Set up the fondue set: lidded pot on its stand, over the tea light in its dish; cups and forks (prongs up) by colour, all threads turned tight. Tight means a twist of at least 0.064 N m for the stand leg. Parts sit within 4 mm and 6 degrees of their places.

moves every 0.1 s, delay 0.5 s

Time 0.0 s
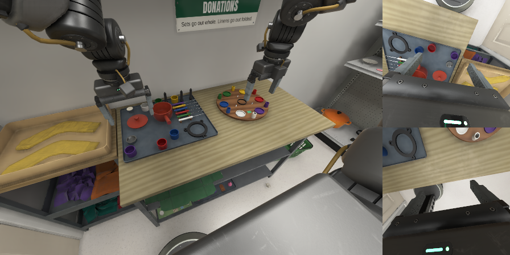C546 R567576362500600500591500541110e606490315 L457576329500600500409500459110e436482268 E477546

hold
B500500498
B500500493
B500500485
B500500477
R502500499 B500500470
B500500465
L501500500 B500500458
B500500452
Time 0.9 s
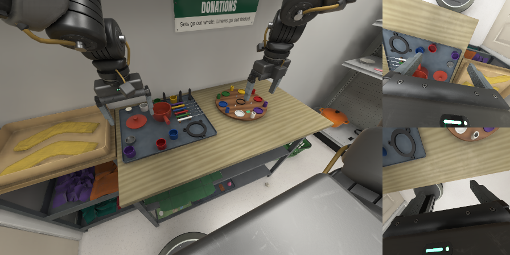C546 R568576362500600500591500541110e607490315 L457576329500600500409500459110e437482268 E477546

B500500446
R501500500 B500500440
B500500436
R501500499 L501499500 B500500431
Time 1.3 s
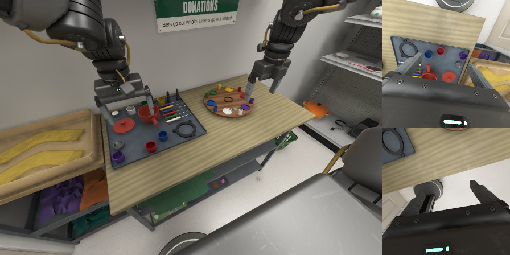C546 R568576362500600500591500541110e607490315 L457576329500600500409500459110e436482268 E477546

B500500429
B500500424
L500500499 B500500421
B500500420
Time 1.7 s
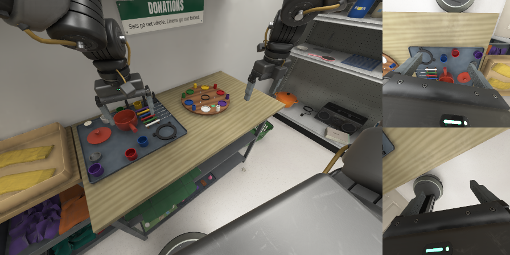C546 R568576362500600500591500541110e607490314 L458576329500600500409500459110e437482268 E477546

B500500418
B500500417
B500500417
B500500419
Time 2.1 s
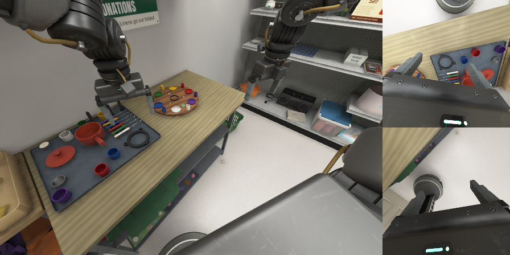C546 R568577362500600500591500541110e607490314 L458576329500600500409500459110e437482268 E477546

R500499499 B500500418
B500500421
B500500423
B500500427
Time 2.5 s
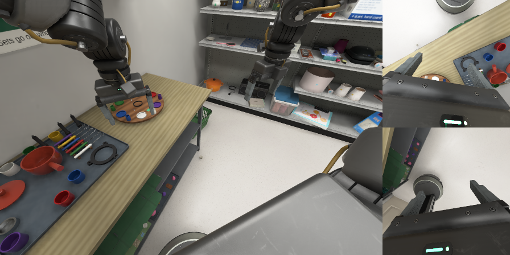C546 R568577362500600500591500541110e607490314 L458576329500600500409500459110e436482268 E477546

B500500429
B500500434
R499500500 B500500438
R499500500 B500500444
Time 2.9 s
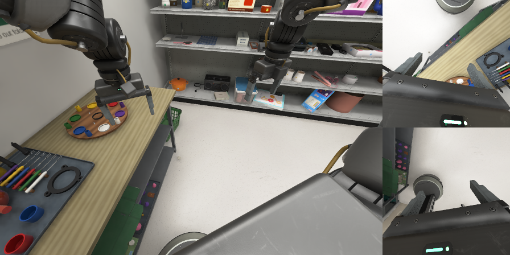C546 R568576362500600500591500541110e607490314 L458576329500600500409500459110e436482268 E477546

B500500450
B500500456
B500500461
R499499500 B500500468
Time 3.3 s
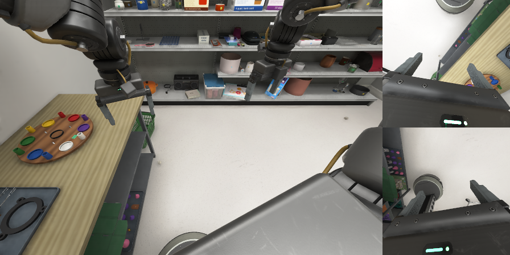C546 R568577362500600500591500541110e607490314 L458576329500600500409500459110e437482268 E477546

L499500499 B500500475
R498500500 B500500482
R498500500 L498500499 B500500490
L498500500 B501500496
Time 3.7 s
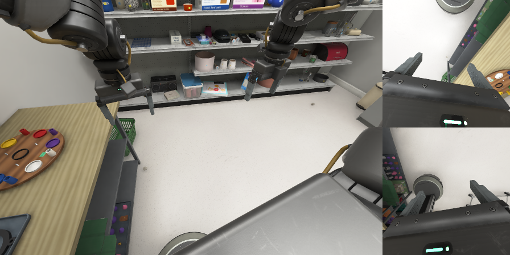C546 R568577362500600500591500541110e607490314 L458576329500600500409500459110e437482268 E477546

B508500500
B520500500
B533500500
B543500501
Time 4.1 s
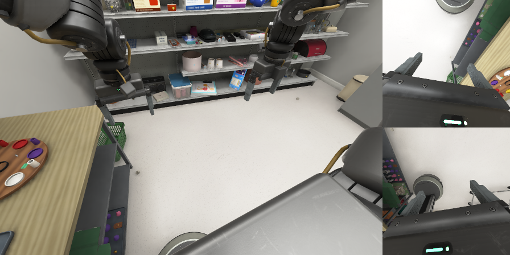C546 R567577362500600500591500541110e606490315 L458576329500600500409500459110e436482268 E477546

B553500501
B558500501
B561500501
B561500500
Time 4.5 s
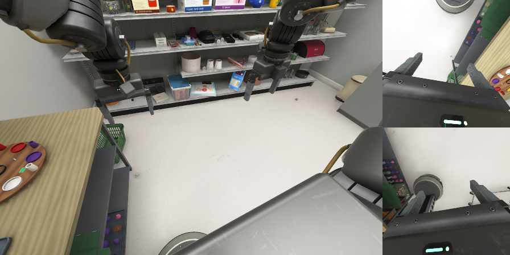C546 R567576363500600501591500541110e606490316 L457576329500600501409500459110e436482269 E477546

B558500500
B552500500
B543500501
B531500500
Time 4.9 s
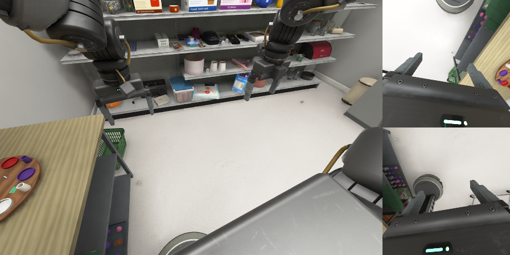C546 R568576362500600500591500541110e607490314 L457576329500600500409500459110e436482268 E477546

B519500500
hold
hold
hold
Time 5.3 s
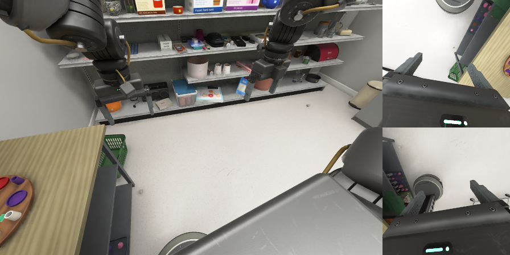C546 R568577362500600500591500541110e607490313 L458576329500600500409500459110e437482266 E477546

hold
hold
hold
hold
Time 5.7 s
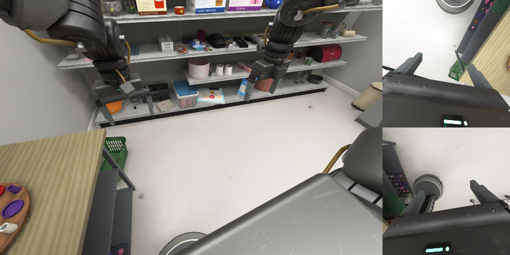C546 R568576362500600500591500541110e606490315 L457576329500600500409500459110e436482268 E477546

hold
hold
hold
hold
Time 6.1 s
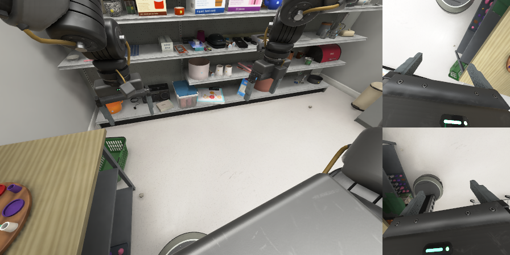C546 R568577362500600500591500541110e607490314 L457576329500600500409500459110e437482267 E477546

hold
L500500499500499499500
L500500498499499498500
L500501497499498496500
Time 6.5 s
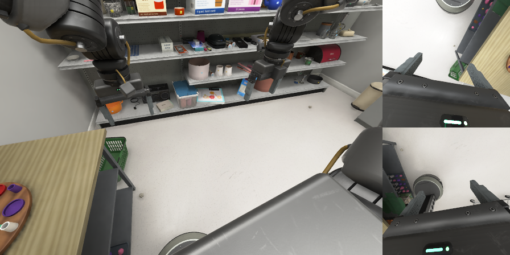C546 R568576362500600500591500541110e606490315 L457576329500600500409500459110e436482268 E477546

L500501497499497495500
L500502496498496493500
L500501495498495492500e473507502
L499501494497494491500e467509501
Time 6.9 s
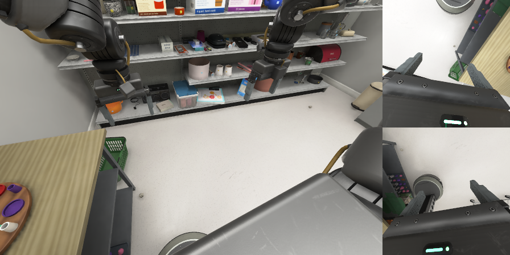C546 R567576362500600500591500541110e606490315 L457576329501600500409501458110e435482268 E477546

L497501494497493489500e465511500
L497501493496492488500e463513498
L496500492496491487500e459515497
L494498492496490487500e456518495
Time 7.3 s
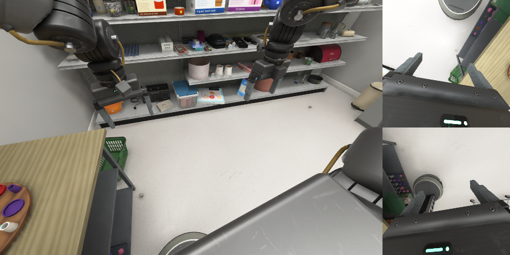C546 R568577362500600500591500541110e606490315 L458577327511599498412508453110e427484268 E477546

L492497492495489486500e453521493
L489497491495488485500e451525490
L486497491495487485500e450528487
L483497491494486484500e449532483
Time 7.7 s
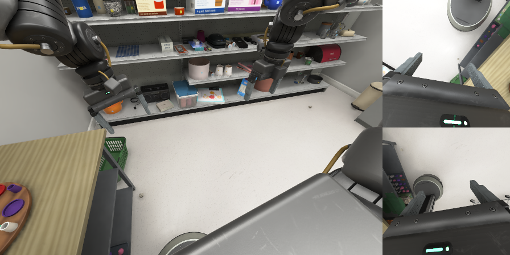C546 R568576362500600500591500541110e606490315 L457577324527596495421520443110e412489267 E477546

L480496491494485484500e449535478
L475496489493484484500e451537473
L471497488493483484500e453539468
L468497487493482484500e456541464
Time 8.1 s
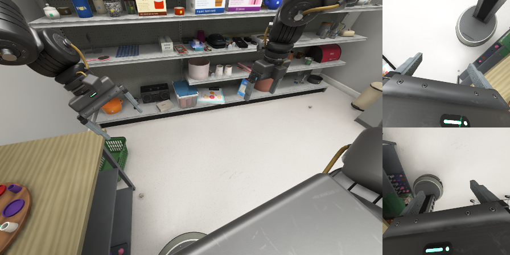C546 R568577362500600500591500541110e606490315 L452576321548588496437531428110e392499263 E477546

L464498486493481485500e458543458
L460500483493481486500e464540453
L457502480493481486500e469539448
L455503477492480487500e474538444
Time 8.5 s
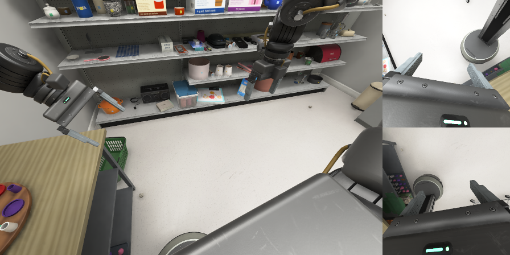C546 R568576362500600500591500541110e606490315 L442574316567574502464535414110e371514252 E477546

L452505474492479488500e478537438
L451506470492478489500e487531435
L450507466491477490500e492528431
L451508462490477491500e499523431
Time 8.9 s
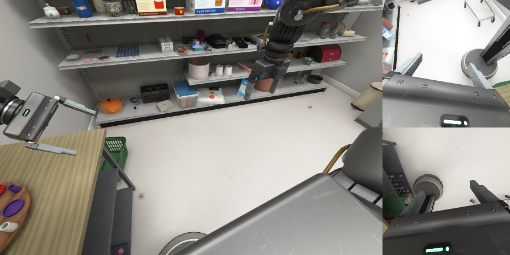C546 R568576362500600500591500541110e607490315 L426574309579559517497531405110e356531232 E477546

L452510458488477493500e504517433
L452513453486475493500e510512430
L455516448483474493500
L457519443479472493500
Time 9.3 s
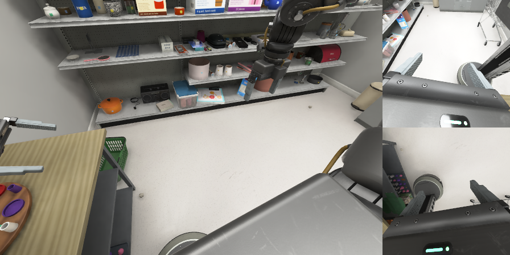C546 R568576362500600500591500541110e607490315 L405577297579549536533517407110e350545204 E477546

L460521439475470492500
L465522435473468491500
L470522432472467490500e532487446
L473521428471465490500e535483449
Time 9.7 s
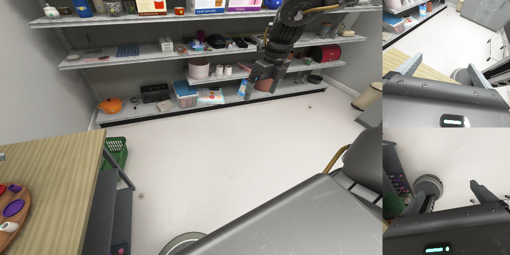C546 R568577362500600500591500541110e607490315 L386582277568550554564494424110e354550174 E477546

L480517428472466490500e536480457
L484513427473466490500
L490509429475467491500
L494506432477468493500
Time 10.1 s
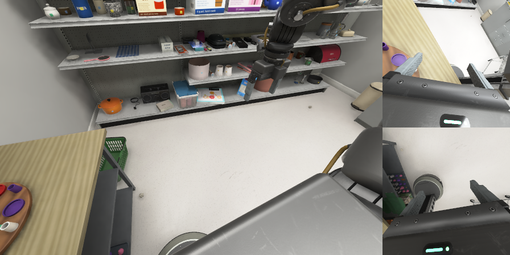C546 R568577362500600500591500541110e607490315 L370591249549563560587462469110e367547149 E477546

L498502436479470494500
L501499440481472494500
L504497445483474495500
L505495448484475496500
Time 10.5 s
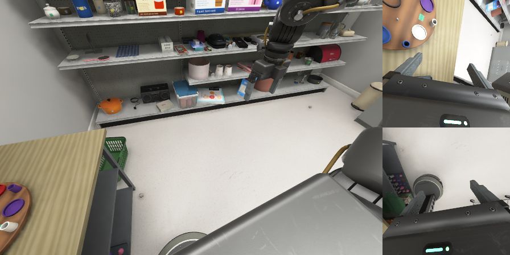C546 R568576362500600500591500541110e606490315 L364597219531579553580449530110e383539132 E477546

L507493453485477497500
L508492460487480498500
L508492466490483499500
L507493472491485499500e518491495
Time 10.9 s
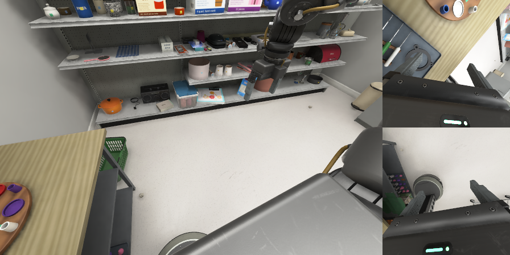C546 R568576362500600500591500541110e606490315 L364597193519590540554457572110e398530124 E477546

L506494476492487499500e514492497
L504495482494491499500
L504496487496494499500
L502498493498496500500
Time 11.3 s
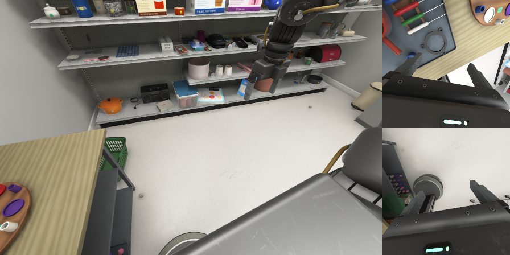C546 R568576362500600500591500541110e606490315 L368593175511596527527471592110e410522120 E477546

L501499497
hold
hold
hold
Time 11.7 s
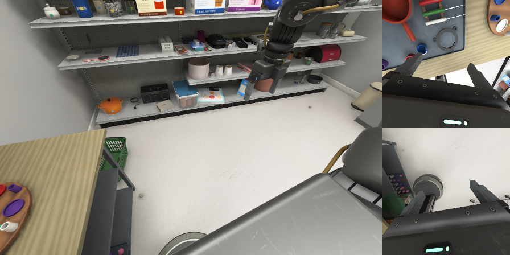C546 R568576362500600500591500541110e606490315 L370591167509598520512479597110e415519120 E477546

R500502500 L500502501
R500508500e500508500 L500508501e499509500
R500517500e500517500 L500517500e500517500
R500523500e500523500 L500523500e500523500
R500524500e500523500 L500524500e500523500
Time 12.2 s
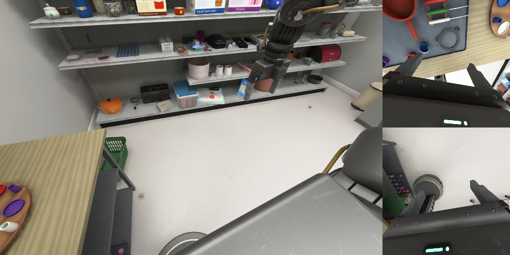C546 R568576362500600500591500541110e607490315 L370591166509598520511480597110e416518119 E477546

R500522500e500522500 L500522500e500522500
R500515500e500518499 L500515500e501517501
R500507500e500509499 L500507500
hold
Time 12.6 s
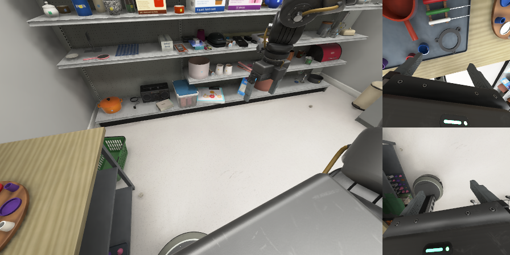C546 R567577362500600500591500541110e607490315 L370592166509598520511479597110e416519119 E477546

hold
hold
hold
E502500
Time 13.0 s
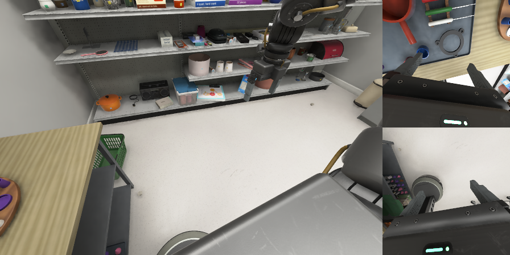C546 R568576362500600500591500541110e607490315 L370591166509598520511479597110e416518119 E477547

E516499
E540496
E570494
E600491
E626489
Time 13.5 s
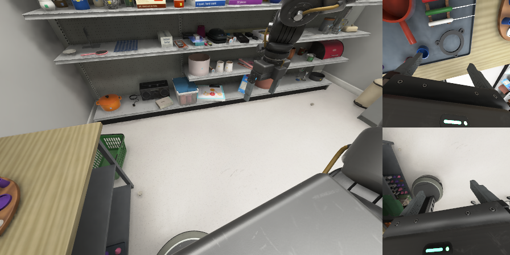C546 R568577362500600500591500541110e607490315 L370591167509598520511480597110e416519120 E477546

E645487
E656486
E659486
E652487
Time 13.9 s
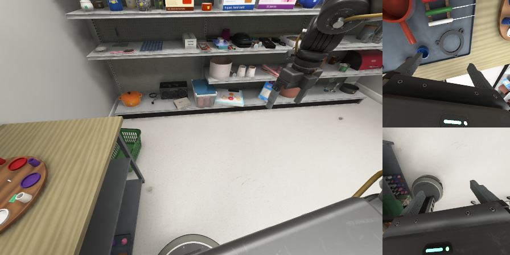C545 R600577342500600500599500517110e626490286 L359592202513598517535479591110e392519145 E491545

E638488
E617490
E589492
E555495
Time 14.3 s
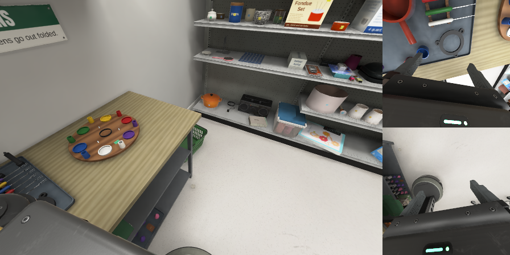C542 R651579259500600500588500453110e637492199 L376593296521598505584479551110e366521231 E529542

hold
hold
hold
hold
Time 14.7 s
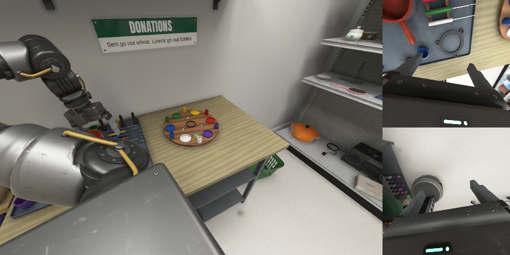C539 R648580178500600500551500414110e605493134 L431594353520598494598479500110e390522302 E560539

hold
hold
L498501497498503501460
L495502494496507502460e507487504
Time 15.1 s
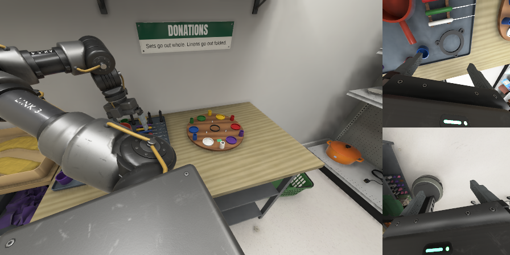C538 R643580164500600500542500409110e596493125 L444595359520598492597479490110e398522313 E566539

L492503492495512503460e512477505
L489504491494514503466e516473507
L489505489493515504500e519473511
L489507489492516505500e521474515
L489508490493516506500e523476518
L489509492493516506500e520483518
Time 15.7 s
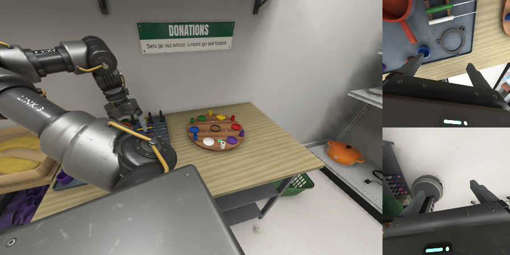C538 R643580164500600500542500409110e596493125 L443595357517598487597481485091e400517314 E566539

L489509492494516506500e521486519
L490509492494515506500e522486520
L490510493494515507500e520491521
L491511494495515507500
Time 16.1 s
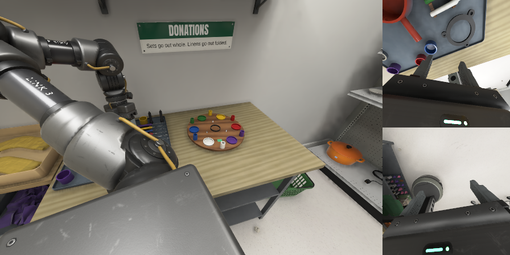C538 R643580164500600500542500409110e596493125 L438598353507596474592484465064e409506320 E566539

R500500500 L492511495495515508500
L492511496496515508500
L493512497496515508500e519501524
L493512497496515508500e524499525
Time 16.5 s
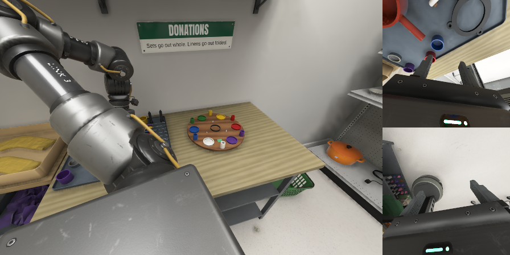C538 R643580164500600500542500409110e596493125 L434602349491593465583487446064e417501329 E566539

L494512497497515508500e522503525
L495512498497515508500e518509524
L494512500498515509500e521510525
L495513501498515509500e528510528
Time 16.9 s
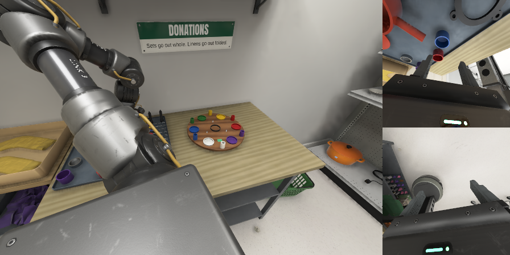C538 R643580164500600500542500409110e595493125 L430606347473589463570492430064e424502338 E566539

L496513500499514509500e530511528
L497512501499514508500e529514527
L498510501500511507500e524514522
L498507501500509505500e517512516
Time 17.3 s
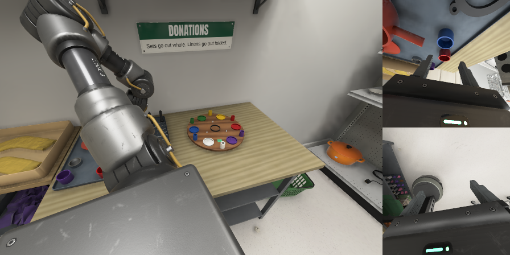C538 R642580164500600500542500409110e595493125 L428612347455583466554495416064e432505349 E566539

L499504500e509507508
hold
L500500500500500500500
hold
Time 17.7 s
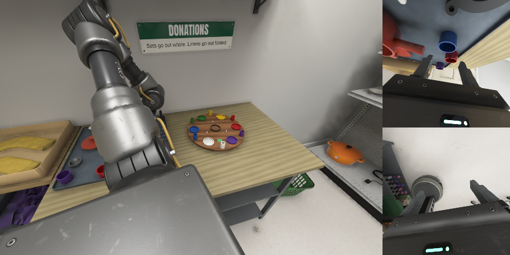C538 R642580164500600500542500409110e595493125 L426617347439575475536499407064e444510360 E566539

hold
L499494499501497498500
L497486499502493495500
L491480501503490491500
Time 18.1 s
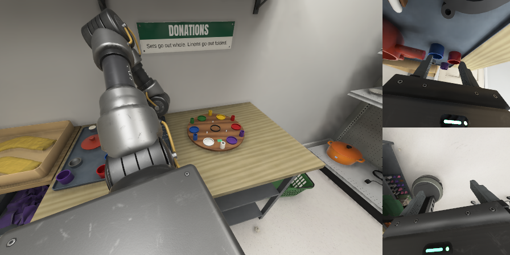C538 R643580164500600500542500409110e596493125 L426619347435573479531500405064e446512362 E566539

L485478502505487488500
L478483504506486487500
L473490506507486488500
L471499507507486488500
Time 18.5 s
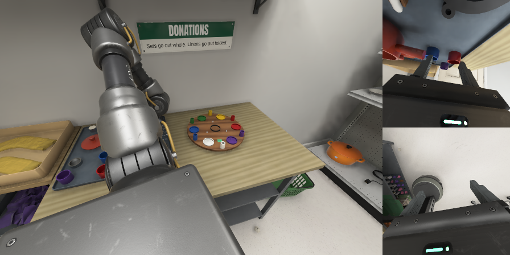C538 R642580164500600500542500409110e596493124 L425617347437575478534500406064e445507358 E566539

L471506508507486489500
L475515507508486489500
L480521506509486490500
L488522504508488492500
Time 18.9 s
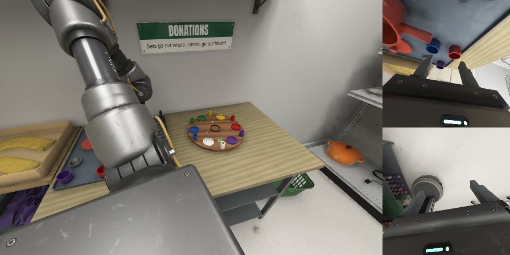C538 R643580164500600500542500409110e596493125 L418609348455585474550500414064e434494340 E566539

L495518502506492495500
L500510501503496497500
L501503501
hold
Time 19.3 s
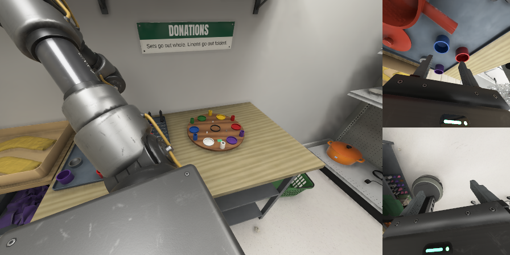C538 R643580164500600500542500409110e596493125 L407613351475594477567500426064e420498329 E566539

hold
hold
L498507500
L497514500e493512503
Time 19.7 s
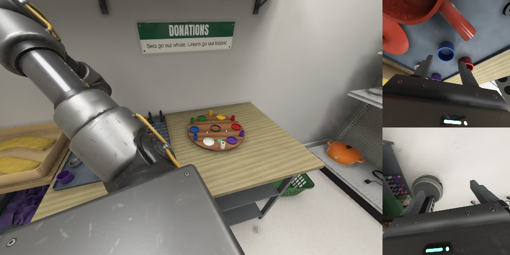C538 R643580164500600500542500409110e596493125 L405619352484597481574500433064e416502327 E566539

L497522500
L498526500
L500520500
L500511500
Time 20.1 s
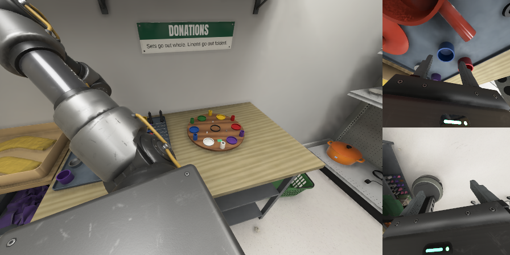C538 R643580164500600500542500409110e596493125 L405620352484597481574500433064e415502327 E566539

hold
hold
hold
hold
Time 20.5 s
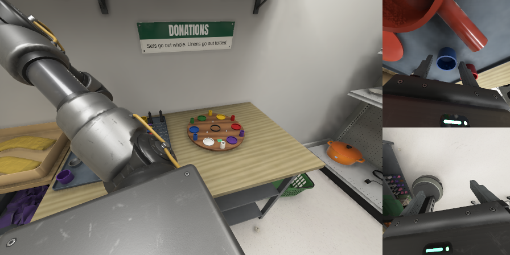C538 R643580164500600500542500409110e596493125 L404629352484597481574499433064e413509330 E566539

L500500500500500500460
L501500500500500500460
L500500500500500500460
L500500500500500500460
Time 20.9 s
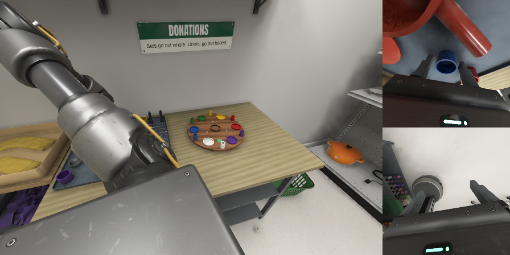C538 R643580164500600500542500409110e596493125 L404630352484597481574500433064e412510331 E566539

L500498500500500500490
L500489500500500500490
L501476500500500500490
L505462502500501500500
L511452505500502500500
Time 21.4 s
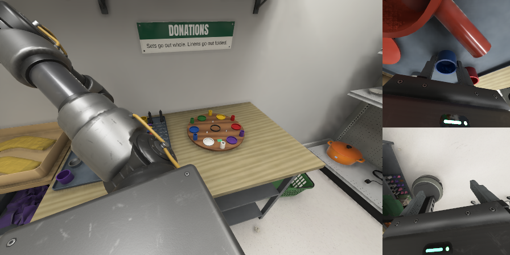C538 R643580164500600500542500409110e595493125 L404630352484597481574500433047e412510331 E566539

L521452510500503500500
L531458514500503500500
L539469519500503500500e522482504
L544477522500503500500
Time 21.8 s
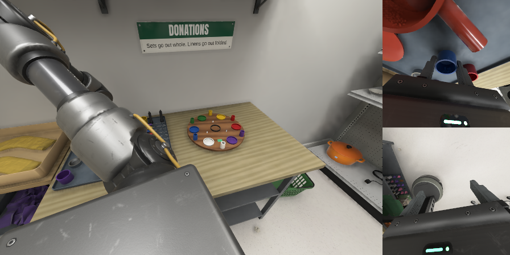C538 R643580164500600500542500409110e596493125 L404624352484597481574500433047e415503327 E566539

L547485523500503500500
L548490523499503500500
L550495524500503499500
L550499525500503499500
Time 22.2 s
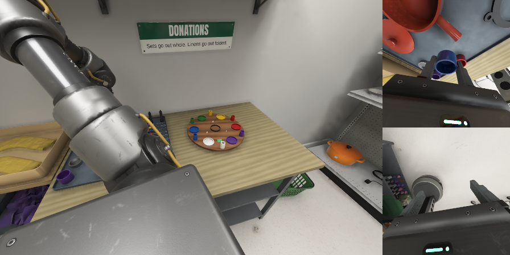C538 R643580164500600500542500409110e595493125 L414605357482597483571500430047e425491326 E566539

L549503524500503499500
L549505524500503500500
L549507524500503500500
L550509524500503500500
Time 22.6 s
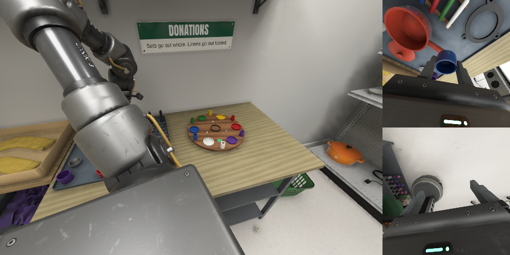C538 R643580164500600500542500409110e596493125 L434599367481597483568500427047e435489334 E566539

L550511524501503499500
L548512524501503499500
L547514524500503499500
L547516523500503500500
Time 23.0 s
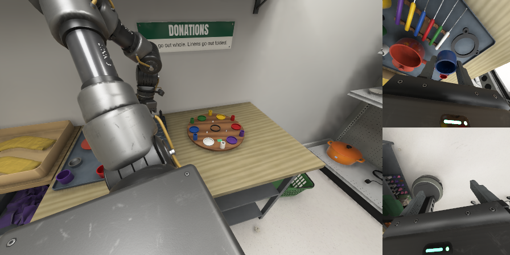C538 R643580164500600500542500409110e596493125 L455600377480597484565500424047e446492347 E566539

L547519523500504500500
L546521523
L545524522501503499500
L541526520501504499500
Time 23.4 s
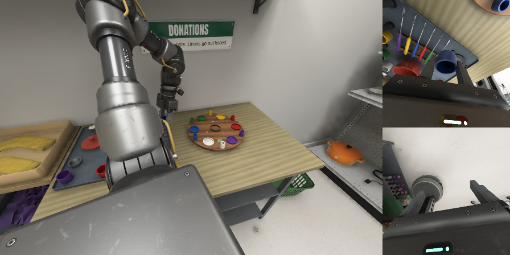C538 R643580164500600500542500409110e596493125 L475605388480597485561500421047e460500359 E566539

L530526515
L518522509501502500500
L508513505
hold
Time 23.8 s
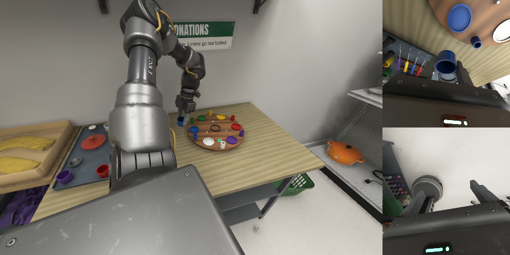C538 R642580164500600500542500409110e595493125 L494613398479597485558500418047e478509368 E566539

L500499500500500499500
hold
hold
L501502500
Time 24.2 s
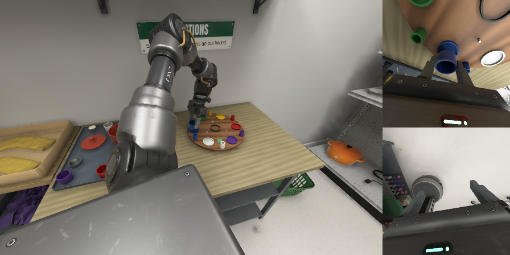C538 R642580164500600500542500409110e595493124 L506623403479597486555500416047e489516372 E566539

L501503500
L501505500
L500506500
L500506500
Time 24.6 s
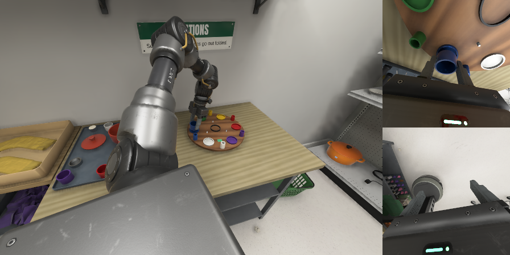C538 R643580164500600500542500409110e596493125 L506623404479597486555500416047e489516372 E566539

L500505500
hold
hold
L500500500
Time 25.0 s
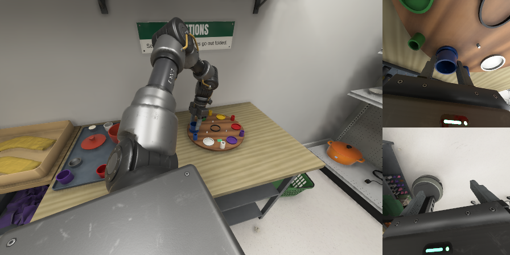C538 R643580164500600500542500409110e595493125 L506625404479597486555500416047e490518372 E566539

hold
hold
L500500500500500500517
hold
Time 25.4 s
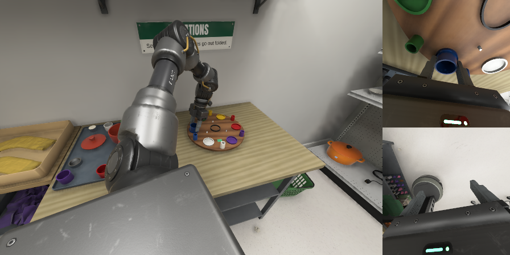C538 R643580164500600500542500409110e595493125 L506627404479597486555500416047e490518373 E566539

hold
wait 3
L500494500
L500482500
L491473500501498499500
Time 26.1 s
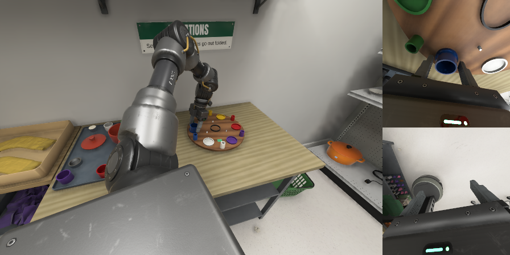C538 R643580164500600500542500409110e595493125 L506627404479597486555500416064e490518373 E566539

L474470501502495497500
L458474502503492495500
L449481502503490495500
L446487502503490496500
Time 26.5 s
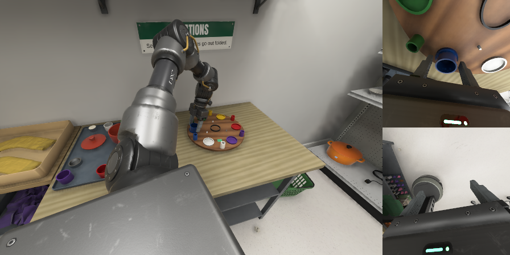C538 R643580164500600500542500409110e595493124 L506624404479597486555500416064e489516372 E566539

L448490503504491496500
L448490502504491496500
L447491502504491496500
L446492503504491497500
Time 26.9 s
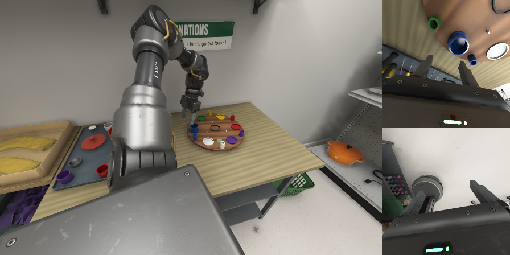C538 R643580164500600500542500409110e596493125 L491613404487598489563500422064e469510368 E566539

L445493503504490497500
L445494503505490497500
L445495503505491497500
L444495503505491497500
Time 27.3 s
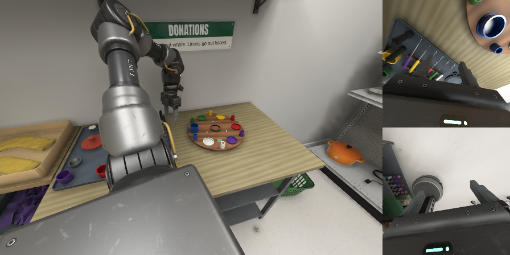C538 R643580164500600500542500409110e595493125 L469609405494600493573499431064e448507360 E566539

L444496503505491497500
L445498504505490497500
L446499504505490498500
L445501504505491498500
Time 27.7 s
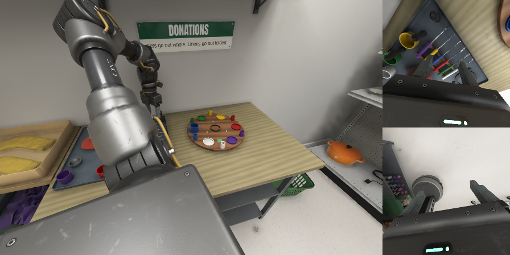C538 R643580164500600500542500409110e596493125 L446607406500600499581500442064e435505351 E566539

L445502503506491498500
L444504504506491498500
L445507503506491498500
L446513504506490499500
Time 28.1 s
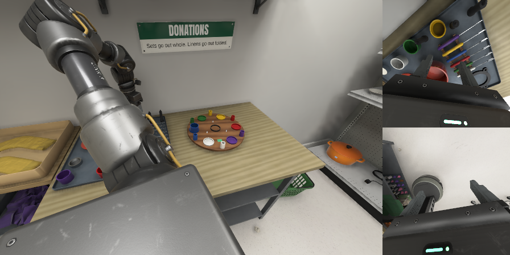C538 R643580164500600500542500409110e596493125 L423606407504600507589499454064e424507344 E566539

L449520504506490499500
L459524503505492499500
L475526502504494499500
L489520501503496500500
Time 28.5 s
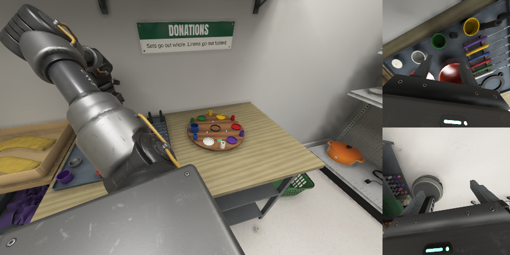C538 R643580164500600500542500409110e596493125 L400608408506599515594499466064e416513339 E566539

L497509501
hold
hold
hold
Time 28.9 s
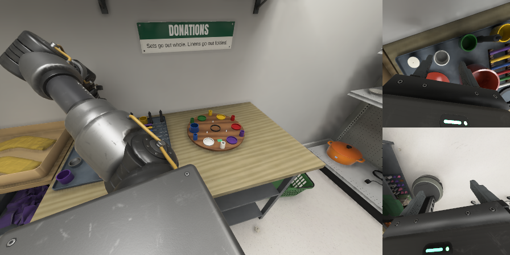C538 R643580164500600500542500409110e596493125 L383617409506597523597499477064e409525338 E566539

L500507501
L501515501
L502523501
L501525500
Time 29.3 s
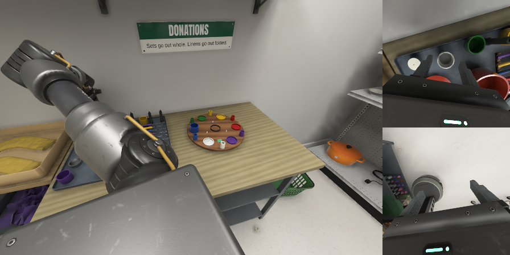C538 R643580164500600500542500409110e595493125 L382619409505597524598500479064e408527338 E566539

L500519500
L499511500
hold
hold
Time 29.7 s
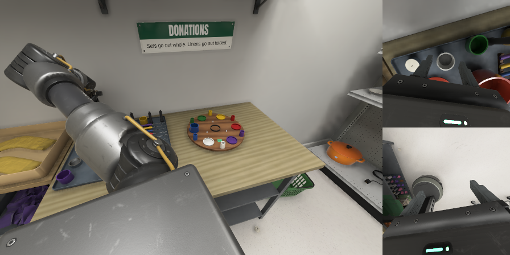C538 R643580164500600500542500409110e595493125 L382625409505597524598500479064e408530339 E566539

hold
hold
L500500500500499500460
L500500500500500500460
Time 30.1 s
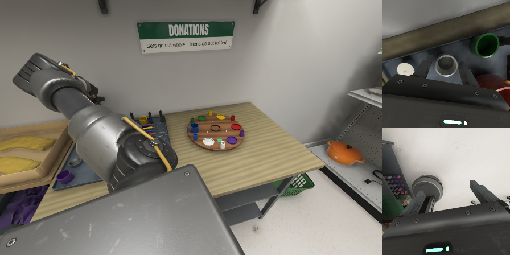C538 R643580164500600500542500409110e596493125 L382630409505597524598500479064e407534340 E566539

L501500500500500500460
L500500499500500500460
L500498500500500500490
L500488500500500500490
L502475500500500500490
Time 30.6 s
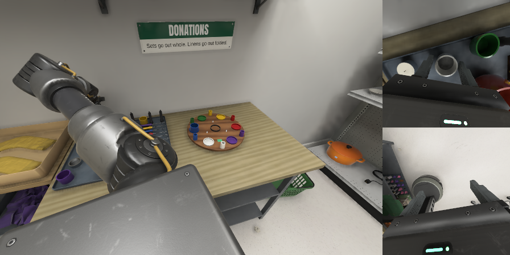C538 R643580164500600500542500409110e596493125 L382630409505597524598500479046e407534340 E566539

L507461497500503500500
L516452495500506500500
L528453493500508500500
L540459492500509499500e507464483
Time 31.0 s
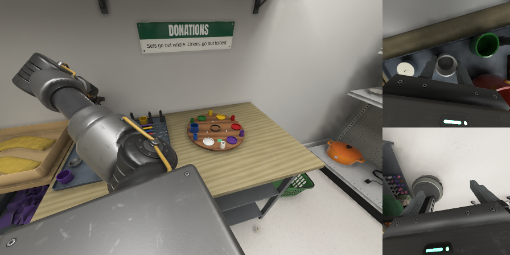C538 R643580164500600500542500409110e596493125 L382629409505597524598500479046e408533339 E566539

L548470490500508499500
L552478489500508499500
L555484488499508500500
L556489488499508500500
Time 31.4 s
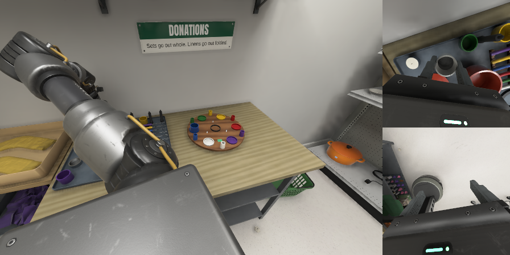C538 R643580164500600500542500409110e596493125 L389611408506597524596501472046e410518335 E566539

L557493487500508499500
L556497487500508499500
L556499488500508499500
L556501488500508499500
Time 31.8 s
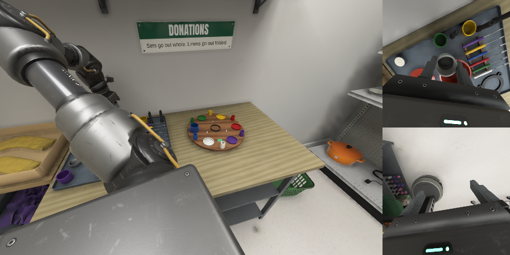C538 R643580164500600500542500409110e596493125 L410600404509597523592501461046e414506329 E566539

L557503488500508500500
L557504487500508500500
L556506487500508499500
L556507487500509499500
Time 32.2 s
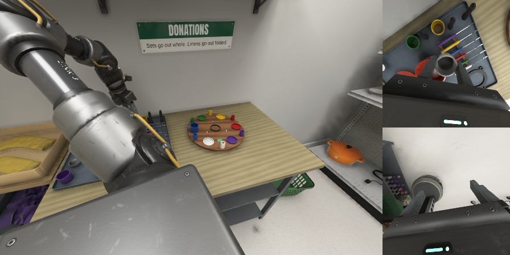C538 R643580164500600500542500409110e595493125 L434598399512597522587501451046e417500328 E566539

L556508488499508500500
L556509488499508500500
L555511488500508499500
L554512488500508499500
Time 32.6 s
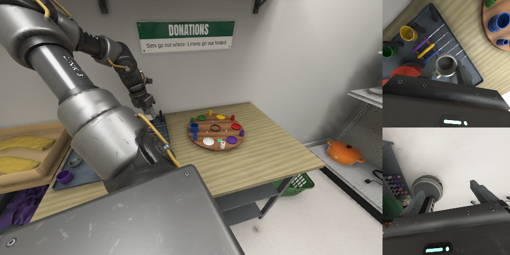C538 R642580164500600500542500409110e595493125 L457600394514597520581501441046e422499332 E566539

L554513488500508500500
L554515488500508500500
L555517487500508499500
L554519488500508499500
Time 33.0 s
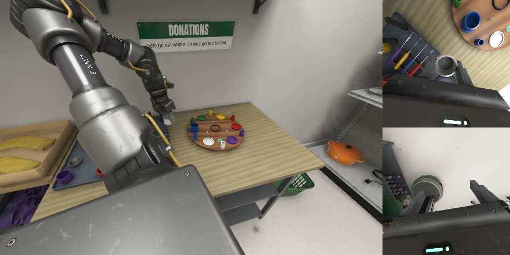C538 R642580164500600500542500409110e595493125 L481604389516597518573500432046e430501343 E566539

L552522488500508500500
L549524489500508500500
L537523492500506499500
L524520494500505499500
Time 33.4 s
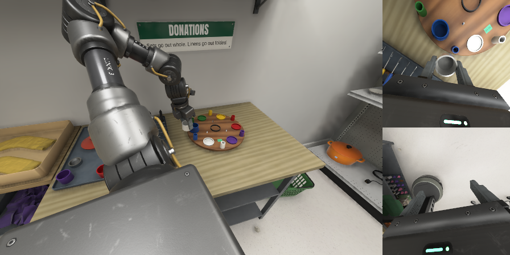C538 R643580164500600500542500409110e595493125 L504610384518597516565500424046e443507358 E566539

L511512497
hold
hold
hold
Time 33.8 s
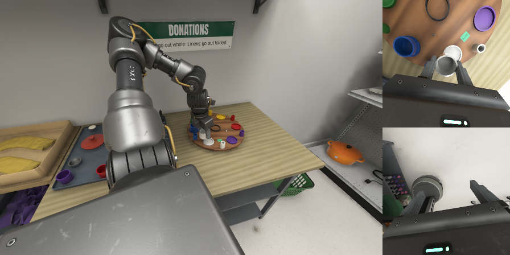C538 R642580164500600500542500409110e595493125 L523620380519597514557500418046e458518370 E566539

hold
L500501500
L500503500
L500505500
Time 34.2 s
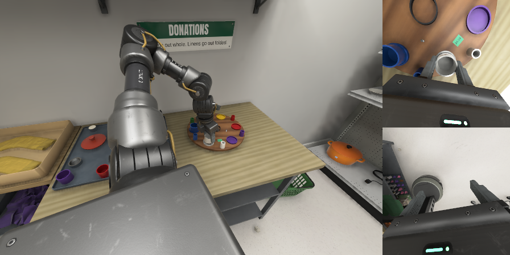C538 R643580164500600500542500409110e595493125 L527623380521597513555500416046e461521372 E566539

L500506500
L500506500
L500505500
hold
hold
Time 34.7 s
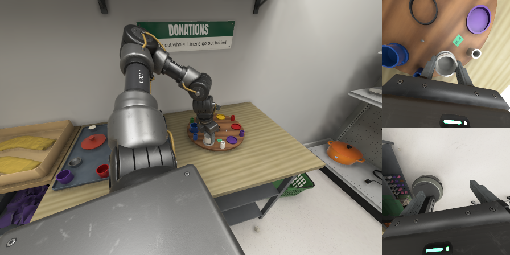C538 R643580164500600500542500409110e595493125 L526624380520597513555500416046e462522372 E566539

L500500500500500500518
hold
hold
L500500500
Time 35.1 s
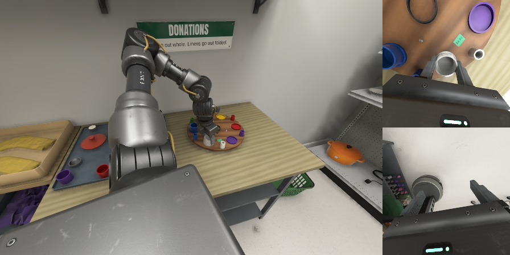C538 R643580164500600500542500409110e595493125 L526627380520597513555500416046e462523373 E566539

L500498500
L500488500
L497476501
L484470505500501500500
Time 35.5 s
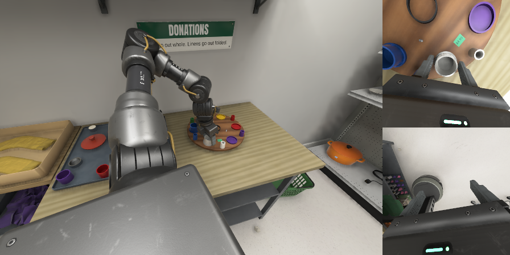C538 R643580164500600500542500409110e595493125 L526627380520597513555500416064e462523373 E566539

L469470509500502500500
L457475513500503500500
L452480516500503500500e460478472
L451483518500503500500
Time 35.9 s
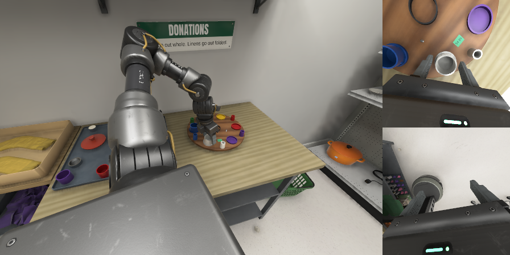C538 R642580164500600500542500409110e595493125 L526622380521597514555500416064e460520371 E566539

L451485517500503501500
L449487516500503501500
L449488517500503500500
L449489517500502500500
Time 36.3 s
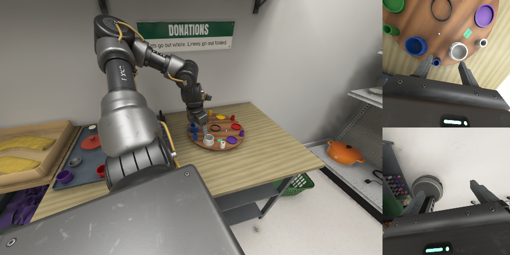C538 R643580164500600500542500409110e596493125 L510611385522597513551500414064e444513361 E566539

L448490517500502500500
L449491517500503501500
L449492518500503501500
L450494517500503500500
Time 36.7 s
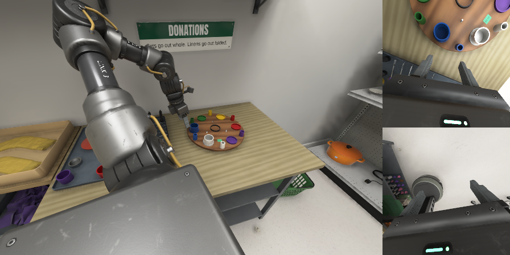C538 R643580164500600500542500409110e595493125 L489606392522597512547500412064e431506349 E566539

L448495518500503500500
L448496517500503500500
L449497517500502501500
L449499517501502501500
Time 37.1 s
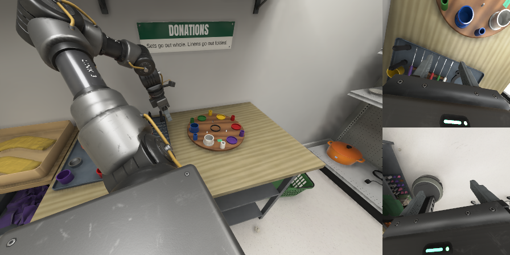C538 R643580164500600500542500409110e596493125 L468602398522597511544500410064e425503341 E566539

L449502517500503501500
L448504517500503500500
L448507518500503500500
L451512517500503500500
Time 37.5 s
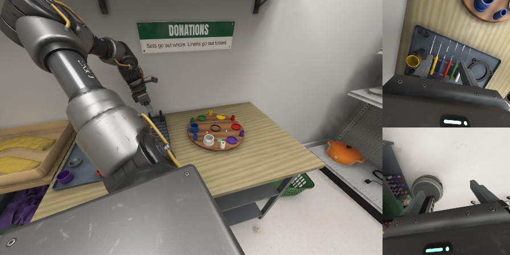C538 R643580164500600500542500409110e596493125 L446600405523597510540500408064e423504339 E566539

L452518516500502501500
L457526514501502501500
L464533512501503501500
L477534508
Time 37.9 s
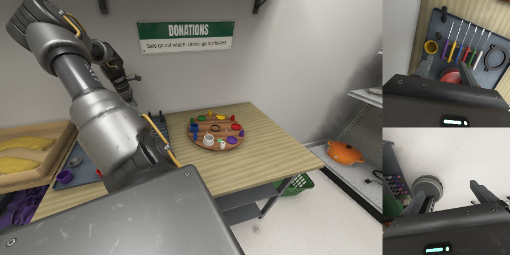C538 R643580164500600500542500409110e596493125 L424601412524597509536499407064e423509343 E566539

L489529505500501500500
L498516502
L500505500
L500500499
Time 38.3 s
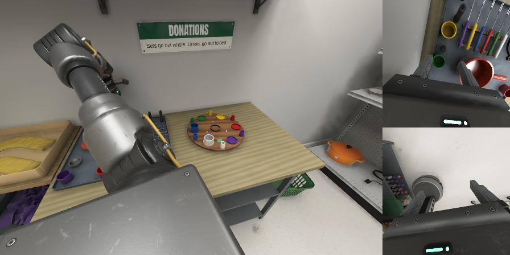C538 R643580164500600500542500409110e596493125 L406611418524597508532500405064e422524352 E566539

hold
hold
L501507500
L502514500
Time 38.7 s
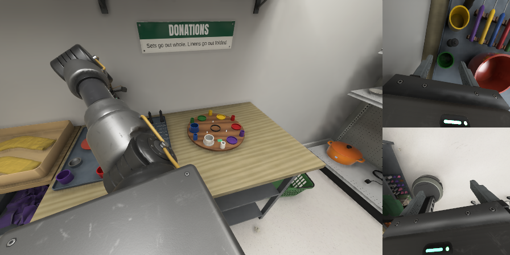C538 R643580164500600500542500409110e596493125 L403619419524597507531500405064e421531354 E566539

L501522500
L500525501
L500521500
L500511500
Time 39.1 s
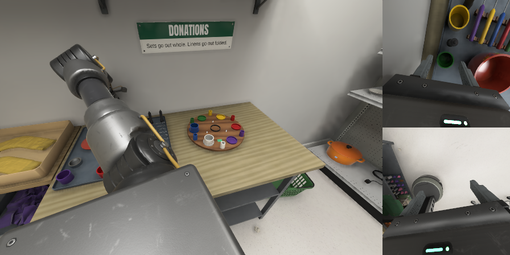C538 R643580164500600500542500409110e596493125 L403620419524597508531500405064e421531354 E566539

hold
hold
L500500500
hold
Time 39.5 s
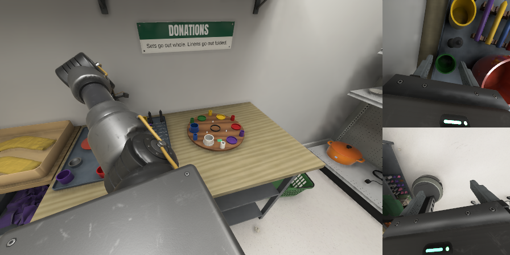C538 R643580164500600500542500409110e596493125 L403629419524597507531500405064e421538355 E566539

hold
L500500500500500500460
L500499499500500500460
L500499499500500500460
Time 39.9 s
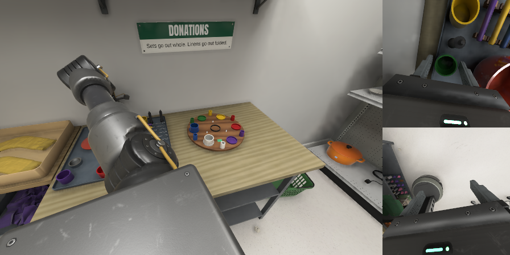C538 R643580164500600500542500409110e595493125 L403630419524597508531500405064e421538356 E566539

hold
hold
hold
L500500500500500500460
L501500498500500500460
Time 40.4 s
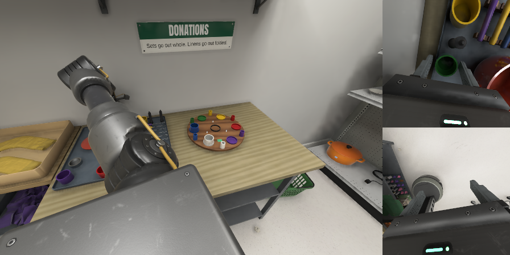C538 R643580164500600500542500409110e596493125 L403630419524597508531500405064e421538356 E566539

L501500498500500500460
L501500498500500500460
hold
hold
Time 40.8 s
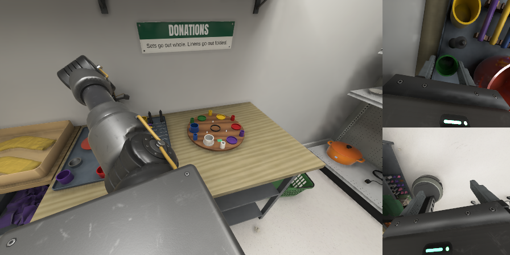C538 R643580164500600500542500409110e596493124 L403630419524597508531500405050e421538355 E566539

hold
L500502500500500500490
L500495501499500500490
L500484501499500500490
L502468500500500500500
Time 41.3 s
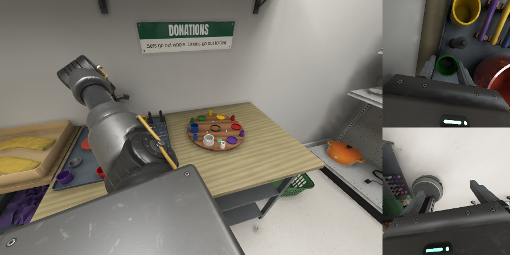C538 R643580164500600500542500409110e595493125 L403630419524597508531501405049e420538355 E566539

L504452500
L510442500
L517444501
L527449503
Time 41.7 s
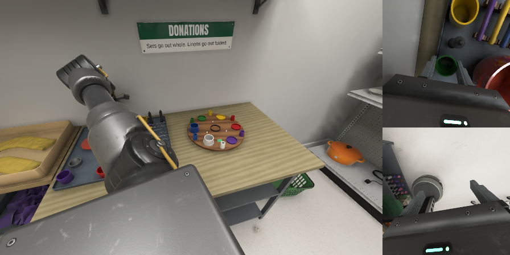C538 R643580164500600500542500409110e596493125 L403629419524597507531500405046e421536355 E566539

L535455504
L543462504e515471494
L548470504
L553478505
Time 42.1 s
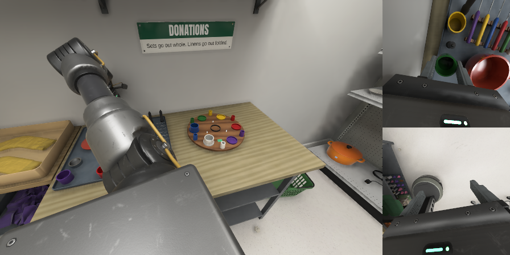C538 R643580164500600500542500409110e596493125 L406609419523597508531500405046e424521352 E566539

L555486506
L557493506
L557498506
L558502506
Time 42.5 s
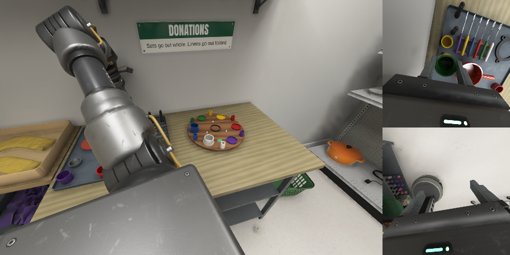C538 R643580164500600500542500409110e596493125 L422591421523597508531500405046e431507350 E566539

L557506505
L557510505
L557514506
L555517506
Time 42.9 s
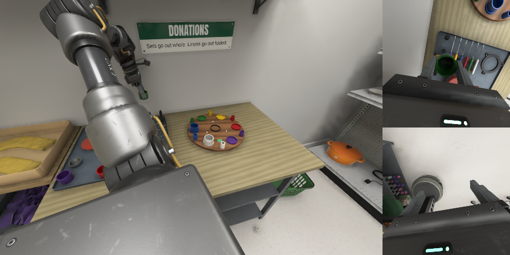C538 R643580164500600500542500409110e596493125 L445586424523597507531500405046e438502351 E566539

L554519506
L554522505
L553524505
L551527505
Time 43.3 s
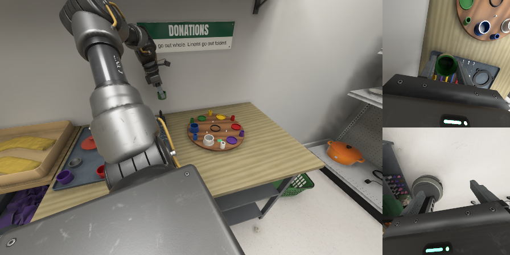C538 R643580164500600500542500409110e596493125 L469589427523597507531500405046e447503357 E566539

L548529505
L545534505
L541539505
L532539504
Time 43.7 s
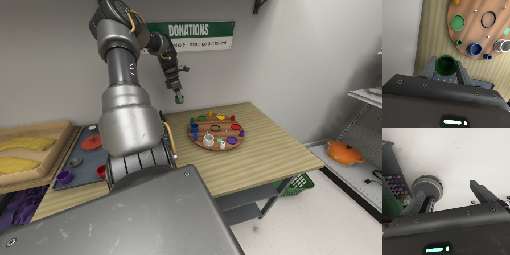C538 R643580164500600500542500409110e596493125 L492598429523597507531500405046e458509365 E566539

L520533503
L508522501
L502510500
hold
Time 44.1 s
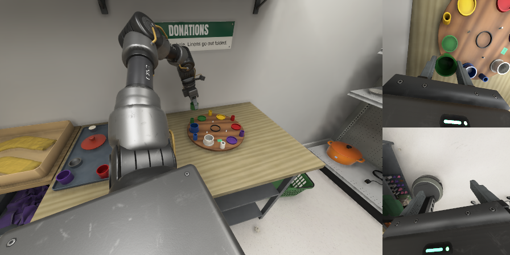C538 R643580164500600500542500409110e595493125 L512611431523597507531499405046e471518372 E566539

hold
hold
L500501500500500501500
L501503500
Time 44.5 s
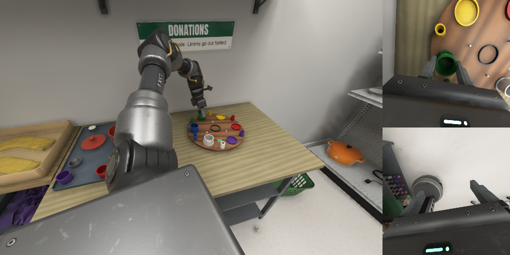C538 R642580164500600500542500409110e595493124 L520624432524597507531500405046e476525375 E566539

L501505500
L501506501501500500500
L500506501
L500505500
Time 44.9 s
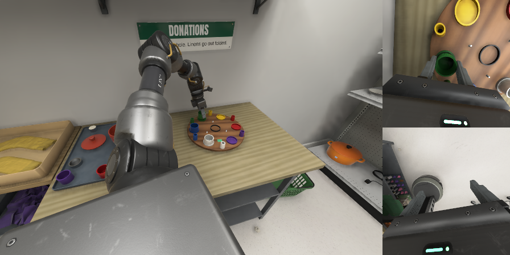C538 R643580164500600500542500409110e595493125 L520624433524597508531500405046e476525375 E566539

hold
hold
L499501499499500500518
hold
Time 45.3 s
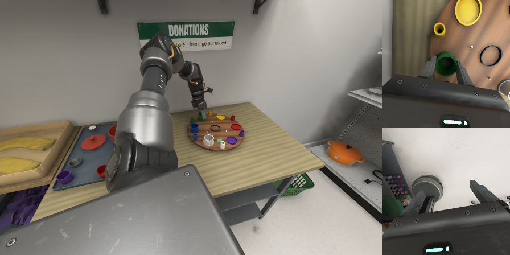C538 R643580164500600500542500409110e595493125 L520626433523597508531501405046e477526376 E566539

hold
hold
L500498500
L500487500
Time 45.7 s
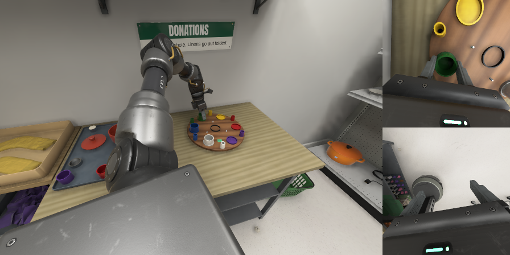C538 R643580164500600500542500409110e596493125 L520627433523597508531501405046e477527376 E566539

L498476498500499501500
L486473487499495503500
L471476475498491506500e473476488
L461482467497489507500e467477486
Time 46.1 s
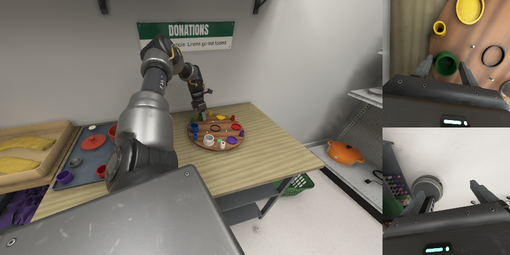C538 R643580164500600500542500409110e596493125 L520627433523597508531500405064e477527376 E566539

L456489463496489508500e467479485
L455493463496489508500
L456494462496489508500
L455495461495488508500
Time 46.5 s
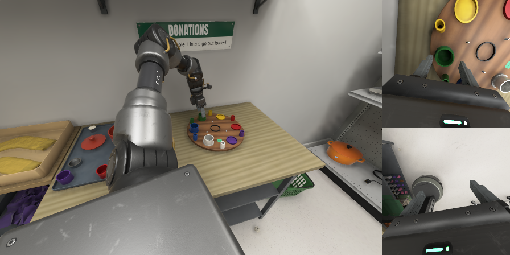C538 R642580164500600500542500409110e595493125 L514617428518598508537500407064e471518372 E566539

L455496461495488507500
L454496460495488507500
L455497460494489507500
L455497460493489507500
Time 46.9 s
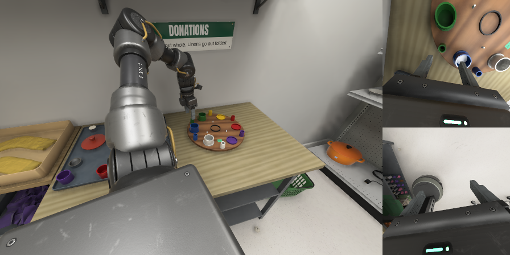C538 R643580164500600500542500409110e596493125 L496613412507600505552501414064e457510365 E566539

L456498461494488507500
L456498461494488507500
L456498460493489506500
L456499460493489505500
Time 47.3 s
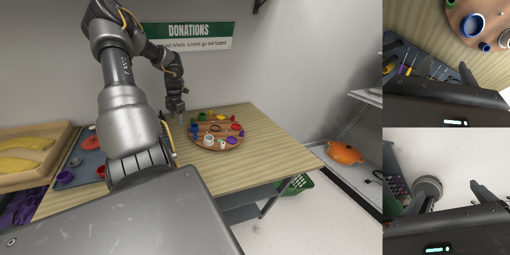C538 R643580164500600500542500409110e596493125 L478611395498600498565500424064e447504357 E566539

L456499460493488505500
L457500460493488505500
L457500461493489505500
L457501460492489505500
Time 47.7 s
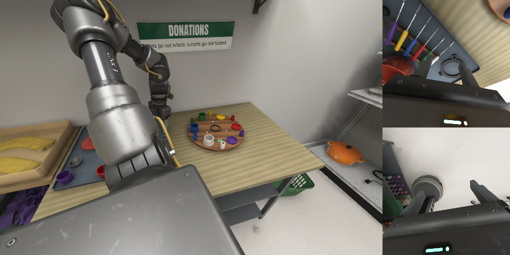C538 R643580164500600500542500409110e596493125 L460611379490599488577500436064e440498349 E566539

L458502461492489504500
L459504461492489504500
L458505461492488503500
L459508461492488503500
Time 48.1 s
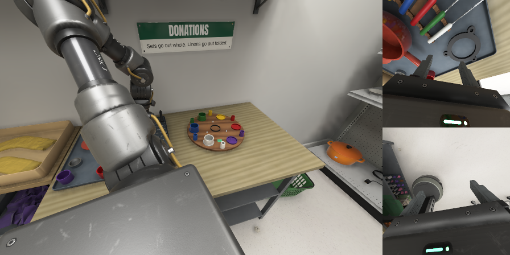C538 R643580164500600500542500409110e596493125 L442611362486596477587500450064e433495340 E566539

L461511463493489503500
L471514472494492502500
L481515482495494502500
L491510492
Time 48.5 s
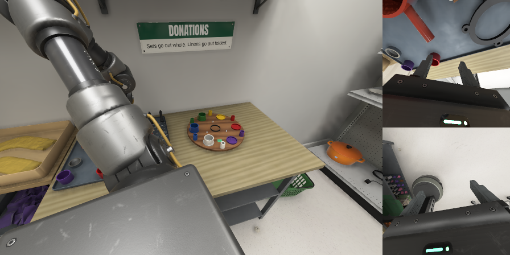C538 R643580164500600500542500409110e596493125 L424612345487592464594500466064e427495334 E566539

L497504498499499501500
hold
hold
hold
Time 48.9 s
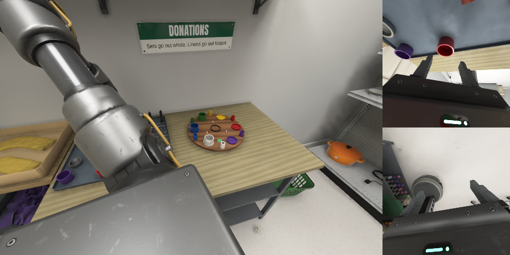C538 R643580164500600500542500409110e596493125 L412618332490588454598500478064e422500334 E566539

L501507502
L502515502
L501522502
L500525500
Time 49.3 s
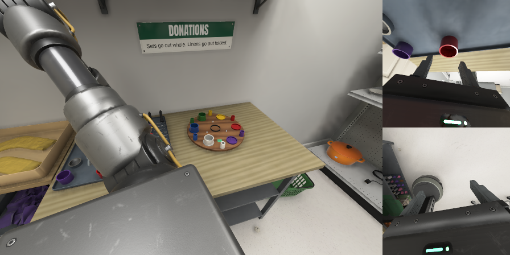C538 R643580164500600500542500409110e596493125 L411619332490588453598500479064e422501335 E566539

L500520500
L500511500
hold
hold
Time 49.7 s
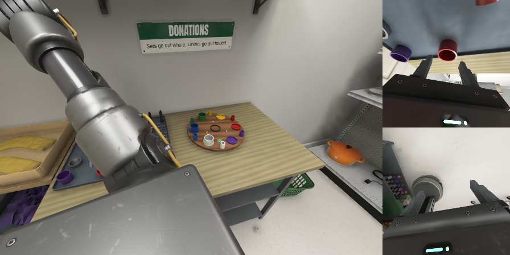C538 R643580164500600500542500409110e596493125 L412624332490588453598500479064e421505338 E566539

hold
hold
L500500500500500500460
L500500500500500500460
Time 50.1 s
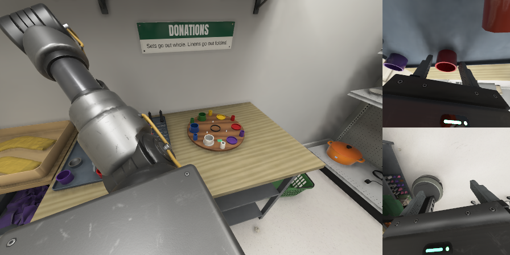C538 R643580164500600500542500409110e596493125 L412630332490588453598500479064e420510340 E566539

L500500500500500500460
hold
L500500500500500500460
L500500500500500500490
L500498500500500500490
L500489500500500500490
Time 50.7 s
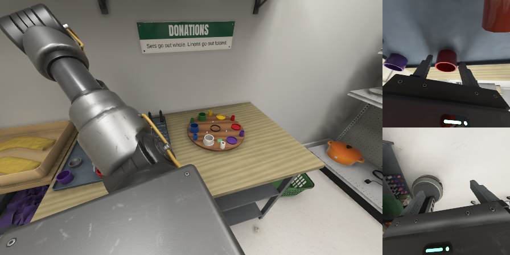C538 R643580164500600500542500409110e596493125 L412630332490588453598500479056e419510340 E566539

L503479503500499500500
L516476516500492500500
L529478529500485500500
L537483537500482500500
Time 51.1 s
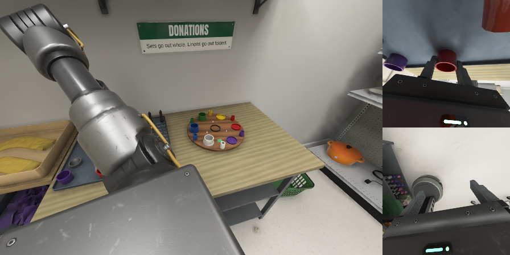C538 R643580164500600500542500409110e596493125 L412630332490588453598500479046e420510340 E566539

L541487539500481500500
L542490537500482499500
L544491536500482499500
L544492534500481500500e500513510
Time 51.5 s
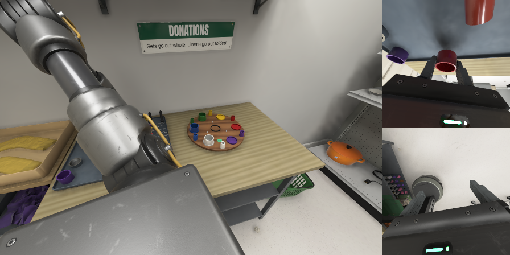C538 R643580164500600500542500409110e596493125 L418621339495588453599501490046e423504339 E566539

L546493534500481500500
L547493533500482499500
L548494532500482499500
L548494531500481500500
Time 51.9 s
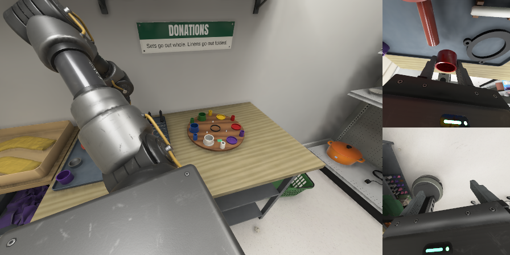C538 R643580164500600500542500409110e596493125 L435616355508588453599500516046e425505343 E566539

L549494530500481500500
L549495528500482500500
L550496528501482500500
L551496527501481500500
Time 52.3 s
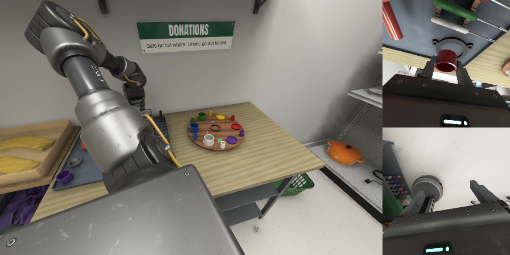C538 R643580164500600500542500409110e595493125 L454613369520588456591500542046e426511348 E566539

L552497526500481499500
L552497524500481499500
L552498523500481500500
L553498522501481500500
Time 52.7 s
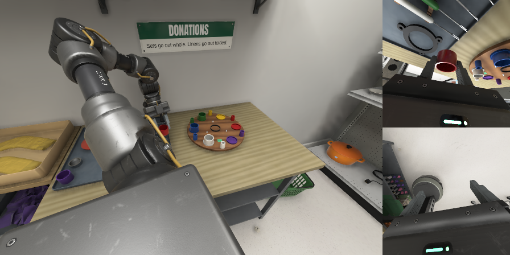C538 R643580164500600500542500409110e595493125 L475610381530588463576501564046e427519354 E566539

L553499521501482500500
L555499520500482499500
L554501518500482500500
L554502517500481500500
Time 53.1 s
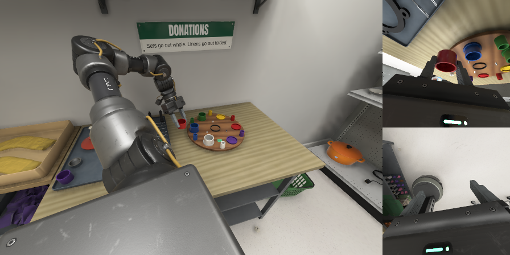C538 R643580164500600500542500409110e596493125 L497609392539588473556501583046e432529362 E566539

L553503516500481500500e539560519
L554504514500481500500e547553516
L556504512501482500500e550534513
L556506510501482500500e546517509
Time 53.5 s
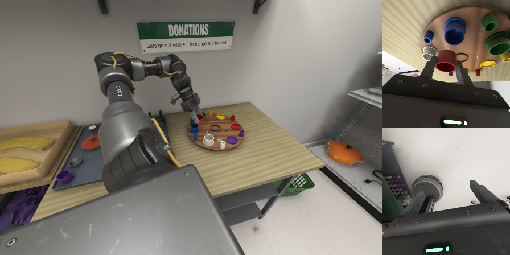C538 R643580164500600500542500409110e595493125 L519609401545588484532500595046e442542370 E566539

L555509509501482500500e543509506
L553514507501482500500e541505504
L548519506501482500500e539506502
L534522504501485500500
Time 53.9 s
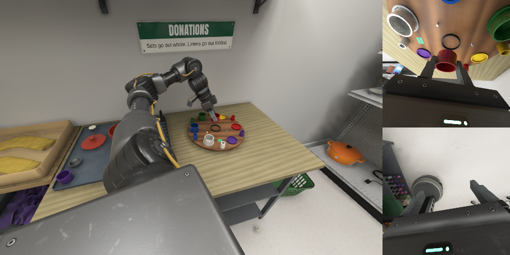C538 R643580164500600500542500409110e596493124 L542611407548588497505501600046e460562377 E566539

L520522502501489499500
L507515500500494499500
hold
L499500500
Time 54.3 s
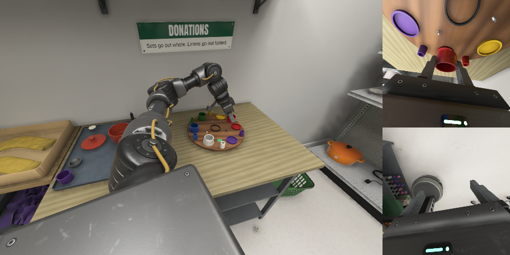C538 R643580164500600500542500409110e595493125 L564617411546588509479501598046e478566380 E566539

hold
hold
L499501501
L498502501501500500500
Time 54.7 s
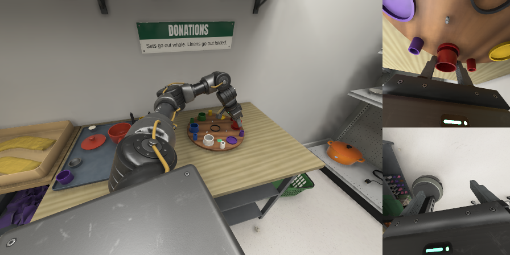C538 R643580164500600500542500409110e596493125 L569623411546588515469501595046e482569379 E566539

L498505501
L499507500
L500506500
L500505499
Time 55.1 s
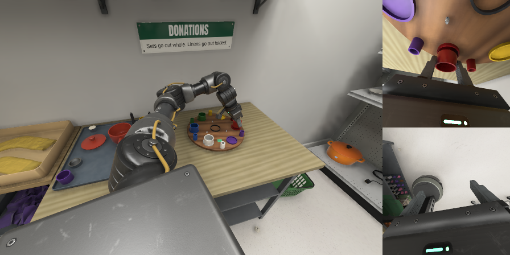C538 R642580164500600500542500409110e595493125 L569623412546588514469500595046e482569379 E566539

hold
hold
hold
L500500500500500500518
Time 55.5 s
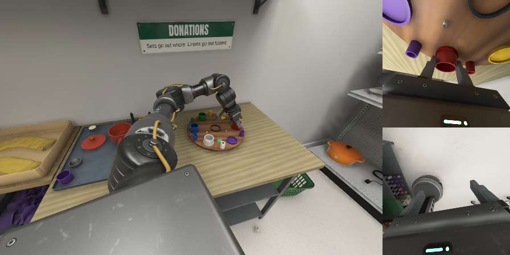C538 R643580164500600500542500409110e595493125 L569625412546588515469500595046e481570379 E566539

hold
hold
hold
L500498500
L500488500
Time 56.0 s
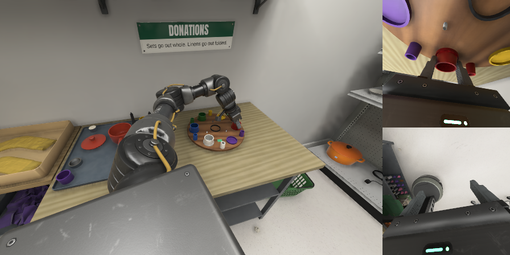C538 R643580164500600500542500409110e596493125 L569626412546588515469500595046e481570379 E566539

L497477499500502500500
L484474492500508499500
L468478484500515499500
L456484479500519499500
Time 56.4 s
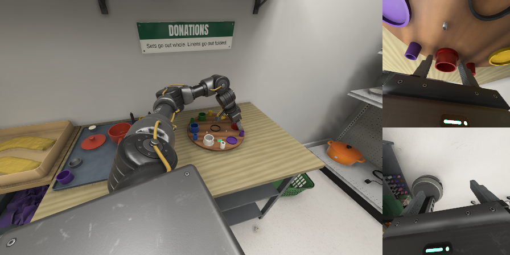C538 R643580164500600500542500409110e596493125 L569626412546588515469500595064e481570379 E566539

L452490478500519498500
L451493477499520498500
L451494476499520498500
L451495476499520498500
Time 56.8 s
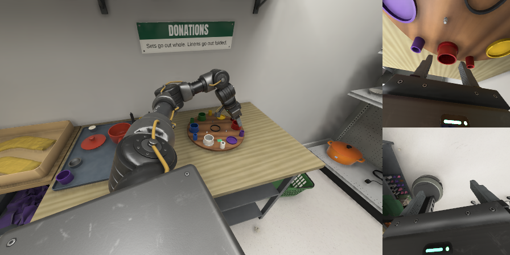C538 R642580164500600500542500409110e595493125 L564618409547587512476500597064e474566379 E566539

L450496476499520498500
L450496476499520498500e460470480
L450496476499520498500e464474479
L449496476499520498500
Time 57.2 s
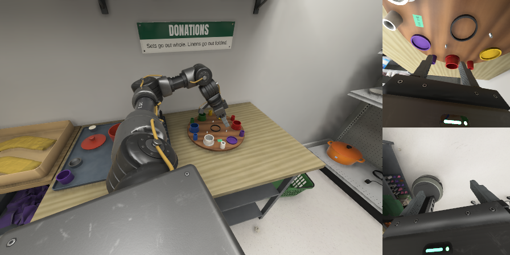C538 R643580164500600500542500409110e596493125 L545613400551586498504500600064e452556375 E566539

L449497476499520499500
L449498476498520499500
L449498477498520498500
L448498477498520499500
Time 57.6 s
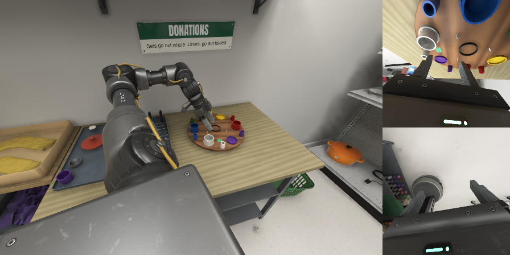C538 R643580164500600500542500409110e596493125 L525612390551585484531500595064e435543367 E566539

L448498477498520499500
L449498476498519499500
L449498477499519499500
L449498477499520499500e500478489
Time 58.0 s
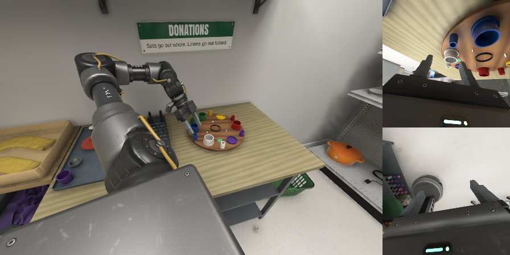C538 R643580164500600500542500409110e596493125 L504610380546583469557500582064e425533358 E566539

L448499477498520499500
L447500478498520500500
L448500479498519500500
L448500478498520500500
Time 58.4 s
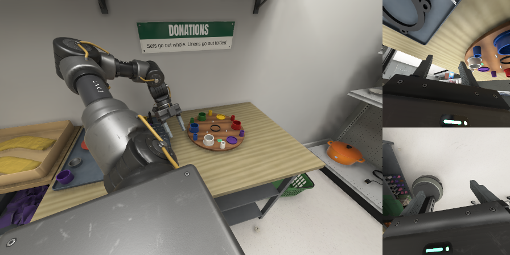C538 R643580164500600500542500409110e596493125 L482610369537582455577500563064e422522351 E566539

L448500478498520500500
L448500478498520500500
L448500479498520500500
L447501479498520500500
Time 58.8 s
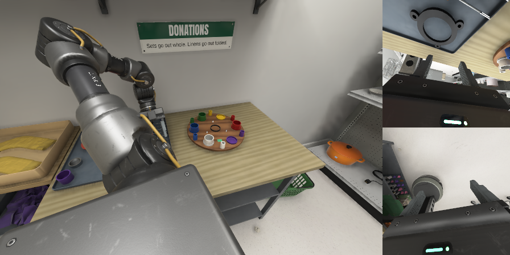C538 R643580164500600500542500409110e596493125 L461609360524580445592500539064e424513348 E566539

L447501480498520500500
L447502479498520501500e503495499
L447502479499520501500
L449503480499519501500
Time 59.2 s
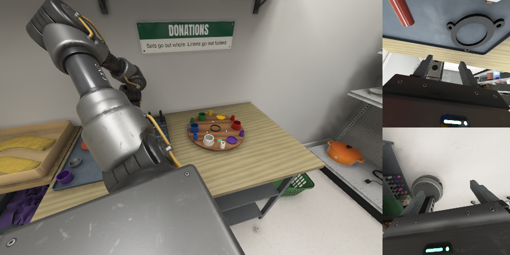C538 R643580164500600500542500409110e595493125 L439609350507578438599500512064e429506347 E566539

L448504481498520501500
L448505481498520501500
L448506481499520501500
L449509482499519501500
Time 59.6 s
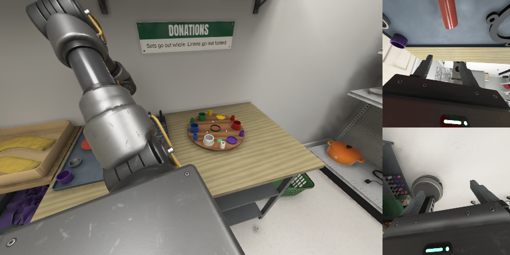C538 R643580164500600500542500409110e595493125 L416610341489576436599500483064e431503347 E566539

L452511483499519501500e487509496
L462514487499516501500
L475515492500512501500
L488510497
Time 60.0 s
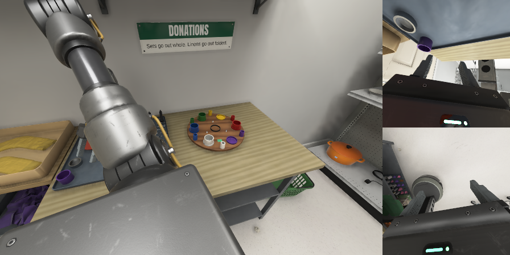C538 R642580164500600500542500409110e595493125 L394612332471575440590500456064e430504346 E566539

hold
L501501501500501500500
hold
hold
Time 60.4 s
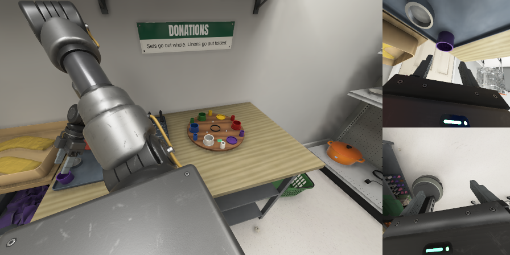C538 R643580164500600500542500409110e596493125 L377616325457573447577499436064e426508346 E566539

L501507501
L503515502
L502523502
L501526501
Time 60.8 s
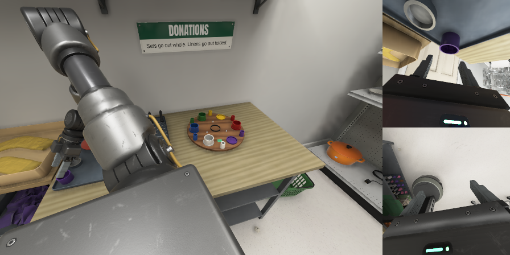C538 R643580164500600500542500409110e596493125 L375618325454573449574500433064e425509346 E566539

L500520500
L500510500
L500503500
hold
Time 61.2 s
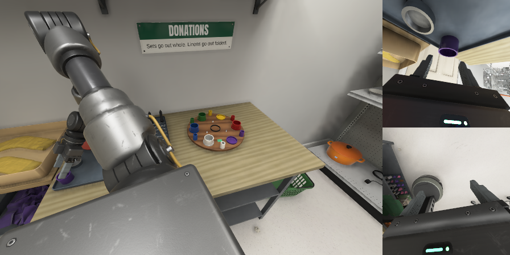C538 R643580164500600500542500409110e596493125 L375622325454573449574500433064e425514349 E566539

hold
hold
L500500500500500500460
L500500500500500500460
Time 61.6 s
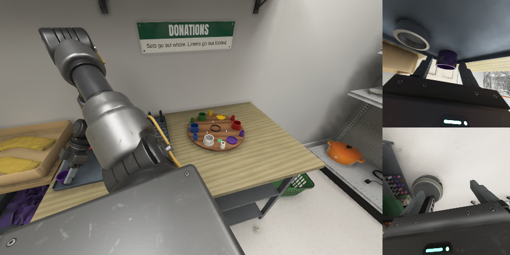C538 R643580164500600500542500409110e596493125 L376629325454573449574500433064e424519351 E566539

L500500500500500500460
hold
L500500500500500500460
L500500500500500500490
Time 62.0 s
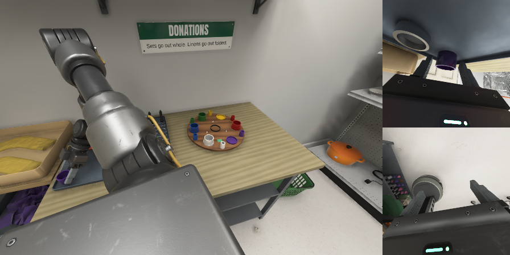C538 R643580164500600500542500409110e596493125 L376629325454573449574500433064e424519351 E566539

L500498500500500500490
L501489500500500500490
L505478501500499500500
L523475505500493500500e507478492
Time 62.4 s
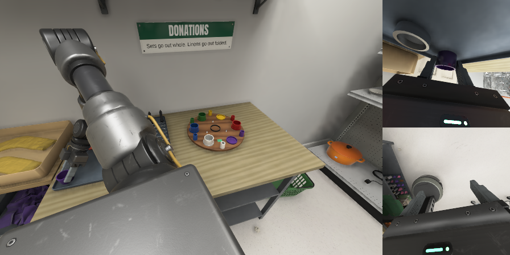C538 R643580164500600500542500409110e596493125 L376629325454573449574500433046e424519351 E566539

L542477510500487500500e510481496
L554482514500484500500e513486501
L556487515499483500500e512491504
L557490515499483500500e510495504
L557491515500483500500e508498504
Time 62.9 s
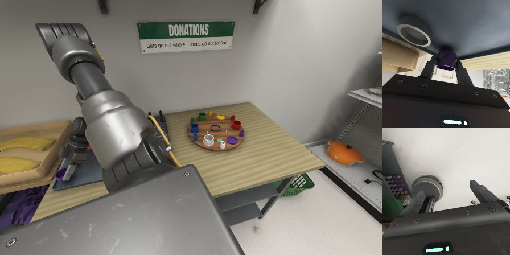C538 R643580164500600500542500409110e596493125 L377623326455573449575500434046e426512348 E566539

L558492515500483500500e506500504
L558492515499483500500
L559494515499483499500
L558495516500483499500
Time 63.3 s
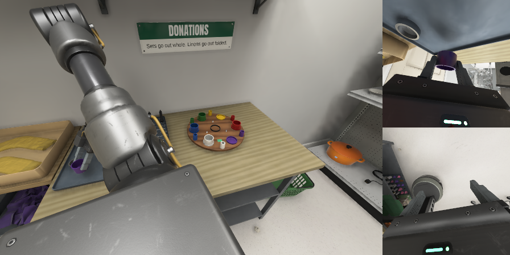C538 R642580164500600500542500409110e595493125 L399616332467573440588500452046e430507349 E566539

L559495516500483500500
L559495516500483500500
L559495517500483499500
L559496517499483499500
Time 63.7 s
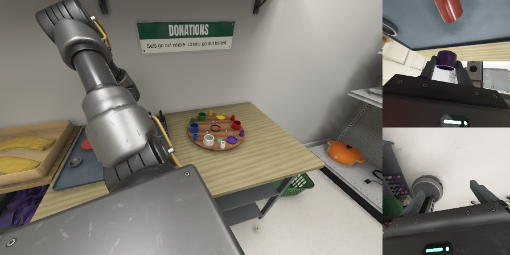C538 R643580164500600500542500409110e595493125 L423613339482573434597501474046e433507351 E566539

L560497517499483499500
L559497517500483500500e493524509
L559497517500483500500
L560498518500483499500
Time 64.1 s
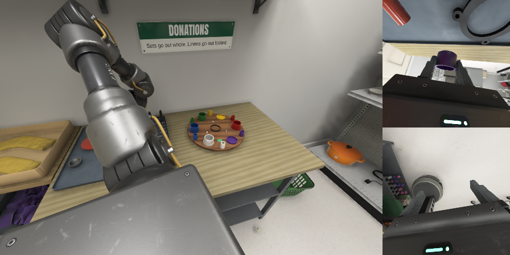C538 R643580164500600500542500409110e595493125 L447610346498574432600501497046e433510353 E566539

L559499518500483499500
L558499518500484499500
L558500518500483500500
L559500518500483500500
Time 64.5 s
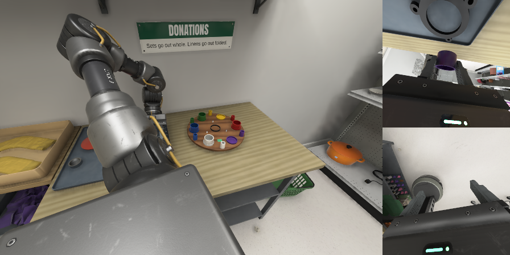C538 R643580164500600500542500409110e596493125 L471609354514573433598501521046e431520357 E566539

L559501519500483499500
L559503519501483499500
L558504519501484500500
L558505519500484500500
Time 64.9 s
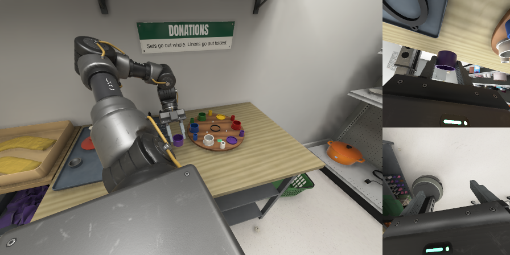C538 R643580164500600500542500409110e596493125 L495608361529573438590500543046e432531363 E566539

L558508519500483500500
L556511519501483499500
L554515518501483499500
L550519517500484500500
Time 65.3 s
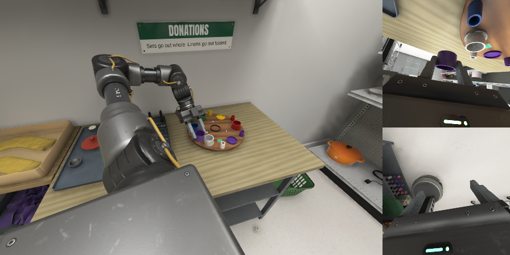C538 R643580164500600500542500409110e596493125 L519609369543573447577500563046e439544369 E566539

L537524513500487500500
L522524509501490500500
L509515504
L502506501
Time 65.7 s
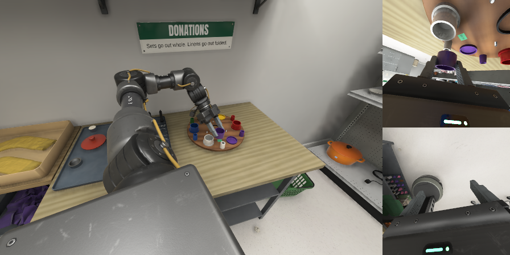C538 R642580164500600500542500409110e595493125 L543613378554573459561500580046e451557375 E566539

hold
hold
hold
L499502500
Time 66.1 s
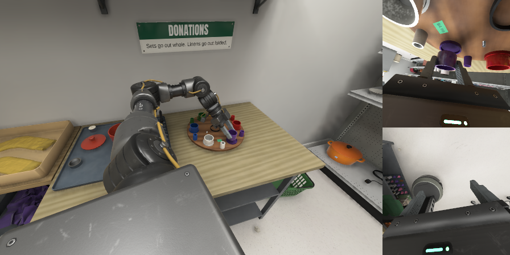C538 R642580164500600500542500409110e595493124 L556622382560573468546501589046e458565377 E566539

L499503500
L499505500
L500507500
L500507500
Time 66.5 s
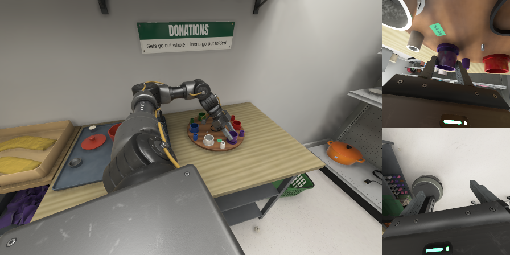C538 R643580164500600500542500409110e595493125 L556622383560573469546500589046e458565377 E566539

L500505500
L500503500500499500500
hold
L500503500500500500500
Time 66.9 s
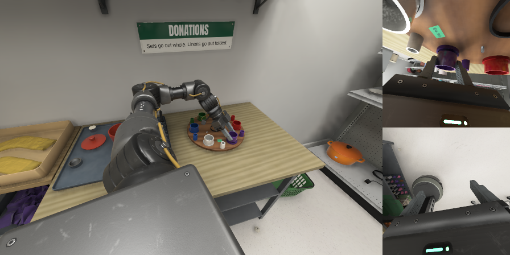C538 R643580164500600500542500409110e596493125 L556624383560573469546500589046e458566377 E566539

hold
hold
L499503500500500500518
hold
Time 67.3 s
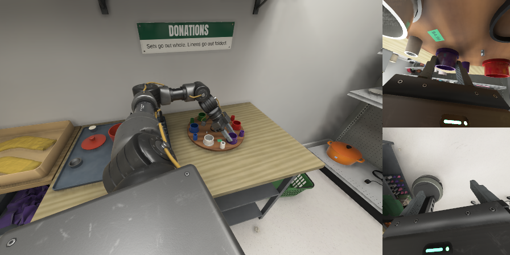C538 R643580164500600500542500409110e596493125 L556625383561573469545500589046e458566377 E566539

hold
L501501500
hold
hold
L500493500
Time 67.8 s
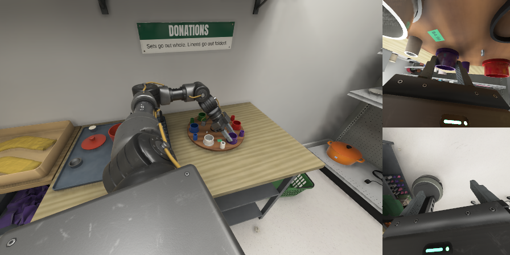C538 R643580164500600500542500409110e596493125 L556626383561573469545500589056e458566377 E566539

L500482500
L498469501500496501500
L496460503501488503500
L491456506502483505500
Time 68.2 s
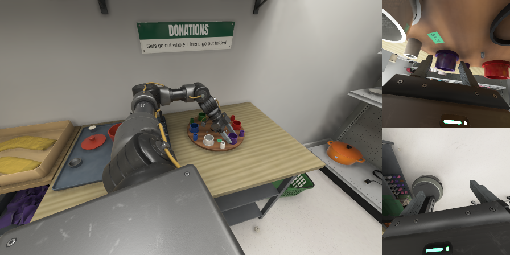C538 R643580164500600500542500409110e596493125 L556626383561573469545500589064e458566377 E566539

L486457508502481506500
L480460510502481505500
L475464512501481505500
L471467513500481506500
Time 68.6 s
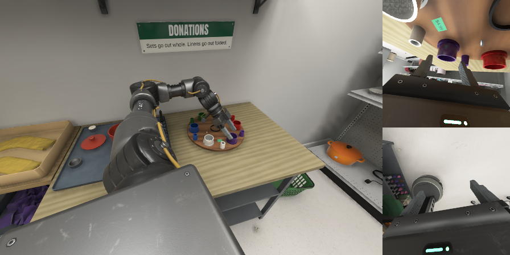C538 R643580164500600500542500409110e595493124 L555615383562574474539500592064e455561376 E566539

L468468513500480506500
L464471514500480506500
L462475514499481506500
L461478515499481506500e480473487
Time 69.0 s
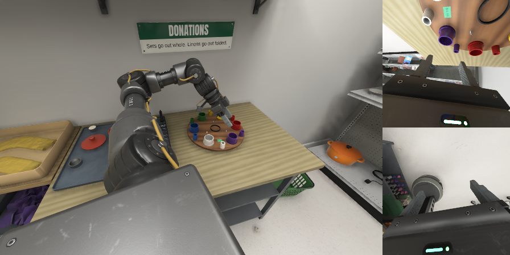C538 R643580164500600500542500409110e596493125 L548598387560580493511500599064e448552374 E566539

L459480516499481505500e477459480
L459481515498482505500e476449474
L458482515498481505500e478445469
L457485515498481505500e484453471
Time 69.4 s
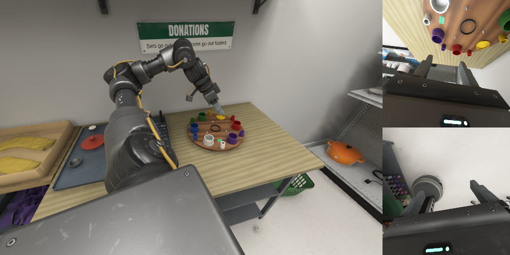C538 R643580164500600500542500409110e596493125 L533585393553584509483500598064e441545370 E566539

L455487515497481505500e488461473
L455489515497481505500e491468476
L455492516497481505500e494477481
L454494516496480504500e495483484
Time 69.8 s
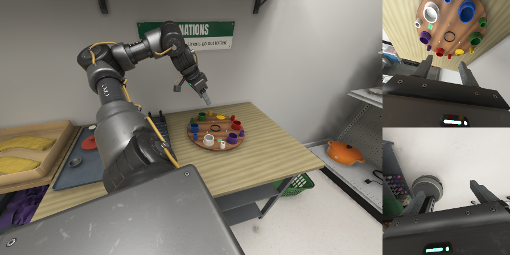C538 R643580164500600500542500409110e596493125 L516577399542588520456500590064e431526360 E566539

L454496515496480504500e498480484
L454498515496481504500e500482486
L453500514496481504500e500488491
L454504514495481503500
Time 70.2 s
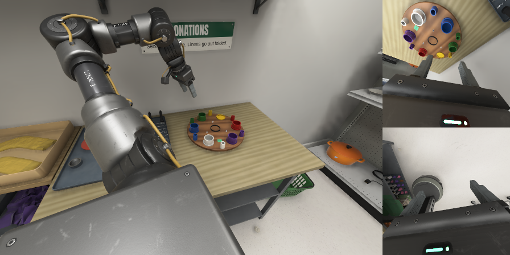C538 R643580164500600500542500409110e596493125 L497573405529592527433500574064e427512350 E566539

L455507514495481503500
L455510514495480503500e507492499
L455512514495480503500e508493500
L457515513495481502500e506501506
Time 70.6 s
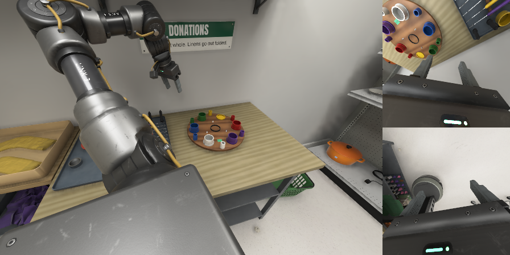C538 R643580164500600500542500409110e595493125 L477572411517595527415500552064e426506344 E566539

L460519512495481501500
L462524511495481501500
L464528511495481501500
L467532509494480501500
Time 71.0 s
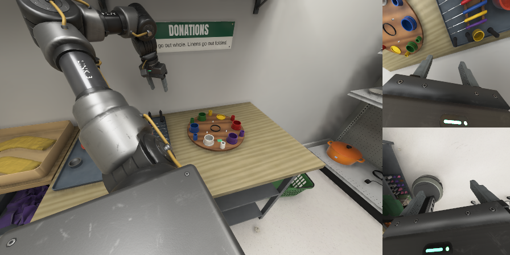C538 R643580164500600500542500409110e596493125 L458575417506597523404500526064e428504344 E566539

L472535508495481500500
L477539506495481500500
L481541505495481499500
L486543504495481499500
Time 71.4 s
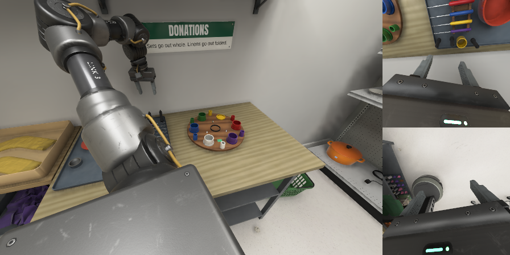C538 R643580164500600500542500409110e596493125 L441585421500599516400500499064e429509349 E566539

L490544502495481499500
L494541500496483499500
L497532500497486498500
L499519500498491499500
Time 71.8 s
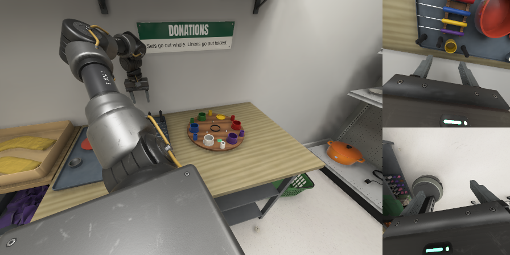C538 R643580164500600500542500409110e596493125 L431601424498600507404500470064e431521358 E566539

L500508500
hold
hold
L501506499
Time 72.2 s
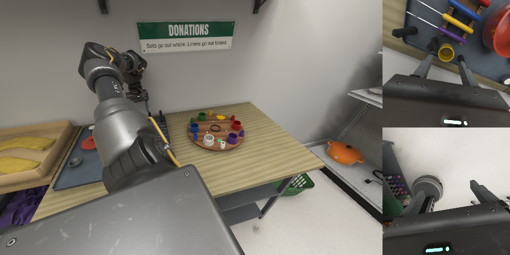C538 R643580164500600500542500409110e596493124 L428618424500600501414500448064e433533363 E566539

L501514499
L501523499
L500526500
L500519500
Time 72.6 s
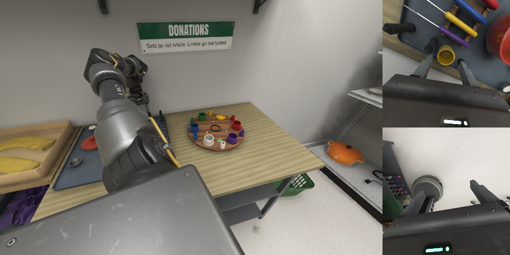C538 R643580164500600500542500409110e595493125 L428620425500600500416500445064e433535364 E566539

L501510500
L500503500
hold
hold
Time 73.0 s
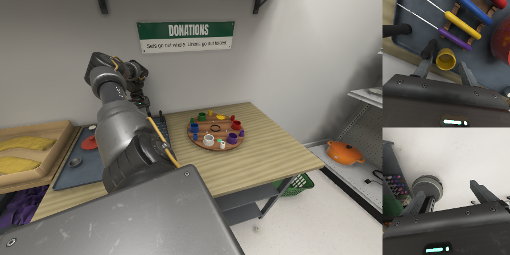C538 R643580164500600500542500409110e596493125 L428628424500600500416500445064e433539365 E566539

L500500500
hold
L500500499500500500460
L500500499500500500460
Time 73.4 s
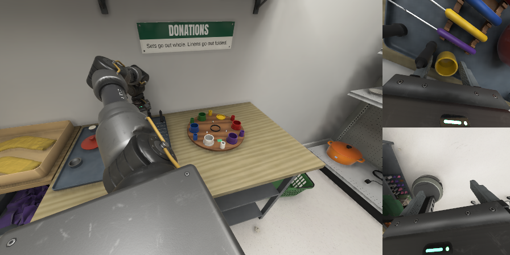C538 R643580164500600500542500409110e596493125 L428631424500600500416500446064e433541365 E566539

L500499500500500500460
L500499500500500500460
L500500500500500500490
L500500500500500500490
L500500500500500500490
Le503491500
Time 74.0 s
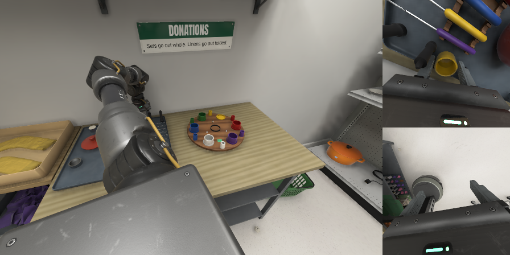C538 R643580164500600500542500409110e596493125 L428631424500600500416500446047e433541365 E566539

hold
Le504489500
Le504490500
L500493500
L501482500
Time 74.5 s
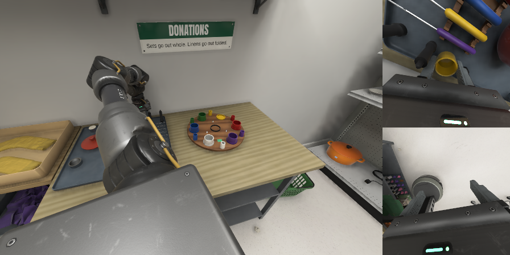C538 R643580164500600500542500409110e596493125 L428631424500600500416500445047e433539365 E566539

L500466500e502478495
L500452499e505469493
L500443499e508466492
L500440500e512466493
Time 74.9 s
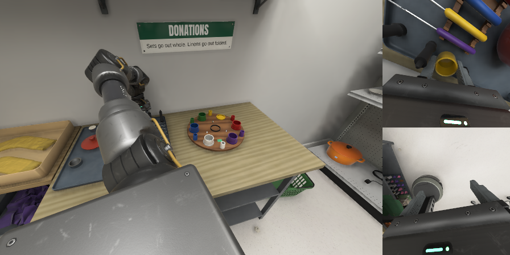C538 R643580164500600500542500409110e596493125 L428630424499600500416499446047e435535365 E566539

L500442500e515468494
L500442501e519469494
L500441501500499499500
L500442500
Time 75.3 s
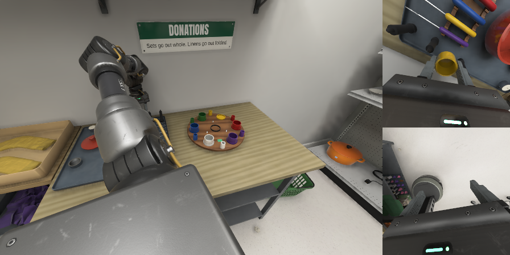C538 R643580164500600500542500409110e596493125 L428612424499600500416500446047e436524362 E566539

L500441501
L500443501
L500442502
L500442503e527493504
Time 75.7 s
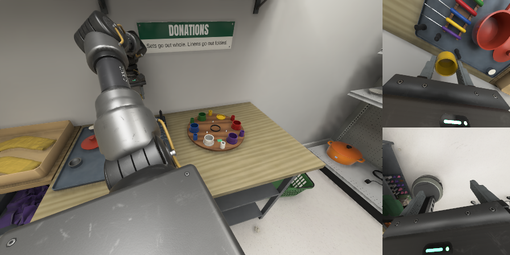C538 R643580164500600500542500409110e596493125 L428587425500600500416500445047e444511360 E566539

L500446505
L500455507
L499483507
L498524506
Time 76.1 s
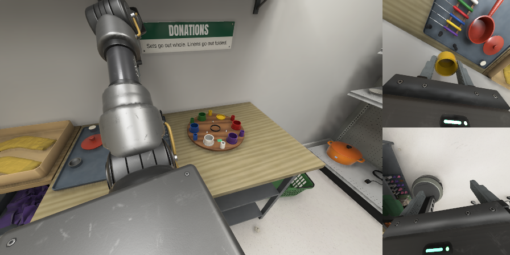C538 R643580164500600500542500409110e595493125 L428563425500600500417500445047e457504361 E566539

L499545505
L500541502
L500527500
L500511499
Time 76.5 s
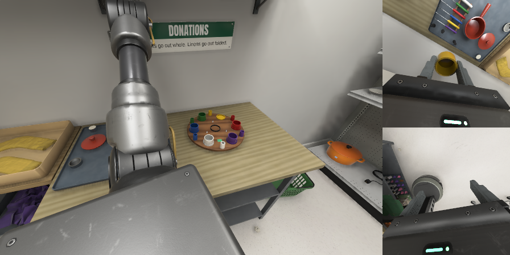C538 R642580164500600500542500409110e595493125 L428545428500600500416500445047e462506364 E566539

hold
hold
hold
B500500499
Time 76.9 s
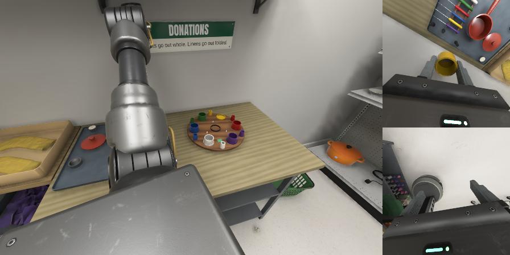C538 R643580164500600500542500409110e596493124 L428561429500600500417500445047e460508365 E566539

B500500493
B500500480
R500500498 L501499499 B500500465
L502499499 B500500452
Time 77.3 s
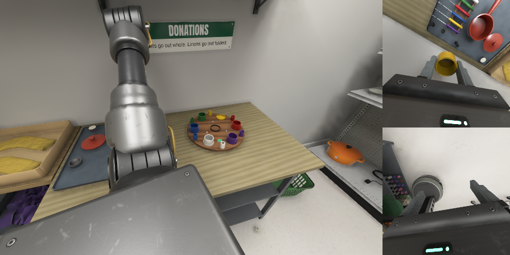C538 R643580164500600500542500409110e595493125 L428562429500600500417500445047e459508365 E566539

L503498499500500501500 B500500443
L502499500 B500500434
R500500499 B500500430
B500500428
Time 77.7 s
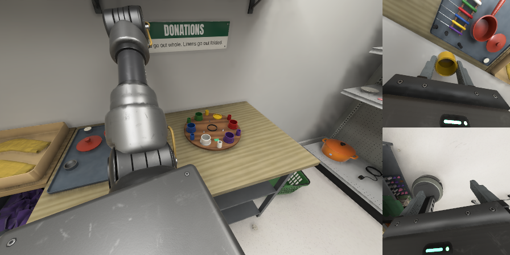C538 R643580164500600500542500409110e596493124 L428562429501600500417500445047e460508365 E566539

R499500499 B500500428
B500500432
B500500439
B500500448
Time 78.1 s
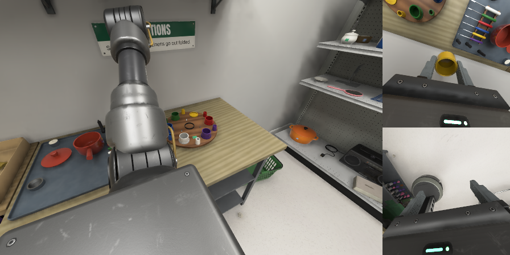C538 R642580164500600500542500409110e595493124 L429562429500600500417499445047e460508365 E566539

B500500460
R500499501 B500500473
L498500500 B500500487
R500500502 L497500499
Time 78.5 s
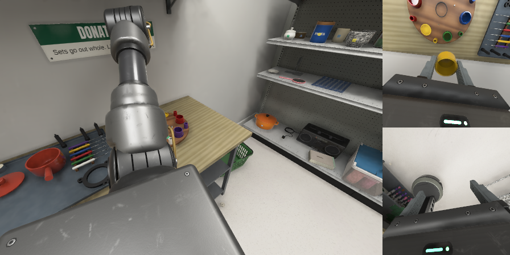C538 R642580164500600500542500409110e595493124 L429562429499600500417499445047e460508365 E566539

hold
L499500500
hold
hold
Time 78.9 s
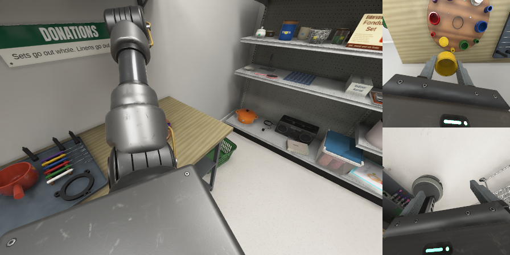C538 R642580164500600500542500409110e595493124 L429561429499600500417499445047e460508365 E566539

L500509502
L500521504
L500535506
L499544507
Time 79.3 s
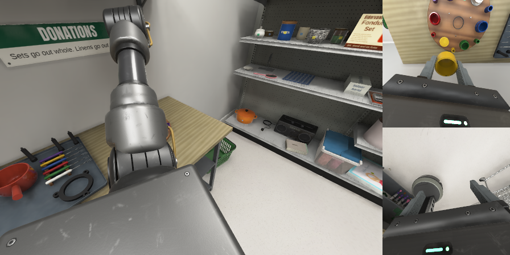C538 R642580164500600500542500409110e596493125 L428562429500600500417500445047e460508365 E566539

L499549506500499500500
L500549505
L500548503
L500548502
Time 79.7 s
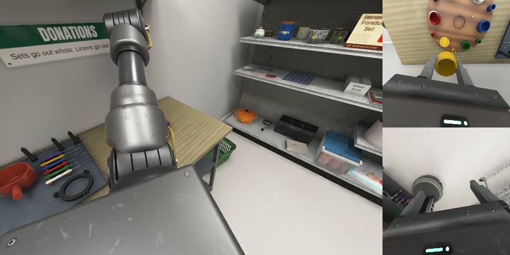C538 R642580164500600500542500409110e595493125 L428570430500600500417500445047e458512366 E566539

L500548502
L500550502
L500550502501499500500e488526503
L500547501
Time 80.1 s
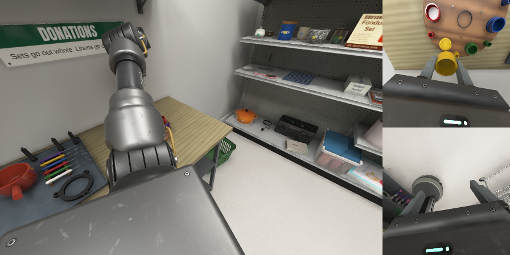C538 R642580164500600500542500409110e596493125 L428591432500600500417499444047e452521369 E566539

L500539500
L500527500500500500500
L500514500
hold
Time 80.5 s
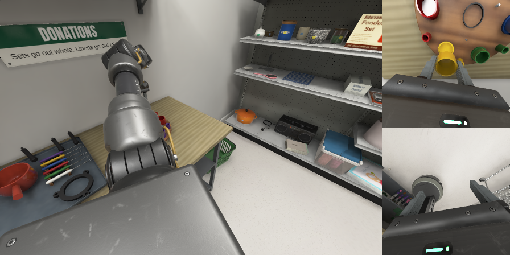C538 R642580164500600500542500409110e596493124 L428611433500600500417500444047e447532370 E566539

hold
hold
hold
L500501499
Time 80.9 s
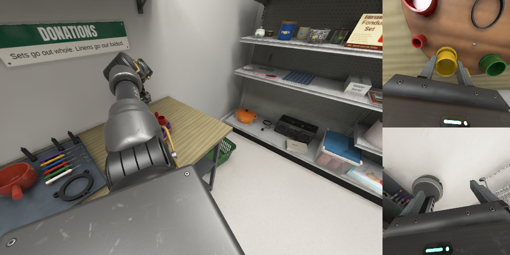C538 R642580164500600500542500409110e596493124 L428624433500600500418500443047e445540371 E566539

L501503498
L501505498
L500506499
L499506500
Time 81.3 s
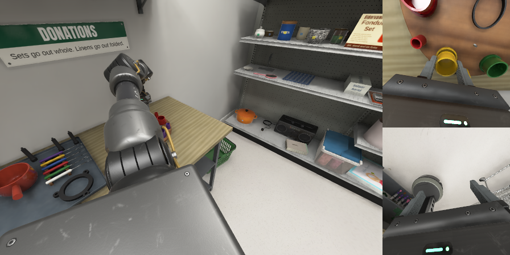C538 R642580164500600500542500409110e595493125 L428624433500600500418500443047e445540372 E566539

L500504500
L500502500
hold
hold
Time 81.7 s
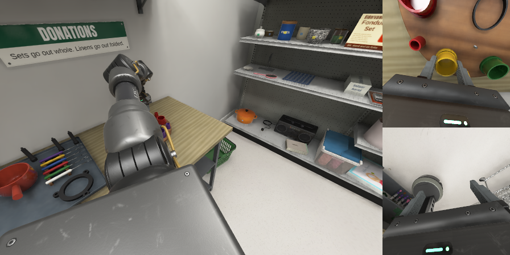C538 R642580164500600500542500409110e595493125 L428626433500600500418500443047e444541371 E566539

hold
L500500500500500500519
hold
hold
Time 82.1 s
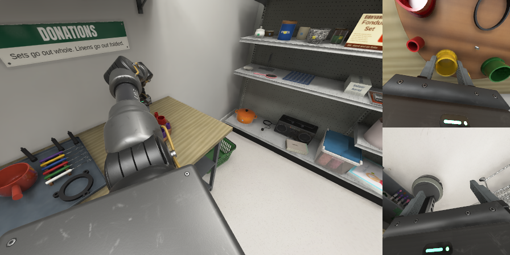C538 R642580164500600500542500409110e595493125 L428627433500600500418500443047e444542372 E566539

hold
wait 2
L500493500
L500482500
L497472495500504500500e496476494
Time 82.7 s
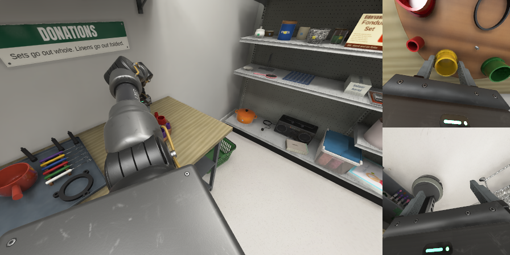C538 R642580164500600500542500409110e595493125 L428627433500600500418500443066e444542372 E566539

L491470485500511500500e483467485
L484472475500516500500e472464477
L478480466500519500500e466466471
L474486462499520500500
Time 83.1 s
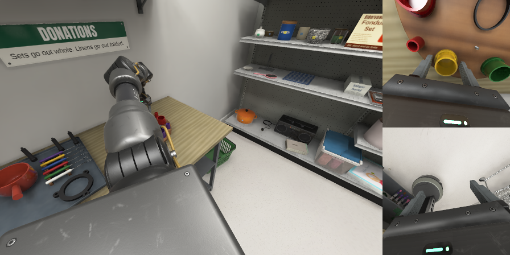C538 R642580164500600500542500409110e596493124 L428626433500600500418500443066e445540371 E566539

L473490460499520500500
L474491460500519500500
L474493459500519500500
L474494459499520500500
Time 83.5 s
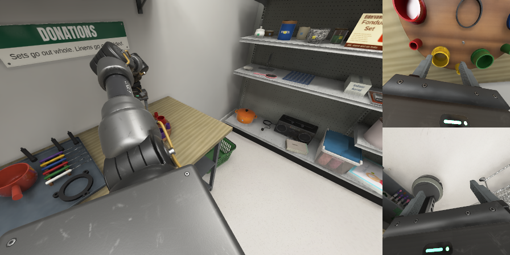C538 R642580164500600500542500409110e595493125 L423614426499600500409500458066e434526362 E566539

L473494459499520500500
L475495463500518500500
L481497471500514500500
L487498480499510500500
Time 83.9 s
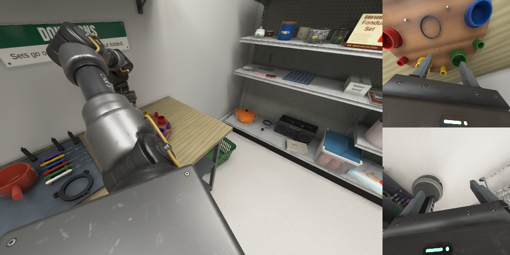C538 R642580164500600500542500409110e595493124 L413610409500600500401500486066e422516347 E566539

L494499491
L499500498
hold
hold
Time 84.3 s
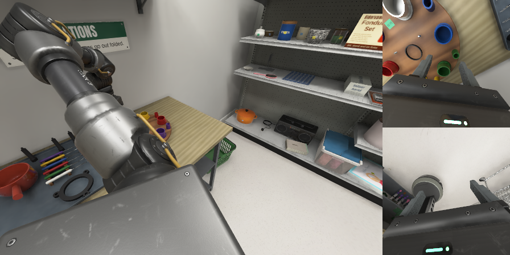C538 R642580164500600500542500409110e596493125 L402608393500600500401499513066e415509334 E566539

hold
B500500505
B500500517
B500500532
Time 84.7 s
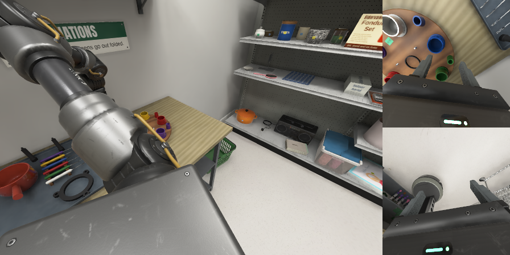C538 R642580164500600500542500409110e595493125 L400608389500600500402500520066e415508333 E566539

R500499502 L498501500 B500500546
B500500556
L498500499 B500500563
R500500500 B500500570
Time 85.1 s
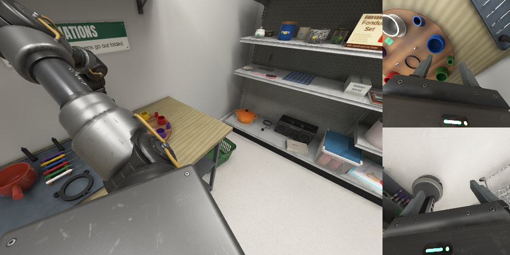C538 R642580164500600500542500409110e596493126 L400608389500600500402500519066e413508332 E566539

B500500573
R500500501 B500500572
B500500569
R500500500 B500500562
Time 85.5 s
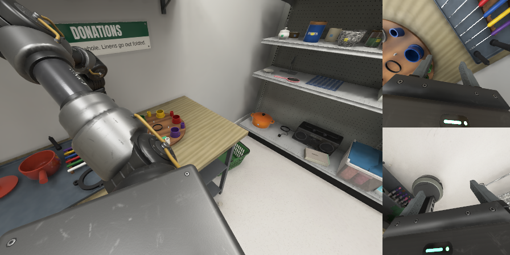C538 R643580165500600500542500409110e598493127 L400608389500600499402500519066e412508331 E566539

L500500500 B500500553
B500500541
L501499500 B500500528
R500500498 B500500515
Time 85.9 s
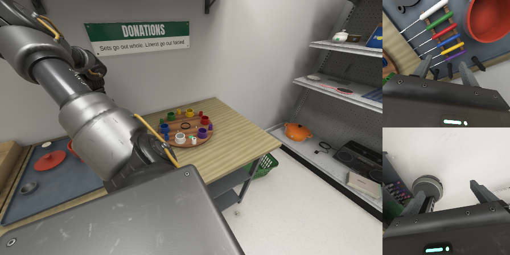C538 R643580165500600500542500409110e598493128 L400608388500600500402500519066e412508331 E566539

L502500501
R500501498
hold
R500500500
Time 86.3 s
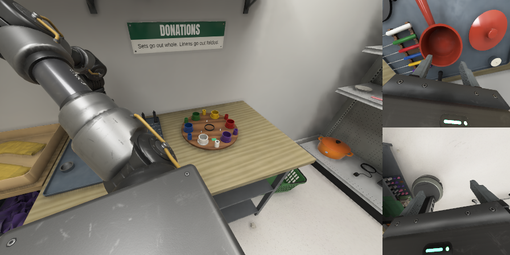C538 R643580165500600500542500409110e597493126 L400608388500600500402500519066e414508332 E566539

hold
hold
hold
L494499490497503501500
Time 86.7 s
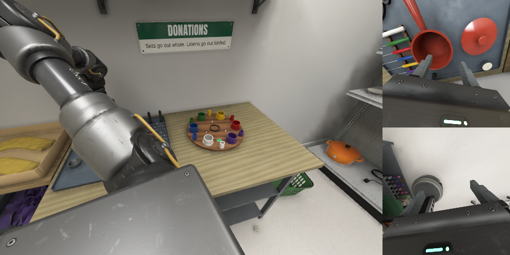C538 R643580164500600500542500409110e596493125 L400608389500600500402500519066e415508333 E566539

L486499478494506501500
L478499465491510502500
L472500456489513504500
L469502452488514505500
L468505451487515505500
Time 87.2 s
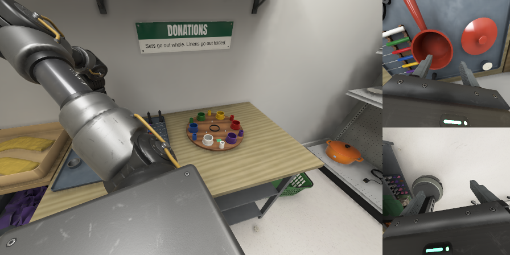C538 R643580164500600500542500409110e596493125 L399608387499600498402500521066e415508333 E566539

L468508451487515506500
L468512453488515507500
L470519457488514508500
L474525463489513508500
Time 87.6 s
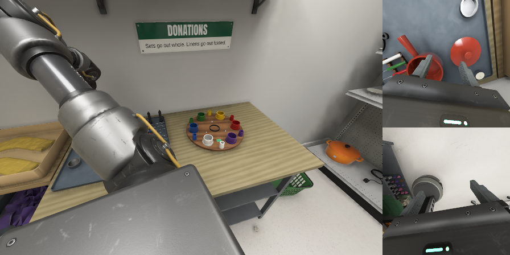C538 R643580164500600500542500409110e596493125 L389608371493598484407499537066e416504331 E566539

L482527475491511507500
L490525487494509505500
L496515496497505503500
L500506499
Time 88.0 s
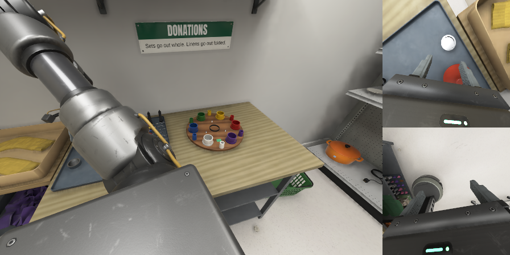C538 R643580164500600500542500409110e596493125 L376613351479593470417500556066e417505332 E566539

hold
hold
hold
L500507501
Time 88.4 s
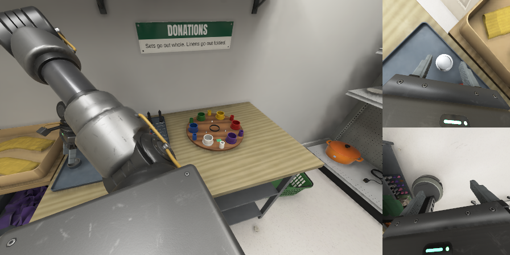C538 R643580164500600500542500409110e596493124 L371623343469588464425500566066e416511337 E566539

L500513501
L501515500
L500512500
L500509500
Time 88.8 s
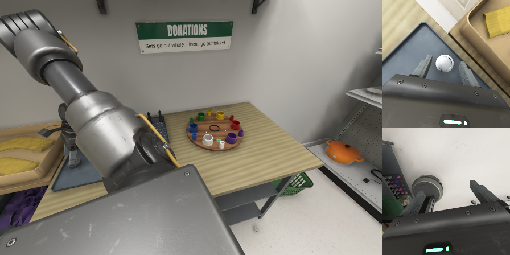C538 R643580164500600500542500409110e596493125 L371623343468588464425500566066e416511337 E566539

L500506500
L500503500
hold
hold
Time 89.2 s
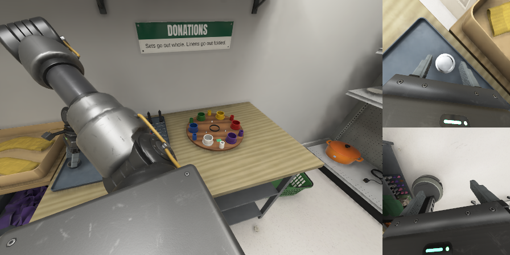C538 R643580164500600500542500409110e596493125 L371629343469588464425500566066e414515339 E566539

hold
L500500499500500500460
L500500499500500500460
L500500500500500500460
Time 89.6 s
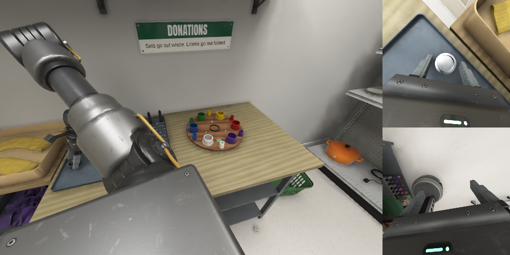C538 R643580164500600500542500409110e596493125 L371630343468588464425500566066e414517339 E566539

L500500500500500500460
L500500500500500500490
L500500500500500500490
L500493500500500500490
L501482500
L509472503500504500500
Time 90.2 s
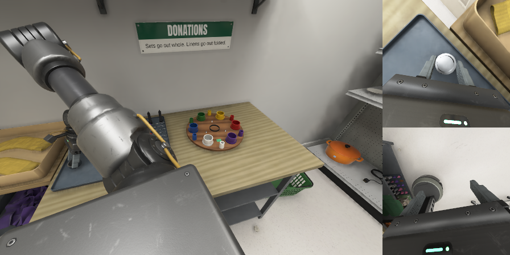C538 R643580164500600500542500409110e596493125 L371630343468588464425500566049e414517339 E566539

L524466509500511500500
L537467515500517500500
L546472518499519500500
L549480519499518500500
L551484520500518500500
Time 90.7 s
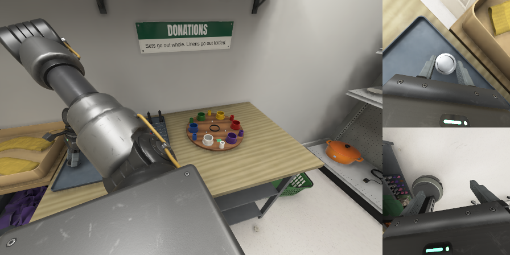C538 R643580164500600500542500409110e596493125 L371626343468588465425500567049e416511337 E566539

L552486520500518500500
L552488520500518500500
L553489521500518499500
L552490521500518499500
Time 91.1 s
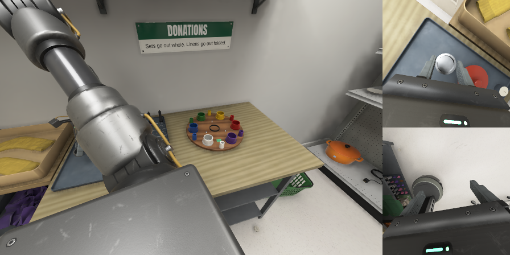C538 R642580164500600500542500409110e595493125 L387613350460588473443500582049e427498338 E566539

L553492521500519500500
L553493520500518500500
L554494521500518499500
L554494521500518499500
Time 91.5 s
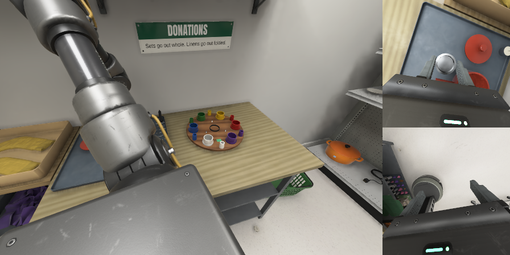C538 R643580164500600500542500409110e596493125 L409607359454587484467500594049e438492340 E566539

L554496521500519500500e519505515
L554496521500519500500e519508516
L554497522500518499500e518510517
L554498521500518499500e520512517
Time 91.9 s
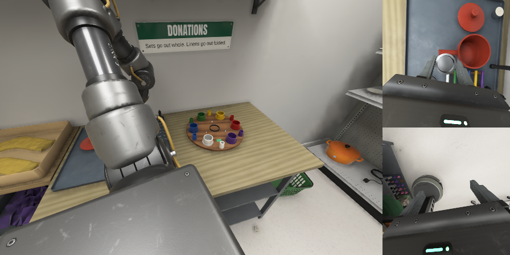C538 R643580164500600500542500409110e596493125 L431604368452587497493500600049e449489345 E566539

L555499521500518500500
L556500521500519500500
L556501521500519500500
L556502521500519499500
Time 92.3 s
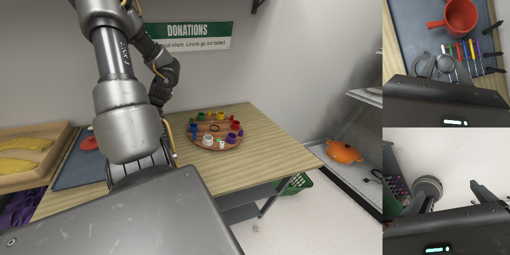C538 R643580164500600500542500409110e596493125 L454602377453587510521500598049e458491352 E566539

L556503521500519499500e531511511
L556505521501519499500e531513511
L555507521501518499500
L556510521500519499500e535514507
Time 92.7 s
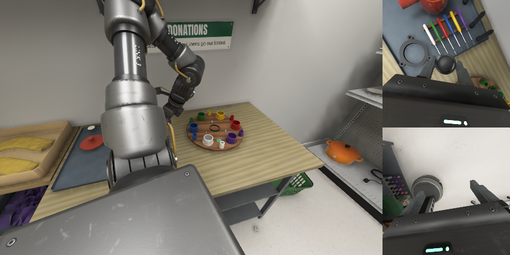C538 R643580164500600500542500409110e595493125 L477601386457588521546501589049e472494358 E566539

L556512520500519500500e531519509
L554516519500519499500e530521509
L550523519500518499500e527526511
L546531518501519499500e527530511
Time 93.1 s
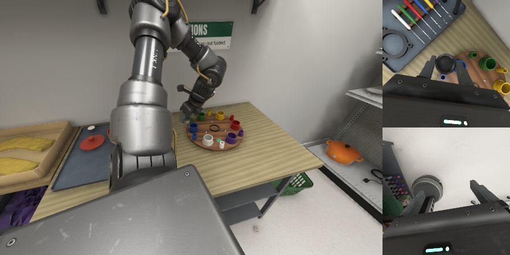C538 R643580164500600500542500409110e596493125 L500603395464588532568500574049e486499362 E566539

L536534514501517499500
L522530508500513499500
L509522504500509499500
hold
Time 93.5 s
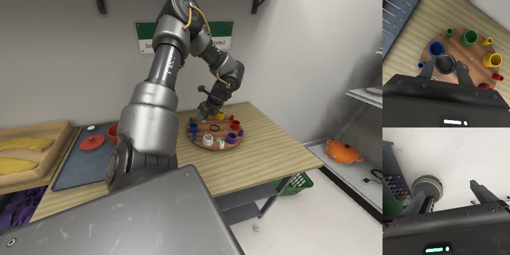C538 R643580164500600500542500409110e595493125 L523609404474588540585501553049e499508366 E566539

L499502500
hold
hold
L500501500
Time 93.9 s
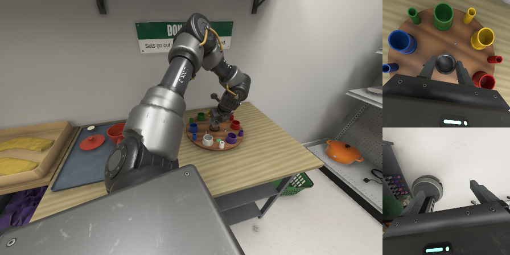C538 R642580164500600500542500409110e595493124 L536622409483588545594501534049e506517369 E566539

L500503501
L500505501
L500506500
L500506500
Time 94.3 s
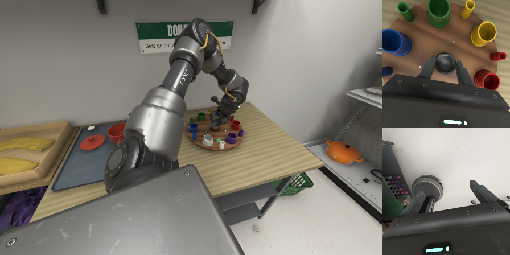C538 R643580164500600500542500409110e596493125 L536624409485588545595500532049e506517369 E566539

L500505500
hold
hold
L499501500500500500513
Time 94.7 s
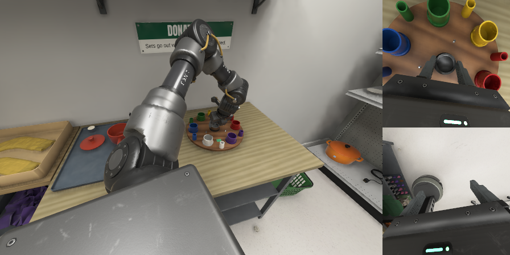C538 R643580164500600500542500409110e596493125 L536625409485588545595500532049e507519370 E566539

hold
hold
hold
L500497500
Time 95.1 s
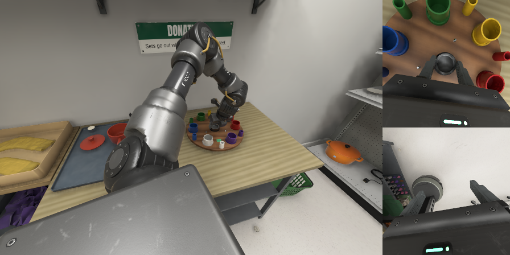C538 R643580164500600500542500409110e596493125 L536627409485588545595500532049e507519370 E566539

L499488499
L494478499
L478471500499500500500
L460470501498500500500
L449476500497500499500
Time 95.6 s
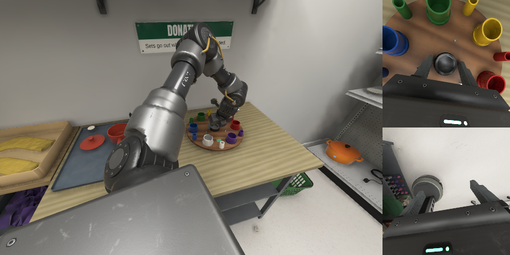C538 R643580164500600500542500409110e596493125 L536627409485588545595500532062e507519370 E566539

L446482500
L445487500498500500500
L445489499497500500500
L445490499497499500500
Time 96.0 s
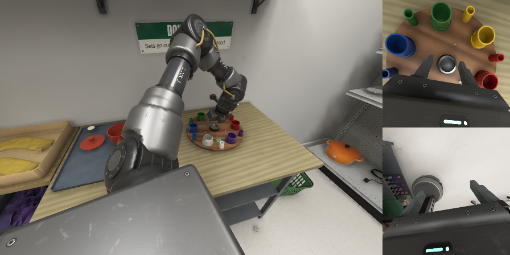C538 R642580164500600500542500409110e595493125 L530618409485588545595500531062e494512370 E566539

L443491499498499500500e443498483
L442492500498500500500e449493478
L442493499498500500500e454488474
L443494500498499499500e460487472
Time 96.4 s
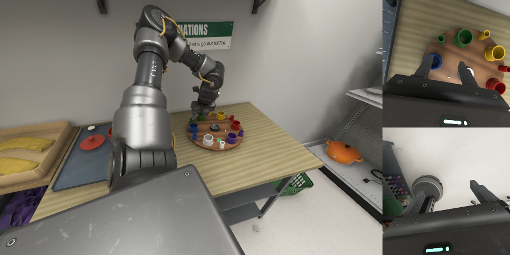C538 R643580164500600500542500409110e596493125 L507610409487590541595500531062e466511368 E566539

L443495499497499499500
L442496500497500500500
L442497499497500500500
L443498499
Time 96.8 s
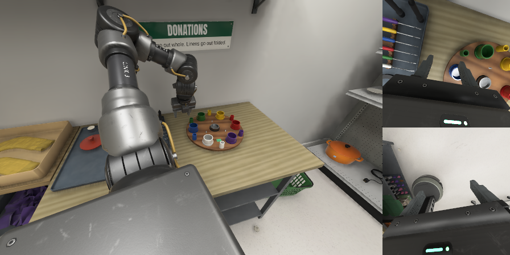C538 R643580164500600500542500409110e596493125 L484607408488592538595500531062e444509359 E566539

L443498500498500499500
L443498500497500499500
L443499499497500500500
L443500499498499500500
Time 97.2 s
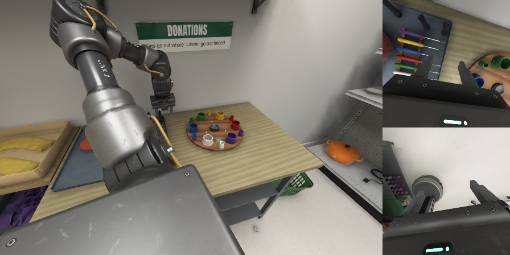C538 R643580164500600500542500409110e596493125 L460605408489593535595500531062e430505347 E566539

L444501500498499499500
L443502500497500499500
L443502499
L443503499498500500500
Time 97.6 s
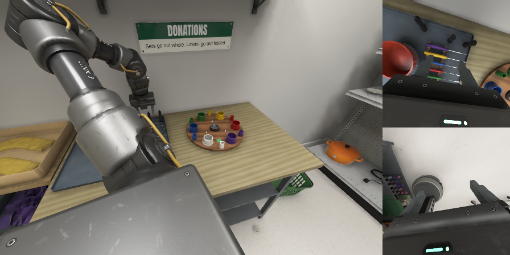C538 R643580164500600500542500409110e596493125 L436605407490595531595500531062e420505337 E566539

L443505500498500500500
L443507500497500500500
L443508500497500500500
L444510500498500500500
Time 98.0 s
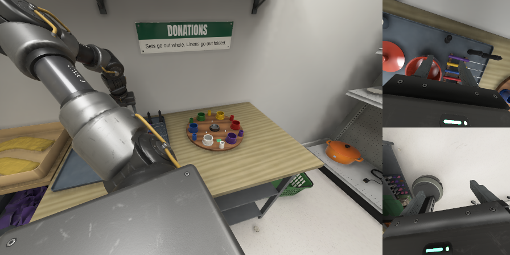C538 R643580164500600500542500409110e596493125 L412605406491596527595500531062e415507332 E566539

L445513499498499499500
L446518499498499499500
L451523500498500500500
L465525501498500500500
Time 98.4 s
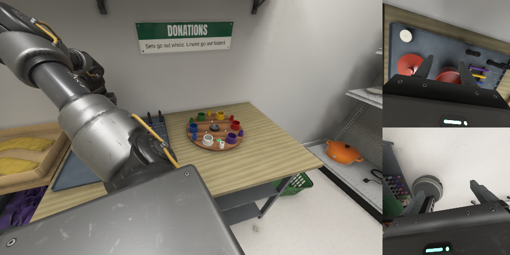C538 R643580164500600500542500409110e596493125 L388608406492597524595500531062e412514334 E566539

L480523501
L492515500
hold
hold
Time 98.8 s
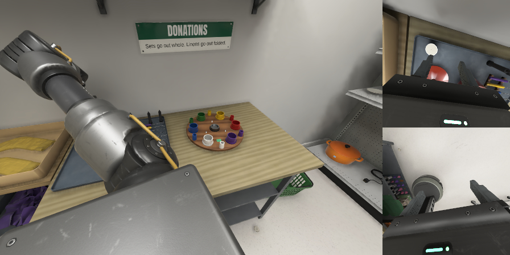C538 R643580164500600500542500409110e596493125 L365614405494598521595499532062e410529341 E566539

hold
hold
L501507500499500500492
L503513499
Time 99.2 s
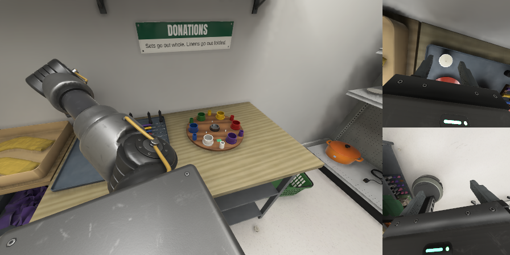C538 R643580164500600500542500409110e596493124 L357622405494598519595499531062e409539344 E566539

L503516500
L501514500
L500511500
L500507500
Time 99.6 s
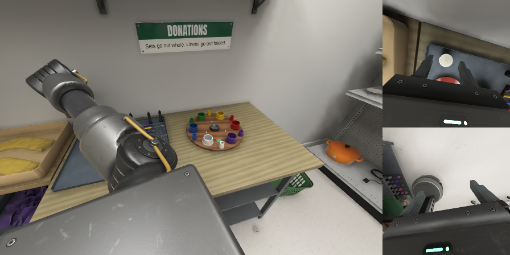C538 R643580164500600500542500409110e596493125 L357622405494598519595500532062e409539344 E566539

L500503500
hold
hold
hold
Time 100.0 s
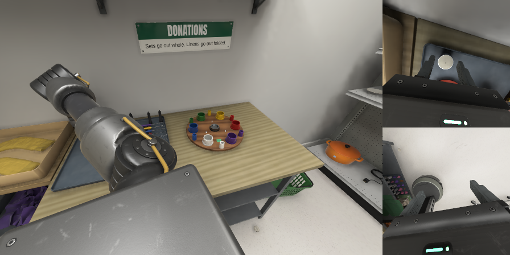C538 R643580164500600500542500409110e596493125 L358628405494598518595500532054e409543345 E566539

L500500500500500500495
hold
hold
L500500500500500500495
hold
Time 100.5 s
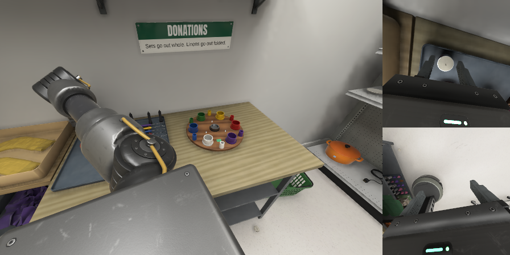C538 R643580164500600500542500409110e596493125 L358630405494598518595500532054e409543345 E566539

L500500500500500500495
hold
L500500499500500500495
hold
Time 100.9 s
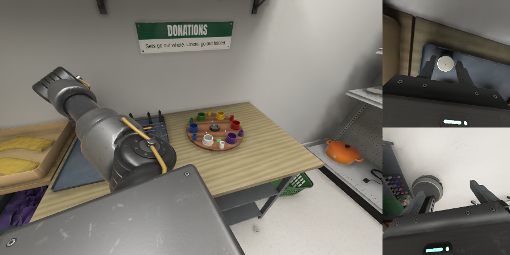C538 R643580164500600500542500409110e596493125 L358630405494598518595500532044e409544345 E566539

hold
L500498500
L500488500500500500495
L502476500
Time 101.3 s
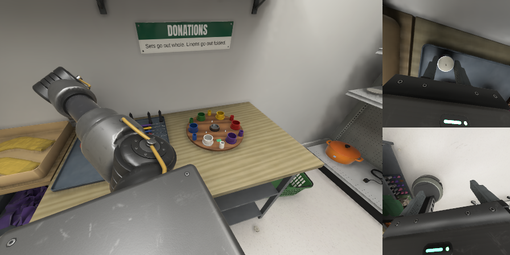C538 R643580164500600500542500409110e596493125 L358630405494598518595500532037e409543345 E566539

L513465499500503500500
L527459500501506500500
L541462500501507500500
L550471500500507500500
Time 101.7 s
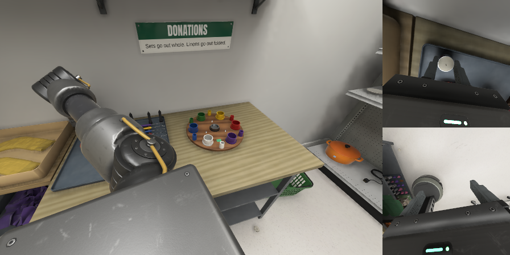C538 R643580164500600500542500409110e596493124 L358628405494598518595500532037e409542344 E566539

L555480501500507499500e508465488
L556485501500507499500e508472489
L557489501500507499500e509476492
L558491500499507499500e510480496
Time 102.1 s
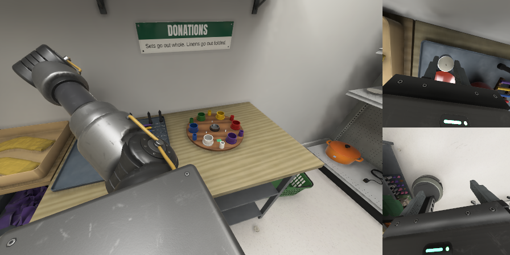C538 R643580164500600500542500409110e596493125 L368613405494598520597500526037e411524340 E566539

L559493500499507499500
L559495500500507500500
L558497500500507500500
L558498500500507499500
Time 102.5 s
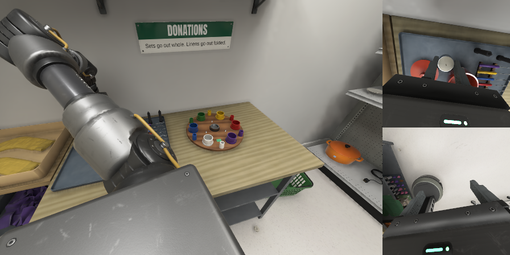C538 R643580164500600500542500409110e596493125 L391605406496598520599501516037e415510335 E566539

L557499501500507499500
L559500501500507499500
L558501500500507500500
L558501500500507500500
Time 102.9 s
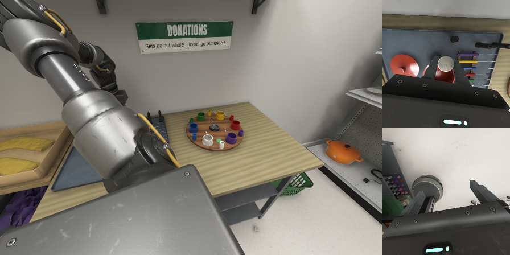C538 R643580164500600500542500409110e596493125 L416603406498598520600501506037e420504336 E566539

L558502500500507499500
L558503500499507499500
L558503501500507499500
L558504501500507500500
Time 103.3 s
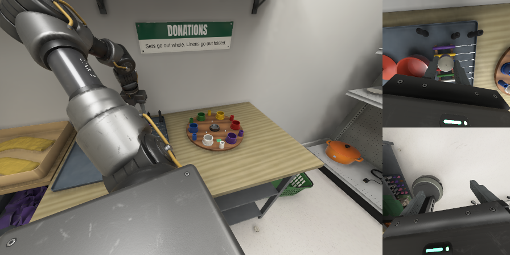C538 R643580164500600500542500409110e596493125 L440603407500598520600501496037e426502340 E566539

L558505500500507500500
L558506500500507500500
L558507500500507499500
L557507501500507499500
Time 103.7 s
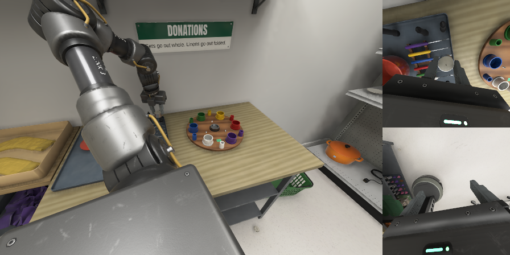C538 R643580164500600500542500409110e596493125 L464604407503598520599500485037e434502348 E566539

L557508500500507500500
L557509500500507500500
L558510501500507499500
L557511501500507499500
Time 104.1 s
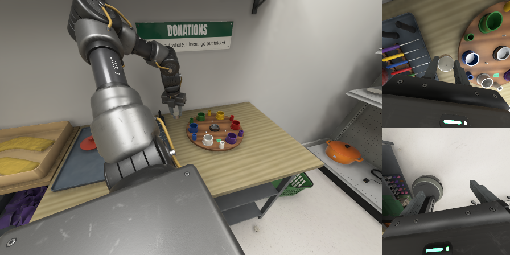C538 R643580164500600500542500409110e596493125 L489607408504598519597500476037e446506358 E566539

L557514500500507499500e552505510
L554517500500507499500
L541518499501506499500
L528517500501505499500
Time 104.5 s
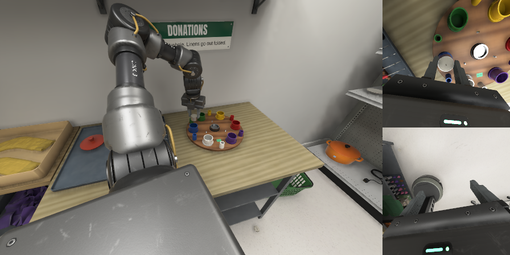C538 R643580164500600500542500409110e595493125 L512611408506598518594501466037e462511367 E566539

L513510500
hold
hold
hold
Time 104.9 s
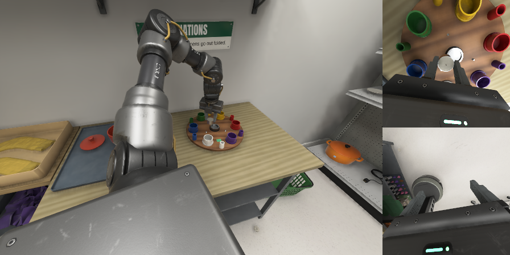C538 R642580164500600500542500409110e595493125 L533618409508598518590501457037e483514371 E566539

hold
hold
L500502501499500500500
L499504502
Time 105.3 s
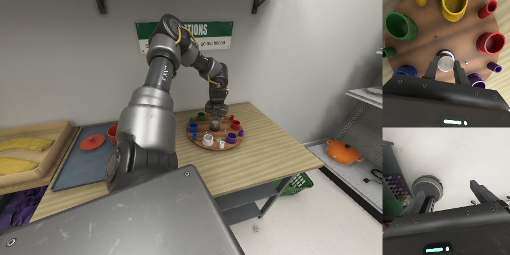C538 R643580164500600500542500409110e596493125 L537620409509598518590500455037e486515372 E566539

L499508501499500500500
L500511500
L500510500
L500506500
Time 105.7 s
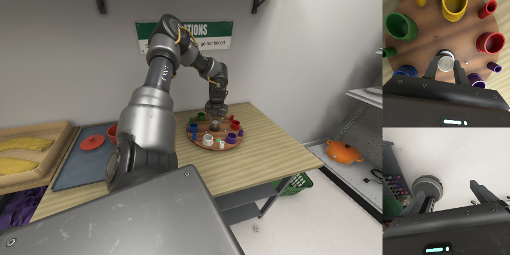C538 R643580164500600500542500409110e596493125 L537621409509598518590500455037e486516372 E566539

hold
hold
L500500500500500500514
hold
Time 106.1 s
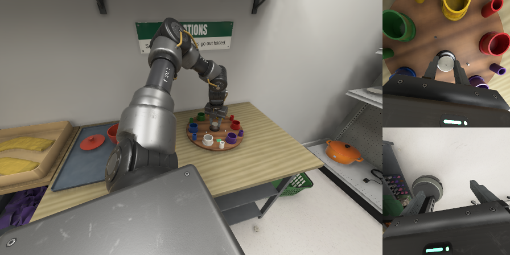C538 R643580164500600500542500409110e595493125 L537625409509598517590500455037e487518373 E566539

hold
hold
L500498500
L499490500
L497481500500499500500
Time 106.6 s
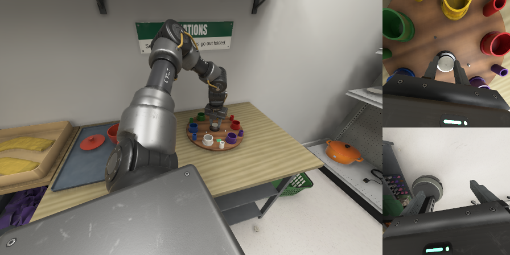C538 R643580164500600500542500409110e596493125 L537625409509598517590499455040e487518373 E566539

L488473502499493501500
L477470506498485501500
L467472509497481501500
L461479510497481501500
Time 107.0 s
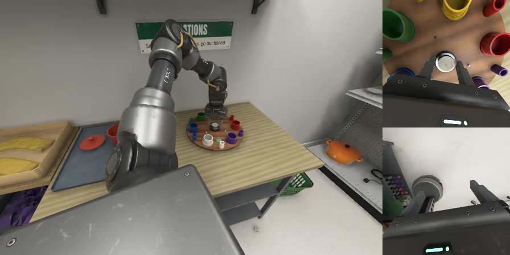C538 R643580164500600500542500409110e595493125 L537624409509598517590500455051e487517372 E566539

L458484510497481501500
L456486511497481501500
L456488511497481501500
L456490511498481501500
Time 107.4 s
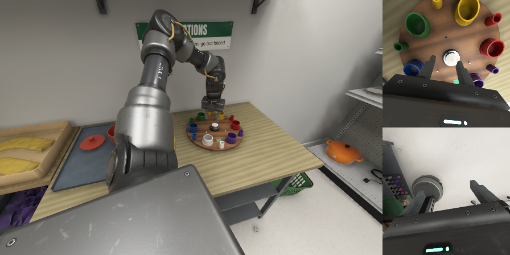C538 R643580164500600500542500409110e595493125 L528612411505599515596499472051e479512370 E566539

L456492511498481501500
L455493511497481500500
L456494511497482500500
L455495511498481500500
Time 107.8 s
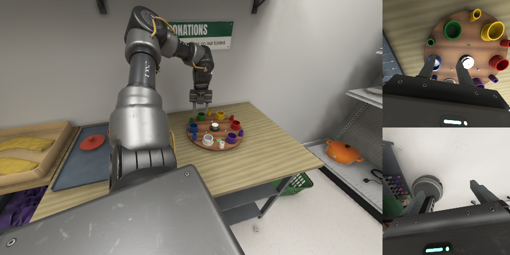C538 R643580164500600500542500409110e596493125 L510606415501599512600499499051e467511368 E566539

L456497511498481500500
L456498511497481500500
L457499511497482499500
L456501511498482499500
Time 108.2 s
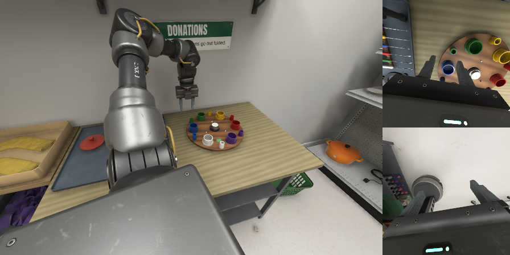C538 R643580164500600500542500409110e596493125 L492603420499600508596499526051e457513367 E566539

L456504511498482499500
L458507511498482499500
L468511508499485499500
L481513505499489500500
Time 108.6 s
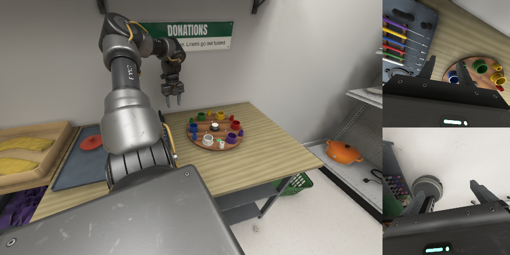C538 R643580164500600500542500409110e596493125 L473602424498600503586500552051e451515366 E566539

L491508502
L497503500500498501500
hold
hold
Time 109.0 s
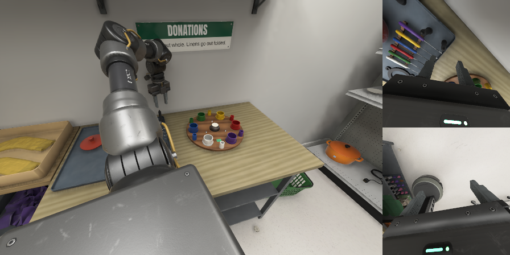C538 R643580164500600500542500409110e596493125 L456605428500600500570500571051e447520367 E566539

hold
L501507501500500500495
L501515501
L500523500500500500495
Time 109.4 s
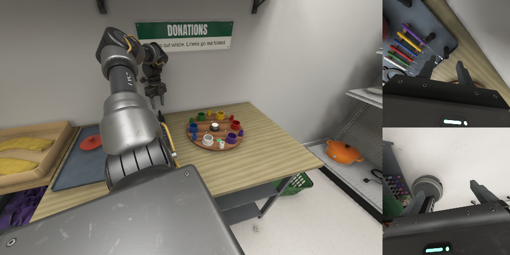C538 R643580164500600500542500409110e595493125 L454607428500600500566500575051e447522367 E566539

L500529500500500500495
L500533500500500499495
L500531500500500500495
L500522500
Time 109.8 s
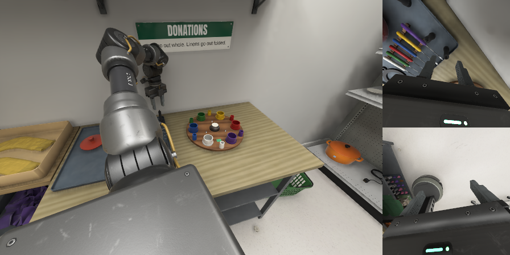C538 R643580164500600500542500409110e595493125 L454610429500600500566500575046e446524368 E566539

L500511500
hold
hold
hold
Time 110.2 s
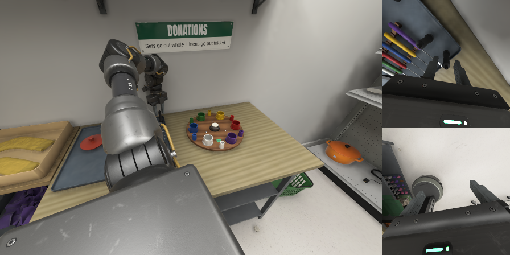C538 R643580164500600500542500409110e596493125 L454623429500600500566500575036e445532370 E566539

hold
L500500500500500500465
hold
hold
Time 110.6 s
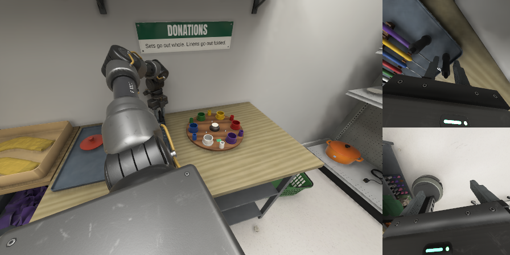C538 R643580164500600500542500409110e596493125 L454625429500600500566500575036e445534370 E566539

hold
hold
hold
L500498500
L500489500
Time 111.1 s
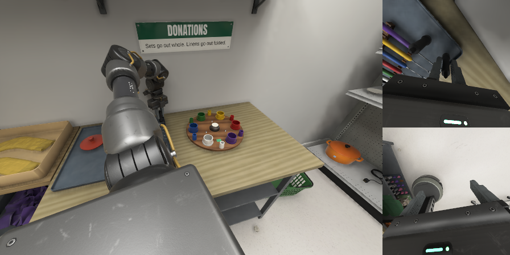C538 R643580164500600500542500409110e596493125 L454625429500600500566500575016e445534370 E566539

L503479498
L517473492
L532473485
L542477480
L545483479
L546487479e509486498
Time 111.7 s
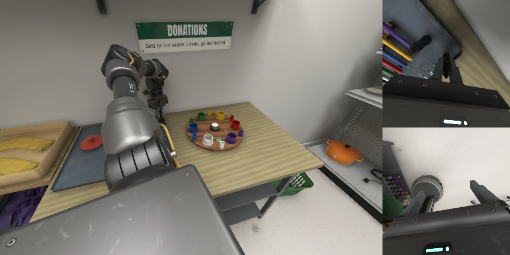C538 R643580164500600500542500409110e596493124 L454623429500600500566500575015e445531369 E566539

L546489479e514484499
L547491478e516488501
L548492478e516493503
L548495478e519496505
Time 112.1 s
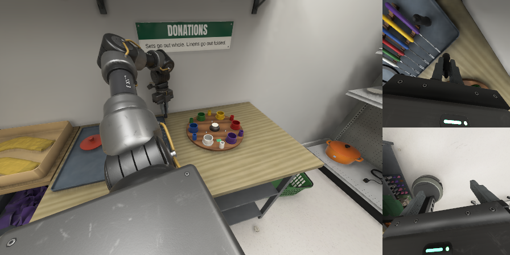C538 R643580164500600500542500409110e596493125 L468612423499600500566500575015e446524368 E566539

L548497479e522496505
L548500479e526496505
L548504478e529495505
L547511478
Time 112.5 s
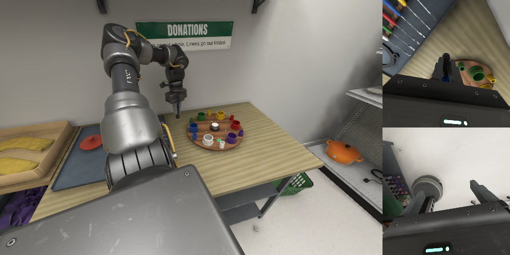C538 R643580164500600500542500409110e595493125 L488608414499600500566500575015e452519368 E566539

L542518481
L529523487
L515522494
L505514498
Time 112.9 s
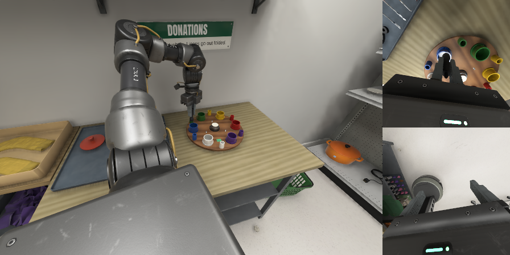C538 R643580164500600500542500409110e596493125 L508607405499600500566500575015e463517370 E566539

hold
hold
L500499500
hold
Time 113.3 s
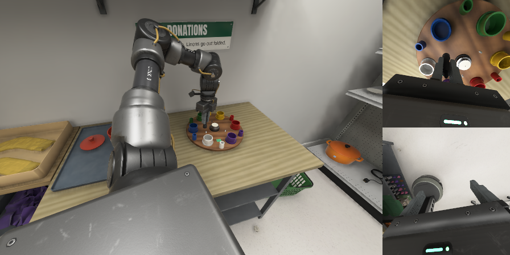C538 R642580164500600500542500409110e595493125 L523615399499600500566501575015e474519373 E566539

hold
L499501501
L499503501
L500504500
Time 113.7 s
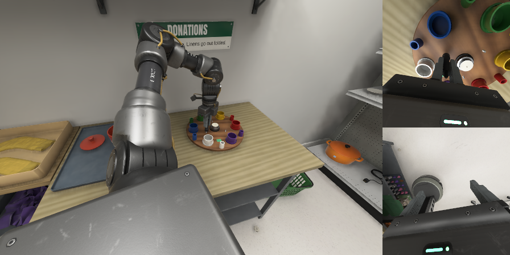C538 R643580164500600500542500409110e596493125 L524618398500600500566500575015e474520373 E566539

L500504500
L500504500
L500505500
L500507500
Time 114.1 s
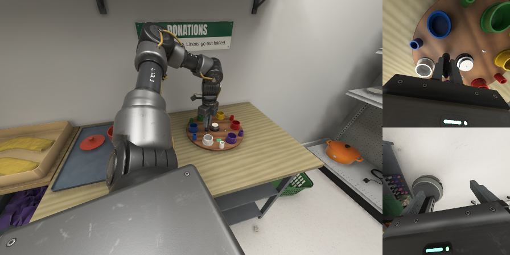C538 R643580164500600500542500409110e596493125 L524618399500600500566500575015e474520373 E566539

L500505500
hold
hold
hold
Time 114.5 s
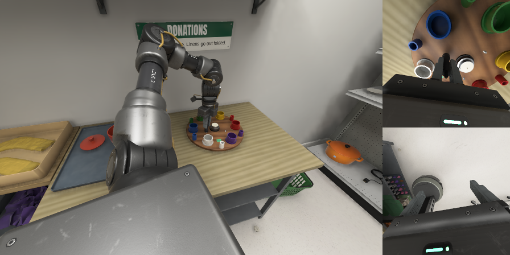C538 R643580164500600500542500409110e596493125 L524620399500600500566500575015e475521374 E566539

L500502501500521499500
L500502501500542499500
L500502501500551500500
L500502500500552500500
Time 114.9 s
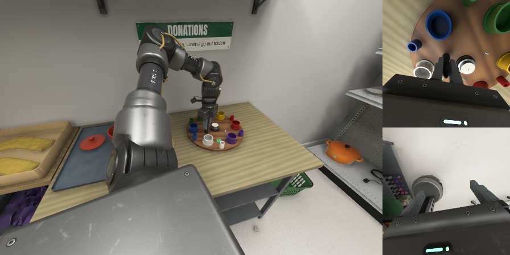C538 R643580164500600500542500409110e596493125 L523621399500600500566500575015e475522374 E566539

L500502500500553500500
L500502500500553500500
L500502500500552500500
L499502500500553500500
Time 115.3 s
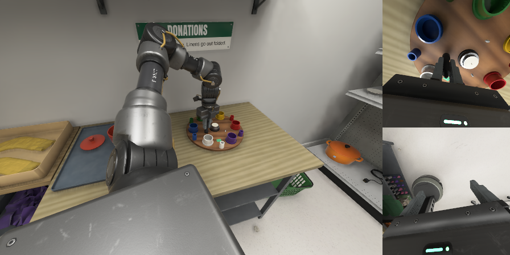C538 R643580164500600500542500409110e596493125 L524621399500600500593500537015e476519374 E566539

L499502500500553500500
L499502500500552500500
L499502501500552500500
L499502501500552500500
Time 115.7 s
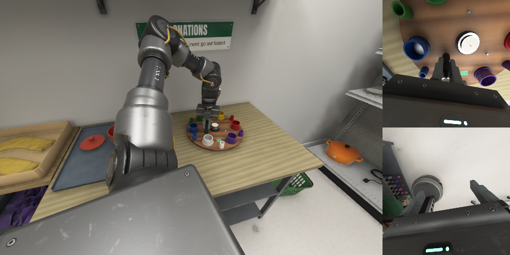C538 R643580164500600500542500409110e596493125 L524621399500600500593500463015e479515372 E566539

L499502501500552500500
L499502501500552500500
L499502501500552500500
L498502502500552500500
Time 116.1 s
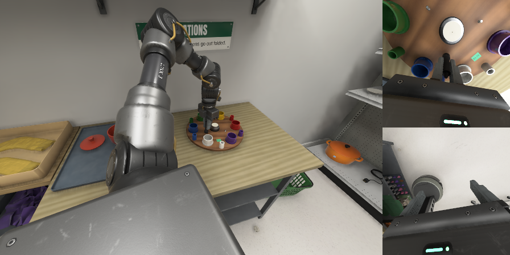C538 R643580164500600500542500409110e596493125 L524621399500600500542500409015e483511370 E566539

L498502502500552500500
L499502502500553500500
L499502502501553500500
L499502502501549500500
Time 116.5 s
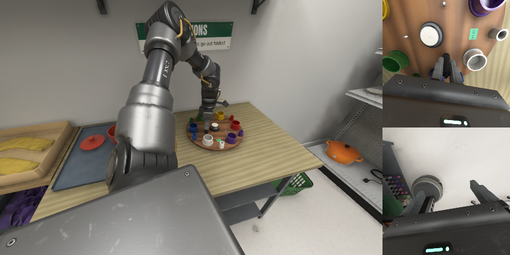C538 R643580164500600500542500409110e596493125 L524621399500600500469500405015e488508368 E566539

L499502503500532500500
hold
hold
hold
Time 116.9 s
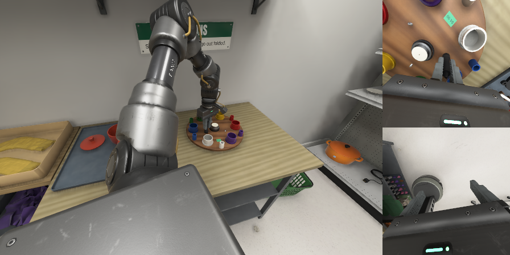C538 R643580164500600500542500409110e596493125 L524621398500600500412500452015e493505366 E566539

L499502503501500500510
L499502503501500500509
hold
L500501501
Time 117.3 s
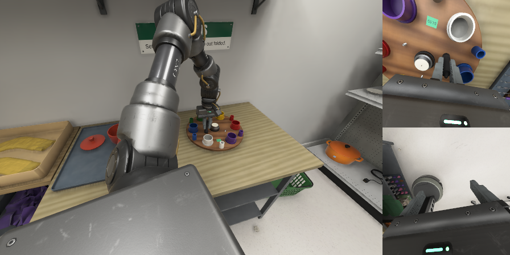C538 R643580164500600500542500409110e596493125 L524621398500600499402500479015e495504365 E566539

L500499499500488500500
L500499499500467500500
L500500500500451500500
L500500501500446500500
L500500500500446500500
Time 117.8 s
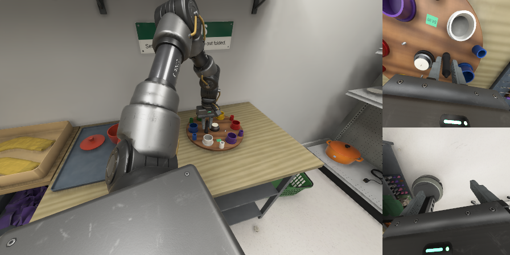C538 R643580164500600500542500409110e596493124 L523622399500600500402500479024e495504364 E566539

L500500499500445500500
L500500499500446500500
L500500500500446500500
L500500501500445500500
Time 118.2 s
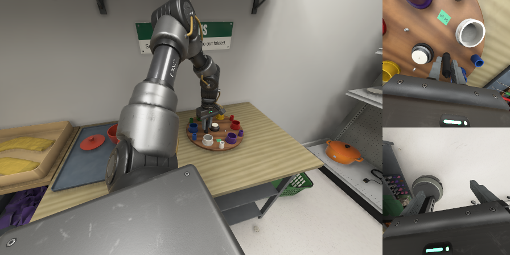C538 R643580164500600500542500409110e596493125 L523622399500600500425500434024e490506367 E566539

L500500500500445500500
L500500500500446500500
L500500500500445500500
L500500500500445500500
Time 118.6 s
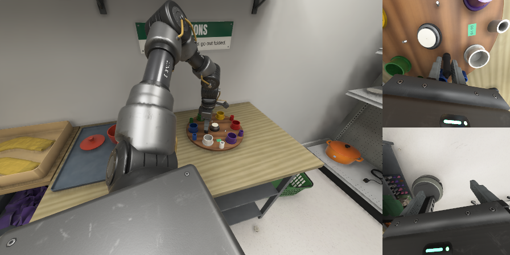C538 R643580164500600500542500409110e596493125 L524621399500600500494500400024e485510369 E566539

L500500500500446500500
L500500500500446500500
L500500499500445500500
L500500499500445500500
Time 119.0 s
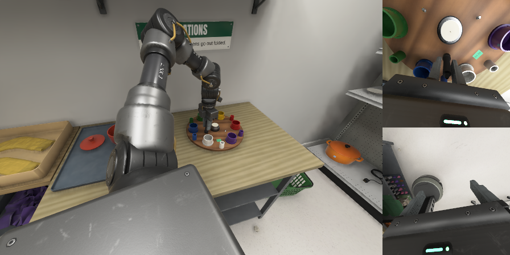C538 R643580164500600500542500409110e596493125 L524622399500600500567500426024e480514371 E566539

L499500500500445500500
L500500500500445500500
L500500500499446500500
L500500500499446500500
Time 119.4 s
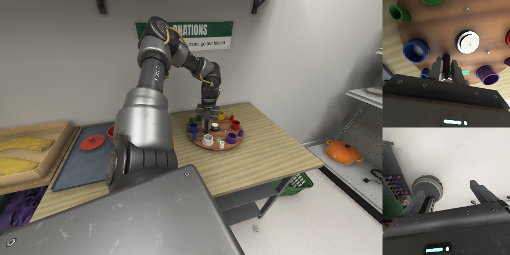C538 R643580164500600500542500409110e596493125 L524621399500600500600500495024e477518373 E566539

L500500500500446500500
L500500500500445501500
L500500500500445500500
L500500500500446500500
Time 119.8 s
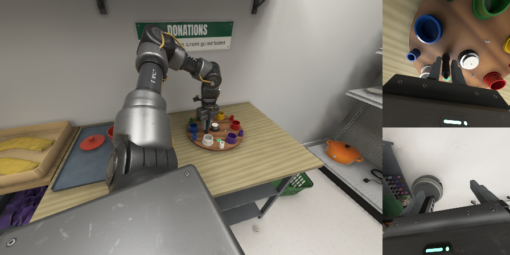C538 R643580164500600500542500409110e596493125 L524621399501600500573499568024e474522374 E566539

L500500500500445500500
L500500500500445500500
L500500499500446500500
L500500500500458500500
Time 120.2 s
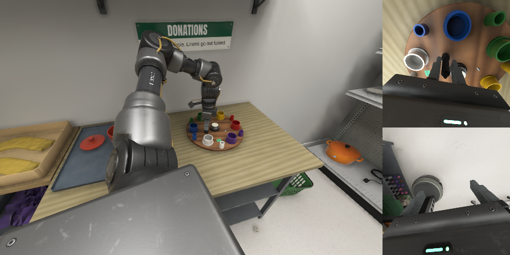C538 R643580164500600500542500409110e596493125 L524622399500600500503500600024e473526375 E566539

L500500500500478500500
hold
hold
hold
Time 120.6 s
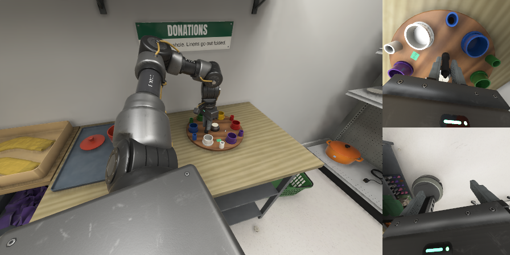C538 R643580164500600500542500409110e596493125 L524622399500600500431500572024e471529376 E566539

L500500500500501500476
hold
hold
hold
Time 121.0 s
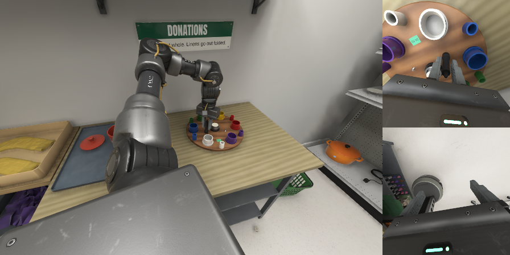C538 R643580164500600500542500409110e596493125 L524622399500600500413500549024e471529376 E566539

hold
hold
L499500500500512500500
L499500500500533500500
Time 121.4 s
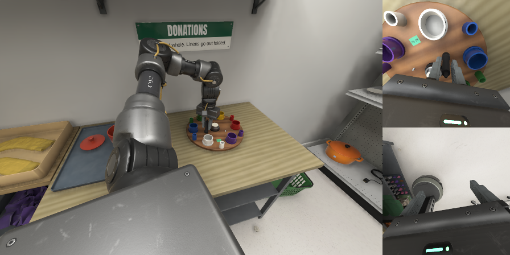C538 R643580164500600500542500409110e596493125 L524622399500600500413500550016e471529376 E566539

L499500500500549500500
L499500500500555500500
L499500500500557500500
L499500501500556500500
L499500501500556500500
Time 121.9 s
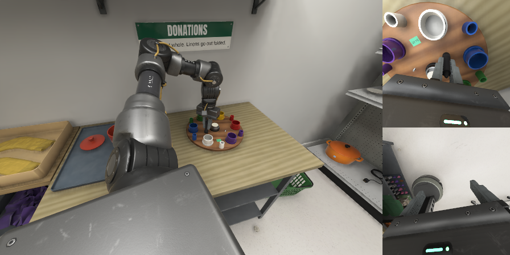C538 R643580164500600500542500409110e595493125 L524622399500600500420500560015e471529376 E566539

L498500501500556500500e503494498
L498500502500557500500
L498500502500557500500
L499500502500557500500
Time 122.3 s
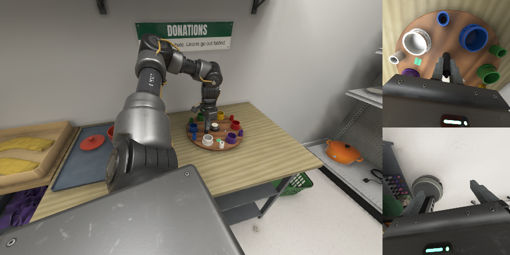C538 R643580164500600500542500409110e595493125 L524622398500600500485500599015e473525375 E566539

L499500502500556500500
L499500502500557500500
L499500503500556500500
L499500503500557500500
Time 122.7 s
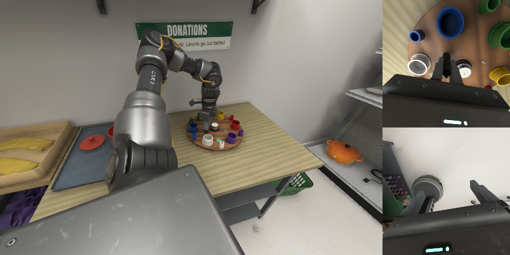C538 R642580164500600500542500409110e595493125 L524622398500600500561500579015e474522374 E566539

L500500503500556500500
L500500503500556500500
L500500503500556500500
L500500502500556500500
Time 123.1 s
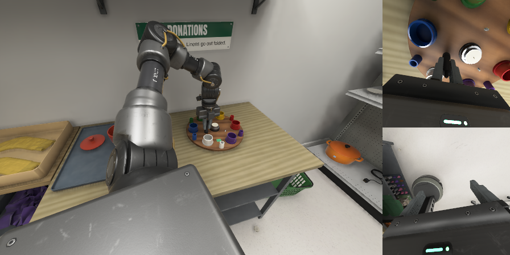C538 R643580164500600500542500409110e595493125 L524622398500600500599500511015e477518373 E566539

L501500502500556500500
L501500502500556500500
L501500502500557500500
L501500502500557500500
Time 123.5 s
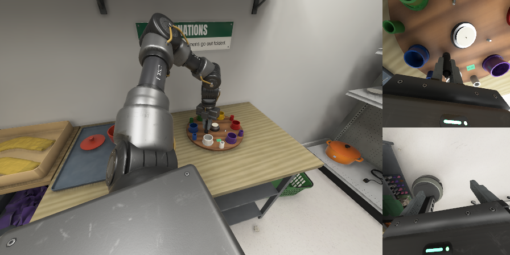C538 R643580164500600500542500409110e596493125 L523622398500600500577500436015e481513371 E566539

L501500501500556500500
L501500501500556500500
L501500501500556500500
L501500500500556500500
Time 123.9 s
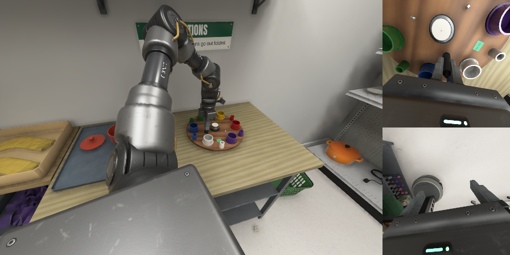C538 R643580164500600500542500409110e596493125 L523622398500600500507500400015e486509369 E566539

L501500500500556500500
L501500500500544500500
L500500500500522500500
L500500500500506500500
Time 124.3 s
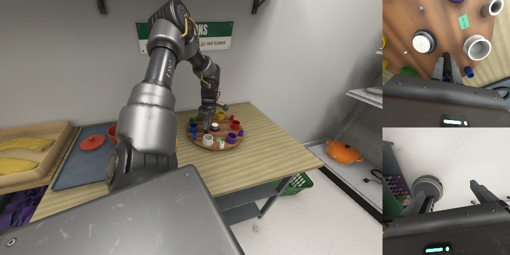C538 R643580164500600500542500409110e596493125 L523622399500600500433500426015e492506366 E566539

hold
hold
L500500500500500500510
L500500500500500500509
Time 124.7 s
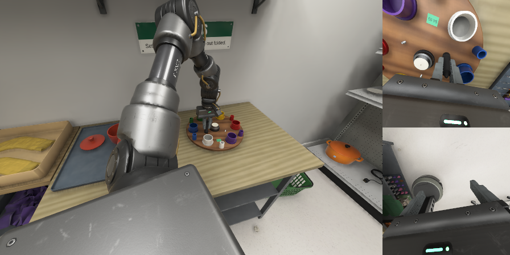C538 R643580164500600500542500409110e596493125 L523622399500600500401500485015e496504364 E566539

hold
hold
L500500500500488500500
L500500500500466500500
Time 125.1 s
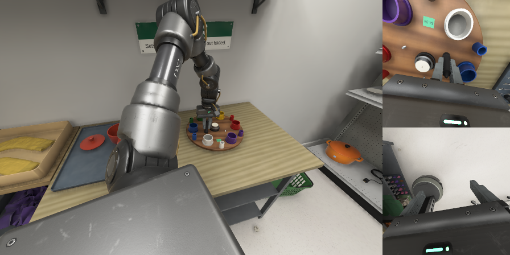C538 R643580164500600500542500409110e596493125 L523622399500600500401500487016e496504364 E566539

L500499500500451500500
L499500500500445500500
L500500500500445500500
L500500499500445500500
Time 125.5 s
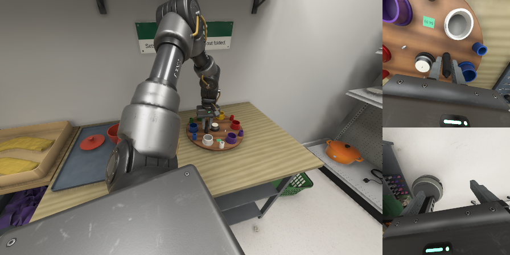C538 R643580164500600500542500409110e595493125 L523622399500600500402500481024e495504364 E566539

L500500499500445500500
L500500500500444500500
L500500501500445500500
L500500500500445500500
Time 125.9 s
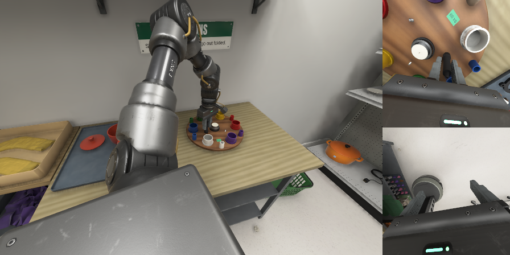C538 R643580164500600500542500409110e596493125 L524622399500600500441500419024e490507367 E566539

L500500500500445500500
L500500500500444500500
L500500500500444500500
L500500500500445500500
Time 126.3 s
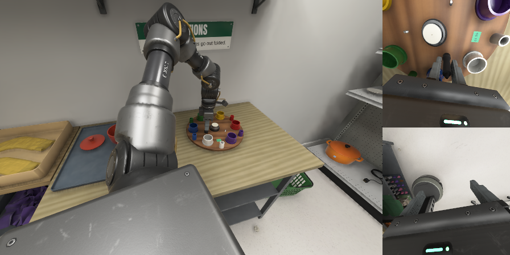C538 R643580164500600500542500409110e596493125 L524622399500600500517500402024e484510369 E566539

L500500500500445501500
L500500499500444501500
L500500499500445500500
L500500500500445500500
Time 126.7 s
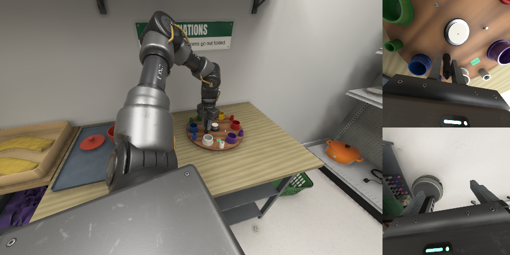C538 R643580164500600500542500409110e595493125 L524622399500600500583500445024e479515372 E566539

L500500500500444500500
L500500500500444500500
L500500500500445500500
L500500500500445500500
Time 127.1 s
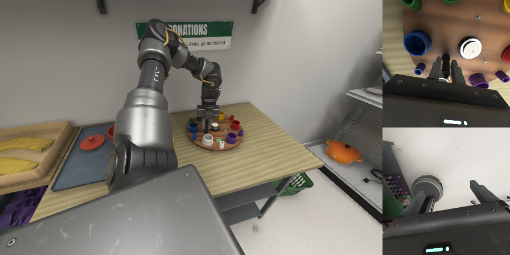C538 R643580164500600500542500409110e595493125 L523622399500600500598500521024e476519373 E566539

L500500500500445500500
L500500500500445500500
L500500500500445500500
L500500500500445500500
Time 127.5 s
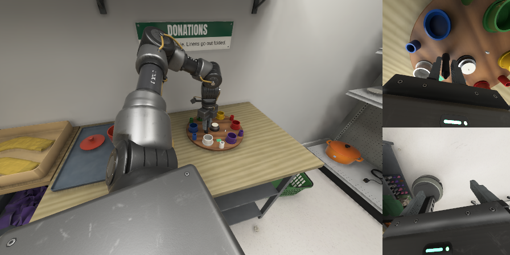C538 R643580164500600500542500409110e595493125 L524622399500600500552500585024e474523375 E566539

L500500500500445500500
L500500500500444500500
L500499500500456500500
L500500500499478500500
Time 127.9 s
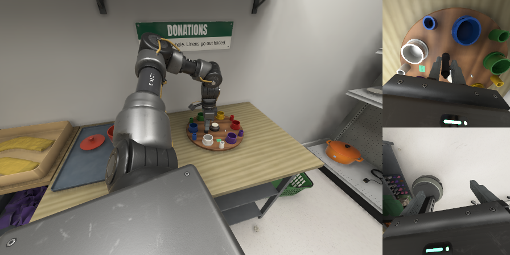C538 R643580164500600500542500409110e596493125 L524622399500600500475500597024e472527376 E566539

L500500499
hold
hold
L499500500501500500476
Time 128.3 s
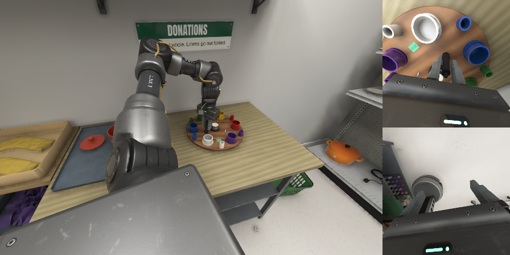C538 R643580164500600500542500409110e595493125 L524622399500600500416500554024e471529376 E566539

hold
L500500500500500500500
hold
L500500500500504500500
L500500500500522500500
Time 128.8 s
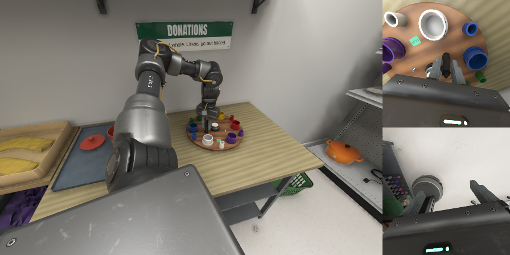C538 R643580164500600500542500409110e595493125 L524622399500600500413500550024e471529376 E566539

L500500500500543500500
L500500501500553500500
L499500501500555500500
L499500501500556500500
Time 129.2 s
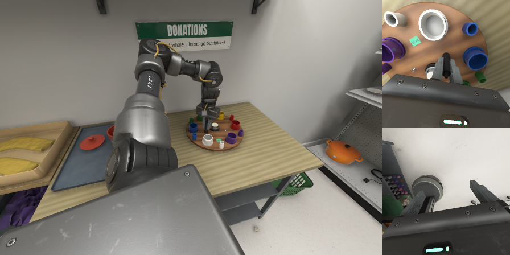C538 R643580164500600500542500409110e595493125 L524622399500600500414500550015e471529376 E566539

L499500501500556500500e503493498
L499500501500555500500
L499500501500555500500
L499500501500556500500
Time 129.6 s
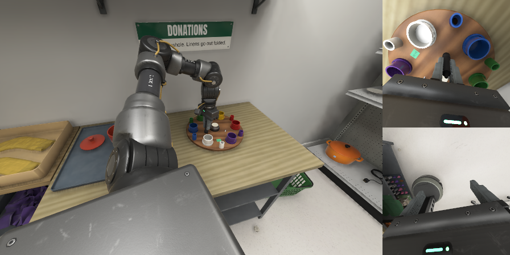C538 R643580164500600500542500409110e595493125 L524622399500600500457500590015e472527376 E566539

L499500501500556500500
L499500502500555500500
L499500502500556500500
L500500502501555500500
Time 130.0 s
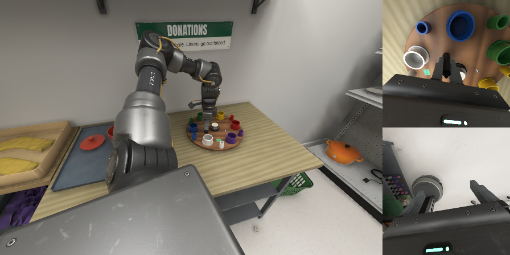C538 R643580164500600500542500409110e595493125 L524622398500600500535500594015e474523375 E566539

L500500502501555500500
L500500502500556500500
L500500502500556500500
L500500502500556500500
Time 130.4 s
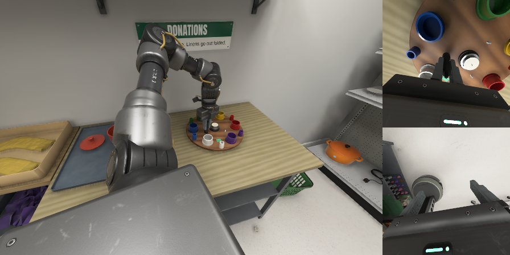C538 R643580164500600500542500409110e595493125 L524622398500600500592500539015e476519373 E566539

L500500502500555500500
L500500502500556500500
L500500502500556500500
L500500502500555500500
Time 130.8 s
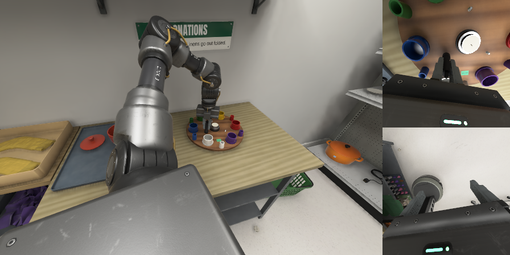C538 R643580164500600500542500409110e596493125 L524622398500600500592500460015e480515372 E566539

L500500501500556500500
L501500501500555500500
L501500501500556500500
L501500501500555499500
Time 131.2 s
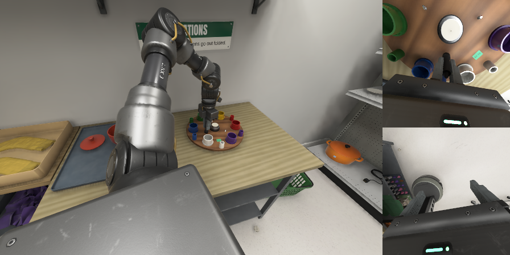C538 R643580164500600500542500409110e596493125 L523622398500600500535500406015e485510370 E566539

L500500501500556500500
L500500501500556500500
L500500501500553500500
L500500500500534500500
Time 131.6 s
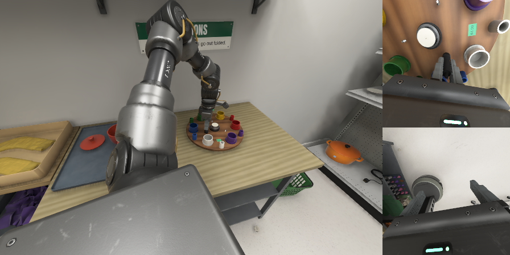C538 R643580164500600500542500409110e596493125 L523622399500600500457500410015e490507367 E566539

L500500500500513500500
hold
hold
L500500500500500500510
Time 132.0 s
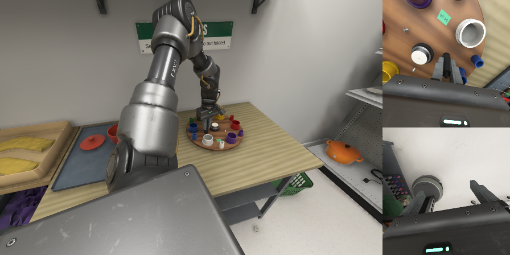C538 R643580164500600500542500409110e595493125 L523622399500600500405500468015e495504365 E566539

L500500500500500500509
hold
hold
L500500500500496500500
L500500500500478500500
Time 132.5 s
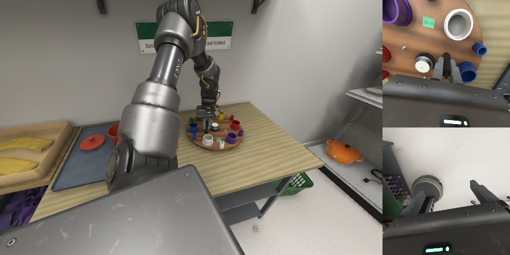C538 R643580164500600500542500409110e596493125 L524622399500600500401500488015e496503364 E566539

L500500500500458500500
L500500500500447500500
L500500500500445500500
L500499500500445500500
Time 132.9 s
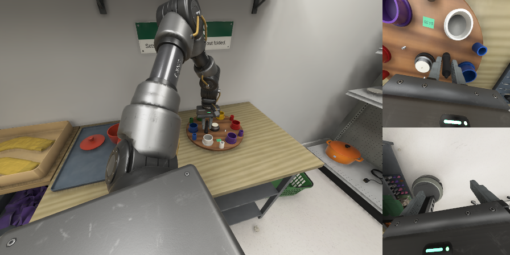C538 R643580164500600500542500409110e595493125 L523622399500600500401500487024e496504364 E566539

L500499500500444500500
L499500500500444500500
L500501500500445500500
L500500500500445500500
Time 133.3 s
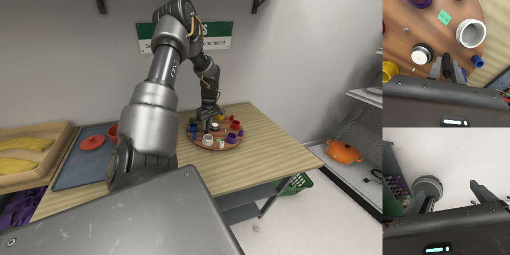C538 R643580164500600500542500409110e596493125 L524622399500600500425500433024e491506366 E566539

L500500500500445500500
L500500500500444500500
L500500500500444500500
L500500500500445500500
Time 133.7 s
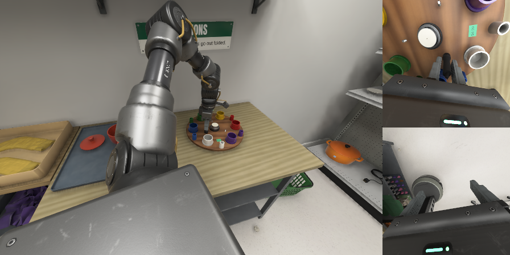C538 R643580164500600500542500409110e595493125 L523622399500600500497500400024e485510369 E566539

L500500500500445500500
L500500500500445501500
L500500500500445501500
L500500500500444500500
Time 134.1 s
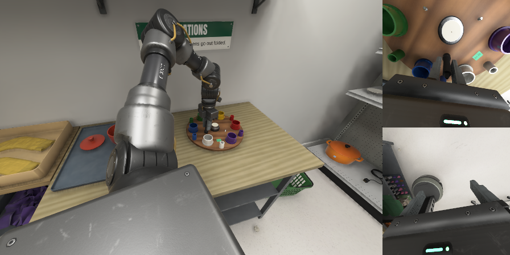C538 R643580164500600500542500409110e595493125 L523622399500600500570500428024e480514371 E566539

L500500499500444500500
L500500500500444500500
L500500500500444500500
L500500500500445500500
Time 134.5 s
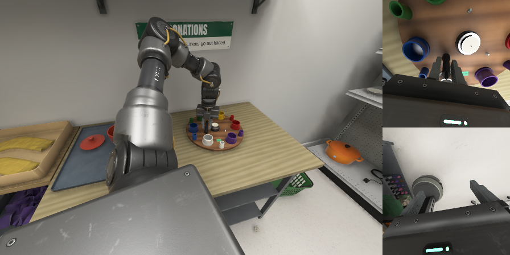C538 R643580164500600500542500409110e596493125 L524622399500600500600500500024e477518373 E566539

L500500499500444500500
L500500500500445500500
L499500500500445500500
L500500500500445500500
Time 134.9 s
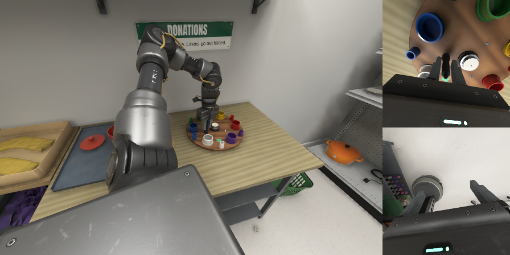C538 R643580164500600500542500409110e596493125 L524622399500600500569500572024e474523374 E566539

L500500500500445500500
L500500500499444500500
L500500500499448500500
L500500500500467500500
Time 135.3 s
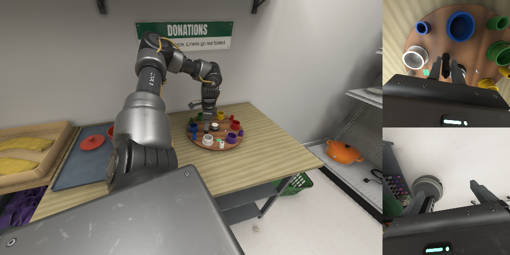C538 R643580164500600500542500409110e596493125 L524622399500600500495500600024e472526375 E566539

L500500500500488500500
L500500499500498500500
hold
hold
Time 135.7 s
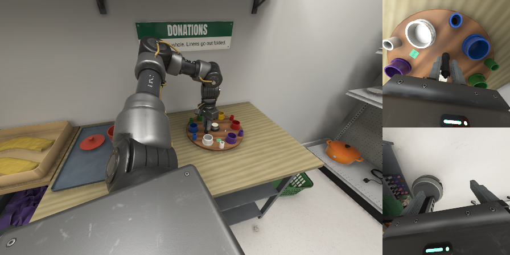C538 R643580164500600500542500409110e595493125 L524622399500600500425500566024e471529376 E566539

L500500500500500500476
hold
hold
hold
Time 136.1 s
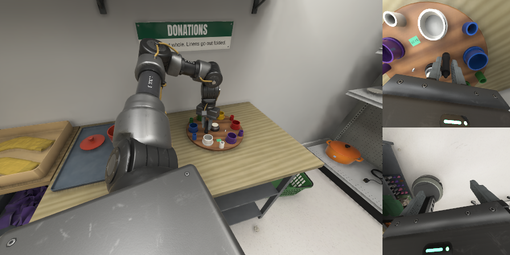C538 R643580164500600500542500409110e595493125 L524622399500600500413500550024e471530376 E566539

hold
hold
L499499500500512500500
L499499500500534500500
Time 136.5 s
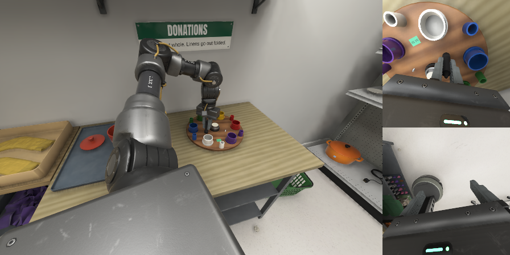C538 R643580164500600500542500409110e595493125 L524622399500600500413500550015e471530376 E566539

L499499500500550500500
L499499500500555500500e503495499
L499499501500555500500
L499499501500556500500
L499500501500556500500
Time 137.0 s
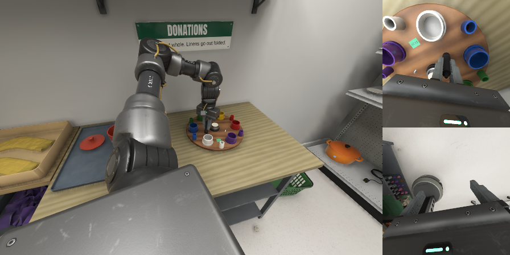C538 R642580164500600500542500409110e595493125 L523622398500600500426500567015e471529376 E566539

L499500501500556500500
L499500501500556500500
L499499501500557500500
L499499502500556500500
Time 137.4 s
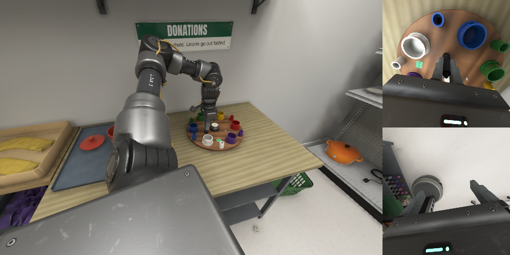C538 R643580164500600500542500409110e595493125 L524622399500600500496500600015e472526376 E566539

L499500502500556500500
L499499502500556500500
L500499502500556500500
L500499502500556500500
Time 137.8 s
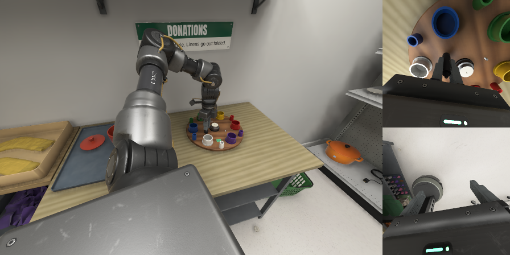C538 R643580164500600500542500409110e595493125 L524622398500600500570500572015e475522374 E566539

L500499502500556500500
L500500502500556500500
L500500502500556500500
L500500502500556500500
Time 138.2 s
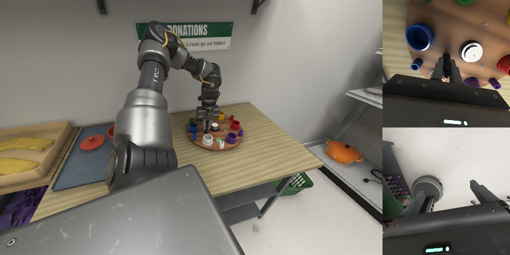C538 R643580164500600500542500409110e596493125 L523622398500600500600500499015e478518373 E566539

L500499502500555500500
L501499502500557500500
L501499501500557500500
L501500501500557500500
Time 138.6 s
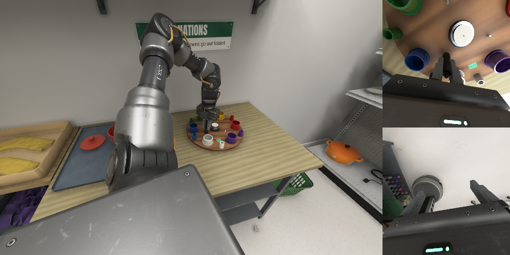C538 R643580164500600500542500409110e596493125 L523622398500600500569500427015e481514371 E566539

L501500501500556500500
L501500501500555500500
L501499501500556500500
L501499500500555500500
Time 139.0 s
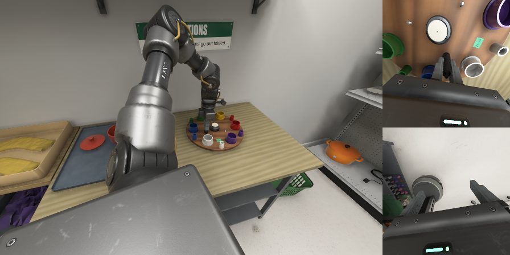C538 R643580164500600500542500409110e596493125 L523622399500600500495500400015e486510369 E566539

L501500500500556500500
L500499500500543500500
L500499500500522500500
hold
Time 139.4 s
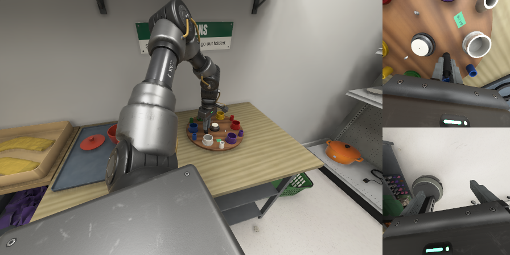C538 R643580164500600500542500409110e596493125 L523622399500600500425500434015e491506367 E566539

L500499500500501500500
hold
hold
hold
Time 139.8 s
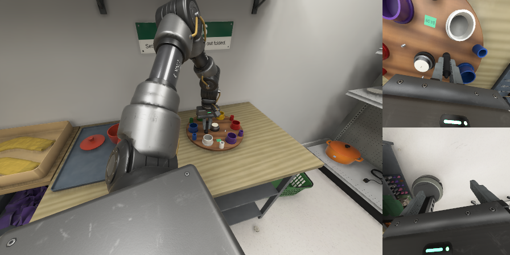C538 R643580164500600500542500409110e595493125 L523622399500600500401500488015e496504364 E566539

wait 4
L500498500500500500510
L500498500500500500509
hold
hold
L500501500500488500500
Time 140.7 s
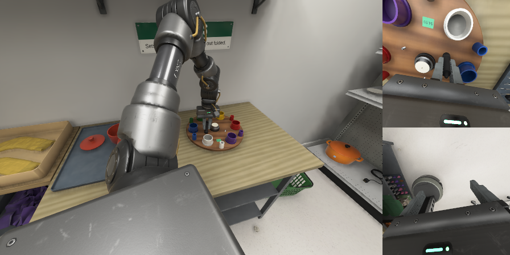C538 R643580164500600500542500409110e596493125 L523622399500600500401500489015e496504364 E566539

L500501500500466500500
L499500500500450500500
L499500500500445500500
L500500500500445500500
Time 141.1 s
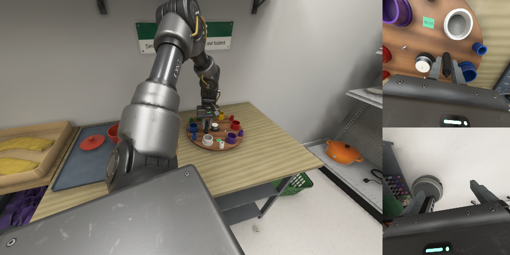C538 R643580164500600500542500409110e596493125 L524622399500600500401500489024e496504364 E566539

L500500499500444500500
L500500499500444500500
L500500500500445500500
L500500501500445500500
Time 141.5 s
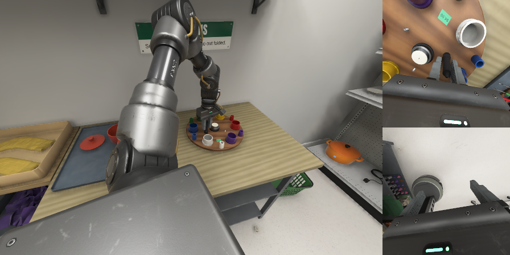C538 R643580164500600500542500409110e596493125 L523622399500600500425500433024e491506366 E566539

L500500500500445500500
L500500500500445500500
L500499500500444500500
L500500500500444500500
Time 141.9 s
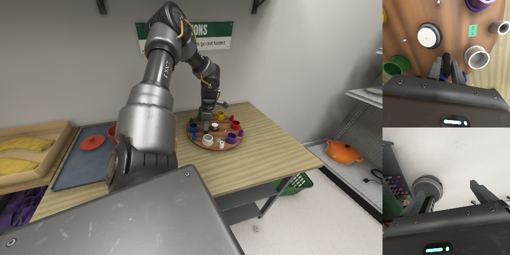C538 R643580164500600500542500409110e596493125 L523622399500600500497500400024e485510369 E566539

L500500500500445500500
L500500500500445500500
L500500500500445500500
L500500499500445501500
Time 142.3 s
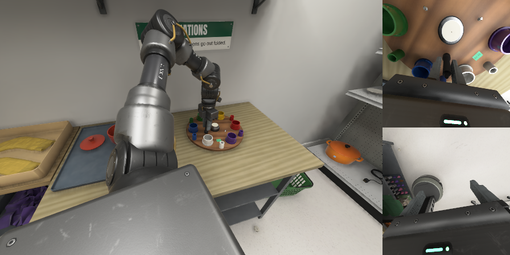C538 R643580164500600500542500409110e596493125 L523622399500600500570500428024e481514371 E566539

L500500499500445501500
L500500500500444500500
L500500500500444500500
L500500500500444500500
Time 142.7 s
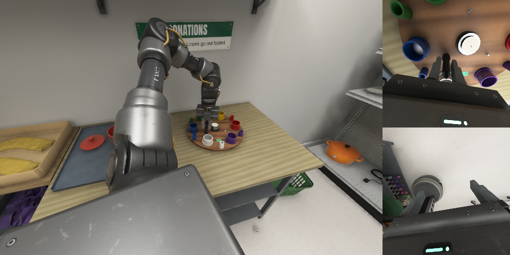C538 R643580164500600500542500409110e596493125 L524622399501600500600499501024e477518373 E566539

L500500500500445500500
L500500500500445500500
L500500500500445500500
L500500500500444500500
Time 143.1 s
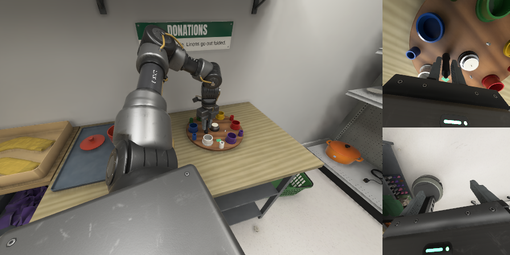C538 R643580164500600500542500409110e596493125 L523622399500600500568500573024e474522374 E566539

L500500500500444500500
L500500500500445500500
L500500500500445500500
L500500500500457500500
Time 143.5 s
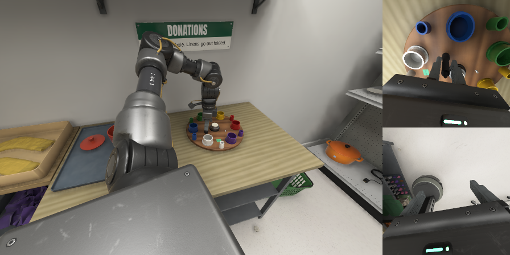C538 R643580164500600500542500409110e596493125 L523622399500600500495500600024e473526375 E566539

L500500500500478500500
hold
hold
hold
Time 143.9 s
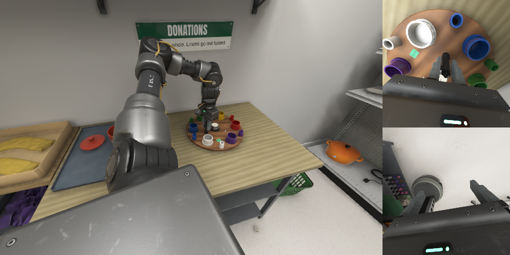C538 R643580164500600500542500409110e596493125 L524622399500600500424500565024e471529376 E566539

hold
hold
L500500499
hold
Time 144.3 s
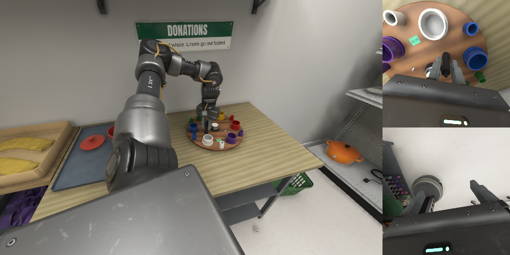C538 R643580164500600500542500409110e596493125 L524622399500600500413500549024e471530376 E566539

hold
hold
L499500500500500500476
hold
L500500500
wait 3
L500500500500512500500
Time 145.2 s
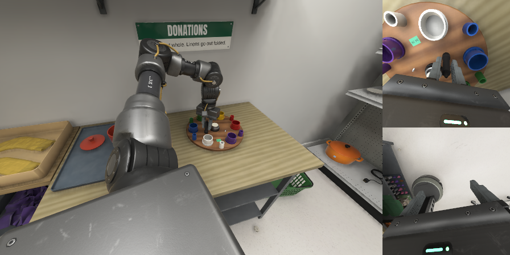C538 R643580164500600500542500409110e596493125 L523622399500600500413500549024e471530376 E566539

L500500500500533500500
L500500500500549500500
L500500500500555500500e502496499
L499500501500556500500
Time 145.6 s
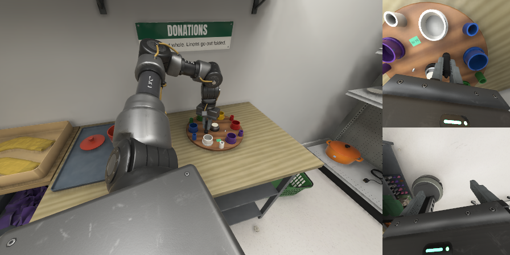C538 R643580164500600500542500409110e596493125 L524622399500600500413500549015e471530376 E566539

L499500501500557500500
L499500501500556500500
L499500501500555500500
L499500501500555500500
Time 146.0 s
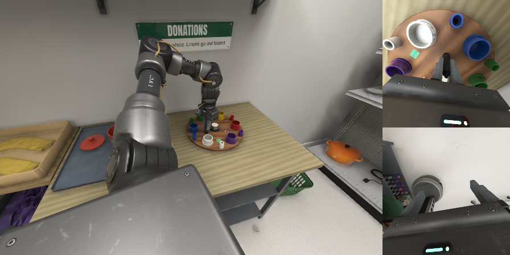C538 R643580164500600500542500409110e595493125 L524622399500600500456500590015e472528376 E566539

L500500501500555500500
L500500501500556500500
L500500501500556500500
L499500501500556500500
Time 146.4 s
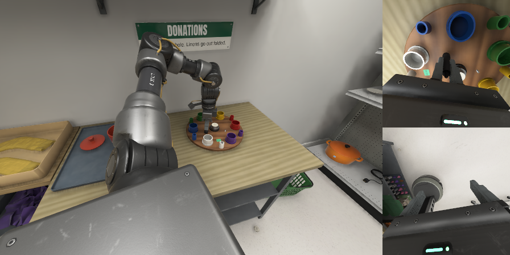C538 R643580164500600500542500409110e595493125 L523622399500600500535500593015e473525375 E566539

L499500501500556500500
L500500501500555500500
L500500501500555500500
L500500501500556500500
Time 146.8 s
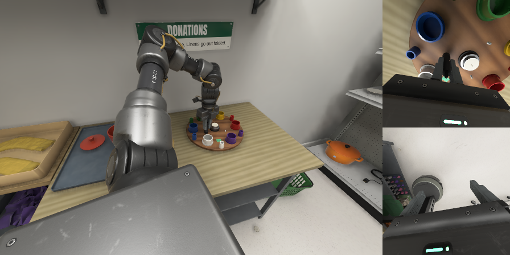C538 R643580164500600500542500409110e596493125 L524622398500600500592500539015e476520374 E566539

L500500501500556500500
L500500501500556500500
L500500501500556500500
L500500501500555500500
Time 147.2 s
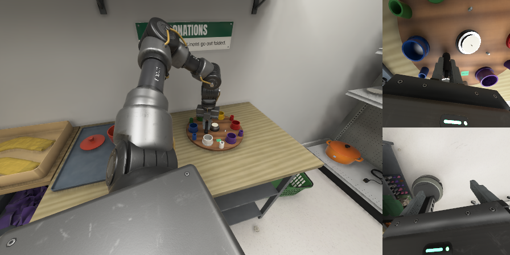C538 R643580164500600500542500409110e596493125 L524622398500600500592500461015e479516372 E566539

L500500501500555500500
L500500501500555500500
L500500501500557500500
L500500501500557500500
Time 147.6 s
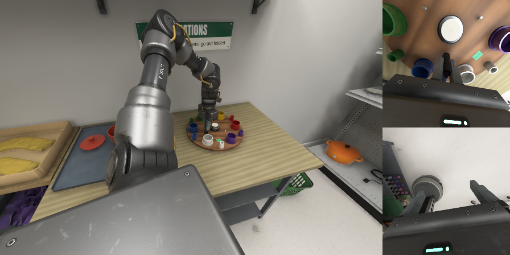C538 R643580164500600500542500409110e596493125 L523622398500600500535500406015e483512370 E566539

L500500501500556500500
L501500500500556500500
L500500500500556500500
L500500500500544500500
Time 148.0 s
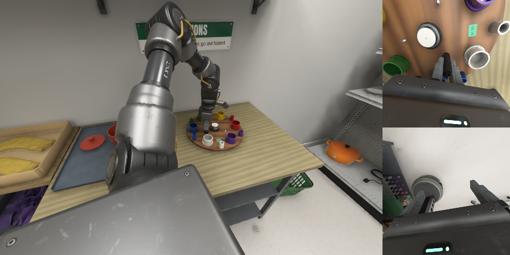C538 R643580164500600500542500409110e596493125 L523622399500600500457500409016e488508368 E566539

L500500501500522500500
hold
hold
L500500500500501500521
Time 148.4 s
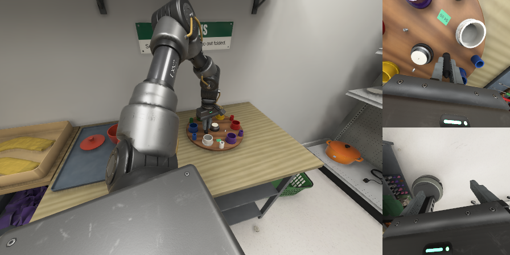C538 R643580164500600500542500409110e596493125 L523622398500600500405500468016e494505365 E566539

hold
hold
hold
L499498500
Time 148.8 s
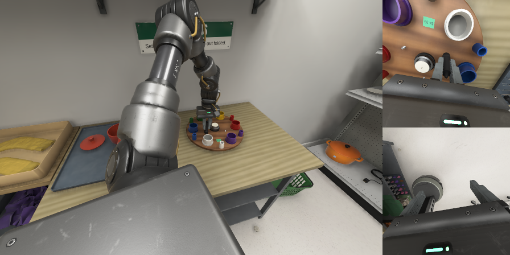C538 R643580164500600500542500409110e596493125 L524622399500600500401500487015e495504365 E566539

L499488500
L500476500500498500500
L501466500500492500500
L498463500500485500500e483482489
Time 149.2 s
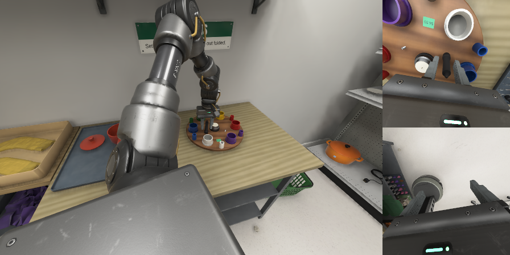C538 R643580164500600500542500409110e596493125 L524622399500600500401500488036e495504365 E566539

L487468503500481500500e472489494
L475476508500481500500e468493497
L466484511500481500500
L464487512500481500500
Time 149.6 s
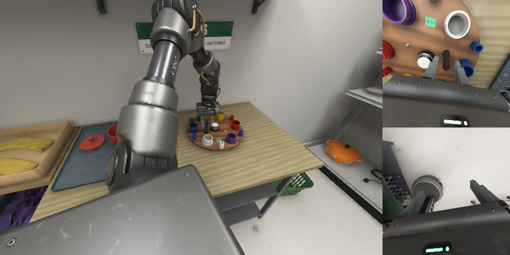C538 R643580164500600500542500409110e596493125 L524614399500600500401500483036e493499361 E566539

L463490511500480501500
L463490511500480501500
L463492511500481500500
L463493512500481500500
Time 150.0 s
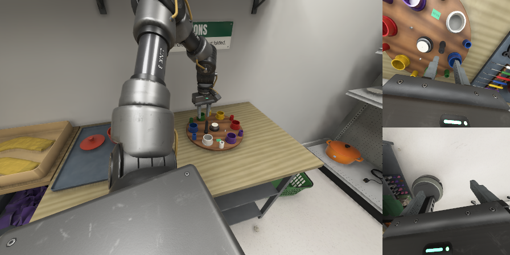C538 R643580164500600500542500409110e596493125 L515603401501600500410501457036e481495359 E566539

L463494512500481500500
L462494512500481501500
L462495511500481501500
L462496511500481500500
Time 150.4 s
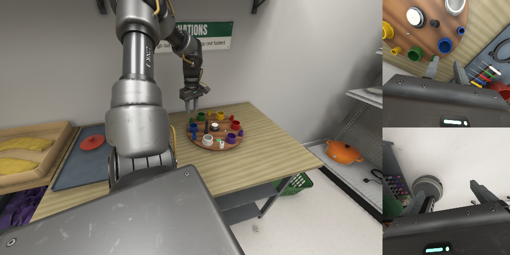C538 R642580164500600500542500409110e595493125 L499599406500600500426501433036e469494357 E566539

L462497512500480500500
L462497513500480500500
L462499512500481501500
L462500511500481501500
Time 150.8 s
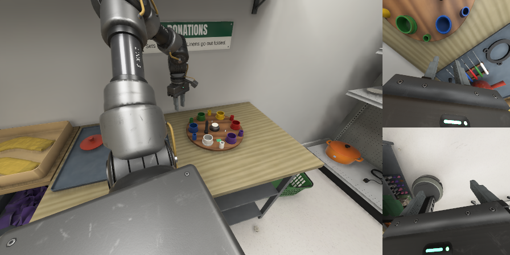C538 R643580164500600500542500409110e596493125 L483596410500600500447500415036e461495356 E566539

L462501511500481500500
L462503512500481500500
L463506512500481501500
L463510512500480501500
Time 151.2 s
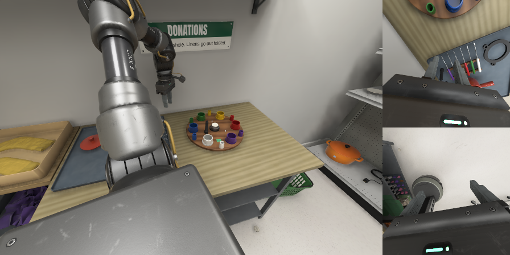C538 R643580164500600500542500409110e596493125 L467595415500600500473500404036e454498356 E566539

L467515511500481500500
L471520509500482500500
L479521506501485501500
L490518503501489501500
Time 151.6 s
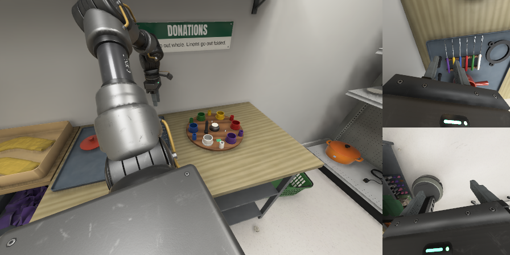C538 R643580164500600500542500409110e596493125 L451596420500600500501500400036e449503357 E566539

L497510501500494500500
L500503500500498500500
hold
hold
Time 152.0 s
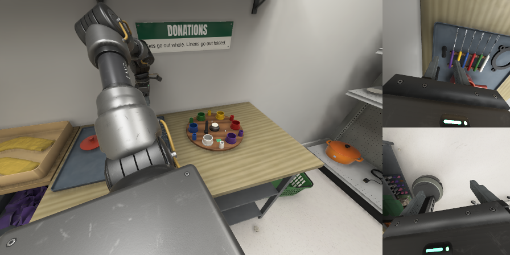C538 R643580164500600500542500409110e596493125 L439604423500600500526500404036e444511360 E566539

hold
L501507500
L502515500
L501524500
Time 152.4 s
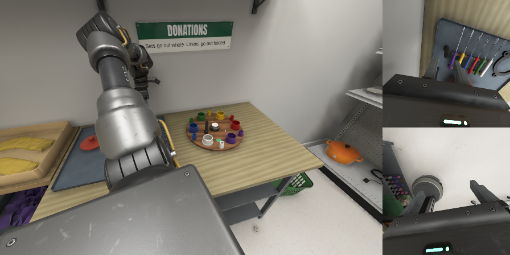C538 R643580164500600500542500409110e595493125 L438607424500600500532500405036e443513361 E566539

L500529500
L500532500
L501530500
L500521500
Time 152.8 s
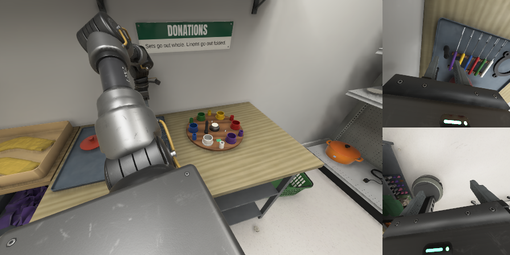C538 R643580164500600500542500409110e596493125 L439610424500600500532500405036e443515362 E566539

L500511500
L500504500
hold
hold
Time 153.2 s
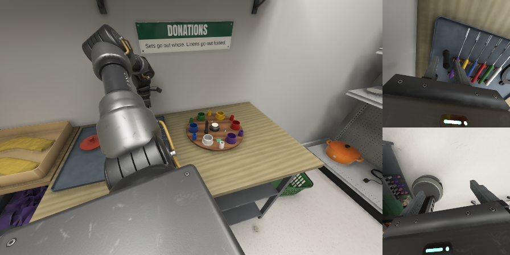C538 R643580164500600500542500409110e596493125 L439622424500600500531500405036e441523365 E566539

L500499500500500500464
hold
hold
hold
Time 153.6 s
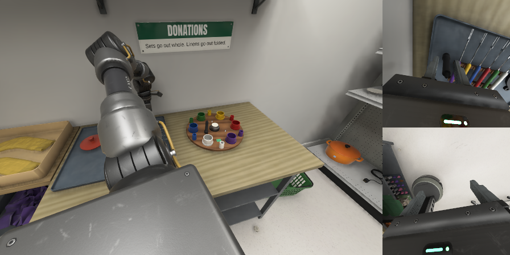C538 R643580164500600500542500409110e596493125 L439625424500600500532500405036e441525366 E566539

L500498500
L500490500
L502481499500499500500
L514476499500492500500
L526475499500485500500e504489497
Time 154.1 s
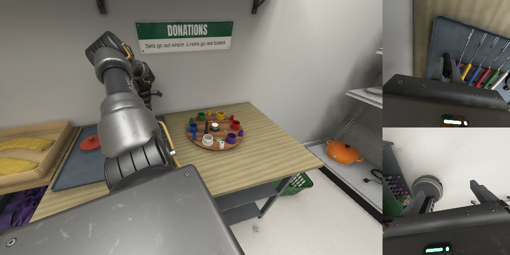C538 R643580164500600500542500409110e596493125 L439625424500600500532500405015e441525365 E566539

L535479499500482500500
L539484500500482500500
L541488500500482500500
L542489499500481500500
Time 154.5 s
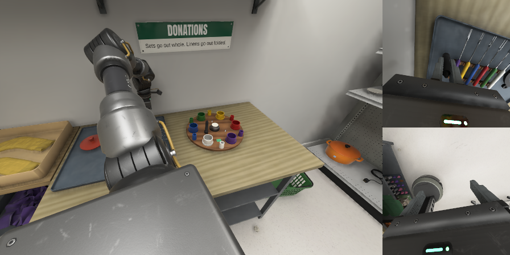C538 R643580164500600500542500409110e596493125 L440620424500600500533500406015e442520364 E566539

L541491499500481500500
L542492499499482500500
L542493500500482500500
L542493500500481499500
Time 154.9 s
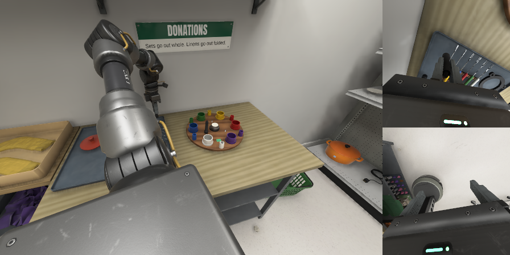C538 R643580164500600500542500409110e596493125 L455612424500600500556500417015e446518365 E566539

L542494499500481499500
L543495499500481500500
L543496499500482500500
L543496499500482499500
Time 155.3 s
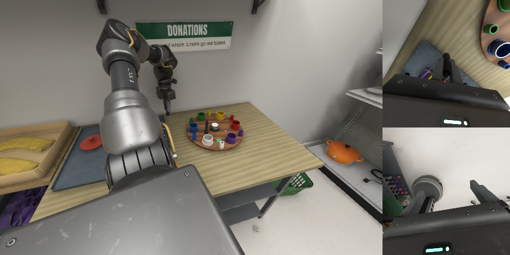C538 R643580164500600500542500409110e596493125 L472608424499600500576500436015e453518368 E566539

L543497500500481499500
L542499500500481500500
L542501500500482500500
L542503499500482499500
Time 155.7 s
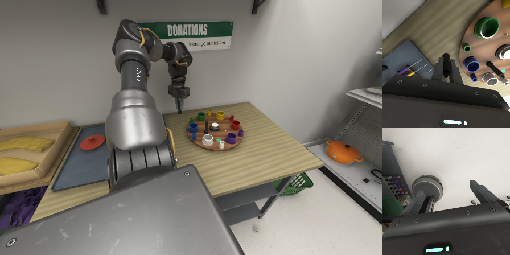C538 R643580164500600500542500409110e596493125 L490606424499600500591501459015e464518371 E566539

L542505499500481499500
L541508499500481500500
L539515499500482500500
L535521500501482500500
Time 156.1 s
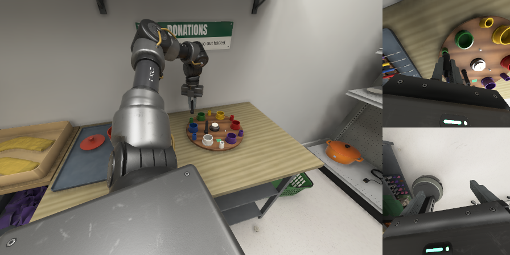C538 R643580164500600500542500409110e596493125 L508606424499600500599501485015e478518373 E566539

L523522500501485500500
L511519500500489499500
L503511500
hold
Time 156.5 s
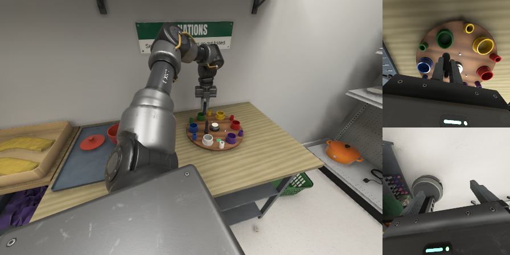C538 R643580164500600500542500409110e596493125 L526609424499600500599501512015e493522374 E566539

hold
hold
hold
L500500500
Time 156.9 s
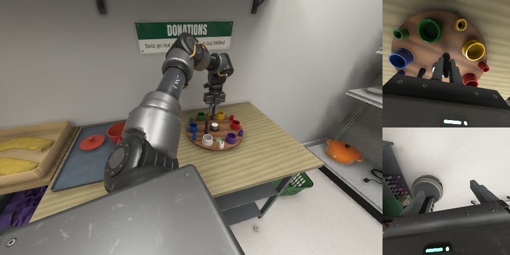C538 R642580164500600500542500409110e595493125 L534617424500600500595500531015e498528375 E566539

L500501500
L500503500
L500504500
L500505500
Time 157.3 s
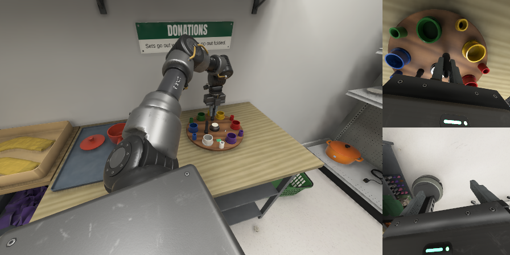C538 R643580164500600500542500409110e595493125 L534618424500600500595500531015e498528375 E566539

L500505500
L500504500
L500504499
L500503499
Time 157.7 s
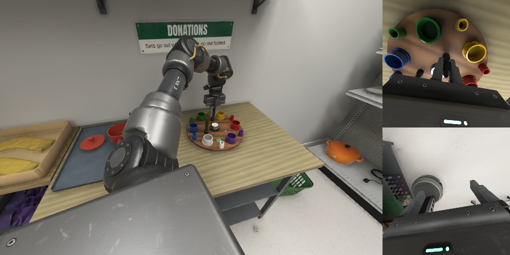C538 R643580164500600500542500409110e595493125 L534619424500600500595500531015e498528375 E566539

L500502500
hold
hold
L500502500500520500500
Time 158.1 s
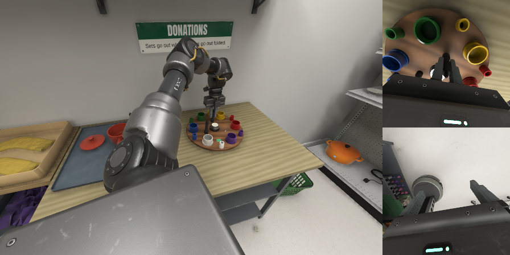C538 R643580164500600500542500409110e596493125 L534621424500600500595500531015e498529376 E566539

L500502500500540500500
L500502500500549500500
L500502500500551500500
L500502500500551500500e503494497
L500502500500552500500
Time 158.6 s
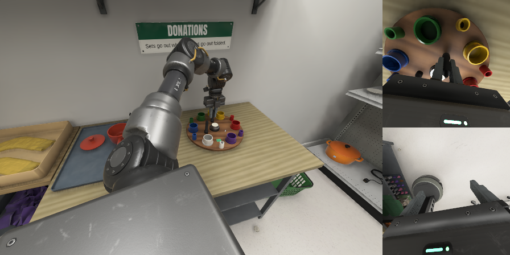C538 R643580164500600500542500409110e596493125 L534621424500600500598500521015e498529376 E566539

L499502500500551500500
L499502500500551500500
L499502500500551500500
L499502500500551500500
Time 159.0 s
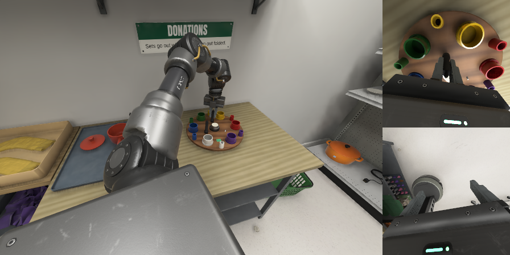C538 R643580164500600500542500409110e596493125 L534621424500600500588500452015e500525374 E566539

L499502500500551500500
L499502501500551500500
L499502501500551500500
L499502501500551500500
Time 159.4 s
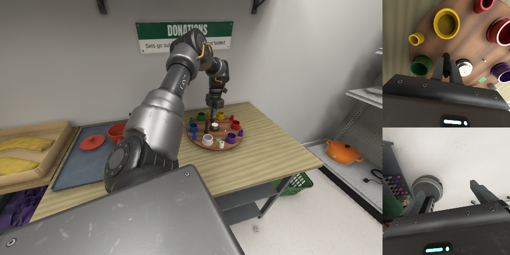C538 R643580164500600500542500409110e595493125 L534621424500600500533500406015e503522372 E566539

L499502501500551500500
L499502501500548500500
L499502501500530500500
L499502501500513500500
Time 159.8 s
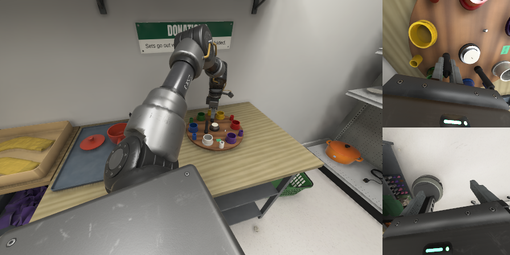C538 R643580164500600500542500409110e595493125 L534621424500600500461500408015e507519370 E566539

hold
hold
L499502501500499500510
L499502501500499500509
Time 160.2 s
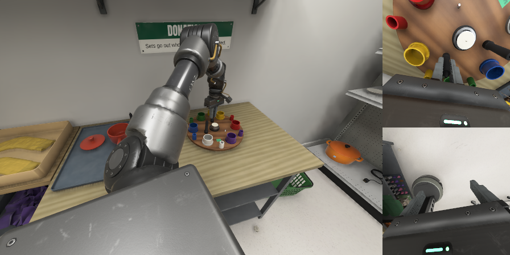C538 R643580164500600500542500409110e595493125 L534621424500600500415500447015e510517368 E566539

hold
hold
L500500501500496500500
L500499500500477500500e493502504
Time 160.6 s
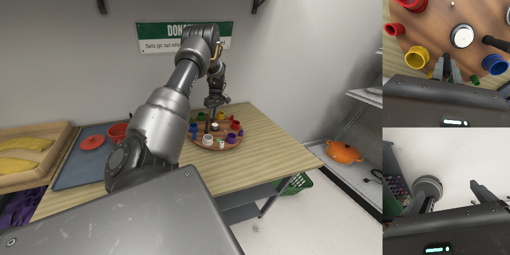C538 R643580164500600500542500409110e595493125 L534621424500600500414500449015e510517368 E566539

L500499500500457500500
L500500500500446500500
L500501500500443500500
L500500500500444500500
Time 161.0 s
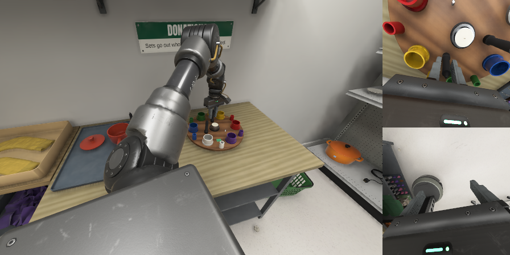C538 R643580164500600500542500409110e595493125 L534621424500600500415500447024e510518368 E566539

L500499500500444500500
L500500500500444500500
L500500500500443500500
L500500500500443500500
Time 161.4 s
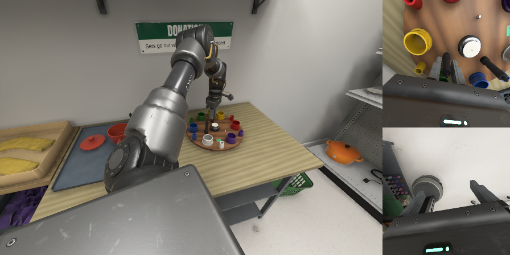C538 R643580164500600500542500409110e596493125 L534622424500600500470500404024e506520370 E566539

L500500500500443501500
L500500500500443501500e493513505
L500500500500444500500
L500500500500444500500
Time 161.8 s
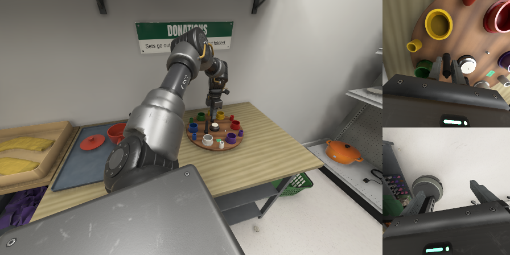C538 R643580164500600500542500409110e596493125 L534621424500600500549500413024e502523373 E566539

L500500500500445500500
L500500500500445500500
L500500499500444500500
L500500499500443500500
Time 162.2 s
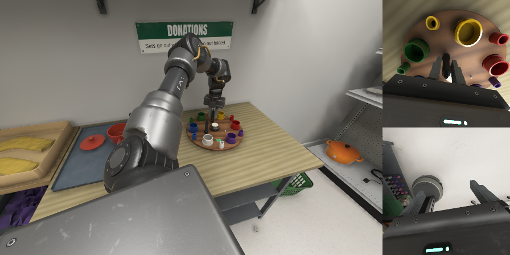C538 R642580164500600500542500409110e595493125 L534621424500600500598500478024e499527375 E566539

L500500500500443500500
L499500500500443500500e501502501
L500500500500444500500e502499500
L501499500500443500500
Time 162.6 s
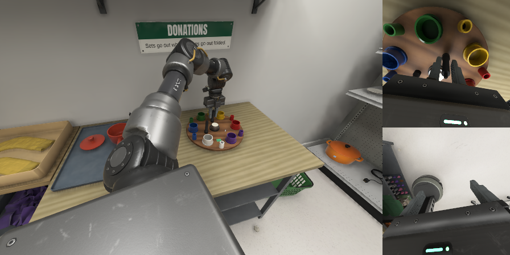C538 R643580164500600500542500409110e595493125 L534621424500600500583500555024e497531376 E566539

L500500500500443500500e501500500
L499500500500443500500
L500500499500444500500e501500500
L500500500500443500500e501499499
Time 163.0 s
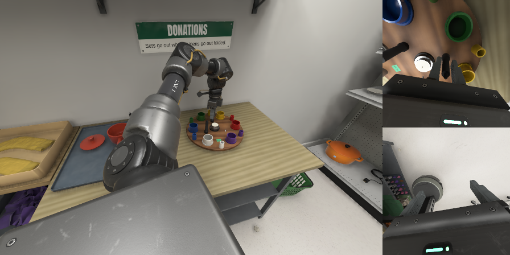C538 R643580164500600500542500409110e596493125 L534621424500600500516500599024e497533377 E566539

L501500500500447500500e502498499
L500500500500466500500
L500500500500487500500
L499500500
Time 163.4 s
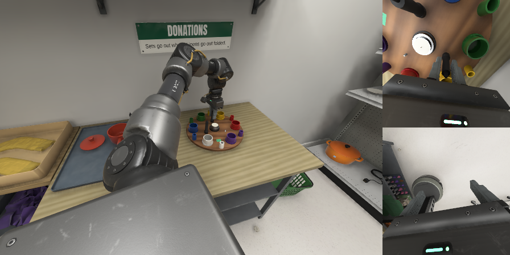C538 R643580164500600500542500409110e596493125 L534621424500600500439500579024e497533377 E566539

hold
hold
L500500500500500500476
hold
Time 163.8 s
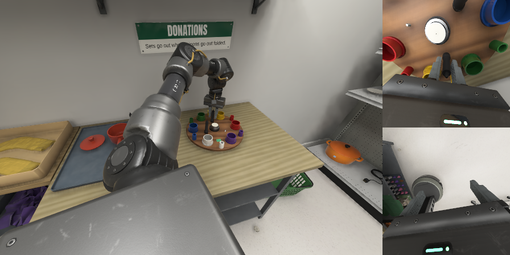C538 R643580164500600500542500409110e596493125 L534622424500600500408500539024e497533377 E566539

hold
hold
L500500500500512500500
L500500500500534500500
L500500500500551500500
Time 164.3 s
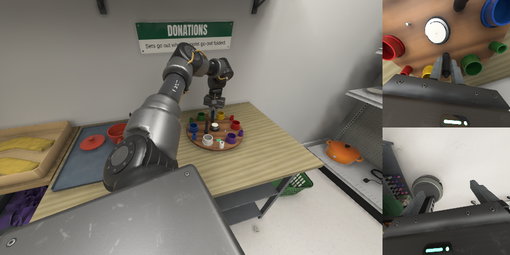C538 R643580164500600500542500409110e596493125 L534621424500600500408500539016e497533377 E566539

L499500500500557500500
L499500500500557500500
L499500500500557500500
L499500500500558500500
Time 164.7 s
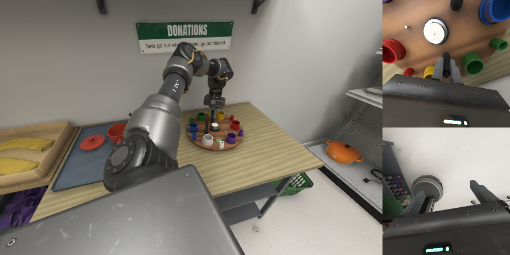C538 R643580164500600500542500409110e596493125 L534621424500600500419500558015e497532376 E566539

L499500500500558500500
L499500501500557500500
L499500501500557500500
L499500501500557500500
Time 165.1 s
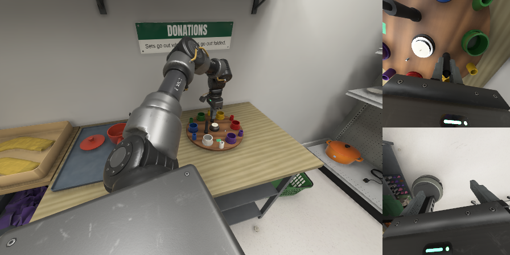C538 R643580164500600500542500409110e595493125 L534622424500600500487500599015e499528375 E566539

L499500501500558500500
L499500501500557500500
L500500501500557500500e513491492
L500500502500557500500
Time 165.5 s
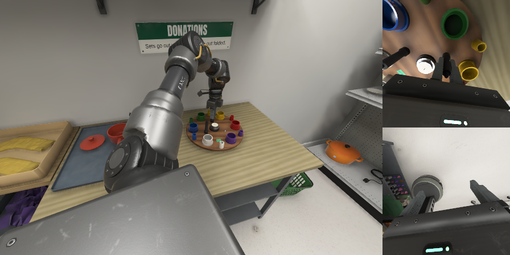C538 R643580164500600500542500409110e595493125 L534622424500600500565500576015e501524373 E566539

L500500502500558500500
L500500502500557500500
L500500502500557500500
L500500501500557500500e505499498
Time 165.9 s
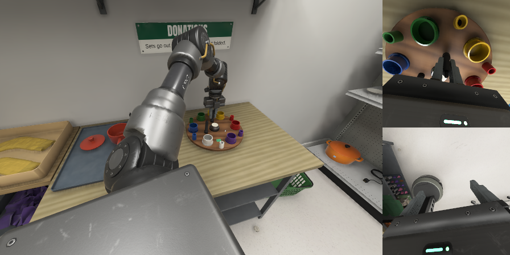C538 R643580164500600500542500409110e596493125 L534621424500600500600500503015e505520371 E566539

L500500501500557500500e500500500
L500500501500557500500e500500500
L500500501500557500500e501500500
L500500501500557500500e501500500
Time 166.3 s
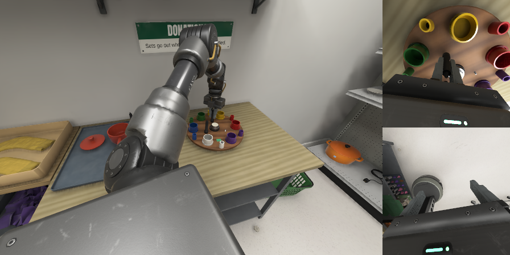C538 R643580164500600500542500409110e595493125 L534621424500600500569500428015e510518368 E566539

L501500501500558500500e501501500
L501500500500558500500e501500499
L500500500500558500500e501500499
L500500500500557500500
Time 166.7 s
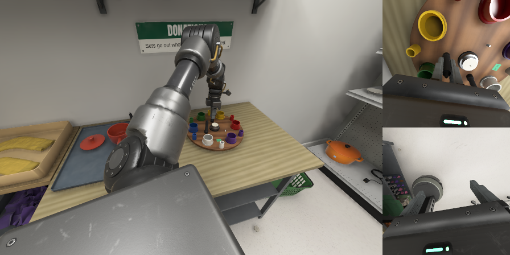C538 R643580164500600500542500409110e596493125 L534622424500600500494500400015e511518368 E566539

L500500500500558500500
L500500500500545500500
L500500500500523500500
hold
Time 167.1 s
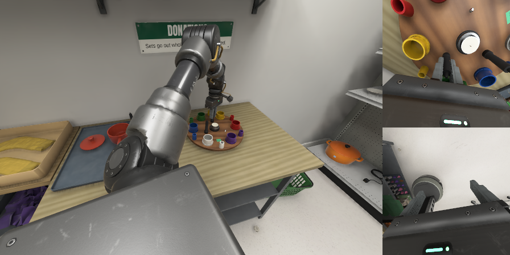C538 R643580164500600500542500409110e596493125 L534621424500600500422500437015e511518368 E566539

hold
L500500500500500500510
L500500500500500500509
hold
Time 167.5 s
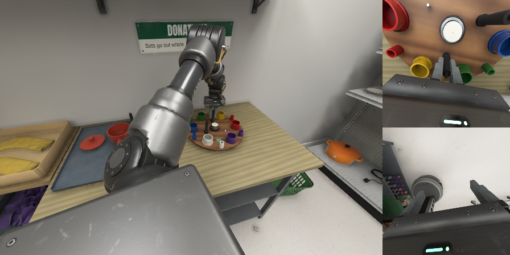C538 R643580164500600500542500409110e595493125 L534621424500600500400500494015e514518367 E566539

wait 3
L500500500500496500500
L500500500500477500500
L500499500500457500500
L500499500500446500500
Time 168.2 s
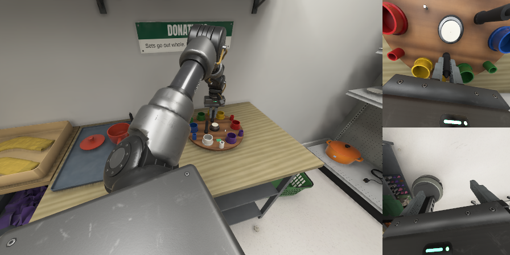C538 R643580164500600500542500409110e595493125 L534621424500600500400500495024e515518367 E566539

L499500500500444500500
L500500500500445500500
L500500500500444500500
L500500500500444500500
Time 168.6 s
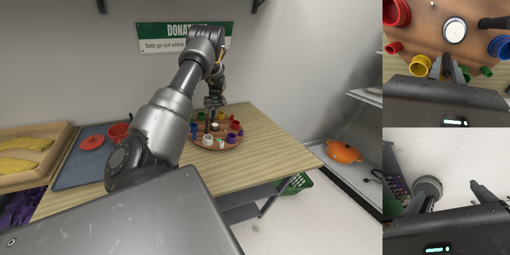C538 R643580164500600500542500409110e595493125 L534621424500600500407500464024e513518367 E566539

L500500499500444500500
L500500499500444500500
L500500500500444501500
L500500500500444501500
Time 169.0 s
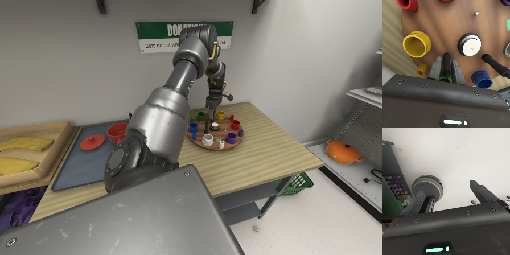C538 R643580164500600500542500409110e595493125 L534621424500600500462500407024e508519370 E566539

L500500500500445500500
L500500500500445500500e490512507
L500500500500444500500
L500500500500444500500
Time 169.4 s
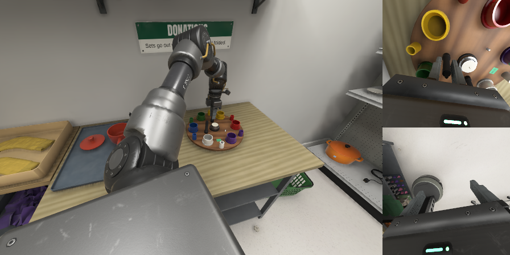C538 R643580164500600500542500409110e596493125 L534621424500600500542500409024e504521372 E566539

L500500500500444500500
L500500500500445501500
L500500499500444501500
L500499500500444500500
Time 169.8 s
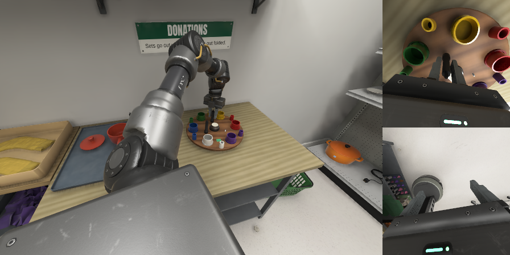C538 R643580164500600500542500409110e596493125 L534622424500600500594500467024e500526374 E566539

L500500500500444500500
L500500500500445500500
L500500500500444500500
L500500500500444500500e499501500
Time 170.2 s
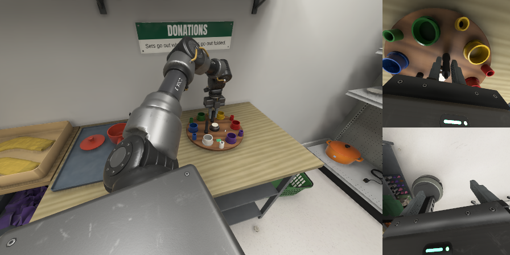C538 R643580164500600500542500409110e596493125 L534622424500600500589500546024e498530376 E566539

L500500500500444500500
L500499499500444500500e501499500
L499500500500444500500e501498500
L500500500500444500500
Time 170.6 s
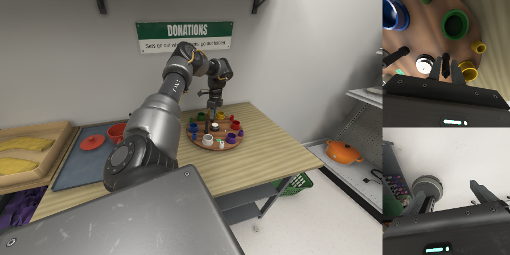C538 R643580164500600500542500409110e596493125 L534622424500600500527500596024e497533377 E566539

L500500500500448500500e500501500
L500500500500466500500
L500499500500487500500
L500499500
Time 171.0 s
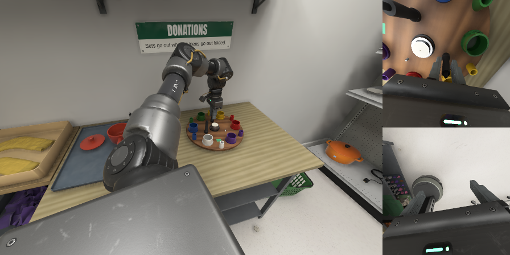C538 R643580164500600500542500409110e596493125 L534622424500600500448500586024e497533377 E566539

hold
hold
L500500500500500500476
hold
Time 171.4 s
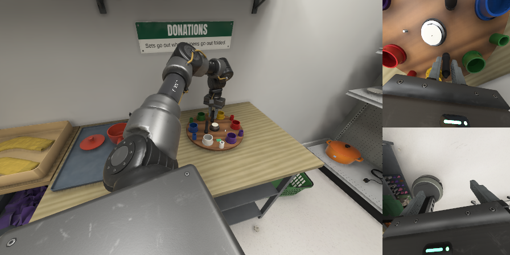C538 R643580164500600500542500409110e595493125 L534621424500600500414500550024e497533377 E566539

hold
hold
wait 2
L499500500500512500500
L500500500500535500500
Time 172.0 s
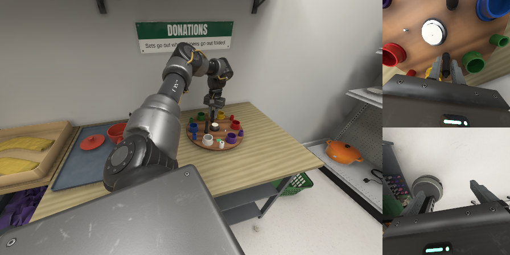C538 R643580164500600500542500409110e595493125 L534621424500600500414500550016e497533377 E566539

L500500500500551500500
L499500500500557500500
L499500500500558500500
L499500500500557500500
L499500500500557500500
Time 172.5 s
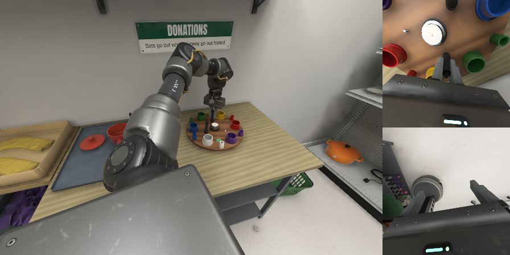C538 R643580164500600500542500409110e595493125 L534621424500600500421500561015e497532376 E566539

L499500501500558500500
L499500501500557500500
L499500501500557500500
L499500501500558500500
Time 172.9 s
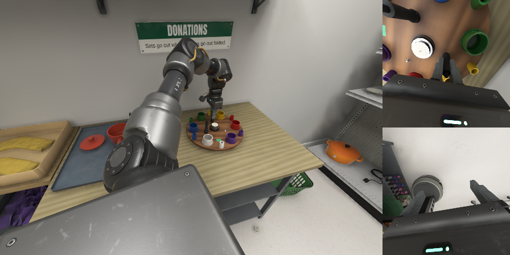C538 R643580164500600500542500409110e595493125 L534621424500600500490500599015e499528375 E566539

L499500501500557500500
L500500501500558500500
L500500501500558500500
L500500501500557500500
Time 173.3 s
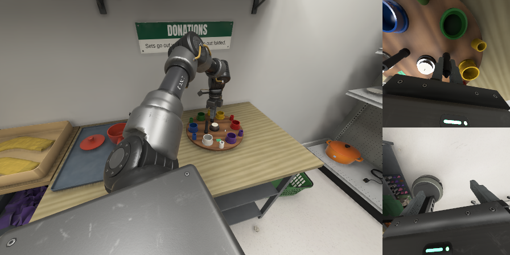C538 R643580164500600500542500409110e595493125 L534621424500600500567500574015e501524373 E566539

L500500502500557500500
L500500502500558500500
L500500501500558500500
L500500501500558500500e509498496
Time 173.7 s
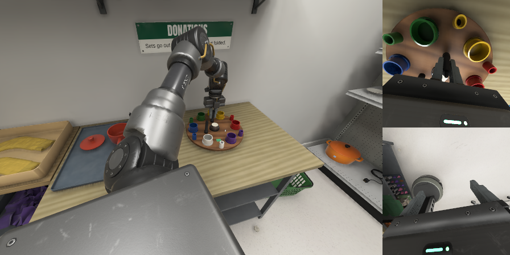C538 R643580164500600500542500409110e595493125 L534621424500600500600500500015e505520371 E566539

L500500501500557500500e505499498
L500500501500557500500e501500500
L500500501500557500500e499501501
L500500501500558500500e499501501
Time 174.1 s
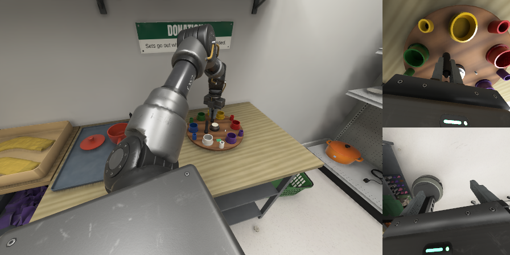C538 R643580164500600500542500409110e595493125 L534621424500600500567500426015e510518369 E566539

L500500500500557500500e501500500
L500500500500558500500e502500499
L500500500500557500500e503500499
L500500500500558500500
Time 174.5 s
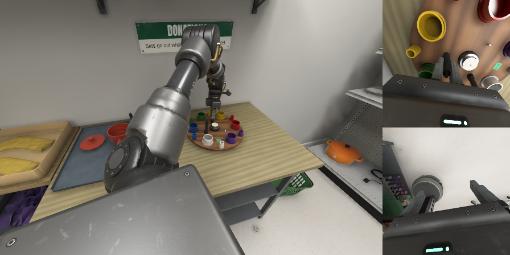C538 R643580164500600500542500409110e595493125 L534622424500600500491500400015e510518368 E566539

L500500500500557500500
L500500500500545500500
L500500500500523500500
hold
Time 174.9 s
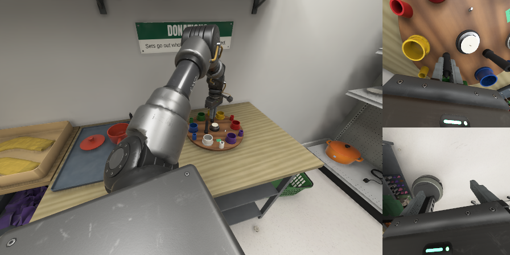C538 R643580164500600500542500409110e595493125 L534621424500600500420500440015e511518368 E566539

hold
L500500500500500500510
L500500500500500500509
hold
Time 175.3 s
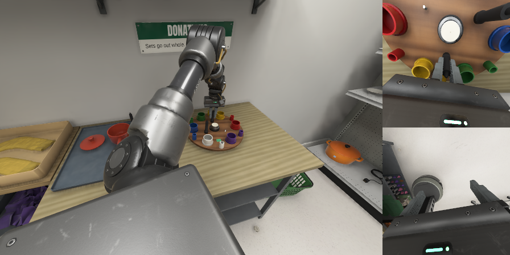C538 R643580164500600500542500409110e595493125 L534622424500600500400500506015e515518367 E566539

hold
L500500500500496500500
L500500500500477500500
L500500500500456500500
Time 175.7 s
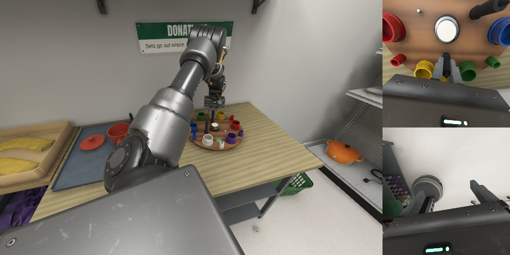C538 R643580164500600500542500409110e596493125 L534622424500600500400500508017e515518367 E566539

L499500500500445500500
L499500500500443500500
L500500500500443500500
L500499500500444500500
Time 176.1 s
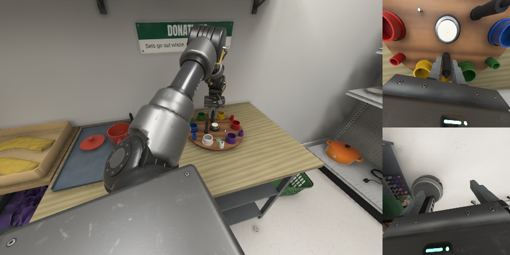C538 R643580164500600500542500409110e595493125 L534622424500600500400500495024e514518367 E566539

L500499500500443500500
L500500499500442500500
L500500500500442500500
L500500500500443500500
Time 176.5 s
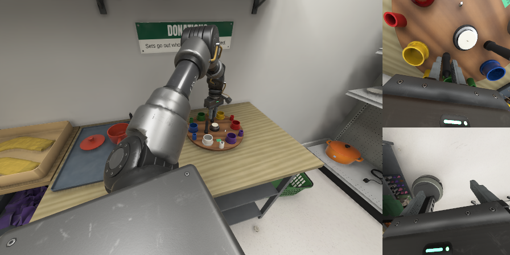C538 R643580164500600500542500409110e596493125 L534622424500600500435500424024e509519369 E566539

L500500500500444501500e490510506
L500500500500443501500
L500500500500442500500
L500500500500443500500
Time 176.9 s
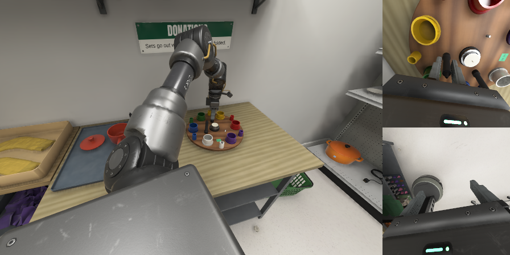C538 R643580164500600500542500409110e596493125 L534622424500600500513500401024e504521371 E566539

L500500500500443500500
L500500500500443500500
L500500500500443500500
L500500499500443500500
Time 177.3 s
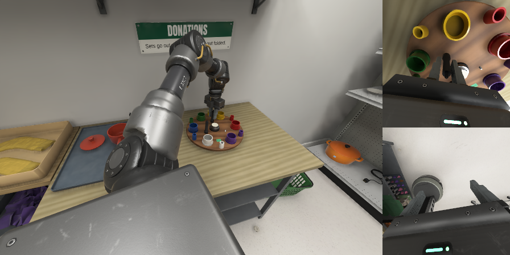C538 R643580164500600500542500409110e596493125 L534622424500600500582500443024e501525374 E566539

L500500500500443501500
L500500500500442501500
L500500500500442500500
L500500500500443500500
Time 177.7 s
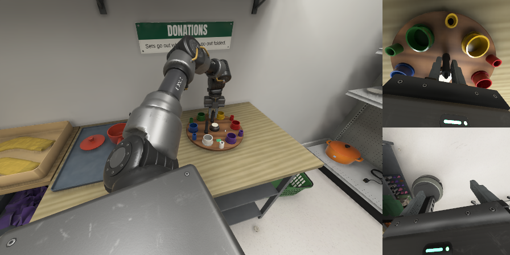C538 R643580164500600500542500409110e596493125 L534622424500600500598500522024e498529375 E566539

L500500500500443500500e499502500
L500500500500443500500e500498499
L500499499500443500500e500497499
L500499499500443500500
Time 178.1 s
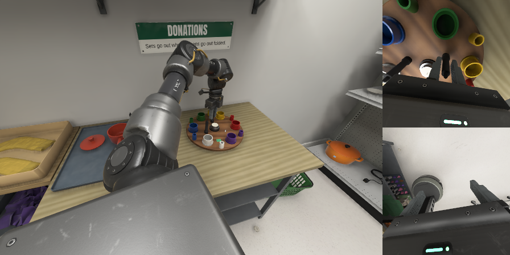C538 R643580164500600500542500409110e595493125 L534622424500600500549500587024e497533377 E566539

L500500500500442500500e500500500
L500501501500447500500e501497499
L500500500500466500500
hold
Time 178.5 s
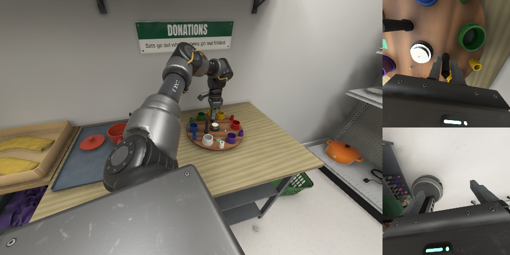C538 R643580164500600500542500409110e595493125 L534622424500600500469500595024e497533377 E566539

L500499499500498500500
L500500500
hold
L500500500500500500476
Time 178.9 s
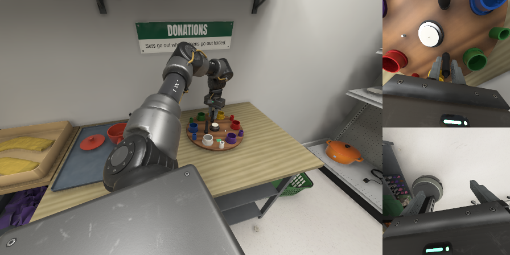C538 R643580164500600500542500409110e596493125 L534622424500600500415500553024e497533376 E566539

hold
hold
hold
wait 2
L499500500500512500500
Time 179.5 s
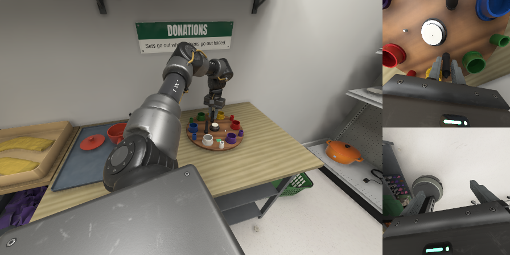C538 R643580164500600500542500409110e596493125 L534622424500600500414500551024e497533377 E566539

L500500500500535500500
L500500500500551500500
L500500500500557500500
L499500500500557500500
L499500500500558500500
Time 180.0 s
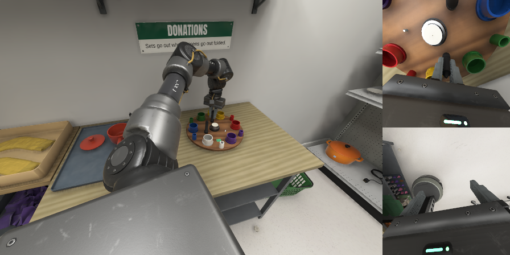C538 R643580164500600500542500409110e596493125 L534622424500600500415500552015e497532377 E566539

L499500500500558500500
L499500501500557500500
L499500501500557500500
L499500501500558500500
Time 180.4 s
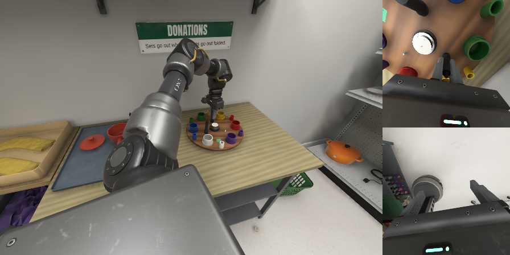C538 R643580164500600500542500409110e596493125 L534622424500600500470500595015e499529375 E566539

L499500501500558500500
L500500501500557500500
L500500501500557500500
L500500501500558500500
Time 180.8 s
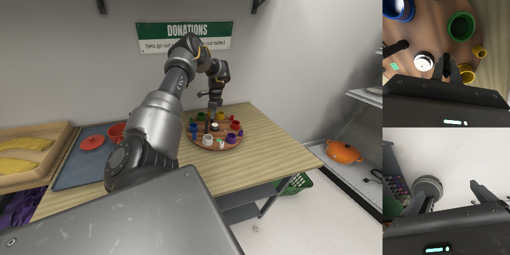C538 R643580164500600500542500409110e595493125 L534622424500600500551500586015e501524374 E566539

L500500501500558500500
L500500501500558500500
L500500501500557500500
L500500501500557500500
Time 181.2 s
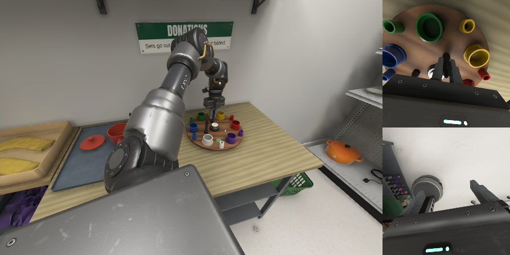C538 R643580164500600500542500409110e596493125 L534622424500600500598500521015e504521371 E566539

L500500501500557500500e506499497
L500500501500558500500e502500499
L500500501500557500500e499501501
L500500501500558500500e499501501
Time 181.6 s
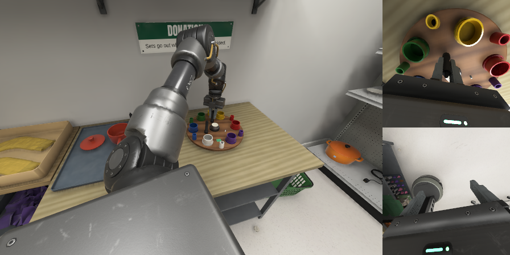C538 R643580164500600500542500409110e596493125 L534622424500600500581500441015e509518369 E566539

L500500501500557500500e502500499
L500500500500557500500e502500499
L500500500500558500500e500500500
L500500500500557500500e502500499
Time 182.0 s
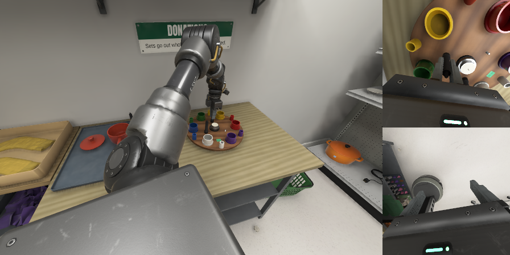C538 R643580164500600500542500409110e595493125 L534622424500600500511500401015e510518368 E566539

L500500500500557500500
L500500500500558500500
L500500500500545500500
L500500500500523500500
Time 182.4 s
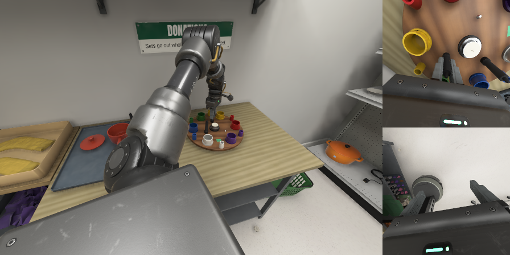C538 R642580164500600500542500409110e595493125 L534622424500600500434500425015e511518368 E566539

hold
hold
L500500500500499500510
L500500500500500500509
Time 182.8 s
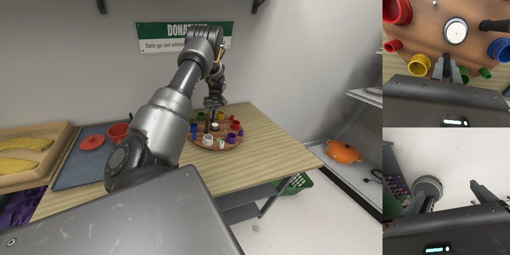C538 R643580164500600500542500409110e595493125 L534622424500600500400500497015e514518367 E566539

L500500500500500500500
hold
L500500500500496500500
L500499500500477500500
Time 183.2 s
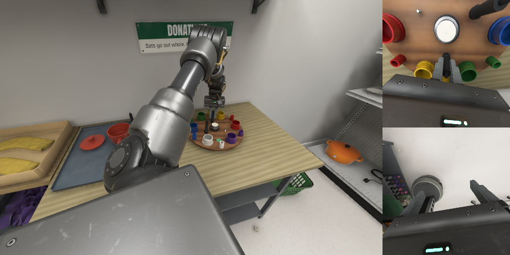C538 R643580164500600500542500409110e595493125 L534622424500600500400500508015e515518367 E566539

L500499500500456500500
L499500500500445500500
L499500500500443500500
L500500500500443500500
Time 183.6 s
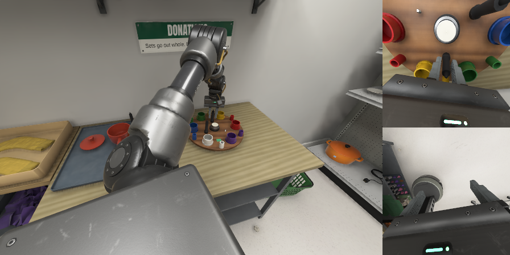C538 R643580164500600500542500409110e595493125 L534622424500600500400500506024e515518367 E566539

L500500500500442500500
L500500500500443500500e487505507
L500500500500443500500
L500500500500443501500
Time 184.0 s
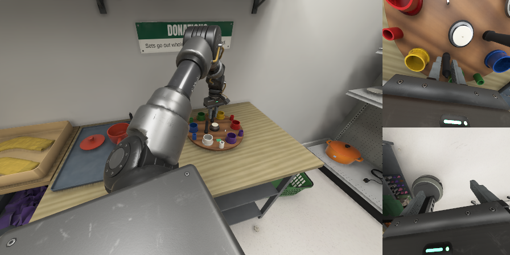C538 R643580164500600500542500409110e595493125 L534622424500600500420500440024e510518368 E566539

L500500500500443501500
L501499500501443500500
L500500499501442500500
L499500499500443500500
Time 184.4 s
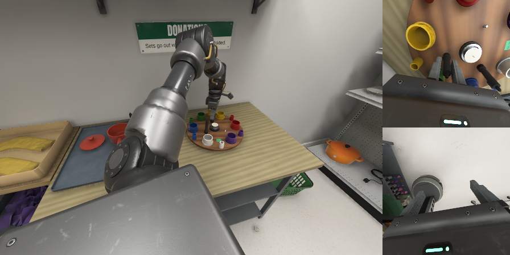C538 R643580164500600500542500409110e596493125 L534622424501600500492500400024e505521371 E566539

L499500500500443500500
L500500501500442500500e493512505
L500500500500442500500
L500500500500443500500
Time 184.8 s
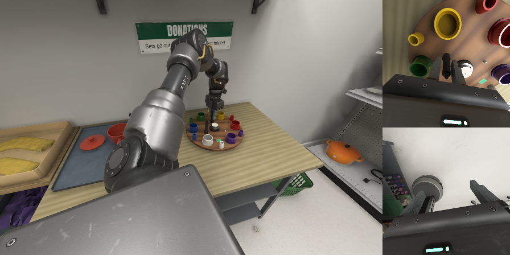C538 R643580164500600500542500409110e596493125 L534622424500600501568500427024e502523373 E566539

L500500500500443500500
L500500500500443500500
L500500500500443500500
L500500499500443500500
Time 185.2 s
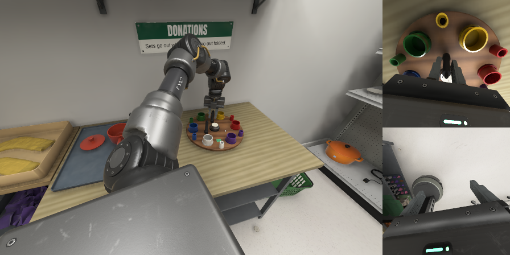C538 R643580164500600500542500409110e595493125 L534622424500600500600500501024e499528375 E566539

L500500500500443500500
L500500500500443500500e501501500
L500500500500443500500
L501499499500443500500e502500500
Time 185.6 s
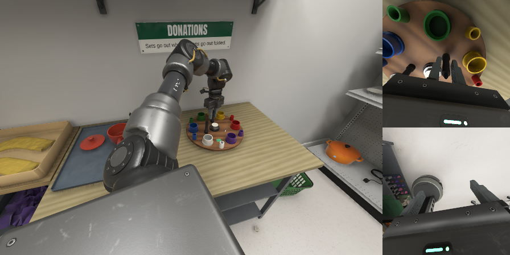C538 R643580164500600500542500409110e596493125 L534622424500600500567500575024e497532376 E566539

L500500500500442500500e500498499
L500500500500443500500
L500500500500447500500e500498499
L500500500500466500500
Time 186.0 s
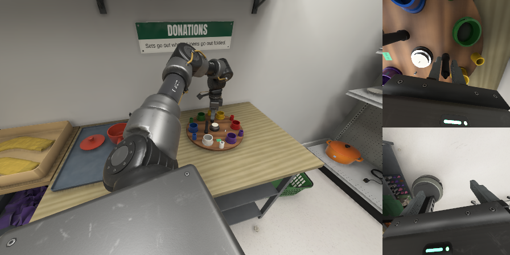C538 R643580164500600500542500409110e596493125 L534622424500600500490500600024e497533377 E566539

L500500500500487500500
hold
hold
L499499500500500500476
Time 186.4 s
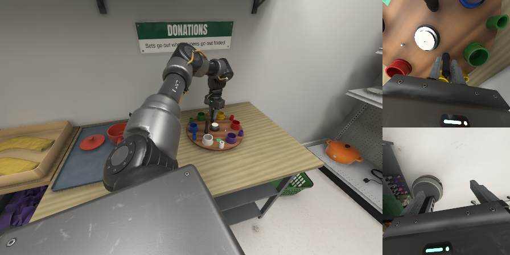C538 R643580164500600500542500409110e595493125 L534622424500600500421500561024e497533377 E566539

hold
hold
L500500500
L500500500500504500500
L500500500500523500500
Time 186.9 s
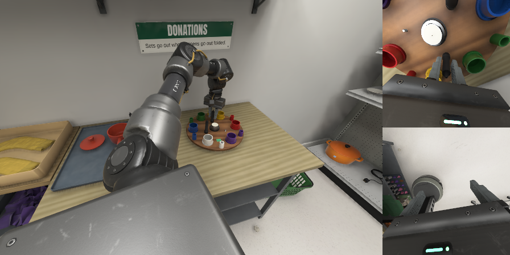C538 R643580164500600500542500409110e595493125 L534622424500600500414500551024e497533377 E566539

L500500500500544500500
L500500500500555500500
L499500500500558500500
L499500500500557500500
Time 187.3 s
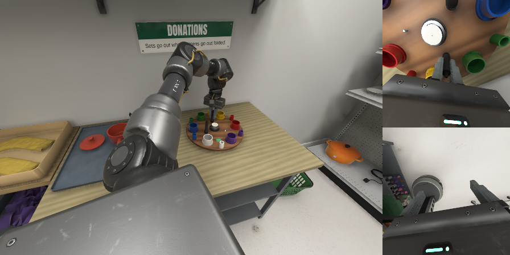C538 R643580164500600500542500409110e595493125 L534622424500600500414500552015e497533377 E566539

L499500500500557500500
L499500500500558500500
L499500501500557500500
L499500501500557500500
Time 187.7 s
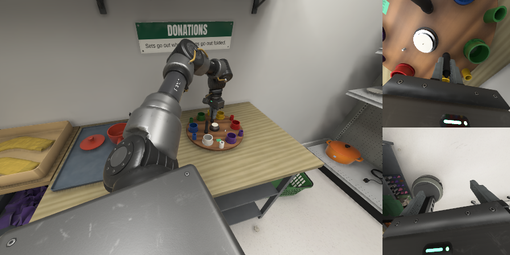C538 R643580164500600500542500409110e595493125 L534622424500600500461500592015e498529375 E566539

L499500501500557500500
L500500501500557500500
L500500501500557500500
L500500501500558500500
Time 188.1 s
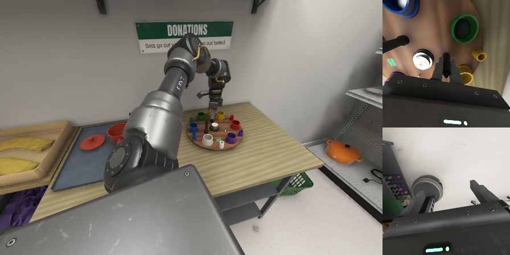C538 R643580164500600500542500409110e595493125 L534622424500600500542500591015e501525374 E566539

L500500501500557500500
L500500501500557500500
L500500501500558500500
L500500501500557500500
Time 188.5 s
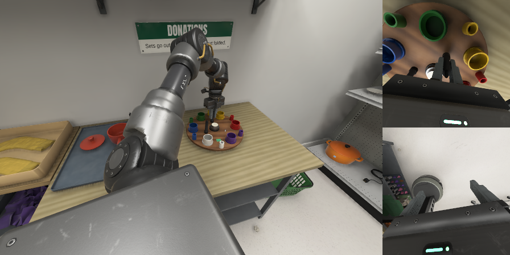C538 R643580164500600500542500409110e595493125 L534622424500600500595500530015e504521372 E566539

L500500501500557500500e508499497
L500500501500557500500e504500499
L500500501500557500500e502500500
L500500501500557500500e503500499
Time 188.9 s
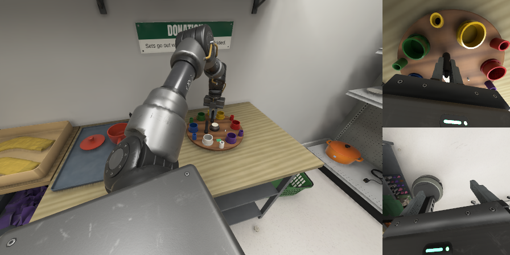C538 R643580164500600500542500409110e595493125 L534622424500600500586500449015e508519369 E566539

L500500501500557500500e501501500
L500500501500557500500e499501500
L500500500500558500500e499500500
L500500500500558500500e500500500
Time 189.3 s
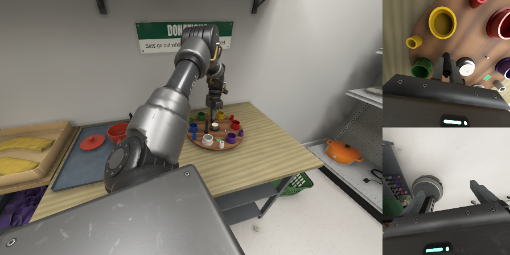C538 R643580164500600500542500409110e595493125 L534622424500600500521500402015e511518368 E566539

L501500500500558500500
L500500500500558500500
L500500499500554500500
L500500499500534500500
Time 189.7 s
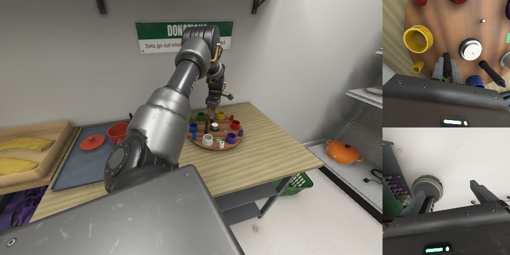C538 R643580164500600500542500409110e595493125 L534622424500600500442500418015e511518368 E566539

L500500500500514500500
hold
hold
hold
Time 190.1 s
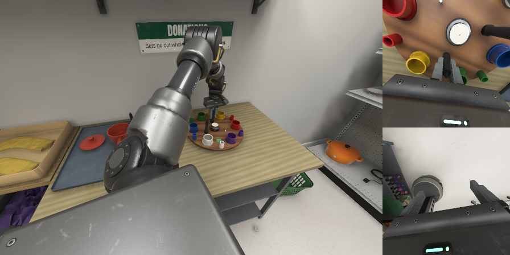C538 R643580164500600500542500409110e595493125 L534622424500600500401500488016e514518367 E566539

L500500500500500500521
hold
hold
hold
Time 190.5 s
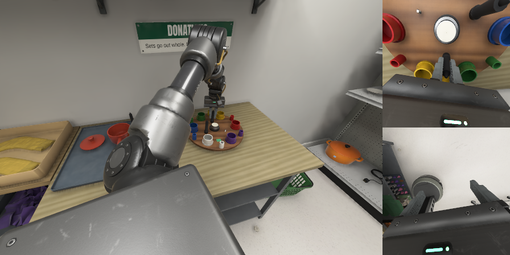C538 R643580164500600500542500409110e595493125 L534622424500600500400500508015e515518367 E566539

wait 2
L500494500
L500482500
L498468500500496500500
L495458500500489500500
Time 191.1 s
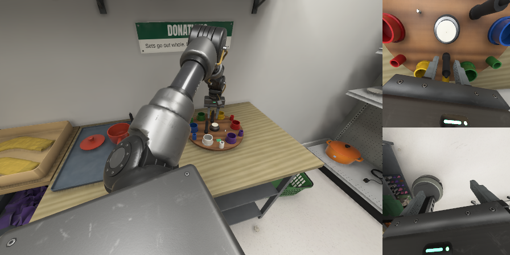C538 R643580164500600500542500409110e595493125 L534622424500600500400500508036e515518367 E566539

L484460499500483500500
L467471499500481500500
L454484500500481500500e467480498
L450490500500482500500e465485500
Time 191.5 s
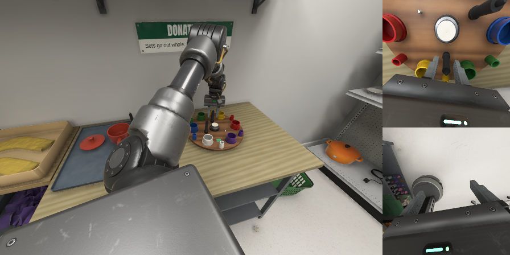C538 R643580164500600500542500409110e595493124 L534617424500600500400500508036e514514365 E566539

L448492500499481501500
L449493499499481501500
L450494499500481500500
L449495498500481500500
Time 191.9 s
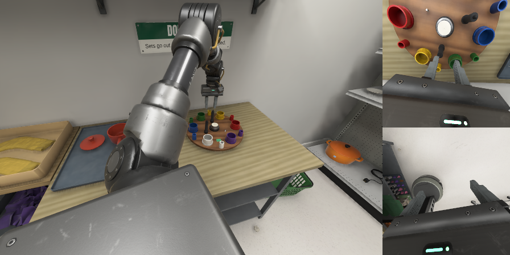C538 R642580164500600500542500409110e595493125 L525603424500600501401500484036e504503362 E566539

L449496499500482501500
L449497500500482501500
L449498500500481500500
L450498499500481500500
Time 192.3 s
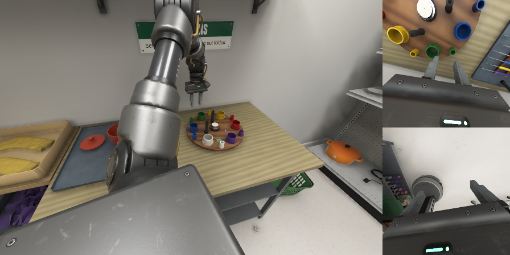C538 R643580164500600500542500409110e595493125 L504600423500600500409500458036e490498361 E566539

L448498499500481501500
L449499499500482501500
L449500499500482500500
L449500500500481500500
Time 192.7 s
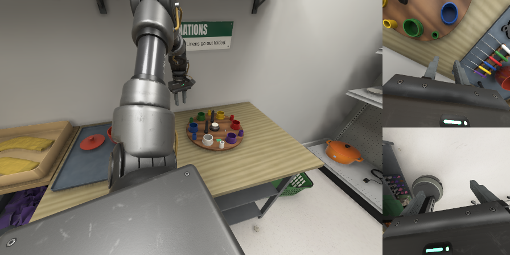C538 R643580164500600500542500409110e595493125 L482598423500600500424500435036e476497360 E566539

L449501499500481501500
L449502499500481501500
L449504499500481500500
L449505499500482500500
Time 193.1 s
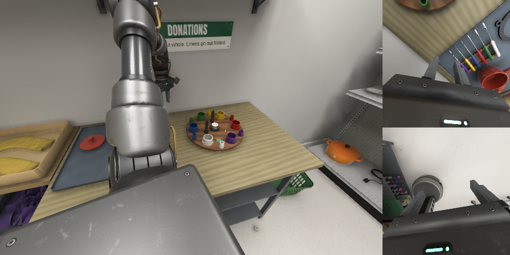C538 R643580164500600500542500409110e595493125 L461597422500600500444500417036e464498359 E566539

L450508499500482500500
L450511500500481501500
L458514500500483501500
L471516500500487501500
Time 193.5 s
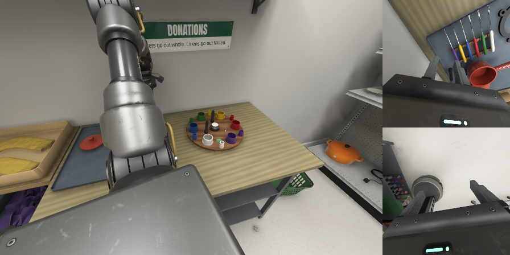C538 R643580164500600500542500409110e595493125 L439598421500600500470500405036e452502358 E566539

L485514499500492500500
L494507500
L499501500
hold
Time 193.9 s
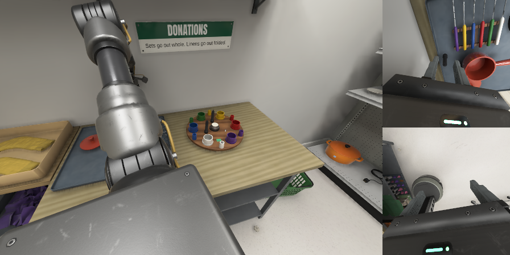C538 R643580164500600500542500409110e596493125 L418602421500600500496500400036e442510359 E566539

hold
L501506500
L502514500
L502524500
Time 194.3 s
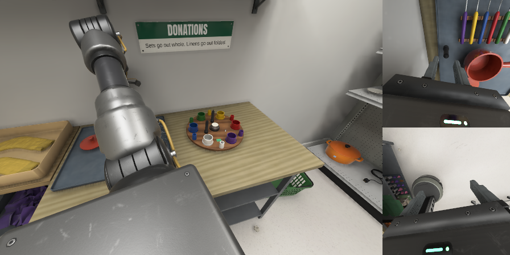C538 R643580164500600500542500409110e596493125 L412607421501600500506500400036e440513359 E566539

L500529500
L500532500
L500531500
L500522500
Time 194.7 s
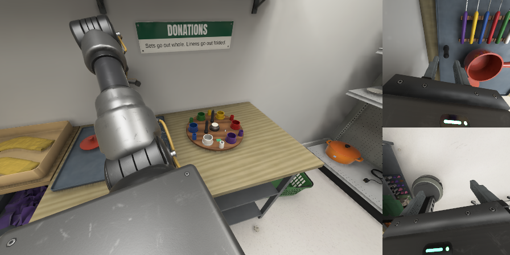C538 R643580164500600500542500409110e595493125 L413608421500600500506500400036e440515360 E566539

L500511500
L500503500
hold
hold
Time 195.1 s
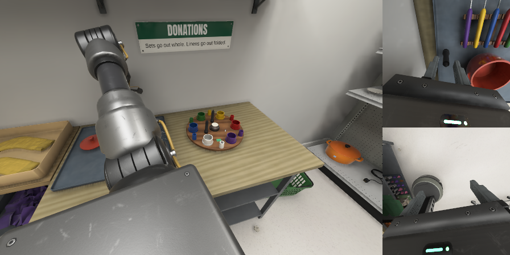C538 R643580164500600500542500409110e595493125 L413620420500600500506500400036e438522363 E566539

hold
L500500500500500500464
hold
hold
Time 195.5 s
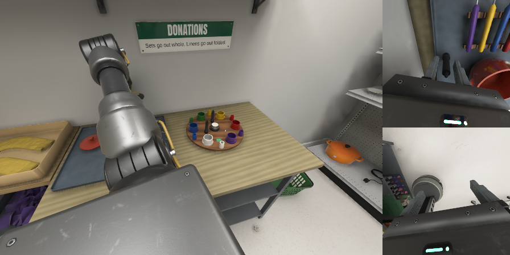C538 R643580164500600500542500409110e595493125 L413625420500600500506500400036e438524363 E566539

hold
hold
hold
L500498500
L500488500
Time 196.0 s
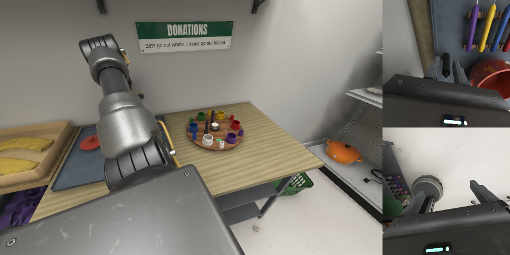C538 R643580164500600500542500409110e595493125 L413625420500600500506500400018e438524363 E566539

L502476500500498500500
L510462498500492500500
L521456496500486500500e507467487
L534457495500483500500e509465486
L543464493500481500500
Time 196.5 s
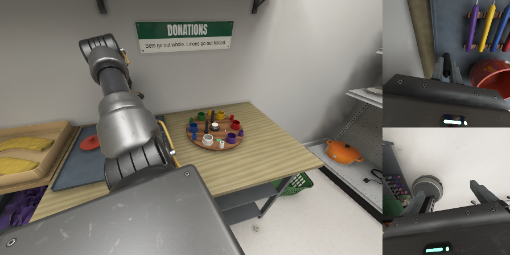C538 R643580164500600500542500409110e596493125 L413623420500600500506500400015e438523363 E566539

L548473492499481500500
L550478492499482500500
L552482493500482500500
L554484492500481500500
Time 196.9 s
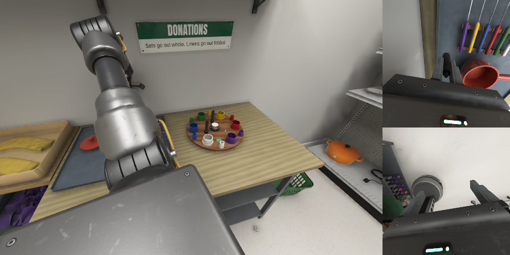C538 R643580164500600500542500409110e596493125 L421607420500600501523500403015e441510358 E566539

L554487491500482499500
L555489492500482499500
L555492492500481499500
L555494492499481500500
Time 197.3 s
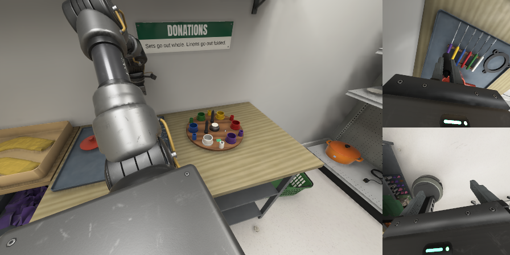C538 R643580164500600500542500409110e596493125 L442597417499600500548501413015e447500354 E566539

L555495491499482500500
L555497492500482500500
L556499492500481499500
L556500491500481499500
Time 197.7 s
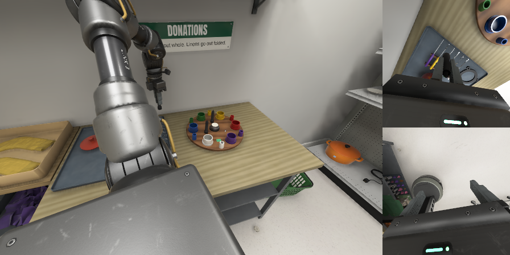C538 R643580164500600500542500409110e596493125 L465592414500600501570501429015e452496354 E566539

L556502491500482499500
L555504492500482500500
L555506492500481500500
L556508492500481500500
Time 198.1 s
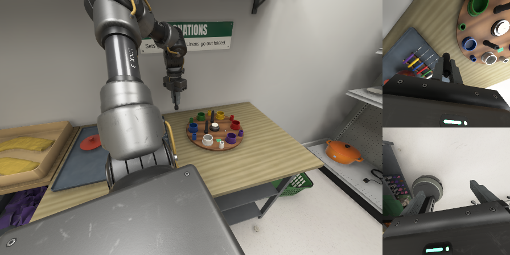C538 R643580164500600500542500409110e596493125 L489591411499600500587500450015e461496357 E566539

L555511492500481499500
L554515491500481499500
L552519492500481499500
L550524493500481499500
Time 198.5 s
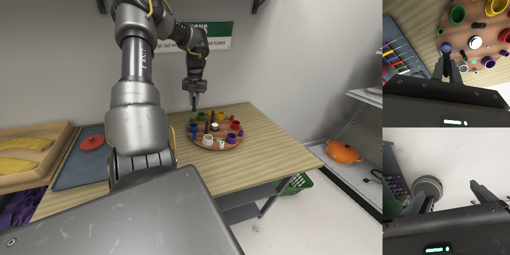C538 R643580164500600500542500409110e596493125 L512593407499600500597501475015e474498361 E566539

L544531494500482500500
L537537495501482500500
L524536497501485499500
L510529499500489499500
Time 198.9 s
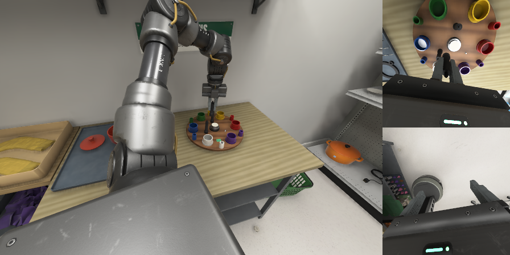C538 R643580164500600500542500409110e596493125 L535599404499600500600501502015e490504365 E566539

L502516500
hold
hold
L500499500501500500500
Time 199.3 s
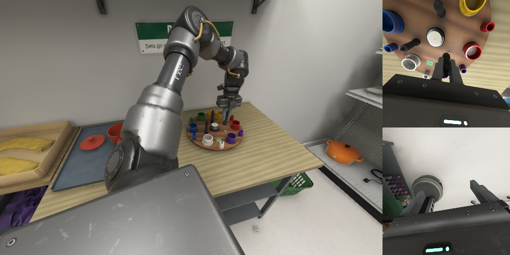C538 R642580164500600500542500409110e595493125 L550613402499600500596501527015e504514368 E566539

hold
hold
L499500500
L499502500
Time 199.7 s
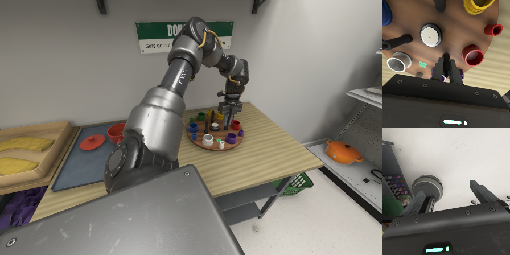C538 R643580164500600500542500409110e596493125 L551617402500600500595500531015e505517369 E566539

L500503500
L500504500
L500504500
L500505500
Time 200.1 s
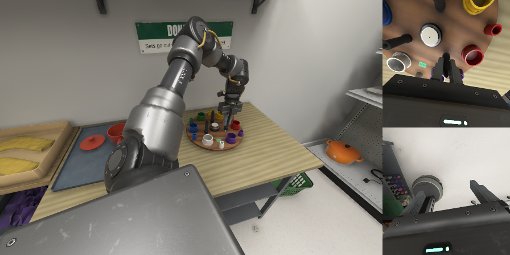C538 R643580164500600500542500409110e596493125 L551618402500600500595500531015e505517369 E566539

L500506500
L500505500
L500503500
hold
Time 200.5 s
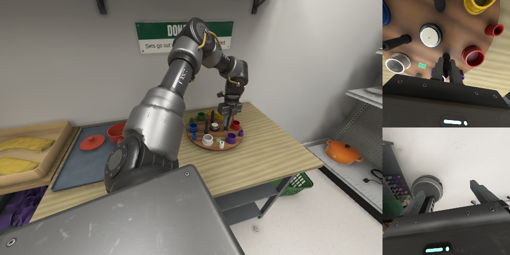C538 R643580164500600500542500409110e596493125 L551619402500600500595500531015e505517370 E566539

hold
L500502500499520500500
L500502500499541500500
L500502500500551500500
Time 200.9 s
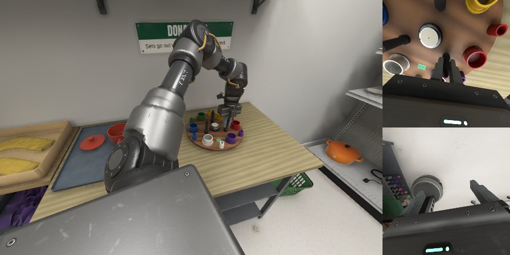C538 R643580164500600500542500409110e596493125 L551621402500600500595500531015e505519370 E566539

L500502500500553500500
L500502500500552500500
L500502500500552500500e505496496
L499502501500552500500e501501500
L499502501500552500500e501501500
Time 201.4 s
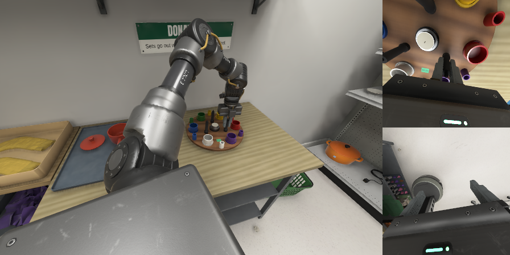C538 R643580164500600500542500409110e596493125 L551621402500600500600500495015e508516369 E566539

L499502501500552500500e501501501
L499502501500553500500e500501501
L499502501500552500500e501501500
L499502501500552500500e500502501
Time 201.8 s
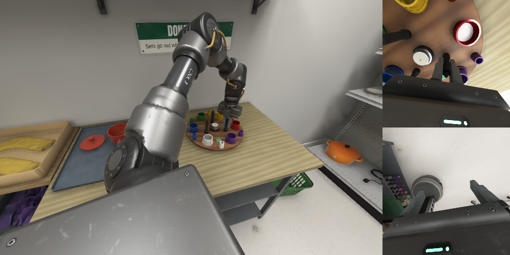C538 R643580164500600500542500409110e596493125 L551621402500600500570500428015e509514367 E566539

L499502501500553500500e501501500
L499502501500552500500e501500500
L499502501500552500500e500502501
L500502501500551500500
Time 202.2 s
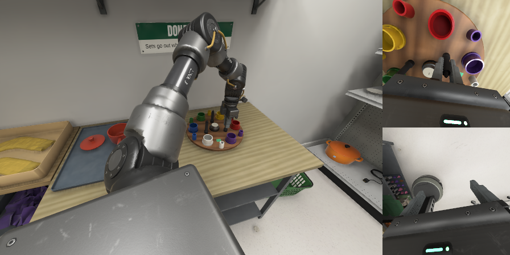C538 R643580164500600500542500409110e596493125 L551621402500600500502500400015e510514367 E566539

L500502501500552500500e507497496
L500502502500548500500
L500502502500531500500
hold
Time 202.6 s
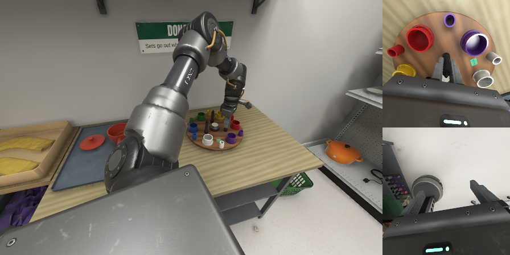C538 R643580164500600500542500409110e595493125 L551621402500600500433500426015e510514367 E566539

hold
hold
L500502502500500500510
L500502502500500500509
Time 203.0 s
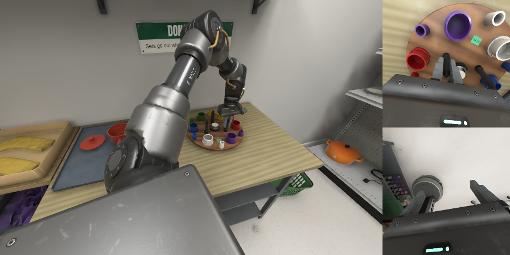C538 R643580164500600500542500409110e596493125 L551621402500600500401500485015e513512365 E566539

hold
hold
L500499499500488500500
L500499499500467500500
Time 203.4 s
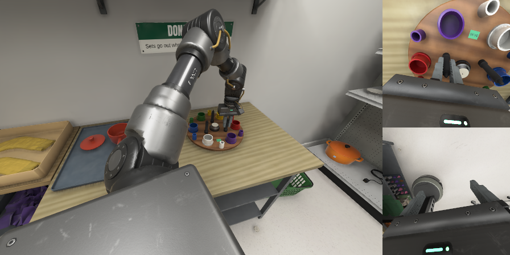C538 R643580164500600500542500409110e596493125 L551621402500600500400500490015e513512365 E566539

L499499500500450500500
L499500500500444500500
L500501500500444501500
L500501500500444501500e491512509
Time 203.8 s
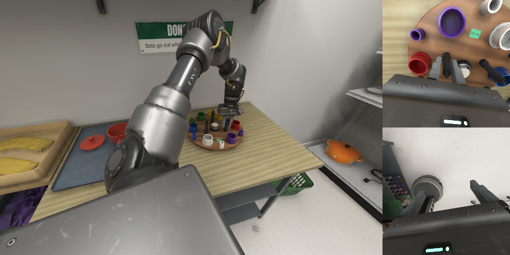C538 R643580164500600500542500409110e595493125 L551621402500600500401500484024e512512365 E566539

L500500500500444500500
L499500500500443500500
L500500500500444500500
L500500500500445500500
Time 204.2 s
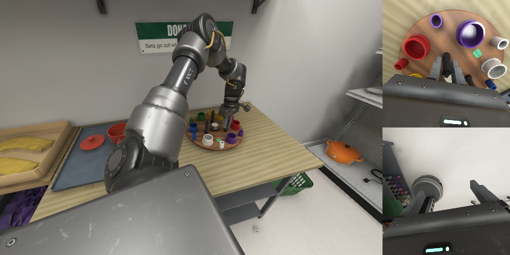C538 R643580164500600500542500409110e596493125 L551621402500600500439500421024e509515368 E566539

L500500500500444501500
L500500500500443501500
L500500500501445500500
L500500500501445500500e493513506
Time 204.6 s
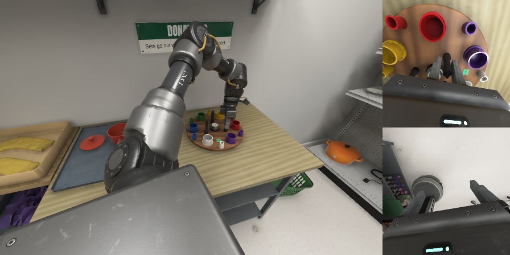C538 R643580164500600500542500409110e596493125 L551621402500600499516499401024e505520371 E566539

L500500499500444500500
L500500500500443500500
L500500500500444500500
L500500500500444500500e500502501
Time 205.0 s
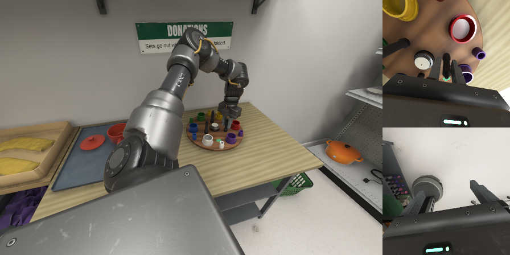C538 R643580164500600500542500409110e596493125 L551622402500600500583500444024e502524373 E566539

L500500499500444500500
L500499499500444500500e501500500
L500500500500444500500
L500500500500444500500e502498499
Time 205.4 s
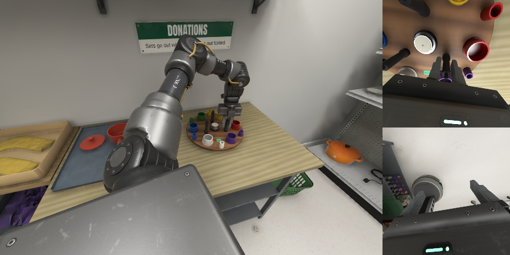C538 R643580164500600500542500409110e596493125 L551621402500600500598500522024e500528375 E566539

L500500500500443500500
L500499500500444500500e501498499
L499500500500444500500e501498499
L500500500500444500500
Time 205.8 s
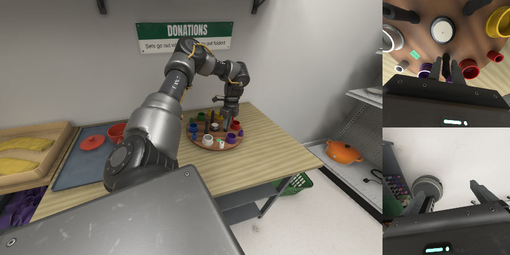C538 R643580164500600500542500409110e596493125 L551621402500600500552500585024e500529375 E566539

L500500500500444500500e501500500
L500500500500444500500
L500499500500456500500
L500500500500477500500
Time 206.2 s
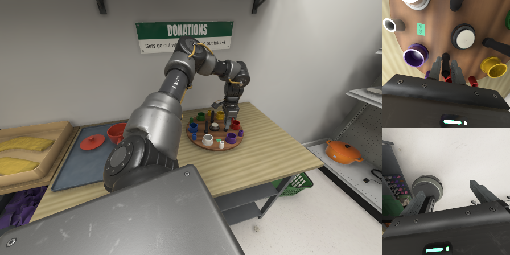C538 R643580164500600500542500409110e595493125 L551621402500600500474500596024e500528375 E566539

L500500500
hold
hold
L500500500500500500476
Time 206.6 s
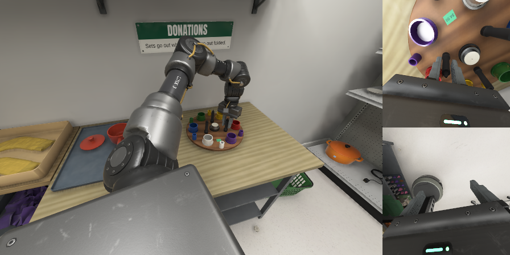C538 R643580164500600500542500409110e595493125 L551621402500600500415500552024e500529375 E566539

hold
hold
hold
hold
hold
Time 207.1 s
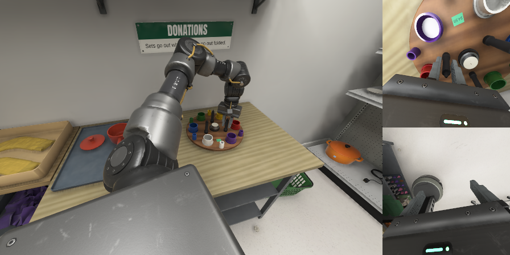C538 R643580164500600500542500409110e596493125 L551621402500600500412500547024e500529375 E566539

L499500500500513500500
L499500500500534500500
L499500500500550500500
L499500500500557500500
L499500500500557500500
L499500500500557500500
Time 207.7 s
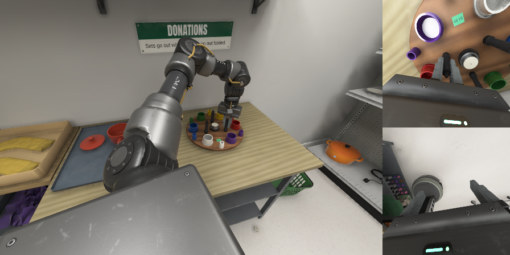C538 R643580164500600500542500409110e595493125 L551621402500600500413500549015e500529375 E566539

L499500501500557500500
L499500501500557500500
L499500501500557500500
L499500501500558500500
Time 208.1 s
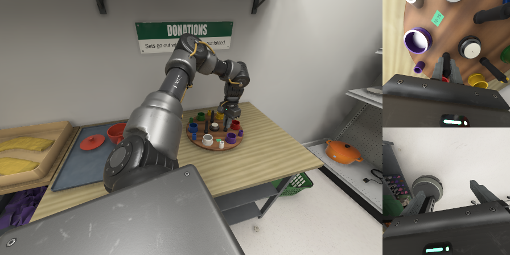C538 R643580164500600500542500409110e595493125 L551621402500600500465500594015e501525374 E566539

L499500502500557500500
L499500502500557500500
L499500502500557500500
L499500502500557500500
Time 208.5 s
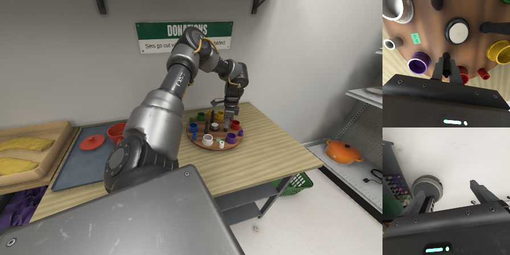C538 R643580164500600500542500409110e595493125 L551621402500600500544500590015e504521372 E566539

L500500502500557500500
L500500502500557500500e507495495
L500500502500557500500e502499499
L500500502500557500500e500500500
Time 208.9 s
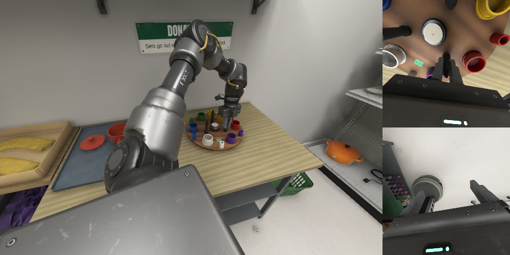C538 R643580164500600500542500409110e595493125 L551621402500600500596500528015e507517369 E566539

L500500502500557500500e501500500
L501500502500558500500e500501500
L501500502500557500500e499501501
L501500502500557500500e500501500
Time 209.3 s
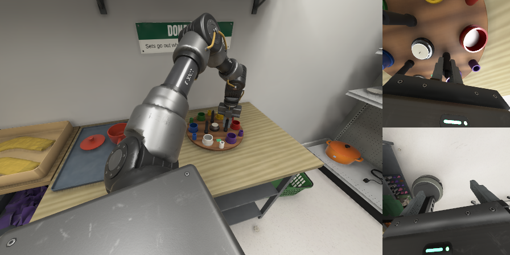C538 R643580164500600500542500409110e595493125 L551621402500600500586500449015e510514367 E566539

L501500501500557500500e501499499
L501500501500557500500e501499499
L501500501499558500500e501499499
L501500500499557500500e502499499
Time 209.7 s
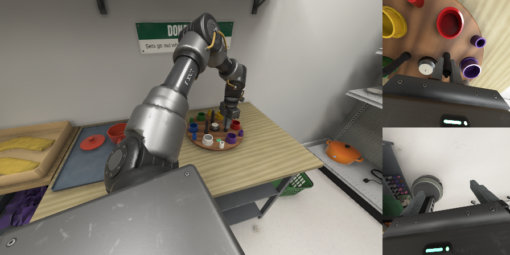C538 R643580164500600500542500409110e596493125 L551621402500600500522500402015e510515367 E566539

L501500500499557500500
L501500500499556500500
L500500500499544500500
L500500500499523500500
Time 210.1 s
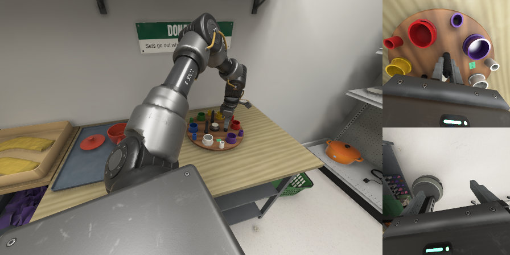C538 R643580164500600500542500409110e596493125 L551622402500600500443500418015e510514367 E566539

hold
hold
hold
L500500500500499500510
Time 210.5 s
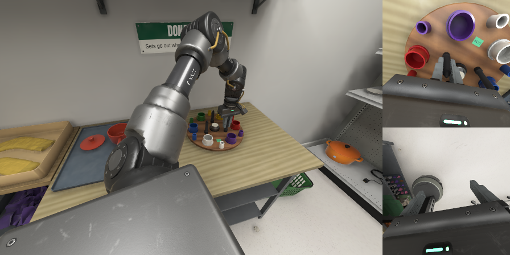C538 R643580164500600500542500409110e596493125 L551622402500600500401500484015e513512365 E566539

L500500500500500500509
L500500500499500500500
hold
L500500500500496500500
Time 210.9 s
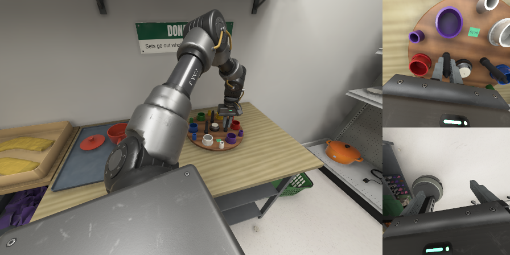C538 R643580164500600500542500409110e596493125 L551622402500600500400500496015e514512364 E566539

L500500500500477500500
L500499499500457500500
L500500500500446500500
L500500500500444500500e488510509
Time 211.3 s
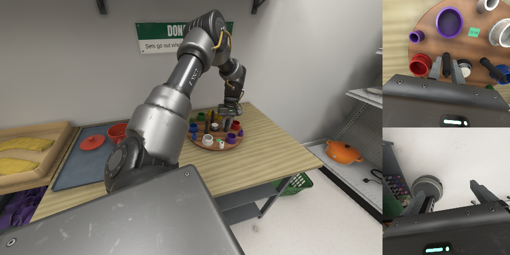C538 R643580164500600500542500409110e596493125 L551622402500600500400500495024e513512364 E566539

L499500500500443501500
L499500500500444501500
L500500500500444500500
L500500499500443500500
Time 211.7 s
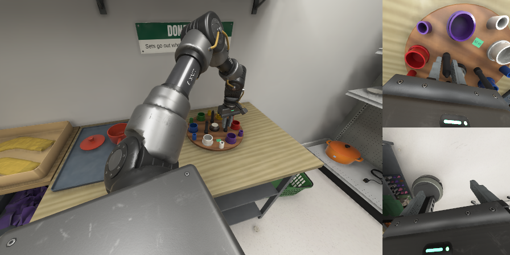C538 R643580164500600500542500409110e596493125 L551622402500600500415500447024e511514366 E566539

L500500500501443500500
L500500500501444500500e492512507
L500500500500444500500
L500500500500443500500
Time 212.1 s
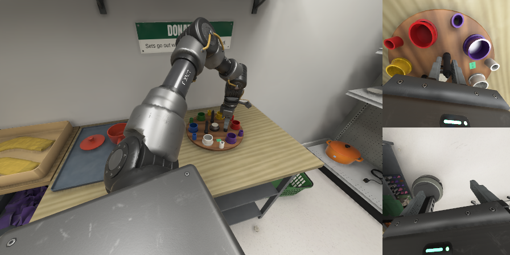C538 R643580164500600500542500409110e595493125 L551622402500600500481499402024e506518370 E566539

L500500500500444500500
L500500499500444500500
L500500500500443500500
L500500500500443501500
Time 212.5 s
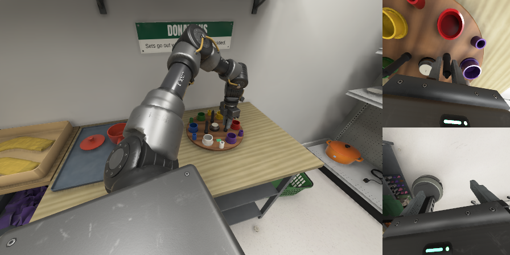C538 R643580164500600500542500409110e595493125 L551621402500600500559500420024e503522372 E566539

L500500500500444500500
L500499500500444500500
L500500500500444500500e500502501
L500500500500443500500
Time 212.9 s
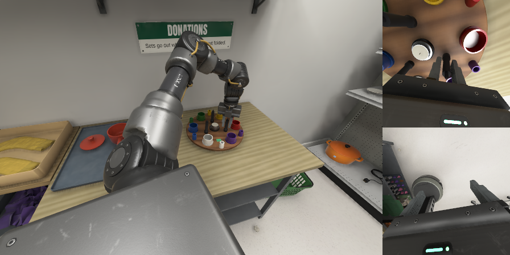C538 R643580164500600500542500409110e595493125 L551621402500600500599500489024e501526374 E566539

L500500499500444500500e501500500
L500500499500444500500
L500499500500444500500e502497499
L500500500500443500500
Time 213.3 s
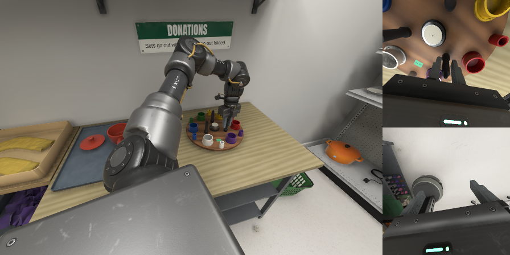C538 R643580164500600500542500409110e596493125 L551622402500600500576500565024e500529375 E566539

L500500500500443500500e501498499
L500500500500444500500
L500499500500444500500e501498499
L500500500500447500500
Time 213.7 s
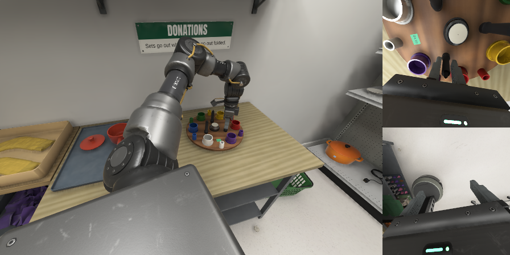C538 R643580164500600500542500409110e595493125 L551622402500600500506500600024e500529375 E566539

L500500500500466500500
L500500500500487500500
hold
hold
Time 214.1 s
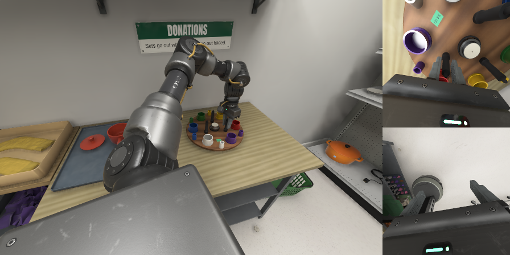C538 R643580164500600500542500409110e595493125 L551621402500600500431500572024e500528375 E566539

L499500499500500500476
hold
L500500500
hold
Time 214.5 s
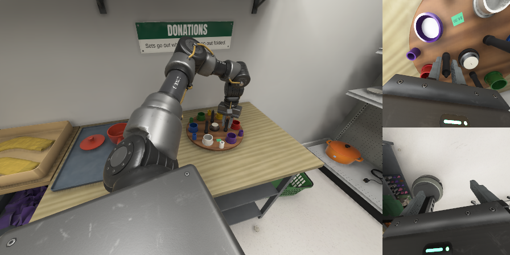C538 R643580164500600500542500409110e595493125 L551621402500600500412500548024e500529375 E566539

L500499501500504500500
L500500501500523500500
L500500501500544500500
L500500501500555500500
L500500501500557500500
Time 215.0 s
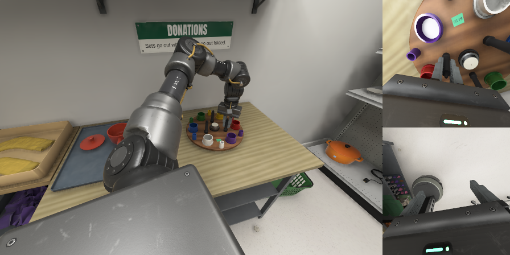C538 R643580164500600500542500409110e595493125 L551621402500600500412500548015e500529375 E566539

L500500501500557500500
L500500501500557500500
L500500501500557500500
L500500501500558500500
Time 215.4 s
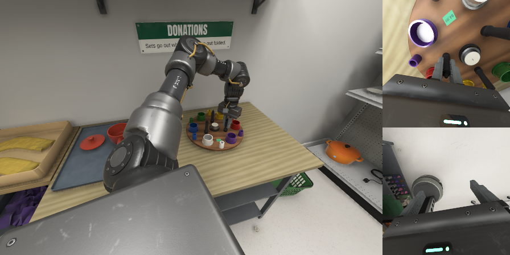C538 R643580164500600500542500409110e596493125 L551621402500600500439500579015e501526374 E566539

L500500501500557500500
L500500501500556500500
L500500501500557500500
L500500501500557500500
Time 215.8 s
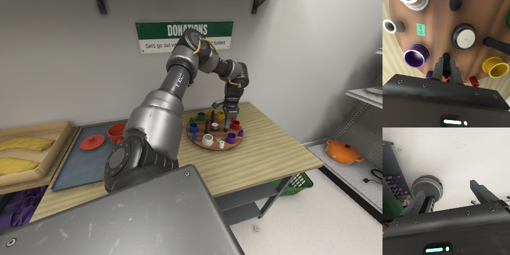C538 R643580164500600500542500409110e596493125 L551622402500600500516500599015e503522372 E566539

L500500501500557500500
L500500501500557500500
L500500501500556500500e505495496
L500500501500556500500e501500500
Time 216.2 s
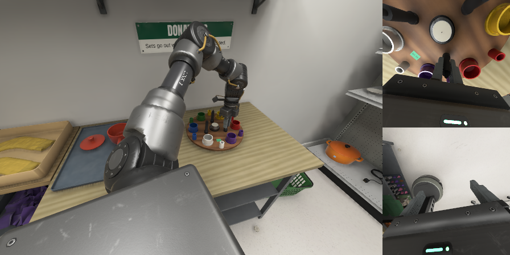C538 R643580164500600500542500409110e596493125 L551622402500600500583500555015e507518370 E566539

L500500501500557500500e499501501
L500500501500557500500e501500500
L500500501500557500500e502499499
L500500501500556500500e502500499
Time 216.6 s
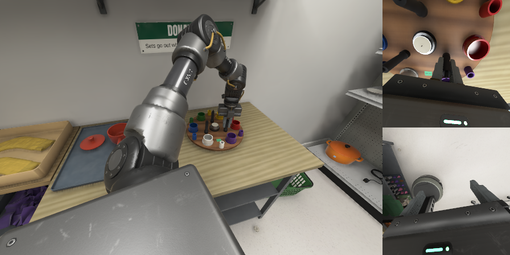C538 R643580164500600500542500409110e596493125 L551622402500600500597500477015e510514367 E566539

L500500501500556500500e501500500
L500500501500557500500e500501501
L500500501500557500500e500501501
L500500501500557500500e501501500
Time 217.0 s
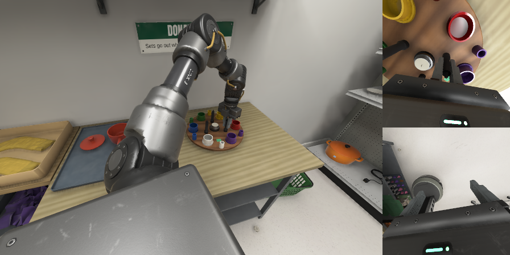C538 R643580164500600500542500409110e596493125 L551622402500600500549500413015e510514367 E566539

L500500501500557500500e501500499
L500500501500557500500
L500500501500556500500
L500500501500552500500
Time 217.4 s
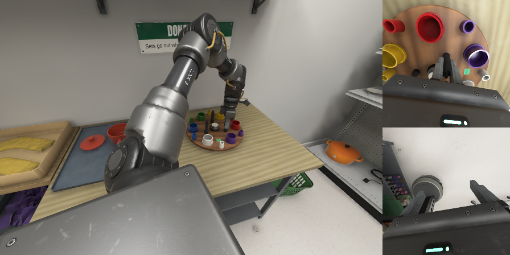C538 R643580164500600500542500409110e596493125 L551622402500600500470500405015e510515367 E566539

L500499501500534500500e506496496
hold
L500499501500502500500
hold
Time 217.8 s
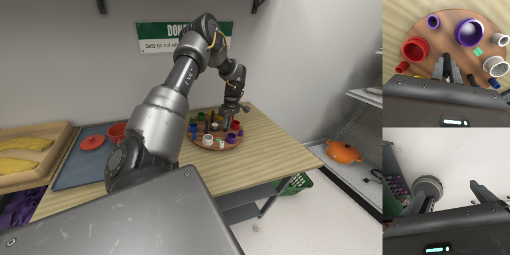C538 R643580164500600500542500409110e596493125 L551622402500600500410500457015e512513365 E566539

hold
L500499501500500500510
L500499501500500500509
hold
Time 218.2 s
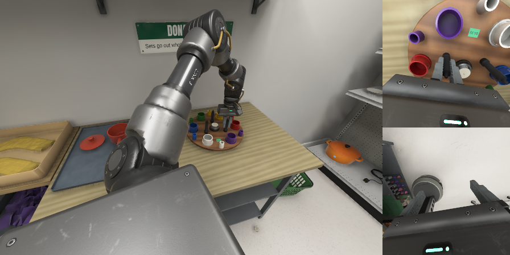C538 R643580164500600500542500409110e595493125 L551622402500600500400500496015e513512364 E566539

hold
L500500499500487500500
L500500499500465500500
L499500500500450500500
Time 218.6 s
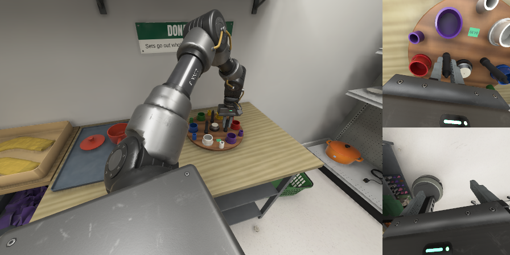C538 R643580164500600500542500409110e596493125 L551622402500600500400500497025e513512364 E566539

L500500500500444500500
L500501500500444501500
L500500500500443501500e490512509
L500500500500444500500
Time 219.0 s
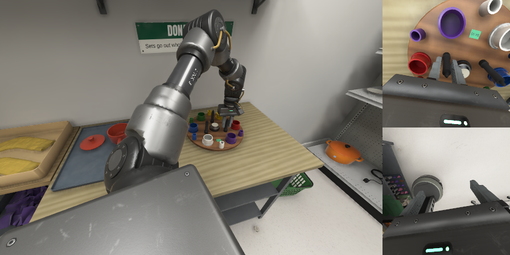C538 R643580164500600500542500409110e595493125 L551622402500600500403500474024e512513365 E566539

L500500500500444500500
L500500500500444500500
L500500500500444500500
L500500500500444500500
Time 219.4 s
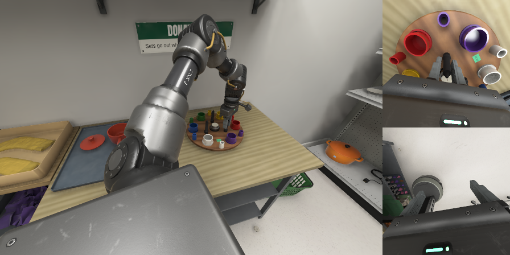C538 R643580164500600500542500409110e595493125 L551622402499600500453500412024e508517368 E566539

L500500500501443500500
L499500500500444501500
L499500499500444501500
L500500499500444500500e494513506
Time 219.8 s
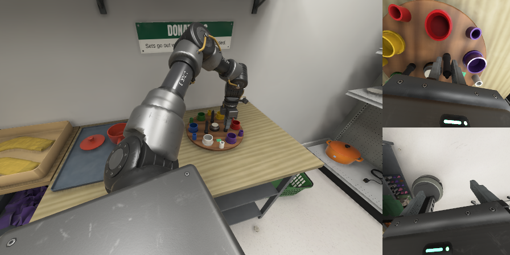C538 R643580164500600500542500409110e596493125 L551622402500600499531499405024e504521371 E566539

L500500500500443500500
L500500501500443500500
L500500500500443500500
L500500499500443500500e500502501
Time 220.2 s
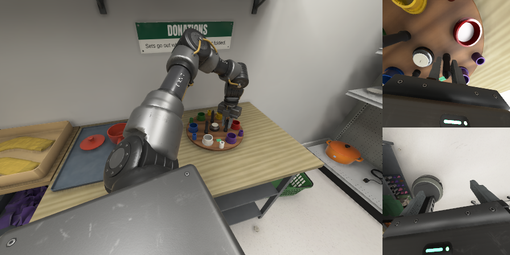C538 R643580164500600500542500409110e596493125 L551622402500600500591500458024e502524373 E566539

L500500499500443501500e502498499
L501499500500444501500
L500500500500444500500e501498499
L500500500500444500500
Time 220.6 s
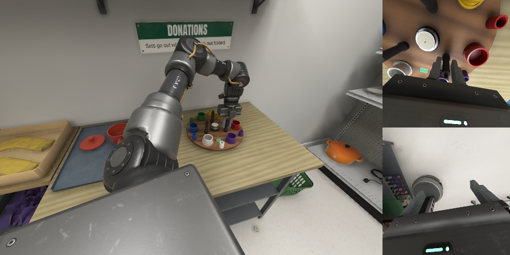C538 R643580164500600500542500409110e596493125 L551622402500600500593500538024e500529375 E566539

L500499500500443500500e500500500
L499500500500443500500e500499500
L500500500500444500500
L500500500500443500500e500500500
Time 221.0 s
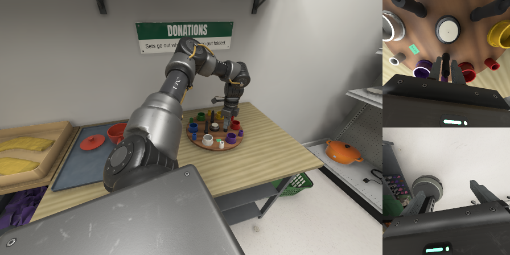C538 R642580164500600500542500409110e595493125 L551622402500600500536500593024e500529375 E566539

L500500500500444500500
L500499500500455500500
L499500500500477500500
hold
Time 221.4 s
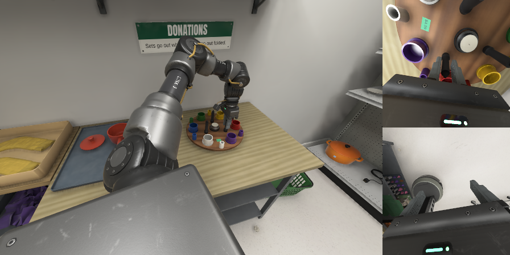C538 R643580164500600500542500409110e596493125 L551622402500600500456500590024e500529375 E566539

hold
hold
L500500499500500500476
hold
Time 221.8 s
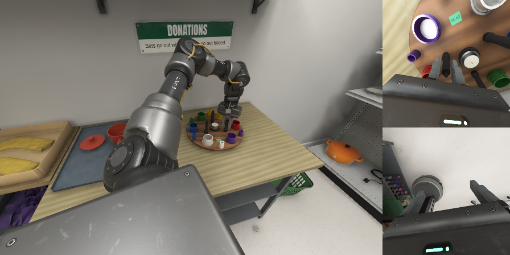C538 R643580164500600500542500409110e595493125 L551621402500600500413500549024e500529375 E566539

hold
hold
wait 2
L500499501500512500500
L500500501500534500500
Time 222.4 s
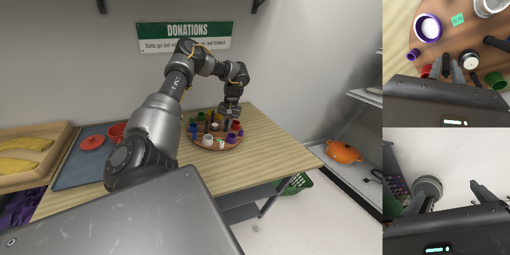C538 R643580164500600500542500409110e595493125 L551622402500600500412500548016e499530375 E566539

L500500501500551500500
L500500501500556500500
L500500501500557500500
L500500501500556500500
L500500501500557500500
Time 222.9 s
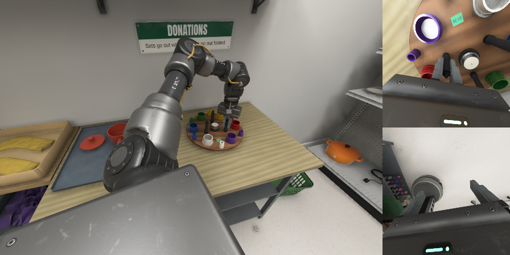C538 R643580164500600500542500409110e595493125 L551622402500600500419500559015e500529375 E566539

L500500501500557500500
L499500501500558500500
L499500501500557500500
L500500501500557500500
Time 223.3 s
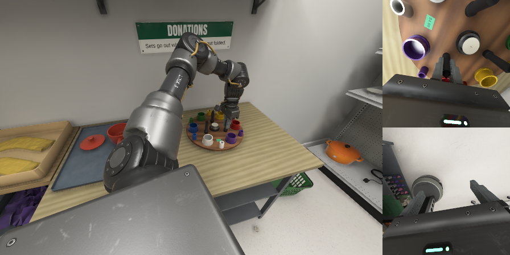C538 R643580164500600500542500409110e595493125 L551622402500600500486500599015e502524373 E566539

L500500501500557500500
L500500501500558500500
L500500501500557500500
L500500501500557500500
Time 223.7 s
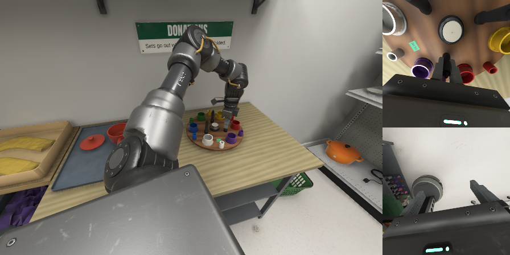C538 R643580164500600500542500409110e595493125 L551622402500600500563500578015e505520371 E566539

L500500501500556500500e506495496
L500499501500556500500e502499499
L500500501500557500500e500501501
L500500501500556500500e500500500
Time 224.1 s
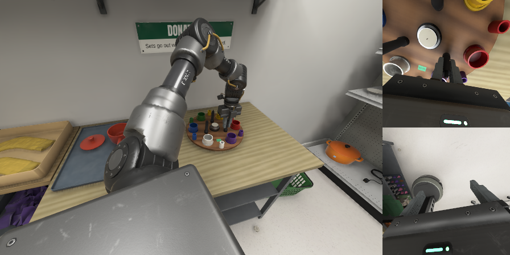C538 R643580164500600500542500409110e596493125 L551622402500600500600500507015e509516368 E566539

L500500501500557500500e501500500
L500500501500557500500e500501500
L500500501500557500500e499502501
L500500501500556500500e502500499
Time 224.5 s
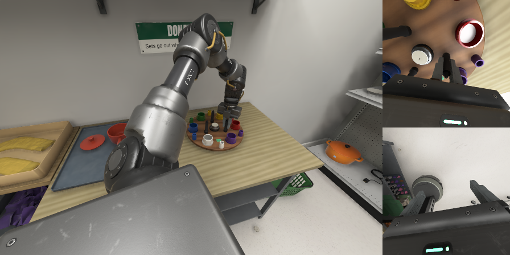C538 R643580164500600500542500409110e596493125 L551622402500600500573500432015e510514367 E566539

L500500501500557500500e503499499
L500500501500557500500e501500500
L500499501500556500500e503499499
L500500501500557500500
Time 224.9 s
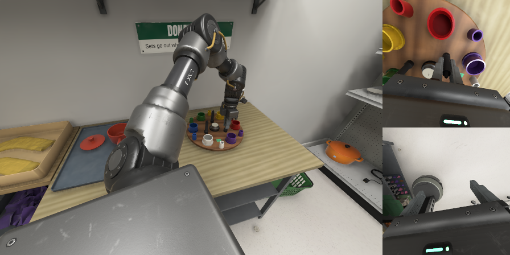C538 R643580164500600500542500409110e595493125 L551622402500600500500500400015e509515367 E566539

L500500501500557500500
L500499501500545500500
L500499500500522500500
hold
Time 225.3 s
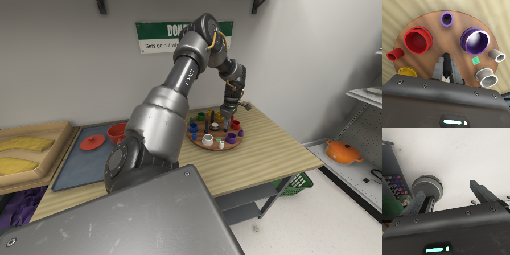C538 R643580164500600500542500409110e595493125 L551622402500600500427500432015e510514367 E566539

hold
hold
L500499501500500500510
L500499501500500500509
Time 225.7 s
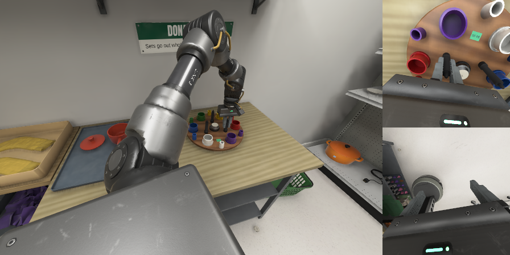C538 R642580164500600500542500409110e595493125 L551622402500600500400500495015e514512364 E566539

hold
hold
L500500499500496500500
L500500499500477500500
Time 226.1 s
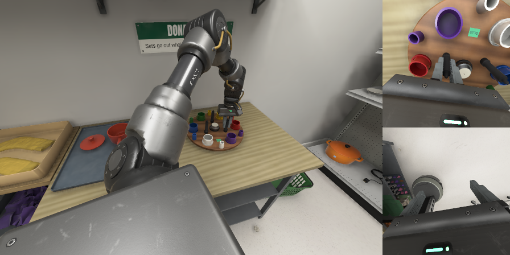C538 R643580164500600500542500409110e595493125 L551622402500600500400500496015e514512364 E566539

L500500500500457500500
L499500500500446500500e488510510
L499501500500444501500
L500501500500443500500
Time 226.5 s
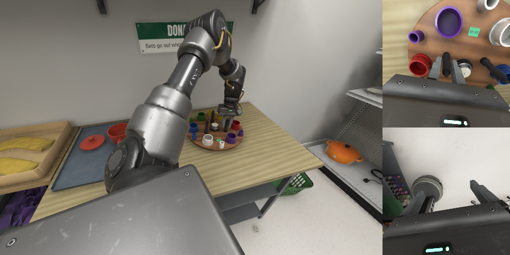C538 R643580164500600500542500409110e596493125 L551622402500600500400500494024e514512364 E566539

L500500500500444500500
L500499499500444500500
L500500500500445500500
L500500500500444500500
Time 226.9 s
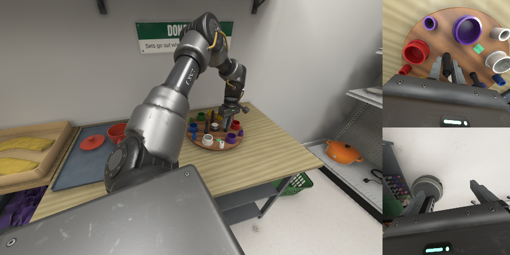C538 R643580164500600500542500409110e596493125 L551622402500600500428500431024e509515367 E566539

L500500500500444500500
L500500500500444500500e493512507
L500500500500443501500
L500500500500443501500
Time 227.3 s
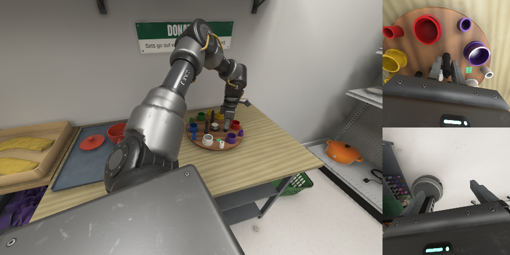C538 R643580164500600500542500409110e595493125 L551622402500600500501500400024e506519370 E566539

L500500500500443500500
L500500500500443500500
L500500500500444500500
L500500500500445500500
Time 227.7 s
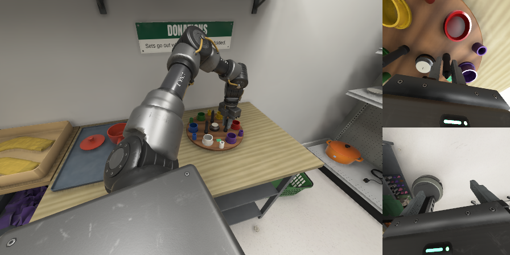C538 R643580164500600500542500409110e596493125 L551622402500600500573500432024e503523373 E566539

L500500500500444500500
L500500500500443501500e499504501
L500500499500444501500e501498499
L500500499500444500500
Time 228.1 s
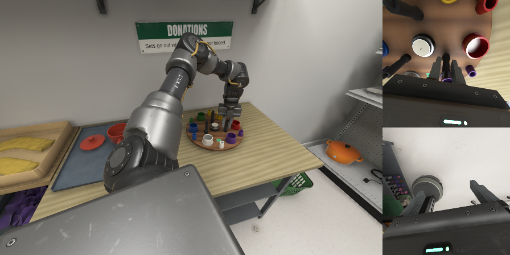C538 R643580164500600500542500409110e596493125 L551622402500600500600500507024e501527374 E566539

L500499499500444500500e500500500
L499500500500444500500e501498499
L500500500500444500500
L500500500500443500500e501500500
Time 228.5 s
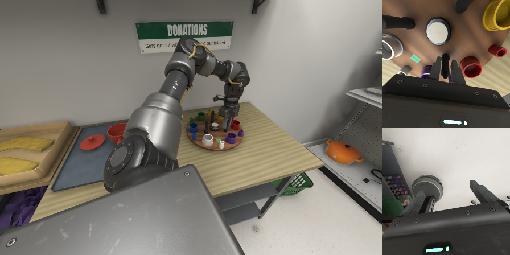C538 R643580164500600500542500409110e595493125 L551622402500600500563500578024e500529375 E566539

L500500500500443501500
L500499500500444500500
L500500500500447500500e499499500
L499500500500466500500
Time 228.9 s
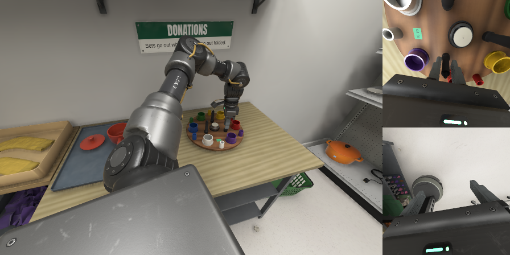C538 R643580164500600500542500409110e595493125 L551622402500600500487500599024e500528375 E566539

L500499500500487500500
hold
L500500500
hold
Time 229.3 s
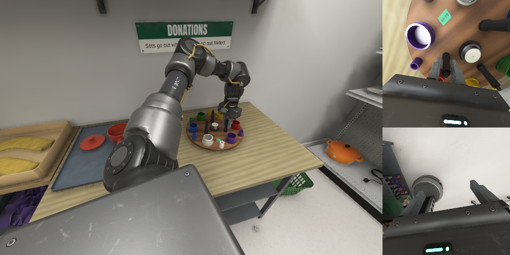C538 R643580164500600500542500409110e595493125 L551622402500600500419500559024e500529375 E566539

L500500500500500500476
hold
hold
hold
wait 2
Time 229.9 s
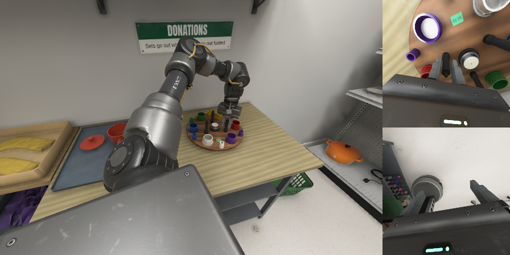C538 R643580164500600500542500409110e596493125 L551622402500600500413500550024e500529375 E566539

L499500500500512500500
L499500500500534500500
L499500500500551500500
L499500500500557500500
L499500500500556500500
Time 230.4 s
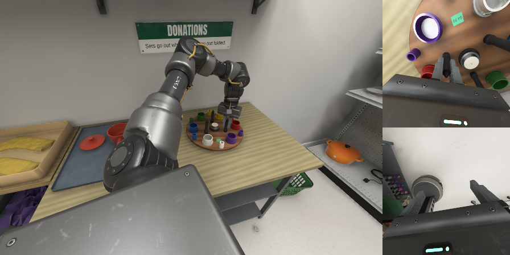C538 R643580164500600500542500409110e596493125 L551622402500600500413500549015e500529375 E566539

L499500500500557500500
L499500501500558500500
L499500501500557500500
L499500501500557500500
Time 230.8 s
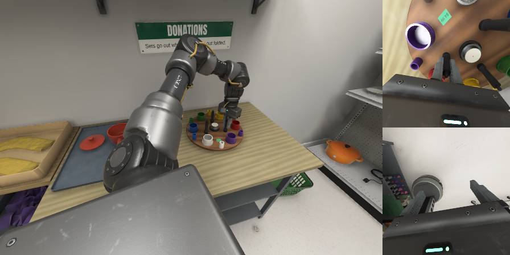C538 R643580164500600500542500409110e595493125 L551622402500600500449500586015e502526374 E566539

L499500501500557500500
L499500502500557500500
L499500502500557500500
L499500502500557500500
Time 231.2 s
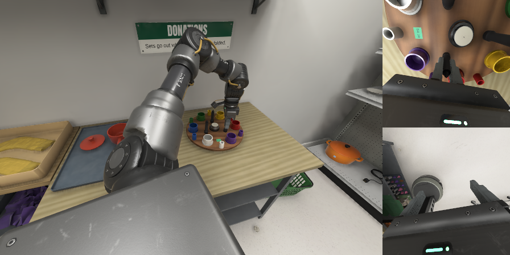C538 R643580164500600500542500409110e595493125 L551622402500600500528500596015e504521372 E566539

L499500502500557500500
L500500502500557500500e506496496
L500500502500557500500e502499499
L500500502500557500500e501500500
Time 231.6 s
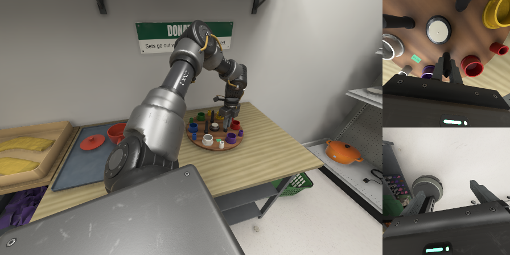C538 R643580164500600500542500409110e596493125 L551622402500600500589500545015e507517369 E566539

L500500502500557500500e501500500
L500500502500557500500e500501500
L501500502500558500500e502500499
L501500502500557500500e502500499
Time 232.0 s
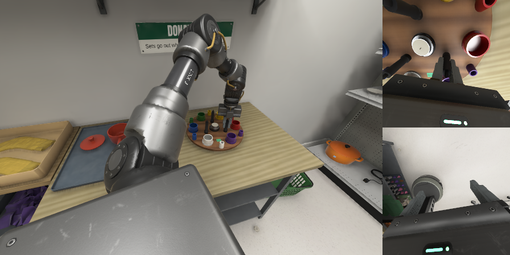C538 R643580164500600500542500409110e596493125 L551622402500600500594500466015e510515367 E566539

L501500501500557500500e501500500
L501500501500557500500e500500500
L501500501499558500500e501501500
L501500501499557500500e501501500
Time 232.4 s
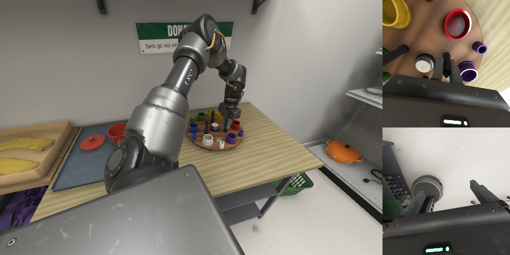C538 R643580164500600500542500409110e596493125 L551622402500600500539500408015e510515367 E566539

L500500501500558500500
L500500501499558500500
L500500501499557500500
L500500500500545500500
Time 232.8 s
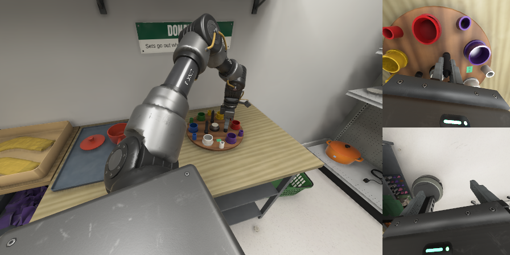C538 R643580164500600500542500409110e596493125 L551622402500600500460500409016e510515367 E566539

L500500499500524500500
hold
hold
L500500500500500500517
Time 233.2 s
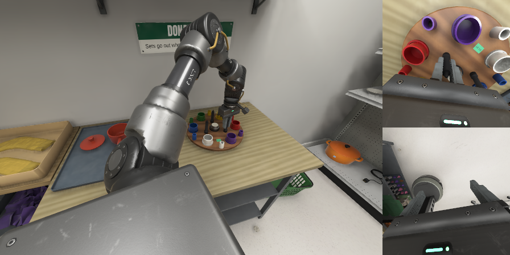C538 R643580164500600500542500409110e596493125 L551622402500600500405500467016e513513365 E566539

hold
hold
hold
L500498500
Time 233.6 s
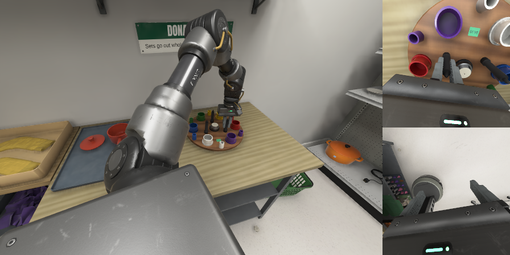C538 R643580164500600500542500409110e596493125 L551622402500600500400500497015e514512364 E566539

L500488500
L499475500500499500500e492486495
L498462499500493500500e488479492
L494456497500485500500e484476491
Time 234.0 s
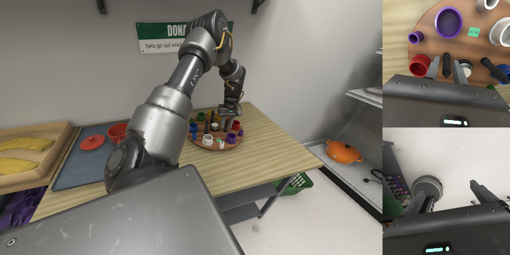C538 R643580164500600500542500409110e596493125 L551622402500600500400500497032e515512364 E566539

L480464493500481500500e473476493
L465476488500481500500e457482500
L456486486499481500500e449487503
L453492485499481500500e450490502
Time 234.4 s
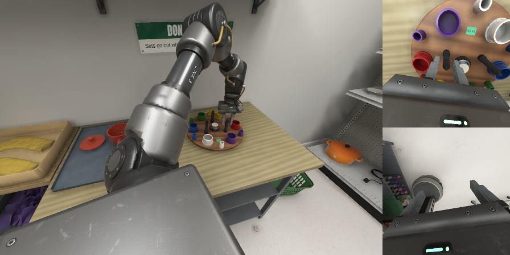C538 R643580164500600500542500409110e595493125 L551613402500600500400500493032e511506361 E566539

L452497485500481501500e452493500
L452498484500481501500
L453500483500481501500
L452502483500481501500
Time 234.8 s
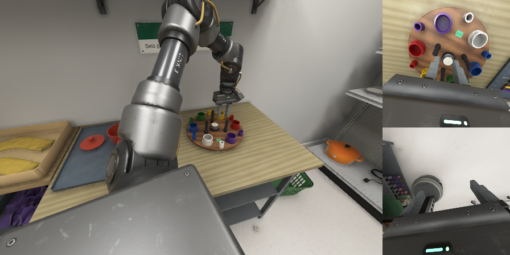C538 R643580164500600500542500409110e595493125 L538601398501600500406501466032e495498360 E566539

L452503485500481501500
L453504485500481500500
L453506485500481500500
L453507484499481500500
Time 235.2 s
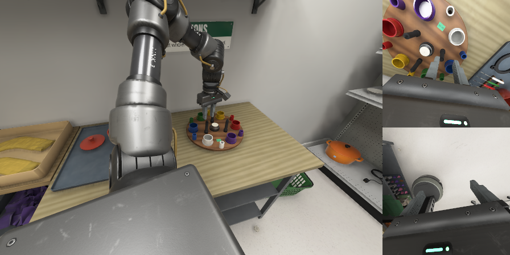C538 R643580164500600500542500409110e595493125 L519600391500600500419500442032e474496359 E566539

L453508484499481501500e466499484
L454510485500481501500
L454512485500481501500
L456515485500481500500
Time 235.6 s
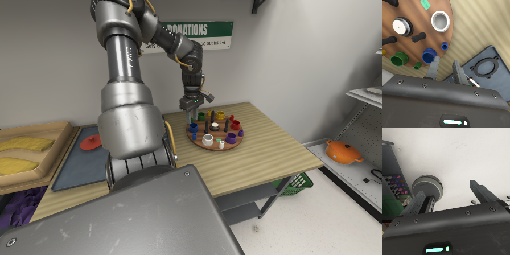C538 R643580164500600500542500409110e596493125 L499602384501600501438501422032e455496355 E566539

L456518485500481500500
L458521487500481501500
L462527488500481501500
L467532489500482501500
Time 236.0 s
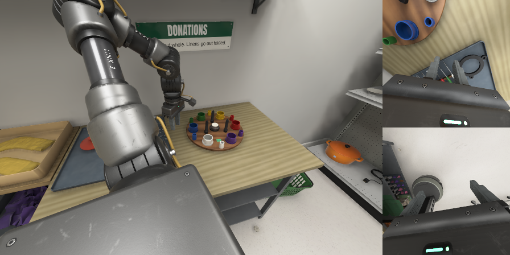C538 R643580164500600500542500409110e596493125 L480606377500600500462500408032e440497348 E566539

L478531492500485500500
L489525497500489500500
L497514499500494500500
hold
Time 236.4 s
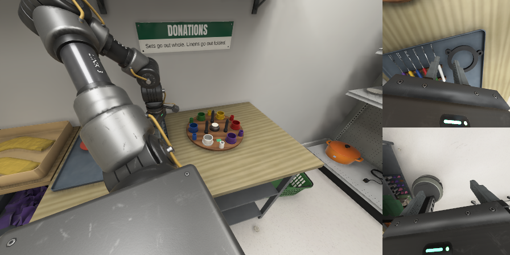C538 R643580164500600500542500409110e596493125 L462616371500600500489500401032e430501343 E566539

hold
L500499500
hold
L500503501
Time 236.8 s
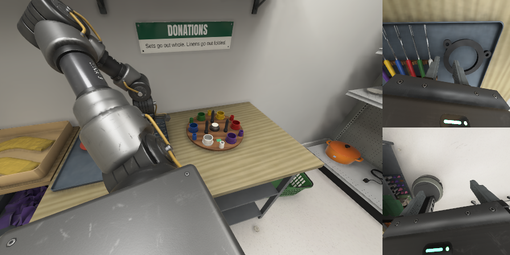C538 R643580164500600500542500409110e596493124 L456626369500600500506500400032e426507345 E566539

L501510500
L502514500
L501513500
L500510500
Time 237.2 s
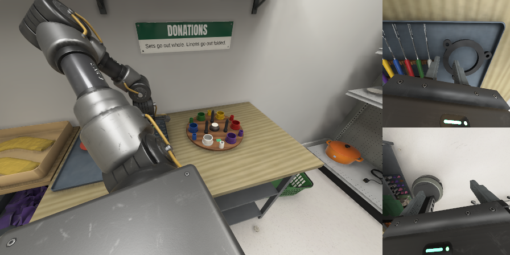C538 R643580164500600500542500409110e596493125 L456626369500600500506500400032e426507345 E566539

L500507500
L500504500
L500502500
hold
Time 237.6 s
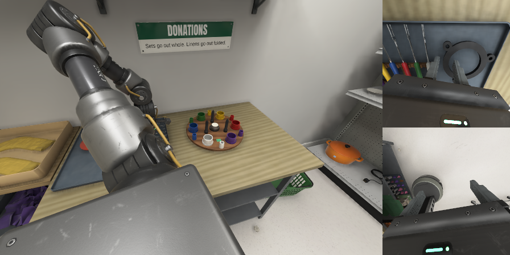C538 R643580164500600500542500409110e596493125 L456631369500600500506500400032e426511348 E566539

hold
hold
L500500500500500500468
hold
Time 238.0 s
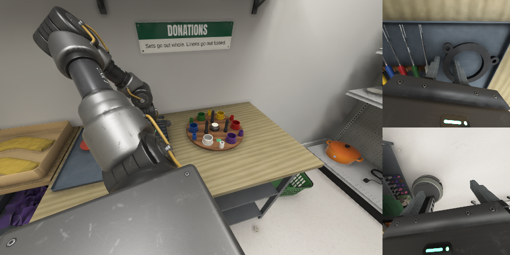C538 R643580164500600500542500409110e596493125 L456633369500600500506500400032e426512349 E566539

hold
hold
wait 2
L500493500
L500482500
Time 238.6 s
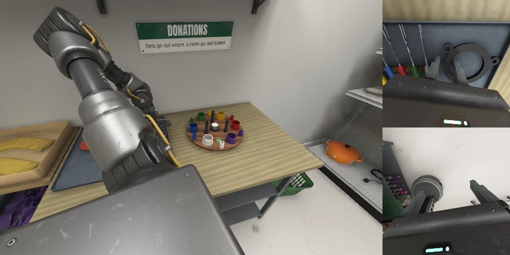C538 R643580164500600500542500409110e596493125 L456633369500600500506500400016e426512349 E566539

L505469502500498500500
L515458508500494500500
L525456515499491501500
L534461522499490500500
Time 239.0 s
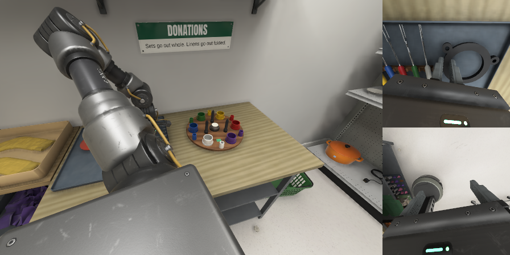C538 R643580164500600500542500409110e596493125 L457632369500600500506500400016e426512349 E566539

L539469526500490500500
L542473529500489500500
L543477528500490500500
L544480528500490500500
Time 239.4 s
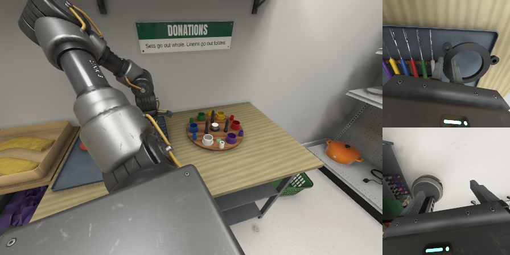C538 R643580164500600500542500409110e596493125 L462617373500600500514500401016e430502344 E566539

L545482529500490500500
L546485530500490499500
L548487531501490499500
L547491530501490500500
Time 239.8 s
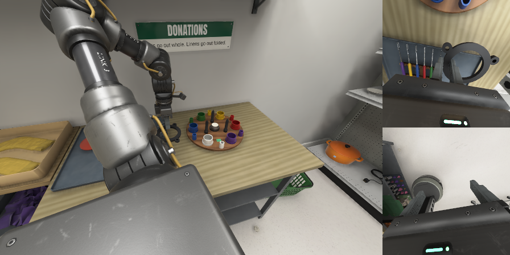C538 R643580164500600500542500409110e596493125 L479605384500600500528500404016e441499350 E566539

L548493531500490500500
L548497531500490499500
L547503531500490499500
L545512530501490499500
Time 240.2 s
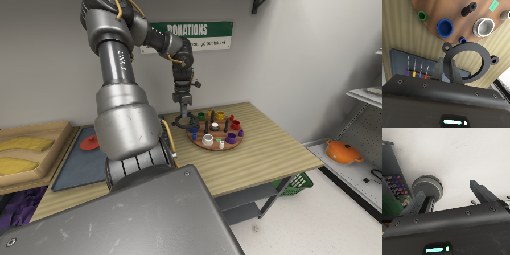C538 R643580164500600500542500409110e596493125 L498598397500600500542500409016e456500358 E566539

L537519525501491500500
L523523516501493500500
L510518507501496499500
L502508502
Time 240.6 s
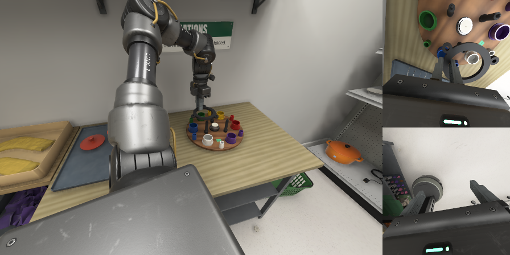C538 R643580164500600500542500409110e595493125 L517597410499600499556500417016e478503365 E566539

hold
hold
hold
L501501499499501500500
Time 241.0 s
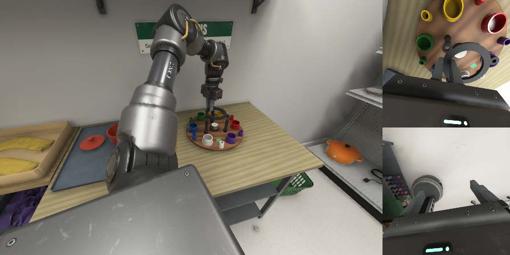C538 R642580164500600500542500409110e595493124 L528606418499600500564500423016e491511369 E566539

L501503499498501500500
L500503499
L500504499
L500505499
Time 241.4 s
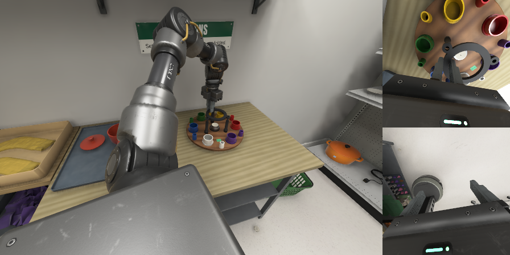C538 R643580164500600500542500409110e595493125 L528606418500600500564500423016e491512370 E566539

L500507499
L500507500
L500505500
L500502500
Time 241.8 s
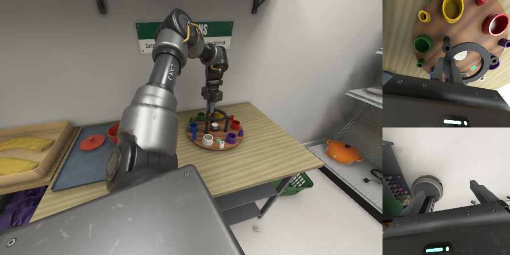C538 R643580164500600500542500409110e596493125 L529608417500600499564499423016e492513370 E566539

hold
hold
L500502500500500500512
hold
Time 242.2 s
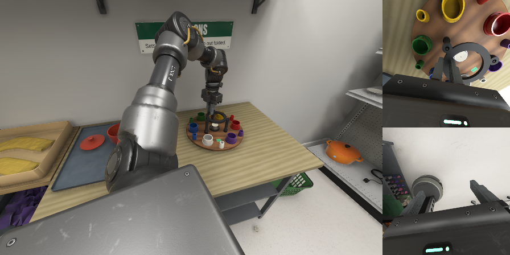C538 R643580164500600500542500409110e596493125 L529611417500600499564499423016e492514371 E566539

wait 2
L499500500
hold
L498494499
L495486499
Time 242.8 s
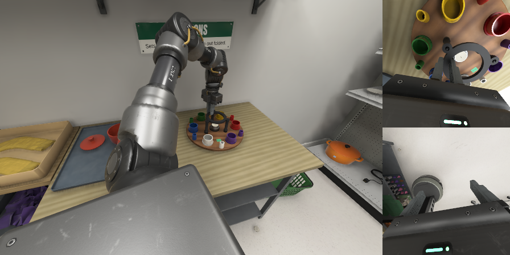C538 R643580164500600500542500409110e596493125 L529611418500600499564499423028e492514371 E566539

L483481498500503500500
L464482495500507500500
L450487493500510500500
L446490493500512500500
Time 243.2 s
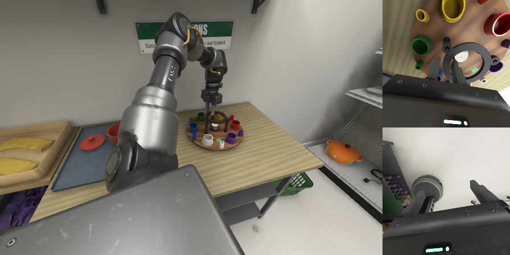C538 R643580164500600500542500409110e596493125 L528610417500600499564499423028e492514371 E566539

L446493493500512500500
L447494493500512501500
L447496492500511501500
L446496493500511501500
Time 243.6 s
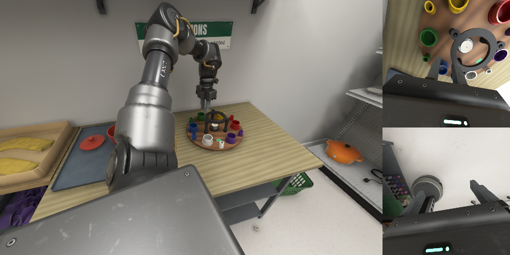C538 R642580164500600500542500409110e595493125 L515603416500600499557499418028e479508368 E566539

L446497493500511500500
L445497493500512500500
L446498492500512501500
L446498493500511501500
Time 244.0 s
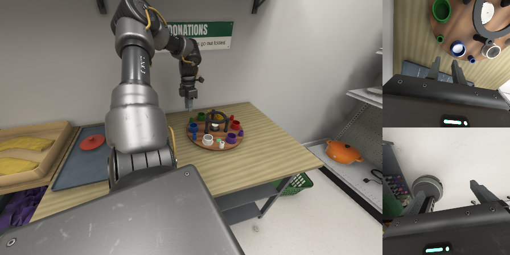C538 R643580164500600500542500409110e595493125 L493601412500600500542500409028e461504363 E566539

L447500493500511500500
L447501493500511500500
L446502493500512501500
L446502493500512501500
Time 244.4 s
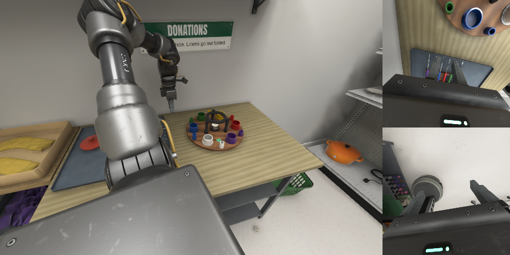C538 R643580164500600500542500409110e596493125 L470600409500600500526500403028e448501355 E566539

L447504493500511500500
L447506493500511500500
L447509493500511500500
L448513493500512500500
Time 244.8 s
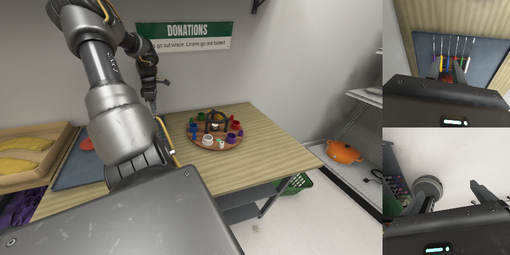C538 R643580164500600500542500409110e596493125 L448600405500600500509500400028e439499349 E566539

L457517494500511501500
L471520496500508501500
L486516498500505500500
L495508499
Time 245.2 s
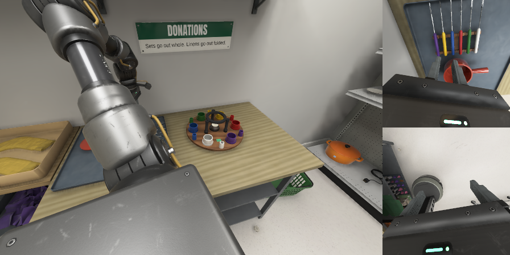C538 R643580164500600500542500409110e596493125 L426603402500600500493500400028e433500345 E566539

L499501500
hold
hold
L501507500
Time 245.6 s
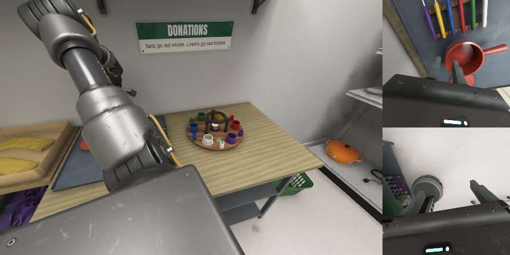C538 R643580164500600500542500409110e596493125 L412610400500600500480500402028e429505346 E566539

L502515500
L501524500
L500528500
L500522500
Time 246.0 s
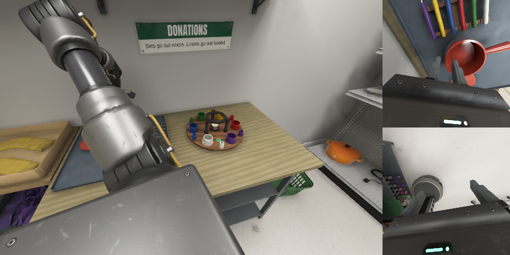C538 R643580164500600500542500409110e596493125 L412611400500600500480500402028e428505346 E566539

L500512500
L500504500
hold
hold
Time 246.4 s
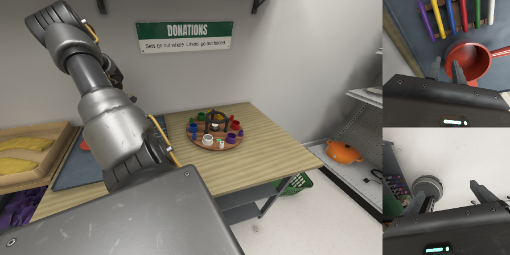C538 R643580164500600500542500409110e596493125 L412619400500600500480500402028e427510348 E566539

hold
L500500500500500500472
hold
hold
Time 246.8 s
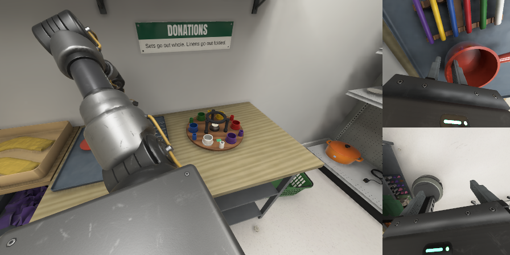C538 R643580164500600500542500409110e596493125 L412623400500600500480500402028e427513350 E566539

hold
hold
hold
L500498500
L500488500
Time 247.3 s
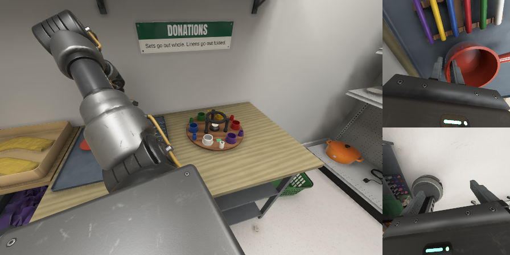C538 R643580164500600500542500409110e596493125 L412623400500600500480500402005e427512349 E566539

L502476500500499500500
L512463500500493501500e506478489
L525457501500486500500
L538460503499483500500
L545468505499483500500
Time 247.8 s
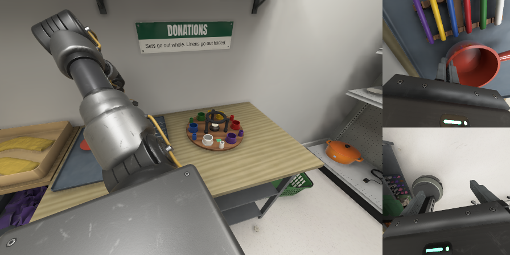C538 R643580164500600500542500409110e596493124 L413621400500600500480500402004e427511348 E566539

L551475506499483500500
L552479506499483500500
L553482505499483500500
L553484505500483500500
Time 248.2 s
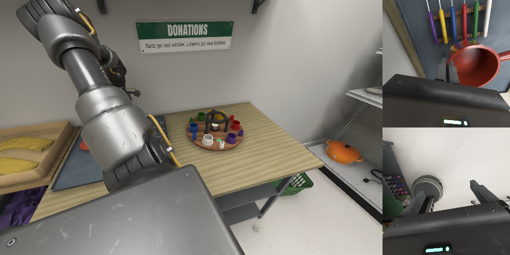C538 R643580164500600500542500409110e596493125 L422606401500600501496501400004e430502344 E566539

L555486505500483499500
L555489505499483499500
L555490506499483499500
L554491506500483500500
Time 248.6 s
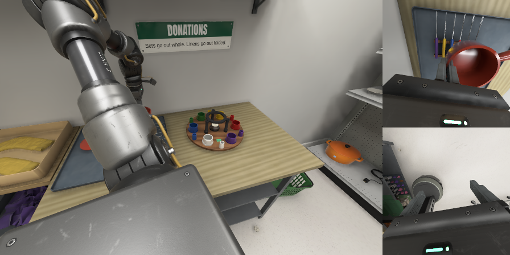C538 R643580164500600500542500409110e596493125 L443597404499600500521500402004e438497345 E566539

L554492505500483500500
L555494505499483499500
L556495505499483499500
L555496506500483499500
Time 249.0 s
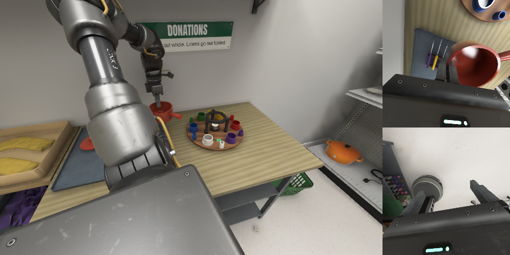C538 R643580164500600500542500409110e596493125 L466592407500600500545500411004e446496350 E566539

L556498506500483499500
L556500505500483499500
L555504505500483499500
L553508505500484499500
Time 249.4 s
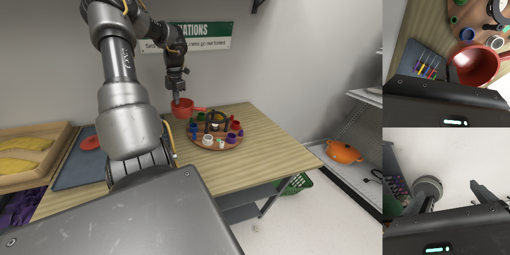C538 R643580164500600500542500409110e596493125 L489590410499600500566501425004e458497357 E566539

L540512504499487499500
L525514503500491499500
L510509502500495499500
hold
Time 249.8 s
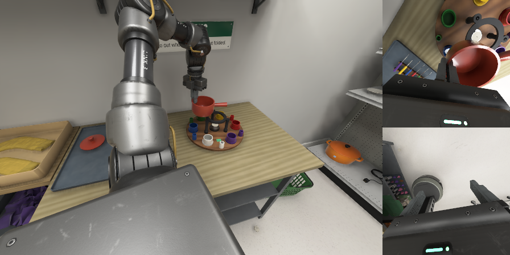C538 R643580164500600500542500409110e595493125 L512591413499600501583501444004e475500363 E566539

hold
L500498499500500499500
hold
hold
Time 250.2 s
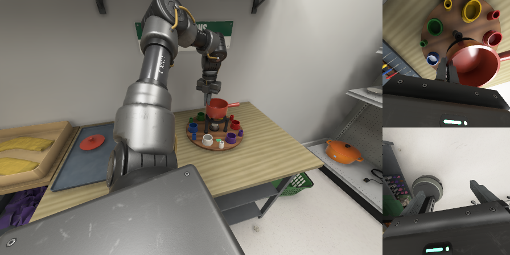C538 R642580164500600500542500409110e595493124 L524596414499600500590501457004e486505366 E566539

L501499500500504498500
L501499501500507498500
L501500501500505498500
L501501500
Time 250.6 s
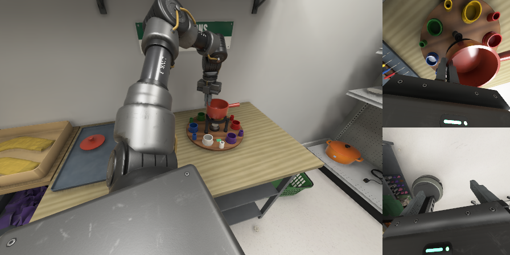C538 R643580164500600500542500409110e595493125 L524596414499600500590501457004e486505366 E566539

L500504499
L500506499
L500506500
L500504500
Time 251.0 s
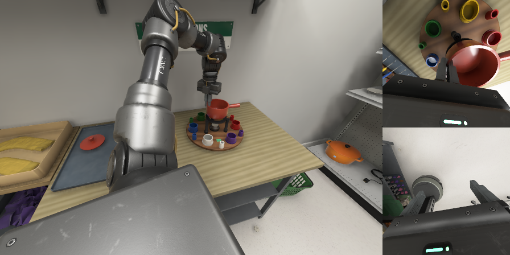C538 R643580164500600500542500409110e596493125 L524597415501600500588500452004e485505366 E566539

hold
hold
hold
hold
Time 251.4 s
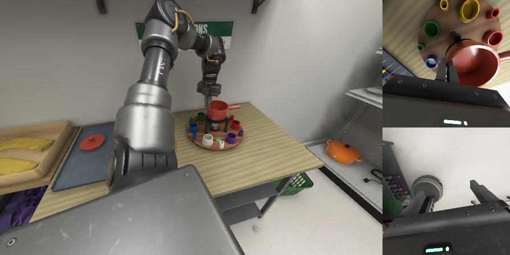C538 R643580164500600500542500409110e596493125 L525599415501600500587499452004e485507367 E566539

L500500499500500500538
hold
hold
hold
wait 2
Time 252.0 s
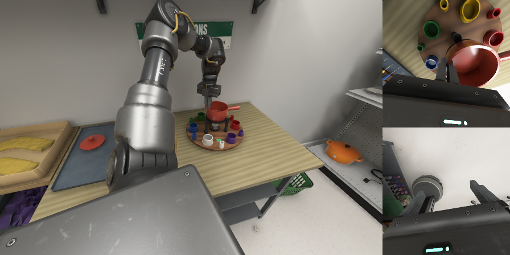C538 R643580164500600500542500409110e595493125 L524600415501600500588500452004e485507367 E566539

L500498500
L500488500
L498475500
L488464497500499500500
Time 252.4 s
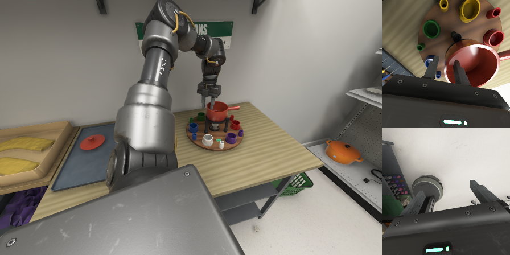C538 R643580164500600500542500409110e596493125 L525600415501600500587500452042e485507367 E566539

L475460494500498500500
L461468491499497500500
L451479489500497500500
L445488488500497501500
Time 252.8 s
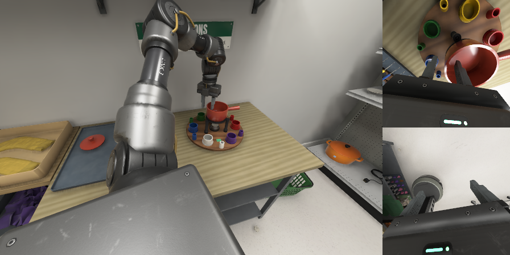C538 R643580164500600500542500409110e595493125 L524597415501600500587499452042e485504366 E566539

L443493488500497501500
L443496487499497501500
L444498487499497501500
L444499488500497501500e457502483
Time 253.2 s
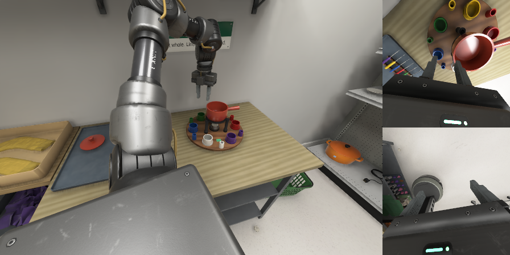C538 R643580164500600500542500409110e595493125 L513583412501600500589499454042e472497360 E566539

L443501488500497501500
L443503487500497500500
L444504487
L444505487500498501500
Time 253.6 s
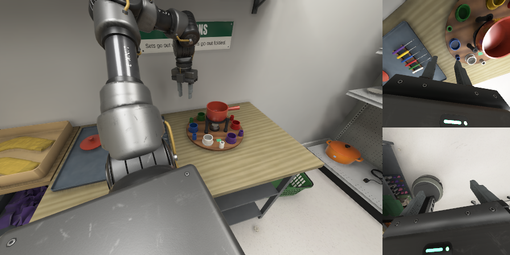C538 R643580164500600500542500409110e596493125 L489580406501600500591499458042e452495353 E566539

L445505488500497501500
L444507488499497501500
L444508488499497501500
L444509488500497501500
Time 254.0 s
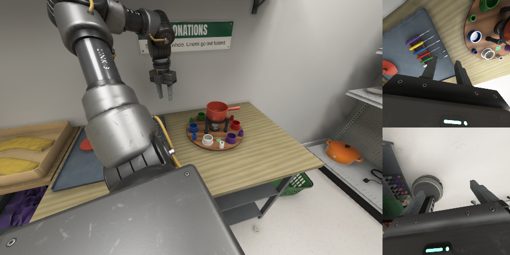C538 R643580164500600500542500409110e596493125 L466581401501600500593499462042e435497344 E566539

L446510488500497501500
L446511488500497500500
L446512489500497500500
L446514489500497501500
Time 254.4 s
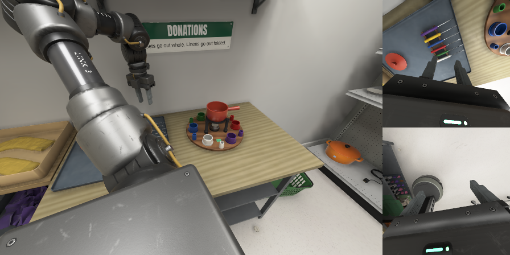C538 R643580164500600500542500409110e596493125 L443583395501600500594499466042e425498335 E566539

L447516488500497501500
L448519488500497501500
L449521489500497501500
L450524489500497501500
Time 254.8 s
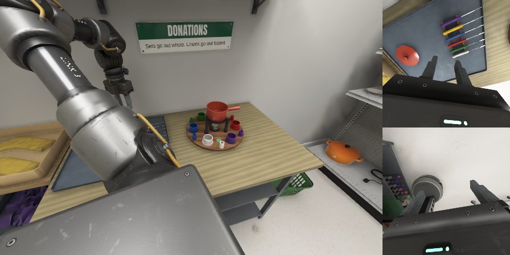C538 R643580164500600500542500409110e596493125 L420588390501600500595499470042e417501328 E566539

L452528490501497501500
L456534491501497501500
L462538492500497501500
L476535495
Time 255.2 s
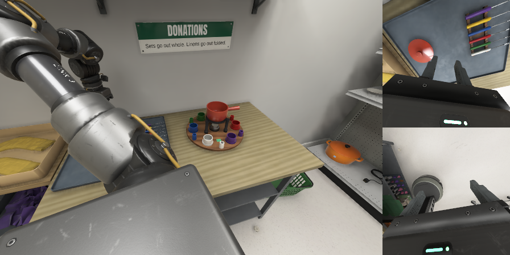C538 R643580164500600500542500409110e596493125 L397595384501600500597499474042e412506326 E566539

L488529498500499500500e491524503
L496516500
hold
hold
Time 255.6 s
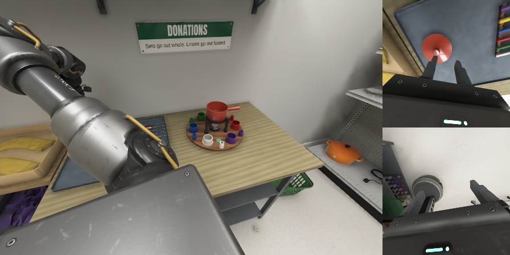C538 R643580164500600500542500409110e596493125 L378608380500600500598500478042e406517327 E566539

L501500500
hold
hold
L501507500
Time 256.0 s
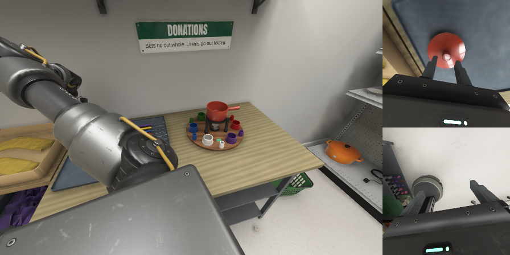C538 R643580164500600500542500409110e596493125 L373618379501600500598499480042e404523327 E566539

L502513500
L501517501
L500517501
L500514500
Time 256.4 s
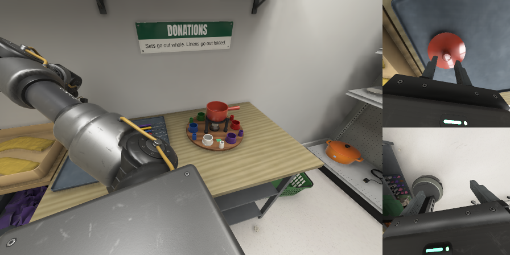C538 R643580164500600500542500409110e596493125 L373618379500600500598500480042e403523327 E566539

L500508500
L500503499
hold
L500500500
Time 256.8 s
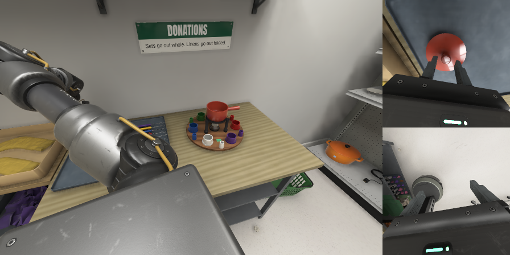C538 R643580164500600500542500409110e595493125 L373623379500600500598500480042e402527328 E566539

hold
hold
L500500500500500500460
L500500500500500500460
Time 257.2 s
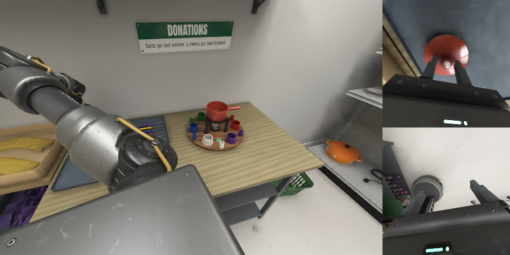C538 R643580164500600500542500409110e596493125 L373627379500600500598500480042e402528328 E566539

L500500500500500500462
hold
hold
hold
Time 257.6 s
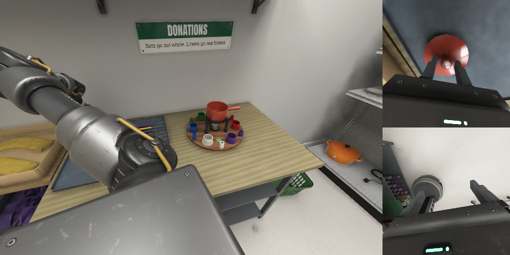C538 R643580164500600500542500409110e596493125 L373627379500600500598500480039e402529329 E566539

L500493500
L501483500
L505470500500499500500
L514457501500497500500
L525454503500495500500
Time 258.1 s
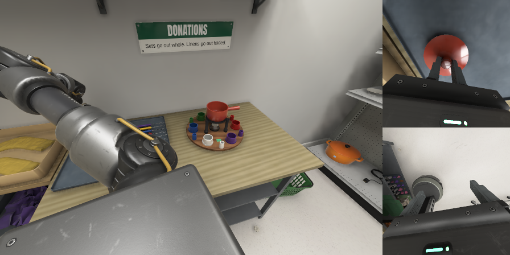C538 R643580164500600500542500409110e596493125 L373627379500600500598500480025e402529329 E566539

L535459505500495500500
L543466507500496500500e509477493
L547472508500496500500
L549475508500495499500
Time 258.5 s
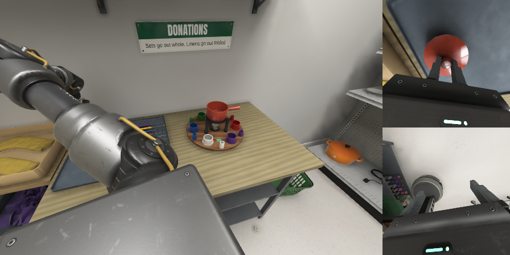C538 R643580164500600500542500409110e596493125 L376615379500600500598500481025e404520327 E566539

L550478508500495499500
L552480508500495500500
L552483509500495500500
L553484509500495499500
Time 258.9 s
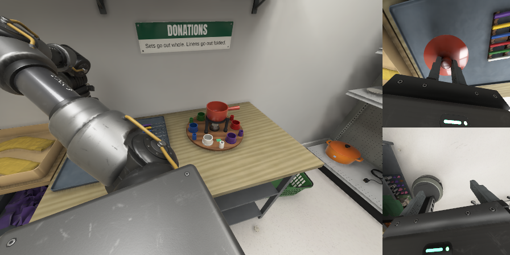C538 R643580164500600500542500409110e596493125 L393600382499600500599501488025e408509324 E566539

L553486509500496499500
L554487509499496499500
L554488509499496499500
L554489509500495500500e516499520
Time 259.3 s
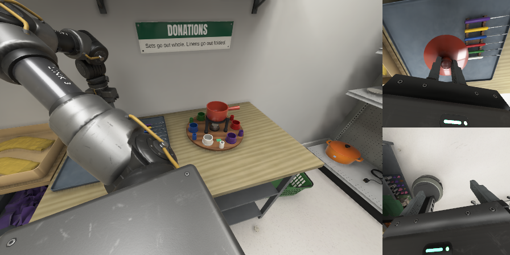C538 R643580164500600500542500409110e595493125 L414592386499600500600501496025e413504325 E566539

L554490509500495500500
L554490508500495500500
L554491508500496499500e530489519
L555492509500496499500e533488518
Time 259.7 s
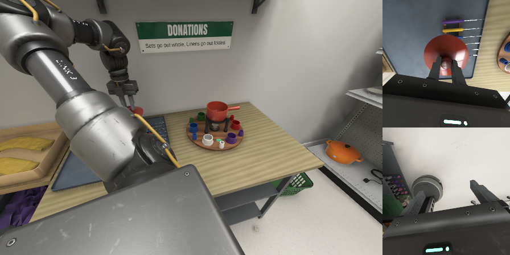C538 R643580164500600500542500409110e596493125 L436586390500600500600500502025e420501332 E566539

L555493509500495500500
L554494509500495500500
L553494509500496499500
L553495509500496499500
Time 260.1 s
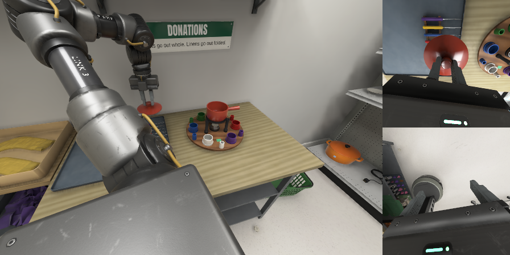C538 R643580164500600500542500409110e596493125 L459582394500600500600500509025e429499341 E566539

L554496508501496499500
L555497509501495500500
L554498509500495500500
L555499509500496499500
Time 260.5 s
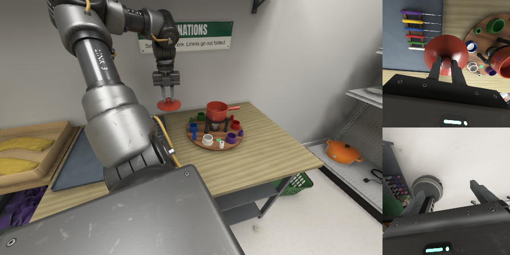C538 R643580164500600500542500409110e595493125 L482580398499600500599501515025e444497350 E566539

L555500509500496499500
L553502509500495500500
L554505509501495500500
L547509508501496499500
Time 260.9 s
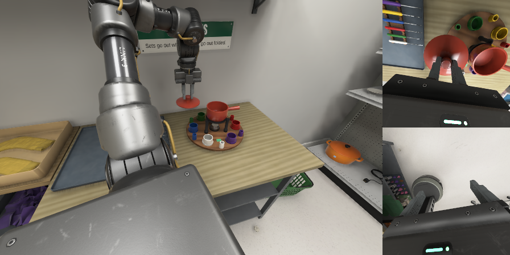C538 R643580164500600500542500409110e595493125 L504579403499600500597501522025e462496357 E566539

L533513506501497499500
L517512504
L506505502
hold
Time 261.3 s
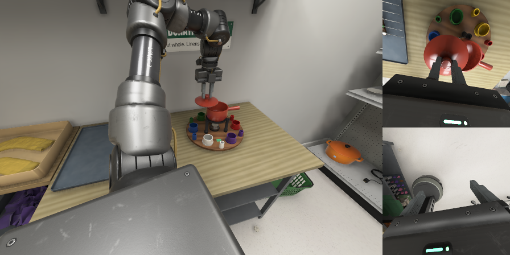C538 R643580164500600500542500409110e596493125 L527580407499600500596501529025e484497361 E566539

hold
hold
L499501500
L499503501
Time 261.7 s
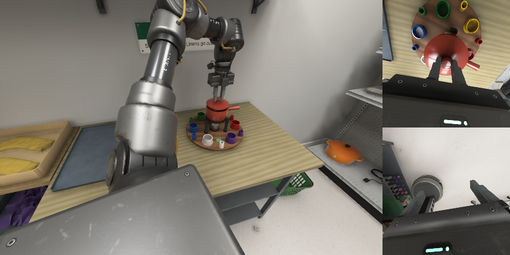C538 R643580164500600500542500409110e595493124 L537585408500600500595500532025e492501362 E566539

L499505501
L500506500
L500506499
L500505500
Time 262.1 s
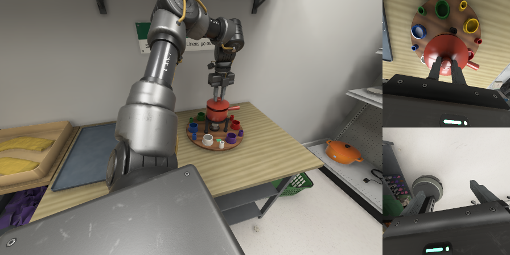C538 R643580164500600500542500409110e595493125 L536585408500600500595500531025e492501363 E566539

hold
hold
hold
L499500499500500500513
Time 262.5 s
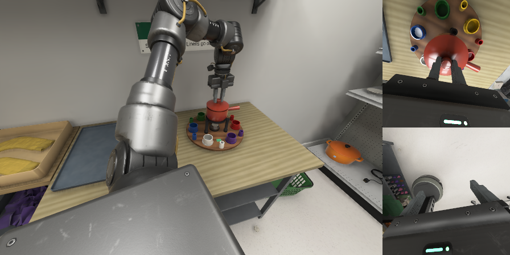C538 R643580164500600500542500409110e595493125 L536587408500600500595500531025e492502364 E566539

hold
hold
L500500500
L500498500
L500490500
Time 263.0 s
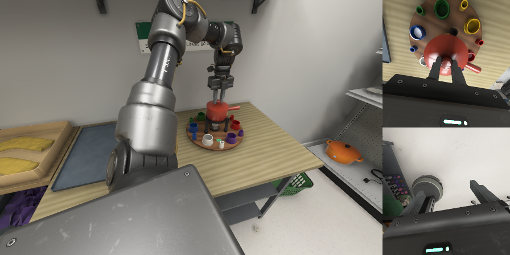C538 R643580164500600500542500409110e595493125 L536588409500600500595500531025e492502364 E566539

L497483500500499500500
L482484498503493501500
L465491495506487502500
L455495495508483503500
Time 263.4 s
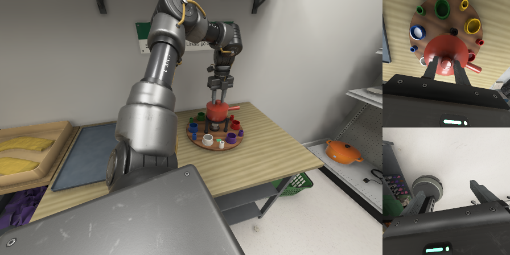C538 R643580164500600500542500409110e595493125 L536588409500600500595500531038e492502364 E566539

L453496495508483504500
L454498495507483505500
L455499494506483506500e473493491
L454499494506483506500e477490489
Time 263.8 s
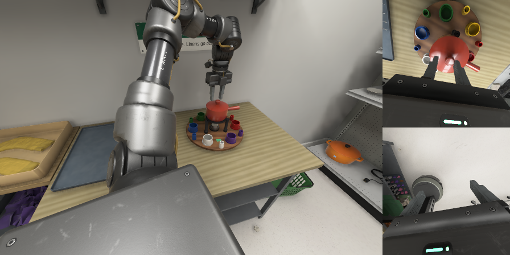C538 R642580164500600500542500409110e595493125 L529582408498600504592500540038e484499362 E566539

L453500494507483507500e482487486
L453501493506483507500e484489488
L453503493506483507500e484494491
L455505494505483507500e489494491
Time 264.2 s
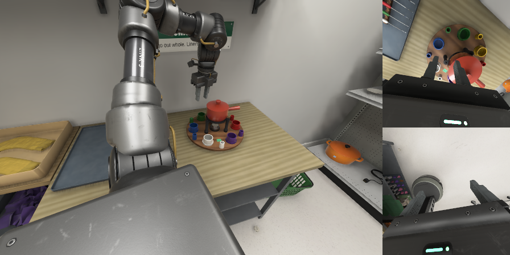C538 R643580164500600500542500409110e596493125 L510582405490599513579500562038e469497359 E566539

L454506493504483508500e495492490
L455507493504483508500e495495494
L455509492504483508500e493501499
L456513492503483508500e495504502
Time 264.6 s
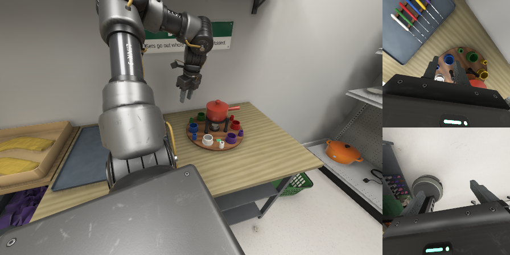C538 R643580164500600500542500409110e596493125 L491582402477596518561499579038e461493355 E566539

L456516493503483509500e504501502
L459519493502484509500e507504506
L461521492502483509500e504511511
L464525492502483509500e502519517
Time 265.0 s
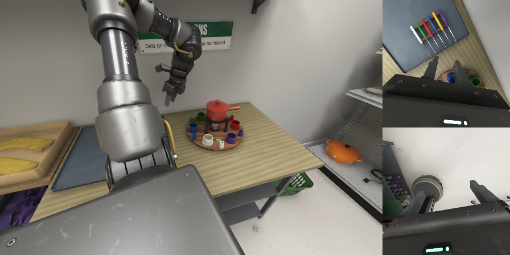C538 R643580164500600500542500409110e595493125 L471585399462591516540500592038e458492352 E566539

L466530493501483509500e510521520
L471533494500484508500e517523522
L476536494500483509500e516531525
L483539494499483509500e515540528
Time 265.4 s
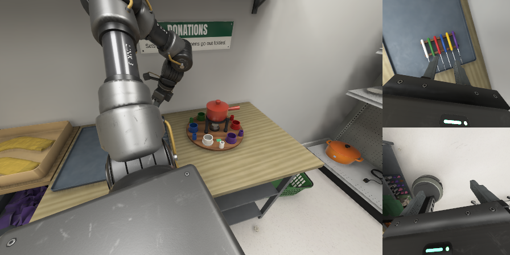C538 R643580164500600500542500409110e595493125 L454593395448585508516500599038e459494355 E566539

L488540495499484508500e521541526
L493533497499487506500e520535520
L497525497499490505500
L500512498
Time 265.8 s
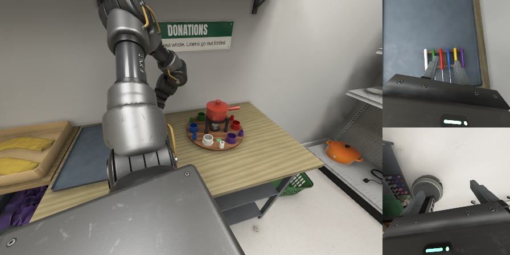C538 R643580164500600500542500409110e596493125 L441607392438578495491500600038e464505364 E566539

L500504499
L500500500500500500500
hold
hold
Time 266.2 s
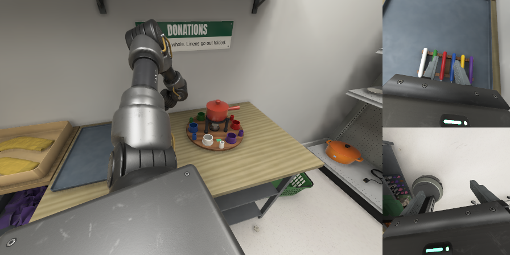C538 R643580164500600500542500409110e595493124 L438621391433571480472500596038e471520373 E566539

L501502500500500500482
L501504500
L500507499
L500510500
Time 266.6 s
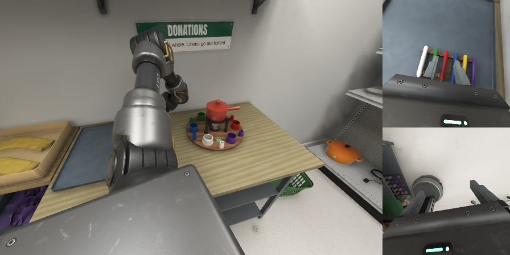C538 R643580164500600500542500409110e596493125 L438622391432570479470500595038e471522374 E566539

L500514500
L500516500
L499513500
L500508500
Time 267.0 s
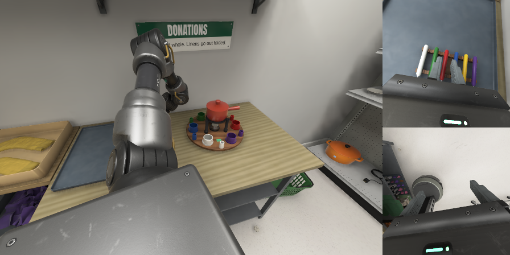C538 R643580164500600500542500409110e595493125 L438624391432570479470500595020e471523374 E566539

hold
hold
hold
L500500500500500500480
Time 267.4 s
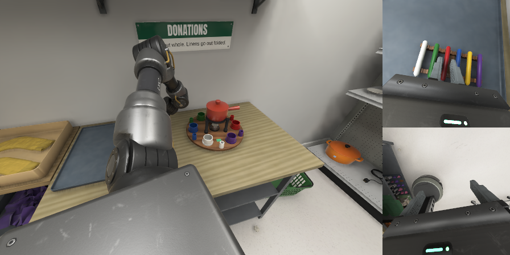C538 R643580164500600500542500409110e595493125 L438629390432570479470500595020e471528376 E566539

hold
hold
hold
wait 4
L500494500
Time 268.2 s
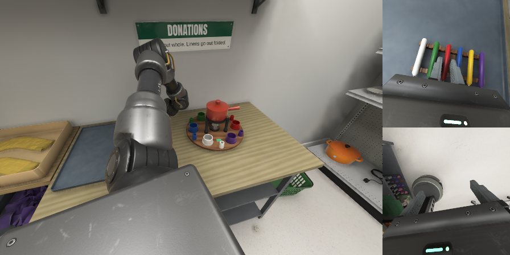C538 R643580164500600500542500409110e595493125 L438630390432570479470500595020e471529376 E566539

L500485500
L502472501501502496500
L504461503503504490500
L506454505504504486500
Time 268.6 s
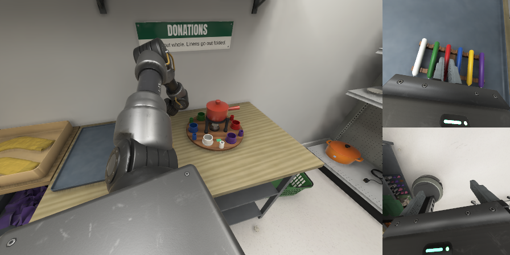C538 R643580164500600500542500409110e595493125 L438630390432570479470500595011e471529376 E566539

L508453506504504484500e479447467
L513454510503504484500e481453466
L517455514503505484500e483462469
L521458518503505484500
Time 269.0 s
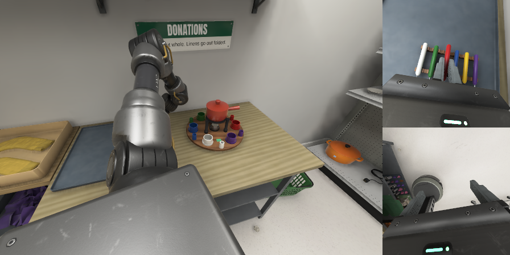C538 R642580164500600500542500409110e595493124 L439620391437575482473500596011e467517371 E566539

L524460520503505484500
L527463523502505483500
L530466525502505483500
L533469528502505483500
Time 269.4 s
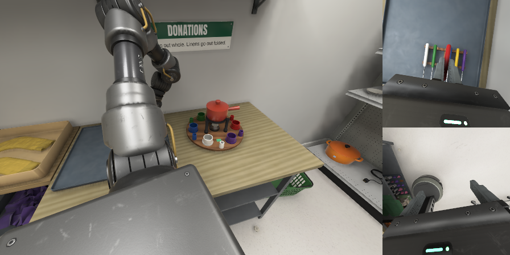C538 R643580164500600500542500409110e596493125 L444601396455589490479500598011e459498358 E566539

L535473529502504484500
L531479527501504486500
L526485522501504488500
L517492514501502492500
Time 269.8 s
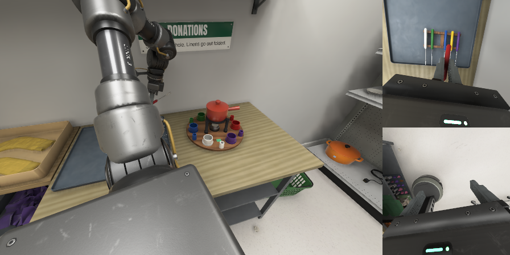C538 R643580164500600500542500409110e596493125 L455585405477597497487500599011e455491350 E566539

L507497506
hold
hold
hold
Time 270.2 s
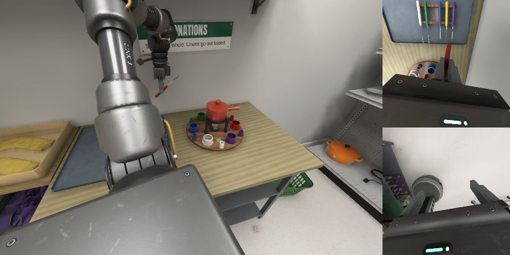C538 R643580164500600500542500409110e595493125 L468575416497600499493500600011e457492352 E566539

B500500496
B500500483
B500500465
R500501498 L502499499 B500500449
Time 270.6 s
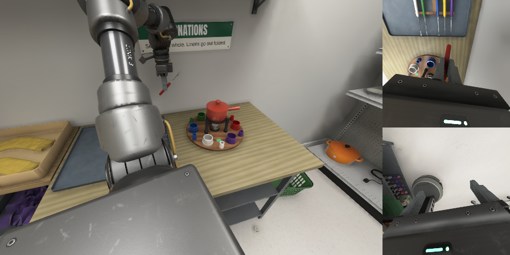C538 R643580164500600500542500409110e596493125 L469575418500600500493500600011e458493353 E566539

R500501497 L503498499 B500500440
B500500438
R500500499 B500500442
B500500451
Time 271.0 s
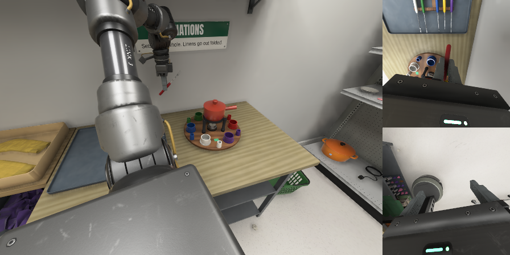C538 R643580164500600500542500409110e596493124 L469575417500600500493500600011e458493352 E566539

B500500466
R500499501 B500500483
R500499502 L498501500
hold
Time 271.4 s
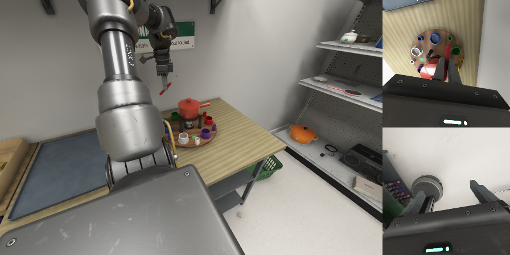C538 R642580164500600500542500409110e595493124 L470574418500600500493500600011e458493353 E566539

hold
R500500500 L500499500
hold
hold
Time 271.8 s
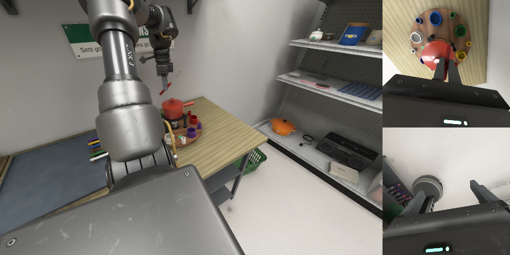C538 R642580164500600500542500409110e595493125 L469575418500600500493500600011e458493353 E566539

hold
hold
L508499507500501496500
L517498515500502492500
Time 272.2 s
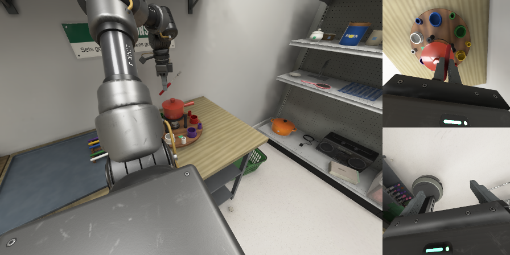C538 R642580164500600500542500409110e595493125 L469575418500600500493500600011e458493353 E566539

L527501524501504488500
L535505530501505484500
L538512532500505482500
L536519531500505481500
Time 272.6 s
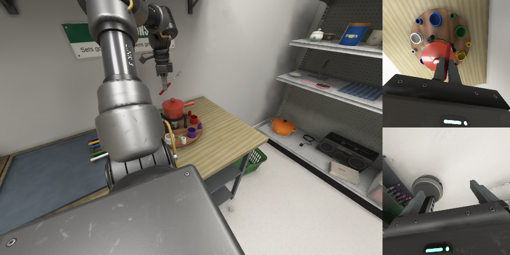C538 R643580164500600500542500409110e596493125 L471574419502600500494500600011e458493353 E566539

L532527527500505481500
L528532522499505481500
L523538517499505481500
L518542513499505482500
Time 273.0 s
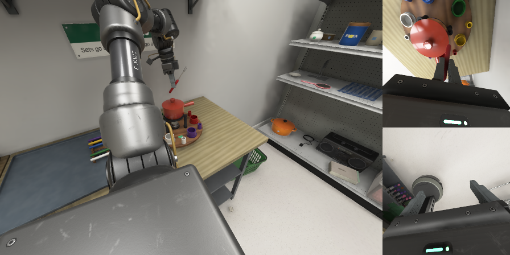C538 R642580164500600500542500409110e596493125 L484576430522598500500500600011e460502361 E566539

L514544509498505482500
L510544505498504482500
L506538502498503485500
L503527501499503489500
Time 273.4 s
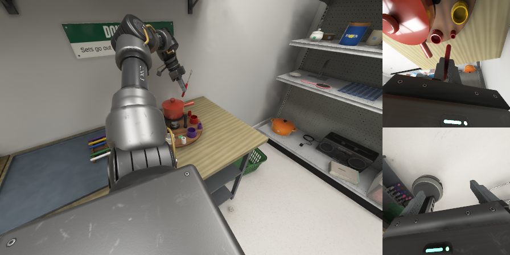C538 R642580164500600500542500409110e595493125 L495589440547588496508501600011e459520371 E566539

L501514500500502494500
hold
hold
hold
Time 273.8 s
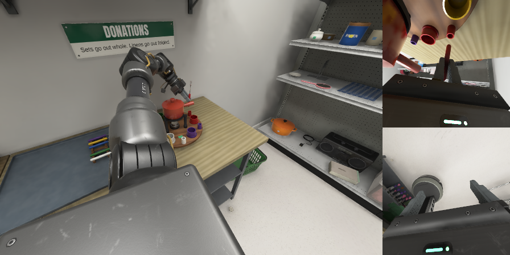C538 R643580164500600500542500409110e596493124 L500607442566574490514501599011e456541375 E566539

hold
L500502499
L501505498499500500500
L501510499
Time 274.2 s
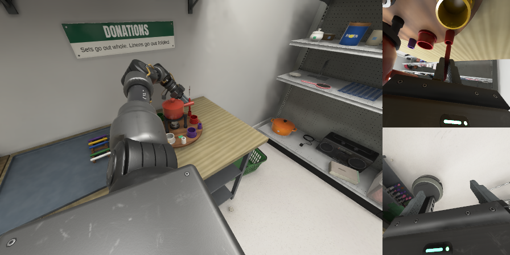C538 R642580164500600500542500409110e596493125 L500610442570571489516500599011e455546376 E566539

L500515500
L500518500
L500518500
L500513500
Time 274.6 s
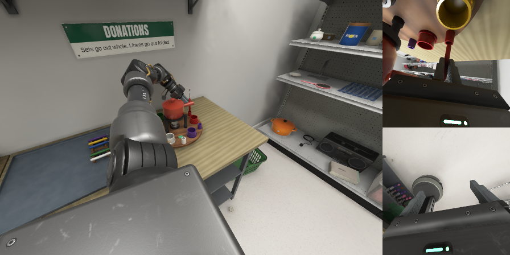C538 R643580164500600500542500409110e596493125 L500611442570571488516500599011e455546376 E566539

L500507500
hold
hold
hold
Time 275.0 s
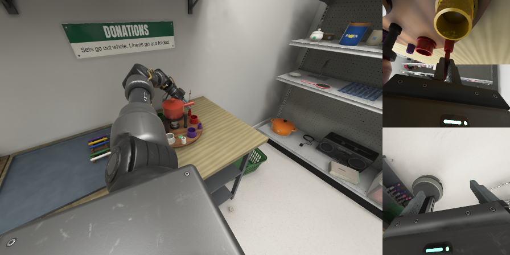C538 R643580164500600500542500409110e596493125 L501618442570571488516501599011e456551376 E566539

L500502500500500500510
hold
hold
hold
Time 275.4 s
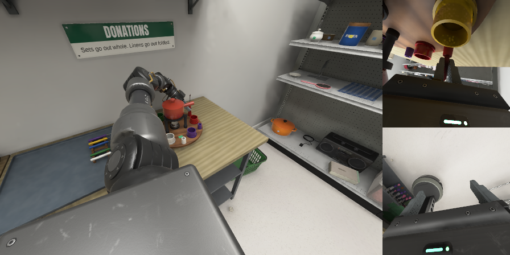C538 R643580164500600500542500409110e596493125 L501619442570571488516500599011e455552377 E566539

L499498500
L493489501
L487480502500499501500
L483473502501498505500
L482469501501496509500
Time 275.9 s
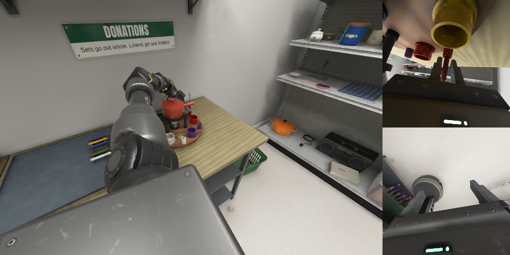C538 R642580164500600500542500409110e596493124 L500620442570571488516500599021e455552376 E566539

L479466500502495511500
L472465496502494513500
L463464492501493516500
L456466487500492517500e493461487
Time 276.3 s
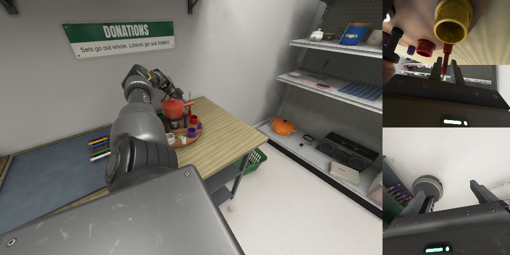C538 R643580164500600500542500409110e596493124 L496613443568572490515500599021e455547376 E566539

L453471483500493517500e490465485
L451477480500493517500
L448482478500493517500
L447486477499493517500
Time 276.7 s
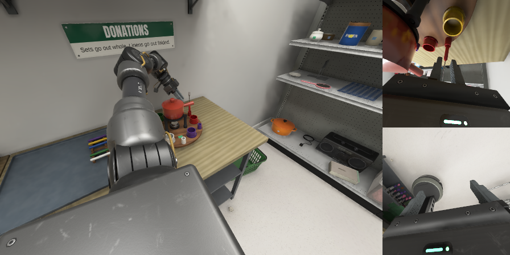C538 R642580164500600500542500409110e595493125 L485599441555584497506500600021e452531372 E566539

L447489476498492517500
L447493475498492517500
L447496474497493517500
L447498474497493517500
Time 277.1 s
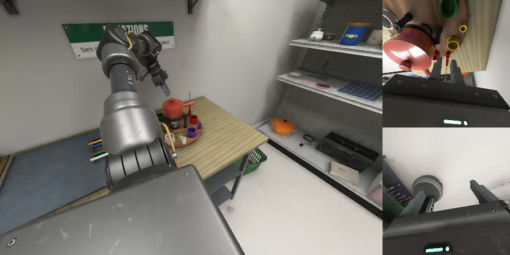C538 R642580164500600500542500409110e595493125 L464589433534594502494500600021e445518365 E566539

L447500474497492517500
L447503472496492517500e493487486
L447506472496492516500e495489489
L448508472496493516500e493495492
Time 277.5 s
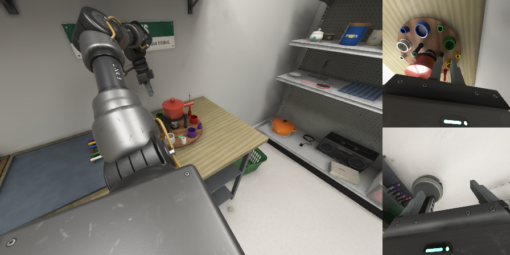C538 R642580164500600500542500409110e596493125 L442586423511599502483500599021e439510357 E566539

L450511473495493516500e494501496
L451514473494492516500
L452518473494492515500
L454522474494493515500
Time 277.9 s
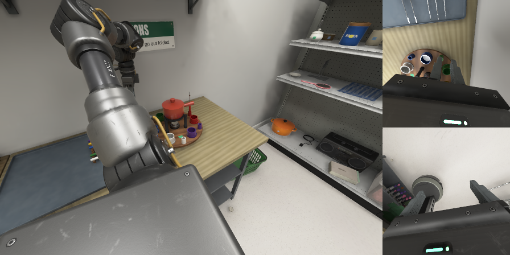C538 R643580164500600500542500409110e596493125 L421587411489599497472500596021e435505351 E566539

L457526475494493515500
L460531477493492515500
L465535479493492515500
L471542482492492515500
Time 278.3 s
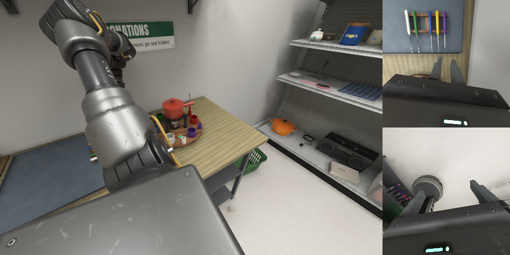C538 R642580164500600500542500409110e595493125 L400593399468594486461500592021e432507350 E566539

L478544487492493514500
L487538492494495511500
L494528496496496508500
L499514498498498504500
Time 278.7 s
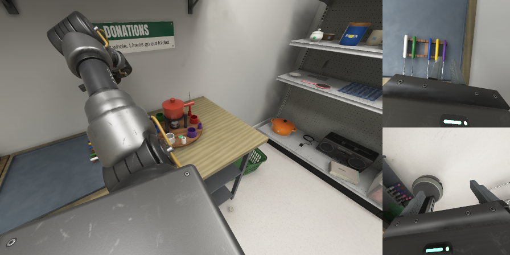C538 R643580164500600500542500409110e595493125 L383605389452583473451500587021e431517356 E566539

hold
hold
L500500500500500500500
hold
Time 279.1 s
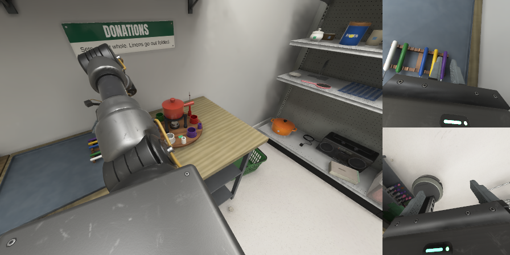C538 R643580164500600500542500409110e596493124 L376621384442572461444500583021e435534365 E566539

hold
L501504500
L501510500
L501516500
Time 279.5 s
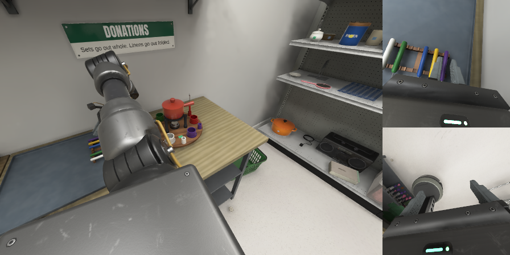C538 R642580164500600500542500409110e595493125 L377622384442571460444500583021e435536366 E566539

L500518501
L500515501
L500510500
L500505499
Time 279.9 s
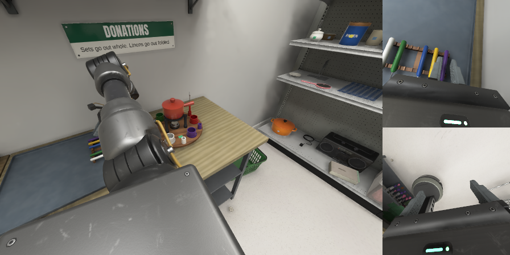C538 R642580164500600500542500409110e595493125 L377624385442571460443500583021e436538366 E566539

hold
hold
hold
L500500500500500500479
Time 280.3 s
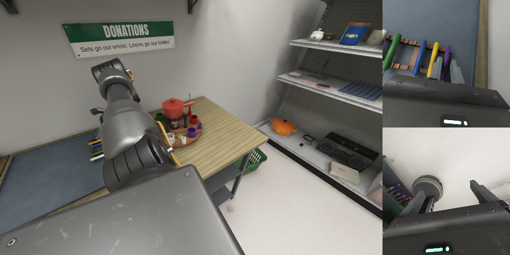C538 R643580164500600500542500409110e596493124 L377630385442571460444500583021e436542367 E566539

hold
hold
hold
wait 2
L500497500
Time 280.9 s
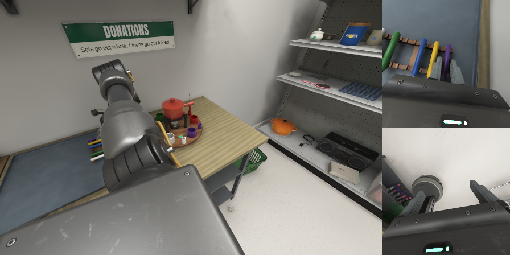C538 R643580164500600500542500409110e595493125 L377631385442571460444500583021e436543368 E566539

L500487500
L503475500501499499500
L511462501504497495500
L522454502507496490500e496449484
L532454504508495488500e502445482
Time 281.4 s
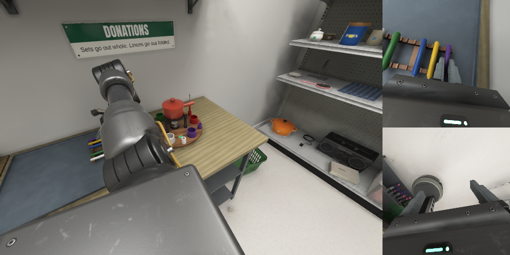C538 R643580164500600500542500409110e595493125 L377631385442571460444500583011e436542368 E566539

L540457505508495488500e503451481
L545463507509494488500e504456480
L547467507509494487500e504460479
L550469507509495487500
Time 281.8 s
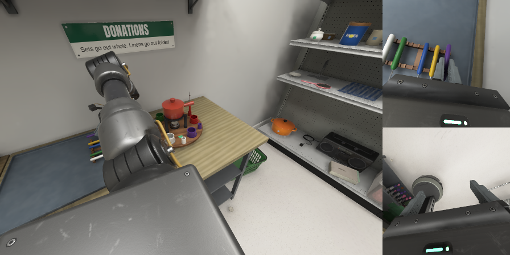C538 R643580164500600500542500409110e596493124 L380619385446575462442499581011e434528363 E566539

L552470507510495488500
L553472507510494488500
L554475508510494488500
L555477509510495488500
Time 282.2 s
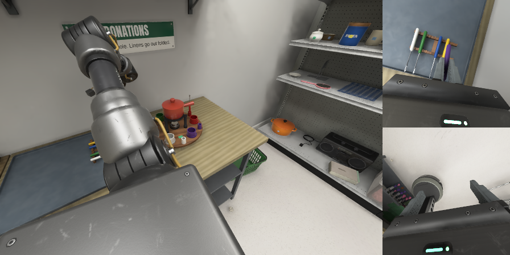C538 R642580164500600500542500409110e596493125 L396602388462587469436499577011e436509355 E566539

L555479509510495489500
L557481509510494489500
L558482509511494489500
L559484509511495489500
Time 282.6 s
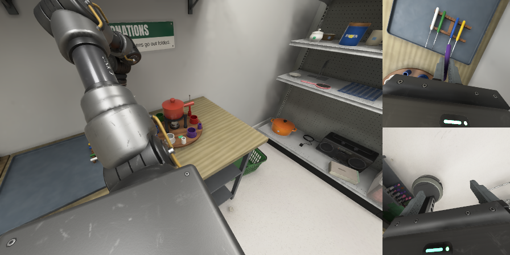C538 R642580164500600500542500409110e596493125 L418590391479596480430499572011e434499345 E566539

L559487510511495489500
L559490510512495490500e493508501
L560493510512495490500e496509505
L561496510512495490500e497516512
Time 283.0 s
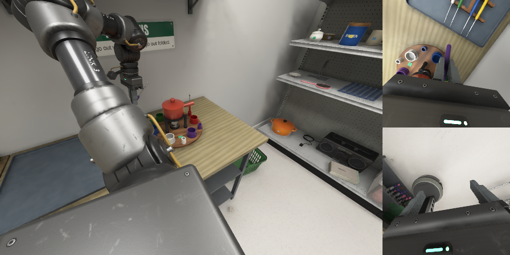C538 R642580164500600500542500409110e596493125 L441581395494600494425499566011e430497339 E566539

L560501510512495490500e499520518
L558507510512495490500
L557512510512495491500
L554520510513495491500
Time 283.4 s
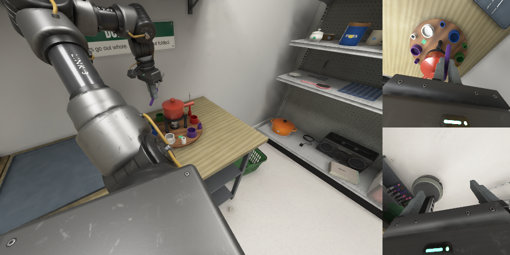C538 R643580164500600500542500409110e596493125 L465576400507599512420499560011e427499339 E566539

L550529509513495492500
L542538508513495492500
L534544507513495492500
L524550506513495492500
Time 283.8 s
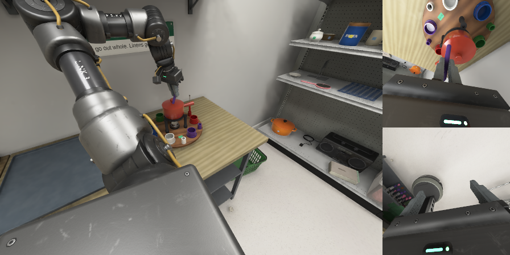C538 R643580164500600500542500409110e596493125 L490577404519594529416500554011e429507348 E566539

L515551504513495493500
L508543502511496495500
L503531501508497497500
L500517501
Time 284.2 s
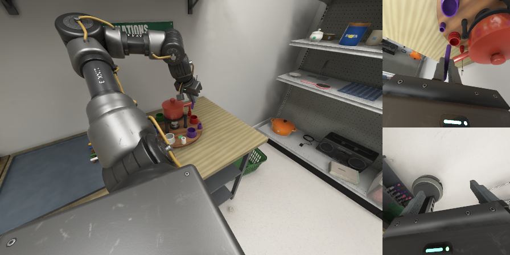C538 R642580164500600500542500409110e595493125 L509589408525584548412500547011e435519360 E566539

hold
L499501499500500500500
hold
hold
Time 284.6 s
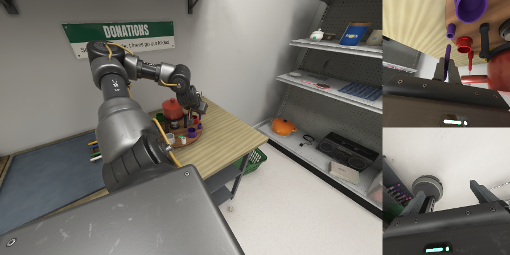C538 R642580164500600500542500409110e596493124 L515608410529572563409500542011e438532366 E566539

hold
L499502499
L499507499
L500513499
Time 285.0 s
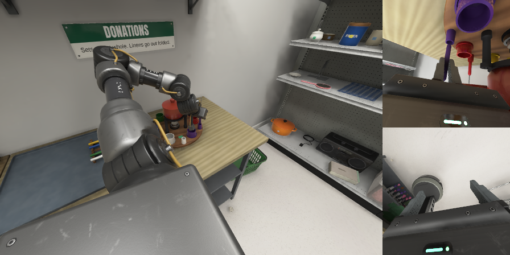C538 R643580164500600500542500409110e596493125 L515611410529571565409500541011e438533367 E566539

L500516500
L500517500
L499514500
L499509500
L500505500
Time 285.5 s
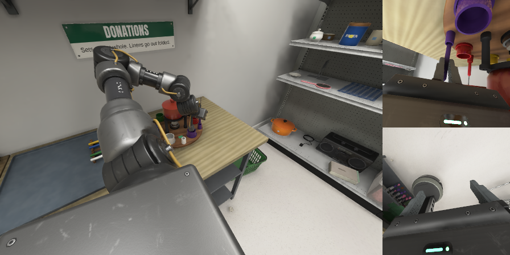C538 R642580164500600500542500409110e596493125 L515613410529571565409500541011e439534367 E566539

hold
hold
L500501500500500500510
hold
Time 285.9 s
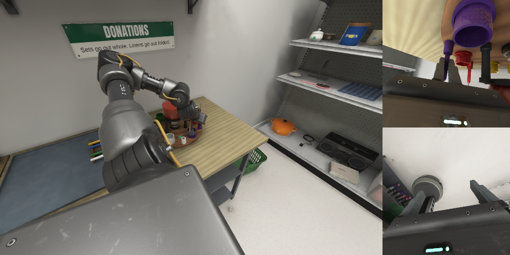C538 R642580164500600500542500409110e596493125 L515619410529571564409500541011e439537368 E566539

hold
hold
hold
L498493495
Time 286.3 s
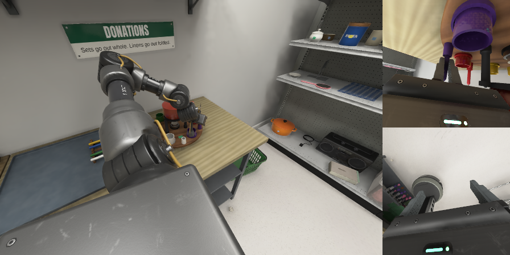C538 R643580164500600500542500409110e596493125 L515620410529570565409500541011e440537368 E566539

L495484489
L491471483496502501500
L486459479490504504500
L478455477486505507500
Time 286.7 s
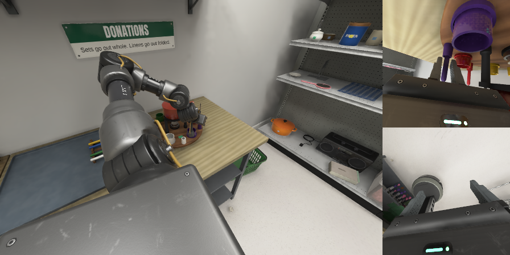C538 R642580164500600500542500409110e596493125 L515620410529571565409500541021e440537368 E566539

L470457476484506509500
L462462477484506509500
L456468477484506509500
L450475477484506510500
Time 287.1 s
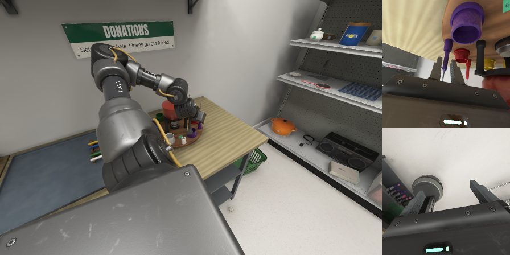C538 R642580164500600500542500409110e596493124 L512609403529575559410501543021e436527363 E566539

L447480478485506510500
L445485479485506510500
L443489479485506510500e486490472
L441493480485507510500e485500481
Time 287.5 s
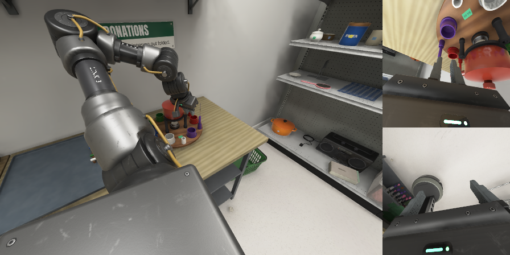C538 R642580164500600500542500409110e596493125 L497593394523589539414500551021e427509347 E566539

L440496480486507511500e491498486
L440500481486506512500
L440503481486506512500
L440506481486506512500
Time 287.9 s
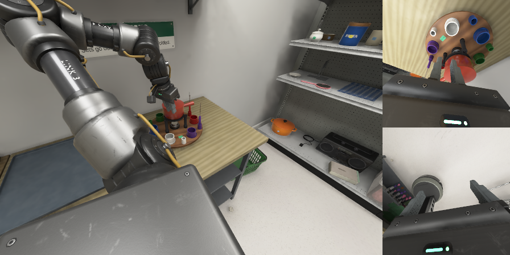C538 R642580164500600500542500409110e595493125 L475586384513598518419500558021e420501333 E566539

L441508482487506513500
L441512484487506513500
L441516485488506513500e519490512
L443520485488506514500e519495517
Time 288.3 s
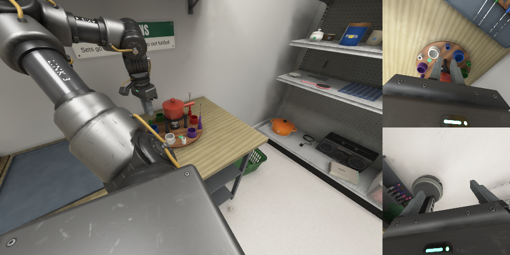C538 R643580164500600500542500409110e596493125 L450586376498600497424500565021e418499327 E566539

L444523485488507514500e513506522
L448529487489507514500
L451534489489506514500
L458541491489506514500
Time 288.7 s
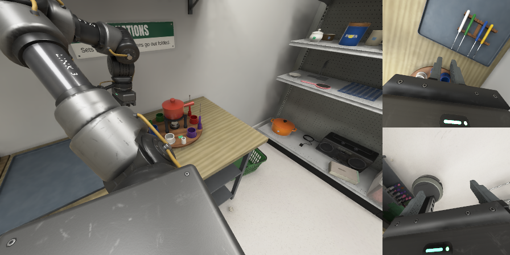C538 R643580164500600500542500409110e596493125 L426591368481596480430501571021e423495330 E566539

L466546492490507515500
L477544494491506514500
L488535497494505510500
L494523499496503506500
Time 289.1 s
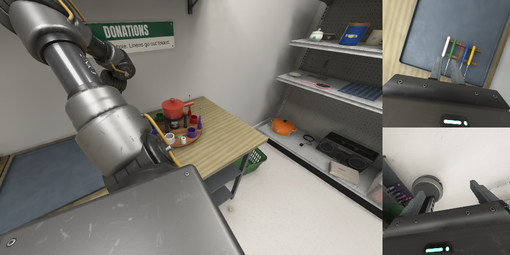C538 R643580164500600500542500409110e596493125 L404603362461586467436500577021e426501340 E566539

hold
hold
L501500499
hold
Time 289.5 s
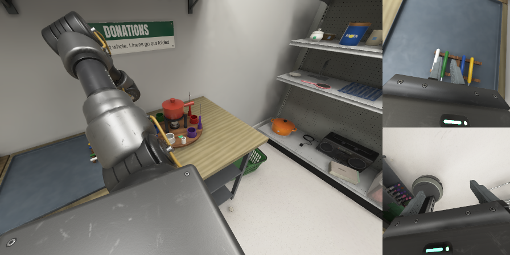C538 R642580164500600500542500409110e596493124 L394620359444573460443500582021e430517355 E566539

L500502500
L500508501
L501514501
L501517501
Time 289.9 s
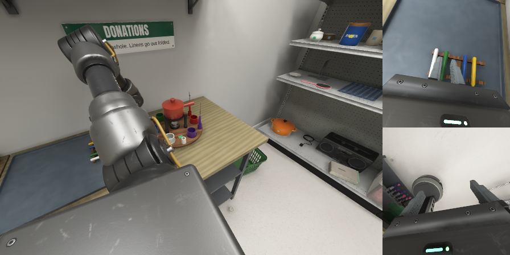C538 R643580164500600500542500409110e596493125 L393622360442571460443500582021e431520357 E566539

L500516500
L500512500
L500508500
hold
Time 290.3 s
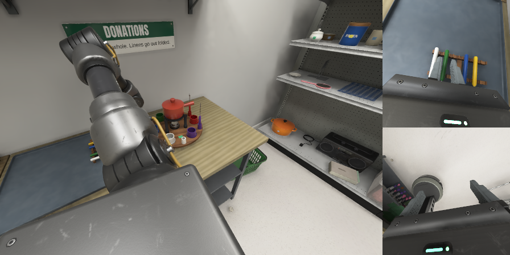C538 R642580164500600500542500409110e596493125 L394625360442571460444500583021e431522358 E566539

hold
L500499500500500501479
hold
L500500500500500500500
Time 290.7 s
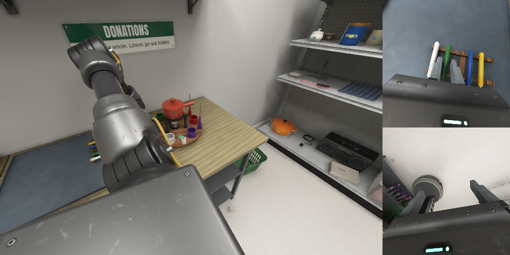C538 R643580164500600500542500409110e596493125 L394631360442571460444500583021e432526360 E566539

hold
hold
L500494500
L500485500
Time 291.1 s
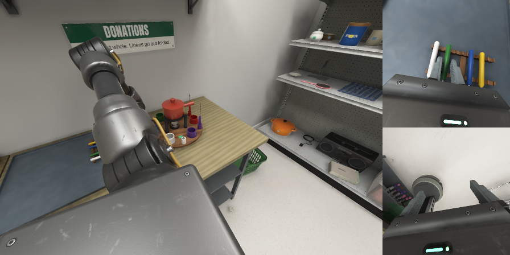C538 R642580164500600500542500409110e596493125 L394631360441570460444500583013e432527361 E566539

L503478502503501496500
L507476506507502490500
L511477512509502485500
L515481517509502484500
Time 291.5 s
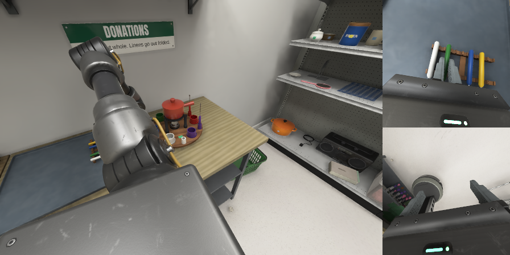C538 R643580164500600500542500409110e596493125 L394630360442571460444500583011e432526360 E566539

L518485521510503484500
L519488523510503484500
L520489524509503483500
L521490525509503483500e483496478
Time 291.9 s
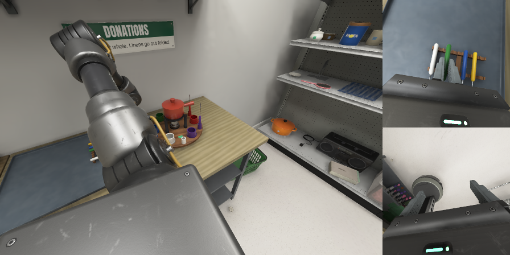C538 R642580164500600500542500409110e595493125 L396621363450580467445500584011e428514351 E566539

L522492525510503483500
L522493525509502484500
L522493526509502484500
L523494526509503483500
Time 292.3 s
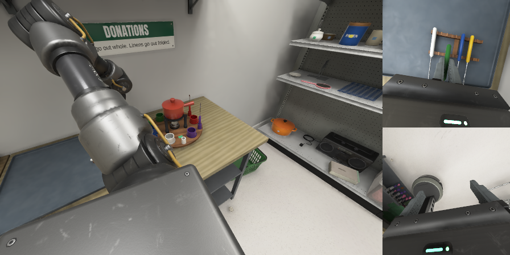C538 R642580164500600500542500409110e596493125 L404615372469593481449500586011e422506341 E566539

L523495524508503483500
L522494524508503483500
L522495525508503483500
L523496525508502483500
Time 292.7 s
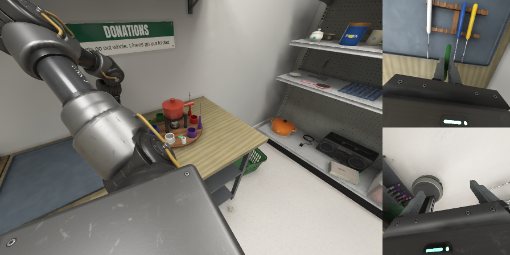C538 R643580164500600500542500409110e596493125 L413612383492600495452500588011e416507334 E566539

L523496525508502483500
L523496525508503483500
L523497525508503483500
L523498525508503482500
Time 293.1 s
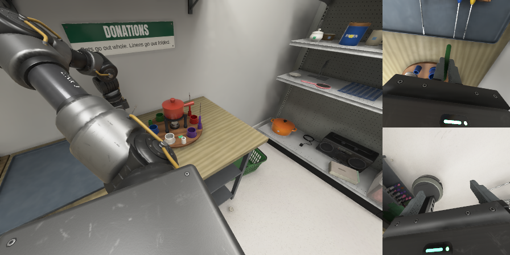C538 R643580164500600500542500409110e596493125 L423609394516598507456500590011e410513330 E566539

L522500525507503483500
L522502524507502483500
L519505519506502485500
L513506513505502488500
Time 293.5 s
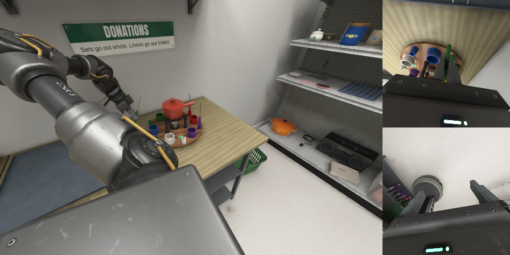C538 R643580164500600500542500409110e596493125 L432608404540590517460500592011e405522330 E566539

L507505507503501493500
L503503502501500497500
L500501500
hold
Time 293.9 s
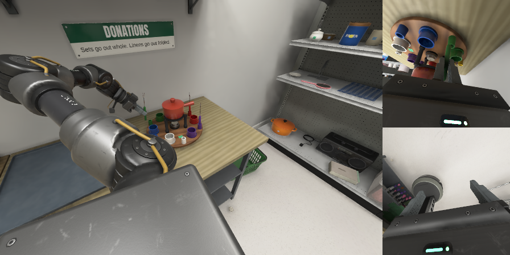C538 R643580164500600500542500409110e596493125 L441609414561576524464500593011e402535333 E566539

hold
L500502500
L501505501
L501510501
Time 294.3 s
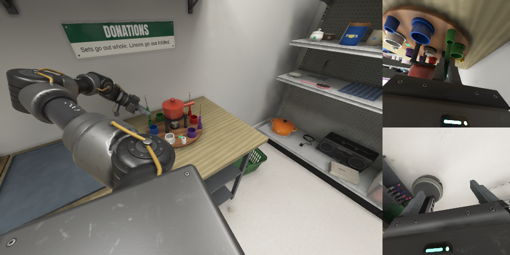C538 R643580164500600500542500409110e596493125 L443610416566571525464500593011e402540334 E566539

L500514500
L499517500
L500517500501500499500
L500513500
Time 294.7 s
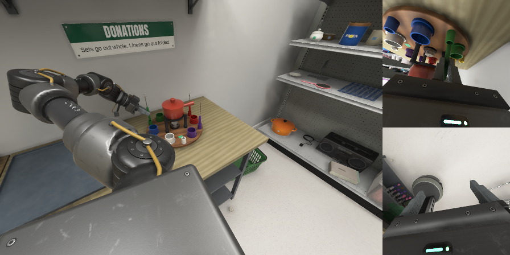C538 R643580164500600500542500409110e596493125 L443611416566571525464500593011e402541334 E566539

L500508500500500500500
hold
hold
hold
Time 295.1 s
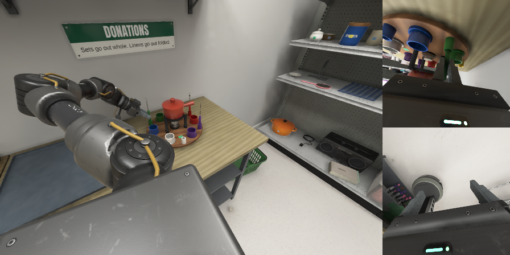C538 R643580164500600500542500409110e596493125 L443618416566570525464500593011e402545335 E566539

hold
L500501500500500500510
hold
hold
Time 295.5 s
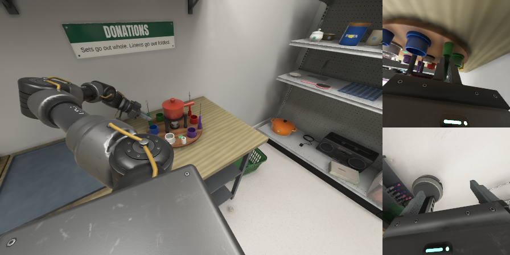C538 R642580164500600500542500409110e595493125 L443619416566570525464500593011e402546335 E566539

hold
L497494499
L490485496
L484481492498499504500
L482483487496498511500
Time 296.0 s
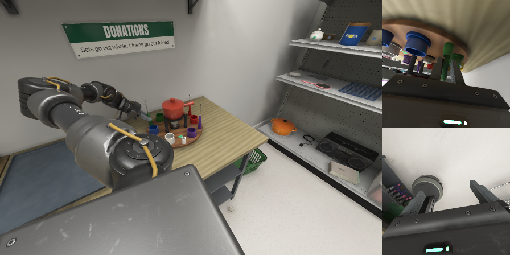C538 R642580164500600500542500409110e596493125 L443620416566570525464500593021e402546335 E566539

L482488482494498516500
L482494477493498517500
L482498475493497517500
L481500474493497517500
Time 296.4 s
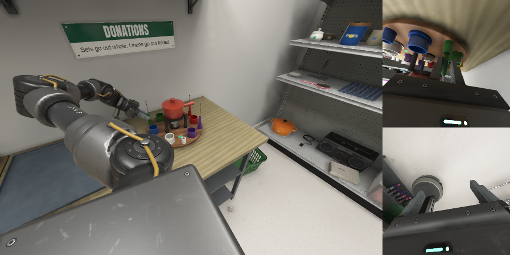C538 R643580164500600500542500409110e596493125 L439615414565572525464500593021e401542333 E566539

L480500473493497517500
L481500472492498517500
L482500472492498517500
L481501473492497517500
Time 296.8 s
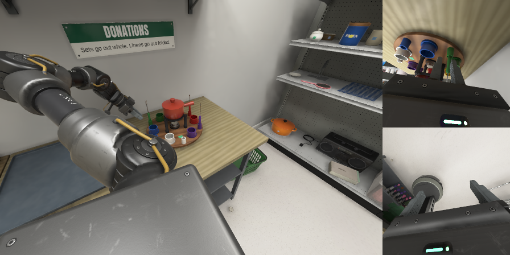C538 R642580164500600500542500409110e595493125 L431612406545587519460500592021e403527330 E566539

L481501473492497517500
L481502472491497517500
L481502472491497517500
L482502472491497517500
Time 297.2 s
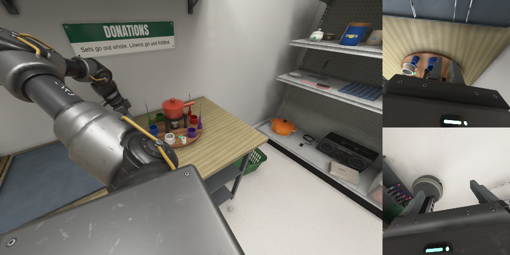C538 R642580164500600500542500409110e596493125 L424612394522597510457500590021e407516328 E566539

L482502472491498517500
L482502473491498516500
L482503472490497516500
L482504472490497517500
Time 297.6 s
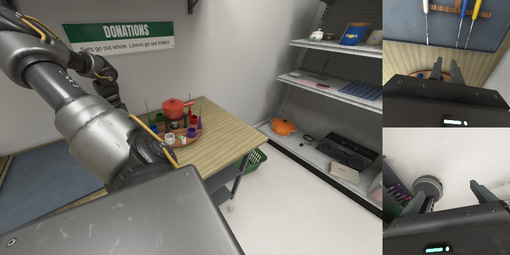C538 R643580164500600500542500409110e596493125 L416613382497600499453500588021e413508330 E566539

L482505473490497516500
L482506473490497516500
L483510474490497516500
L485513477490498516500
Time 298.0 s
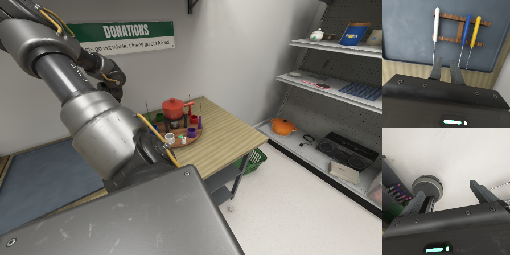C538 R642580164500600500542500409110e596493125 L408613370474595485450500586021e419505336 E566539

L489515482491498515500
L493514489493498512500
L496510495495498507500
L499504498498499503500
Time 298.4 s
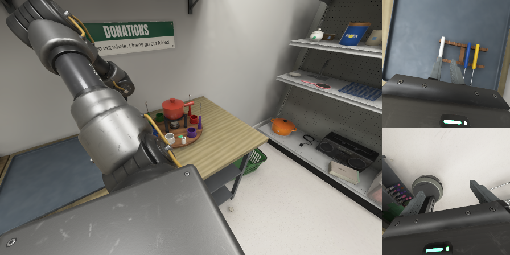C538 R642580164500600500542500409110e595493125 L401616359454584470446500584021e425508345 E566539

L500501499
hold
hold
L501507500
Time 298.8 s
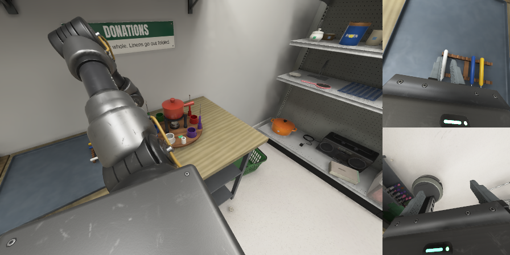C538 R642580164500600500542500409110e595493124 L398622353442571460443500582021e430517355 E566539

L501514500
L501517500
L501517501
L500512501
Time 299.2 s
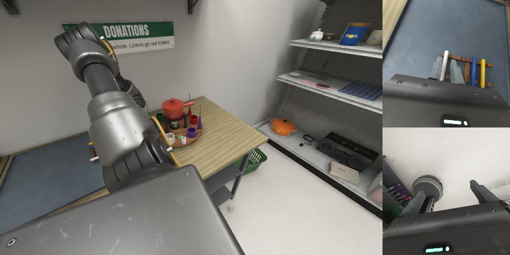C538 R642580164500600500542500409110e595493125 L398622354442571460443500582021e431518356 E566539

L500508500
hold
hold
L500500500
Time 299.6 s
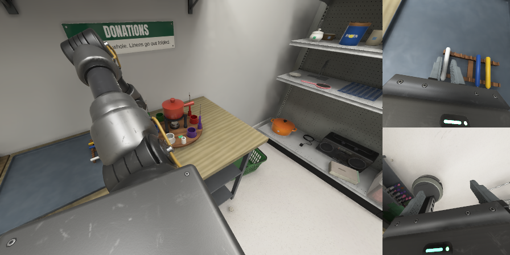C538 R643580164500600500542500409110e596493125 L398628353442571460443500582021e431523359 E566539

hold
hold
L500500500500500500479
hold
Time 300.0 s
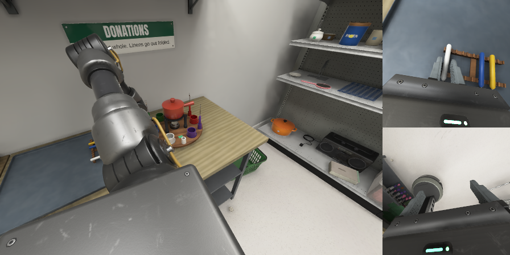C538 R642580164500600500542500409110e596493125 L398631354442571460443500582021e431525360 E566539

hold
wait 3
L500495500
L500485500
L505477501502501497500
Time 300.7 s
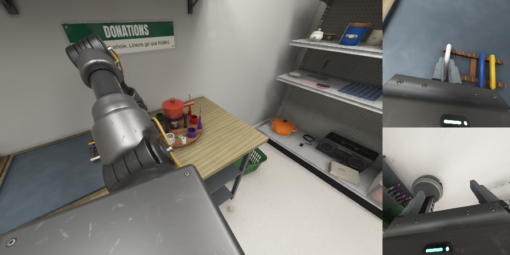C538 R642580164500600500542500409110e596493125 L398631354442571460443500582011e431525360 E566539

L513472503506502491500
L523472506509502486500
L532476508510502483500
L537482509510503483500
L539487511509503484500e484482469
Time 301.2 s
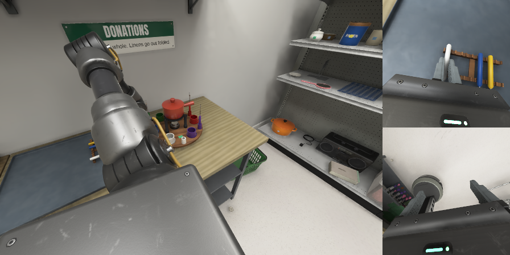C538 R643580164500600500542500409110e596493124 L398627354442571460444500583011e431520357 E566539

L541489511509502484500
L542491511509502483500
L542491511509503483500
L542492511509503483500
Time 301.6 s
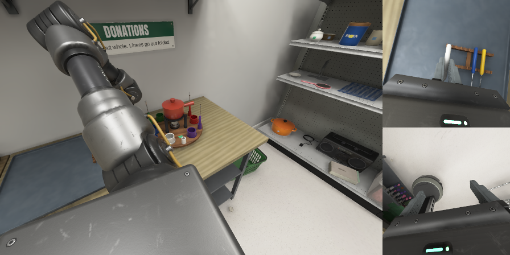C538 R642580164500600500542500409110e596493125 L409616357456586473447500585011e425505343 E566539

L543493511509503483500
L543494511508503483500
L543495511508503483500
L543495511508502483500
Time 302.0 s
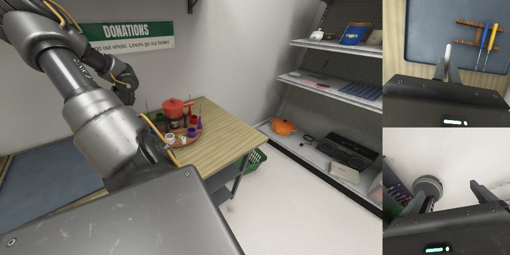C538 R643580164500600500542500409110e595493125 L426612362477596487450500587011e419501332 E566539

L544495511509502482500
L544496511508503482500
L544497511508503483500
L544497511508503483500
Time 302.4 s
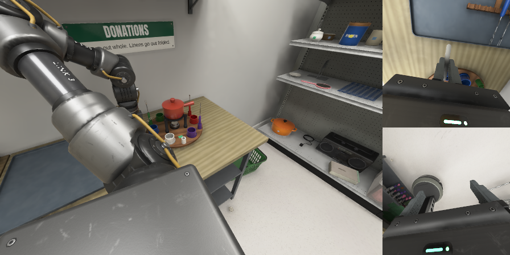C538 R642580164500600500542500409110e595493125 L444608366500600500454500589011e413504325 E566539

L544498510507503482500
L544499510507503482500
L543501510507503483500
L542504510507503483500
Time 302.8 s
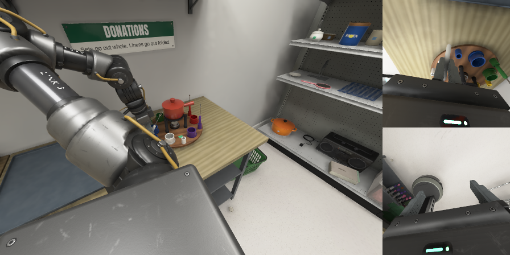C538 R643580164500600500542500409110e595493125 L462607371525596511457500590011e407512323 E566539

L536507508506502484500
L525510506505502487500e493536506
L513509503503501492500
L505504500
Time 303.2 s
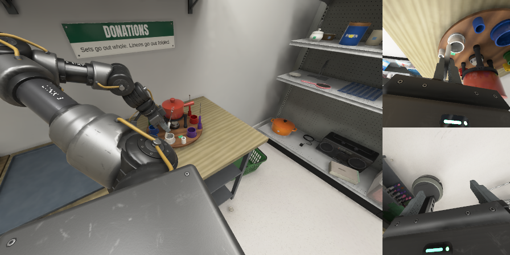C538 R643580164500600500542500409110e596493125 L481606376548585520461500592011e402524326 E566539

L501501499501500499500
hold
L499500500500500500500
hold
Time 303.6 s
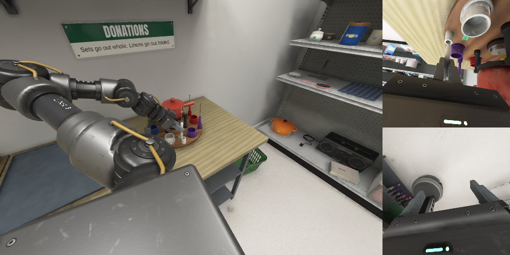C538 R643580164500600500542500409110e596493124 L494610379565572525464500593011e400538329 E566539

L499502500
L499503499
L499509499
L499515500
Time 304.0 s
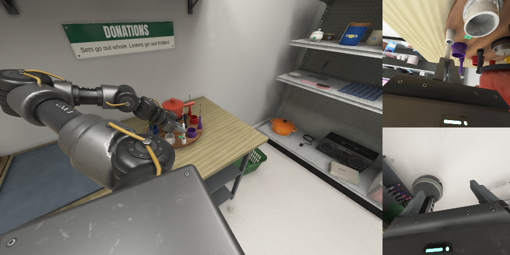C538 R642580164500600500542500409110e595493125 L495610379566570525465500593011e399539329 E566539

L500517500
L500517500
L500512500
L500507500
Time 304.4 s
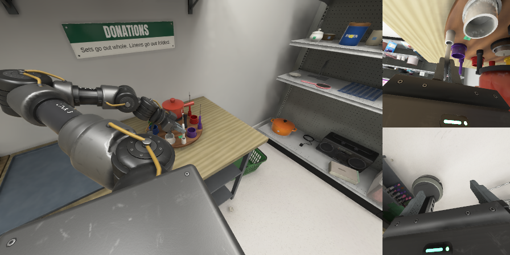C538 R642580164500600500542500409110e596493125 L494611379566571525464500593011e399540329 E566539

hold
L500501500
hold
hold
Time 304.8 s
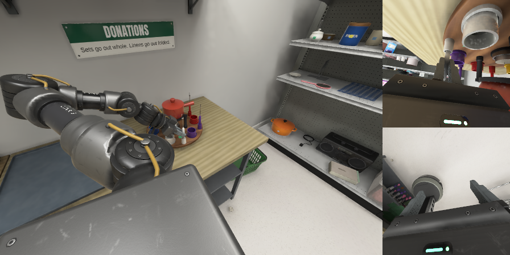C538 R643580164500600500542500409110e596493124 L494618379566571525464500593011e400543331 E566539

L500500500499500500510
hold
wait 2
L497495499
L490485496
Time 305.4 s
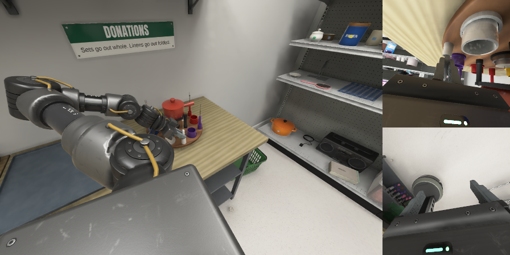C538 R643580164500600500542500409110e596493125 L494619379566571525464500593011e400544331 E566539

L480479495499499504500
L470480495496498511500
L463485496494498516500
L458492498493498518500
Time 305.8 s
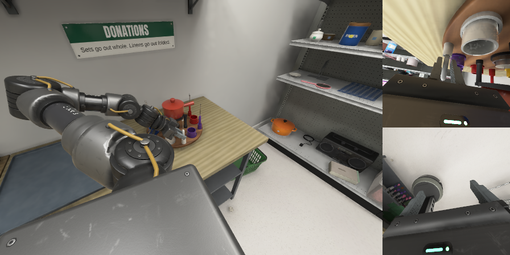C538 R642580164500600500542500409110e596493125 L494619379566571525465501593021e400543331 E566539

L454496499493497518500e509467493
L452498500493497517500e511471496
L452499499493497517500
L453499499493497517500
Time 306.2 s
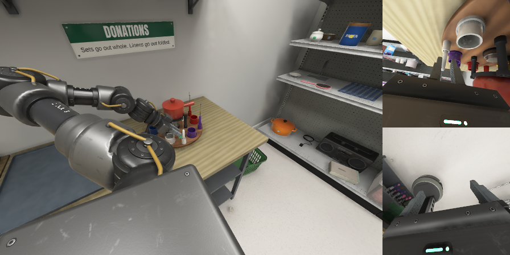C538 R643580164500600500542500409110e596493125 L485612377558578523463501593021e400530325 E566539

L454500499492497518500
L454500499492498517500
L453501499492498517500
L453501499492497517500
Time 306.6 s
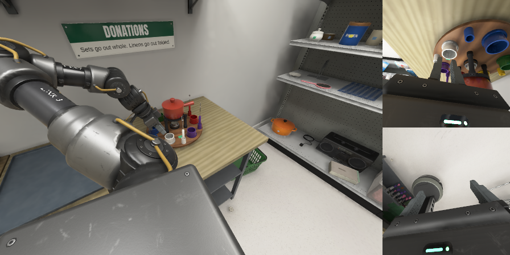C538 R643580164500600500542500409110e596493125 L465610376536592516459501591021e404516322 E566539

L453501499492497517500
L453501499492497517500
L453502498491497517500
L453503498491497517500
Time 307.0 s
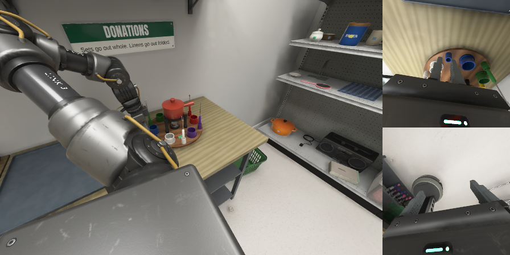C538 R642580164500600500542500409110e595493125 L445609375512599506456500590021e411506326 E566539

L454504498491498517500
L454504498491498517500
L454506498491497517500
L455508499491497517500
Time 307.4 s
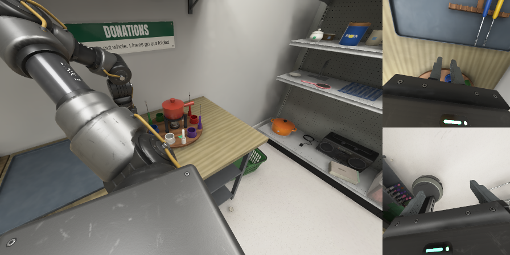C538 R642580164500600500542500409110e595493125 L426610375488599493452500588021e419502333 E566539

L456513499490497517500
L460517499490498516500
L469520498491498514500
L481520498493499511500
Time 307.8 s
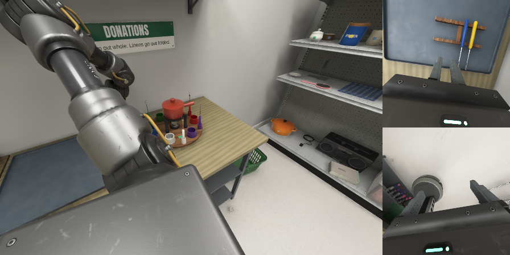C538 R642580164500600500542500409110e596493125 L406611373466592479448500586021e427505344 E566539

L491515499496499508500
L497507500
hold
L500500499
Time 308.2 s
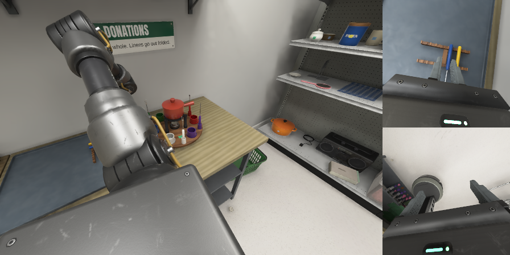C538 R643580164500600500542500409110e596493125 L389617372448578465445501583021e433518358 E566539

hold
hold
hold
hold
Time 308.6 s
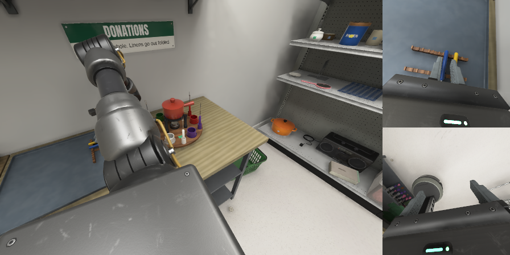C538 R642580164500600500542500409110e595493124 L385622372442571460443500582021e435525362 E566539

L501500501
hold
hold
hold
L500506500
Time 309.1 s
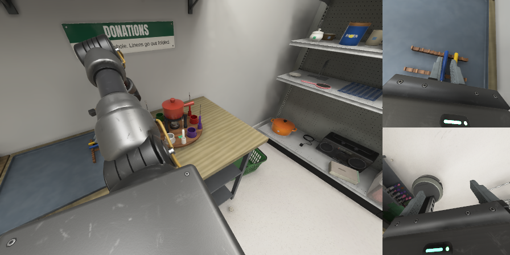C538 R642580164500600500542500409110e596493125 L385622372442571460444500583021e435525362 E566539

L500513500
L501518500
L500517500
L500513500
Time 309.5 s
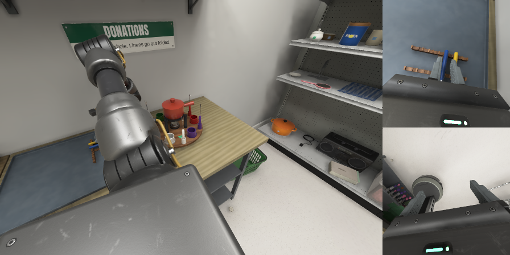C538 R642580164500600500542500409110e596493125 L385622372442571460444500583021e435525362 E566539

L500507500
L500503500
hold
hold
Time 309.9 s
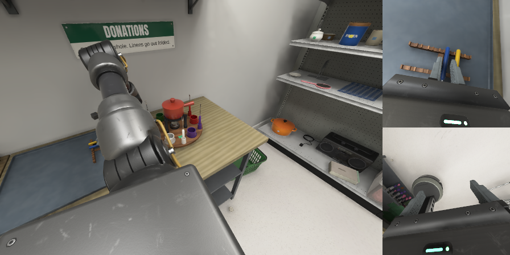C538 R642580164500600500542500409110e596493125 L385629372442571460444500583021e435530364 E566539

L500500500500500500479
hold
hold
hold
L500499500
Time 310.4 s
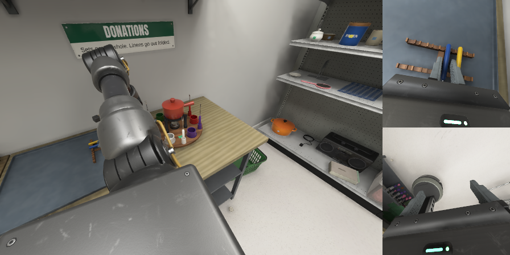C538 R642580164500600500542500409110e595493125 L385631372442571460443500583021e436532365 E566539

L500491500
L501481500500500499500
L505476501503503494500
L509477502507506489500
L516480503509508485500
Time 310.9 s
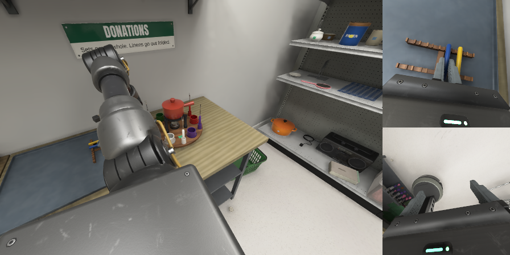C538 R642580164500600500542500409110e596493125 L385631372442571460443500582011e436531365 E566539

L520483504509508485500
L524486505508508484500
L526489505507508484500e481478468
L528490505507508484500
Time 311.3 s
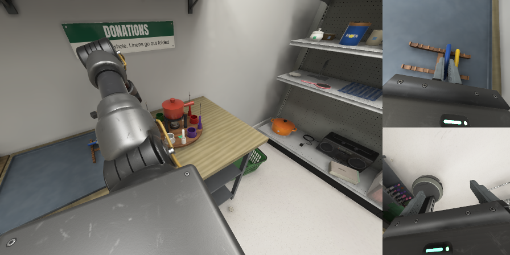C538 R642580164500600500542500409110e595493124 L387623373444575464446500584011e433520358 E566539

L529491505506508484500
L529492505505509483500
L529493505505509483500
L530493505505508483500
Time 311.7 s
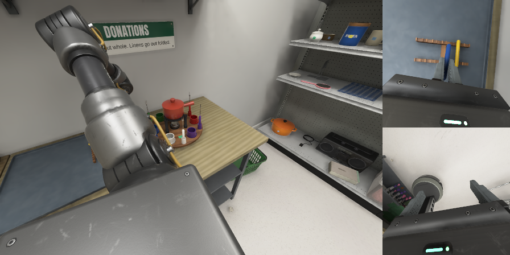C538 R642580164500600500542500409110e596493125 L395617375459589480456500590011e426507345 E566539

L530494504505508483500
L531494504504508483500
L531495504503508483500
L530495504503508483500
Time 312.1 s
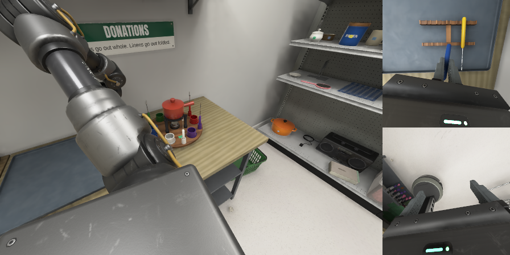C538 R642580164500600500542500409110e595493125 L408613377480598493468500595011e420503334 E566539

L531496503503508482500
L531496502502508483500
L530496502501508483500
L531496503500508483500
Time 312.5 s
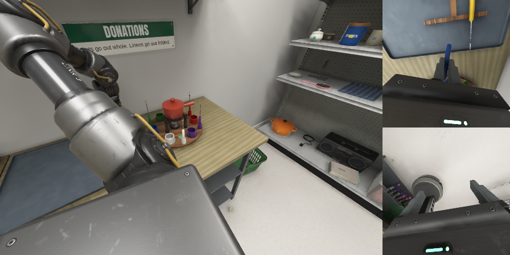C538 R643580164500600500542500409110e596493125 L421610379503600501480500598011e414503326 E566539

L531497503500508482500
L531498502500509482500
L531499502500509483500
L530501501499508483500
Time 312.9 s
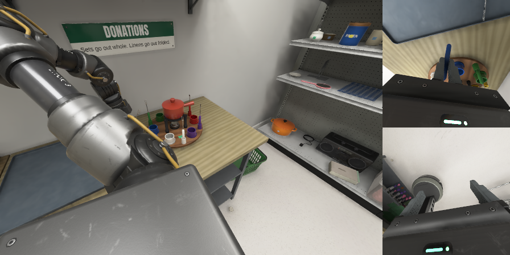C538 R643580164500600500542500409110e596493125 L434609381528596502492500600011e408509323 E566539

L529503501498508483500
L521505501498506486500
L514506500498505490500
L506504499
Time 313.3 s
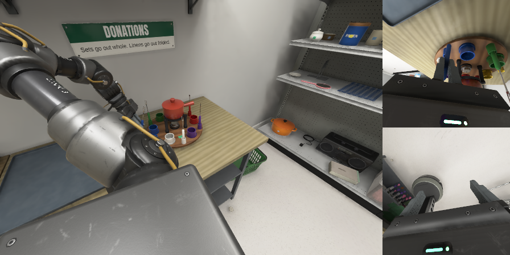C538 R643580164500600500542500409110e596493125 L447607382551586498504500600011e404517324 E566539

hold
hold
L500500500
hold
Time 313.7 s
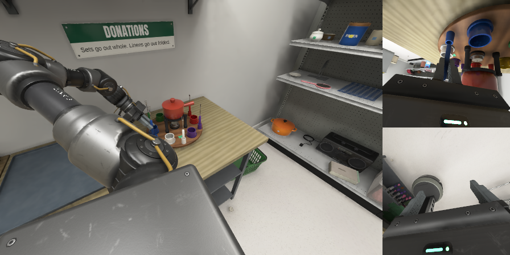C538 R642580164500600500542500409110e596493124 L457609382568573490514500599011e403526328 E566539

L499501500
hold
hold
L500500500
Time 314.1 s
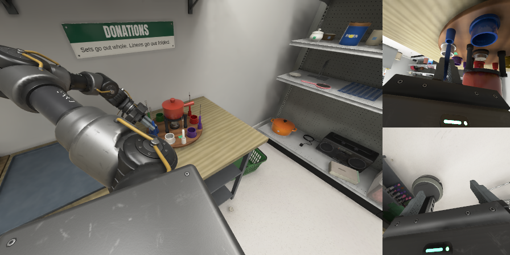C538 R642580164500600500542500409110e595493125 L458610382570571489516500599011e403527329 E566539

hold
hold
L500502500500500499500
L500505500
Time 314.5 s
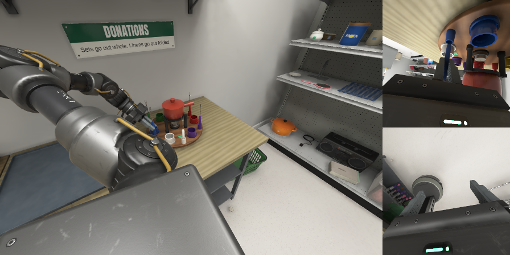C538 R642580164500600500542500409110e596493125 L458610382569571489516500599011e403527329 E566539

L500510500
L500515500
L500517499
L500517500
L500512500
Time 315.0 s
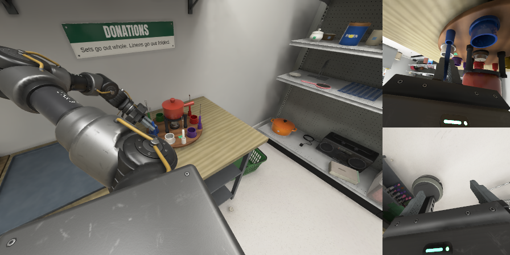C538 R642580164500600500542500409110e596493125 L458611382570570489516500599011e402528329 E566539

L500507500
L500503500
hold
hold
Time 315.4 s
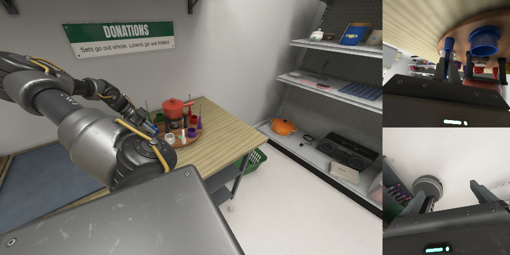C538 R643580164500600500542500409110e596493125 L458618382570570489516500599011e402532331 E566539

hold
L500501500500500500510
hold
hold
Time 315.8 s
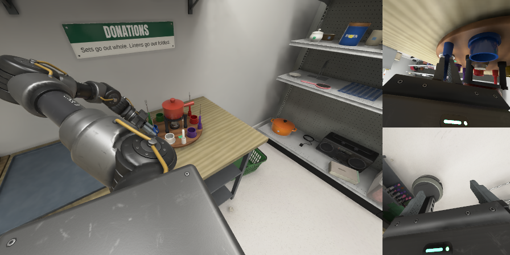C538 R642580164500600500542500409110e596493125 L458619382570570489516500599011e402533332 E566539

hold
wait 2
L496495500
L489486502
L483481503501498504500
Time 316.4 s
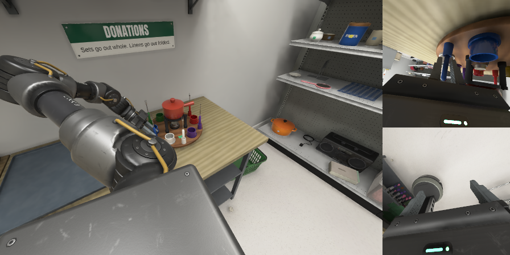C538 R642580164500600500542500409110e596493125 L458620382570570489516500599021e402533332 E566539

L479483503502495510500
L477489502502493515500
L473494501502492517500
L471498501501492517500
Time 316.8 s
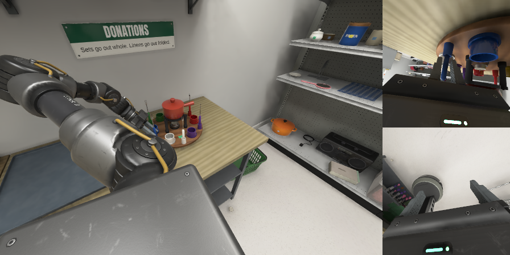C538 R642580164500600500542500409110e595493125 L457618382570570489516500599021e402531331 E566539

L469500501500491517500
L470501501500491517500
L470500500500492518500
L469500500499492518500
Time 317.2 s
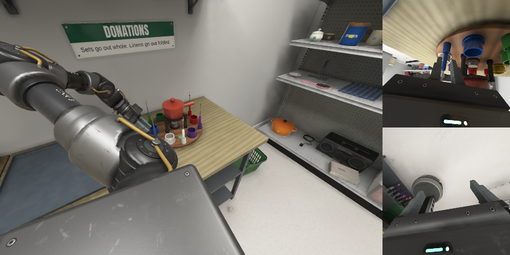C538 R643580164500600500542500409110e596493125 L448612383559581495509500600021e404521327 E566539

L469501500499492517500
L469501499498492517500
L469501499498492517500
L469501499497492518500
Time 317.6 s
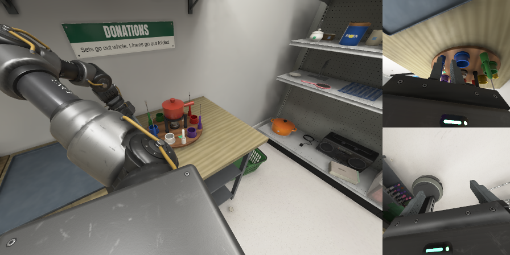C538 R643580164500600500542500409110e596493125 L435612383537593502496500600021e408512325 E566539

L470502498496492517500
L470502498496492517500
L469502498496492517500
L469502498495492517500
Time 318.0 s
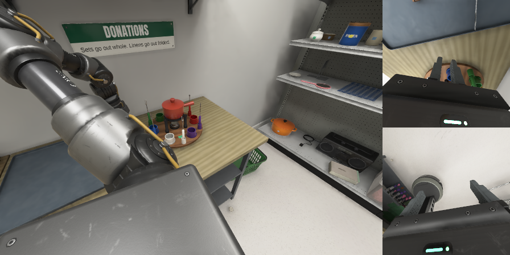C538 R643580164500600500542500409110e596493125 L422612383513599502484500599021e413506328 E566539

L470502498495491517500
L471503498494491517500
L471504497494492516500
L471506497493492516500
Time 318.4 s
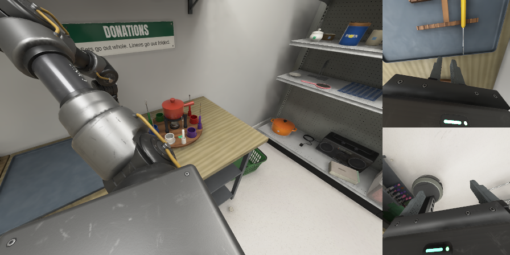C538 R642580164500600500542500409110e595493125 L409613382488599496472500596021e419504335 E566539

L472507496492492516500
L474510496492492516500
L477513497492492516500
L483514497493493513500
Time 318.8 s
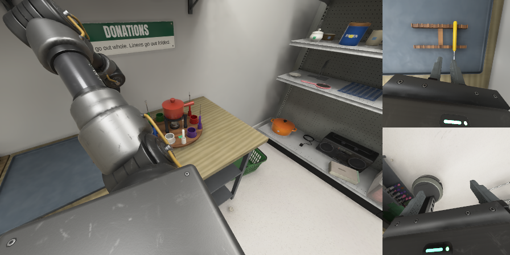C538 R642580164500600500542500409110e595493125 L396614381466593485460500592021e426508346 E566539

L490514498494494510500
L495509498496496507500
hold
L500500499
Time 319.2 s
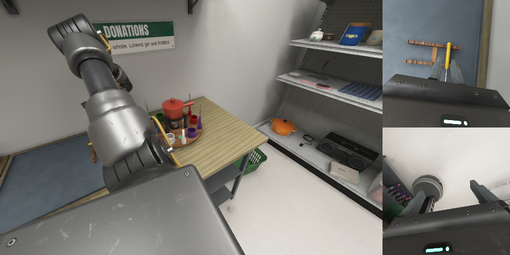C538 R642580164500600500542500409110e596493125 L385618379449581470450500586021e433519359 E566539

hold
hold
hold
hold
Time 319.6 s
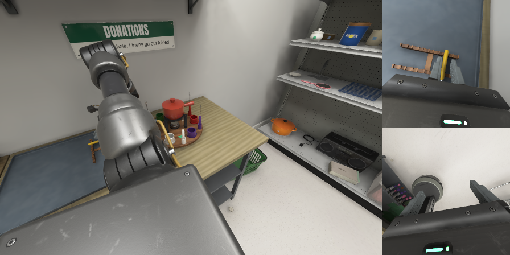C538 R643580164500600500542500409110e596493124 L381622378442571460443500582021e437529364 E566539

L500507501
L501513501
L501517500
L500517500
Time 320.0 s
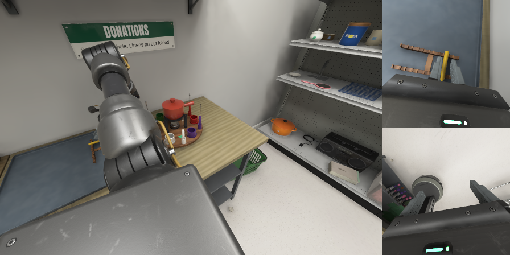C538 R642580164500600500542500409110e596493125 L381622378442571460443500582021e437529365 E566539

L500513500
L500508500
hold
hold
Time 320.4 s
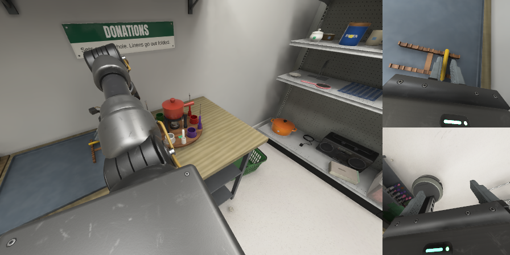C538 R642580164500600500542500409110e596493125 L381626379442571460443500582021e437533366 E566539

hold
L500500500
L500500500500500500479
hold
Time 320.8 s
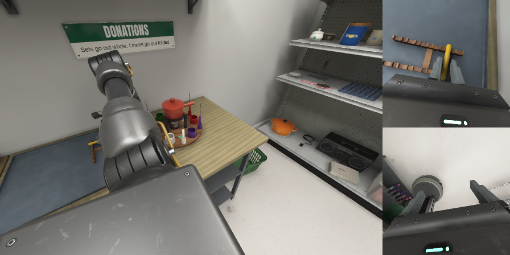C538 R643580164500600500542500409110e596493125 L381631378442571460443500582021e437536367 E566539

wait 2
L500498500
L500490500
L501479500500500499500
L506467505504501494500
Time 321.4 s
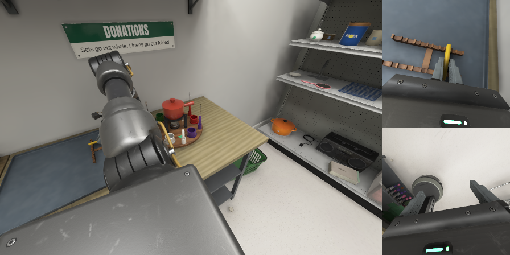C538 R642580164500600500542500409110e596493125 L381631379442571460443500582011e437536367 E566539

L513460510508502488500
L521460516510503484500
L527465521510503483500
L532470527509502484500
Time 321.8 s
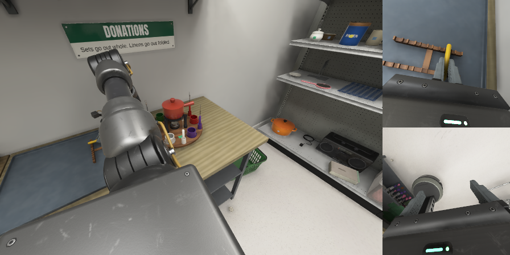C538 R643580164500600500542500409110e596493124 L381627378442571460443500582011e437532365 E566539

L535475530509502484500
L536479531509503484500
L538480531510503483500
L539482531510503483500
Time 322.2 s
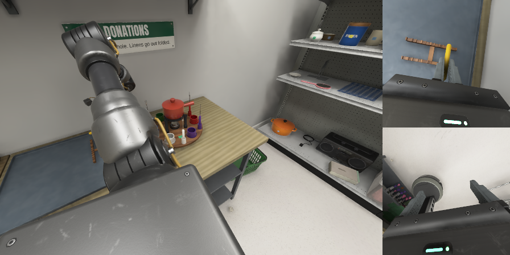C538 R643580164500600500542500409110e596493125 L389611385456586473447500585011e433514356 E566539

L540485531509503483500
L541488533509503483500
L541490534508502483500
L542491534508502483500
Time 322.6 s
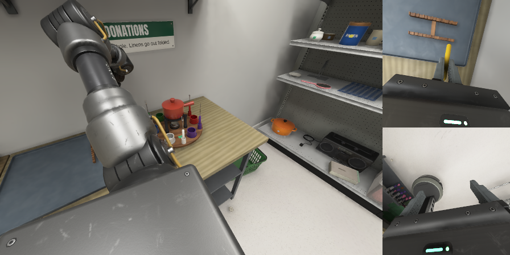C538 R642580164500600500542500409110e596493125 L404601398477596486450500587011e432507350 E566539

L542493534508503483500
L542495533509503483500
L543497534509503483500
L542501533508503483500
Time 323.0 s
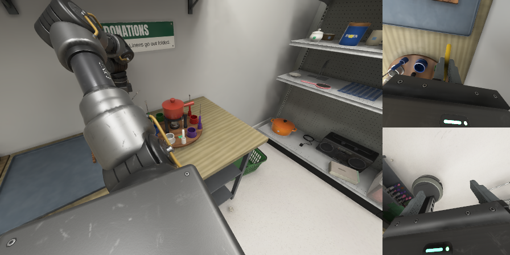C538 R642580164500600500542500409110e596493125 L421595412500600500453500589011e430508350 E566539

L542506533508503483500
L541511532507503482500
L539516530507502482500
L533525526507502483500
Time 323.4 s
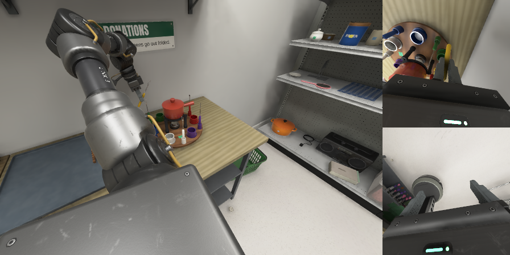C538 R642580164500600500542500409110e596493125 L439593426524596511457500590011e429515353 E566539

L527532521507502483500
L517531513506502486500
L509524506505502490500
L503513501503501495500
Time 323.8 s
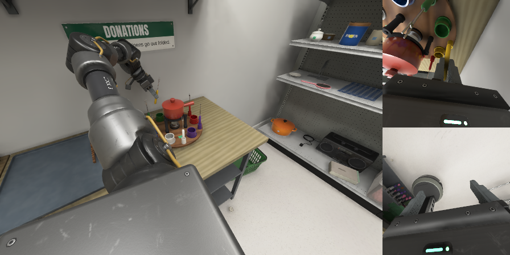C538 R642580164500600500542500409110e595493125 L455597440548585519461501592011e429529360 E566539

L501504499
hold
hold
hold
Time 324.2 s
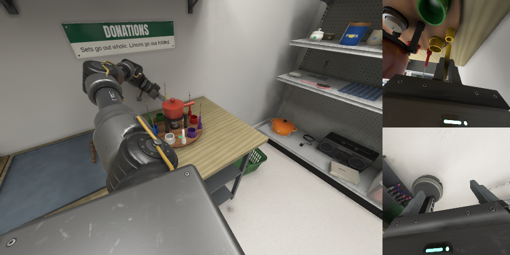C538 R643580164500600500542500409110e596493124 L464609446565572525464500593011e427545362 E566539

hold
hold
L500499499
hold
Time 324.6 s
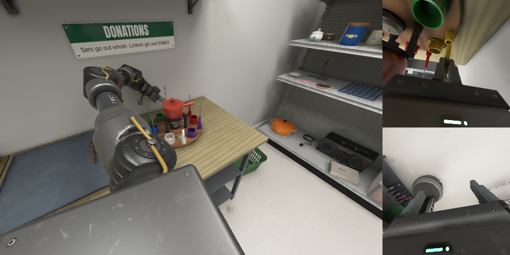C538 R642580164500600500542500409110e595493125 L464610446566571525465500594011e427547362 E566539

L500499500
hold
hold
hold
L500501499
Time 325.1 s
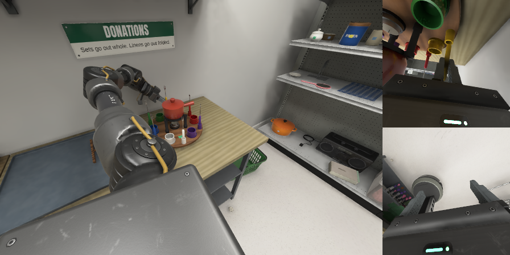C538 R642580164500600500542500409110e596493125 L464610446566571525465500594011e426547362 E566539

L501504499
L501510499
L500515499
L500518500
L500517500
L500512500
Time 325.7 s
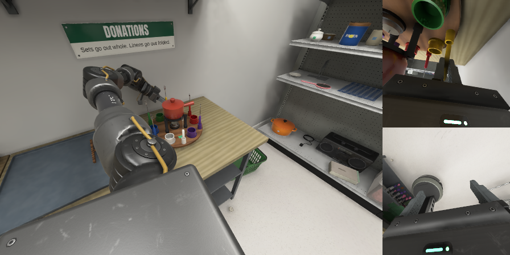C538 R642580164500600500542500409110e596493125 L464611446566571525465500593011e426547362 E566539

L500507500
hold
hold
hold
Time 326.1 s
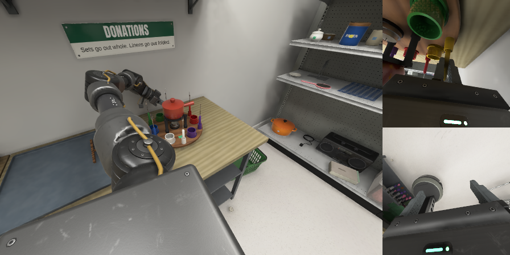C538 R643580164500600500542500409110e596493125 L464618446566571525465500594011e427551362 E566539

L500501500499500499519
hold
L500501500500500500500
hold
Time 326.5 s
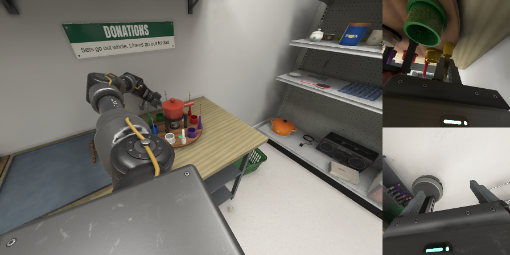C538 R642580164500600500542500409110e596493125 L464619446566571525465500594011e427552363 E566539

hold
hold
L498497499
L490485497
L483475495
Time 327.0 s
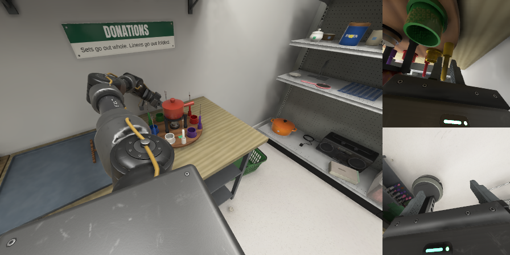C538 R642580164500600500542500409110e596493125 L464620446567570525465500593030e427552362 E566539

L487479496
hold
hold
hold
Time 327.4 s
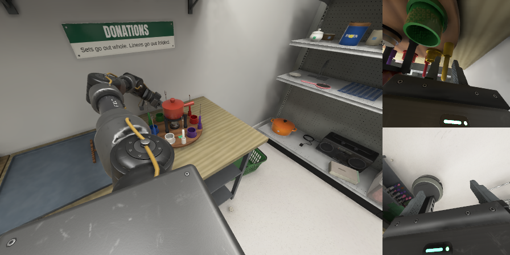C538 R642580164500600500542500409110e595493125 L463619446566570525465500594030e426551362 E566539

hold
hold
L492480490
L485461481
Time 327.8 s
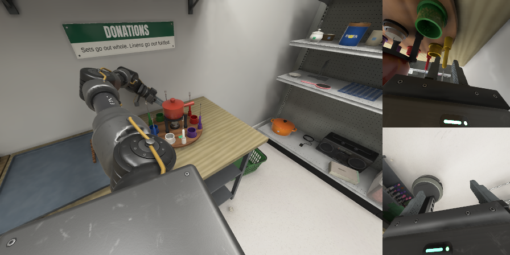C538 R643580164500600500542500409110e596493125 L459612445566570525464500593030e425547361 E566539

L480451476
L481450476
L482451478
L484456480
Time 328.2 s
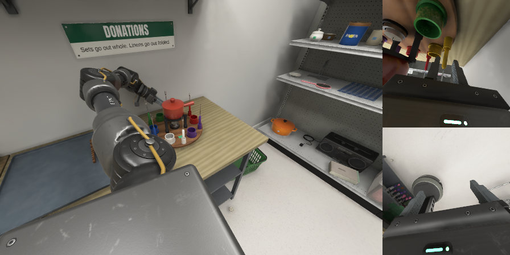C538 R643580164500600500542500409110e596493125 L459612444567570525465500594030e423546359 E566539

L490473487
L497490495
hold
hold
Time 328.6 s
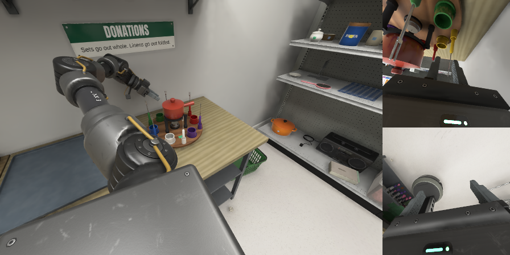C538 R643580164500600500542500409110e596493125 L452592435566570526464500593030e415532349 E566539

hold
hold
hold
hold
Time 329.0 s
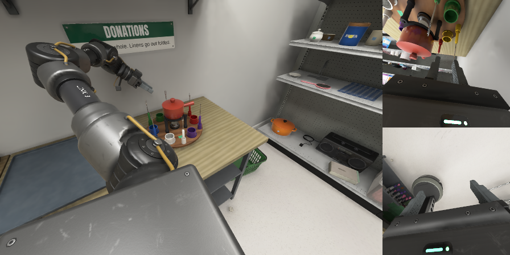C538 R643580164500600500542500409110e596493125 L448582430566570525464500593030e413528345 E566539

hold
hold
hold
hold
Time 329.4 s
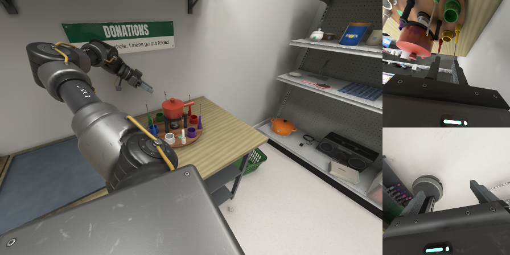C538 R643580164500600500542500409110e596493125 L448582430566570525465500593030e413528345 E566539

hold
hold
hold
hold
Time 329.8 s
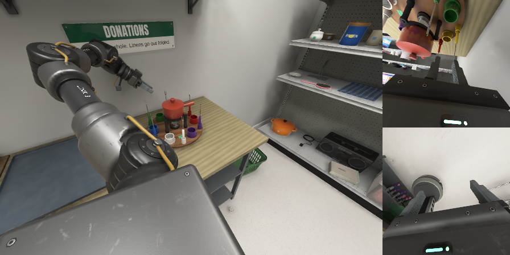C538 R643580164500600500542500409110e596493125 L448582430566570525465500593030e413528345 E566539

hold
hold
hold
hold
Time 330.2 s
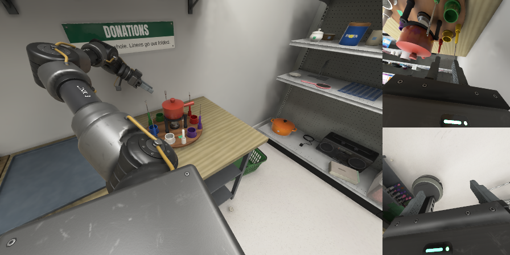C538 R642580164500600500542500409110e596493125 L448582430566570525465500593030e413528345 E566539

done
